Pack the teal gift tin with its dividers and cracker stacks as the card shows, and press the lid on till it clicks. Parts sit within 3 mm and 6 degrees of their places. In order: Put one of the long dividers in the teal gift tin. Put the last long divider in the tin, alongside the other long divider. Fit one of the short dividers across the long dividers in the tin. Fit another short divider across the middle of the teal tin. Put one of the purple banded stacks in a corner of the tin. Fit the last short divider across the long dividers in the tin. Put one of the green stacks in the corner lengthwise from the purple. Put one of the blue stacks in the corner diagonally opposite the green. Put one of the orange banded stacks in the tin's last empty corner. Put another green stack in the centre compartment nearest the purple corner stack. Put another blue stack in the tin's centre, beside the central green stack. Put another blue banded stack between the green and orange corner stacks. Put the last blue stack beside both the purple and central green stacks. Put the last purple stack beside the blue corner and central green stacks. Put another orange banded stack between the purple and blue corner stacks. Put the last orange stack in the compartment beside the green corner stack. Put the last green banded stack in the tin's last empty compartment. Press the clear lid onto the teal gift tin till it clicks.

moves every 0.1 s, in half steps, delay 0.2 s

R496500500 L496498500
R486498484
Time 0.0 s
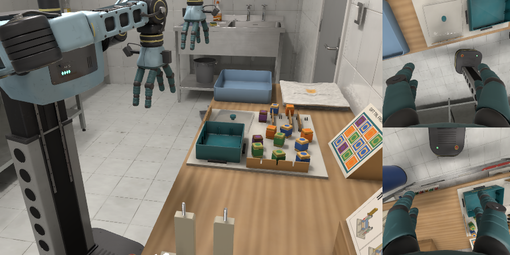C525 R476573464500600500545500590112t519434631i519566631m481566631r481434631e425528408 L505556561500600500456500410112t519566631i519434631m481434631r481566631e450511613

R471494460
R452490430
R437488406
R425488390
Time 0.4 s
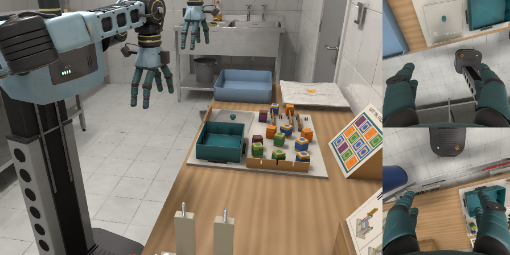C525 R474573461500600500545500590112t519434631i519566631m481566631r481434631e423528406 L505556562500600500456500410112t519566631i519434631m481434631r481566631e450511613

R420488383e394510426
R418486381e385508433
R418486381
R418486381
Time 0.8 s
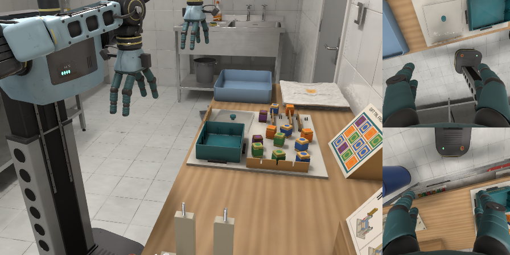C525 R464571445501600500544499590112t519434631i519566631m481566631r481434631e410530395 L505556561500600500456500410112t519566631i519434631m481434631r481566631e450511613

R418486381
R418486381
R418486381
R418486381
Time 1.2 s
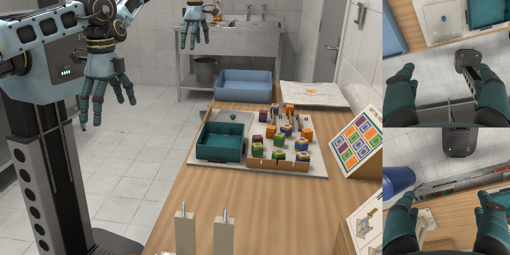C525 R452569427501600500544499590112t519434631i519566631m481566631r481434631e392532386 L505556561500600500456500410112t519566631i519434631m481434631r481566631e450511613

R416486381
R423488390
R433490403
R450492429
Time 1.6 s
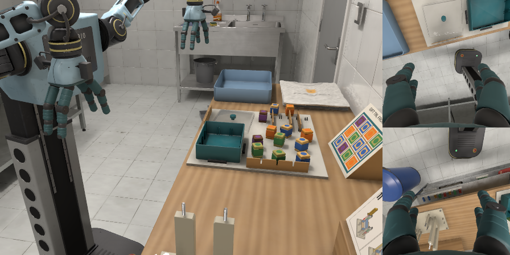C525 R439567408501600501544499590112t519434631i519566631m481566631r481434631e373536383 L505556561500600500456500410112t519566631i519434631m481434631r481566631e450511613

R471494458
hold
hold
hold
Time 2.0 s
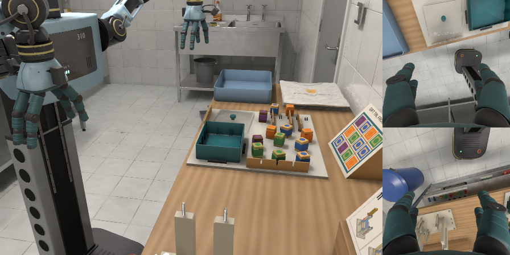C525 R432566398500600500544499590112t519434631i519566631m481566631r481434631e362538384 L505556561500600500456500410112t519566631i519434631m481434631r481566631e450511613

hold
hold
hold
R496500501
L496498501
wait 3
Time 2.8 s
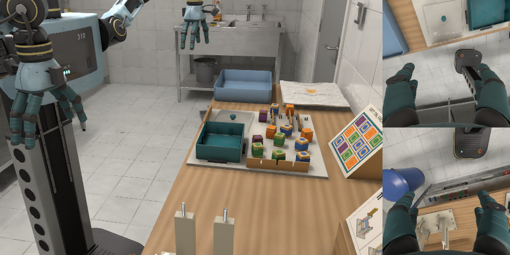C525 R432566397500600500545500590112t519434631i519566631m481566631r481434631e362538384 L505556561500600500456500410112t519566631i519434631m481434631r481566631e450511613

hold
B501500500
B508499500
B519497499
R502500498 B533494498
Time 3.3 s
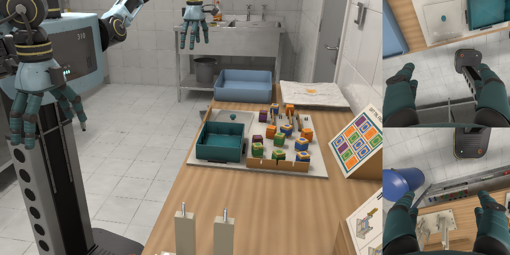C525 R432566397500600500545500590112t519434631i519566631m481566631r481434631e362538384 L505556561500600500456500410112t519566631i519434631m481434631r481566631e450511613

B544492497
B552491497
B555491497
B554491497
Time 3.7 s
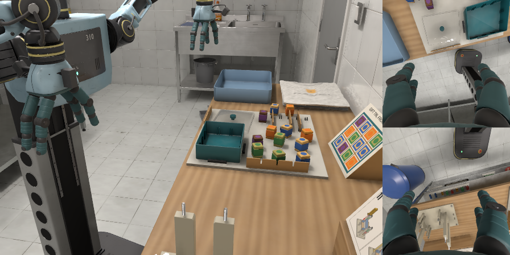C525 R442565389500600500545500589112t519434631i519566631m481566631r481434631e371538377 L516556553500600500455500411112t519566631i519434631m481434631r481566631e460511606

B549492497
B541494497
L491498505 B530495498
B517497499
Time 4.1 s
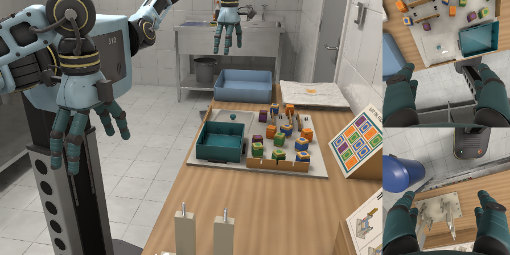C525 R460566375500600500546500589112t519434631i519566631m481566631r481434631e387538365 L535556538500600500454500411112t519566631i519434631m481434631r481566631e478511592

hold
hold
hold
hold
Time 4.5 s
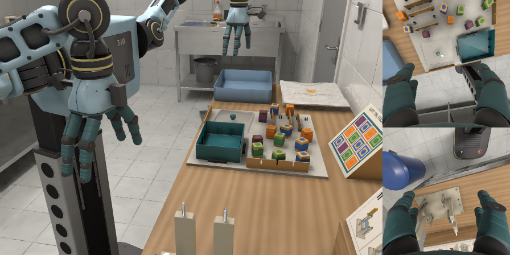C525 R464566371500600500546500589112t519434631i519566631m481566631r481434631e393538360 L540556534500600500454500411112t519566631i519434631m481434631r481566631e485512587

hold
hold
hold
hold
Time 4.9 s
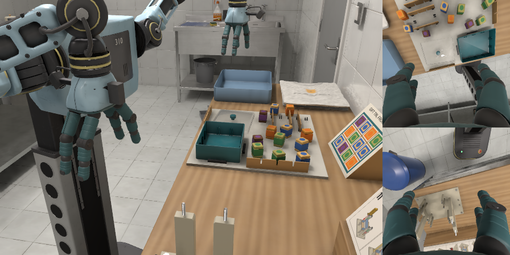C525 R464566371500600500546500589112t519434631i519566631m481566631r481434631e394538360 L540556534500600500454500411112t519566631i519434631m481434631r481566631e486511587

hold
hold
hold
hold
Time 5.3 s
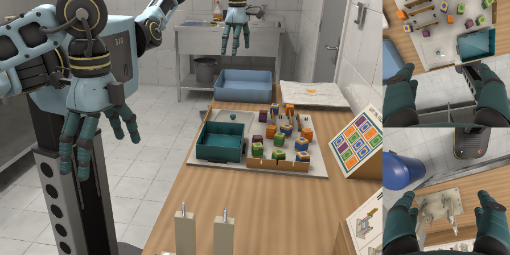C525 R464565372500600500546500589112t519434631i519566631m481566631r481434631e394538360 L539556534500600500454500411112t519566631i519434631m481434631r481566631e485511587

hold
L496494502t500494500i500506500m500506500r500494500
L496492502t500488500i500512500m500512500r500488500
L498492502t500488500i500512500m500512500r500488500
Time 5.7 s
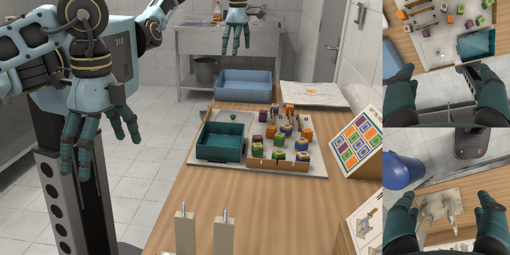C525 R464566371500600500546500589112t519434631i519566631m481566631r481434631e394538360 L540556534500600500454500411112t519566631i519434631m481434631r481566631e485511587

Lt500489500i500511500m500511500r500489500
Lt500489500i500511500m500511500r500489500
Lt500489500i500511500m500511500r500489500
Lt500489500i500511500m500511500r500489500
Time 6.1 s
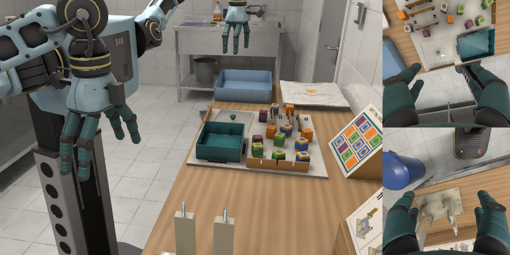C525 R464565371500600500546500589112t519434631i519566631m481566631r481434631e394538360 L540555534500600500454500411088t519551631i519447631m481447631r481553631e485511587

Lt500489500i500511500m500511500r500489500
Lt500489500i500511500m500511500r500489500
Lt500488500i500511500m500511500r500489500
L491516511500512500500t500488500i500512500m500512500r500488500
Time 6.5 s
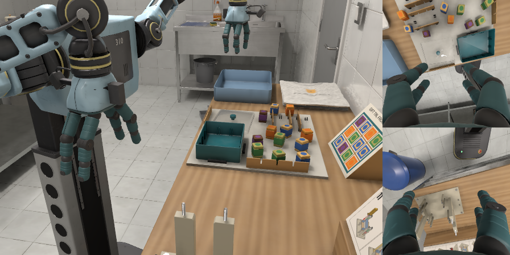C525 R464565371500600500546500589112t519434631i519566631m481566631r481434631e394538360 L540555534500600500454500411061t519537631i519460631m481460631r481540631e485511587

L481540524500530500500t500487500i500512500m500512500r500488500
L469574543500554500500t500487500i500513500m500513500r500487500e464548538
L458600558500574500500t500494500i500513500m500513500r500487500e437540540
L451618567500588500500t500494499i500506499m500506499r500494499e418520531
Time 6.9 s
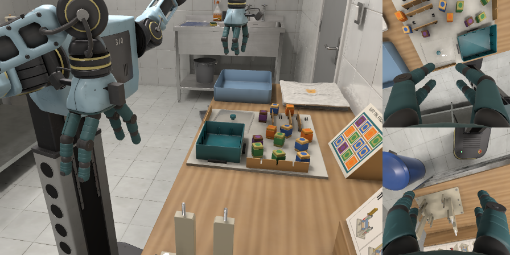C525 R464566371500600500546500589112t519434631i519566631m481566631r481434631e394538360 L539558536500600500447500415033t519522632i519473632m481473632r481527632e485513589

L444626572500594500500i500506499m500506499r500494499e409510524
L444630574500596500500t500495499i500506498m500506498r500494498
L442632574500596500500t500489495i500517493m500517493r500483493
L444632574500596500500t500497499i500506498m500506498r500494498
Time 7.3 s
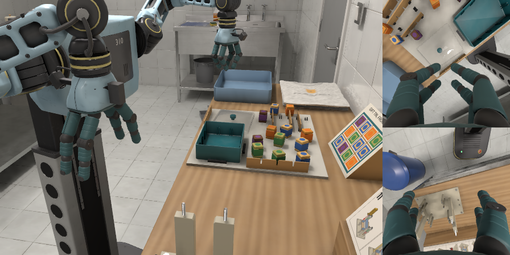C525 R464565372500600500546500589112t519434631i519566631m481566631r481434631e394538360 L532576546500600500415500447016t519515631i519483631m481483631r481517631e474518594

L444630574500596500500t500491496i500514494m500515494r500485494
L449620567500586500500t500501501i500499501m500499501r500501501
L458606554502570500500t500506503i500493504m500493504r500507504
L470578535502548500500
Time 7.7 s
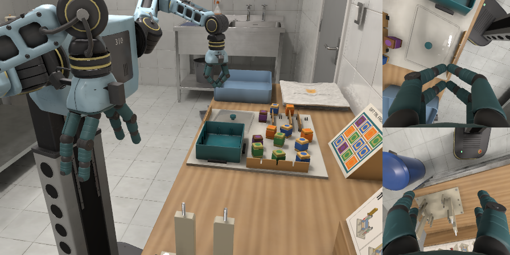C525 R464565371500600500546500589112t519434631i519566631m481566631r481434631e394538360 L524597558500600499400500495000t519507628i519494627m481494627r481506627e462518595

L482546520
hold
L496506504
hold
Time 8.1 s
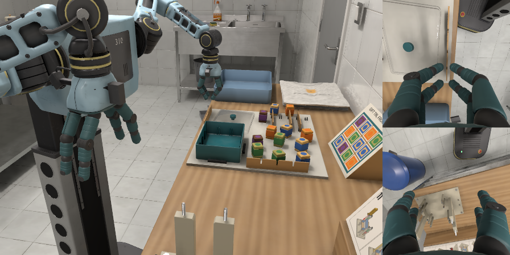C525 R464565372500600500546500589112t519434631i519566631m481566631r481434631e394538360 L519609563500600500402500521011t519514631i519487631m481487631r481513631e460517595

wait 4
L500500500
hold
hold
hold
L498502500
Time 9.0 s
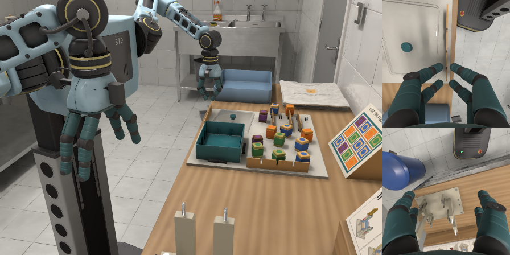C525 R464565371500600500546500589112t519434631i519566631m481566631r481434631e394538360 L519610563500600500402500521012t519514631i519487631m481486631r481514631e460517595

L496522498
L494544497
L496558498
L496560498
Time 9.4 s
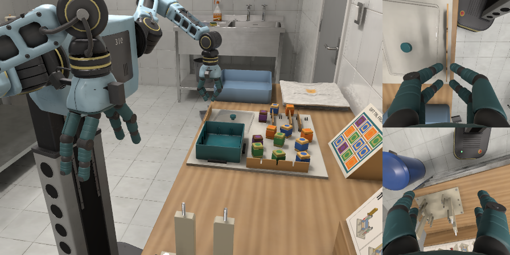C525 R464565371500600500546500589112t519434631i519566631m481566631r481434631e394538360 L519611563500600500402500521012t519514631i519487631m481486631r481514631e461517595

L498554500
L498544500
L498530500
hold
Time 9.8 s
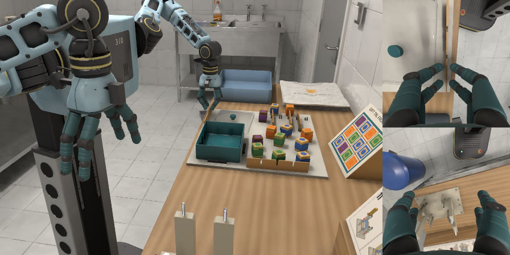C525 R464565371500600500546500589112t519434631i519566631m481566631r481434631e394538360 L519620563500600500402500521012t519514631i519487631m481486631r481514631e466520596

hold
hold
hold
Lt500495500i500505500m500506500r500495500
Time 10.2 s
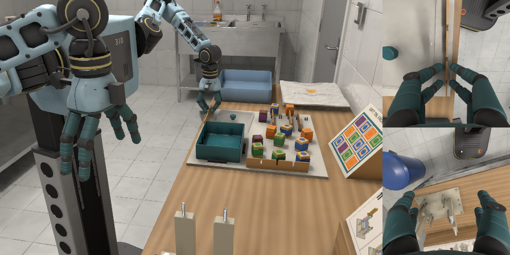C525 R464565371500600500546500589112t519434631i519566631m481566631r481434631e394538360 L519623563500600500402500521012t519514631i519487631m481486631r481514631e469521596

hold
Lt500495500i500505500r500494500
Lt500494500i500505500m500506500r500494500
L498494502t500495500i500505500r500495500
L498472502t500497498i500506497m500506497r500494497
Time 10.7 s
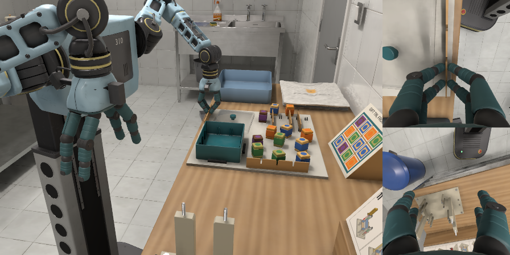C525 R464565371500600500546500589112t519434631i519566631m481566631r481434631e394538360 L519623563500600500402500521002t519509631i519491631m481491631r481509631e469521596

L498444502t500494496i500512494m500512494r500488494e462486498
L498414500t500490494i500517490m500517490r500483490e446480494
L499396492t500490495i500515492m500516491r500484491e442482494
L508404465498500502500r500485492
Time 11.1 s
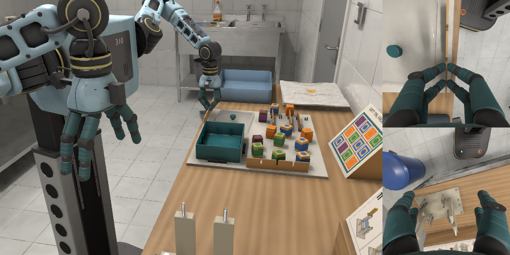C525 R464565372500600500546500589112t519434631i519566631m481566631r481434631e394538360 L519618563500600500402500521000t519508631i519493631m481493631r481507631e467520596

L517422431496500502500i500514493
L529452399494500501500t500491496
L534476375494500501500
L529492360494502501500
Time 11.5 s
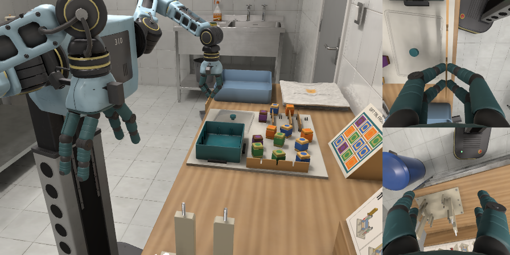C525 R464565371500600500546500589112t519434631i519566631m481566631r481434631e394538360 L521604557500600499402500521000t519507630i519493631m481493631r481507631e461518595

L520498353492500501500
L506498352492500501500
L494498352490500501500
L482498353492500501500
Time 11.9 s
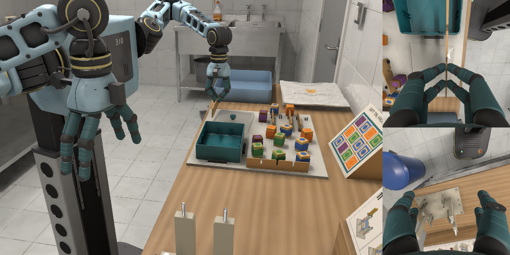C525 R464565371500600500546500589112t519434631i519566631m481566631r481434631e394538360 L526603536499600497402500522000t519507630i519493631m481493631r481507631e478526596

L475502359492500501500
L476516385
L481528417494500499500
L489528453
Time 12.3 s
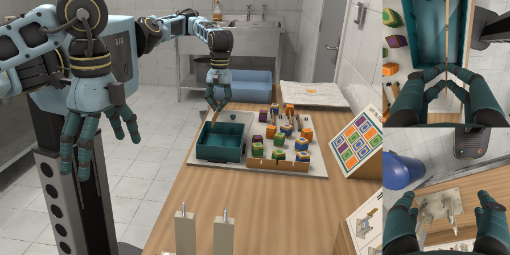C525 R464565371500600500546500589112t519434631i519566631m481566631r481434631e394538360 L523603514498600493402499522000t519507630i519493631m481493631r481507631e497541591

hold
hold
hold
hold
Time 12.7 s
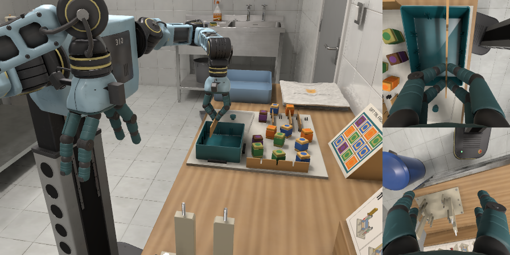C525 R464565371500600500546500589112t519434631i519566631m481566631r481434631e394538360 L522606505498600491402500522000t519507630i519493631m481493631r481507631e505551585

L498500496500498498500
L497502494498498496500
L496510496
L496520500498498496500
L498522504500498498500
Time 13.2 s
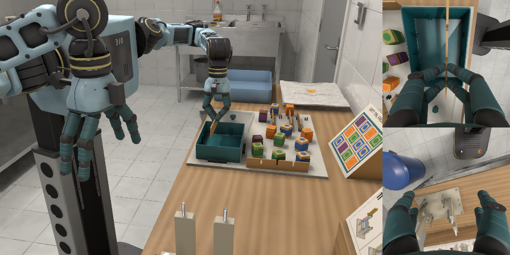C525 R464566371500600500546500589112t519434631i519566631m481566631r481434631e394538360 L522607505499600491402501521000t519507630i519493631m481493631r481507631e505552584

L499520506504500498500
L500516504508500499500
L500516500512500497500
L496516496512500497500
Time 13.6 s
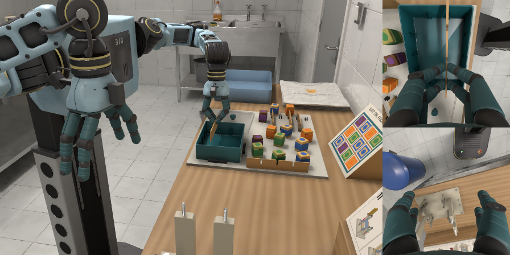C525 R464565371500600500546500589112t519434631i519566631m481566631r481434631e394538360 L522610505501600491402502520000t519507630i519493631m481493631r481507631e505553584

L497518494511500495500
L496528496508500497500
L496536498
L498544500
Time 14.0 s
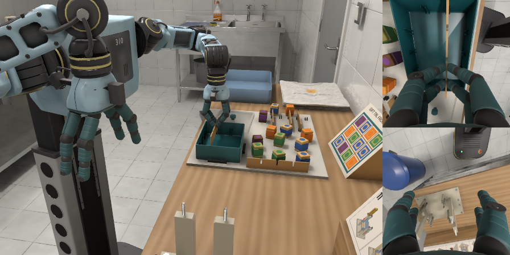C525 R464565371500600500546500589112t519434631i519566631m481566631r481434631e394538360 L522612505502600497402502521000t519507630i519493631m481493631r481507631e508557582

L498544500
L498538500
L498528500
hold
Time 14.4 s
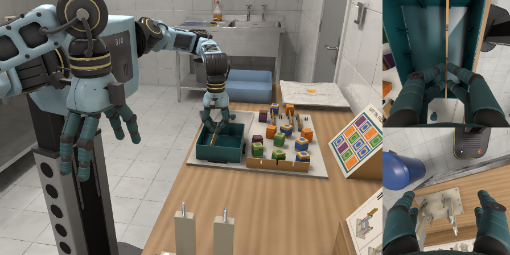C525 R464565371500600500546500589112t519434631i519566631m481566631r481434631e394538360 L522619504502600500402502521000t519507630i519493631m481493631r481507631e508560580

L498508502
hold
hold
hold
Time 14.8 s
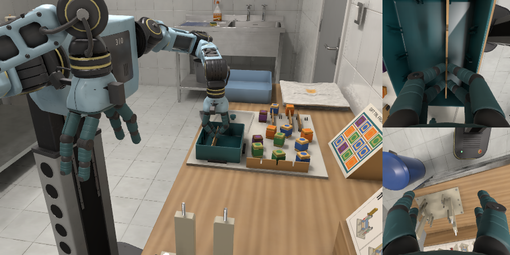C525 R464565371500600500546500589112t519434631i519566631m481566631r481434631e394538360 L521622504502600500402502521000t519507630i519493631m481493631r481507631e508561580

Lt500494497i500511495m500512494r500488494
Lt500498499i500504498m500504498r500496498
Lt500501500i500499500m500499500r500501500
Lt500503500i500497500m500497500r500503500
Lt500505500i500495500m500495500r500505500
hold
Lt500502500m500496500r500504500
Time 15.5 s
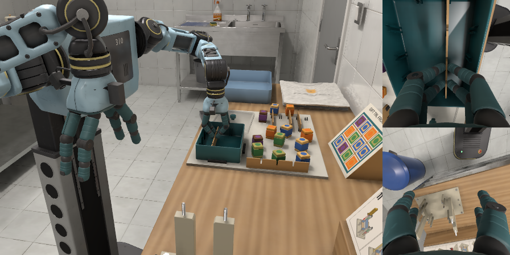C525 R464565371500600500546500589112t519434631i519566631m481566631r481434631e394538360 L521622504503600500402503521002t519509631i519492631m481491631r481509631e508561580

Lt500501500i500498500
L498494500i500498500
L498468500
L500440498500504500500t500501500
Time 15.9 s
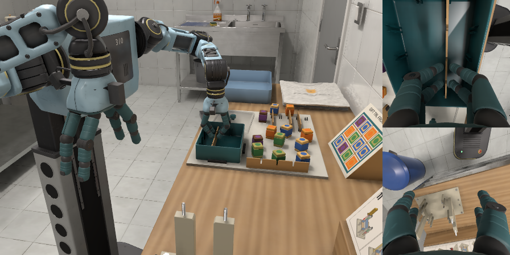C525 R464565371500600500546500589112t519434631i519566631m481566631r481434631e394538360 L521622504503600499402503521009t519513631i519488631m481487631r481513631e508561580

L512432481500520500500e520494482
L526438461500542500500e535510459
L543460438500564502500e547528437
L554478423502580502500e553536419
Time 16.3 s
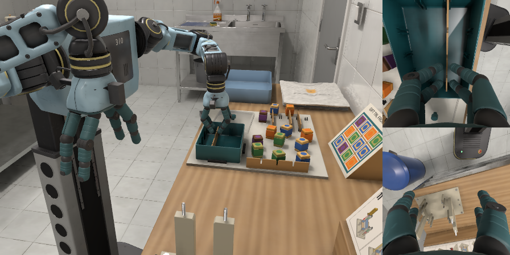C525 R464565371500600500546500589112t519434631i519566631m481566631r481434631e394538360 L522616504503600499403503523012t519514631i519486631m481486631r481514631e509560580

L561492416502588500500
L562498412500592500500
L562498410500594500500
L562498410500594500500
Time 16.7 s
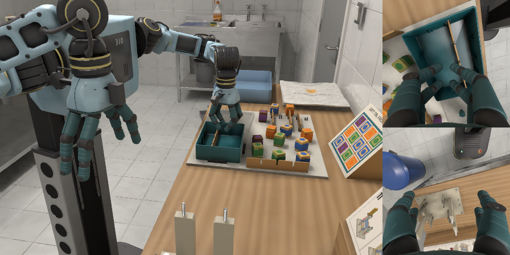C525 R464565371500600500546500589112t519434631i519566631m481566631r481434631e394538360 L529611493501600499418501557012t519514631i519486631m481486631r481514631e516564569

L562500410500594498500
L564500410500594498500
L562500410500594498500
L562500414500592498500
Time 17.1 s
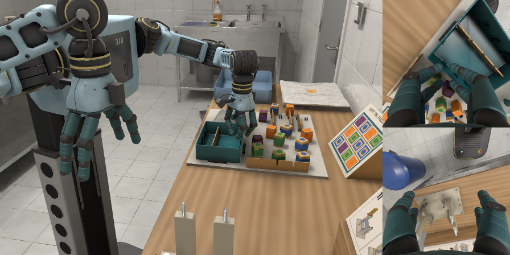C525 R464565371500600500546500589112t519434631i519566631m481566631r481434631e394538360 L539611479500600499455500589012t519514631i519486631m481486631r481514631e523567553

L552508425500580498500
L542516442498564498500
L526516465498540498500
hold
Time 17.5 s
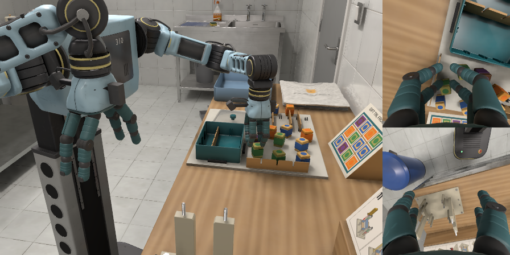C525 R464566371500600500546500589112t519434631i519566631m481566631r481434631e394538360 L549611465499600500502500600012t519514631i519486631m481486631r481514631e527566538

L504504496498508498500
hold
L500500502
hold
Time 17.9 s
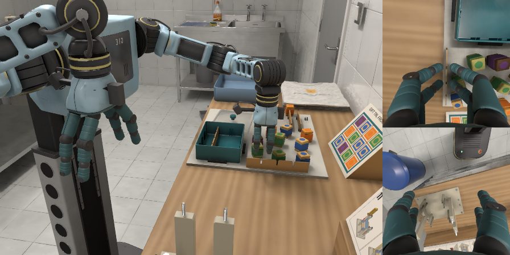C525 R464566371500600500546500589112t519434631i519566631m481566631r481434631e393538360 L552613461500600500519500598012t519514631i519486631m481486631r481514631e527566533

L500502502
L500516502
L502532502
L502542502
L502546502
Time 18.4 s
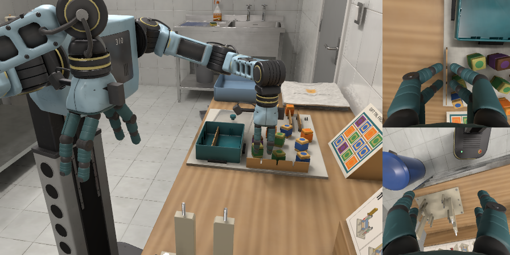C525 R464566371500600500546500589112t519434631i519566631m481566631r481434631e393538360 L552614461500600500520500598012t519514631i519486631m481486631r481514631e527566533

L500542502
L500536502
L500524504
hold
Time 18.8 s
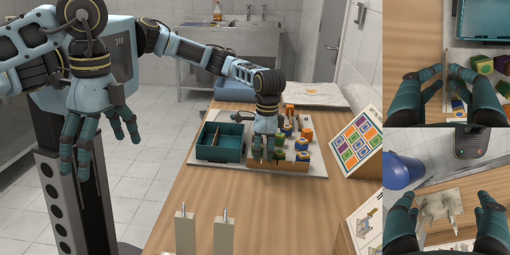C525 R464566371500600500546500589112t519434631i519566631m481566631r481434631e393538360 L553621461500600500520500598012t519514631i519486631m481486631r481514631e526569533

hold
hold
hold
hold
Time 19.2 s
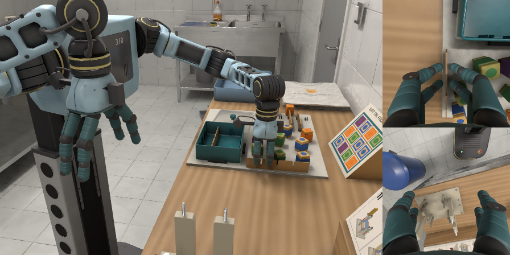C525 R464566371500600500546500589112t519434631i519566631m481566631r481434631e393538360 L553624461500600500520500598012t519514631i519486631m481486631r481514631e526570533

hold
Lt500496500i500504500m500505500r500495500
hold
Lt500496500i500504500m500505500r500495500
Lt500496500i500505500m500505500r500495500
Lt500496500m500505500r500495500
Lt500496500i500505500m500501500r500499500
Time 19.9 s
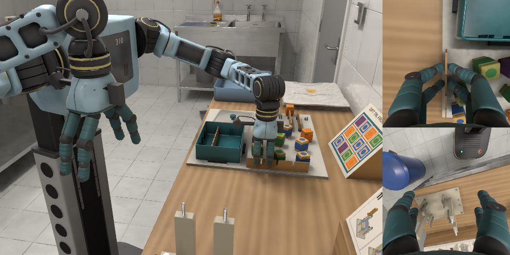C525 R464566371500600500546500589112t519434631i519566631m481566631r481434631e393538360 L553624461500600500520500598005t519510631i519489631m481490631r481510631e526570533

L498484502t500499499i500503498m500504498r500496498
L498460502t500495498i500509496m500510495r500490495e508480499
L498428502t500492495i500514492m500516492r500484492
L498404502500498500500t500490495i500515492m500517491r500483491
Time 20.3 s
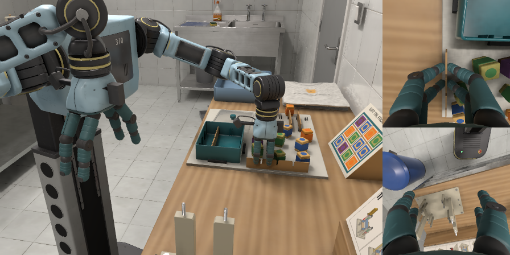C525 R464566371500600500546500589112t519434631i519566631m481566631r481434631e393538360 L553623461500600500520500598000t519508631i519492632m481492632r481508632e526570533

L491398509500486500500m500516492r500484492
L480410520500462502500i500514493
L466434533502440504500
L457460542501422506500
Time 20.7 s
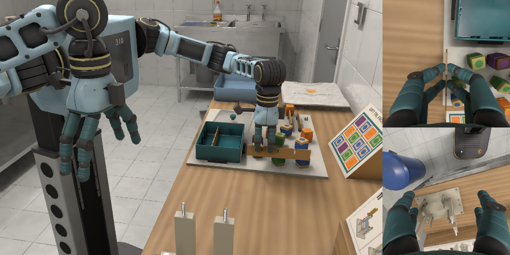C525 R464566371500600500546500589112t519434631i519566631m481566631r481434631e394538360 L553611461500600500518500598000t519507630i519493630m481493631r481507631e528565533

L451482547499414506500
L451494547499410506500
L450500549497408506500e488512555
L450500549497408506500
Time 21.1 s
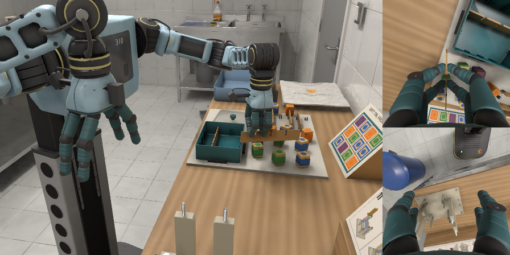C525 R464566371500600500546500589112t519434631i519566631m481566631r481434631e394538360 L547603466499600499483500599000t519507630i519493630m481493631r481507631e528564538

L450498549497408506500
L448500549497408506500
L449500547495410506500
L449500547495410506500
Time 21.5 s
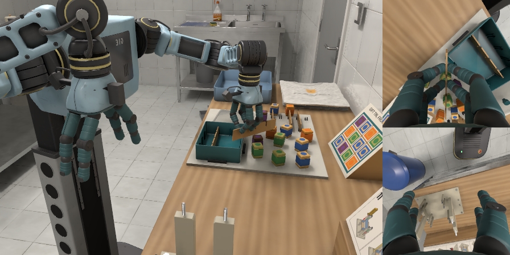C525 R464566371500600500546500589112t519434631i519566631m481566631r481434631e394539360 L540603473497600497439501579000t519507630i519493630m481493631r481507631e525566548

L455506543496418504500
L462516536498430504500
L473520527498450504500
hold
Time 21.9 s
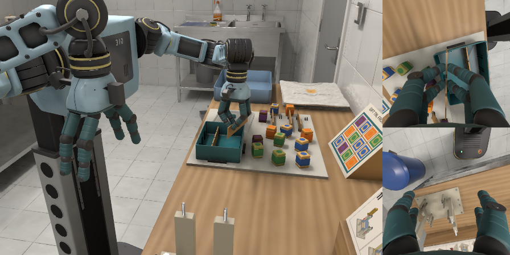C525 R464565371500600500546500589112t519434631i519566631m481566631r481434631e394539360 L532603480497600492409501542000t519507630i519493630m481493631r481507631e522567557

L491506507
hold
hold
hold
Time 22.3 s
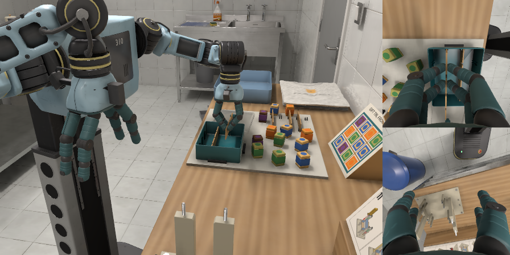C525 R464565371500600500546500589112t519434631i519566631m481566631r481434631e394539360 L529605483498600491402500522000t519507630i519493630m481493631r481507631e519568562

L498510504500500498500
L499520506500498496500
L499524508
L499522508502498496500
L499520506508500497500
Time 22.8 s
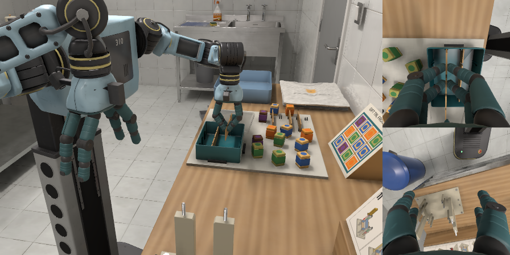C525 R464566371500600500546500589112t519434631i519566631m481566631r481434631e394539360 L529607483498600491402500521000t519507630i519493630m481493631r481507631e519568562

L498522502512500497500
L498524496512500497500
L499528494510500497500
L496534496508500497500
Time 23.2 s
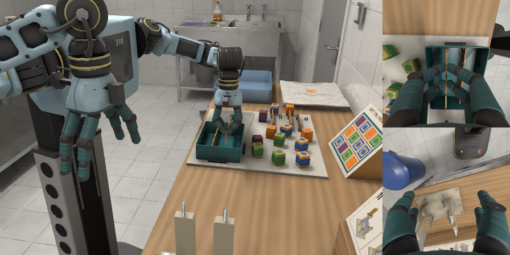C525 R464565371500600500546500589112t519434631i519566631m481566631r481434631e394539360 L529610484500600494402501521000t519507630i519493630m481493631r481507631e519569562

L498540498
L498546500
L498546502
L498538502
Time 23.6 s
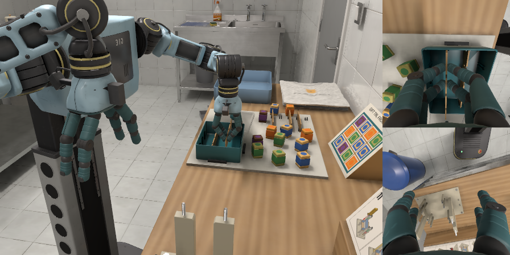C525 R464566371500600500546500589112t519434631i519566631m481566631r481434631e394539360 L529615483501600500402501521000t519507630i519493630m481493631r481507631e519571559

L498528502
L498516502
hold
hold
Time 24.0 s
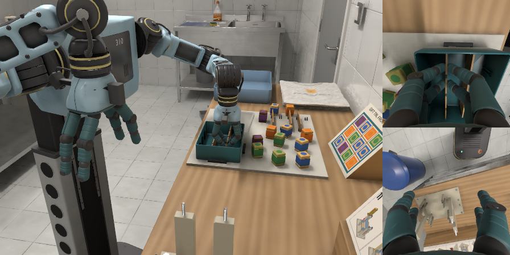C525 R464566371500600500546500589112t519434631i519566631m481566631r481434631e394539360 L529622483502600500402502521000t519507630i519493630m481493631r481507631e518573559

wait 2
Lt500496498i500507497m500508496r500492496
Lt500501500i500501500m500499500r500501500
Lt500502500i500498500m500498500r500502500
Lt500504500i500496500m500496500r500504500
Li500496500m500496500
Lm500497500r500503500
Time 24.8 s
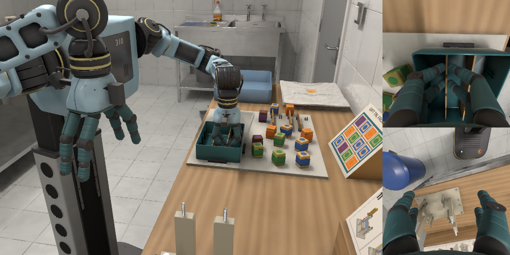C525 R464566371500600500546500589112t519434631i519566631m481566631r481434631e394539360 L529623483502600500402502521001t519509630i519492631m481491631r481509631e518574559

Lt500502500i500497500m500497500r500503500
Lt500502501
L500482502i500498500
L500452502m500499500r500501500
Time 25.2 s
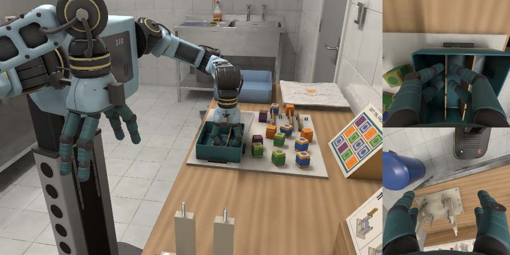C525 R464566371500600500546500589112t519434631i519566631m481566631r481434631e394539360 L529623483502600500402502521008t519512630i519488631m481488631r481512631e518574559

L513432511
L539430528e508464515
L571448550e503456530
L601470569
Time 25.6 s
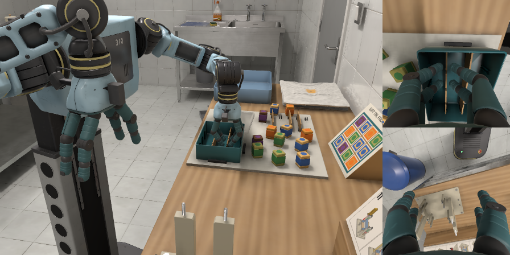C525 R464566371500600500546500589112t519434631i519566631m481566631r481434631e394539360 L529618483502600500402502521011t519514631i519486631m481486631r481514631e519572559

L618486581
L627494588
L629498590500500500500
L631498592
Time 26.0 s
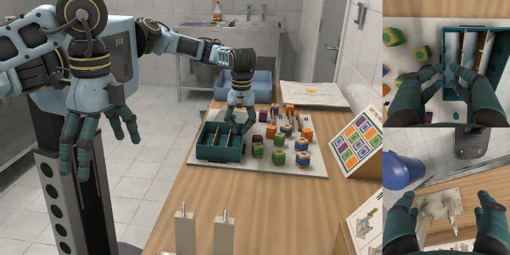C525 R464566371500600500546500589112t519434631i519566631m481566631r481434631e394538360 L542611492501600500402501521012t519514631i519486631m481486631r481514631e518566565

L631498592502502500500
L631498592
L631500592
L631500591
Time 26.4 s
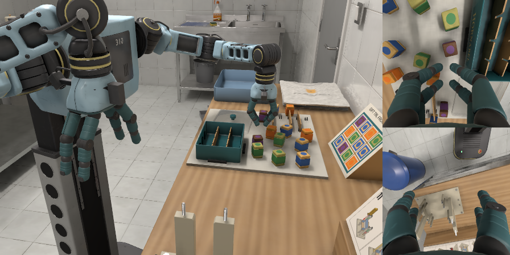C525 R464565371500600500546500589112t519434631i519566631m481566631r481434631e394538360 L562611505500600499402500521012t519514631i519486631m481486631r481514631e518563568

L631500591
L631500591500500498500
L620506583
L599514569
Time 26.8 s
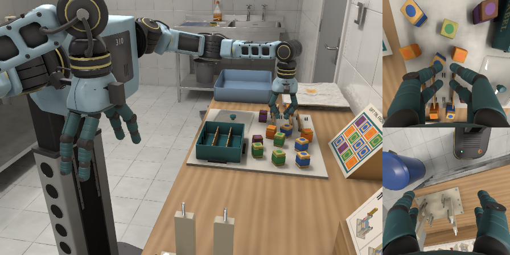C525 R464565371500600500546500589112t519434631i519566631m481566631r481434631e394538360 L583611519500600500402500521012t519514631i519486631m481486631r481514631e520562564

L567516549502502498500
L537512528
hold
hold
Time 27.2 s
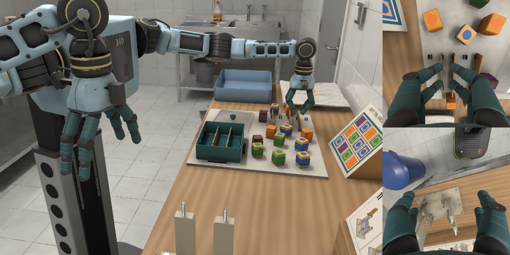C525 R464565371500600500546500589112t519434631i519566631m481566631r481434631e394538360 L600612531499600499402499521012t519514631i519486631m481486631r481514631e526559552

hold
hold
hold
L498516502500498500500
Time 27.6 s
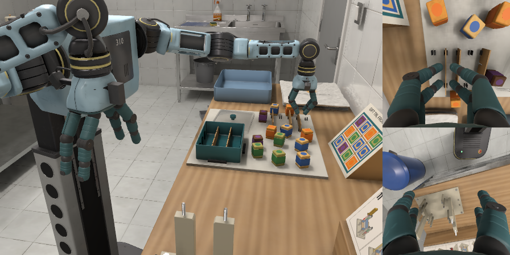C525 R464565371500600500546500589112t519434631i519566631m481566631r481434631e394538360 L602613532500600500402500522012t519514631i519486631m481486631r481514631e527558549

L500530502
L500542504
L500544502
L498542502
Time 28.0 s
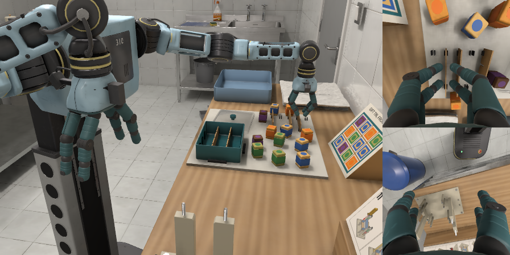C525 R464565371500600500546500589112t519434631i519566631m481566631r481434631e394538360 L602616533500600500402500521012t519514631i519486631m481486631r481514631e527559548

L496534502
L496522500502500498500
hold
hold
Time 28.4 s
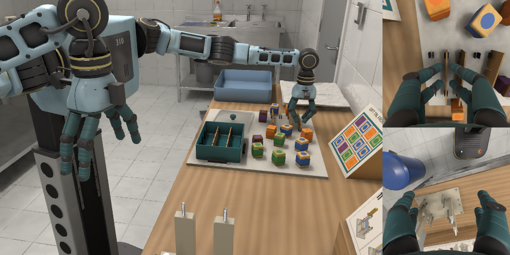C525 R464565371500600500546500589112t519434631i519566631m481566631r481434631e394538360 L603622533500600500402500521012t519514631i519486631m481486631r481514631e527561546

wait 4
L496498502
hold
hold
hold
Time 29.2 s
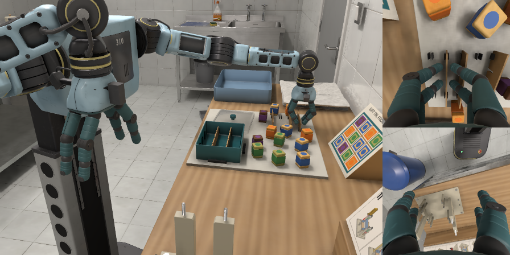C525 R464565371500600500546500589112t519434631i519566631m481566631r481434631e394538360 L603623533500600501402500521012t519514631i519486631m481486631r481514631e527562546

Lt500495500i500504500m500505500r500495500
hold
Lt500495500i500504500m500505500r500495500
Lt500495500i500504500m500505500r500495500
L496494502t500495500i500504500m500505500r500495500
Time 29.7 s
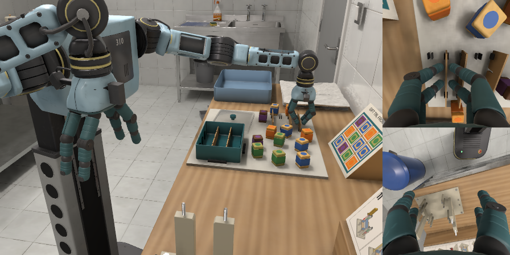C525 R464565371500600500546500589112t519434631i519566631m481566631r481434631e394538360 L602623533500600501402500521006t519510631i519489631m481489631r481511631e527562546

L496470502t500499500i500505500m500501500r500495500
L496442502t500497498i500504498m500505497r500495498
L496412500t500493496i500510495m500512494r500490494
L490396499498504500500t500488494i500515492m500518491r500485491e501464524
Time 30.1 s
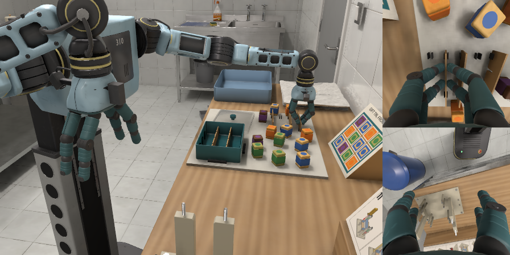C525 R464565371500600500546500589112t519434631i519566631m481566631r481434631e394538360 L602623533500600501402500521000t519507632i519491632m481491632r481508632e527561547

L463402488498520500500i500515492e490472553
L428422478496540502500t500490495r500485492
L393452468496558504500
L367476462495572506500
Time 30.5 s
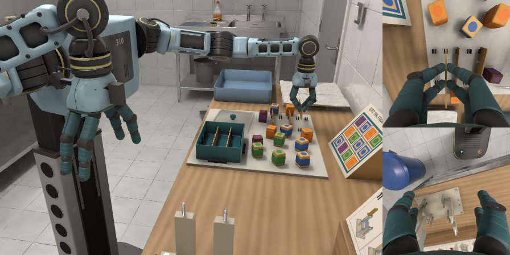C525 R464565371500600500546500589112t519434631i519566631m481566631r481434631e394538360 L601609532501600500403501523000t519506631i519492631m481493631r481507631e527557552

L356490458495578506500
L352498456495582508500
L350500454495582508500
L350500454495582510500
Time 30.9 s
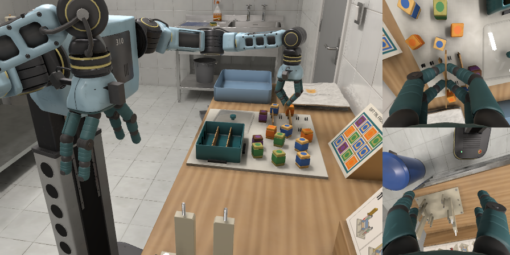C525 R464565372500600500546500589112t519434631i519566631m481566631r481434631e394538360 L585603527500600499416501554000t519506630i519492630m481493631r481507631e519557567

L352500454495582510500
L352500454495582510500
L354500454495582510500
L352500454497582510500
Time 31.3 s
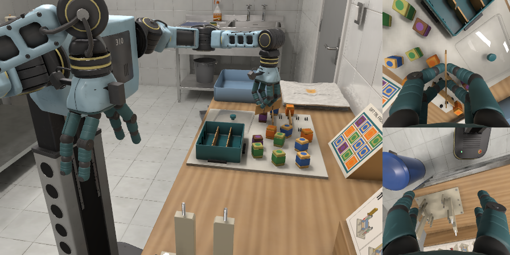C525 R464565371500600500546500589112t519434631i519566631m481566631r481434631e394538360 L562602520497600498446500584000t519506630i519492630m481493631r481507631e512555577

L354500454499582510500
L358502455499580510500
L379512461499568510500
L407520470499552508500
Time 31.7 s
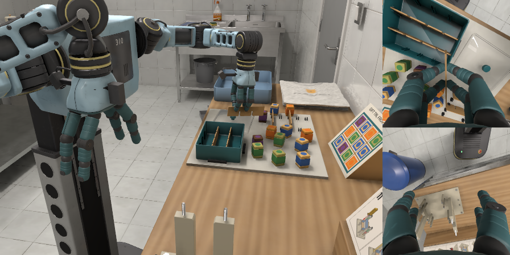C525 R464565371500600500546500589112t519434631i519566631m481566631r481434631e394538360 L540602513492600499486500599000t519506630i519492630m481493631r481507631e509554581

L442520482499532506500
L469514491500518504500
hold
hold
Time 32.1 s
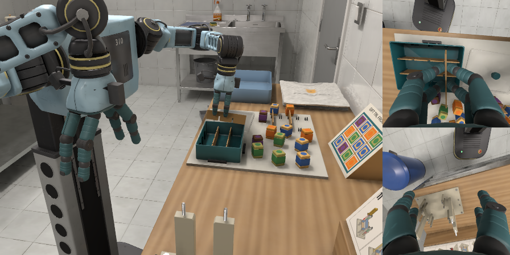C525 R464566371500600500546500589112t519434631i519566631m481566631r481434631e394538360 L524605507489599502517500598000t519506630i519492630m481493631r481507631e510556580

L498500502
hold
hold
hold
hold
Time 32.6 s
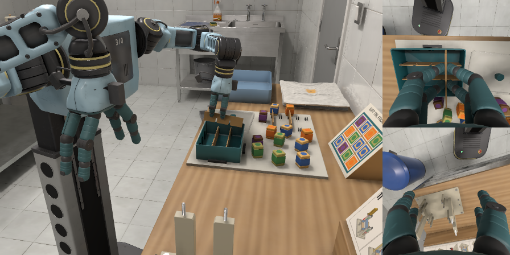C525 R464565371500600500546500589112t519434631i519566631m481566631r481434631e394538360 L523605507488599503521500598000t519506630i519492630m481493631r481507631e510556579

L500500502
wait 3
L500510502500500498500
L500520504503502494500
L502524504501502492500
L502522502501502492500
L500522502499500488500
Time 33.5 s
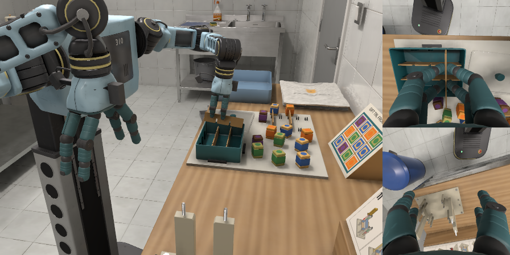C525 R464565371500600500546500589112t519434631i519566631m481566631r481434631e394538360 L523607507489599503521500598000t519506630i519492630m481493631r481507631e510556580

L496522502498500484500
L492524503496500481500
L490526503496500483500
L492532503
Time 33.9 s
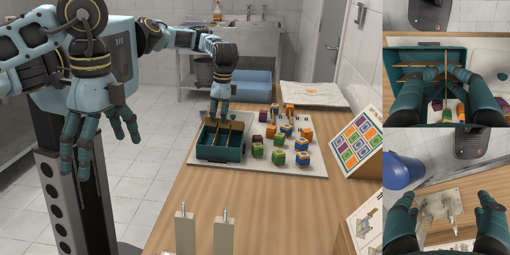C525 R464565371500600500546500589112t519434631i519566631m481566631r481434631e394538360 L523610507494600503522498598000t519506630i519492630m481493631r481507631e509557580

L494540501497500494500
L496544502t500491496i500515492
L498546502
L498538502
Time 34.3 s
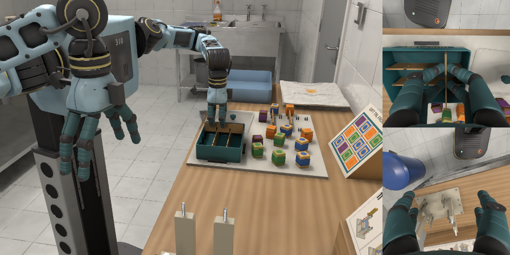C525 R464565371500600500546500589112t519434631i519566631m481566631r481434631e394538360 L523615508501600501521498598000t519506631i519492630m481493631r481507631e507556582

L498528502
L498516502
hold
hold
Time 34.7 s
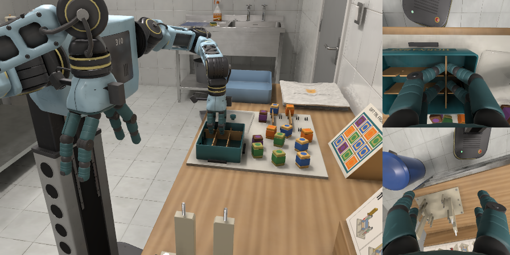C525 R464566371500600500546500589112t519434631i519566631m481566631r481434631e394538360 L522622508502600501522499598000t519506631i519493630m481493631r481507631e507558582

hold
Lt500495498i500508496m500508496r500492496
Lt501500500i500500501m500499500r500499500
Lt500502500i500498500m500498500r500502500
Lt500504500i500496500m500496500r500504500
Lt500506500i500494500m500495500r500506500
Lt500506500i500494500r500506500
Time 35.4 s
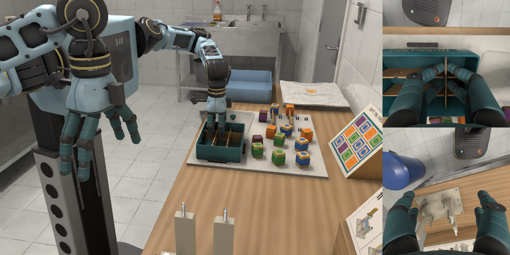C525 R464566371500600500546500589112t519434631i519566631m481566631r481434631e394538360 L522622508502600501522499598000t519508631i519491631m481491631r481508631e507558582

Lt500504500i500498500r500504500
hold
L498482500
L498452500
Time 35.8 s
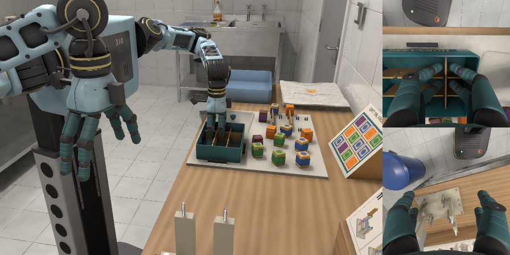C525 R464565371500600500546500589112t519434631i519566631m481566631r481434631e394538360 L522623508502600501522499598012t519514631i519485631m481486631r481514631e507558582

L512432505500492500500
L537432516500476500500
L567448527500458500500
L596470539500438500500
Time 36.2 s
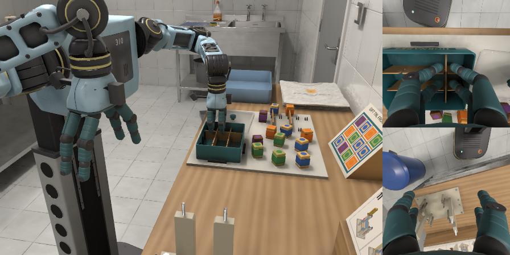C525 R464565371500600500546500589112t519434631i519566631m481566631r481434631e394538360 L523618508502600501521499598012t519514631i519486631m481486631r481514631e507557582

L618486545500426500500
L627494550500420502500
L631498550500418500500e516504486
L631498552500418500500
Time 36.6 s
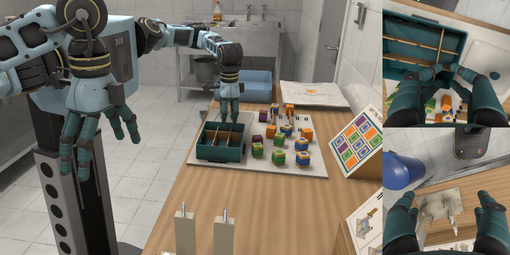C525 R464565371500600500546500589112t519434631i519566631m481566631r481434631e394538360 L535611512501600501494499600012t519514631i519486631m481486631r481514631e507554583

L631500552500416498500
L631500552500416498500
L631500552500416498500
L631500552500416498500
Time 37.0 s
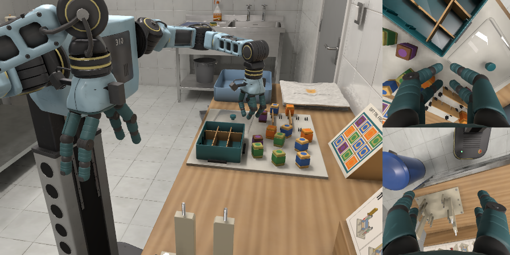C525 R464565371500600500546500589112t519434631i519566631m481566631r481434631e394538360 L556611520500600501452499588012t519514631i519486631m481486631r481514631e509555580

L631500552500416498500
L631500550500416496500
L618506545500424496500
L594514538500438496500
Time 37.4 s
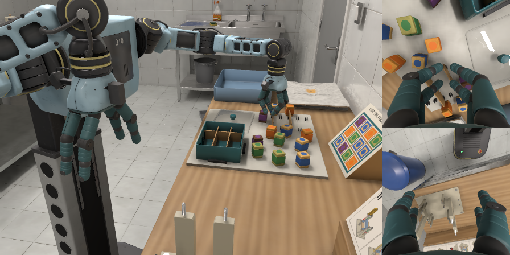C525 R464565371500600500546500589112t519434631i519566631m481566631r481434631e394538360 L576611528499600500419499558012t519514631i519486631m481486631r481514631e515559573

L563518527500458498500
L535514516502476498500
hold
hold
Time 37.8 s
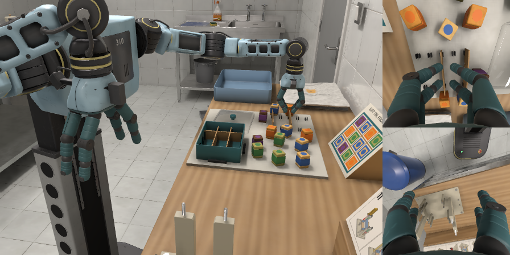C525 R464565371500600500546500589112t519434631i519566631m481566631r481434631e394539360 L593612534499600499403499526012t519514631i519486631m481486631r481514631e522560562

hold
L498498500500500498500
hold
hold
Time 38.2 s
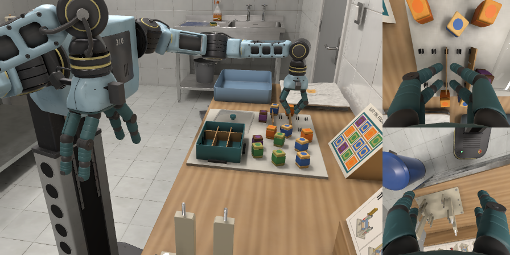C525 R464565371500600500546500589112t519434631i519566631m481566631r481434631e394539360 L595614535499600500402499521012t519514631i519486631m481486631r481514631e523560560

hold
L496514500
L496530500500500498500
L496542500
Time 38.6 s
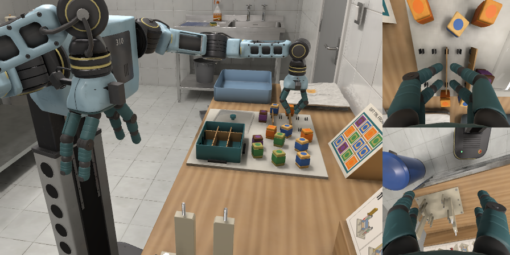C525 R464565371500600500546500589112t519434631i519566631m481566631r481434631e394538360 L595613535500600500402500521012t519514631i519486631m481486631r481514631e522560560

L496544500
L496540500
L496534500
hold
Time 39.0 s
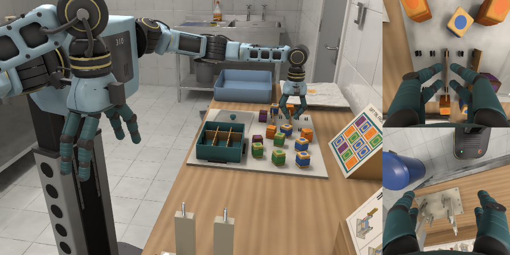C525 R464565371500600500546500589112t519434631i519566631m481566631r481434631e394539360 L595620535500600500402500521012t519514631i519486631m481486631r481514631e522562560

L498510502
hold
hold
L498500500
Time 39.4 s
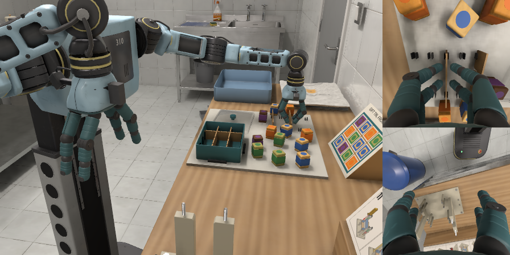C525 R464565371500600500546500589112t519434631i519566631m481566631r481434631e394538360 L594623535500600500402500521012t519514631i519486631m481486631r481514631e522564560

hold
Lt500496500i500504500m500505500r500495500
hold
Lt500495500i500504500m500505500
Lt500495500i500504500m500506500r500495500
Lt500495500i500504500m500506500r500495500
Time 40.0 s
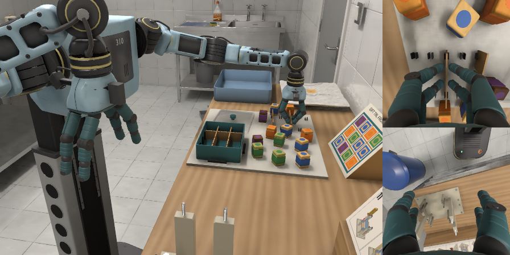C525 R464565371500600500546500589112t519434631i519566631m481566631r481434631e394538360 L595623535500600500402500521006t519511631i519489631m481490631r481511631e522564560

Lt500495500i500504500r500495500
Lt500498499i500502499m500504498r500497499
Lt500495497i500508496m500511494r500491495
Lt500491495i500514493m500517491r500485492
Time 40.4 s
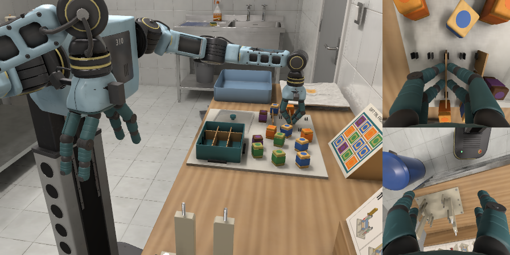C525 R464565371500600500546500589112t519434631i519566631m481566631r481434631e394538360 L594623535500600500402500522000t519507632i519491631m481492632r481508632e522564560

Lt500490495i500515492m500517491r500484491
L498494502
L498470502r500485492
L498442502i500514493
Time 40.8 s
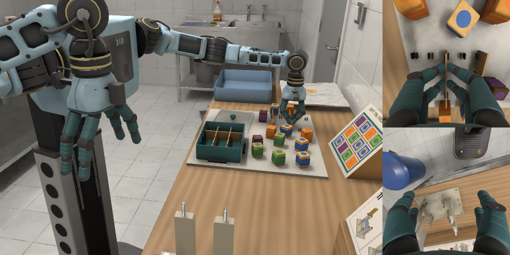C525 R464565371500600500546500589112t519434631i519566631m481566631r481434631e394539360 L595623535500600500402500522000t519507630i519493630m481493631r481507631e522564560

L496412500
L490394497500504500500
L463402484498520500500e495468530
L431422466496540502500e481472548
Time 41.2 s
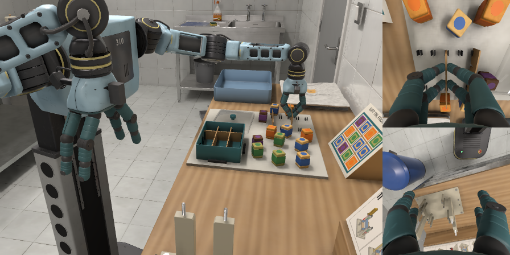C525 R464565371500600500546500589112t519434631i519566631m481566631r481434631e394538360 L595615535501600500402501522000t519507630i519493630m481493631r481507631e522562561

L401452451496558504500e468486559
L380476441496570504500e463488560
L368492434495578506500
L365498431495580506500
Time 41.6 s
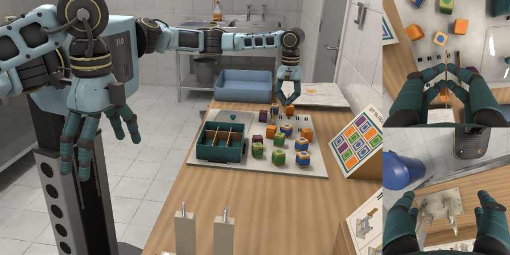C525 R464565371500600500546500589112t519434631i519566631m481566631r481434631e394538360 L585603529501600499409501541000t519507630i519493630m481493631r481507631e519558567

L363502431495582508500
L363502431495582510500
L363500431495582510500
L363500431495582510500
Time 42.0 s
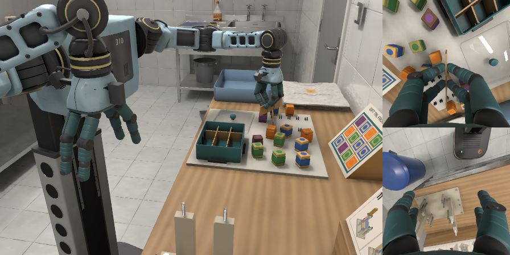C525 R464565371500600500546500589112t519434631i519566631m481566631r481434631e394538360 L565603519498600497433501574000t519507630i519493630m481493631r481507631e514556575

L363500429497582510500
L363500429497582510500
L363500429499582510500
L367502431499578508500
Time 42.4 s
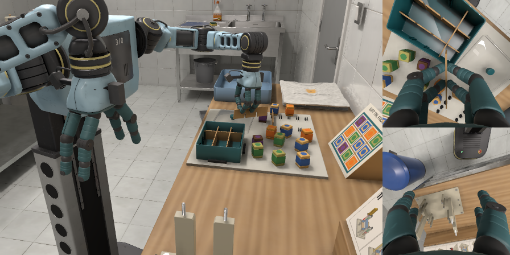C525 R464565371500600500546500589112t519434631i519566631m481566631r481434631e394538360 L544603508493600498470500595000t519507630i519493630m481493631r481507631e512556577

L386512441499568508500
L412520456499552506500
L444520474499532506500
hold
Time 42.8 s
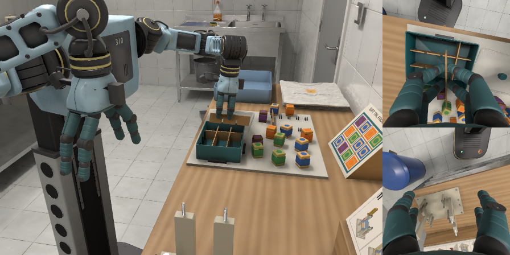C525 R464566371500600500546500589112t519434631i519566631m481566631r481434631e394538360 L525603498490599502510499600000t519507630i519493630m481493631r481507631e515560572

hold
hold
hold
hold
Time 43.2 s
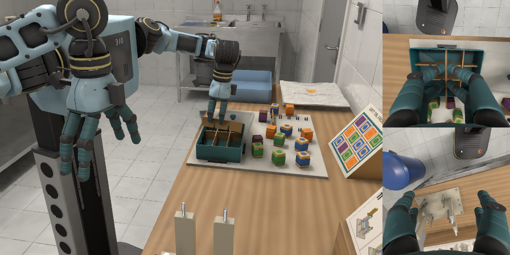C525 R464566371500600500546500589112t519434631i519566631m481566631r481434631e394538360 L520606496488599503519500598000t519507630i519493630m481493631r481507631e516563569

L500510500500504500500
L502520500502508498500
L504524500502508496500
L506520501501504494500
L502520500499502488500
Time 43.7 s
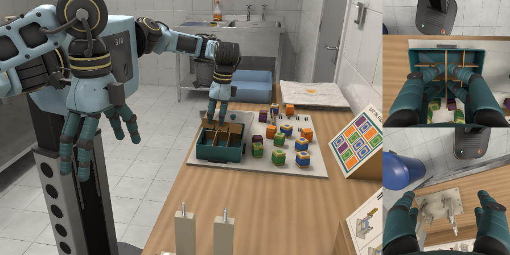C525 R464565371500600500546500589112t519434631i519566631m481566631r481434631e394538360 L521607496488599503522499598000t519507630i519493630m481493631r481507631e516563569

L498520502496500483500
L492524503496500481500
L490526503496500483500
L492532503
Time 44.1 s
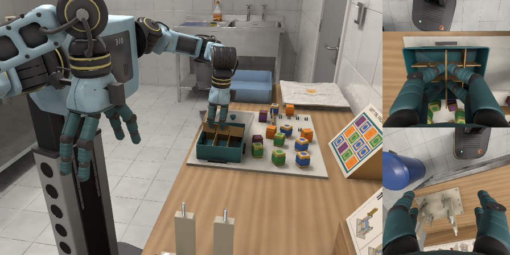C525 R464566371500600500546500589112t519434631i519566631m481566631r481434631e394538360 L521611496494600503523498597000t519507630i519493630m481493631r481507631e516564569

L494538503499500494500
L496544502
L496546502
L498538502
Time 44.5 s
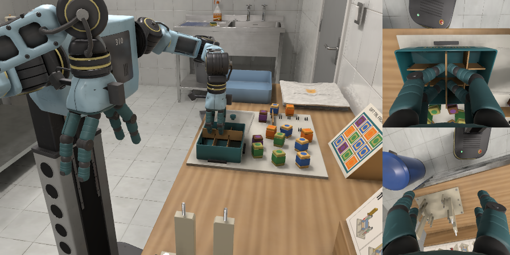C525 R464566371500600500546500589112t519434631i519566631m481566631r481434631e394538360 L520616496500600502523498597000t519507630i519493630m481493631r481507631e515565571

L498528502
L498516502
hold
hold
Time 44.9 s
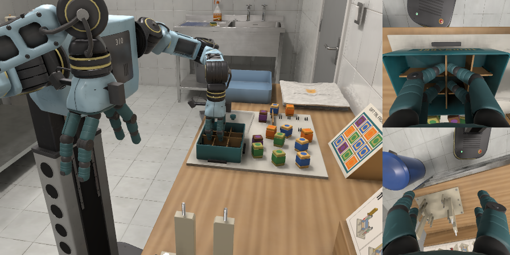C525 R464566371500600500546500589112t519434631i519566631m481566631r481434631e394538360 L520622496500600502523498597000t519507630i519493630m481493631r481507631e514567571

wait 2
Lt500496498i500507497m500509496r500492496
Lt500499500i500499500m500501500r500501500
Lt500502500i500498500m500498500r500502500
Lt500504500i500496500m500496500r500504500
Lt500511500i500490500m500488499r500510500
Lt500512500i500489500m500487499r500511500
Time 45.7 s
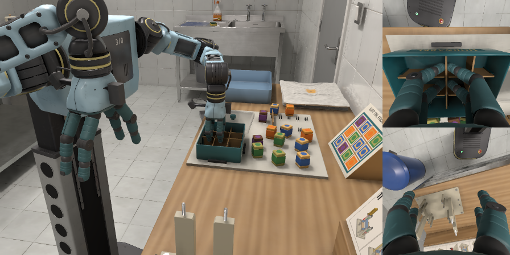C525 R464565371500600500546500589112t519434631i519566631m481566631r481434631e394538360 L520622496500600502523498597002t519509631i519491631m481492632r481509631e513567571

Lt500508500i500492500m500491500r500508500
hold
hold
hold
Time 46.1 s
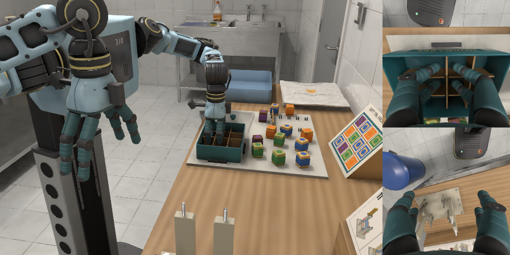C525 R464566371500600500546500589112t519434631i519566631m481566631r481434631e394538360 L520622496500600502523498597023t519520631i519481631m481480631r481520631e513567571

L500482502
L500454502
L507430509498500498500
L520420522498500496500
L544432543499502494500
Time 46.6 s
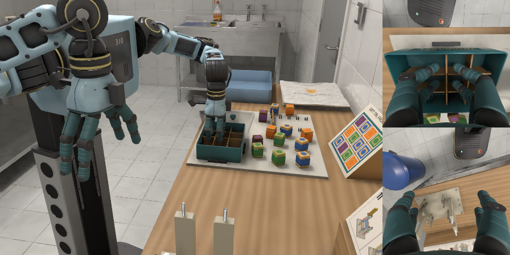C525 R464566371500600500546500589112t519434631i519566631m481566631r481434631e394538360 L520619496500600502523498597024t519520631i519480631m481480631r481520631e514566571

L567456568497502492500
L585480586497504490500
L596494595495502487500
L600498599496504485500
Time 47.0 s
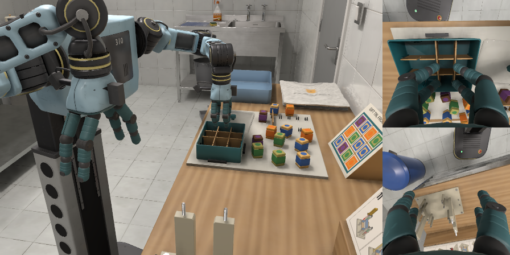C525 R464566371500600500546500589112t519434631i519566631m481566631r481434631e394538360 L527609502504600500524499597024t519520631i519480631m481480631r481520631e512560576

L602498601496504483500
L602498601496504483500
L604498600496502483500
L602498599498502486500
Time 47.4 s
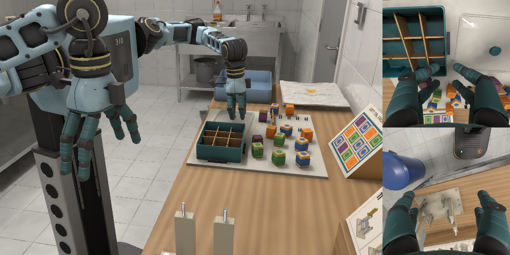C525 R464565371500600500546500589112t519434631i519566631m481566631r481434631e394538360 L543609517510599497526500597024t519520631i519480631m481480631r481520631e504550586

L602498599498502486500
L602498599496504485500
L600500599496504485500
L589508590496504485500
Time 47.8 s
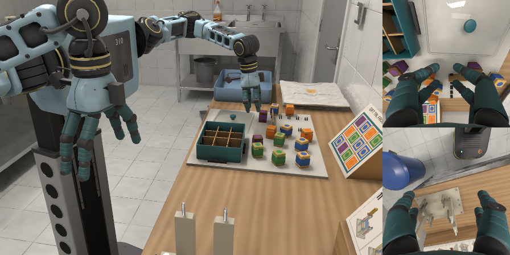C525 R464565371500600500546500589112t519434631i519566631m481566631r481434631e394538360 L559609532517598495527500596024t519520631i519480631m481480631r481520631e498544590

L569520572497502488500
L545526547
L524520525
hold
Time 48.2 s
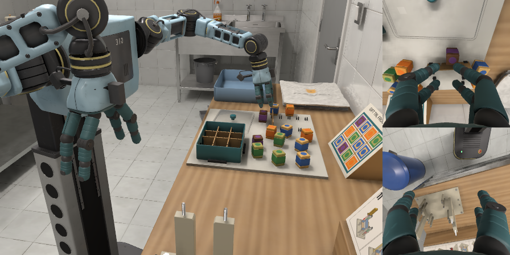C525 R464565372500600500546500589112t519434631i519566631m481566631r481434631e394538360 L573610545523597492529501596024t519520631i519480631m481480631r481520631e497542591

hold
hold
hold
hold
hold
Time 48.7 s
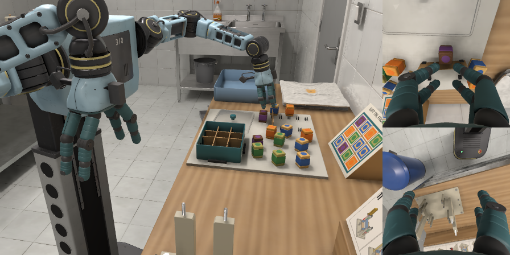C525 R464565372500600500546500589112t519434631i519566631m481566631r481434631e394538360 L575612547525597492529500596024t519520631i519480631m481480631r481520631e497543591

L498498498
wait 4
L496514500t500508500i500492500m500492500r500508500
L496528500
L496540500
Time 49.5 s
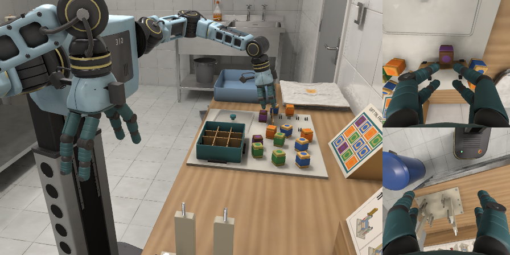C525 R464565372500600500546500589112t519434631i519566631m481566631r481434631e394538360 L575612547525597492529500596024t519520631i519480631m481480631r481520631e498543590

L496538500
L496526500
L496514500
hold
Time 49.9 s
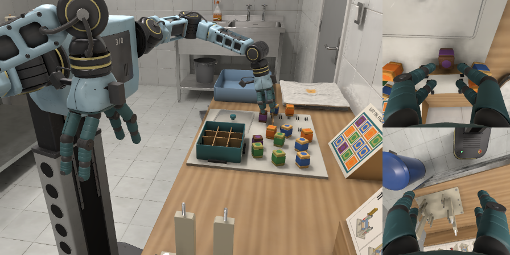C525 R464565371500600500546500589112t519434631i519566631m481566631r481434631e394538360 L575617547525597492529500596039t519528631i519473631m481472631r481527631e498544590

hold
hold
Lt500495500i500504500m500506500r500495500
hold
Li500504500r500495500
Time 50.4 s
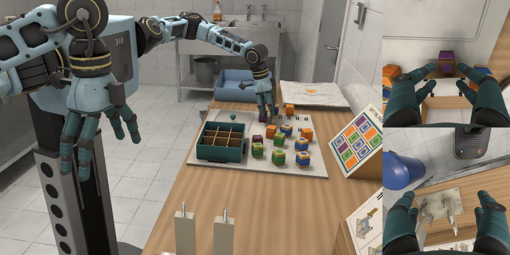C525 R464565372500600500546500589112t519434631i519566631m481566631r481434631e394538360 L575619547525597492529500596039t519528631i519472631m481472631r481528631e498545590

Lt500496500i500504500m500504500r500495500
Li500504500
Lm500505499r500496499
L498494500t500497499i500506499m500507498r500494498
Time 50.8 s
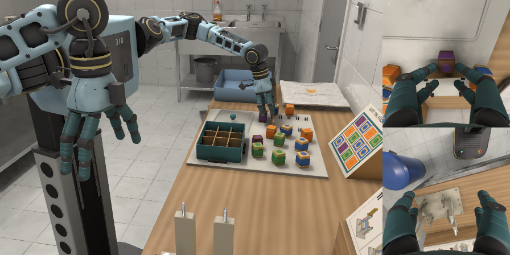C525 R464565372500600500546500589112t519434631i519566631m481566631r481434631e394538360 L575619547525597492529500596030t519523631i519476631m481478631r481523631e498545590

L498470500
L496440498500498500500t500495499i500507499m500505499r500495499
L489410491498488500500i500507498
L476398481496472502500
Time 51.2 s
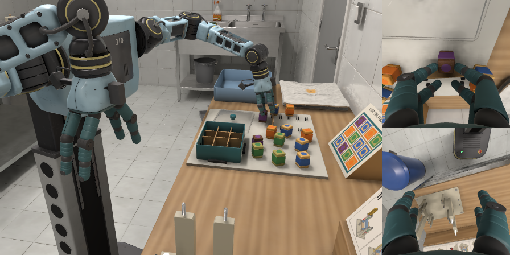C525 R464565372500600500546500589112t519434631i519566631m481566631r481434631e394538360 L575618547525597492529500596028t519522631i519478631m481484630r481517630e498544590

L459414465492452501500
L445442452488432503500i500506498
L436470443484420500500t500497499i500505499m500499500r500502500e491496505
L432488440484414500500i500504499m500498500
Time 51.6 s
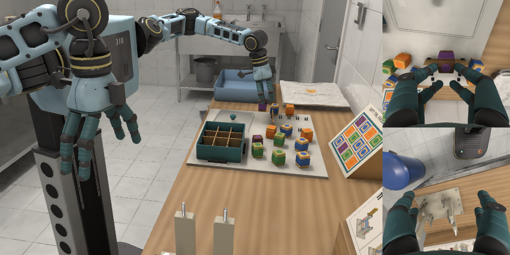C525 R464565372500600500546500589112t519434631i519566631m481566631r481434631e394538360 L572605545525596493518502598027t519521631i519478631m481486630r481514629e496540591

L430496438484412498500
L430498438484412496500i500505498m500499500
L430500438485412494500t500496499i500507498m500502500r500499500
L430500438485410492500r500498500
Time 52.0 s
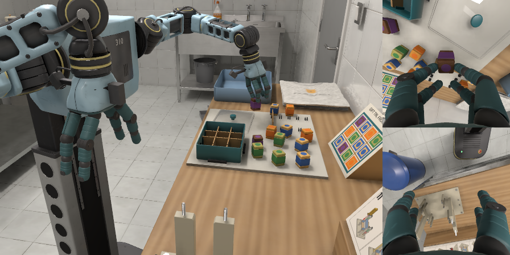C525 R464565371500600500546500589112t519434631i519566631m481566631r481434631e394539360 L563601536528596498475510596028t519521631i519478631m481485630r481516629e495540592

L430500436485410490500t500495499
L430498436487410489500
L430500438489412487500
L432502440491414487500
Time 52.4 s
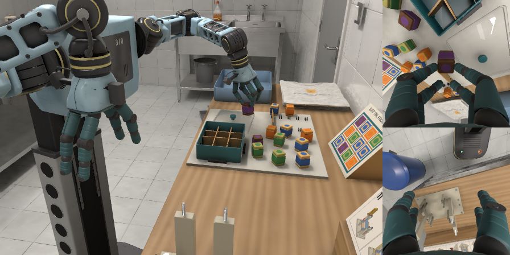C525 R464565371500600500546500589112t519434631i519566631m481566631r481434631e394539360 L552601526531595504434518573027t519521631i519478631m481487630r481515629e498543590

L441510447493424487500t500497499i500505499m500499500r500501500
L454518459495440489500m500498500r500502500e548556447
L471516475497462492500t500498500i500504500m500497501r500503501
L483510488498480496500i500505499
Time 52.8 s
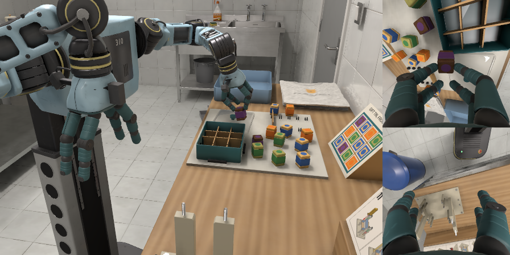C525 R464565371500600500546500589112t519434631i519566631m481566631r481434631e394539360 L542602517533593514411526536027t519521631i519478631m481487630r481514629e506552584

Lt500496499i500507498m500501500r500499500
hold
Lt500497499i500505499m500500499r500499500
Li500504499m500499500r500501500
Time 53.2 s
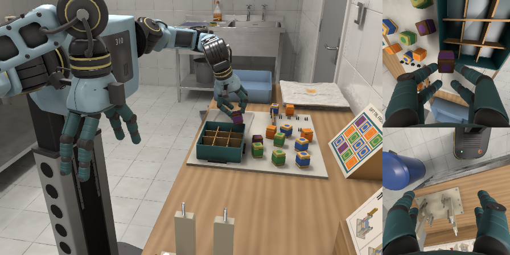C525 R464566371500600500546500589112t519434631i519566631m481566631r481434631e394538360 L539604514534592519407530521028t519521631i519478631m481485630r481516630e510557579

L500500500t500498499i500503499m500498500r500502500
Li500504499
L500510500t500496499i500506498m500501500r500499500
L500528502i500507498m500503499r500497499
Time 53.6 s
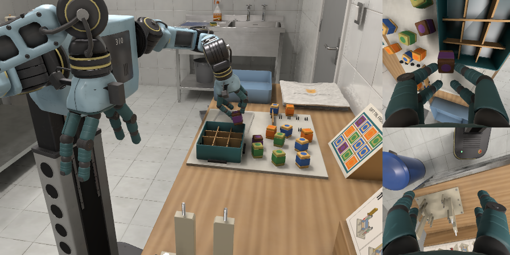C525 R464566371500600500546500589112t519434631i519566631m481566631r481434631e394538360 L539604514533592519407529521028t519521631i519478631m481485630r481516630e510557579

L500548502t500495499
L498558502i500507498
L498558502
L498550502
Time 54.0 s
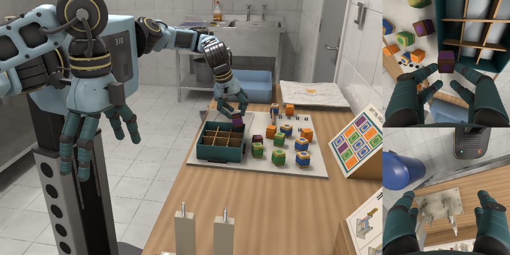C525 R464565371500600500546500589112t519434631i519566631m481566631r481434631e394538360 L539607514533592519407529521027t519521631i519478631m481486629r481515629e510558579

L498536502
hold
L498510502
hold
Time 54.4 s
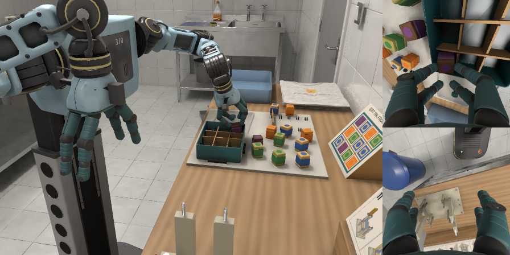C525 R464565371500600500546500589112t519434631i519566631m481566631r481434631e394538360 L539616514533592519407529521027t519521631i519478631m481487629r481514629e509560579

hold
hold
hold
hold
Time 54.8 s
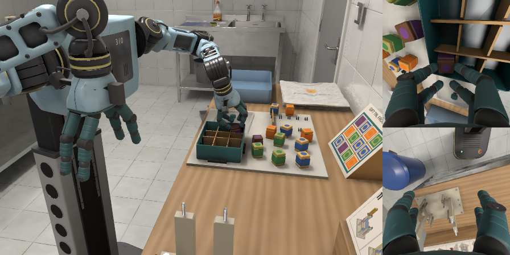C525 R464565371500600500546500589112t519434631i519566631m481566631r481434631e394538360 L539617514533592519407529521027t519521631i519478631m481487629r481514629e509560579

hold
L500498502
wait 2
Lt500498499i500504499
Lt500499500i500499500
Lt500502500i500498500m500498500r500502500
Lt500503500i500497500m500497500r500503500
Lm500497500r500503500
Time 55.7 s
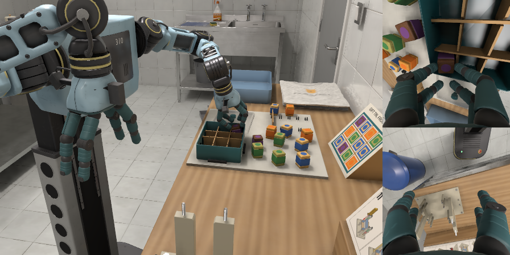C525 R464565371500600500546500589112t519434631i519566631m481566631r481434631e394538360 L539617514533592519407529521029t519521631i519477631m481487629r481514629e509560579

hold
L498490500t500499500i500498500
L498472502t500499500
L515462512498500504500i500498500
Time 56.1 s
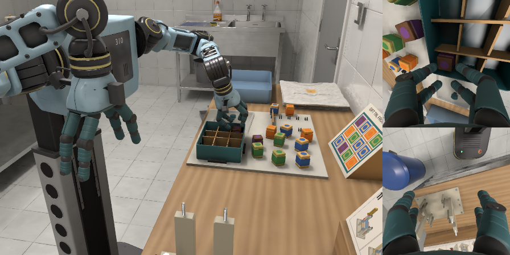C525 R464565371500600500546500589112t519434631i519566631m481566631r481434631e394538360 L539617514533592519407529521032t519524631i519476631m481484629r481517629e509560579

L543466529495500512500i500501500m500495501r500504501
L575476546490500519500t500501500m500493501r500505501
L600486563485502525500m500493501r500506501
L613492572483502526500m500495501r500504501
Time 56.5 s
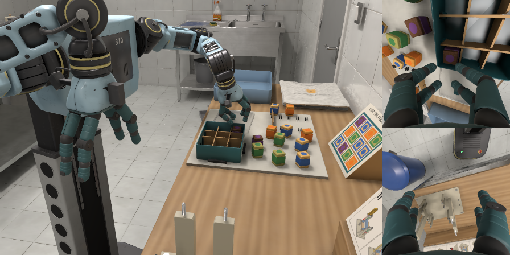C525 R464566371500600500546500589112t519434631i519566631m481566631r481434631e394538360 L542612516530594518406527520033t519523631i519475631m481482629r481519629e509558580

L621494575481502528500m500497501r500503501
L620496577483504528500
L623496576483504528500
L609504568485504527500
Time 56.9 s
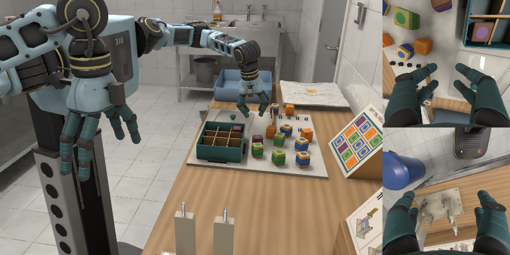C525 R464565371500600500546500589112t519434631i519566631m481566631r481434631e394538360 L559611526516598510403514519033t519524631i519476631m481477630r481523631e506553584

L589514556488504521500
L560518539493504513500
hold
hold
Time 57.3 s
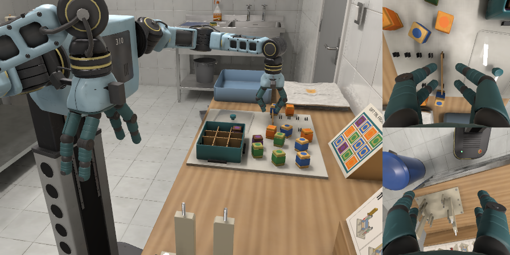C525 R464565371500600500546500589112t519434631i519566631m481566631r481434631e394538360 L576612536501600501402501521033t519524631i519476631m481476631r481524631e510556579

L502502504500500500500
L498500502
hold
hold
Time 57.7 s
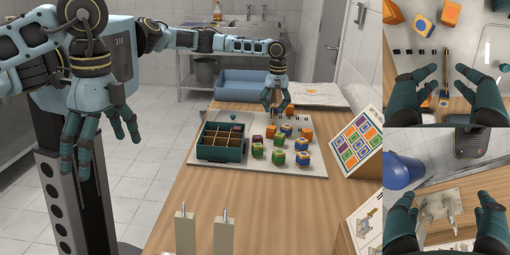C525 R464565372500600500546500589112t519434631i519566631m481566631r481434631e394538360 L578613538500600500402500522033t519524631i519476631m481476631r481524631e512558577

Lt500490500i500510500m500510500r500490500
Lt500497499i500504499m500504499r500496499
Lt500497500i500503500m500503500r500497500
Lt500496500i500504500m500504500r500496500
Lt500497501i500503501m500503501r500497501
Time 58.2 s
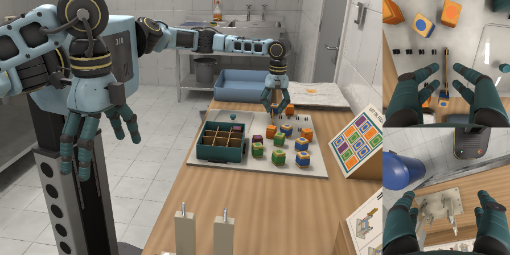C525 R464565371500600500546500589112t519434631i519566631m481566631r481434631e394538360 L578613538500600500402500521022t519519631i519481631m481481631r481519631e512558577

Lt500496500i500504500m500504500r500496500
Lt500499500i500501500m500501500r500499500
Lt500495499i500507498m500507498r500493498
Lt500499500i500502500m500502500r500498500
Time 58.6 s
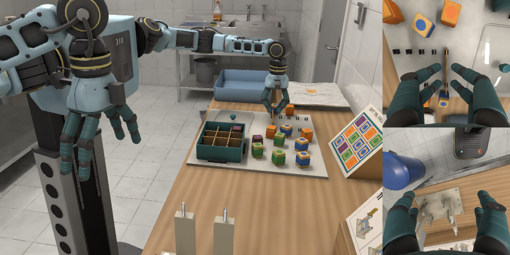C525 R464565371500600500546500589112t519434631i519566631m481566631r481434631e394538360 L578613538500600500402500521016t519516631i519484631m481484631r481516631e512558577

Lt500496499i500506498m500506498r500494498
L498506502t500501501i500499501m500499501r500502501
L498522502r500502501
L498536502
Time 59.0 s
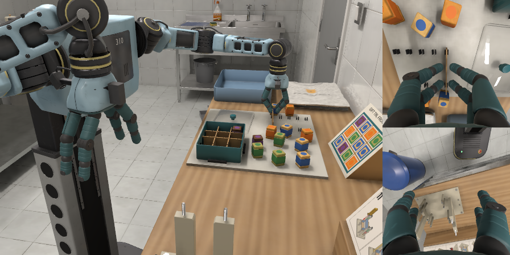C525 R464565371500600500546500589112t519434631i519566631m481566631r481434631e394538360 L578613538500600500402500521009t519513630i519488630m481488630r481511630e512558577

L498544500
L496544500
L496538500
L496528500
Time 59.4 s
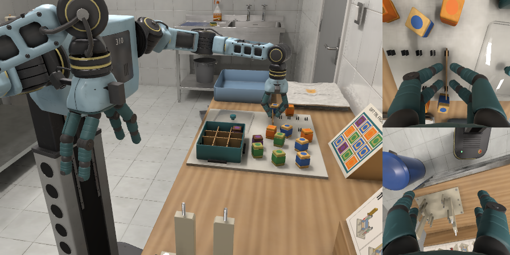C525 R464565371500600500546500589112t519434631i519566631m481566631r481434631e394538360 L578619538500600500402500521012t519514631i519486631m481487631r481514631e512559576

hold
L498508500
hold
hold
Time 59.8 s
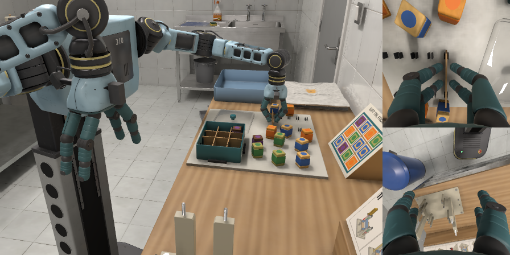C525 R464565371500600500546500589112t519434631i519566631m481566631r481434631e394538360 L578623538500600500402500521012t519514631i519486631m481487631r481514631e512560576

hold
L498498502t500494500i500505500m500505500r500495500
hold
Lt500494499i500505500m500505500r500495500
Lt500494499i500505500m500505500r500495500
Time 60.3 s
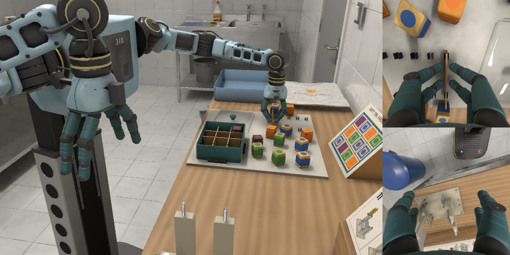C525 R464565371500600500546500589112t519434631i519566631m481566631r481434631e394538360 L578623538500600500402500521007t519511632i519488631m481488631r481512631e512561576

L498494500i500505500m500505500r500495500
L498472500t500498499i500503499m500503499r500497499
L498444500t500495497i500509495m500509495r500492496
L498414500t500491495i500515492m500515492r500486492
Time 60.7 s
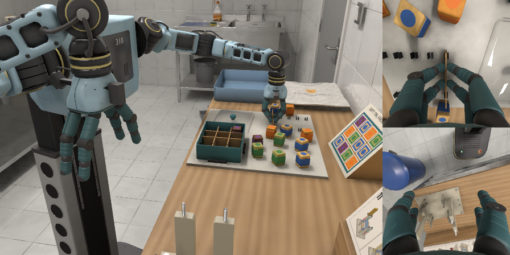C525 R464565371500600500546500589112t519434631i519566631m481566631r481434631e394538360 L578623538500600500402500521000t519507632i519491632m481492632r481508632e512560576

L492398495500504500500t500490495i500516492m500516492r500485492e503468506
L474402479498518500500m500515492
L448420458498536500500
L421450433496556502500
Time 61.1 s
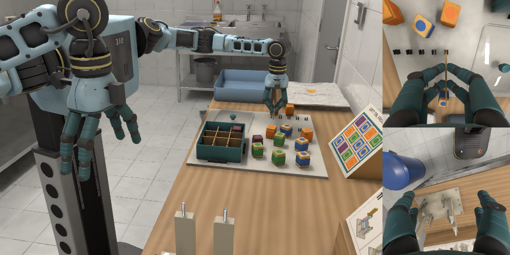C525 R464565372500600500546500589112t519434631i519566631m481566631r481434631e394538360 L578611538500600500403500522000t519507630i519493631m481493631r481507631e512558577

L404474417496570504500
L393490408495578506500
L389498406495582506500
L388500403495584506500
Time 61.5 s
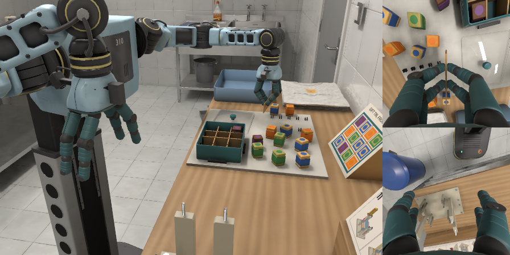C525 R464565372500600500546500589112t519434631i519566631m481566631r481434631e394539360 L567603528500600498413501548000t519507630i519493631m481493631r481507631e510554580

L388500403495584506500
L388500401495584508500
L388500401495584508500
L388500401497584508500
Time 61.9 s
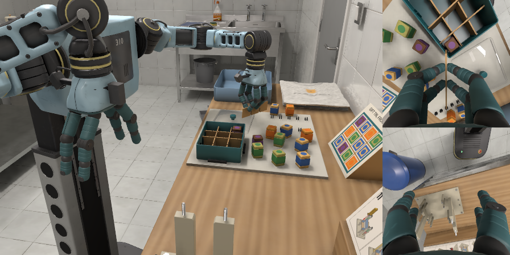C525 R464565371500600500546500589112t519434631i519566631m481566631r481434631e394539360 L551603513497600498441500581000t519507630i519493631m481493631r481507631e511555579

L388500401497584508500
L388500403497584508500
L391502406499580508500e541538416
L408512422499568508500
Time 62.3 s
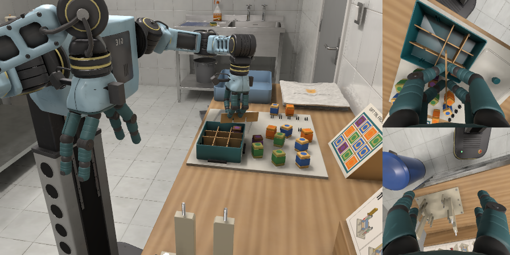C525 R464565371500600500546500589112t519434631i519566631m481566631r481434631e394539360 L534603498492600499482499598000t519507630i519493631m481493631r481507631e515560572

L430520440499550506500
L457520465500530504500
hold
hold
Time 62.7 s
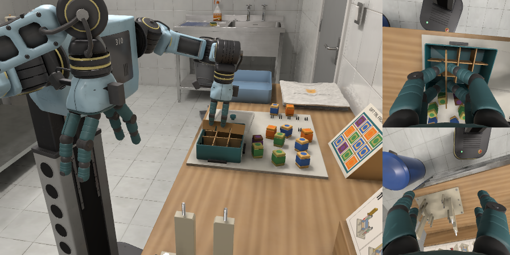C525 R464566371500600500546500589112t519434631i519566631m481566631r481434631e394538360 L520605486489599503517499599000t519507630i519493631m481493631r481507631e521565560

hold
hold
hold
L500512502500502500500
L502522500500504500500
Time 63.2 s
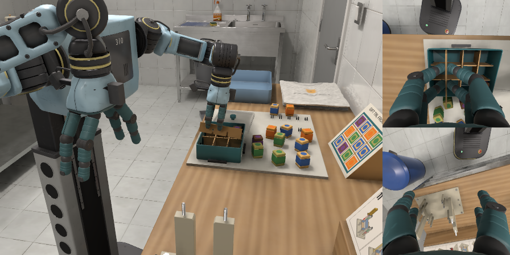C525 R464566371500600500546500589112t519434631i519566631m481566631r481434631e394538360 L518606485488599503521500598000t519507630i519493631m481493631r481507631e521567558

L504526500500504498500
L504522500501502494500
L502520502499502490500
L498520502498500484500
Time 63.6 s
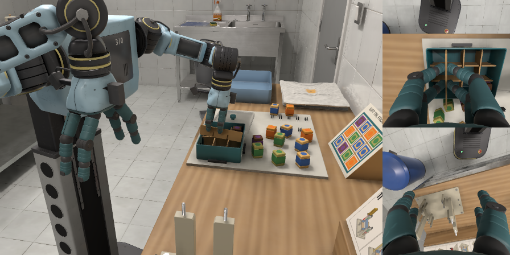C525 R464566371500600500546500589112t519434631i519566631m481566631r481434631e394538360 L519609484489599503523500597000t519507630i519493631m481493631r481507631e521568558

L494522503496500483500
L492526503496500483500
L494534503
L496540504497500492500
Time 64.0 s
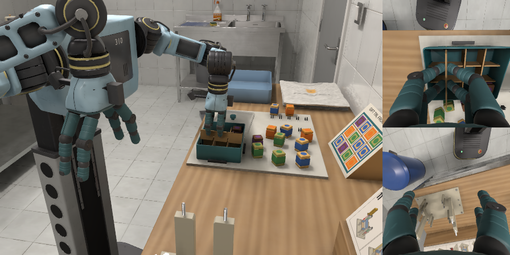C525 R464565371500600500546500589112t519434631i519566631m481566631r481434631e394538360 L519612485496600502523499597000t519507630i519493631m481493631r481507631e520568559

L496546502
L496546502
L498538502
L498528502500500500500
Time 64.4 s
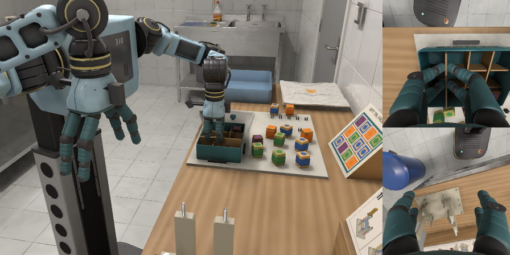C525 R464566371500600500546500589112t519434631i519566631m481566631r481434631e394538360 L518618485501600501523499597000t519507630i519493631m481493631r481507631e519570560

hold
hold
L498502502
hold
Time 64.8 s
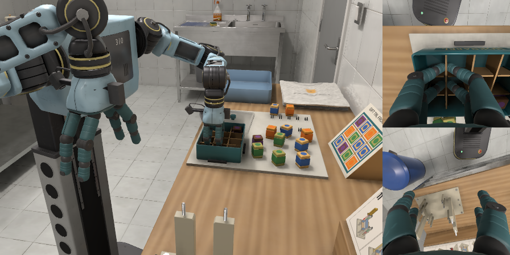C525 R464566371500600500546500589112t519434631i519566631m481566631r481434631e394538360 L518623485501600501523499597000t519507630i519493631m481493631r481507631e518572561

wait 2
Lt500493497i500512494m500511494r500489494
Lt500498499i500504498m500504498r500496498
Lt500501500i500499500m500499500r500501500
Lt500503500i500497500m500497500r500503500
Lt500505500i500495500m500495500r500505500
Lt500513500i500488500m500488500r500512500
Lt500511500i500490500
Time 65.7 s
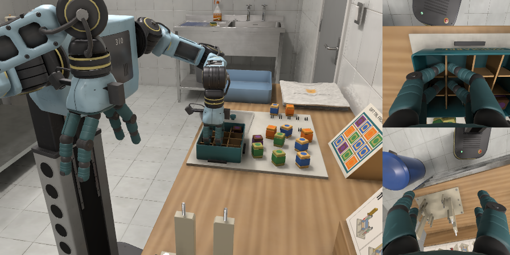C525 R464566371500600500546500589112t519434631i519566631m481566631r481434631e394538360 L518623485501600501523499597003t519509631i519490631m481491631r481509631e518572561

Lt500507500m500493500r500507500
Lm500497500
hold
L500494502
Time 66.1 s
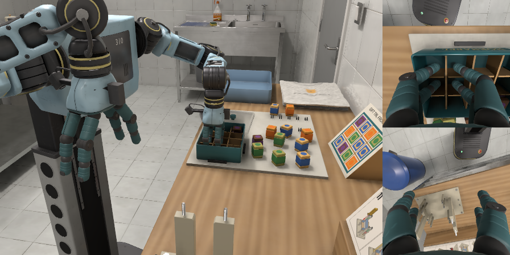C525 R464566371500600500546500589112t519434631i519566631m481566631r481434631e394538360 L518623485501600501523499597024t519520631i519481631m481481631r481520631e518572561

L500468502
L502440502
L516422500498496496500
L535422496499492494500
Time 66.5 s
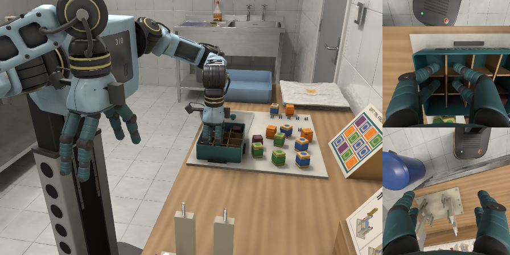C525 R464566371500600500546500589112t519434631i519566631m481566631r481434631e394538360 L518621485500600501523499597024t519520631i519480631m481480631r481520631e518571561

L567442491497484488500
L598466488496478481500
L618486487496472477500
L628496486497470474500
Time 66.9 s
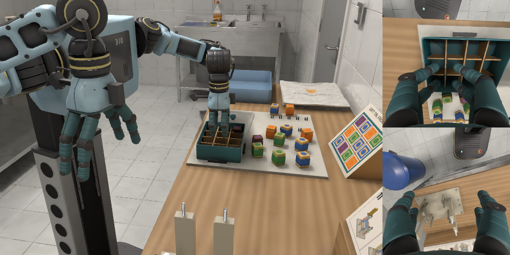C525 R464566371500600500546500589112t519434631i519566631m481566631r481434631e394538360 L525610484504600500518499598024t519520631i519480631m481480631r481520631e520568559

L630498486497470474500
L626502485497472474500
L604512489498476478500
L575524492500482482500
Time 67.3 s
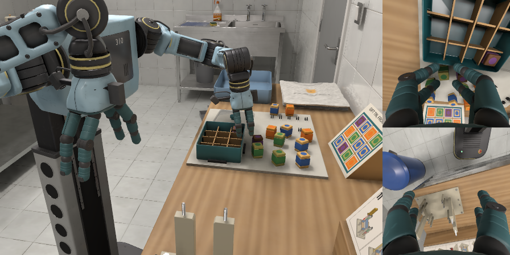C525 R464566371500600500546500589112t519434631i519566631m481566631r481434631e394538360 L544609481516599500503500600024t519520631i519480631m481480631r481520631e522567556

L543524497
L520516500
hold
hold
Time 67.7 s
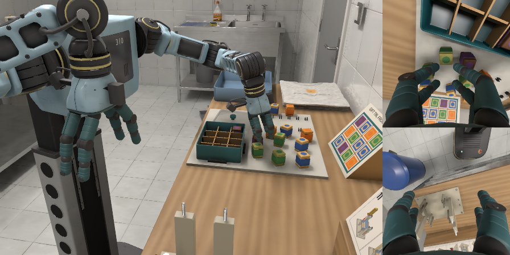C525 R464566371500600500546500589112t519434631i519566631m481566631r481434631e394538360 L556612480524597502493500600024t519520631i519480631m481480631r481520631e523568552

hold
hold
L500516502t500508500i500492500m500492500r500508500
L498530502e498504502
L498542502
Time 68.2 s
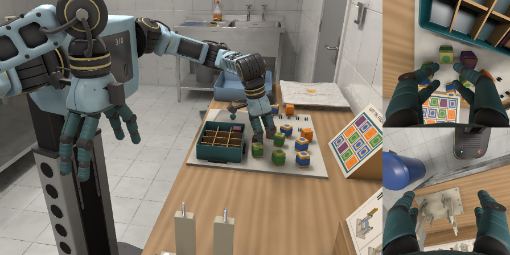C525 R464566371500600500546500589112t519434631i519566631m481566631r481434631e394538360 L557612480526597502493500600025t519520631i519480631m481480631r481520631e523568552

L498540502498500498500
L498528502
hold
L498506502500500500500
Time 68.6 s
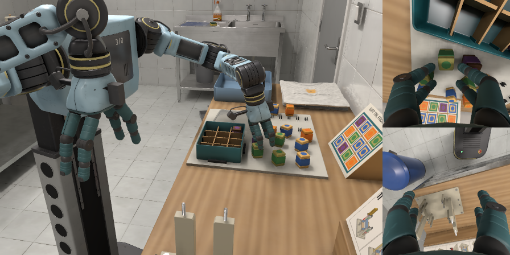C525 R464566371500600500546500589112t519434631i519566631m481566631r481434631e394538360 L557618480526597502493500600040t519528631i519472631m481473631r481527631e523569553

hold
hold
hold
Lt500496500i500505500m500505500r500495500
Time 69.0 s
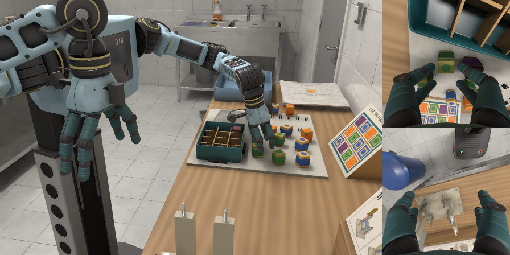C525 R464566371500600500546500589112t519434631i519566631m481566631r481434631e394538360 L557620480526597502493500600040t519528631i519472631m481472631r481528631e522569553

hold
Lt500496500
Lt500496500i500505500m500505500r500495500
Lt500498500i500501500m500501500r500499500
Lt500497500i500505499m500505499r500495499
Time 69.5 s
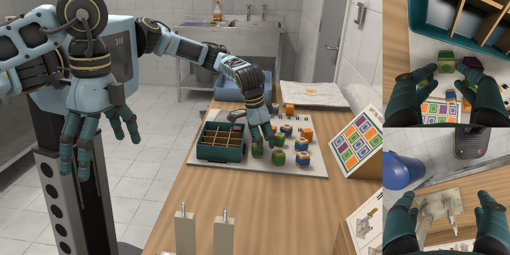C525 R464566371500600500546500589112t519434631i519566631m481566631r481434631e394538360 L557620480526597502493500600032t519524631i519476631m481476631r481524631e522569553

L500494502t500497499i500507498m500506498r500494498
L500470502t500496499m500506498
L498442502t500496499i500507498m500505499r500495499
L486410500494506499500
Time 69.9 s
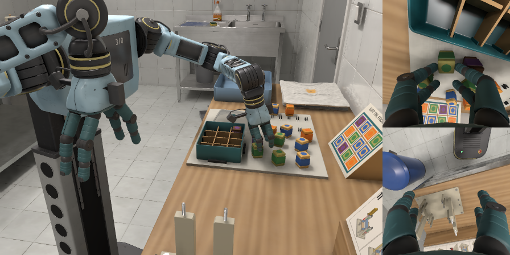C525 R464566371500600500546500589112t519434631i519566631m481566631r481434631e394538360 L557620480526597502493500600028t519522631i519478631m481481630r481519630e522569553

L470396499486512500500
L436412495472528501500
L406442496457542503500
L398480495455544503500
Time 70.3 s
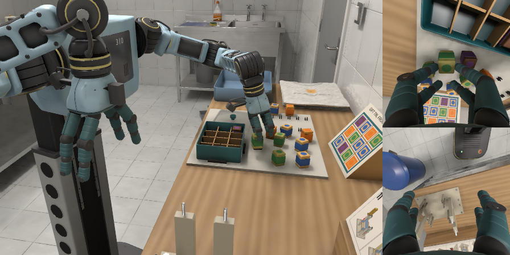C525 R464566371500600500546500589112t519434631i519566631m481566631r481434631e394538360 L556609479526597499495503600027t519522631i519479631m481485629r481515629e523566554

L412506497461538504500
L440514498474524503500
L468512499485514504500
hold
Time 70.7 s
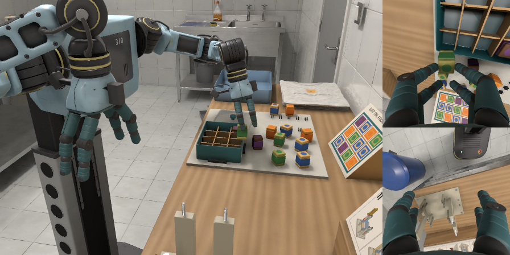C525 R464565371500600500546500589112t519434631i519566631m481566631r481434631e394538360 L542602478523594474515523596027t519522631i519479631m481486629r481514629e518564567

hold
hold
hold
hold
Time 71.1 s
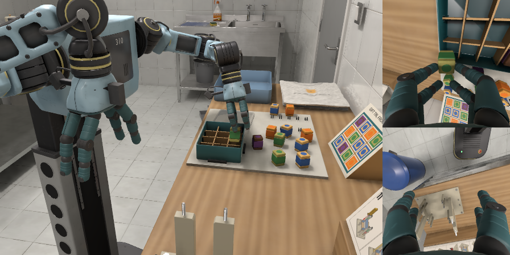C525 R464566371500600500546500589112t519434631i519566631m481566631r481434631e394538360 L538604477519592467520529593027t519522631i519479631m481486629r481514629e515563571

L498518500
L498536500
L496552500
L498556502
L498550502
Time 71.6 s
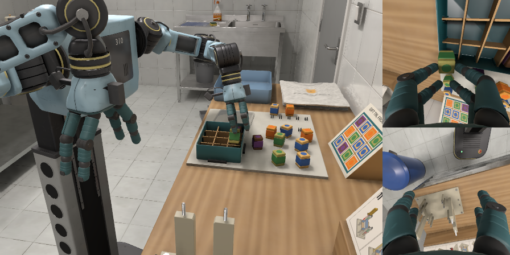C525 R464565371500600500546500589112t519434631i519566631m481566631r481434631e394538360 L538606477519592467520530593027t519522631i519479631m481486629r481514629e515564571

L498540502
L498526502
hold
hold
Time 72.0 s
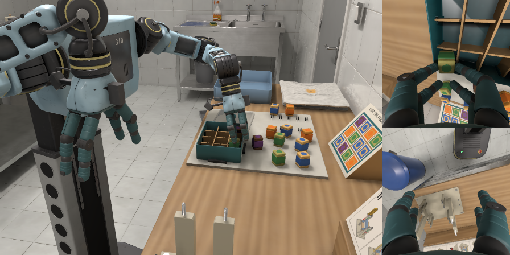C525 R464565371500600500546500589112t519434631i519566631m481566631r481434631e394538360 L538614477519592467520530593027t519522631i519479631m481486629r481514629e514566571

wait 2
Li500505499
Lt500499500i500502500
Lt500501500i500499500m500499500r500501500
Lt500503500i500498500m500497500r500503500
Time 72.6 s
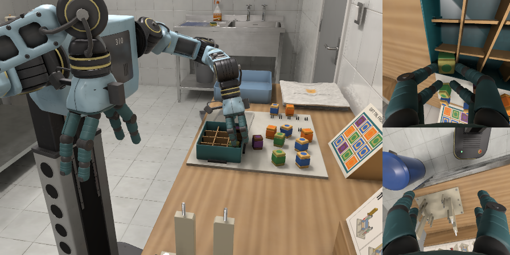C525 R464566371500600500546500589112t519434631i519566631m481566631r481434631e394538360 L538616477519592467520530593027t519522631i519479631m481486629r481514629e514567571

Lt500502500
hold
L498494502t500499500m500495501r500505501
L498476502m500494501r500506501
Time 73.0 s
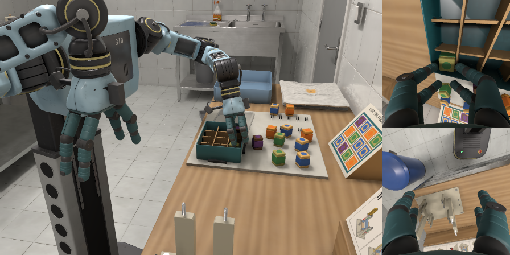C525 R464566371500600500546500589112t519434631i519566631m481566631r481434631e394538360 L538616477519592467520530593032t519524631i519477631m481484629r481516629e514567571

L504456504502498498500
L529452525506484499500m500496501r500504501
L559464549510466499500
L589480572514450500500t500501500m500498501r500502501
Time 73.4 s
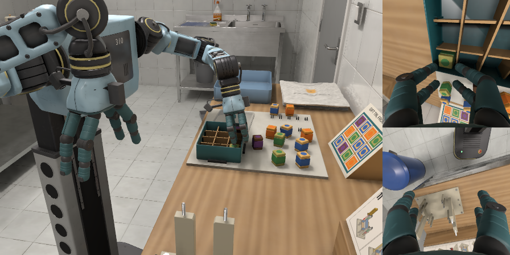C525 R464566371500600500546500589112t519434631i519566631m481566631r481434631e394538360 L538613477519592467520529593031t519524631i519476631m481479630r481521630e514566571

L607490586518440500500e506480503
L619494593520434500500
L622496596522432502500
L622498598522432504500
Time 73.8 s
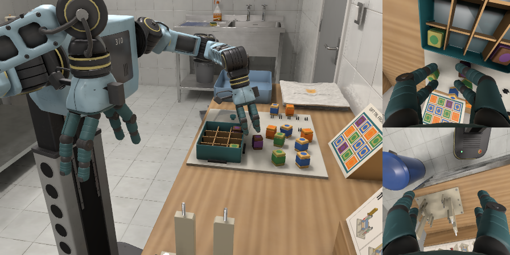C525 R464566371500600500546500589112t519434631i519566631m481566631r481434631e394538360 L549609486525594477500523597032t519524631i519476631m481476631r481524631e514563572

L622498598521432506500
L622500598521430506500
L621500595521432506500
L602512581517442506500
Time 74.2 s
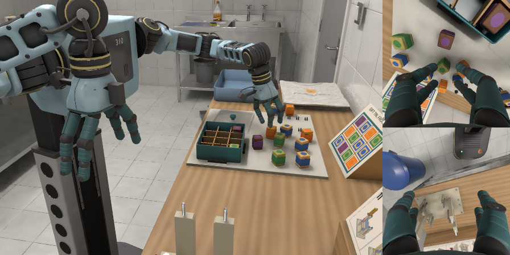C525 R464565371500600500546500589112t519434631i519566631m481566631r481434631e394538360 L569609501527596498465512593032t519525631i519476631m481476631r481524631e517562569

L576524562513456505500
L544524539
L522516520504486500500
hold
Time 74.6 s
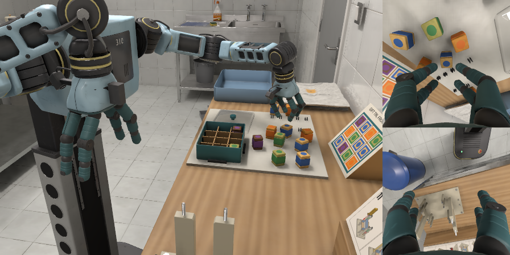C525 R464566371500600500546500589112t519434631i519566631m481566631r481434631e394538360 L585610515520597515437502578032t519525631i519476631m481476631r481524631e521563562

hold
hold
hold
L498516498t500504500i500496500m500496500r500504500
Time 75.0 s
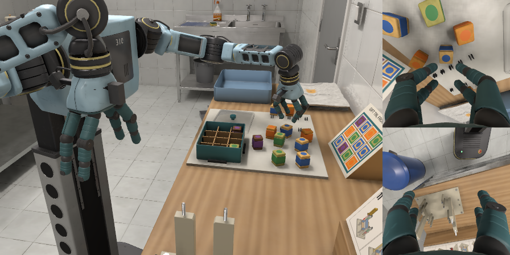C525 R464565371500600500546500589112t519434631i519566631m481566631r481434631e394538360 L588612517519597517432500574032t519525631i519476631m481476631r481524631e522563560

L498530498
L496540498i500496500
L496540500
L496528500
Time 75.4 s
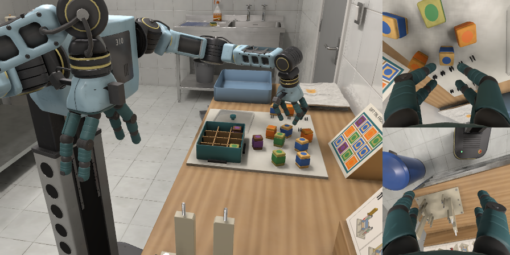C525 R464565371500600500546500589112t519434631i519566631m481566631r481434631e394538360 L588615517519597518432500574038t519528631i519473631m481473631r481527631e522564560

hold
hold
hold
hold
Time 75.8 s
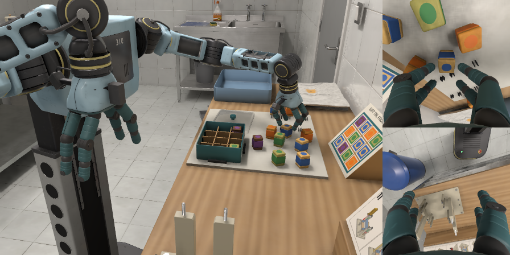C525 R464565371500600500546500589112t519434631i519566631m481566631r481434631e394538360 L588619517519597518432500574040t519528631i519472631m481472631r481528631e521566559

Lt500495500i500505500m500505500r500495500
hold
Lm500505500r500495500
Lt500495500i500505500m500505500r500495500
Lt500498499i500503499m500504499r500496499
Lt500496499i500507498m500507498r500493498
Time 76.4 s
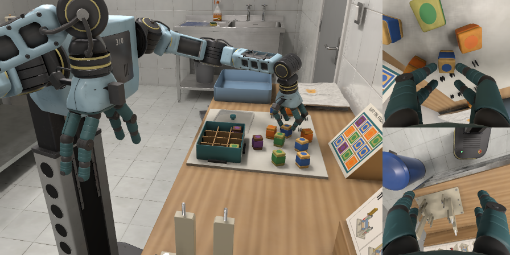C525 R464565371500600500546500589112t519434631i519566631m481566631r481434631e394538360 L588619517519597517432500574032t519524631i519476631m481476631r481524631e521566559

L500484502
L500456500t500496500m500505499r500495499
L492424501502498500500t500496499i500506499
L478400500502494502500e507464507
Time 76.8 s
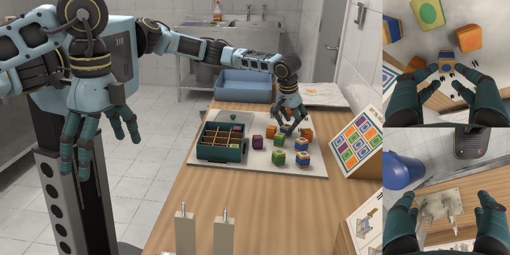C525 R464565371500600500546500589112t519434631i519566631m481566631r481434631e394538360 L588619517519597518432500574028t519522630i519478630m481482630r481517630e521566559

L448402500506486505500t500496499
L411426503507476509500
L379458503511468511500
L361482503512462515500e486486533
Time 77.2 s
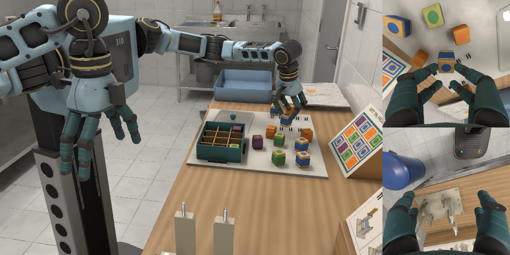C525 R464565371500600500546500589112t519434631i519566631m481566631r481434631e394538360 L586607517518597519431499572027t519522631i519478631m481485629r481515629e522561561

L353494504512460517500e486476535
L351498504512460519500e488462535
L349500504510458519500e489462531
L347500506510458521500e487472529
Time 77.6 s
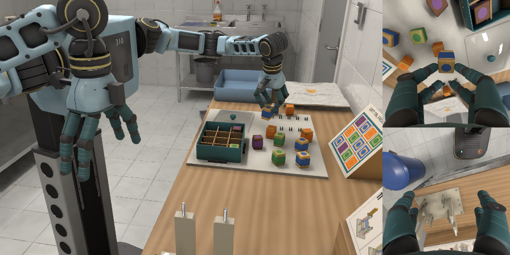C525 R464566371500600500546500589112t519434631i519566631m481566631r481434631e394538360 L567601517509596526419492559027t519522631i519478631m481485629r481515629e520559566

L347500506508458521500
L347500506508458521500
L361506505508462521500
L385516504506468517500
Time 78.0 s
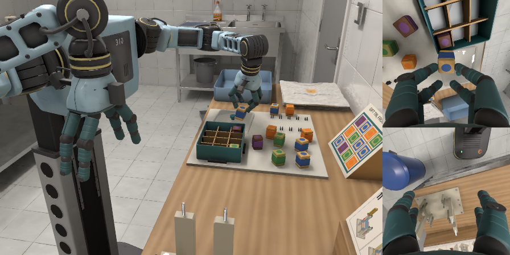C525 R464566371500600500546500589112t519434631i519566631m481566631r481434631e394538360 L544601517494595531410482540027t519522631i519478631m481485629r481515629e518554571

L419520503503478512500
L453516503501486508500
hold
hold
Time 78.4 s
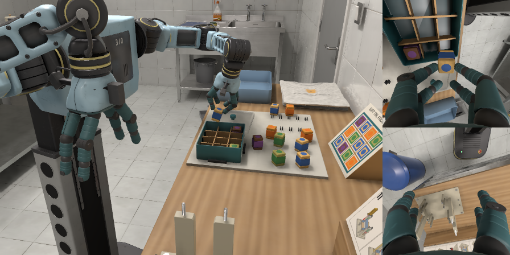C525 R464565371500600500546500589112t519434631i519566631m481566631r481434631e394538360 L525603518481593532406473523027t519522631i519478631m481485629r481515629e515554574

hold
hold
L496518500
L496538500
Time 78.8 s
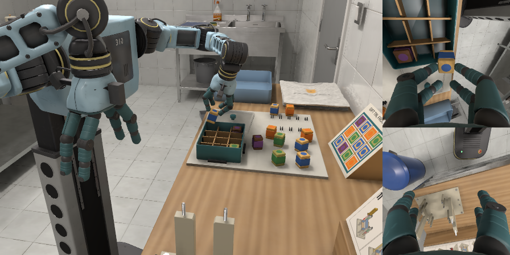C525 R464566371500600500546500589112t519434631i519566631m481566631r481434631e394538360 L522604518478592531406471520027t519522631i519478631m481485629r481515629e515555575

L496556500
L498560502
L498554502
L498544502
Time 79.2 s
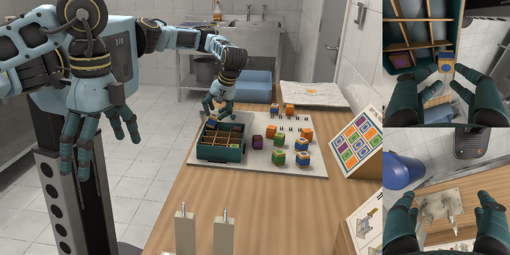C525 R464565371500600500546500589112t519434631i519566631m481566631r481434631e394538360 L522610518478592531406471520027t519522631i519478631m481485629r481515629e515556574

L498528502
hold
hold
hold
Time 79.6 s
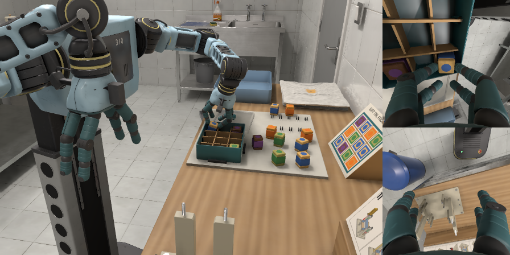C525 R464565371500600500546500589112t519434631i519566631m481566631r481434631e394538360 L522616518478592532406471520027t519522631i519478631m481485629r481515629e514558574

L498500500
hold
hold
L500500500500502502500
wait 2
L500498502
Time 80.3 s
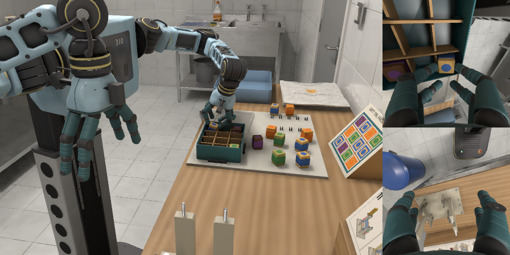C525 R464565371500600500546500589112t519434631i519566631m481566631r481434631e394538360 L522617518478592531407471520027t519522631i519478631m481485629r481515629e514558574

L500498502
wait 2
Lt500497500i500505499
Lt500499500i500502500
Lt500501500i500499500m500499500r500501500
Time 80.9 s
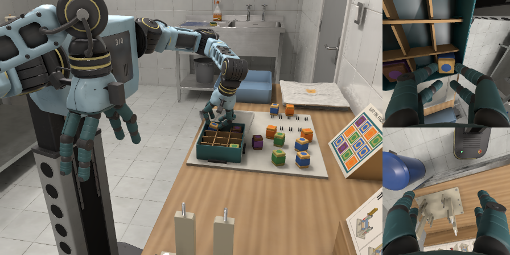C525 R464565371500600500546500589112t519434631i519566631m481566631r481434631e394538360 L522617518477592531407470521027t519522631i519478631m481485629r481515629e514558574

Lt500503500i500497500m500497500r500503500
hold
hold
L498496500t500499500i500501500m500495501r500505501
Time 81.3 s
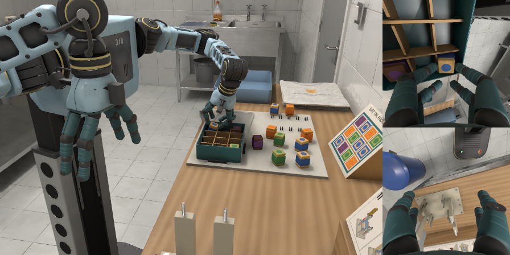C525 R464565371500600500546500589112t519434631i519566631m481566631r481434631e394538360 L522617518477592531407470521031t519523631i519477631m481484629r481516629e514558574

L498472502t500499500i500501500m500495501r500505501
L504450500498502498500
L536446500497506494500m500497501r500503501
L575460498495512487500m500497501r500503501
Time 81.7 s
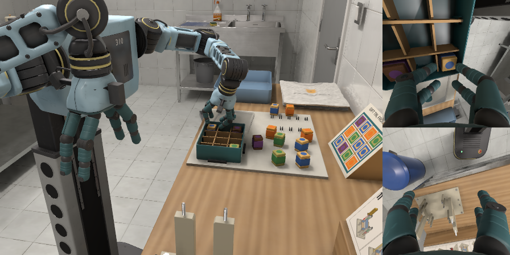C525 R464566371500600500546500589112t519434631i519566631m481566631r481434631e394538360 L522616517477592531407470521032t519524631i519476631m481480630r481520630e515558574

L613478498496516481500t500501500
L637490497494520477500e521492474
L649496496493522475500
L651498496491524473500
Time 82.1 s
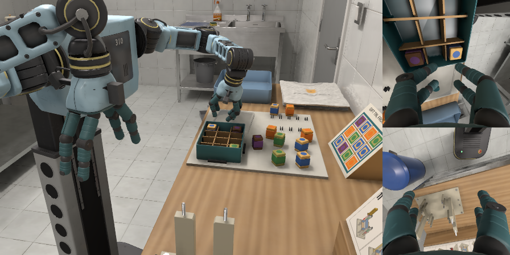C525 R464565371500600500546500589112t519434631i519566631m481566631r481434631e394538360 L531609517483594530407475526032t519524631i519476631m481477631r481523631e516556573

L653498496491524471500
L649500498491524471500
L627512498493522475500
L597524500494518481500
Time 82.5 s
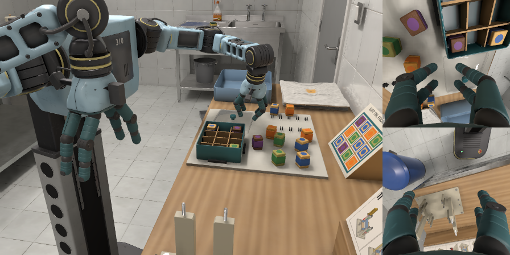C525 R464566371500600500546500589112t519434631i519566631m481566631r481434631e394538360 L554609516498596527408488537032t519524631i519476631m481476631r481524631e519556569

L558524500
L530516501497506492500
hold
hold
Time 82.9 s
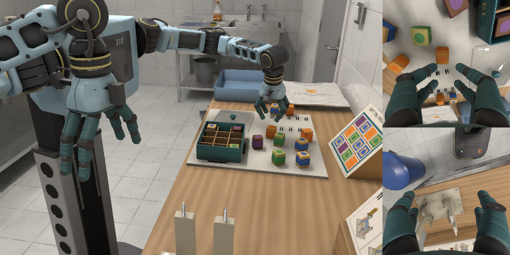C525 R464566371500600500546500589112t519434631i519566631m481566631r481434631e394538360 L572611516510597524411498546032t519524631i519476631m481476631r481524631e521557565

hold
L498500500
hold
hold
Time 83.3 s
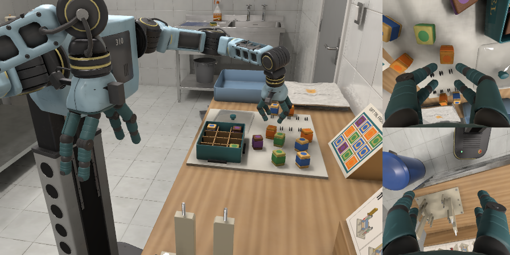C525 R464565371500600500546500589112t519434631i519566631m481566631r481434631e394538360 L573612516512597523412500547032t519524631i519476631m481476631r481524631e521557565

hold
L496500500
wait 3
L498514502t500504500i500496500m500496500r500504500
L498528504500500502500
L498540504
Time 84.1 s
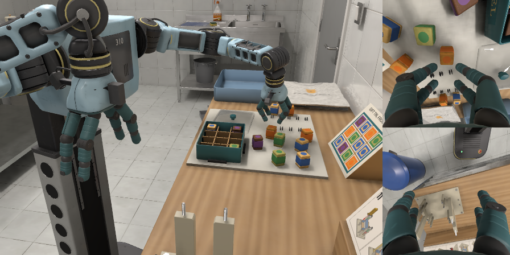C525 R464565371500600500546500589112t519434631i519566631m481566631r481434631e394538360 L573612515513597523412500547033t519525631i519476631m481476631r481524631e521557565

L498538504r500502500
L498528502
hold
hold
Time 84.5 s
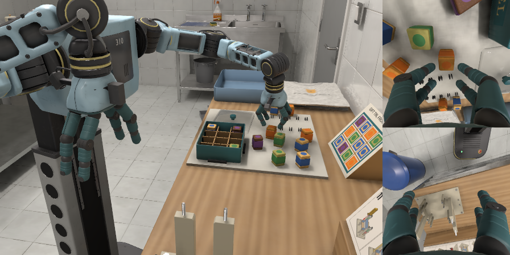C525 R464565371500600500546500589112t519434631i519566631m481566631r481434631e394538360 L573618516512597523412500547040t519528631i519472631m481472631r481528631e521559565

hold
hold
Lt500495500i500505500m500505500r500495500
hold
Lt500495500i500505500m500505500r500495500
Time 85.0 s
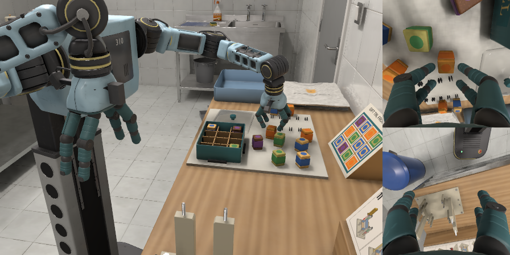C525 R464565371500600500546500589112t519434631i519566631m481566631r481434631e394538360 L573619516512597523412500547040t519528631i519472631m481472631r481528631e521559565

Lt500495500i500505500m500505500r500495500
Lt500497499i500505499m500505499r500495499
Lt500496499i500507498m500507498r500493498
L498494500t500495499i500508498m500507498r500493498
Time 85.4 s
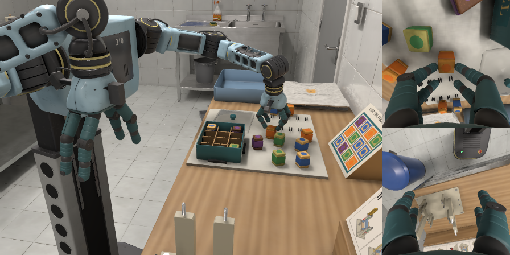C525 R464565371500600500546500589112t519434631i519566631m481566631r481434631e394538360 L573619516512597523412500547029t519522631i519477631m481478631r481522631e521559565

L498470500
L496440500
L487410495500498502500m500501500r500499500
L469396485502496504500
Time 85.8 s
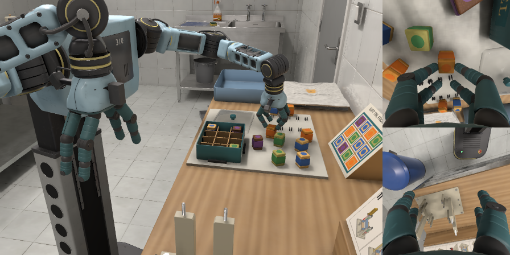C525 R464565371500600500546500589112t519434631i519566631m481566631r481434631e394538360 L573618516512597523412500547027t519522631i519478631m481485629r481515629e521559565

L439414467503492508500e511476487
L409442450507488513500
L384472437508484515500e517492470
L373488430508482517500e520490464
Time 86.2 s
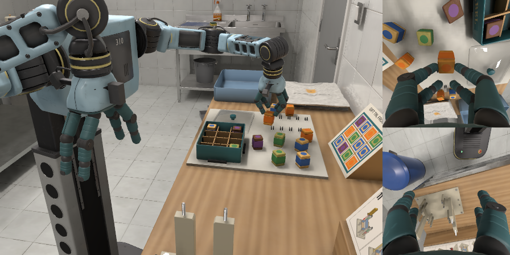C525 R464565371500600500546500589112t519434631i519566631m481566631r481434631e394538360 L568604513509597523411498545027t519522631i519478631m481486629r481515629e521555565

L369494428508482519500i500507498m500499500r500501500e522478460
L367498429508482519500e525466452
L365500429508482521500t500496499i500506498e526458446
L365500429508482521500i500507498e527452440
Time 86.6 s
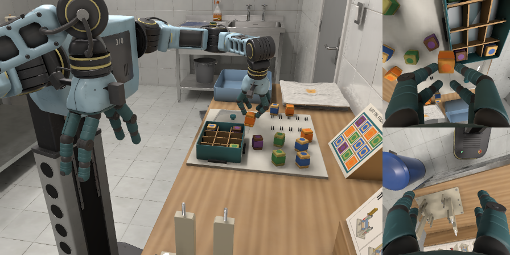C525 R464565371500600500546500589112t519434631i519566631m481566631r481434631e394538360 L549601502499596528408489537027t519522631i519478631m481485629r481515629e524554560

L365500429506480521500e523462434
L371502432506480519500m500501500r500499500e519482432
L389510444504484517500e515498439
L412518456502488514500
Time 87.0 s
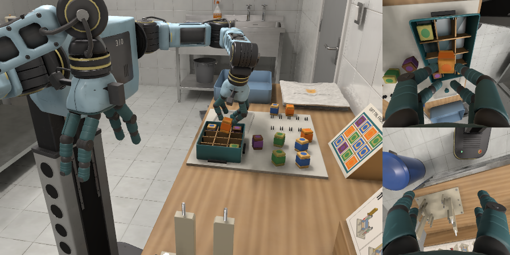C525 R464566371500600500546500589112t519434631i519566631m481566631r481434631e394539360 L528601491487594531406478527027t519522631i519478631m481485629r481515629e528547552

L444518474501492510500
L469512487
hold
hold
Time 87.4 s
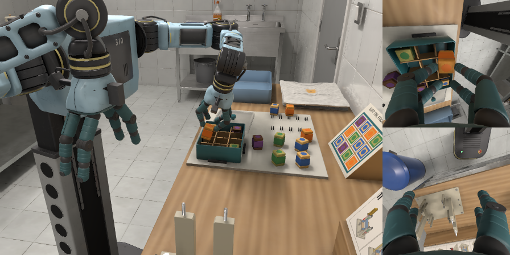C525 R464566371500600500546500589112t519434631i519566631m481566631r481434631e394538360 L516603484479593532406472521027t519522631i519478631m481486629r481515629e530547544

hold
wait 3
L500500504
L502500504
hold
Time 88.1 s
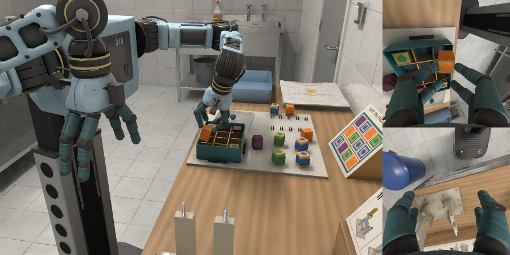C525 R464566371500600500546500589112t519434631i519566631m481566631r481434631e394538360 L515604484478592531407471520027t519522631i519478631m481486629r481515629e530548543

Lm500499500r500501500
Li500506499
hold
Li500507498
Lm500501500r500499500
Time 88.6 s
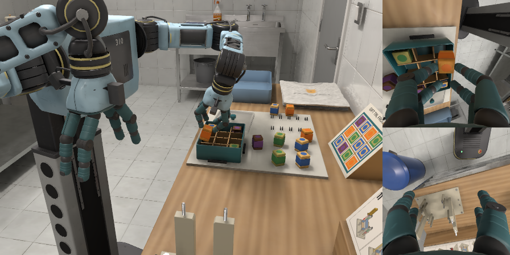C525 R464566371500600500546500589112t519434631i519566631m481566631r481434631e394538360 L515604484478592531407471520027t519522631i519478631m481485629r481515629e530548543

L498508502
L496526502
L496542502
L496554502
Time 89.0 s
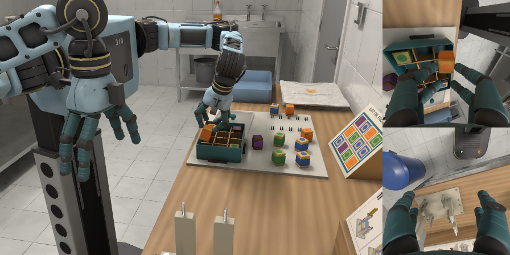C525 R464566371500600500546500589112t519434631i519566631m481566631r481434631e394538360 L515604484478592531407471520027t519522631i519478631m481485629r481515629e530548543

L498554502
L498546502i500506499m500499500r500501500
L500532502
L498518502
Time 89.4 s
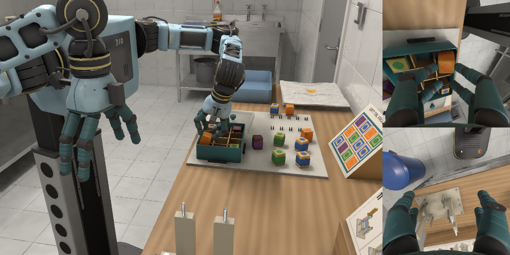C525 R464566371500600500546500589112t519434631i519566631m481566631r481434631e394538360 L514611484478592531407471520027t519522631i519478631m481486629r481514629e530551543

Lm500499500
Li500507498
Lm500501500
L500500502r500499500
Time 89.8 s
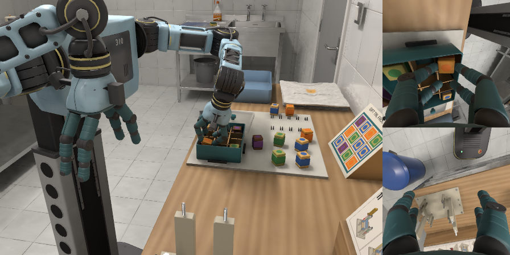C525 R464566371500600500546500589112t519434631i519566631m481566631r481434631e394538360 L514615484478592531407471520027t519522631i519478631m481485629r481515629e529553542

hold
L500502502
L500506502
L500506502m500499500r500501500
Li500506498
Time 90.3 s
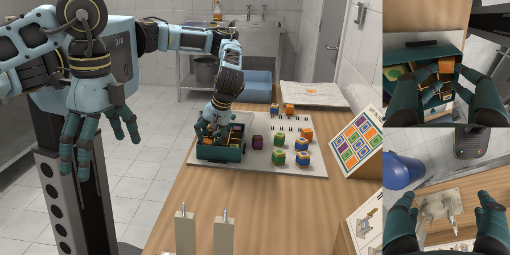C525 R464566371500600500546500589112t519434631i519566631m481566631r481434631e394538360 L515616484478592531407471520027t519522631i519478631m481486629r481514629e529553542

L500502502t500497499m500498500r500502500
hold
Lt500496499i500507498m500501500r500499500
Lt500495499
hold
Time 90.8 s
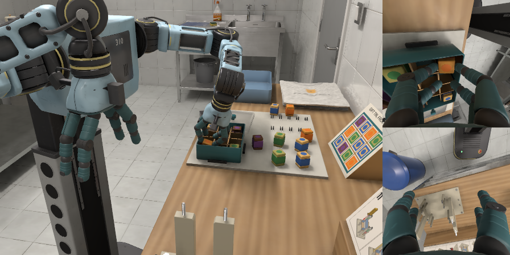C525 R464566371500600500546500589112t519434631i519566631m481566631r481434631e394538360 L515617484478592531407471520027t519522631i519478631m481484629r481516629e529553542

Lt500498499i500503499m500499500r500500499
Lt500501500i500501500r500501500
Lt500503500i500498500m500497500r500504500
Li500498500m500497500
Li500498500m500497500
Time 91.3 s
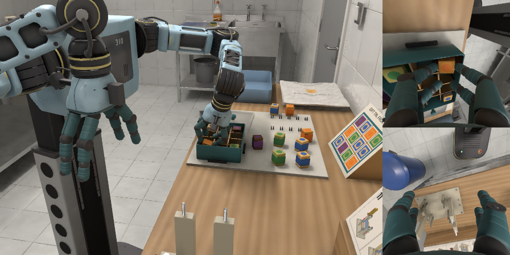C525 R464566371500600500546500589112t519434631i519566631m481566631r481434631e394538360 L515617484478592531407471520029t519523631i519478631m481484629r481515629e529553542

Li500499500m500496501r500504501
L500484502m500495501r500504501
L500460502m500495501r500505501
L519446508498502498500r500504501
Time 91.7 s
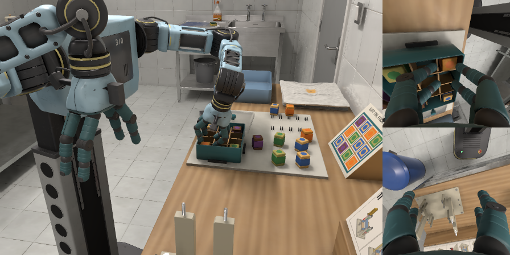C525 R464566371500600500546500589112t519434631i519566631m481566631r481434631e394538360 L515617484478592531407471520033t519525631i519476631m481481630r481519630e529553542

L554452518497508492500
L593470530497514488500
L623486537496518483500m500499501e495478532
L640494543496520481500e495478530
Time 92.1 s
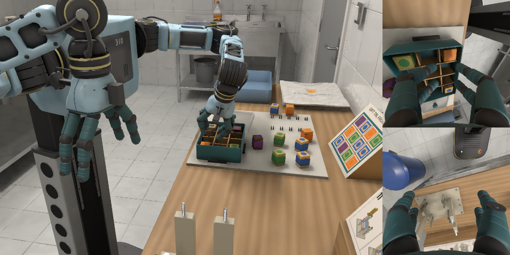C525 R464566371500600500546500589112t519434631i519566631m481566631r481434631e394538360 L519610485480593531406473522033t519525631i519476631m481477630r481523631e529551544

L648498544494522479500e495478526
L650498546494522477500
L650498546492522477500
L652498546492522477500
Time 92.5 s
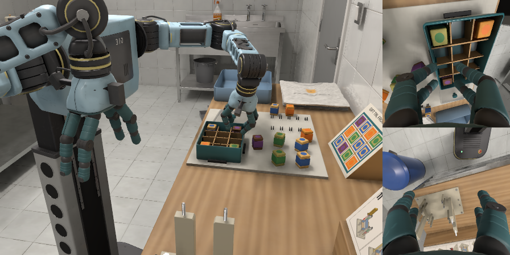C525 R464566371500600500546500589112t519434631i519566631m481566631r481434631e394538360 L540609491492595529407482533033t519525631i519476631m481476631r481524631e529547548

L652498546492522479500
L638506543492520481500
L611518536494516483500
L576526524495512487500
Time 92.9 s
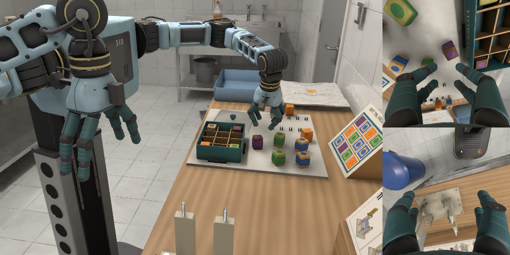C525 R464565371500600500546500589112t519434631i519566631m481566631r481434631e394539360 L564609497505597526410493543033t519525631i519476631m481476631r481524631e528546552

L543520515
hold
hold
hold
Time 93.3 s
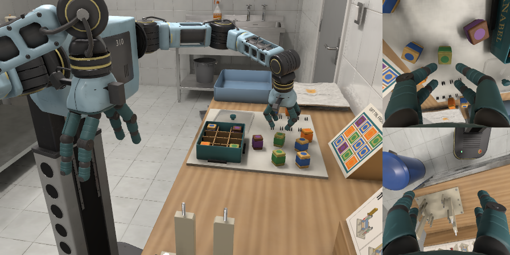C525 R464565371500600500546500589112t519434631i519566631m481566631r481434631e394539360 L576612501511597523413499549033t519525631i519476631m481476631r481524631e528547552

hold
L498516500498502498500t500504500i500496500m500496500r500504500
L498530500
L498540500t500503500
L498540500
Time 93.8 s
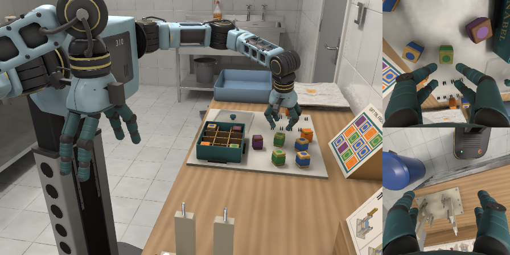C525 R464565371500600500546500589112t519434631i519566631m481566631r481434631e394539360 L577613501512597523413500549034t519525631i519475631m481476631r481524631e528548552

L498528500
hold
L498506502
hold
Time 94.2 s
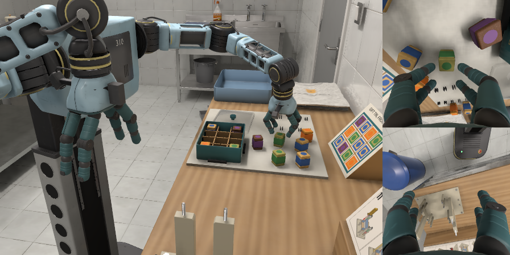C525 R464565371500600500546500589112t519434631i519566631m481566631r481434631e394539360 L577619501513597522413500550040t519528631i519472631m481472631r481528631e528550551

hold
hold
Lt500495500i500505500m500506500r500495500
hold
Lt500495500i500505500
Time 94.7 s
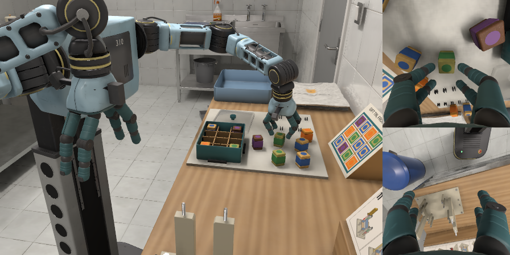C525 R464565371500600500546500589112t519434631i519566631m481566631r481434631e394539360 L577619501513597522413500550040t519528631i519472631m481472631r481528631e528550551

Lt500495500i500505500m500504500r500496500
Lt500497499i500504499m500505498r500496499
Lt500496499i500507498m500508498r500494499
L498494502
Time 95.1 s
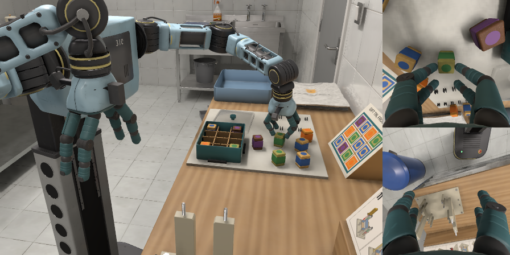C525 R464565371500600500546500589112t519434631i519566631m481566631r481434631e394539360 L577619501513597522413500550030t519523631i519477631m481478631r481523631e528550551

L498472502t500495499i500507498m500505499r500495499e500484502
L498446502e499472506
L490416501
L474400501500496500500i500507498
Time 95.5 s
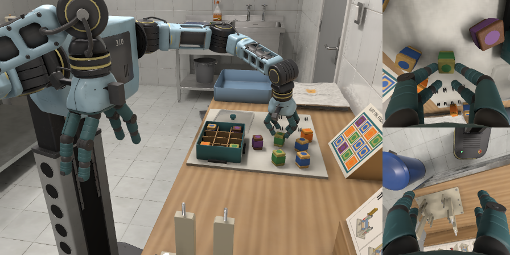C525 R464565371500600500546500589112t519434631i519566631m481566631r481434631e394539360 L577619501513597522413500550027t519522631i519478631m481485630r481517630e528550552

L441412504500490500500
L409436508500484500500
L382466511502478500500
L366484512502476502500
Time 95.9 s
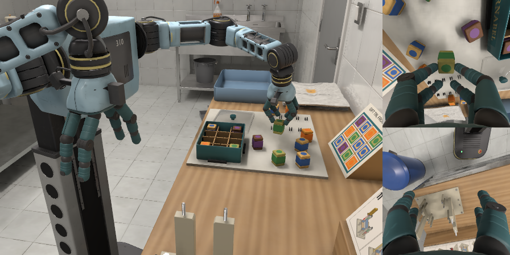C525 R464566371500600500546500589112t519434631i519566631m481566631r481434631e394539360 L574606501513597522413501549027t519521631i519478631m481486629r481515629e527545554

L360494513502474502500
L358498513500474502500e482502536
L358500513500472502500e483500530
L362504513500474502500e487500523
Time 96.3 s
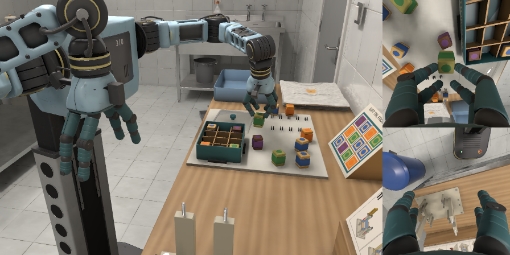C525 R464565371500600500546500589112t519434631i519566631m481566631r481434631e394539360 L555601502511597523408501538027t519521631i519478631m481486629r481515629e524544562

L384514512502478502500e492504515
L413524509502484504500
L445522504
L472516503500494502500
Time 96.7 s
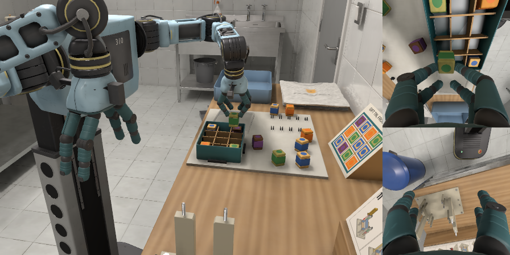C525 R464565371500600500546500589112t519434631i519566631m481566631r481434631e394538360 L535602504508597525403502526027t519521631i519478631m481486629r481515629e521544566

hold
hold
hold
L498498502500500502500
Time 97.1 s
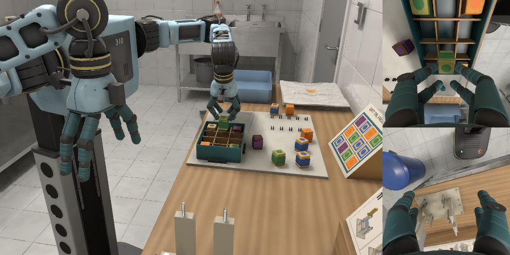C525 R464566371500600500546500589112t519434631i519566631m481566631r481434631e394538360 L528605504506597525402501522027t519521631i519478631m481486629r481515629e521545567

hold
hold
hold
L500518500
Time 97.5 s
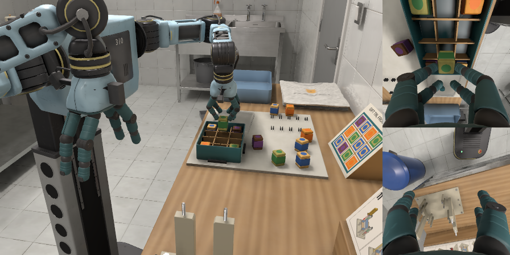C525 R464565371500600500546500589112t519434631i519566631m481566631r481434631e394538360 L528605505505597525402500521027t519521631i519478631m481486629r481515629e521545567

L500538500
L500554502
L498560502
L498552502498502498500
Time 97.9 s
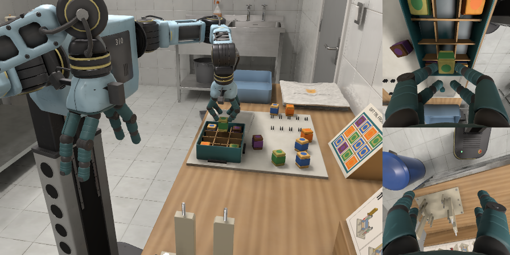C525 R464565371500600500546500589112t519434631i519566631m481566631r481434631e394538360 L528607504505597525402500521027t519521631i519478631m481486629r481515629e521546566

L498544502
L498528502
hold
hold
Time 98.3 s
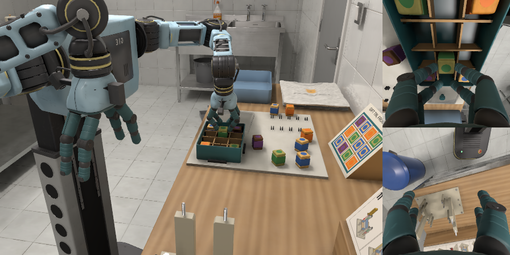C525 R464566371500600500546500589112t519434631i519566631m481566631r481434631e394538360 L528615504506597525402500522027t519521631i519478631m481486629r481515629e522549566

hold
hold
Lt500497499i500505499
Lt500499500i500502500
Lt500501500i500499500m500499500r500501500
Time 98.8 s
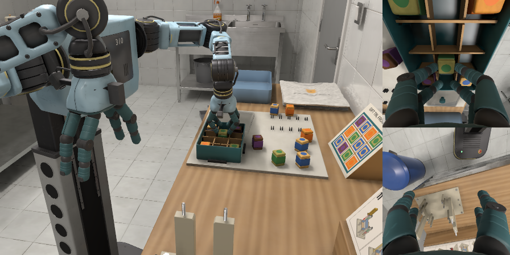C525 R464566371500600500546500589112t519434631i519566631m481566631r481434631e394538360 L528617504506597525402501522027t519521631i519478631m481486629r481515629e521549566

Lt500503500i500497500m500497500r500503500
hold
hold
L498494502t499500500i500501500m500494501r500504501
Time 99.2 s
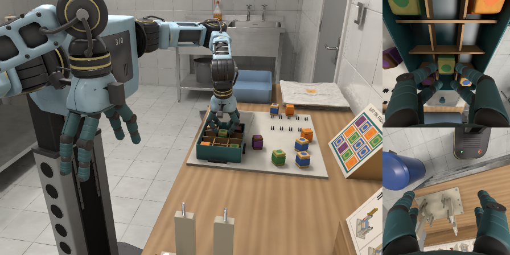C525 R464566371500600500546500589112t519434631i519566631m481566631r481434631e394538360 L528617504506597525402501522031t519523631i519476631m481485629r481517629e521549566

L498470502t500499500i500501500m500494501r500505501
L503446506m500494501r500505501
L525444529500502500500t501500500m500496501
L552458560500504500500t500501500r500502501
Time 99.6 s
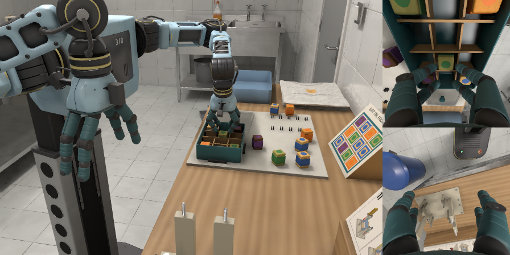C525 R464566371500600500546500589112t519434631i519566631m481566631r481434631e394538360 L528615505506597525402500522032t519524631i519476631m481479630r481521630e521549566

L579478589500508500500
L595490607500508500500
L602496616502510500500m500499500r500501500
L606500618502510498500
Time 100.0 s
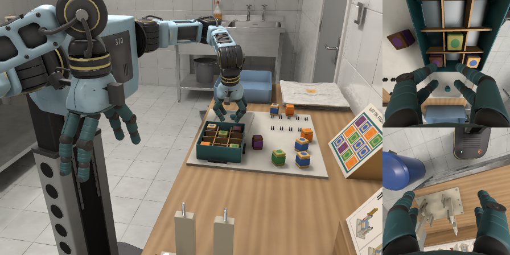C525 R464566371500600500546500589112t519434631i519566631m481566631r481434631e394538360 L536609513506597524403500524032t519524631i519476631m481477631r481524631e517547573

L606500620502512498500
L606500620502512498500
L606498620502512498500
L606498620500510498500
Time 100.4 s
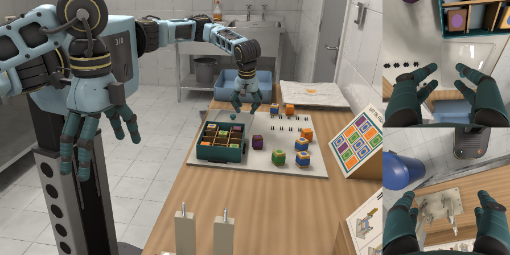C525 R464565371500600500546500589112t519434631i519566631m481566631r481434631e394538360 L552609531507597524404500530033t519525631i519476631m481476631r481524631e509546582

L608498620500510498500
L608500620500510498500
L608500620502510498500
L604502618502510498500e524496482
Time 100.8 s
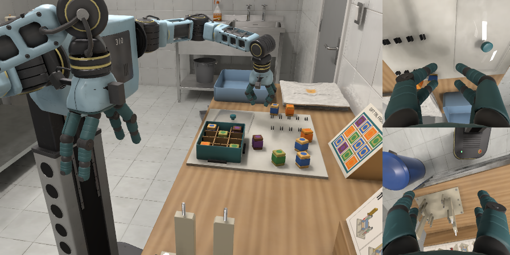C525 R464565371500600500546500589112t519434631i519566631m481566631r481434631e394538360 L569609549508597523406500535033t519525631i519476631m481476631r481524631e506546585

L586512598502510498500
L566522576
L539522544
L520514524
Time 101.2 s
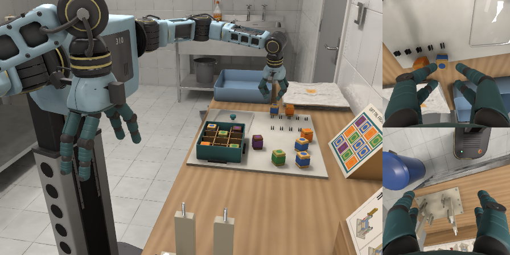C525 R464565372500600500546500589112t519434631i519566631m481566631r481434631e394538360 L584610566509597523408499539033t519525631i519476631m481476631r481524631e508546582

hold
hold
hold
hold
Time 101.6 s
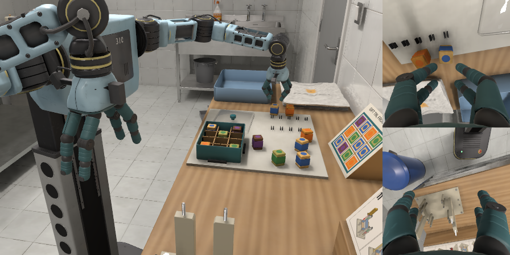C525 R464565372500600500546500589112t519434631i519566631m481566631r481434631e393538360 L588612570510597523409500541033t519525631i519476631m481476631r481524631e510546580

hold
hold
L496498496
hold
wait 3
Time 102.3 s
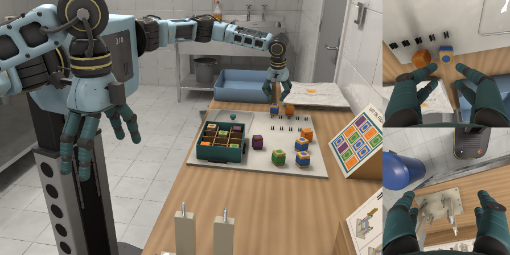C525 R464565372500600500546500589112t519434631i519566631m481566631r481434631e393538360 L588612570510597524409500541033t519525631i519476631m481476631r481524631e510546580

L498514500t500503500i500496500m500496500r500504500
L500530500
L498540500t500503500r500503500
L498538500
L498528500
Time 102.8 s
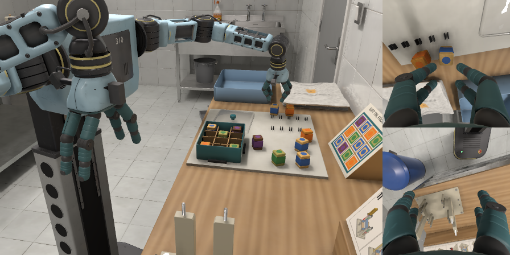C525 R464565372500600500546500589112t519434631i519566631m481566631r481434631e393538360 L588614570510597524409500540037t519527631i519474631m481473631r481527631e511546580

hold
L498506502500500498500
hold
hold
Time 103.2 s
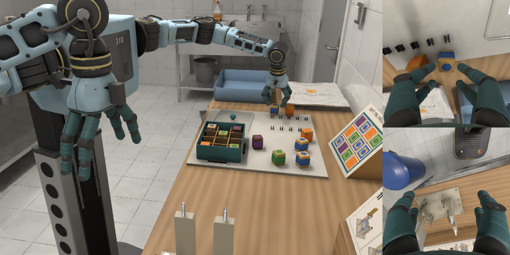C525 R464565372500600500546500589112t519434631i519566631m481566631r481434631e393538360 L588619570510597524409500541040t519528631i519472631m481472631r481528631e512548579

hold
L498498500t500495500i500505500m500505500r500495500
hold
Lt500495500i500505500r500495500
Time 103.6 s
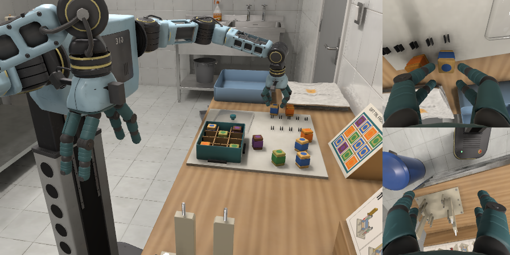C525 R464565372500600500546500589112t519434631i519566631m481566631r481434631e393538360 L588619570511597524409500541040t519528631i519472631m481472631r481528631e511548579

Lt500495500i500505500m500505500r500495500
Lt500498499i500504499m500504499r500496499
Lt500496499i500507498m500506498r500494498
L498494500
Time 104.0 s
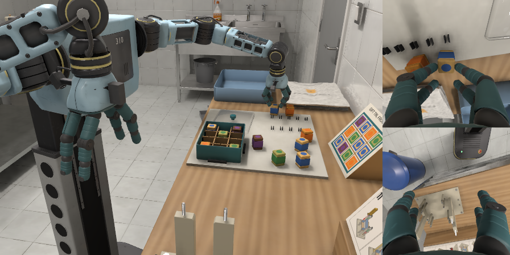C525 R464565372500600500546500589112t519434631i519566631m481566631r481434631e393538360 L588619570511597524409500541029t519522631i519477631m481478631r481522631e511548579

L498470500t500495499i500507498m500505499r500495499
L496440498
L489410491
L478396476
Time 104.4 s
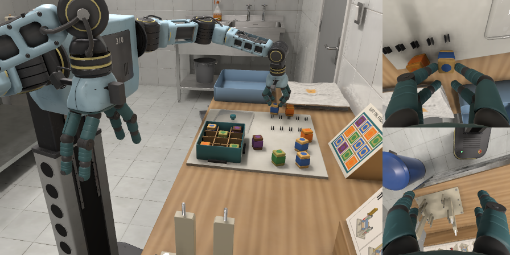C525 R464565372500600500546500589112t519434631i519566631m481566631r481434631e393538360 L588618570511597524409500541027t519522631i519478631m481483629r481516629e511548580

L455412451500496500500
L434440423500494500500
L416468402500492500500
L407486391500492502500
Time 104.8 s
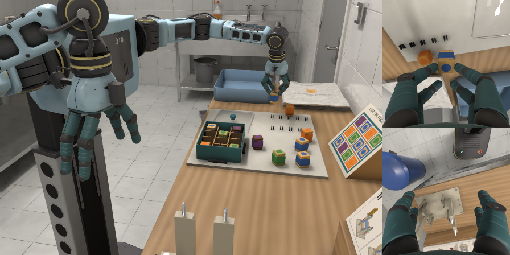C525 R464565372500600500546500589112t519434631i519566631m481566631r481434631e393538360 L585604565511597524408501540027t519521631i519478631m481485629r481515629e509545582

L403494387500490502500
L402498385500490502500
L402500385500490502500
Re502500502 L402500383500492502500e522496478
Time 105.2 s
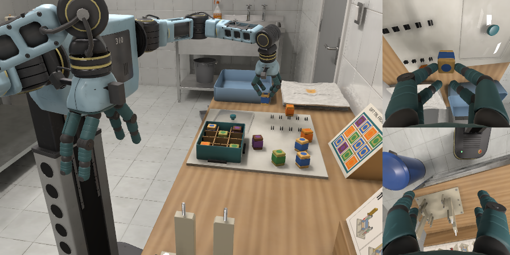C525 R464565371500600500546500589112t519434631i519566631m481566631r481434631e394538360 L571601549510596524407501536027t519521631i519478631m481485629r481515629e506545584

L402500383498492502500e531496471
L402500385498490502500e538494464
L402500385498490502500e543496454
L400502387500490502500e550498445
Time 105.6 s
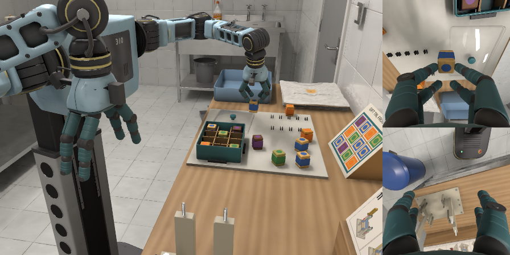C525 R464565371500600500546500589112t519434631i519566631m481566631r481434631e394538360 L557601531509596525405501532027t519521631i519478631m481485629r481515629e509544582

L402502385500492502500e555498434
L400502385500492502500e558498424
L402500385498492502500e560500412
L403502389498492502500e556502405
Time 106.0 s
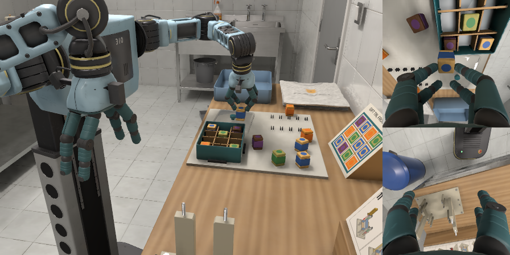C525 R464565371500600500546500589112t519434631i519566631m481566631r481434631e393538360 L542601514508596526404501527027t519521631i519478631m481485629r481515629e516544575

L417512409498492502500e545506414
L437524431e532508429
L460524460
hold
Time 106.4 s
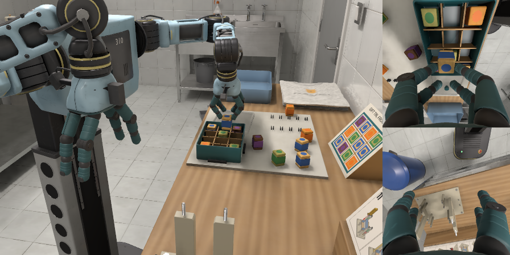C525 R464566371500600500546500589112t519434631i519566631m481566631r481434631e393538360 L529602497507596526403501523027t519521631i519478631m481485629r481515629e524544561

hold
L496502500
hold
hold
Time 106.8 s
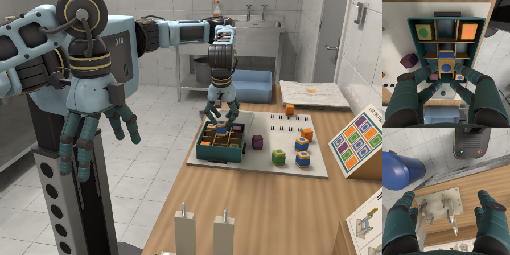C525 R464565371500600500546500589112t519434631i519566631m481566631r481434631e393538360 L525604494506597525402501522027t519521631i519478631m481485629r481515629e526545556

hold
hold
hold
L500500504
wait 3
L498518502500498502500
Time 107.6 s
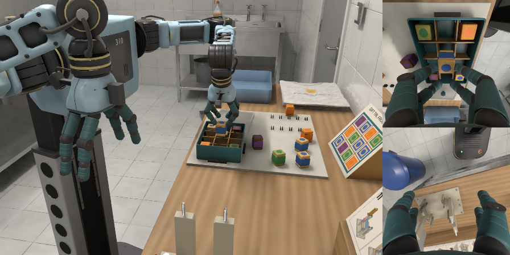C525 R464566371500600500546500589112t519434631i519566631m481566631r481434631e393538360 L525604494506597525402500522027t519521631i519478631m481485629r481515629e526545556

L498536502
L498554502
L500560502
L500554502
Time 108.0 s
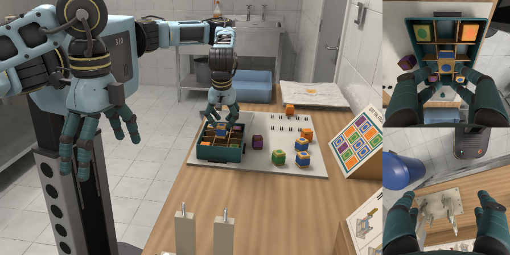C525 R464566371500600500546500589112t519434631i519566631m481566631r481434631e393538360 L525608494505597525402500521027t519521631i519478631m481485629r481515629e526546556

L498544502
L498528502
hold
hold
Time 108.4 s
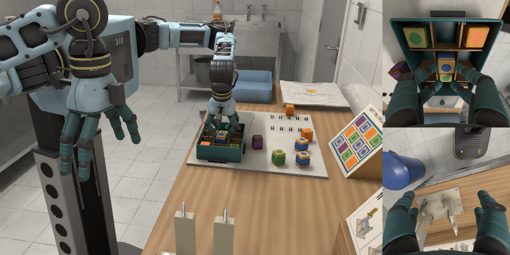C525 R464566371500600500546500589112t519434631i519566631m481566631r481434631e393538360 L526616494505597525402499521027t519521631i519478631m481485629r481515629e526549555

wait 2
Lt500497499i500505499
Lt500499500i500502500
Lt500501500i500499500m500499500r500501500
Lt500503500i500498500m500497500r500503500
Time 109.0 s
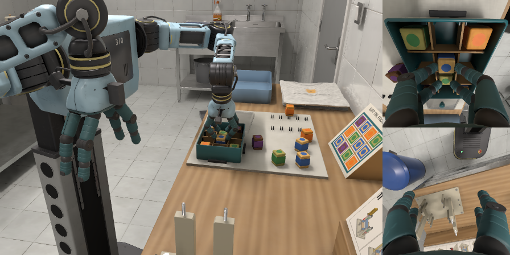C525 R464566371500600500546500589112t519434631i519566631m481566631r481434631e393538360 L525617494505597525402499521027t519521631i519478631m481485629r481515629e526550555

Lt500502500
hold
L498496502m500496501r500504501
L500474502m500495501r500505501
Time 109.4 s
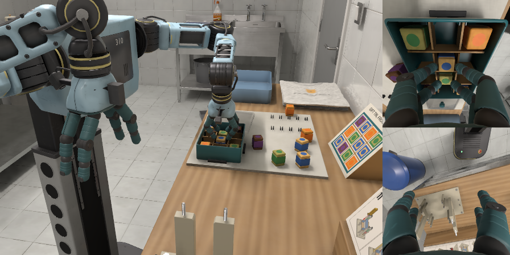C525 R464566371500600500546500589112t519434631i519566631m481566631r481434631e393538360 L525617494505597525402500521032t519524631i519476631m481483629r481517629e526550555

L506452501500498500500r500505501
L538448500498488500500m500496501r500504501
L575460498496474500500
L613478498494462501500r500502501e502486496
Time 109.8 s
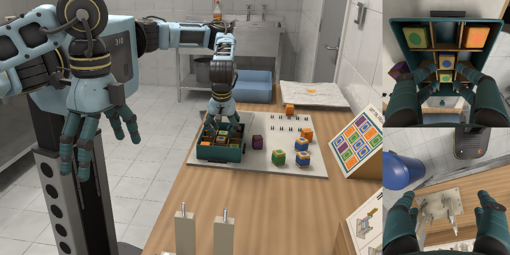C525 R464566371500600500546500589112t519434631i519566631m481566631r481434631e393538360 L526614494505597525402500521032t519524631i519476631m481479630r481521630e526549555

L637490497492456501500e506492485
L649496496492452499500e509496475
L655498497492450497500e512500461
L655498497492450495500e516502447
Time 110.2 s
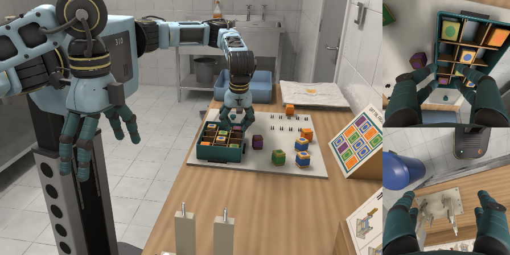C525 R464566371500600500546500589112t519434631i519566631m481566631r481434631e393538360 L540609493500597523400499505032t519524631i519476631m481476631r481524631e527547555

L655498497492450495500e515502437
L655500497490450495500e517504419
L651502496491452493500
L627512498493460493500
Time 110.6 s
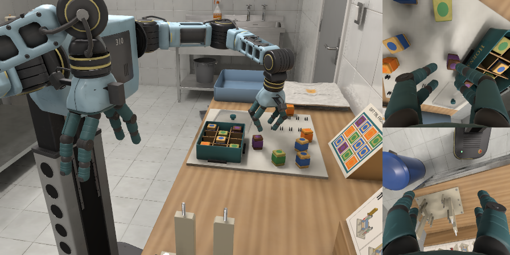C525 R464566371500600500546500589112t519434631i519566631m481566631r481434631e393538360 L563609492494598519402499479032t519524631i519476631m481476631r481524631e529547548

L595524498495470493500
L556524500497482494500
L528516501498490496500
hold
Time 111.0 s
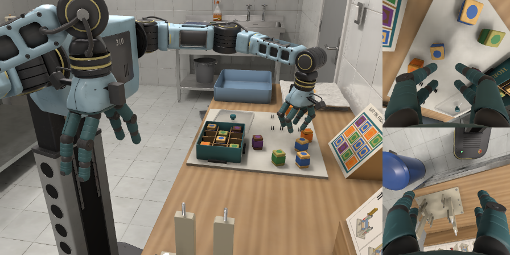C525 R464566371500600500546500589112t519434631i519566631m481566631r481434631e393538360 L584611491492599513410499457032t519524631i519476631m481476631r481524631e531548534

hold
hold
hold
L496516502t500504500i500496500m500496500r500504500
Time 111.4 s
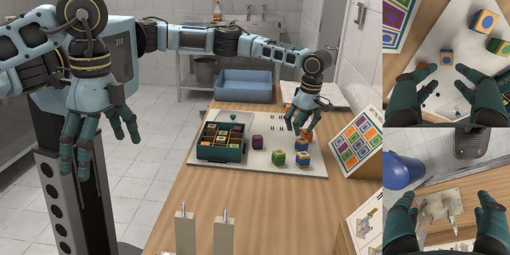C525 R464565371500600500546500589112t519434631i519566631m481566631r481434631e393538360 L588613491493599512412500453032t519524631i519476631m481476631r481524631e531550530

L496530502500502498500
L496542502
L498540502
L498528502
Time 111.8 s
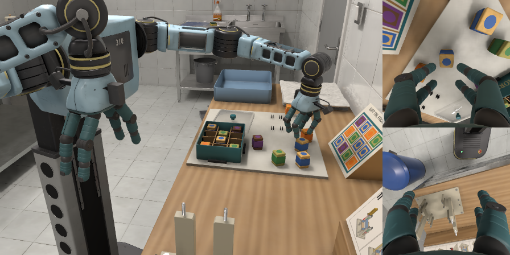C525 R464566371500600500546500589112t519434631i519566631m481566631r481434631e393538360 L588615491494599512412500453038t519527631i519473631m481473631r481527631e531550530

hold
L498506502500500500500
hold
hold
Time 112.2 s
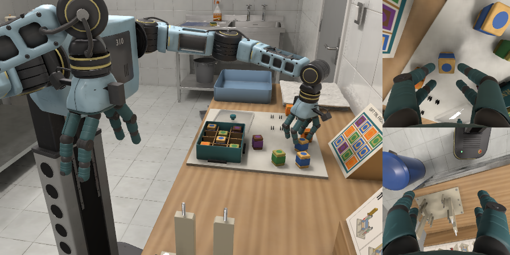C525 R464566371500600500546500589112t519434631i519566631m481566631r481434631e393538360 L588620491494599512411500454040t519528631i519472631m481472631r481528631e530553529

hold
Lt500495500i500505500m500504500r500495500
hold
Li500505500m500504500r500495500
Lt500496500i500505500m500504500r500495500
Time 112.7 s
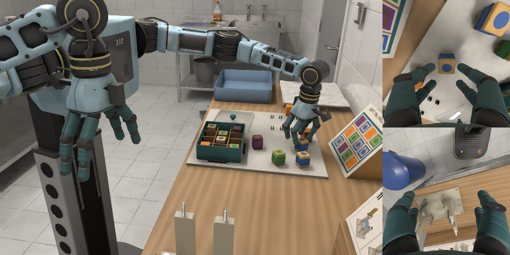C525 R464566371500600500546500589112t519434631i519566631m481566631r481434631e393538360 L588620491494599512411500453038t519527631i519473631m481473631r481527631e530553529

Lt500499500i500501500m500501500r500499500
Lt500496499i500506498m500505499r500494498
L498494502i500507498m500505499r500494498
L498470502t500495499m500506499r500494498
L496438502r500496499
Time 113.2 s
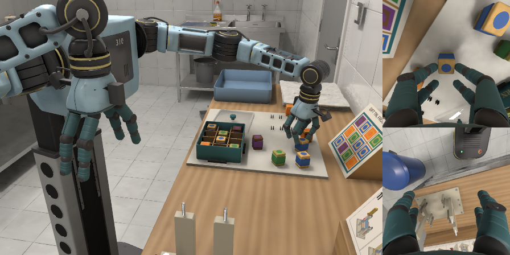C525 R464566371500600500546500589112t519434631i519566631m481566631r481434631e393538360 L588620491494599512411500454029t519522631i519478631m481478631r481521631e530553529

L486408500500504500500i500507498
L468394499500510500500e502452540
L432410493500520500500e499456562
L394438491500530500500
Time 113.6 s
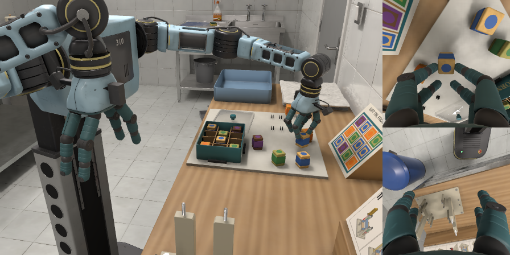C525 R464566371500600500546500589112t519434631i519566631m481566631r481434631e393538360 L588613491494599512411501454027t519522631i519478631m481483630r481515629e531550531

L367468488502540502500
L351486486502544502500
L347494484500546502500
L345498483500546502500
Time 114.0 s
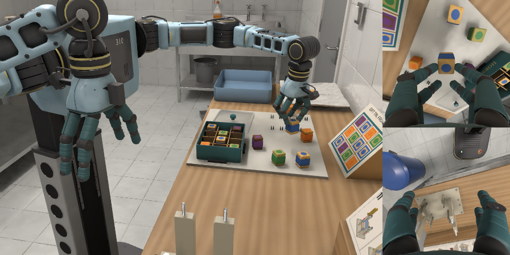C525 R464566371500600500546500589112t519434631i519566631m481566631r481434631e393538360 L576602489497599513406501466027t519522631i519478631m481483630r481515629e530544542

L345500483500546504500e492498535
L343500483502548504500e494496521
L345500483502546504500e499498508
L349504484502546504500e502500498
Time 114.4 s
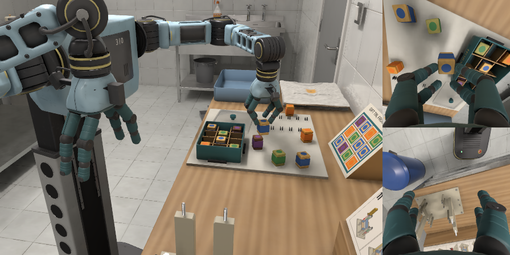C525 R464566371500600500546500589112t519434631i519566631m481566631r481434631e393538360 L553601486500599514401502490027t519522631i519478631m481484630r481515629e528545551

L373516488500538504500
L404528492500528504500
L442528496
L470518499500508502500
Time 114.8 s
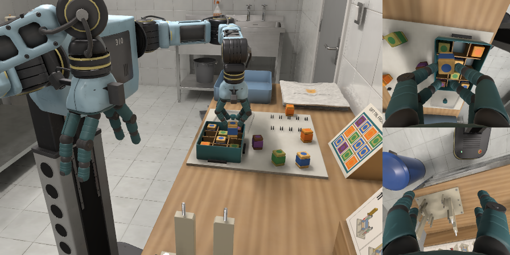C525 R464566371500600500546500589112t519434631i519566631m481566631r481434631e394538360 L530601483503599514401501514027t519522631i519478631m481484630r481515629e528544552

hold
L494502501
hold
hold
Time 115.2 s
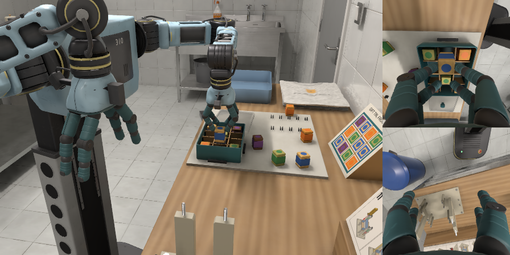C525 R464566371500600500546500589112t519434631i519566631m481566631r481434631e394538360 L523605482503599514402500521027t519522631i519478631m481484630r481515629e528546551

L498518502
L500534502500500502500
L500550502
L500554502
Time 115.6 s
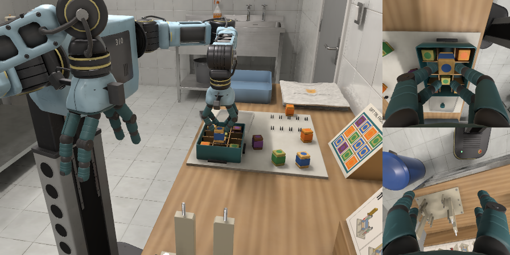C525 R464566371500600500546500589112t519434631i519566631m481566631r481434631e393538360 L523605482503599514402500521027t519522631i519478631m481484630r481515629e528546551

L498548502
L498538502
L498524502
hold
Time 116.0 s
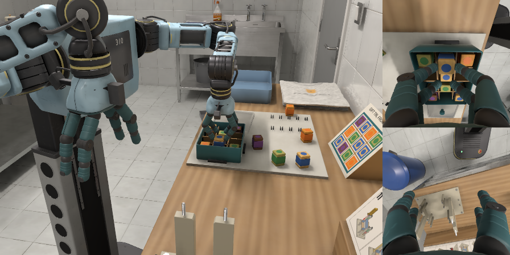C525 R464566371500600500546500589112t519434631i519566631m481566631r481434631e393538360 L523613482502599514402499521027t519522631i519478631m481484630r481515629e528549551

hold
hold
L498500502
hold
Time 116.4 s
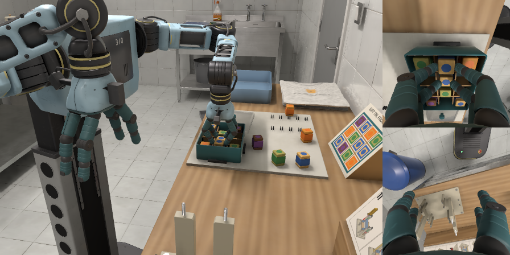C525 R464566371500600500546500589112t519434631i519566631m481566631r481434631e393538360 L523616482502599514402499521027t519522631i519478631m481484630r481515629e528551550

Lt500497499i500505499
Lt500499500i500502500
Lt500501500i500499500m500499500r500501500
Lt500503500i500498500m500497500r500503500
Lt500502500
hold
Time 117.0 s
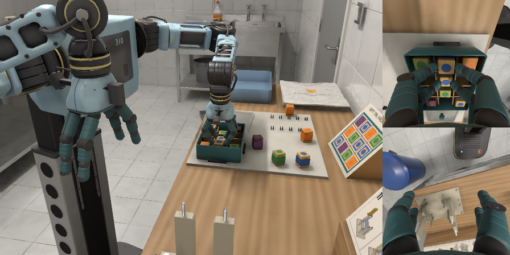C525 R464566371500600500546500589112t519434631i519566631m481566631r481434631e393538360 L523616482502599514402499521030t519523631i519477631m481483630r481515629e528551550

L500496502m500496501r500504501
L500474502m500496501r500505501
L504452500500504498500m500496501r500505501
L531450491502518498500r500504501
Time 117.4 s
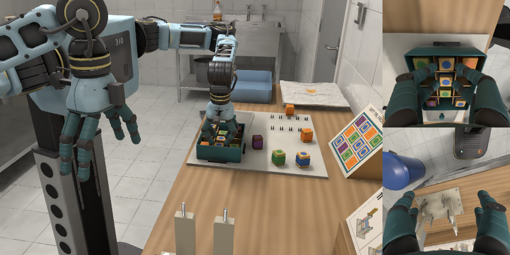C525 R464566371500600500546500589112t519434631i519566631m481566631r481434631e393538360 L523616482502599514402499521032t519524631i519476631m481480630r481519630e528551550

L564462483504534498500e508474479
L598480472504550498500r500502501
L620490467506562497500m500499500
L630494466506568497500
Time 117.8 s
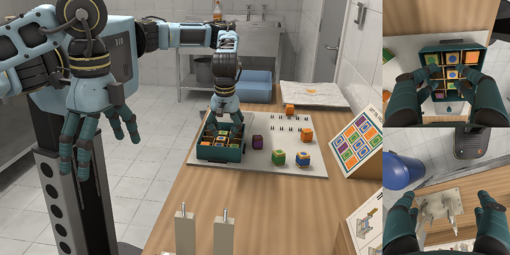C525 R464566371500600500546500589112t519434631i519566631m481566631r481434631e394538360 L528610481504599514405500531032t519524631i519476631m481477631r481523631e528548550

L634496466505570494500
L634498466505572492500
L635500464503572492500e506494448
L637500464503572490500e506494440
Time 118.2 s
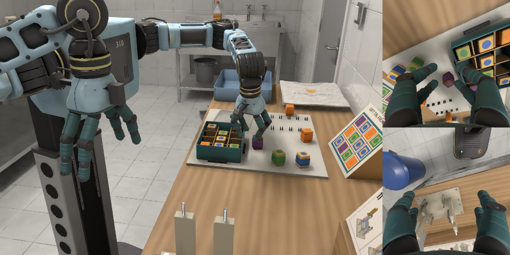C525 R464566371500600500546500589112t519434631i519566631m481566631r481434631e394539360 L548609475510598515421499562032t519524631i519476631m481476631r481524631e530546543

L637500464503572490500e505496438
L637500464503572490500e501500436
L630502466501570490500
L609512474501558492500
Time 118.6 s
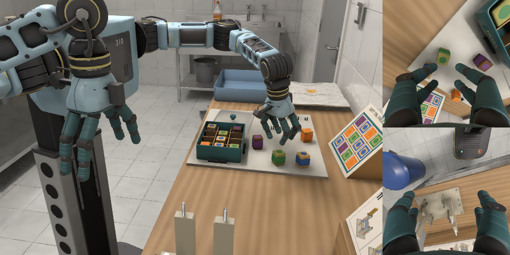C525 R464566371500600500546500589112t519434631i519566631m481566631r481434631e394538360 L569609469518598511450499586032t519524631i519476631m481476631r481524631e531545535

L580524482501544492500
L547524491
hold
hold
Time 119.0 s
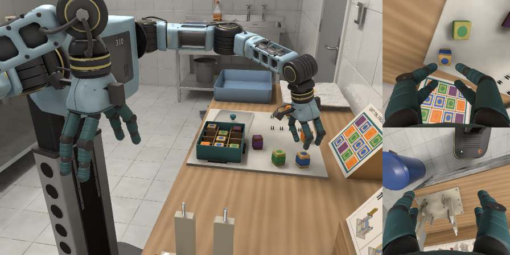C525 R464566371500600500546500589112t519434631i519566631m481566631r481434631e393538360 L586611465524597506478500597032t519524631i519476631m481476631r481524631e531547525

hold
hold
hold
L500516502498502500500t500504500i500496500m500496500r500504500
L500530504498504500500
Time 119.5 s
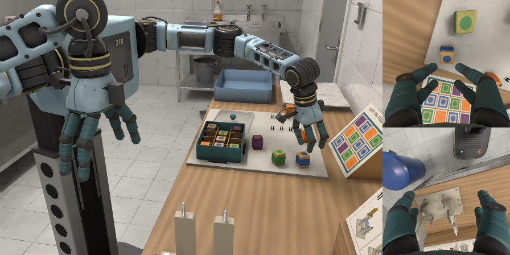C525 R464566371500600500546500589112t519434631i519566631m481566631r481434631e393538360 L588612464525597505481500598032t519524631i519476631m481476631r481524631e530548524

L498540504
L498540504
L498528504
hold
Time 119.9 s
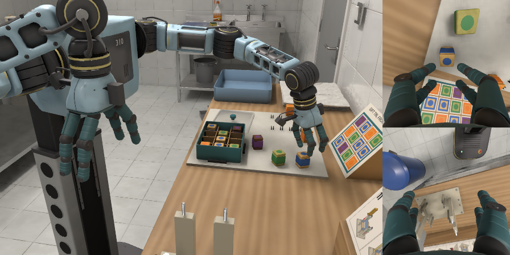C525 R464566371500600500546500589112t519434631i519566631m481566631r481434631e393538360 L588616464525597504482500598039t519528631i519473631m481473631r481527631e530550524

L498506504
hold
hold
hold
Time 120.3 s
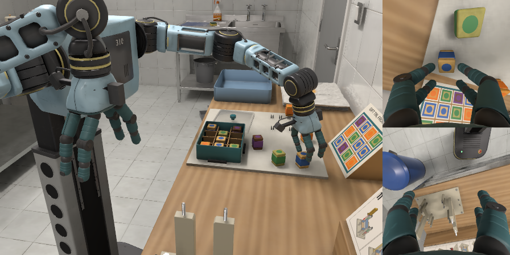C525 R464566371500600500546500589112t519434631i519566631m481566631r481434631e393538360 L588619464525597504483501598040t519528631i519472631m481472631r481528631e530551524

Lt500495500i500505500m500505500r500495500
hold
Lt500495500i500505500r500495500
Lt500495500i500505500m500504500r500495500
Lt500498499i500504499r500496499
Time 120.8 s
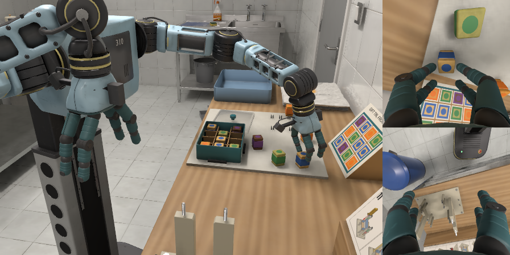C525 R464566371500600500546500589112t519434631i519566631m481566631r481434631e393538360 L588619464526597504482501598034t519525631i519475631m481475631r481525631e530552524

Lt500496499i500507498m500506499r500493498
L500484502
L500454502t500495499i500507498m500505499r500495499
L491422507500502500500
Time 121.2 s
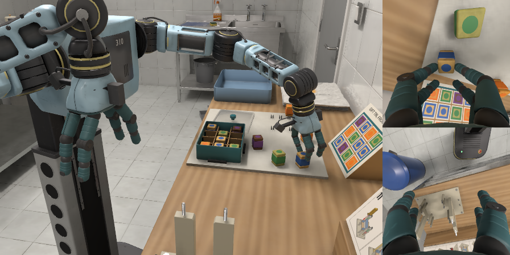C525 R464566371500600500546500589112t519434631i519566631m481566631r481434631e393538360 L588619464526597504482501598028t519522631i519478631m481479631r481520630e530552524

L478398516500504500500e506450535
L454400533500512500500
L424426556500518500500
L397458575500526500500
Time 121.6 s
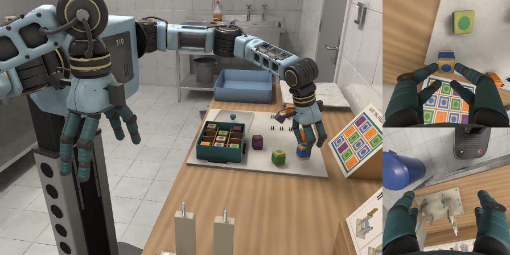C525 R464566371500600500546500589112t519434631i519566631m481566631r481434631e393538360 L587611465526597504483501599027t519522631i519478631m481484630r481515629e531548526

L382482590502528502500
L375494593502530502500
L371500595502530502500e458494630
L369500595502532502500
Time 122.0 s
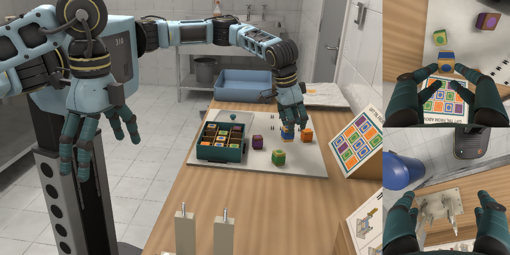C525 R464566371500600500546500589112t519434631i519566631m481566631r481434631e393538360 L575601474527596501494501600027t519522631i519478631m481484630r481515629e530543544

L369502595502532502500
L382508586502528504500
L404520568502522504500
L433524547502516504500
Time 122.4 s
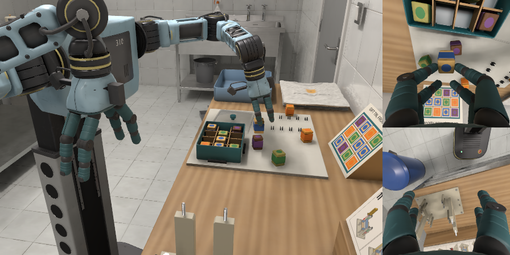C525 R464566371500600500546500589112t519434631i519566631m481566631r481434631e394539360 L556601488527596497511500599027t519522631i519478631m481484630r481515629e522542564

L461520526
hold
hold
hold
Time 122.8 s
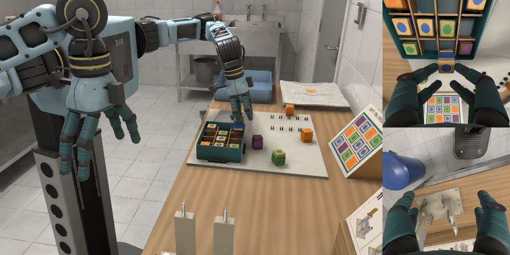C525 R464565372500600500546500589112t519434631i519566631m481566631r481434631e394539360 L543604497526596494521500598027t519522631i519478631m481484630r481515629e515544575

hold
hold
L498516502
L498534502
L498550502
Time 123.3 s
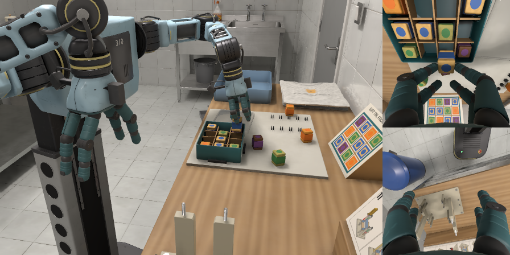C525 R464565371500600500546500589112t519434631i519566631m481566631r481434631e394539360 L542605497525597494522500598027t519522631i519478631m481484630r481515629e515544575

L498554502
L498548502
L496540502
hold
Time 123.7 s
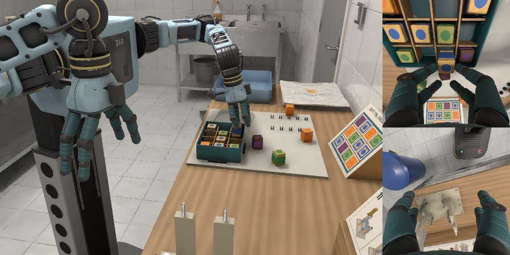C525 R464565371500600500546500589112t519434631i519566631m481566631r481434631e394539360 L543611497525597495522500598027t519522631i519478631m481484630r481515629e516546575

hold
L498504500
hold
hold
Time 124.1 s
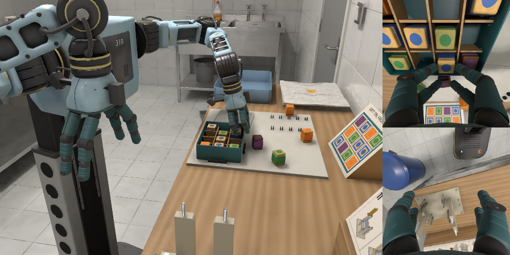C525 R464565371500600500546500589112t519434631i519566631m481566631r481434631e394539360 L542616497525597495522500598027t519522631i519478631m481484630r481515629e516547574

hold
L502498500498500498500
hold
hold
hold
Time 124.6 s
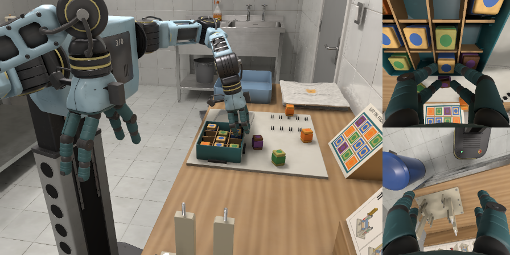C525 R464565371500600500546500589112t519434631i519566631m481566631r481434631e394539360 L542616497525597494522500598027t519522631i519478631m481484630r481515629e516547574

hold
Lt500498500i500503500
Lt500499500i500499500
Lt500502500i500498500m500498500r500502500
Lt500503500i500498500m500497500r500503500
hold
Lt500501500m500496501r500505501
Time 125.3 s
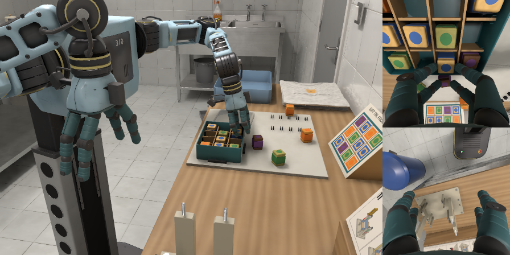C525 R464565371500600500546500589112t519434631i519566631m481566631r481434631e394539360 L543616497526596494522500598030t519522631i519476631m481484630r481515629e516547574

L500490502m500496501r500505501
L498472502m500496501r500505501
L514462500501494506500m500496501r500504501
L539464492502484516500e523480472
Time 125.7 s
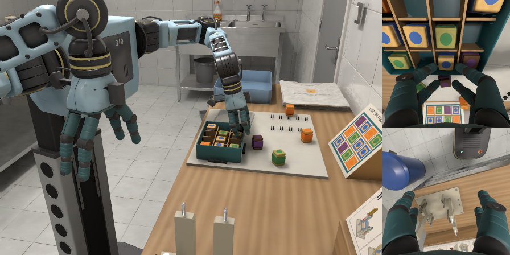C525 R464565371500600500546500589112t519434631i519566631m481566631r481434631e394539360 L543616497526596494522500598033t519524631i519476631m481480630r481520630e516547574

L570476487505472529500e538484448
L592488482504462539500m500499500e548488427
L590502482504462539500r500501500
L572514484501470530500
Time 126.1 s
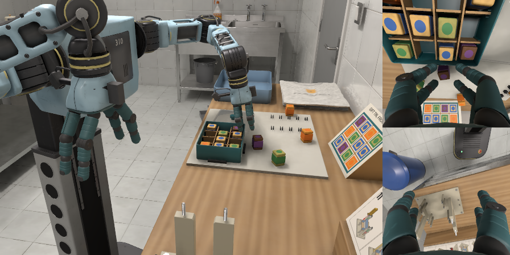C525 R464565372500600500546500589112t519434631i519566631m481566631r481434631e394538360 L547611496520598496515501599033t519524631i519476631m481476631r481523631e518545572

L543520491500480518500
L520516498
hold
L502502502
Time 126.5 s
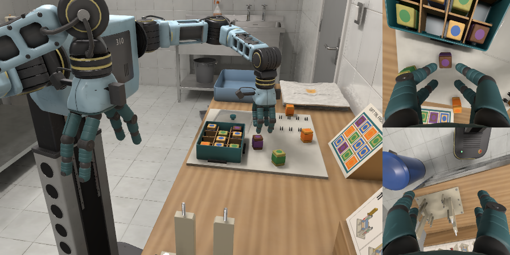C525 R464566371500600500546500589112t519434631i519566631m481566631r481434631e393538360 L559612494501600500498500600033t519524631i519476631m481476631r481524631e524545562

hold
hold
hold
L496516500t500504500i500496500m500496500r500504500
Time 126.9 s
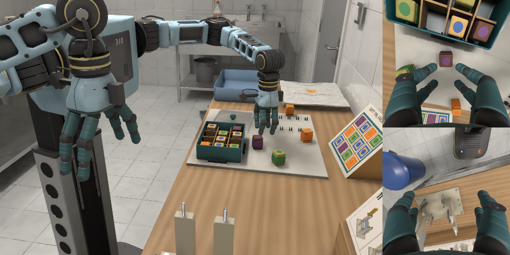C525 R464565371500600500546500589112t519434631i519566631m481566631r481434631e393538360 L560613494500600500496500600033t519524631i519476631m481476631r481524631e524546561

L496530500
L496542500500500502500t500503500
L498540500
L498528500
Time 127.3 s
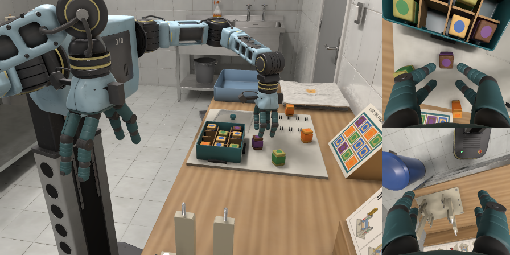C525 R464565371500600500546500589112t519434631i519566631m481566631r481434631e393538360 L560616494500600500496500600039t519528631i519473631m481473631r481527631e524546560

hold
hold
hold
L498500502
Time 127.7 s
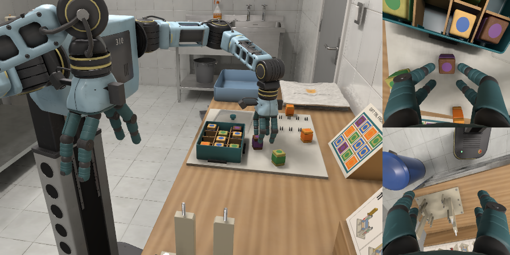C525 R464566371500600500546500589112t519434631i519566631m481566631r481434631e393538360 L560620493499600500496500600040t519528631i519472631m481472631r481528631e525548559

hold
Lt500495500i500505500m500505500r500495500
hold
Lt500495500i500505500m500505500r500495500
Lt500495500i500505500m500505500r500495500
Lt500497499i500505499m500505499r500496499
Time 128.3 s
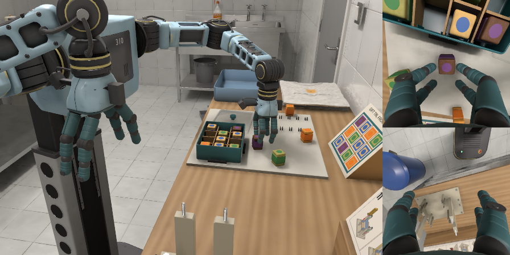C525 R464566371500600500546500589112t519434631i519566631m481566631r481434631e393538360 L560621493499600500496500600034t519525631i519475631m481475631r481525631e525548559

Lt500496499i500507498m500507498r500494498
L498494502
L498470502t500495499i500508498m500505499r500495499
L498440502
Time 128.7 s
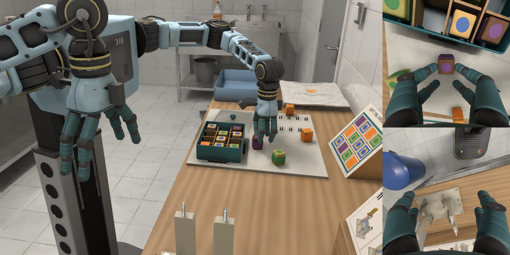C525 R464565371500600500546500589112t519434631i519566631m481566631r481434631e393538360 L560621493499600500496500600028t519522631i519478631m481481631r481520630e525548559

L490408503500502500500
L473392505500506500500
L438408513500512500500e480468536
L403434522500518500500
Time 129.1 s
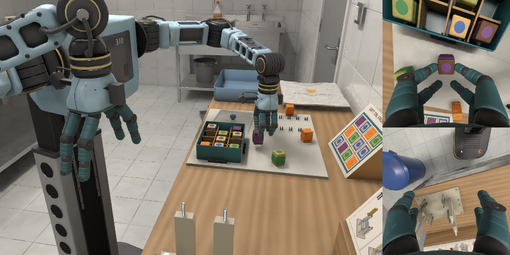C525 R464566371500600500546500589112t519434631i519566631m481566631r481434631e393538360 L560614493500600500496500600027t519521631i519478631m481485629r481515629e524547561

L374466529500524500500
L358484533502526500500
L351496534502528500500
L354502533502526502500
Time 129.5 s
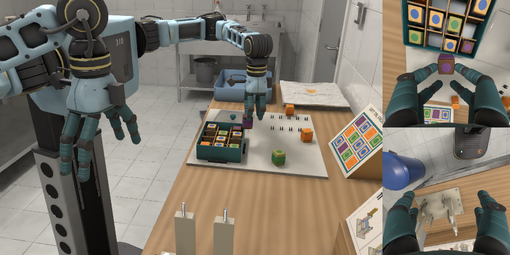C525 R464566371500600500546500589112t519434631i519566631m481566631r481434631e393538360 L549602496501600499504501600027t519521631i519478631m481485629r481515629e521543568

L380518527500522502500
L412532519500516502500
L446532512
hold
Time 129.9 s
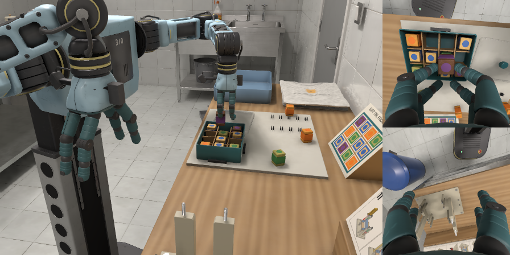C525 R464565371500600500546500589112t519434631i519566631m481566631r481434631e394538360 L527602500501600500517500598027t519521631i519478631m481485629r481515629e514543576

hold
hold
hold
hold
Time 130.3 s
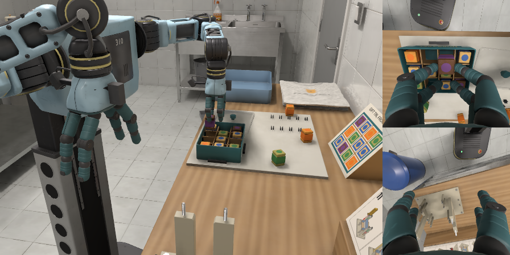C525 R464566371500600500546500589112t519434631i519566631m481566631r481434631e394538360 L521606502501600500521500598027t519521631i519478631m481485629r481515629e513545578

L498516502500500502500
L498534502
L498548502
L498552502
L498546502
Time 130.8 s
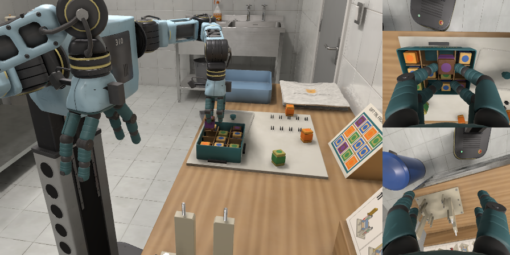C525 R464565371500600500546500589112t519434631i519566631m481566631r481434631e394538360 L521608502500600500521500598027t519521631i519478631m481485629r481515629e513545578

L498536502e505504492
L498524502
L498512500500500500500
hold
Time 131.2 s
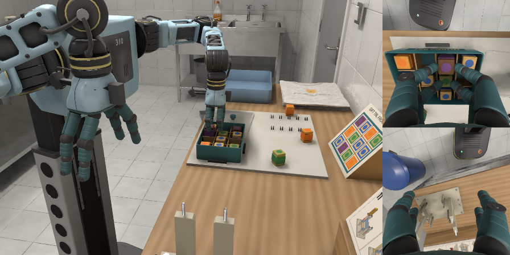C525 R464565371500600500546500589112t519434631i519566631m481566631r481434631e394538360 L520615502499600500521500598027t519521631i519478631m481485629r481515629e513547577

hold
hold
Lt500497499i500505499
Lt500499500i500502500
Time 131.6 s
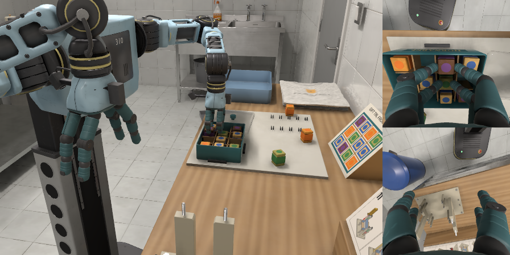C525 R464566371500600500546500589112t519434631i519566631m481566631r481434631e394538360 L520617502499600500521500598027t519521631i519478631m481485629r481515629e514547577

Lt500501500i500499500m500499500r500501500
Lt500503500i500497500m500497500r500503500
hold
hold
L498494502i500501500m500495501r500504501
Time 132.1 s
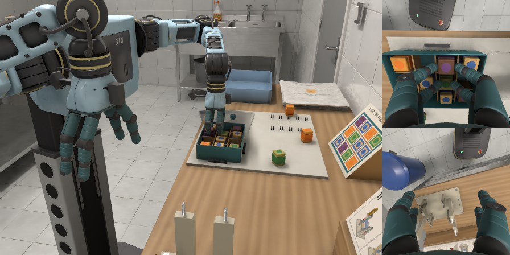C525 R464565371500600500546500589112t519434631i519566631m481566631r481434631e394538360 L520617502499600500521500598030t519523631i519476631m481485630r481516629e514547577

L498474502i500501500m500494501r500505501
L500454502m500494501r500505501
L500454502r500504501
hold
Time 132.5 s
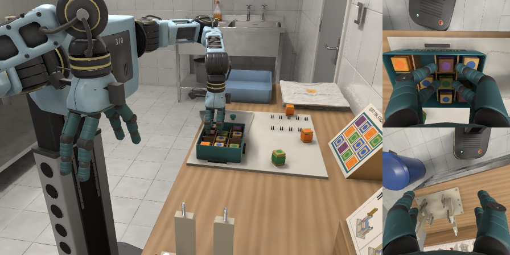C525 R464566371500600500546500589112t519434631i519566631m481566631r481434631e394538360 L520616502499600500521500598033t519524631i519476631m481480630r481520630e514547577

hold
hold
hold
hold
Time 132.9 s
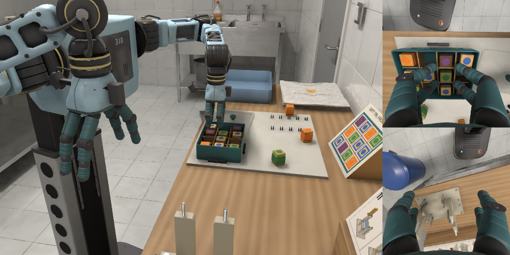C525 R464565371500600500546500589112t519434631i519566631m481566631r481434631e394538360 L520610502499600500521500598033t519524631i519476631m481477631r481523631e513545578

Lt500495500i500505500m500504500r500496500
hold
Li500505500r500496500
Lt500495500i500505500m500504500r500496500
Li500505500m500504500r500496500
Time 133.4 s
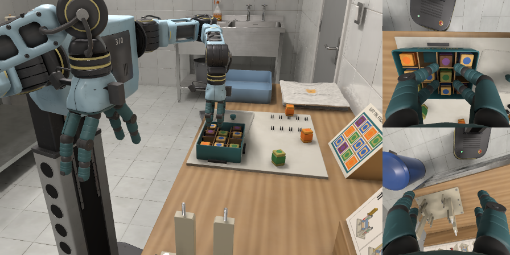C525 R464565371500600500546500589112t519434631i519566631m481566631r481434631e394538360 L521610502499600500521500598025t519520631i519480631m481479631r481521631e513545578

Lt500496500i500505500r500496500
Lt500495500i500505500m500504500r500496500
Li500505500m500504500r500496500
Lt500495500i500505500r500496500
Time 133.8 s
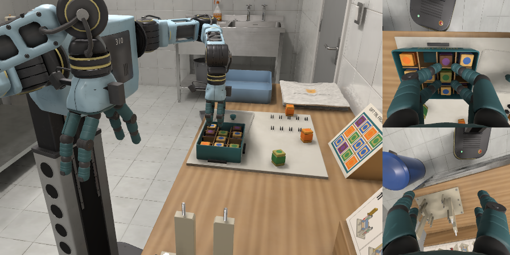C525 R464565371500600500546500589112t519434631i519566631m481566631r481434631e394538360 L521610502499600500521500598015t519516631i519485631m481483631r481516631e513545578

Lt500495500i500505500m500504500r500496500
Lt500495500i500505500r500496500
Lt500495500i500505500m500504500r500496500
Lt500495500i500505500m500504500r500496500
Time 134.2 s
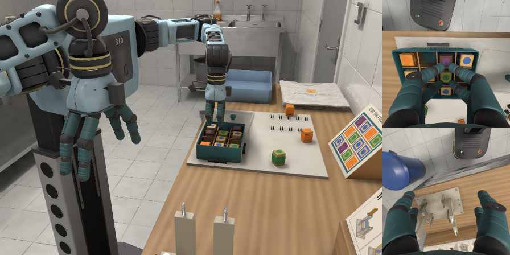C525 R464565371500600500546500589112t519434631i519566631m481566631r481434631e394538360 L521610502499600500521500598003t519510631i519491631m481487631r481512631e513545578

Lr500496500
L512498505499500494500m500504501r500496501
L539498512498500486500m500504500r500502500
L572500522495500475500m500504500
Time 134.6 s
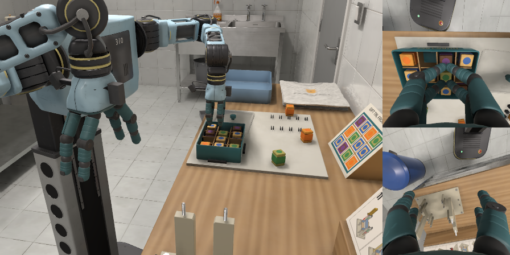C525 R464565371500600500546500589112t519434631i519566631m481566631r481434631e394538360 L521610502499600500521500598000t519506632i519493632m481491631r481507631e513545578

L603500531494500465500t500495498i500508497m500504498r500495498
L613506534492500463500r500493498
L601516533494500465500t500495498
L574524524495500473500
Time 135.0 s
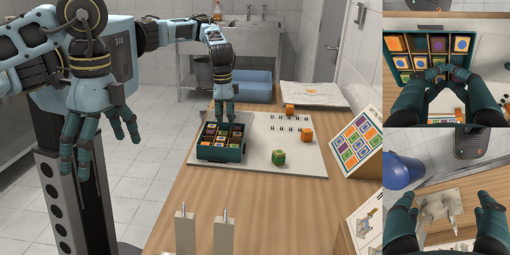C525 R464566371500600500546500589112t519434631i519566631m481566631r481434631e394538360 L532610505512599497521500598000t519506632i519493632m481494631r481508631e511545580

L543526515
L519522508t500496498
hold
L500506502i500507497
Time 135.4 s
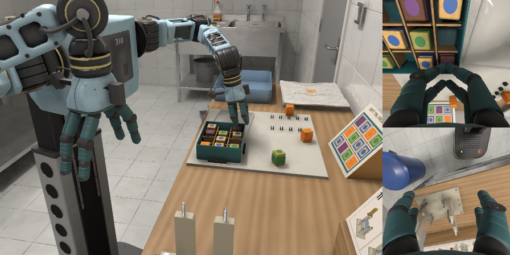C525 R464565371500600500546500589112t519434631i519566631m481566631r481434631e393538360 L544614508524597495521500598000t519506632i519494632m481493631r481506631e508546583

Li500506497
hold
Lt500497498
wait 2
Li500505497
hold
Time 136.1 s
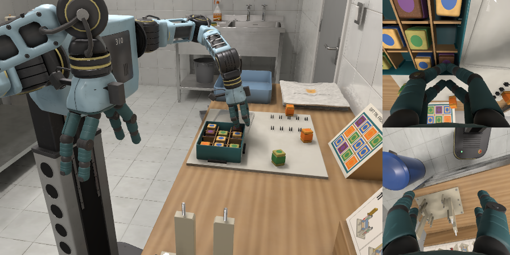C525 R464565371500600500546500589112t519434631i519566631m481566631r481434631e394538360 L544615508525597494521500598000t519506631i519494631m481493631r481506631e508547583

hold
L500502500
Lt500498499
L502502500i500505498
Lt500497499i500506498m500504498r500495498
L504502502r500496498
Lt500496499
hold
Li500506498
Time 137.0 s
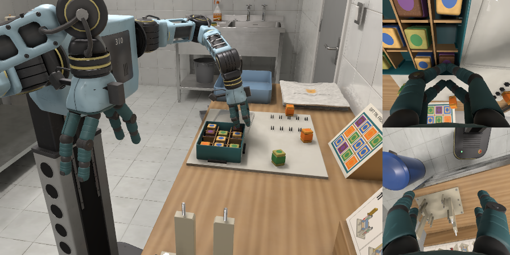C525 R464565371500600500546500589112t519434631i519566631m481566631r481434631e394538360 L544615508525597494521500598000t519506631i519494631m481493631r481506631e508547583

Lt500495498
Li500508497r500495498
Lt500494498i500509497m500505498r500494498
L498488502t500497499i500506498m500503499r500497499
L498470502t500507500i500495500m500493500r500507500
L513458513t500518500i500483500m500483501r500518501
L539462534t500519500i500479500m500480501r500521501
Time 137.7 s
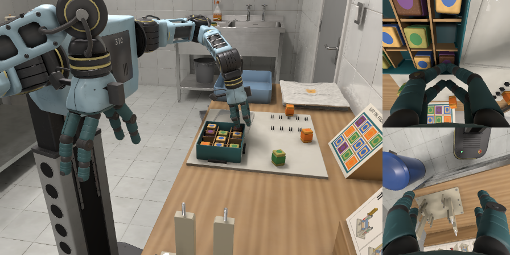C525 R464566371500600500546500589112t519434631i519566631m481566631r481434631e394538360 L545615508525597494521500598000t519506631i519494632m481493631r481506631e508547583

L566474561500498500500t500516500m500484500r500517500
L588486580500496500500i500490499
L601494591
L606498596500496500500
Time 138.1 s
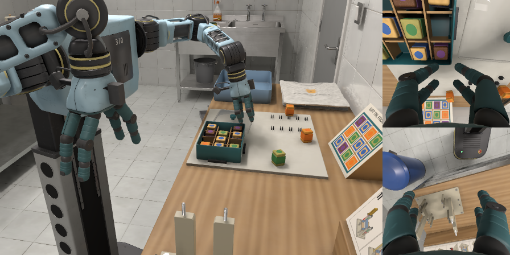C525 R464565371500600500546500589112t519434631i519566631m481566631r481434631e394538360 L549610512525597494521500598032t519525631i519476632m481476632r481524632e506546585

L608500598500496498500i500499500
L608500600
L608498600500496498500
L608498600
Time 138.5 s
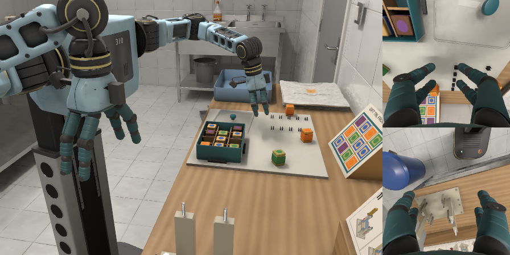C525 R464565371500600500546500589112t519434631i519566631m481566631r481434631e394538360 L565609526525597495519501598040t519528631i519472631m481472631r481528631e503545587

L608498598500496498500
L608500598502496498500
L608498596502496498500
L608500596502496498500e553498451
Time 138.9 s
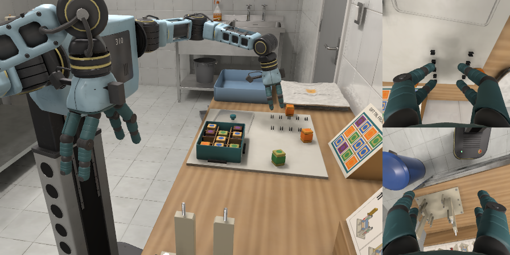C525 R464565372500600500546500589112t519434631i519566631m481566631r481434631e393538360 L582609541525597495518501598041t519528631i519472631m481472631r481528631e505546585

L595506587
L577518569502496496500
L551522548
hold
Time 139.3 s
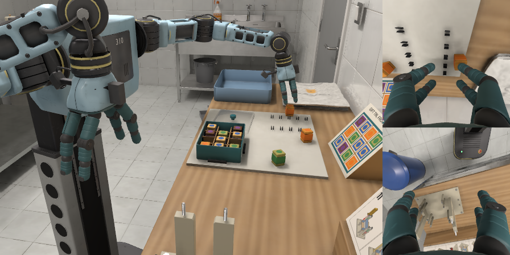C525 R464565372500600500546500589112t519434631i519566631m481566631r481434631e393538360 L599610556524597495516501599041t519528631i519472631m481472631r481528631e512546579

hold
L502502502
hold
hold
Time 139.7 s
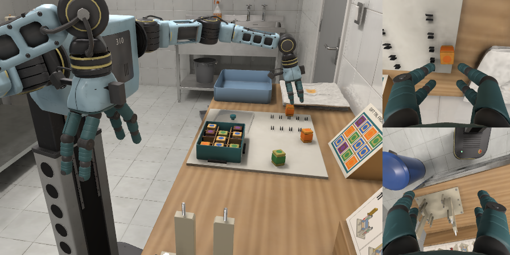C525 R464565372500600500546500589112t519434631i519566631m481566631r481434631e393538360 L606612562525597496515500599041t519528631i519472631m481472631r481528631e516547574

hold
L498514500
L496528502498500500500
L496538502
L496536502
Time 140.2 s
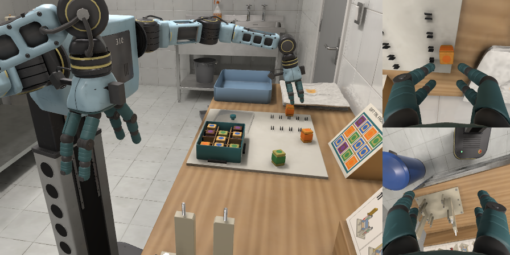C525 R464565372500600500546500589112t519434631i519566631m481566631r481434631e393538360 L606613562526597496515500599041t519528631i519472631m481472631r481528631e516547574

L496526500500500500500
hold
hold
hold
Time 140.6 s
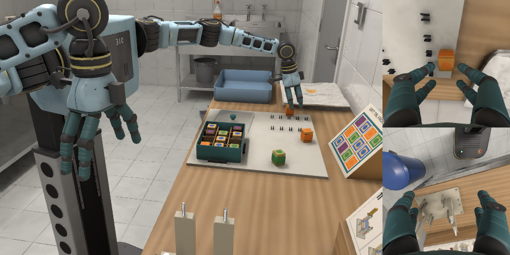C525 R464565372500600500546500589112t519434631i519566631m481566631r481434631e393538360 L606619562526597496515501599041t519528631i519472631m481472631r481528631e517549573

L498498500
hold
Lt500494500i500505500m500505500r500495500
hold
Li500505500r500495500
Lt500496500i500505500m500505500r500495500
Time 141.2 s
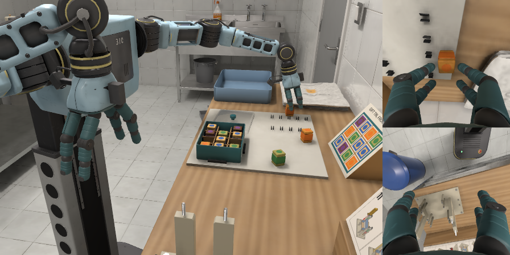C525 R464565372500600500546500589112t519434631i519566631m481566631r481434631e393538360 L606619562525597496515500599039t519527631i519473631m481472631r481528631e517549573

Lt500497499i500503499m500503499r500497499
Lt500495498i500507498m500506498r500494498
L498494500
L498470500t500495499i500507498m500505499r500495499
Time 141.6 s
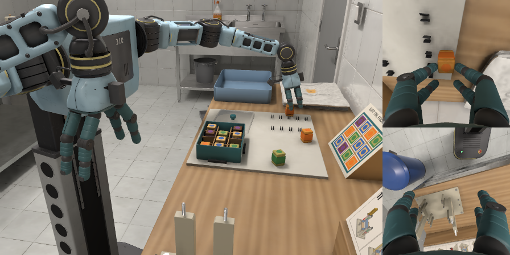C525 R464565372500600500546500589112t519434631i519566631m481566631r481434631e393538360 L606619562525597496515500599029t519522631i519477631m481478631r481522631e517549573

L496440500
L487410493500494500500
L470396483500484500500t500496499
L440412463500466500500
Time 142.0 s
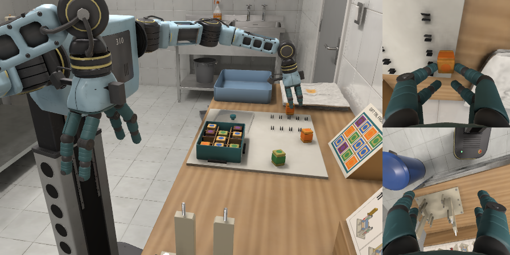C525 R464565372500600500546500589112t519434631i519566631m481566631r481434631e393538360 L606616562525597496515500599027t519521631i519478631m481483629r481517629e517548573

L409438446500450500500
L387468432500436500500
L375486424500430500500
L370496420500428502500
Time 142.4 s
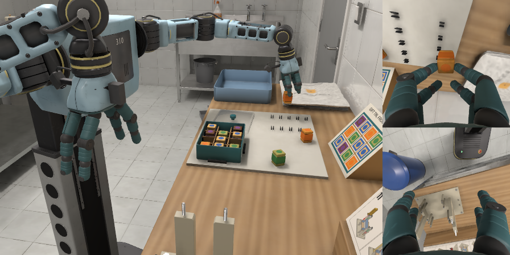C525 R464565372500600500546500589112t519434631i519566631m481566631r481434631e393538360 L599603558526597499501500600027t519521631i519478631m481484629r481516629e511545580

L370498420500426502500
L368500419498426502500
L368500419498426502500
L368500421498426502500
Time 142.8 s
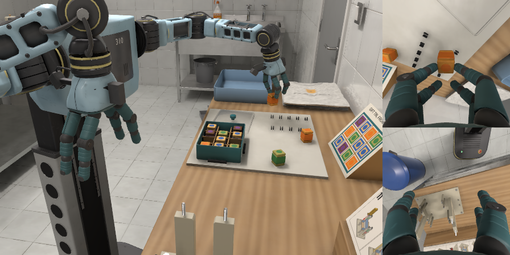C525 R464565372500600500546500589112t519434631i519566631m481566631r481434631e394538360 L580601546525596509465500594027t519521631i519478631m481484629r481516629e504544586

L370500420500426502500
L370500422500426502500
Re502502500 L370502420500426502500e537494470
L370502422500426502500
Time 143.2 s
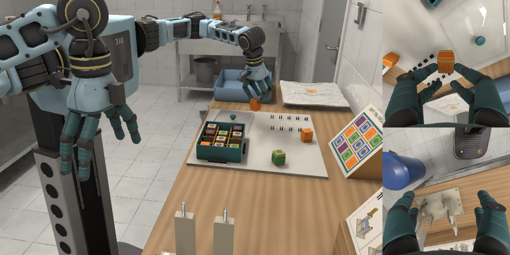C525 R464565371500600500546500589112t519434631i519566631m481566631r481434631e394538360 L560601534520596517432501573027t519521631i519478631m481484629r481516629e504544586

L373502424500428502500
L392512438500438504500
L419522453500452504500
L449524472
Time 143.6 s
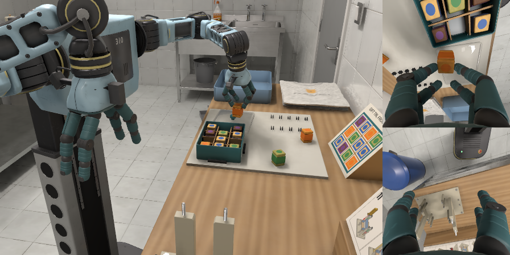C525 R464565371500600500546500589112t519434631i519566631m481566631r481434631e394538360 L541601522512596524409501542027t519521631i519478631m481484629r481516629e510544581

L473516487500484502500
L487508495
L494502499
hold
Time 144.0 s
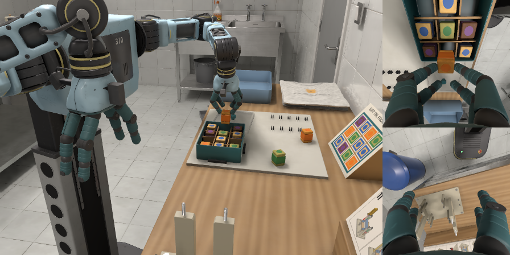C525 R464566371500600500546500589112t519434631i519566631m481566631r481434631e394538360 L531604516506596526403500522027t519521631i519478631m481484629r481516629e514545577

hold
L498516502498502500500
L498534504
L498548504
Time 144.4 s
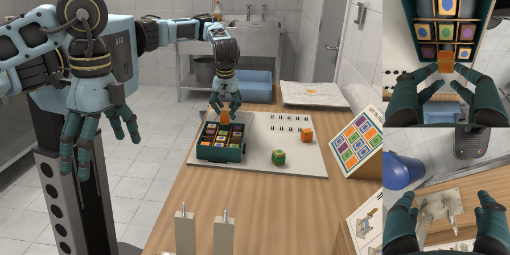C525 R464565371500600500546500589112t519434631i519566631m481566631r481434631e394538360 L530604516505597525402500521027t519521631i519478631m481484629r481516629e514545577

L498554504
L498548502
L498540502
L498524500
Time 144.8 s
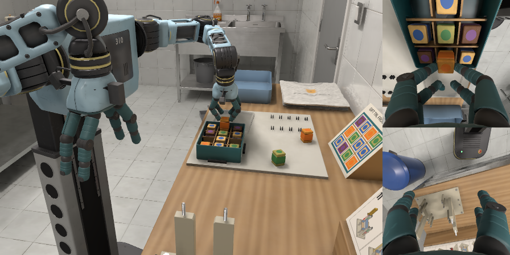C525 R464565371500600500546500589112t519434631i519566631m481566631r481434631e394538360 L530611516506597525402500522027t519521631i519478631m481484629r481516629e514546577

hold
hold
hold
L498500502
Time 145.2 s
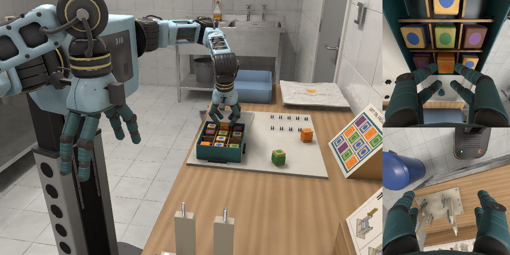C525 R464565371500600500546500589112t519434631i519566631m481566631r481434631e394538360 L530616516506597525402500522027t519521631i519478631m481484629r481516629e514548576

hold
Lt500497499i500506499
Lt500499500i500502500
Lt500501500i500499500m500499500r500501500
Lt500503500i500497500m500497500r500503500
Lt500502500
hold
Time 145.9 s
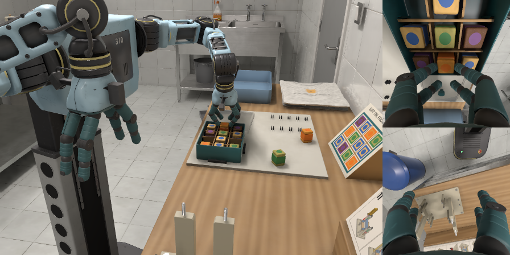C525 R464565371500600500546500589112t519434631i519566631m481566631r481434631e394538360 L530616516506597525402500522029t519522631i519477631m481484629r481516629e514548576

L500496502i500501500m500496501r500504501
L500476502m500496501r500504501
L506458501500502500500t500501500m500495501r500504501
L537454494500518500500m500497501r500503501
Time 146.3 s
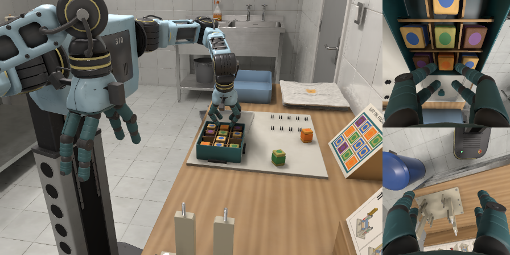C525 R464565371500600500546500589112t519434631i519566631m481566631r481434631e394538360 L530616516506597525402500522033t519523631i519475631m481481629r481519629e514548576

L574466488500538500500m500498501e516484484
L610480484500556500500r500502501
L635490480500566500500
L645496479500572498500m500499500
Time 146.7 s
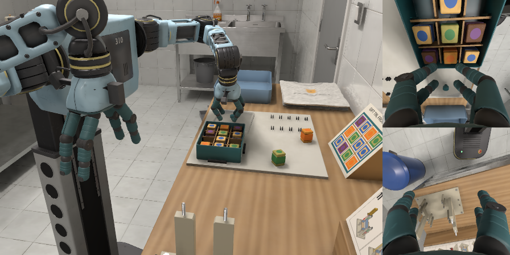C525 R464565371500600500546500589112t519434631i519566631m481566631r481434631e394538360 L534610515507597524404500529032t519524631i519476631m481477630r481523631e514546576

L651498480500576498500
L651498480500578498500
L653498480500578498500
L653498478498578496500e532496447
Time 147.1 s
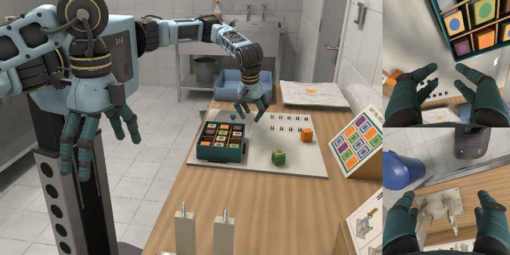C525 R464566371500600500546500589112t519434631i519566631m481566631r481434631e394538360 L556609512514597520420499561032t519524631i519476631m481476631r481524631e519545571

L653500478498578496500
L653498478498576496500
L649500480498574496500
L626512485500562496500
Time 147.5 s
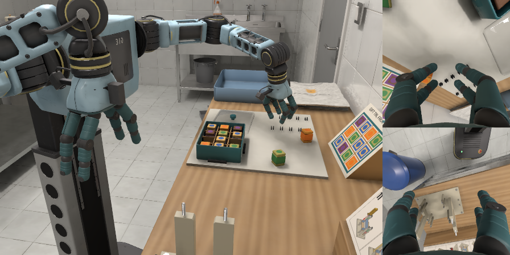C525 R464565371500600500546500589112t519434631i519566631m481566631r481434631e394538360 L580609508521597512451499587032t519524631i519476631m481476631r481524631e523545563

L594524488500548496500
L557524494500530496500
hold
hold
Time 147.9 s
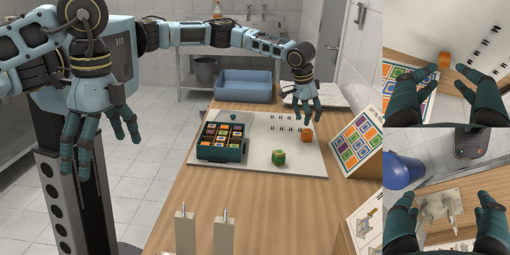C525 R464566371500600500546500589112t519434631i519566631m481566631r481434631e394538360 L600610505524597504484500599032t519524631i519476631m481476631r481524631e528547551

hold
hold
hold
L498516502498502498500t500504500i500496500m500496500r500504500
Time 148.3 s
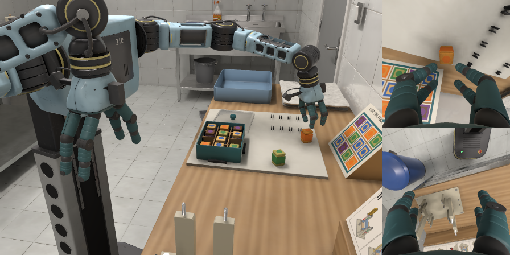C525 R464565371500600500546500589112t519434631i519566631m481566631r481434631e393538360 L604612505525597503491500600032t519524631i519476631m481476631r481524631e529548548

L498530502
L498540502
L498538502
L498528500
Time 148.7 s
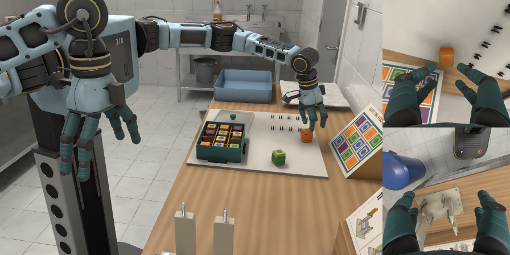C525 R464566371500600500546500589112t519434631i519566631m481566631r481434631e394538360 L604615505526597502491500600039t519528631i519473631m481473631r481527631e529549548

hold
hold
hold
hold
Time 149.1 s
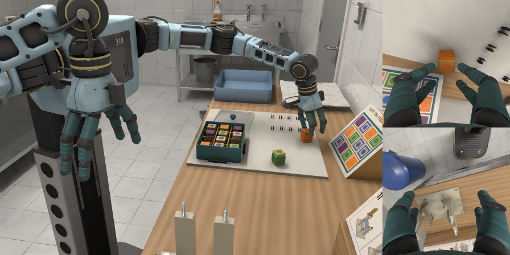C525 R464565371500600500546500589112t519434631i519566631m481566631r481434631e394538360 L604619505526597502492501600040t519528631i519472631m481472631r481528631e529551548

Lt500495500i500505500m500505500r500495500
hold
Lt500495500i500505500r500495500
Lt500495500i500505500m500504500r500495500
Lt500499500i500502500m500501500r500497500
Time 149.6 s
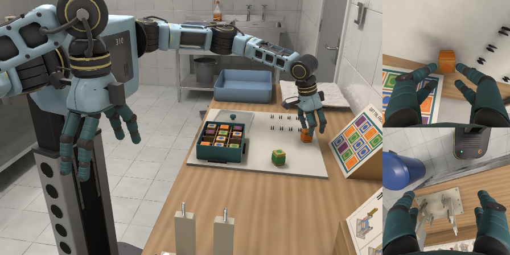C525 R464565371500600500546500589112t519434631i519566631m481566631r481434631e394538360 L604619505526597502492501600032t519524631i519476631m481475631r481524631e529551548

Lt500496499i500507498m500506499r500493498
L498494502
L498470502t500495499i500508498m500506499r500494498
L496440502t500495499m500504499e501472506
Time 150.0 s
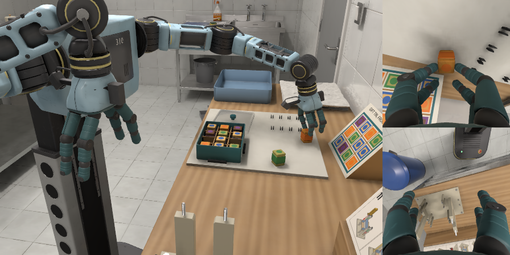C525 R464565371500600500546500589112t519434631i519566631m481566631r481434631e394538360 L604619505526597502492501600028t519522631i519478631m481479630r481519631e529551548

L484408496500502500500
L465394490500504500500
L429412482500510500500
L396442473500514500500
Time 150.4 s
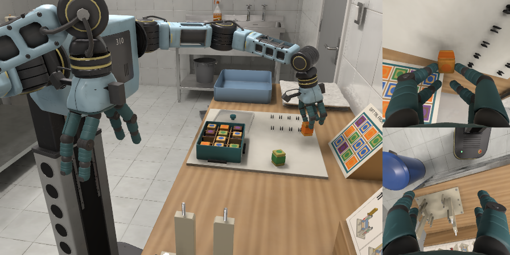C525 R464565371500600500546500589112t519434631i519566631m481566631r481434631e394538360 L603611504526596501492501600027t519522631i519478631m481484629r481515629e528548549

L371472466500518500500
L357488461500520502500
L351496460500520502500e477494546
L350498458500520502500e482494534
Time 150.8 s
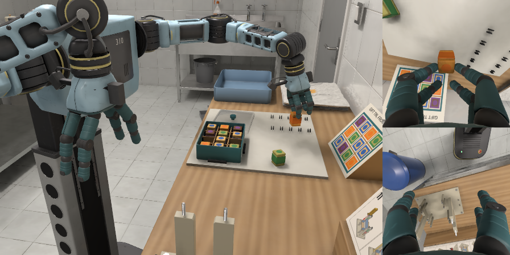C525 R464565371500600500546500589112t519434631i519566631m481566631r481434631e394538360 L589602500527596500499500600027t519522631i519478631m481484629r481514629e526544558

L349500460502520502500e485494529
L349500460502520502500e490496519
L349500460500520502500
L353502460500520502500
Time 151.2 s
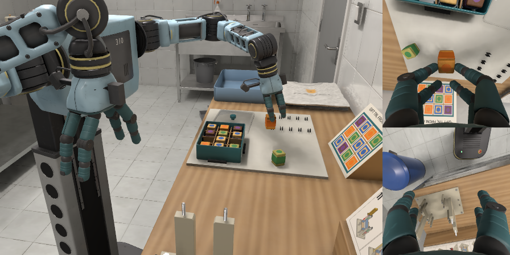C525 R464566371500600500546500589112t519434631i519566631m481566631r481434631e394538360 L566601493527596497510500600027t519522631i519478631m481484629r481514629e522543565

L377514467500518504500
L404524476500514504500
L441524486
hold
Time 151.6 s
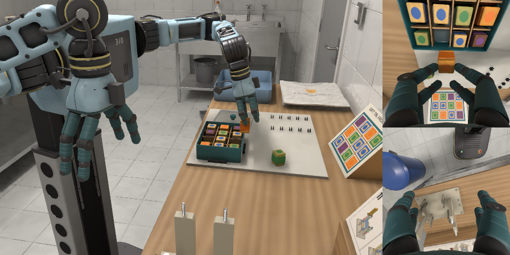C525 R464565371500600500546500589112t519434631i519566631m481566631r481434631e394538360 L545602487527596495520500598027t519522631i519478631m481484629r481514629e521543566

hold
hold
hold
hold
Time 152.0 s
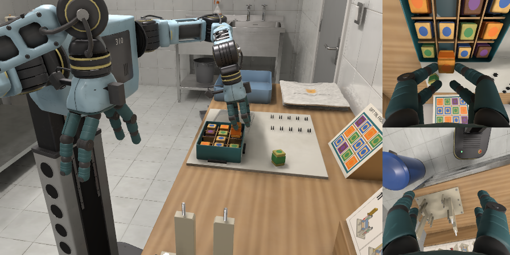C525 R464566371500600500546500589112t519434631i519566631m481566631r481434631e394538360 L540605486525597494522500598027t519522631i519478631m481484629r481514629e522544565

L498516500
L498532500
L498546500
L498550500
L498546502
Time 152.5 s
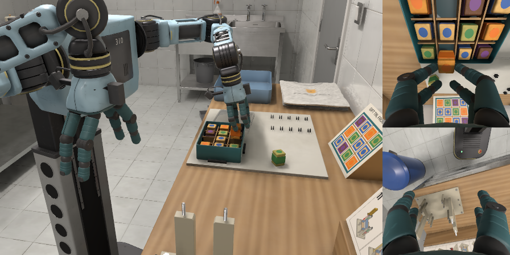C525 R464565371500600500546500589112t519434631i519566631m481566631r481434631e394538360 L540606486525597494522500598027t519522631i519478631m481484629r481514629e522544565

L498538502
L498524502
hold
hold
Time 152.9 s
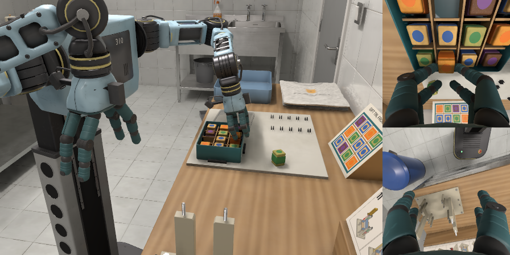C525 R464566371500600500546500589112t519434631i519566631m481566631r481434631e394538360 L540614486525597494522500598027t519522631i519478631m481484629r481514629e523547564

hold
hold
Lt500497499i500505499
Lt500499500i500502500
Lt500501500i500499500m500499500r500501500
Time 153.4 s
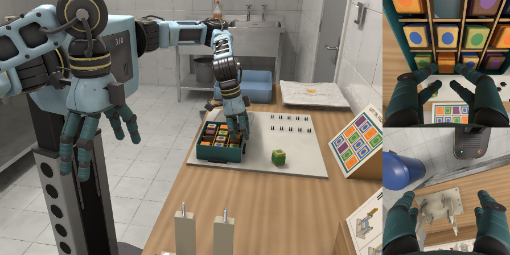C525 R464566371500600500546500589112t519434631i519566631m481566631r481434631e394538360 L540615486525597494522500598027t519522631i519478631m481484629r481514629e523548564

Lt500503500i500497500m500497500r500503500
hold
hold
L498496502i500500499m500496501r500505501
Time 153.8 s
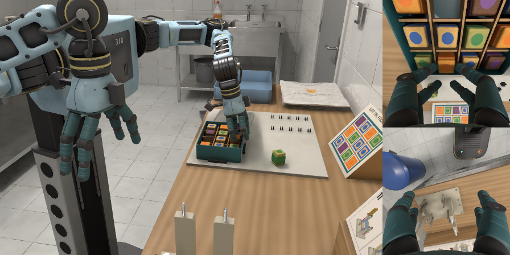C525 R464566371500600500546500589112t519434631i519566631m481566631r481434631e394538360 L540615486525597494522500598031t519524631i519476631m481483629r481516629e523548564

L498482502i500501500m500496501r500506501
L504468498502498500500m500496501
L530466483501486506500m500497501r500504501e515482471
L562472466502472514500
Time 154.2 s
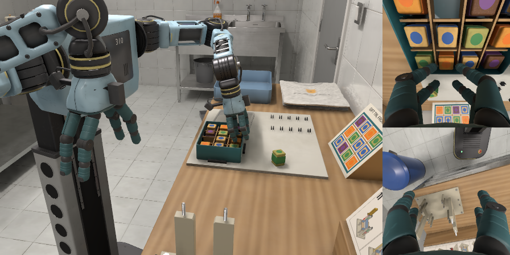C525 R464566371500600500546500589112t519434631i519566631m481566631r481434631e394538360 L540614486525597494522500598033t519525631i519476631m481479630r481521630e522548564

L592482448502458522500
L611490438501450528500m500499500
L620494432499446530500
L620498432497446528500
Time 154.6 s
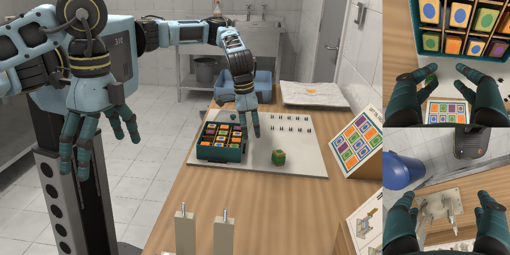C525 R464565371500600500546500589112t519434631i519566631m481566631r481434631e394538360 L549610481518598499508500600032t519525631i519476631m481477631r481523631e526545558

L601512444496454522500
L573524460496466516500
L543524478497480508500
hold
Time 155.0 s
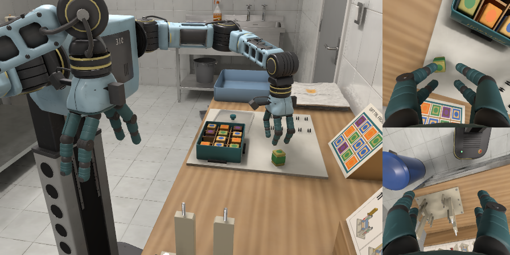C525 R464566371500600500546500589112t519434631i519566631m481566631r481434631e394538360 L567611471503600501481500598032t519525631i519476631m481476631r481523631e530547540

hold
hold
hold
hold
L502514502500498500500t500503500i500496500m500496500r500505500
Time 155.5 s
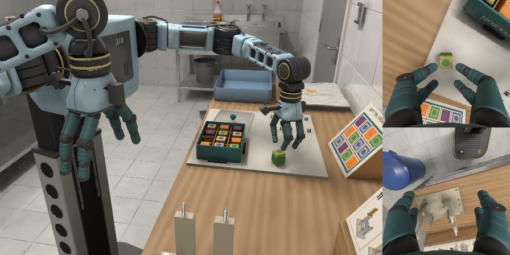C525 R464565371500600500546500589112t519434631i519566631m481566631r481434631e393538360 L570613469500600500475500597032t519525631i519476631m481476631r481523631e531549534

L504530502
L504540502t500503500i500496500e500514486
L502540502e499512488
L500528502
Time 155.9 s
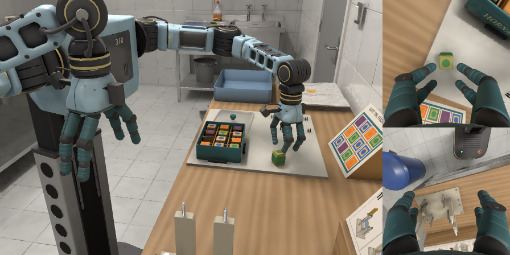C525 R464566371500600500546500589112t519434631i519566631m481566631r481434631e393538360 L571616469500600500474500597038t519527631i519473631m481473631r481527631e531550533

hold
hold
hold
hold
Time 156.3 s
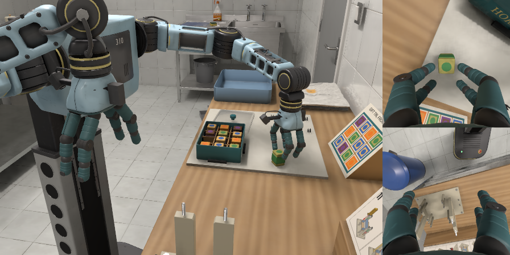C525 R464566371500600500546500589112t519434631i519566631m481566631r481434631e393538360 L571620468500600500474500597040t519528631i519472631m481472631r481528631e530551532

Lt500495500i500505500m500505500r500496500
hold
Lt500495500i500505500r500496500
Lt500495500i500505500m500504500r500496500
Lm500503500r500496500
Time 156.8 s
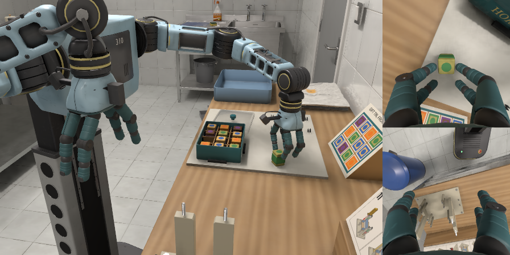C525 R464566371500600500546500589112t519434631i519566631m481566631r481434631e393538360 L571621469500600500474500597032t519524631i519476631m481476631r481525631e530551532

Lt500499500i500502500m500501500r500500501
Lt500497499i500507498m500504499r500496499
Lt500496499i500508498m500505499r500495499
L498494502t500495498i500509497m500506498r500494498
L498472502t500495499i500508498
L498446502
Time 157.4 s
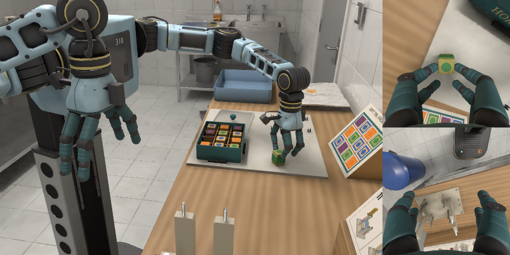C525 R464566371500600500546500589112t519434631i519566631m481566631r481434631e393538360 L571621469500600500474500597027t519522631i519478631m481482630r481520630e530551532

L494414503m500501500
L483398508500504500500
L453406521500512500500
L422430536500520500500e495468570
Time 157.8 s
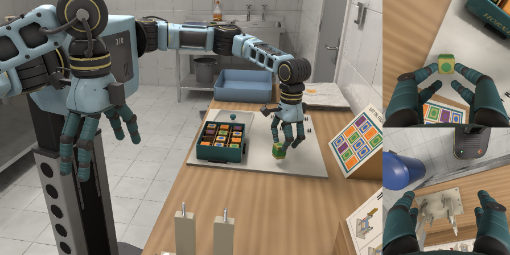C525 R464566371500600500546500589112t519434631i519566631m481566631r481434631e393538360 L571612469500600500474500597027t519521631i519478631m481485629r481517629e531549533

L394458547500526500500e487480583
L378480553500530502500e483488587
L369494556500532502500e479494584
L367498556500534502500
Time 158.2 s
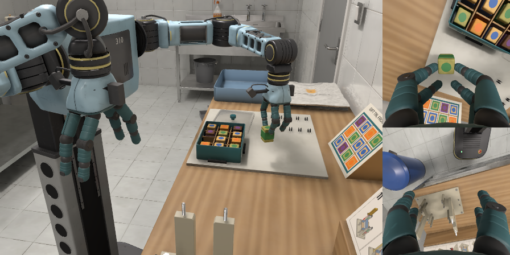C525 R464566371500600500546500589112t519434631i519566631m481566631r481434631e393538360 L560602473501600500484501599027t519521631i519478631m481485629r481517629e530544543

L367500556502534502500
L365500556502534504500
L367502556502534504500
L371504555500532504500
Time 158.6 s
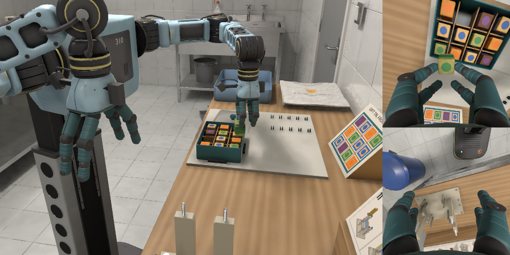C525 R464566371500600500546500589112t519434631i519566631m481566631r481434631e394538360 L540601481501600499501501600027t519521631i519478631m481485629r481517629e526543556

L397518545500526502500
L424532532500520502500
L456530519
L479520510
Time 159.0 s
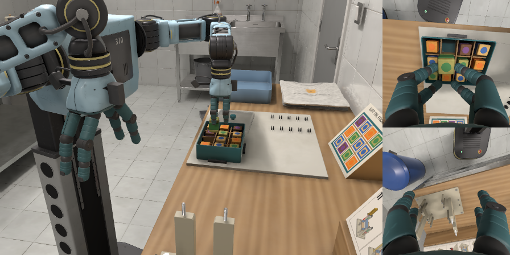C525 R464565371500600500546500589112t519434631i519566631m481566631r481434631e394538360 L522602489501600499517501598027t519521631i519478631m481485629r481517629e522544565

hold
hold
L496500502
hold
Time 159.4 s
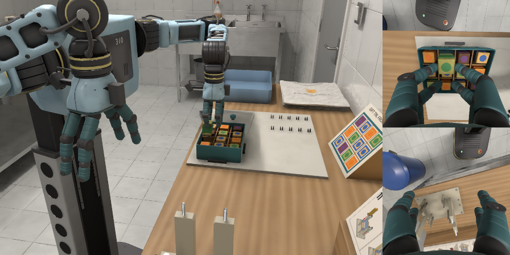C525 R464566371500600500546500589112t519434631i519566631m481566631r481434631e394538360 L518606491500600499521501598027t519521631i519478631m481485629r481517629e521545567

L498502502
L500516502502500500500
L500534502e505502492
L498548502e505508490
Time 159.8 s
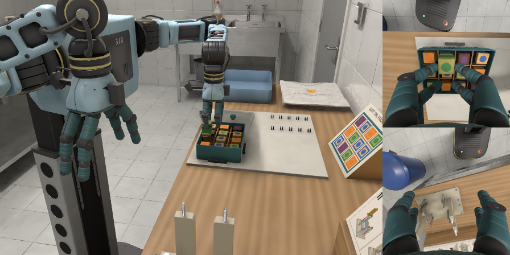C525 R464565371500600500546500589112t519434631i519566631m481566631r481434631e394538360 L518606491500600499521501598027t519521631i519478631m481485629r481517629e521546567

L498552502
L498546502
L498538502
L498524502
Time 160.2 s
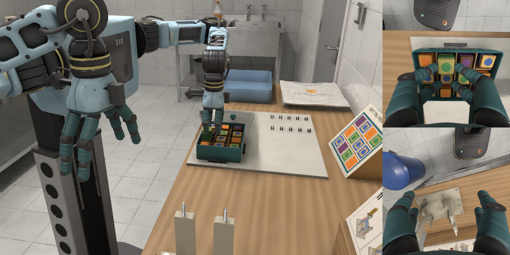C525 R464566371500600500546500589112t519434631i519566631m481566631r481434631e394539360 L518613491500600500521500598027t519521631i519478631m481485629r481517629e521547566

hold
hold
hold
hold
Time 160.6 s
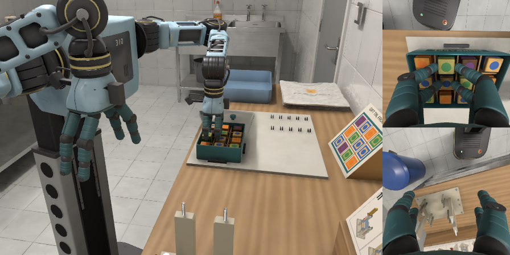C525 R464565371500600500546500589112t519434631i519566631m481566631r481434631e394539360 L518617491500600500521500598027t519521631i519478631m481485629r481517629e522548566

Lt500497499i500504499
Lt500499500i500499500
Lt500502500i500498500m500498500r500502500
Lt500503500i500498500m500497500r500503500
hold
Lm500496500
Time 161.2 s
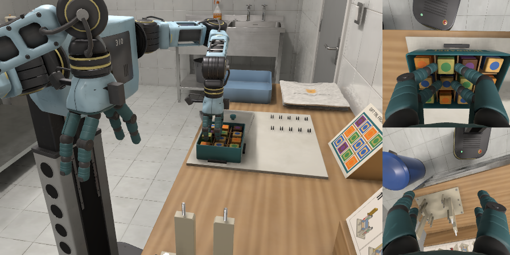C525 R464566371500600500546500589112t519434631i519566631m481566631r481434631e394539360 L518617491500600500521500598029t519522631i519477631m481485629r481517629e522548566

L500486500m500495501r500503501
L500462500r500504502
L498452502m500496502
L498462502m500497501
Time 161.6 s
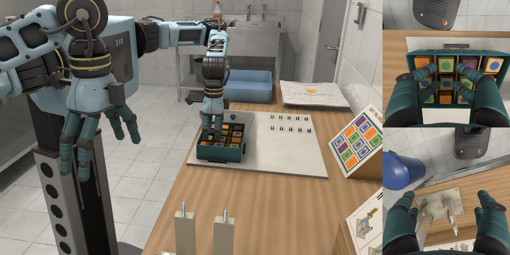C525 R464566371500600500546500589112t519434631i519566631m481566631r481434631e394539360 L518617491500600500521500598033t519524631i519476631m481480629r481520629e522548566

hold
Lr500501500
hold
hold
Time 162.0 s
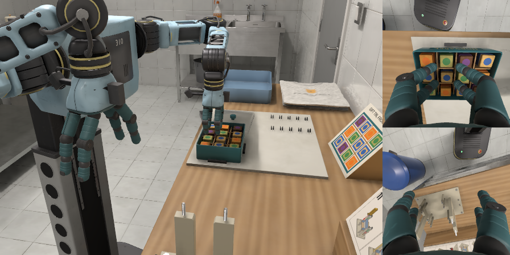C525 R464565371500600500546500589112t519434631i519566631m481566631r481434631e394539360 L518611491500600500521500598033t519524631i519476631m481477631r481523631e521546566

L499498508500484496500t500495500i500506500m500505500r500495500
L500498516499464492500
L501498524499440488500t500495500i500506500r500495500
L503500530500422484500t500495500i500506500m500504500r500495500
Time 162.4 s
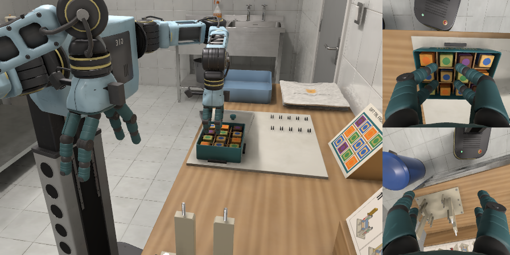C525 R464566371500600500546500589112t519434631i519566631m481566631r481434631e394539360 L518611491501600500518500598028t519522631i519478631m481478631r481522631e521546566

L502500534502412482500t500495500i500506500m500504500r500495500
L502500534504408482500t500495500i500506500m500504500r500495500
L502500536506408483500t500495500i500506500m500504500r500495500
L500500536508408483500t500495500i500506500m500504500r500495500e502496498
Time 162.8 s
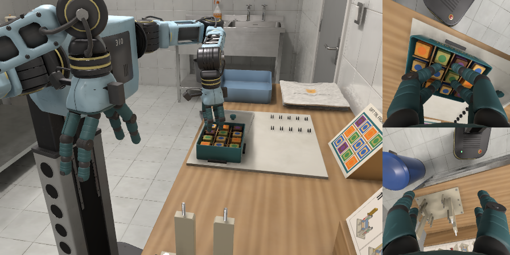C525 R464565371500600500546500589112t519434631i519566631m481566631r481434631e394539360 L519611495508600502478500598015t519516631i519485631m481483631r481516631e519547570

L498500538510406485500t500495500i500506500m500504500r500495500
L496502540512408485500t500495500i500506500m500504500r500495500
L494510538513418487500t500495500i500505500m500504500r500495500
L492518533511432491500t500495500m500504500r500495500
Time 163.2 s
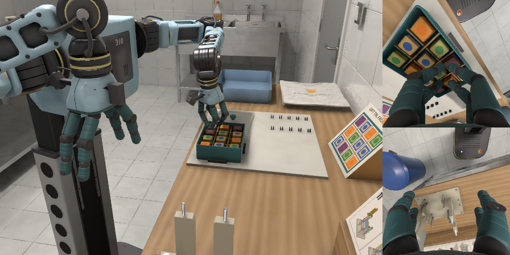C525 R464565371500600500546500589112t519434631i519566631m481566631r481434631e394539360 L519611501513598512434500575003t519510631i519491631m481487631r481511631e519547570

L493524523509454495500m500504500r500496500
L497524514m500504500r500497500
Li500503499m500505500
L498510504t500496498i500507497m500503498r500496498
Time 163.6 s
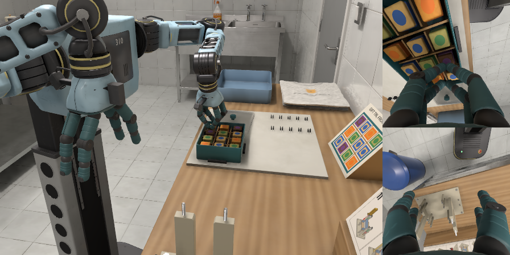C525 R464566371500600500546500589112t519434631i519566631m481566631r481434631e394539360 L518613506512597522412500548000t519506632i519493632m481491631r481506631e520548569

Lt500495498m500504498r500495498
Li500507497
Lt500495498i500508497m500505498r500494498
hold
hold
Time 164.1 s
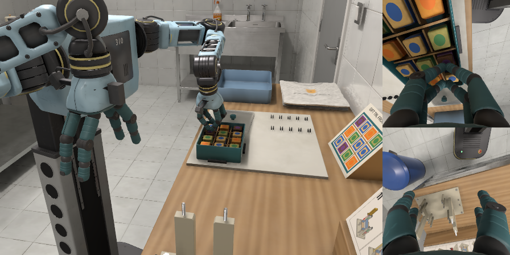C525 R464566371500600500546500589112t519434631i519566631m481566631r481434631e394539360 L518615506512597523411500546000t519506632i519494632m481492631r481505631e520549569

Lt500496498i500506497m500504498
Lr500495498
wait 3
Lt500497498
L498500502
L496500502i500505497
L494500503
hold
hold
Lt500497499m500504498r500496498
Lt500498499i500505498
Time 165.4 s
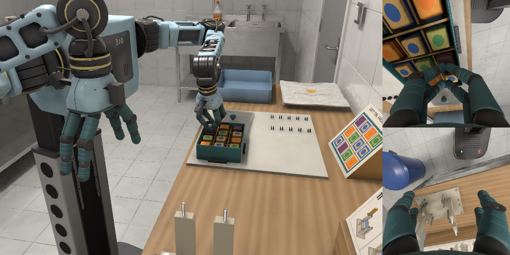C525 R464566371500600500546500589112t519434631i519566631m481566631r481434631e394539360 L518615506512597523411500546000t519506631i519494631m481492631r481505631e520549569

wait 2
L498486502r500496498
L504474504i500504498
L530470523
L560478543
L577496554
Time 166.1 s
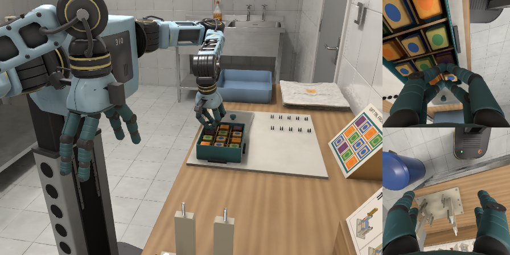C525 R464566371500600500546500589112t519434631i519566631m481566631r481434631e394539360 L518614507512597523411500546000t519506631i519494631m481492631r481505631e519549569

L575510554500500498500r500497498
L554520540m500503498
L528522521
L511516509
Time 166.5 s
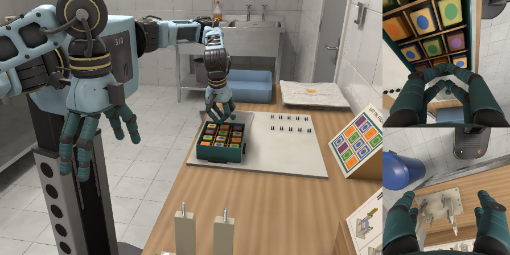C525 R464565371500600500546500589112t519434631i519566631m481566631r481434631e394539360 L527612513511597523411500546000t519506631i519493631m481492631r481505631e514547576

Lt500498499
hold
hold
hold
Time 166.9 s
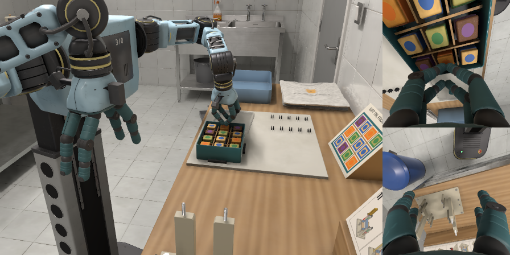C525 R464566371500600500546500589112t519434631i519566631m481566631r481434631e394539360 L531615516512597523411500546000t519506631i519493631m481492630r481505630e513548578

L498500500
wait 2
L498500502
L498500502
L498500500
Li500503498
L500500498t500499499
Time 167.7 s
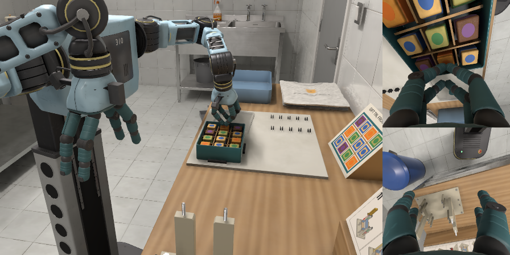C525 R464565371500600500546500589112t519434631i519566631m481566631r481434631e394539360 L531615516512597523411500546000t519506631i519494631m481492630r481505630e513548578

L500500498
hold
L498500500t500498499
hold
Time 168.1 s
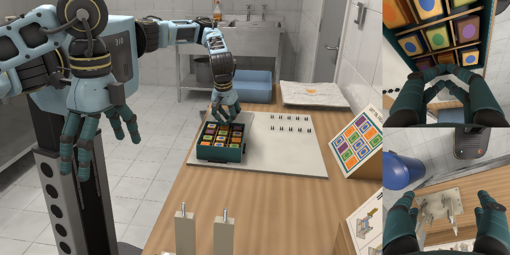C525 R464565371500600500546500589112t519434631i519566631m481566631r481434631e394539360 L531615515512597523411500546000t519507630i519493630m481492630r481505630e513548577

hold
L498486502
L500474496500498500500
L517470470500482500500
L535478439500466500500
L547496421500456500500
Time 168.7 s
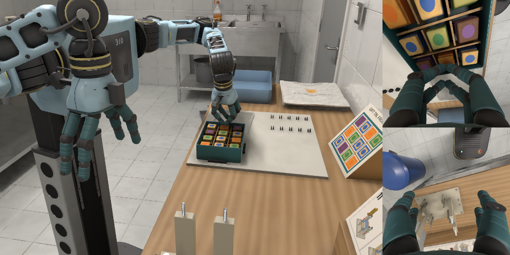C525 R464565371500600500546500589112t519434631i519566631m481566631r481434631e394539360 L531614515512597523411500546000t519507630i519493630m481492630r481505630e513548577

L547510421500458500500
L530520445500470500500i500504499
L515522471
L503516490
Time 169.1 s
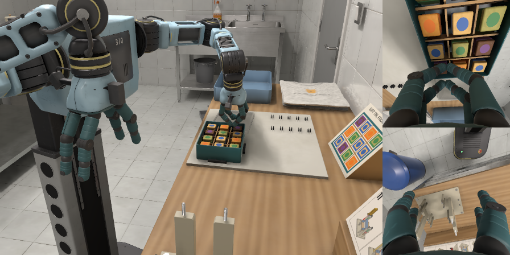C525 R464566371500600500546500589112t519434631i519566631m481566631r481434631e394539360 L537612505507596525404500528000t519507630i519493630m481492630r481505630e521548566

hold
hold
hold
hold
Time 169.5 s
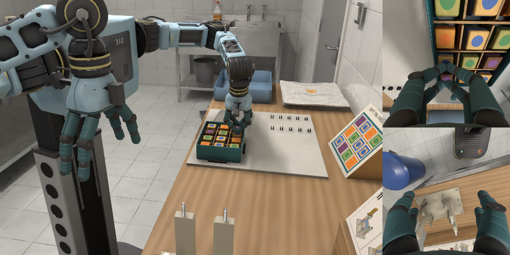C525 R464565371500600500546500589112t519434631i519566631m481566631r481434631e394539360 L539615502505597526402500521000t519507630i519494631m481492630r481505630e523550562

hold
hold
hold
hold
L500500502
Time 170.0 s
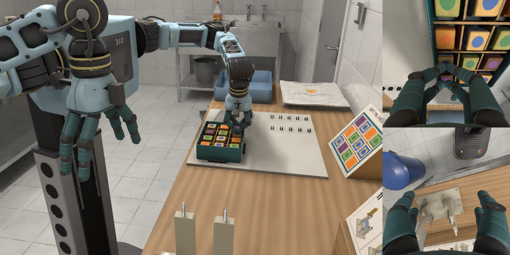C525 R464565371500600500546500589112t519434631i519566631m481566631r481434631e394539360 L539615501505597526402500521000t519507630i519494631m481492630r481505630e523550562

hold
L498500502i500503498
L496500504
hold
L496500504
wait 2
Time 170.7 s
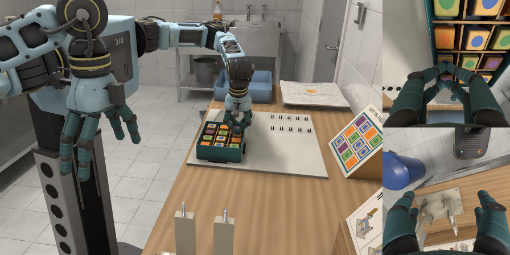C525 R464565371500600500546500589112t519434631i519566631m481566631r481434631e394539360 L539615502505597526402500521000t519507630i519493630m481492630r481505630e523550562

hold
L498486502
L493474507
L478470534
L459478564
L449494583
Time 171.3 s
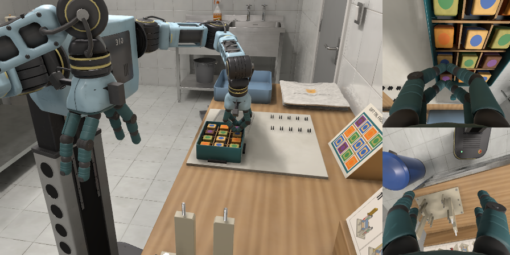C525 R464566371500600500546500589112t519434631i519566631m481566631r481434631e394539360 L539614502506597526402500521000t519507630i519493630m481492630r481505630e523549563

L449510583
L461520560
L478524534
L491518513
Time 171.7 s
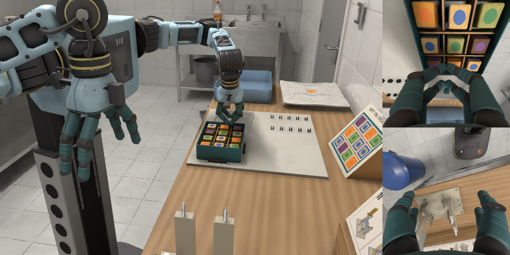C525 R464565371500600500546500589112t519434631i519566631m481566631r481434631e394539360 L533612512506597525402501522000t519507630i519493630m481492630r481505630e517548573

hold
hold
L498500502498500500500
hold
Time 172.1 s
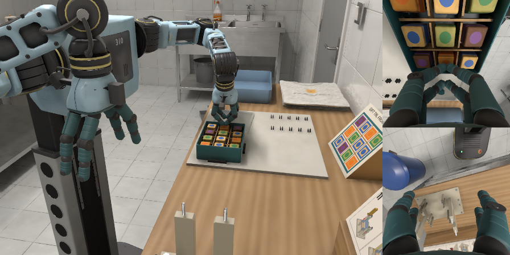C525 R464566371500600500546500589112t519434631i519566631m481566631r481434631e394539360 L530615516506597525402500521000t519507630i519493630m481492630r481505630e514549576

hold
Li500504499
hold
L498500502
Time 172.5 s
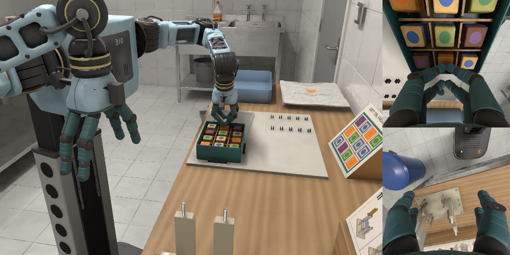C525 R464565371500600500546500589112t519434631i519566631m481566631r481434631e394539360 L530615516506597525402500521000t519507630i519493630m481492630r481505630e514549577

L498500502
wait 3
L498500500
L498500498
hold
L500500498
hold
hold
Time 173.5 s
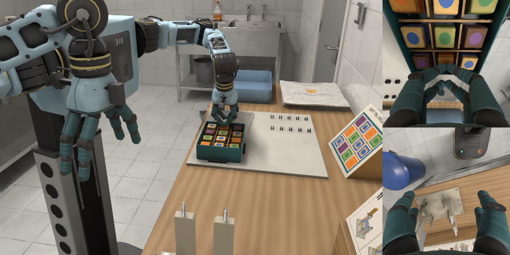C525 R464565371500600500546500589112t519434631i519566631m481566631r481434631e394539360 L530615516506597525402500521000t519507630i519494631m481492630r481505630e514549577

hold
L498486502
L498474496
L508470467i500503498
L517476431
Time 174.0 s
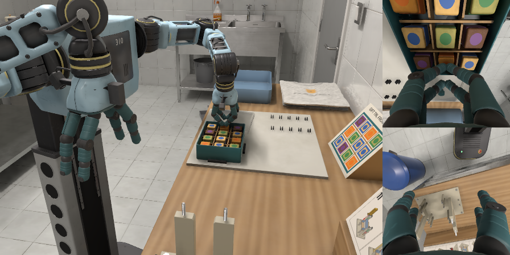C525 R464565371500600500546500589112t519434631i519566631m481566631r481434631e394539360 L530615516505597525402500521000t519507630i519494631m481492630r481505630e514549576

L529486397502500500500
L533494377
L531506383
L524516404
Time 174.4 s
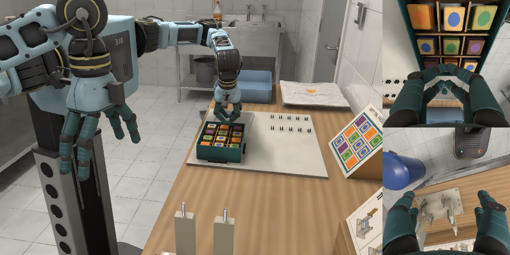C525 R464565372500600500546500589112t519434631i519566631m481566631r481434631e394539360 L532611508505597525402500521000t519507630i519493630m481492630r481505630e519549569

L513522439
L505522470
L501518490
L500510500
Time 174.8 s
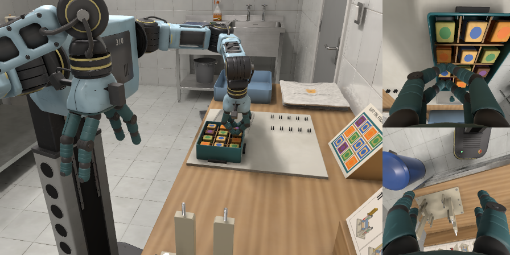C525 R464566371500600500546500589112t519434631i519566631m481566631r481434631e394539360 L537613492505596526402499521000t519507630i519493630m481492630r481505630e527551553

hold
hold
hold
hold
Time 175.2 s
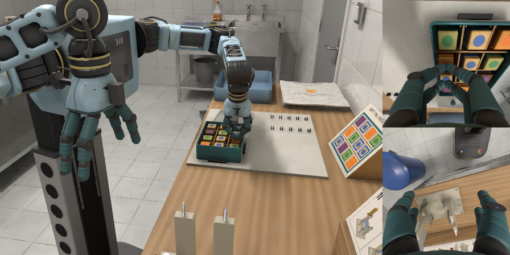C525 R464565371500600500546500589112t519434631i519566631m481566631r481434631e394539360 L537615490505597526402500521000t519507630i519493630m481492630r481505630e527552552

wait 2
L500500502
L498500502
hold
L494500503
hold
L494500503
L496500504
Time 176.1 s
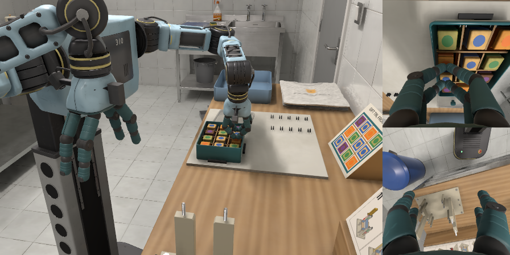C525 R464566371500600500546500589112t519434631i519566631m481566631r481434631e394539360 L537615490506597525402500521000t519507630i519493630m481492630r481505630e527553552

hold
hold
hold
L498486502i500504499
L497474508
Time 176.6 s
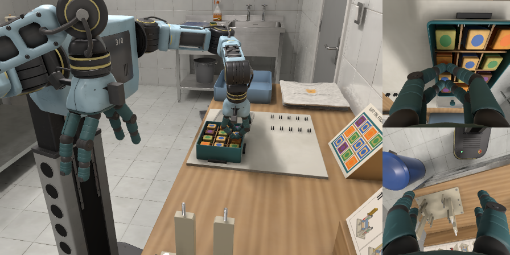C525 R464566371500600500546500589112t519434631i519566631m481566631r481434631e394539360 L536615491506597525402500521000t519507630i519493630m481492630r481505630e527553552

L490468535
L482474571
L472484608
L468494625
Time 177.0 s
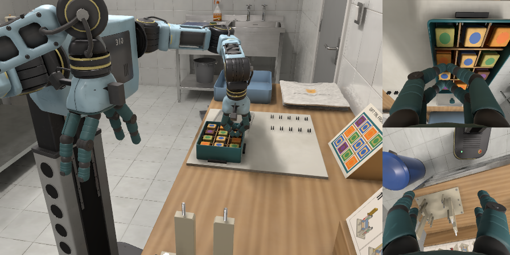C525 R464566371500600500546500589112t519434631i519566631m481566631r481434631e394539360 L536613492506597525402500522000t519507630i519494630m481492630r481505630e527552554

L469506619
L473518598
L481524562
L490524533
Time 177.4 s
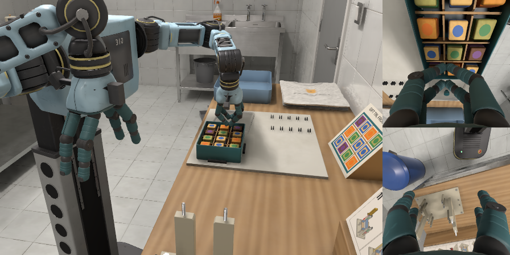C525 R464565371500600500546500589112t519434631i519566631m481566631r481434631e394539360 L532611508506597525402501522000t519507630i519494631m481492630r481505630e519550570

hold
hold
L498504504
hold
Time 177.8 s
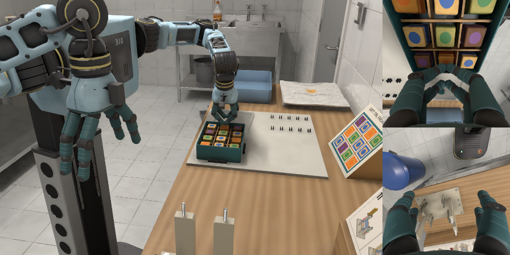C525 R464565371500600500546500589112t519434631i519566631m481566631r481434631e394539360 L530614516506597525402500522000t519507630i519494631m481492630r481505630e514550577

L498500502
hold
hold
hold
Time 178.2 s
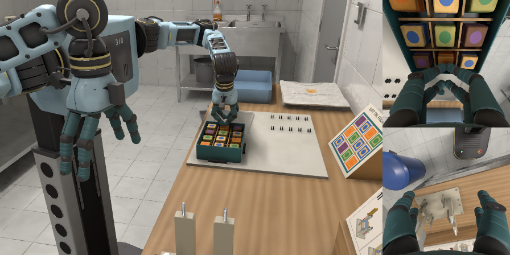C525 R464565371500600500546500589112t519434631i519566631m481566631r481434631e394539360 L530615516506597525402500521000t519507630i519494631m481492630r481505630e514550577

hold
L498500502
L498502502i500503498
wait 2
L498498500
L498500498
hold
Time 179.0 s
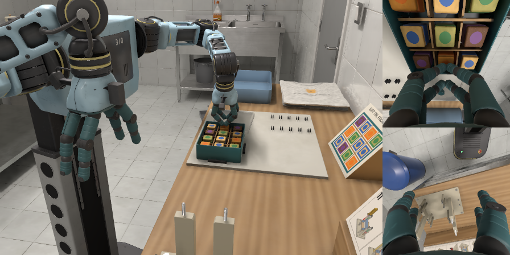C525 R464565371500600500546500589112t519434631i519566631m481566631r481434631e394539360 L530615516506597525402500521000t519507630i519493630m481492630r481505630e514550577

hold
L500500500
hold
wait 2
L498486502
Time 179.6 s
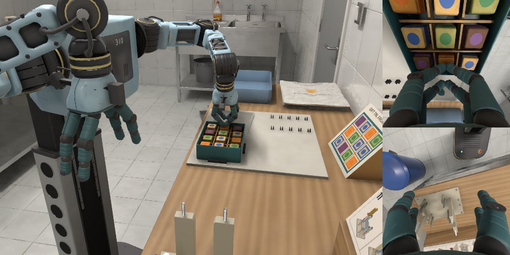C525 R464565371500600500546500589112t519434631i519566631m481566631r481434631e394539360 L530615516505597525402500521000t519507630i519493630m481492630r481505630e514550576

L498474496
L508470467
L517476431
L529484397
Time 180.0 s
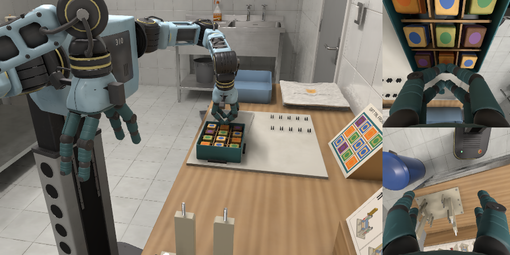C525 R464565371500600500546500589112t519434631i519566631m481566631r481434631e394539360 L530613515505597525402500521000t519507630i519493630m481492630r481505630e514550576

L533494377
L531506383
L522516404
L513522439
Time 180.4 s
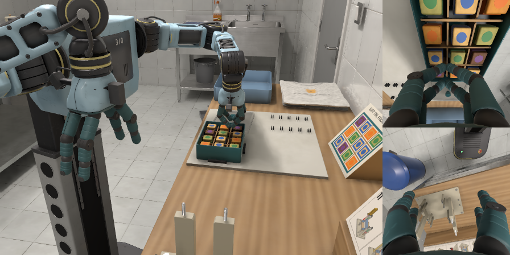C525 R464566371500600500546500589112t519434631i519566631m481566631r481434631e394539360 L535611501505596526402499521000t519507630i519493630m481492630r481505630e522551565

L505522470i500504499
L501516490
L500510498
hold
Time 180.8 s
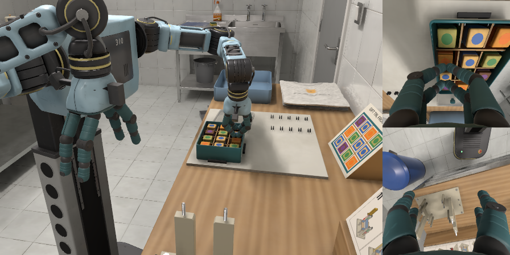C525 R464566371500600500546500589112t519434631i519566631m481566631r481434631e394539360 L537614490505596526402500521000t519507630i519493630m481492630r481505630e527554552

hold
hold
hold
hold
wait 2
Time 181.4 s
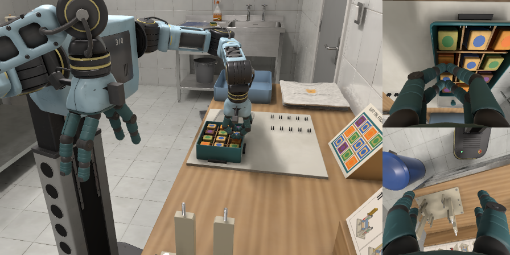C525 R464566371500600500546500589112t519434631i519566631m481566631r481434631e394539360 L537615490506597525402500521000t519507630i519494630m481492630r481505630e527554552

L500500502
L498500504
hold
L494500503
L494500503
L494500503
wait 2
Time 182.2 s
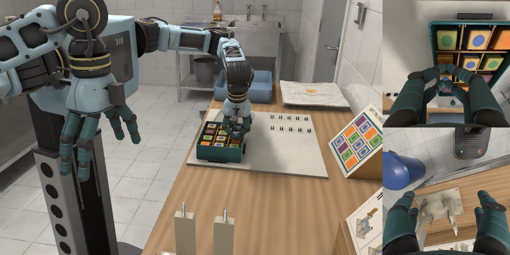C525 R464566371500600500546500589112t519434631i519566631m481566631r481434631e394539360 L537615490506597525402500521000t519507630i519494630m481492630r481505630e527554552

hold
L498486502
L497474508
L490470535
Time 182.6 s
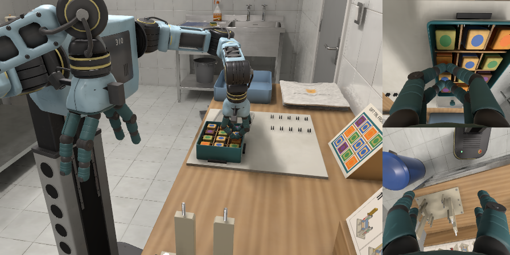C525 R464566371500600500546500589112t519434631i519566631m481566631r481434631e394539360 L536615491506597525402500521000t519507630i519494630m481492630r481505630e527554553

L482476571
L472484608
L468494627
L469506619
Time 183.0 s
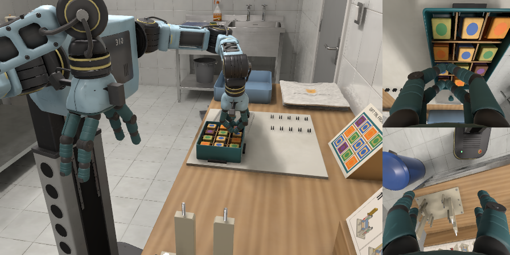C525 R464566371500600500546500589112t519434631i519566631m481566631r481434631e394539360 L535611496506597525402500522000t519507630i519494630m481492630r481505630e526553557

L473518598
L481524562i500503498
L490524533m500503499
hold
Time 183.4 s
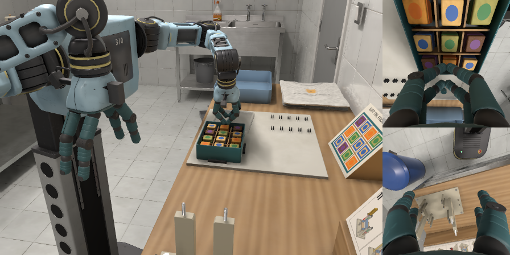C525 R464565372500600500546500589112t519434631i519566631m481566631r481434631e394539360 L531612514506597525402501522000t519507630i519494630m481492630r481505630e516551574

Li500503499
hold
L498500502
hold
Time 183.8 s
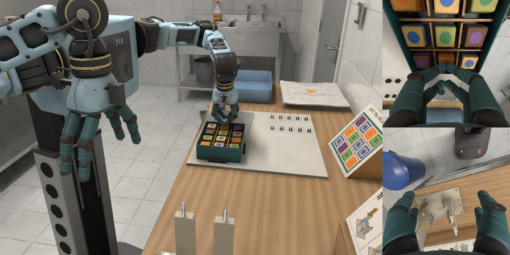C525 R464566371500600500546500589112t519434631i519566631m481566631r481434631e394539360 L530615516506597525402500521000t519507630i519493630m481491630r481505630e514551577

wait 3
L498500502
L498502502
Li500504499
L498500500
L500500498
hold
L500500498
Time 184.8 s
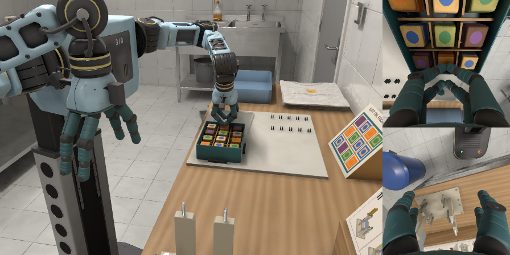C525 R464565371500600500546500589112t519434631i519566631m481566631r481434631e394539360 L530615516505597525402500521000t519507630i519494631m481491630r481505630e513551577

hold
L498500500
Lm500504499
hold
hold
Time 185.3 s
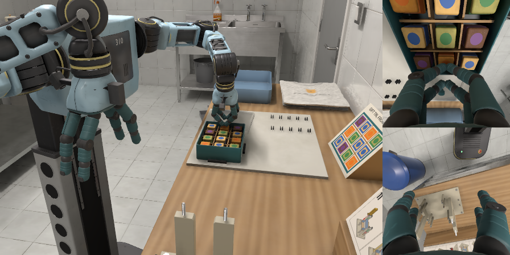C525 R464565371500600500546500589112t519434631i519566631m481566631r481434631e394539360 L530615516506597525402500521000t519507630i519494631m481492630r481505630e514551576

L498486502
L500474496i500503498
L508470467
L517476431
L527486396
L533494377
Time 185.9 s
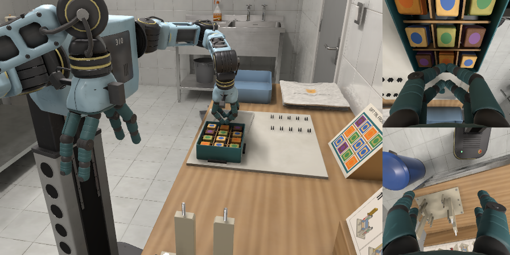C525 R464565371500600500546500589112t519434631i519566631m481566631r481434631e394539360 L530613515506597525402500521000t519507630i519494630m481492630r481505631e514550576

L531506383
L524516404
L513522439
L505522470
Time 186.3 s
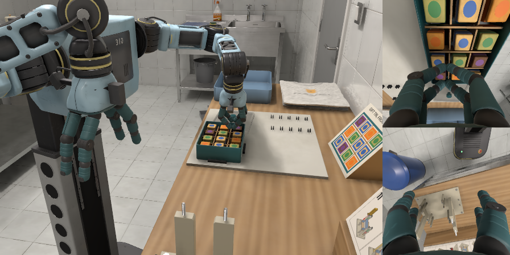C525 R464566371500600500546500589112t519434631i519566631m481566631r481434631e394539360 L535611498505596526402499521000t519507630i519494630m481492630r481505631e524553560

L501516490
hold
L500504502
hold
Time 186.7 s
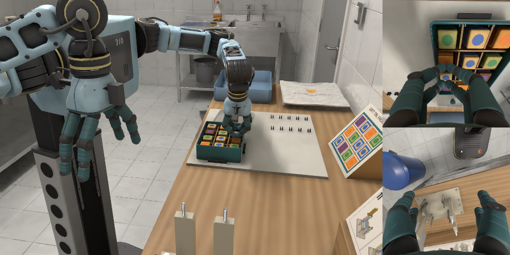C525 R464566371500600500546500589112t519434631i519566631m481566631r481434631e394539360 L537614490505596526402500521000t519507630i519494630m481492630r481505631e527556552

hold
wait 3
L500502502
hold
L498500502m500503499
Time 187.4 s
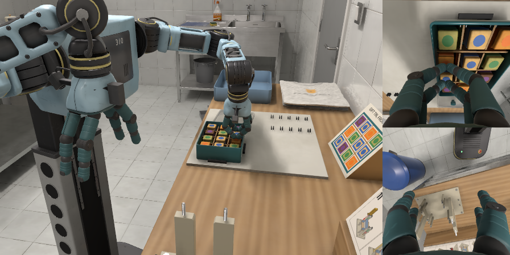C525 R464566371500600500546500589112t519434631i519566631m481566631r481434631e394539360 L537615490506597525402500521000t519507630i519494630m481492630r481505631e527556552

L496500504
L494500503
L494500503
L494500503
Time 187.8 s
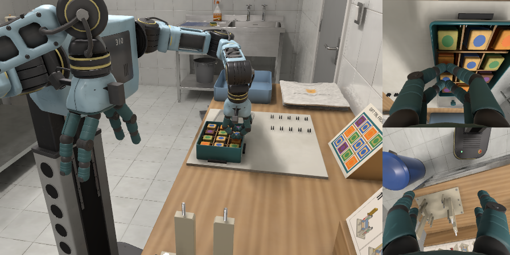C525 R464566371500600500546500589112t519434631i519566631m481566631r481434631e394539360 L537615490506597525402500521000t519507630i519494630m481492630r481505631e527556552

Lt500496499i500506498m500505498r500495498
Li500505499m500504499r500496499
hold
Li500506498r500496498
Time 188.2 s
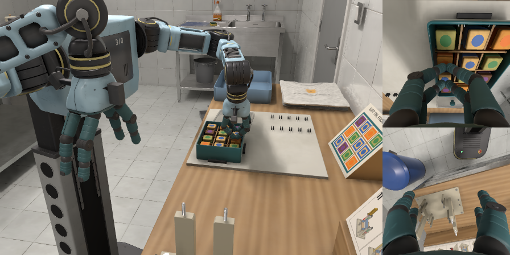C525 R464566371500600500546500589112t519434631i519566631m481566631r481434631e394539360 L536615491506597525402500521000t519506630i519494630m481492630r481505631e526556553

Lt500496499i500506498
Lr500495498
L500490502t500498500i500504499m500503499r500498499
L500474502t500507500i500495500m500495500r500507500
L502466522498500500500t500516500i500485500m500486500r500517500
L504468559496502502500t500518500i500482500m500484500r500519500
L508478597494504501500m500487500
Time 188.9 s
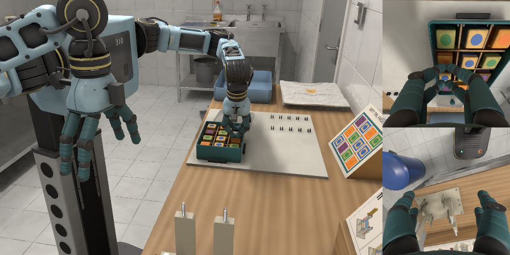C525 R464566371500600500546500589112t519434631i519566631m481566631r481434631e394539360 L537613491506597525402500521001t519509631i519492631m481490631r481508631e526556553

L510488628494506501500
L512494646494506501500
L514498652492506501500
L514500654492506503500
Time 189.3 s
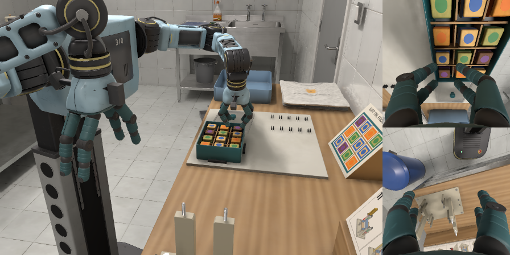C525 R464566371500600500546500589112t519434631i519566631m481566631r481434631e394539360 L538610504506597522403500524033t519525631i519476631m481476631r481524631e522553565

L514500652492508503500
L514498652494508503500
L514498652494508501500
L511506638494506501500
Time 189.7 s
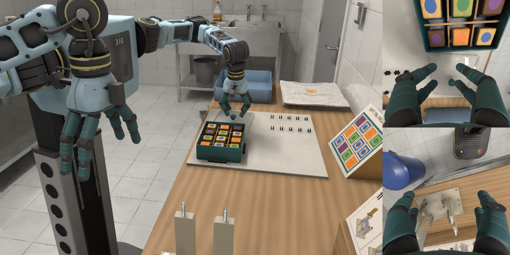C525 R464565371500600500546500589112t519434631i519566631m481566631r481434631e394539360 L540610528505598517404500527034t519525631i519475631m481475631r481525631e506548585

L508522610
L504528573e458494520
L502524538e481502508
hold
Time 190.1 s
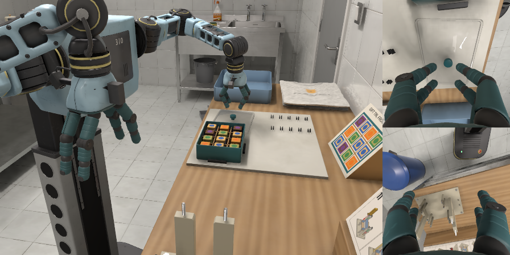C525 R464565372500600500546500589112t519434631i519566631m481566631r481434631e394539360 L542612548504599513405500530034t519525631i519475631m481475631r481525631e489542595

hold
L498500502
hold
hold
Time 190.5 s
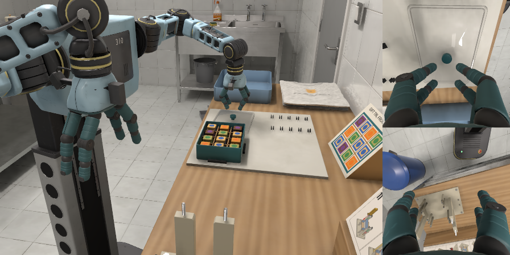C525 R464565371500600500546500589112t519434631i519566631m481566631r481434631e394538360 L543614551504599513405500530034t519525631i519475631m481475631r481525631e487542596

hold
hold
L498498498
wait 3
L498500500
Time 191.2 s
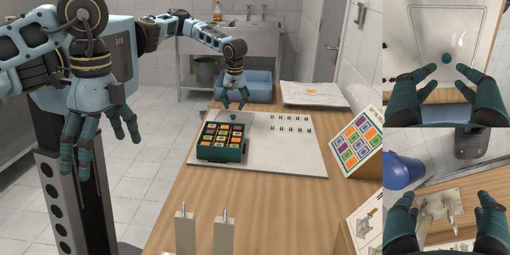C525 R464565371500600500546500589112t519434631i519566631m481566631r481434631e394538360 L543614551504599513405500530034t519525631i519475631m481475631r481525631e487542596

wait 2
L498486500t500495500i500505500m500505500r500495500
L497474494
L496472463502500500500t500495500i500505500
L494482427504500498500t500495500i500505500m500505500r500495500
L492492388506500499500t500495500i500505500m500505500r500496500
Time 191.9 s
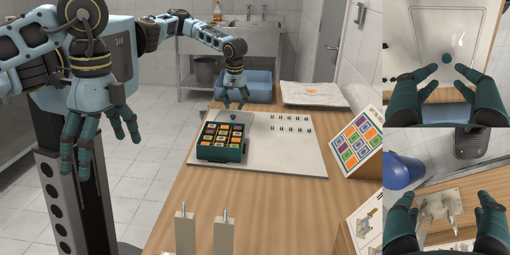C525 R464565371500600500546500589112t519434631i519566631m481566631r481434631e394538360 L543613551504599513405500530028t519522631i519478631m481478631r481522631e487542596

L492498366508500497500t500495500i500505500r500496500
L491498356510500497500t500495500i500505500m500505500r500496500
L488500354510500497500t500495500i500505500m500505500r500496500
L488498352508500497500t500495500i500505500r500496500
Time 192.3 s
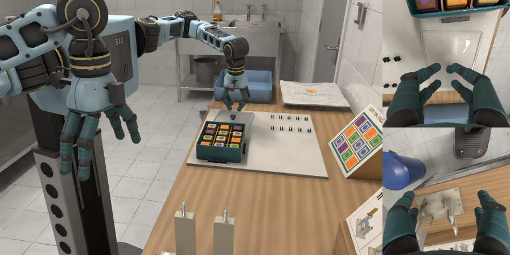C525 R464565371500600500546500589112t519434631i519566631m481566631r481434631e394538360 L542611537505599516405500530017t519516631i519483631m481483631r481517631e497544591

L487500356508500497500t500495500i500505500m500505500r500496500
L489508374506500497500t500495500i500505500m500505500r500496500e582528390
L491518400504500496500t500495500i500505500m500505500r500496500
L493524437t500496500i500505500m500505500r500496500
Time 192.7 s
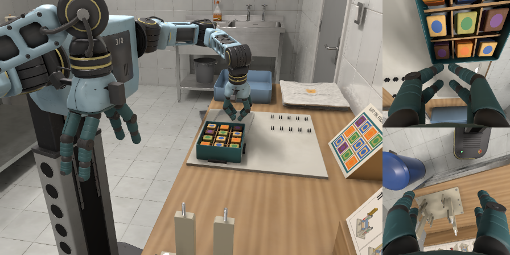C525 R464565371500600500546500589112t519434631i519566631m481566631r481434631e394538360 L541611515506597522405499530005t519510631i519489631m481488631r481513631e515551575

L495522469t500497500i500504500m500505500r500496500
L497516490r500496500
Lt500496499i500505498m500503499r500497499
Lt500495498i500508497m500505498r500495498
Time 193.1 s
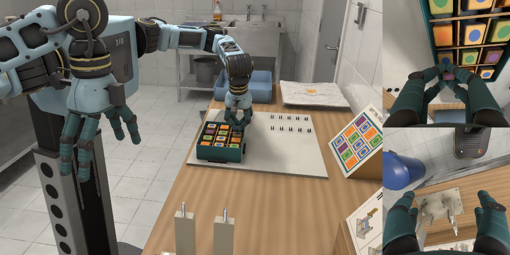C525 R464566371500600500546500589112t519434631i519566631m481566631r481434631e394539360 L540614502507597525405500530000t519506632i519492632m481493631r481509631e522554564

hold
Li500507497
hold
hold
Lt500496498
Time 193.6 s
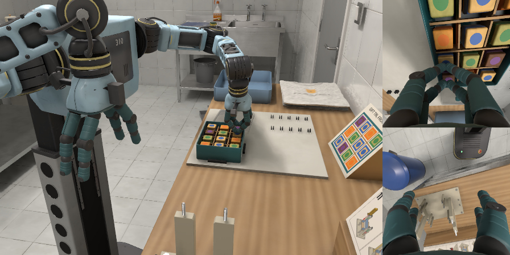C525 R464566371500600500546500589112t519434631i519566631m481566631r481434631e394539360 L540615501508597524405500530000t519505632i519493632m481495631r481508631e522554563

Li500506497
L500500504t500497498
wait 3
L498498502
hold
Lt500497498i500505497
hold
L500500502
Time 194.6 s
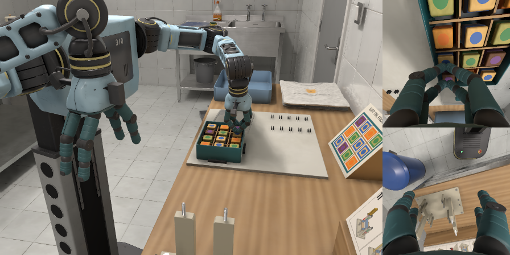C525 R464566371500600500546500589112t519434631i519566631m481566631r481434631e394539360 L540615502508597524405500530000t519506631i519493631m481495631r481508631e522554564

Lm500504498
hold
L498500502t500498499i500504498
L496500502
L496500504
L494500503r500496498
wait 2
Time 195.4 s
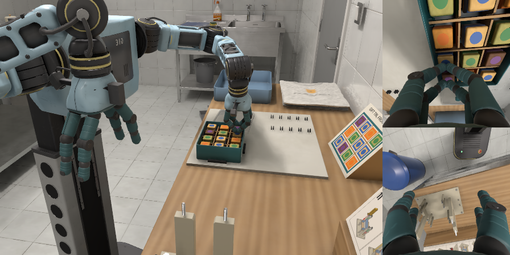C525 R464566371500600500546500589112t519434631i519566631m481566631r481434631e394539360 L540615502508597524405500530000t519506631i519493631m481495631r481508631e522554564

L498500502
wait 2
L498486502
L498474496t500498499
L493470471502500500500t500496498i500506497m500505497r500495497
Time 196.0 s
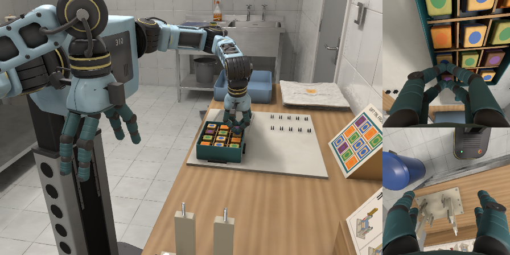C525 R464566371500600500546500589112t519434631i519566631m481566631r481434631e394539360 L539615502508597524405500530000t519506631i519493631m481495631r481508631e522554564

L488478442
L487496432t500495499i500507498r500494498
L489514436t500495499m500506498
L490522459
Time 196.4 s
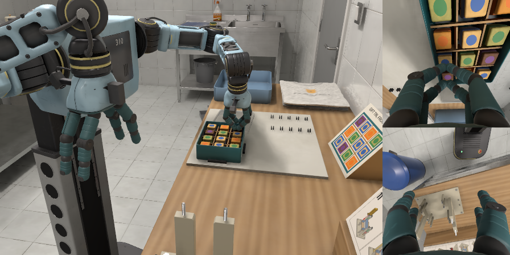C525 R464565372500600500546500589112t519434631i519566631m481566631r481434631e394539360 L539612499508597524405500530000t519506630i519494630m481495630r481507630e524554561

L494522479t500495498i500508497
L497514494t500496498i500506497m500504498r500496498
L498508500t500497498
hold
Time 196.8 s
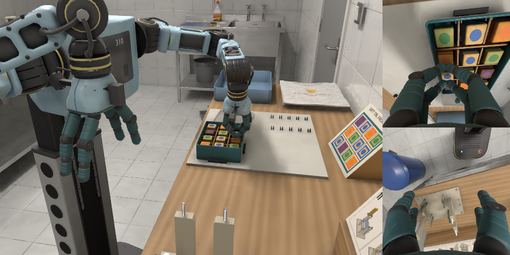C525 R464566371500600500546500589112t519434631i519566631m481566631r481434631e394539360 L537614490507596525405499530000t519505631i519493631m481495631r481507631e526556553

Lr500496498
Lt500497499i500505498
hold
Lr500497499
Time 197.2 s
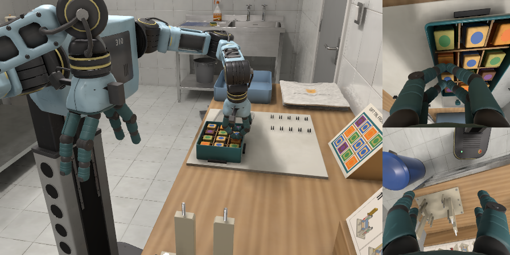C525 R464566371500600500546500589112t519434631i519566631m481566631r481434631e394539360 L537615490507597525405500530000t519506631i519494631m481495631r481507630e526557553

Lt500496498i500506497r500496498
Lt500496499i500506498
hold
L498502502r500496499
L498502504
hold
L496500504t500495498i500507497
hold
L496502504
Lm500505498r500495498
Li500508497
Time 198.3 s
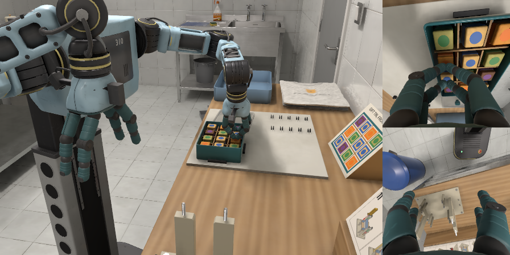C525 R464566371500600500546500589112t519434631i519566631m481566631r481434631e394539360 L537615490507597525405500530000t519505631i519493631m481495631r481508631e526557553

Lt500494498m500506498r500494498
Li500509497
hold
L500498502t500495498
L500484502t500501499i500502498m500500499r500500499
L499470508t500512500i500490500m500489500r500510500
L502466538498500500500t500518499i500482499m500481500r500517500
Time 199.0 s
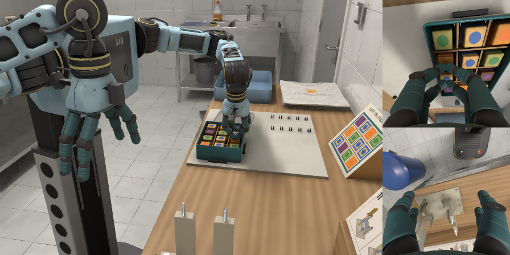C525 R464566371500600500546500589112t519434631i519566631m481566631r481434631e394539360 L537615490507597525405500530000t519505631i519493632m481495631r481507631e526557553

L506472577496502500500t500517500i500483500m500482500r500516500
L510482616494502501500m500488500
L511492638494500501500r500505500
L514496650494500503500
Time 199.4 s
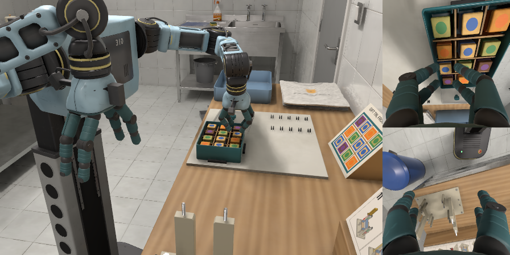C525 R464566371500600500546500589112t519434631i519566631m481566631r481434631e394539360 L538611496508597524405500531028t519523631i519478631m481478631r481522631e525555558

L514498652494500503500
L514498654494500503500
L514498654492500501500
L514498654492500501500
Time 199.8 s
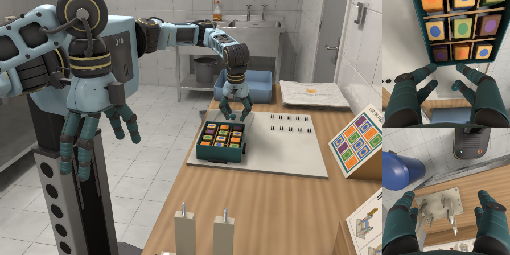C525 R464565372500600500546500589112t519434631i519566631m481566631r481434631e394539360 L540610519506598519405500531034t519525631i519475631m481475631r481525631e513550578

L512500650494500501500
L509514624496500502500
L506526591498500502500
L504526553
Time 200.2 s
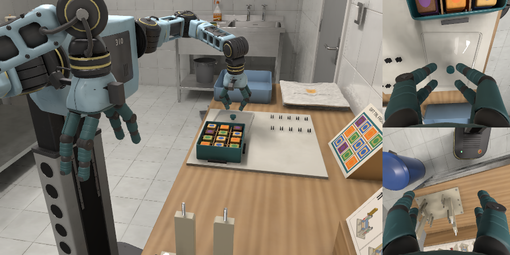C525 R464565372500600500546500589112t519434631i519566631m481566631r481434631e394539360 L542610542505599515405500531034t519525631i519475631m481475631r481525631e494543592

L501518526
Le496508504
hold
hold
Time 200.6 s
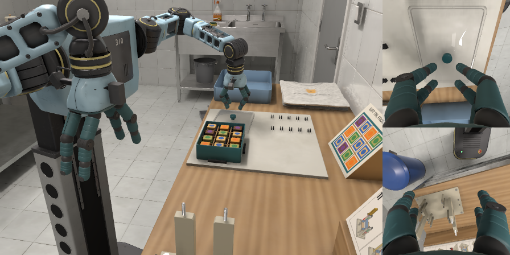C525 R464565371500600500546500589112t519434631i519566631m481566631r481434631e394539360 L543614551504599514405500531034t519525631i519475631m481475631r481525631e488541595

hold
hold
hold
hold
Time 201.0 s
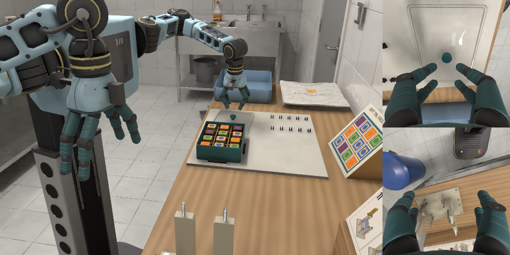C525 R464565371500600500546500589112t519434631i519566631m481566631r481434631e394539360 L543614551504599514405500531034t519525631i519475631m481475631r481525631e487542596

hold
L498498500
hold
L498498498
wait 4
L498486502t500495500i500505500m500505500r500495500
L496474496
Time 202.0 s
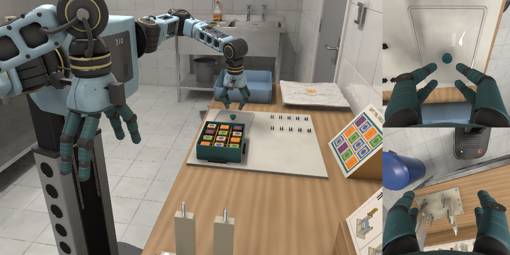C525 R464565371500600500546500589112t519434631i519566631m481566631r481434631e394539360 L543614551504599514405500531034t519525631i519475631m481475631r481525631e487542595

L496474463502500498500t500495500i500505500m500505500r500495500
L494482425504500498500t500495500i500505500m500505500r500495500
L492494388506500497500t500495500i500505500m500505500r500495500
L490498366508500497500t500495500i500505500m500505500r500495500
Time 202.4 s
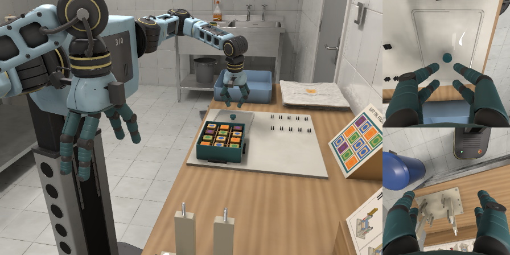C525 R464565372500600500546500589112t519434631i519566631m481566631r481434631e394539360 L543611549505599514405500531024t519520631i519480631m481480631r481520631e487542595

L489500356508500497500t500495500i500505500m500505500r500495500
L488500354508500497500t500495500i500505500m500505500r500495500
L488500354508500497500t500495500i500505500m500505500r500495500
L487502356508500497500t500495500i500505500m500505500r500495500
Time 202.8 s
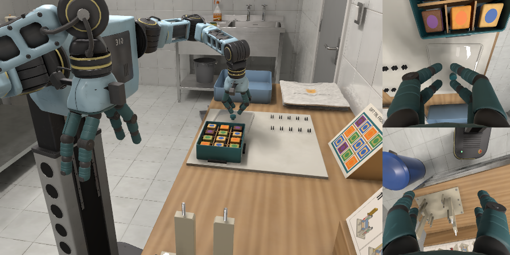C525 R464566371500600500546500589112t519434631i519566631m481566631r481434631e394539360 L542611529506598519405500531012t519514631i519486631m481485631r481515631e502546588

L487510374506500497500t500495500i500505500m500505500r500495500
L489518398504500496500t500495500i500505500m500505500r500495500e560522406
L491524437t500496500i500505500m500505500r500495500e535516437
L495522467500502498500t500498499i500502499m500502499r500498499
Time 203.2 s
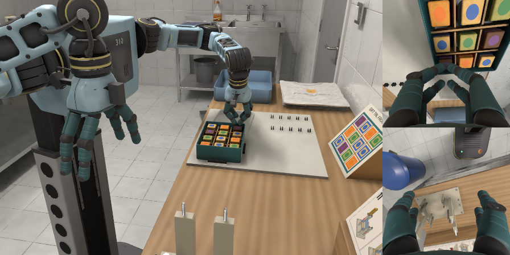C525 R464566371500600500546500589112t519434631i519566631m481566631r481434631e394539360 L540611507507597524405500531000t519508631i519491631m481491631r481509631e518553571

L497516490t500495498i500508497m500507497r500493497
Li500507497m500506498r500494498
hold
Lm500505498r500495498
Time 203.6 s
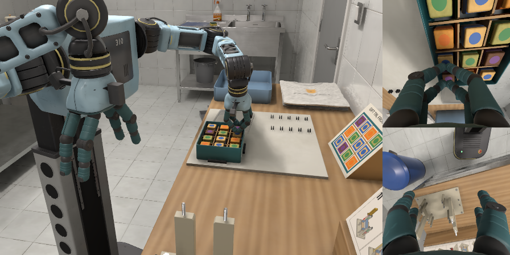C525 R464565371500600500546500589112t519434631i519566631m481566631r481434631e394539360 L540615501508597525405500531000t519506631i519493631m481494631r481506631e522555563

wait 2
Li500505498
Lt500497499
L500500504r500496498
Lm500504498
Lt500497498
hold
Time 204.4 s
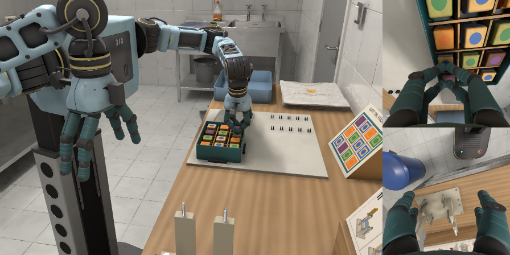C525 R464566371500600500546500589112t519434631i519566631m481566631r481434631e394539360 L540615501508597524405500532000t519506631i519493631m481494631r481506631e522555563

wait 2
L498500502i500504498
hold
Lt500498499
L498502504
Li500504498
L496500504
L496500504t500496499i500505498m500505498r500495498
L496500504i500506497
Lt500496498m500506497r500494497
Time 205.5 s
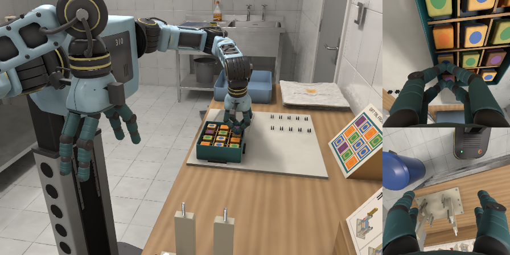C525 R464566371500600500546500589112t519434631i519566631m481566631r481434631e394539360 L540615502509597524405500532000t519506631i519493631m481494631r481506631e522555564

Lt500496498i500507497
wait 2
L498482502t500497499i500505498m500504498r500496498
L499468508t500506501i500496500m500495500r500505500
L502462538498500500500t500516501i500486501m500485501r500515501
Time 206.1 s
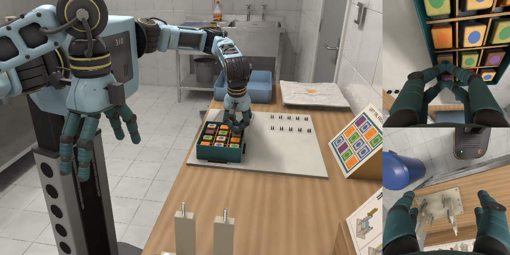C525 R464566371500600500546500589112t519434631i519566631m481566631r481434631e394539360 L539615502508597524405500532000t519505630i519493631m481494631r481506631e522555564

L504470577496498502500t500519500i500482500m500482500r500518500
L506482615492498503500r500515500
L507492640492498503500i500492500m500492500
L508496652490500503500t500502500
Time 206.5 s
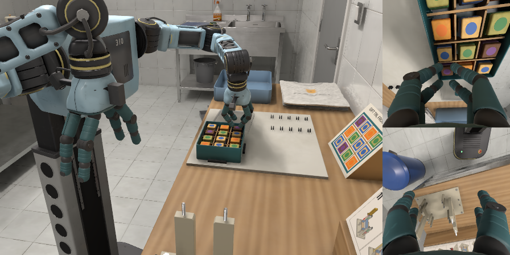C525 R464566371500600500546500589112t519434631i519566631m481566631r481434631e394539360 L540611506508597524405501532019t519518631i519483631m481483631r481517631e520553568

L508498654492500503500
L508498654492500503500
L508502648492498503500
L507514623494498503500
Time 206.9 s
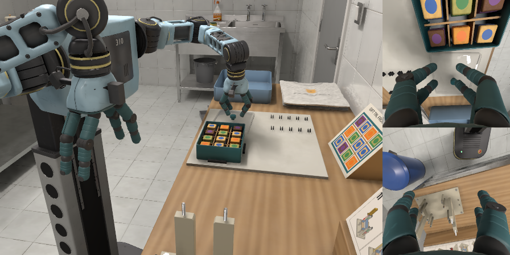C525 R464565372500600500546500589112t519434631i519566631m481566631r481434631e394539360 L541610528506598518405501531034t519525631i519475631m481475631r481525631e504547586

L504526593
L500526554498500502500
L499518528
hold
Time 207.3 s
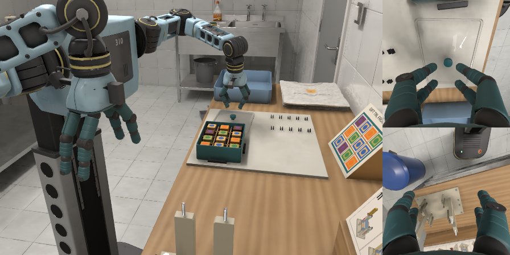C525 R464565372500600500546500589112t519434631i519566631m481566631r481434631e394539360 L542612548505599514405500530034t519525631i519475631m481475631r481525631e489541595

hold
hold
hold
hold
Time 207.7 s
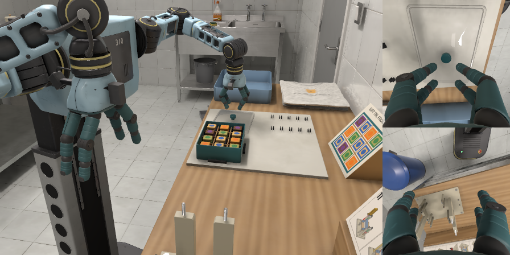C525 R464565371500600500546500589112t519434631i519566631m481566631r481434631e394539360 L542614551504599513405500531034t519525631i519475631m481475631r481525631e487540596

hold
L498498496
hold
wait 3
L500516502i500499500m500499500
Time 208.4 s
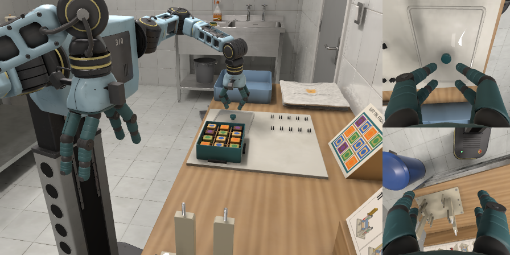C525 R464565371500600500546500589112t519434631i519566631m481566631r481434631e394539360 L542614551504599514405500531034t519525631i519475631m481475631r481525631e487541596

L500530504
L500542504
L500542504
L498538504
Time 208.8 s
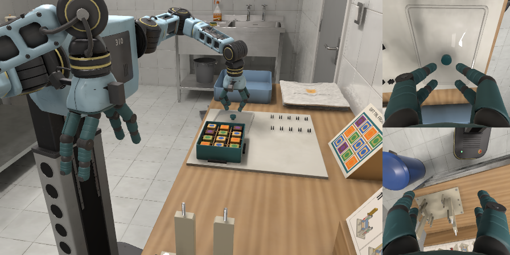C525 R464565371500600500546500589112t519434631i519566631m481566631r481434631e394539360 L543616551504599514405500531034t519525631i519475631m481475631r481525631e488541595

L498532502
L498522502
L498512500
hold
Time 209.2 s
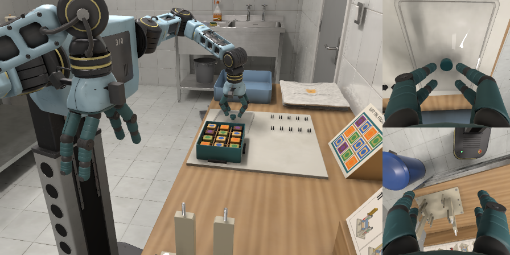C525 R464565371500600500546500589112t519434631i519566631m481566631r481434631e394539360 L543622551504599514405500531034t519525631i519475631m481475631r481525631e489542595

hold
hold
Lt500494500i500506500m500506500r500495500
Lt500498500i500503500m500502500r500498500
Lt500494498i500510497m500510497r500491498
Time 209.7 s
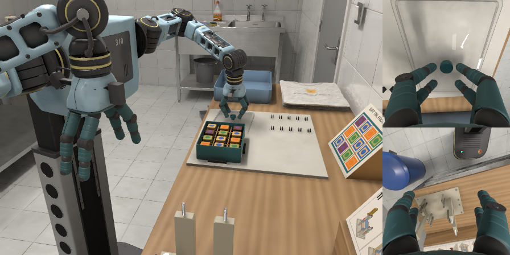C525 R464565371500600500546500589112t519434631i519566631m481566631r481434631e394539360 L543624551504599514405500531034t519525631i519475631m481475631r481525631e490542595

Lt500495500i500506500m500505500r500496500
hold
Lt500502501i500498501m500502501r500498501
Lm500504501r500497501
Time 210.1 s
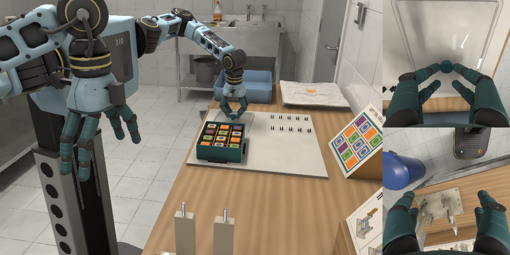C525 R464565371500600500546500589112t519434631i519566631m481566631r481434631e394539360 L543624551504599514405500531021t519519631i519482631m481482630r481519630e490542595

Lr500496500
Lt500496499i500505499m500503499r500497499
Lt500490497i500515495m500511495r500489495
Lt500495500i500505500m500501500r500498500
Lt500498499i500505498m500504499r500497499
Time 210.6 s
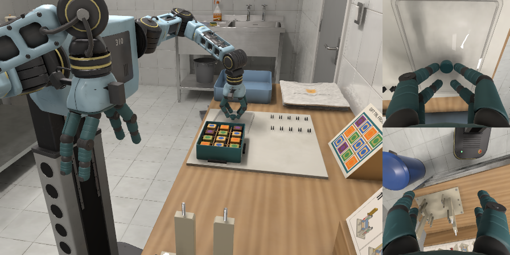C525 R464565371500600500546500589112t519434631i519566631m481566631r481434631e394539360 L543624551504599514405500531024t519520631i519481631m481486631r481516631e490542595

Lt500492497i500513495m500509496r500492497
Lt500487494i500522490m500518491r500483492
L498496502t500486494r500484492
L498472500i500522490m500514493
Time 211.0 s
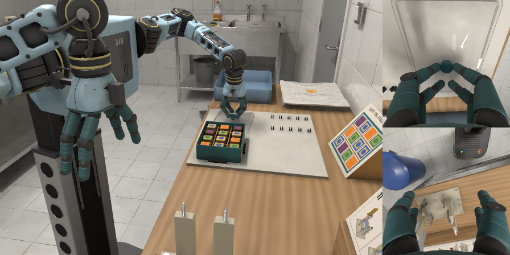C525 R464565371500600500546500589112t519434631i519566631m481566631r481434631e394539360 L543623551504599514405500531019t519518631i519483631m481492629r481510629e490542595

L498444500e483496508
L498414500t500487495e477496510
L495400493e479500510
L487408468500498500500
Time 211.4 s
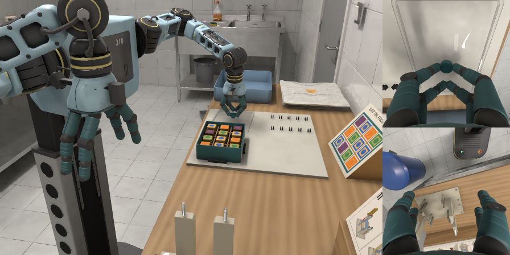C525 R464565372500600500546500589112t519434631i519566631m481566631r481434631e394539360 L543621551504599514405500531017t519517630i519484631m481496627r481507627e489541595

L477426433500496500500
L468454402500494500500
L463476379500494500500
L458490367500494500500
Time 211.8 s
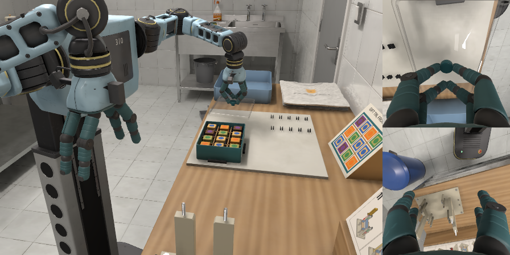C525 R464565372500600500546500589112t519434631i519566631m481566631r481434631e394538360 L541607548505599513405500530017t519517630i519484631m481496627r481507627e487541596

L456496363500492500500
L454498362498492500500
L454498362498492500500
L454500364498494502500
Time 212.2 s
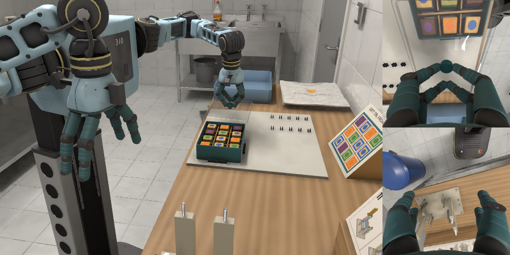C525 R464565371500600500546500589112t519434631i519566631m481566631r481434631e394538360 L536604528504599514404500527017t519517630i519484631m481496627r481507627e500545589

L458502371498494502500
L467516400
L477530435498496500500
L487530468
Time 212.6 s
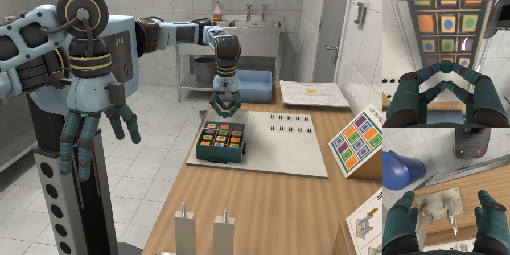C525 R464565371500600500546500589112t519434631i519566631m481566631r481434631e394538360 L529604507503599514403500523017t519517630i519484631m481496627r481507627e515550575

hold
L496508498
hold
hold
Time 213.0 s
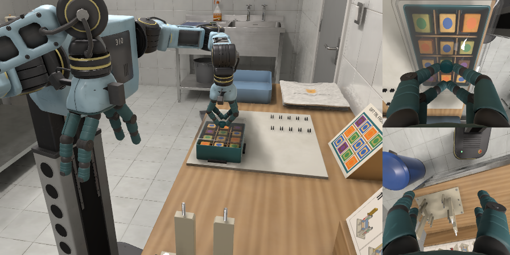C525 R464566371500600500546500589112t519434631i519566631m481566631r481434631e394538360 L527608499503599514402500521017t519517630i519484631m481496627r481507627e520553568

hold
hold
hold
L498498504
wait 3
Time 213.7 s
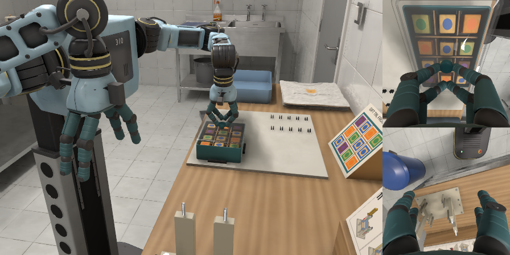C525 R464565371500600500546500589112t519434631i519566631m481566631r481434631e394538360 L527608499503599514402500521017t519517630i519484631m481496627r481507627e520553568

hold
L500502504
L501506506498502498500
L501510506
L499514506
L498514504500500498500
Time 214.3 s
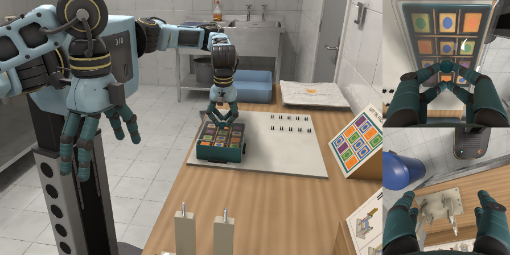C525 R464566371500600500546500589112t519434631i519566631m481566631r481434631e394538360 L527609499503599513402501521017t519517630i519484631m481496627r481507627e519553568

L498514502
L498514502
L498514500
hold
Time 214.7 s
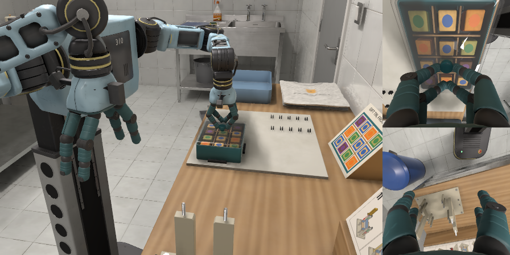C525 R464565371500600500546500589112t519434631i519566631m481566631r481434631e394538360 L527611500504599513402501522017t519517630i519484631m481496627r481507627e519554569

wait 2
L500506504
L500510502
L498512502
L498516502500500500500
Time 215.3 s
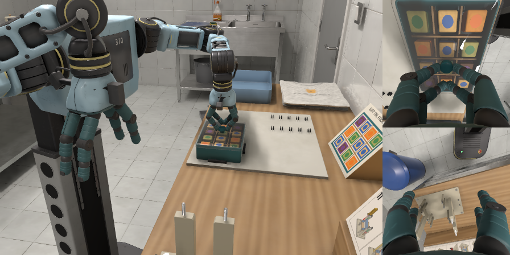C525 R464565371500600500546500589112t519434631i519566631m481566631r481434631e394538360 L527612500505599513402502522017t519517630i519484630m481496627r481507627e519555569

L498518504
L500520504
hold
L500518504
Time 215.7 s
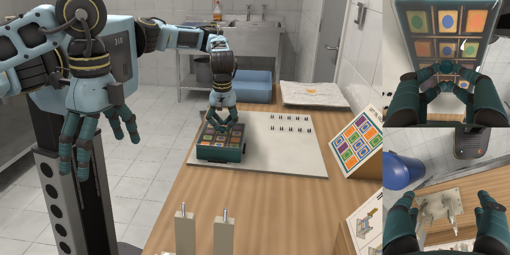C525 R464565371500600500546500589112t519434631i519566631m481566631r481434631e394538360 L527613500505599512402502522017t519517629i519484630m481496627r481507627e519555569

hold
hold
L500508504t500490497i500517494m500510495r500490495
L500498504t500497499i500506498m500503498r500497498
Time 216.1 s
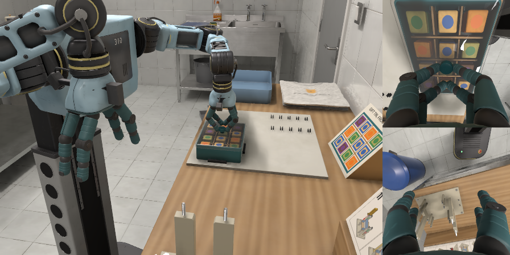C525 R463566371500600500546500589112t519434631i519566631m481566631r481434631e394538360 L527613500505599512402502522017t519516629i519483630m481496627r481507627e519555569

L500486504t500501500i500499500m500499500r500501500
L500470504t500503500i500497500m500497500r500503500
L498440504t500505500i500495500m500495500r500505500e507474495
L498410502t500514501i500487501m500480502r500518502
L496390502t500512502i500490501m500479503r500519503
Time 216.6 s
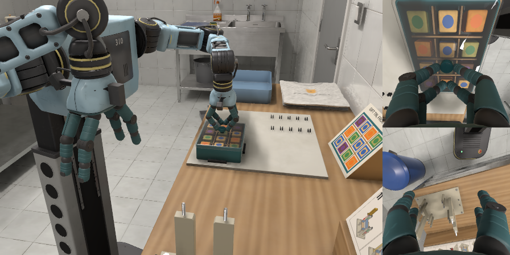C525 R464566371500600500546500589112t519434631i519566631m481566631r481434631e394539360 L527612500504599513402502522021t519519629i519482630m481494628r481509628e519555569

L498382502t500507502i500492501m500482503
L498392502m500490501r500509501
L498408502t500499500r500505501
L498438502m500497500
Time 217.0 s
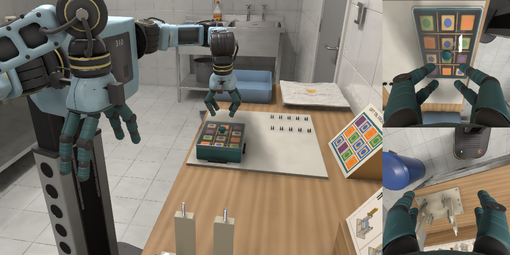C525 R464565371500600500546500589112t519434631i519566631m481566631r481434631e394539360 L527597500505599513402502522044t519531631i519471631m481475630r481525630e520549569

hold
hold
hold
hold
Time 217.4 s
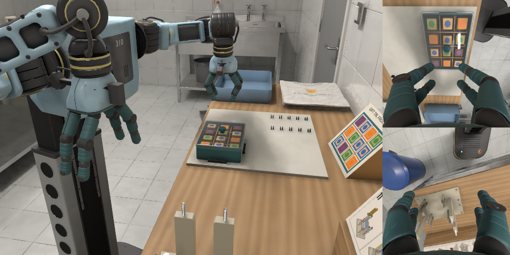C525 R464565371500600500546500589112t519434631i519566631m481566631r481434631e394539360 L527586500505599513402502522044t519530631i519470631m481470631r481530631e521546568

hold
hold
hold
hold
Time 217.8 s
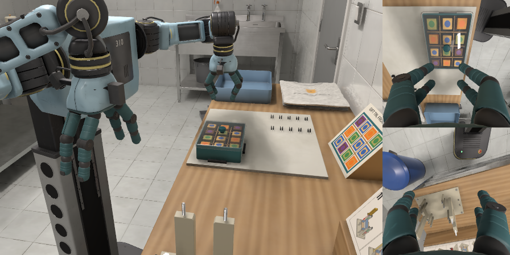C525 R464565371500600500546500589112t519434631i519566631m481566631r481434631e394539360 L527585500505599513402502522044t519530631i519470631m481470631r481530631e521546568

hold
hold
hold
hold
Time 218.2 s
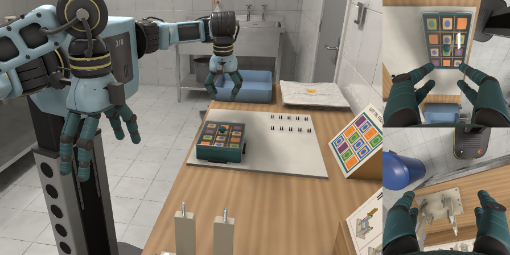C525 R464565371500600500546500589112t519434631i519566631m481566631r481434631e394539360 L527585500505599513402502522044t519530631i519470631m481470631r481530631e521546568

done
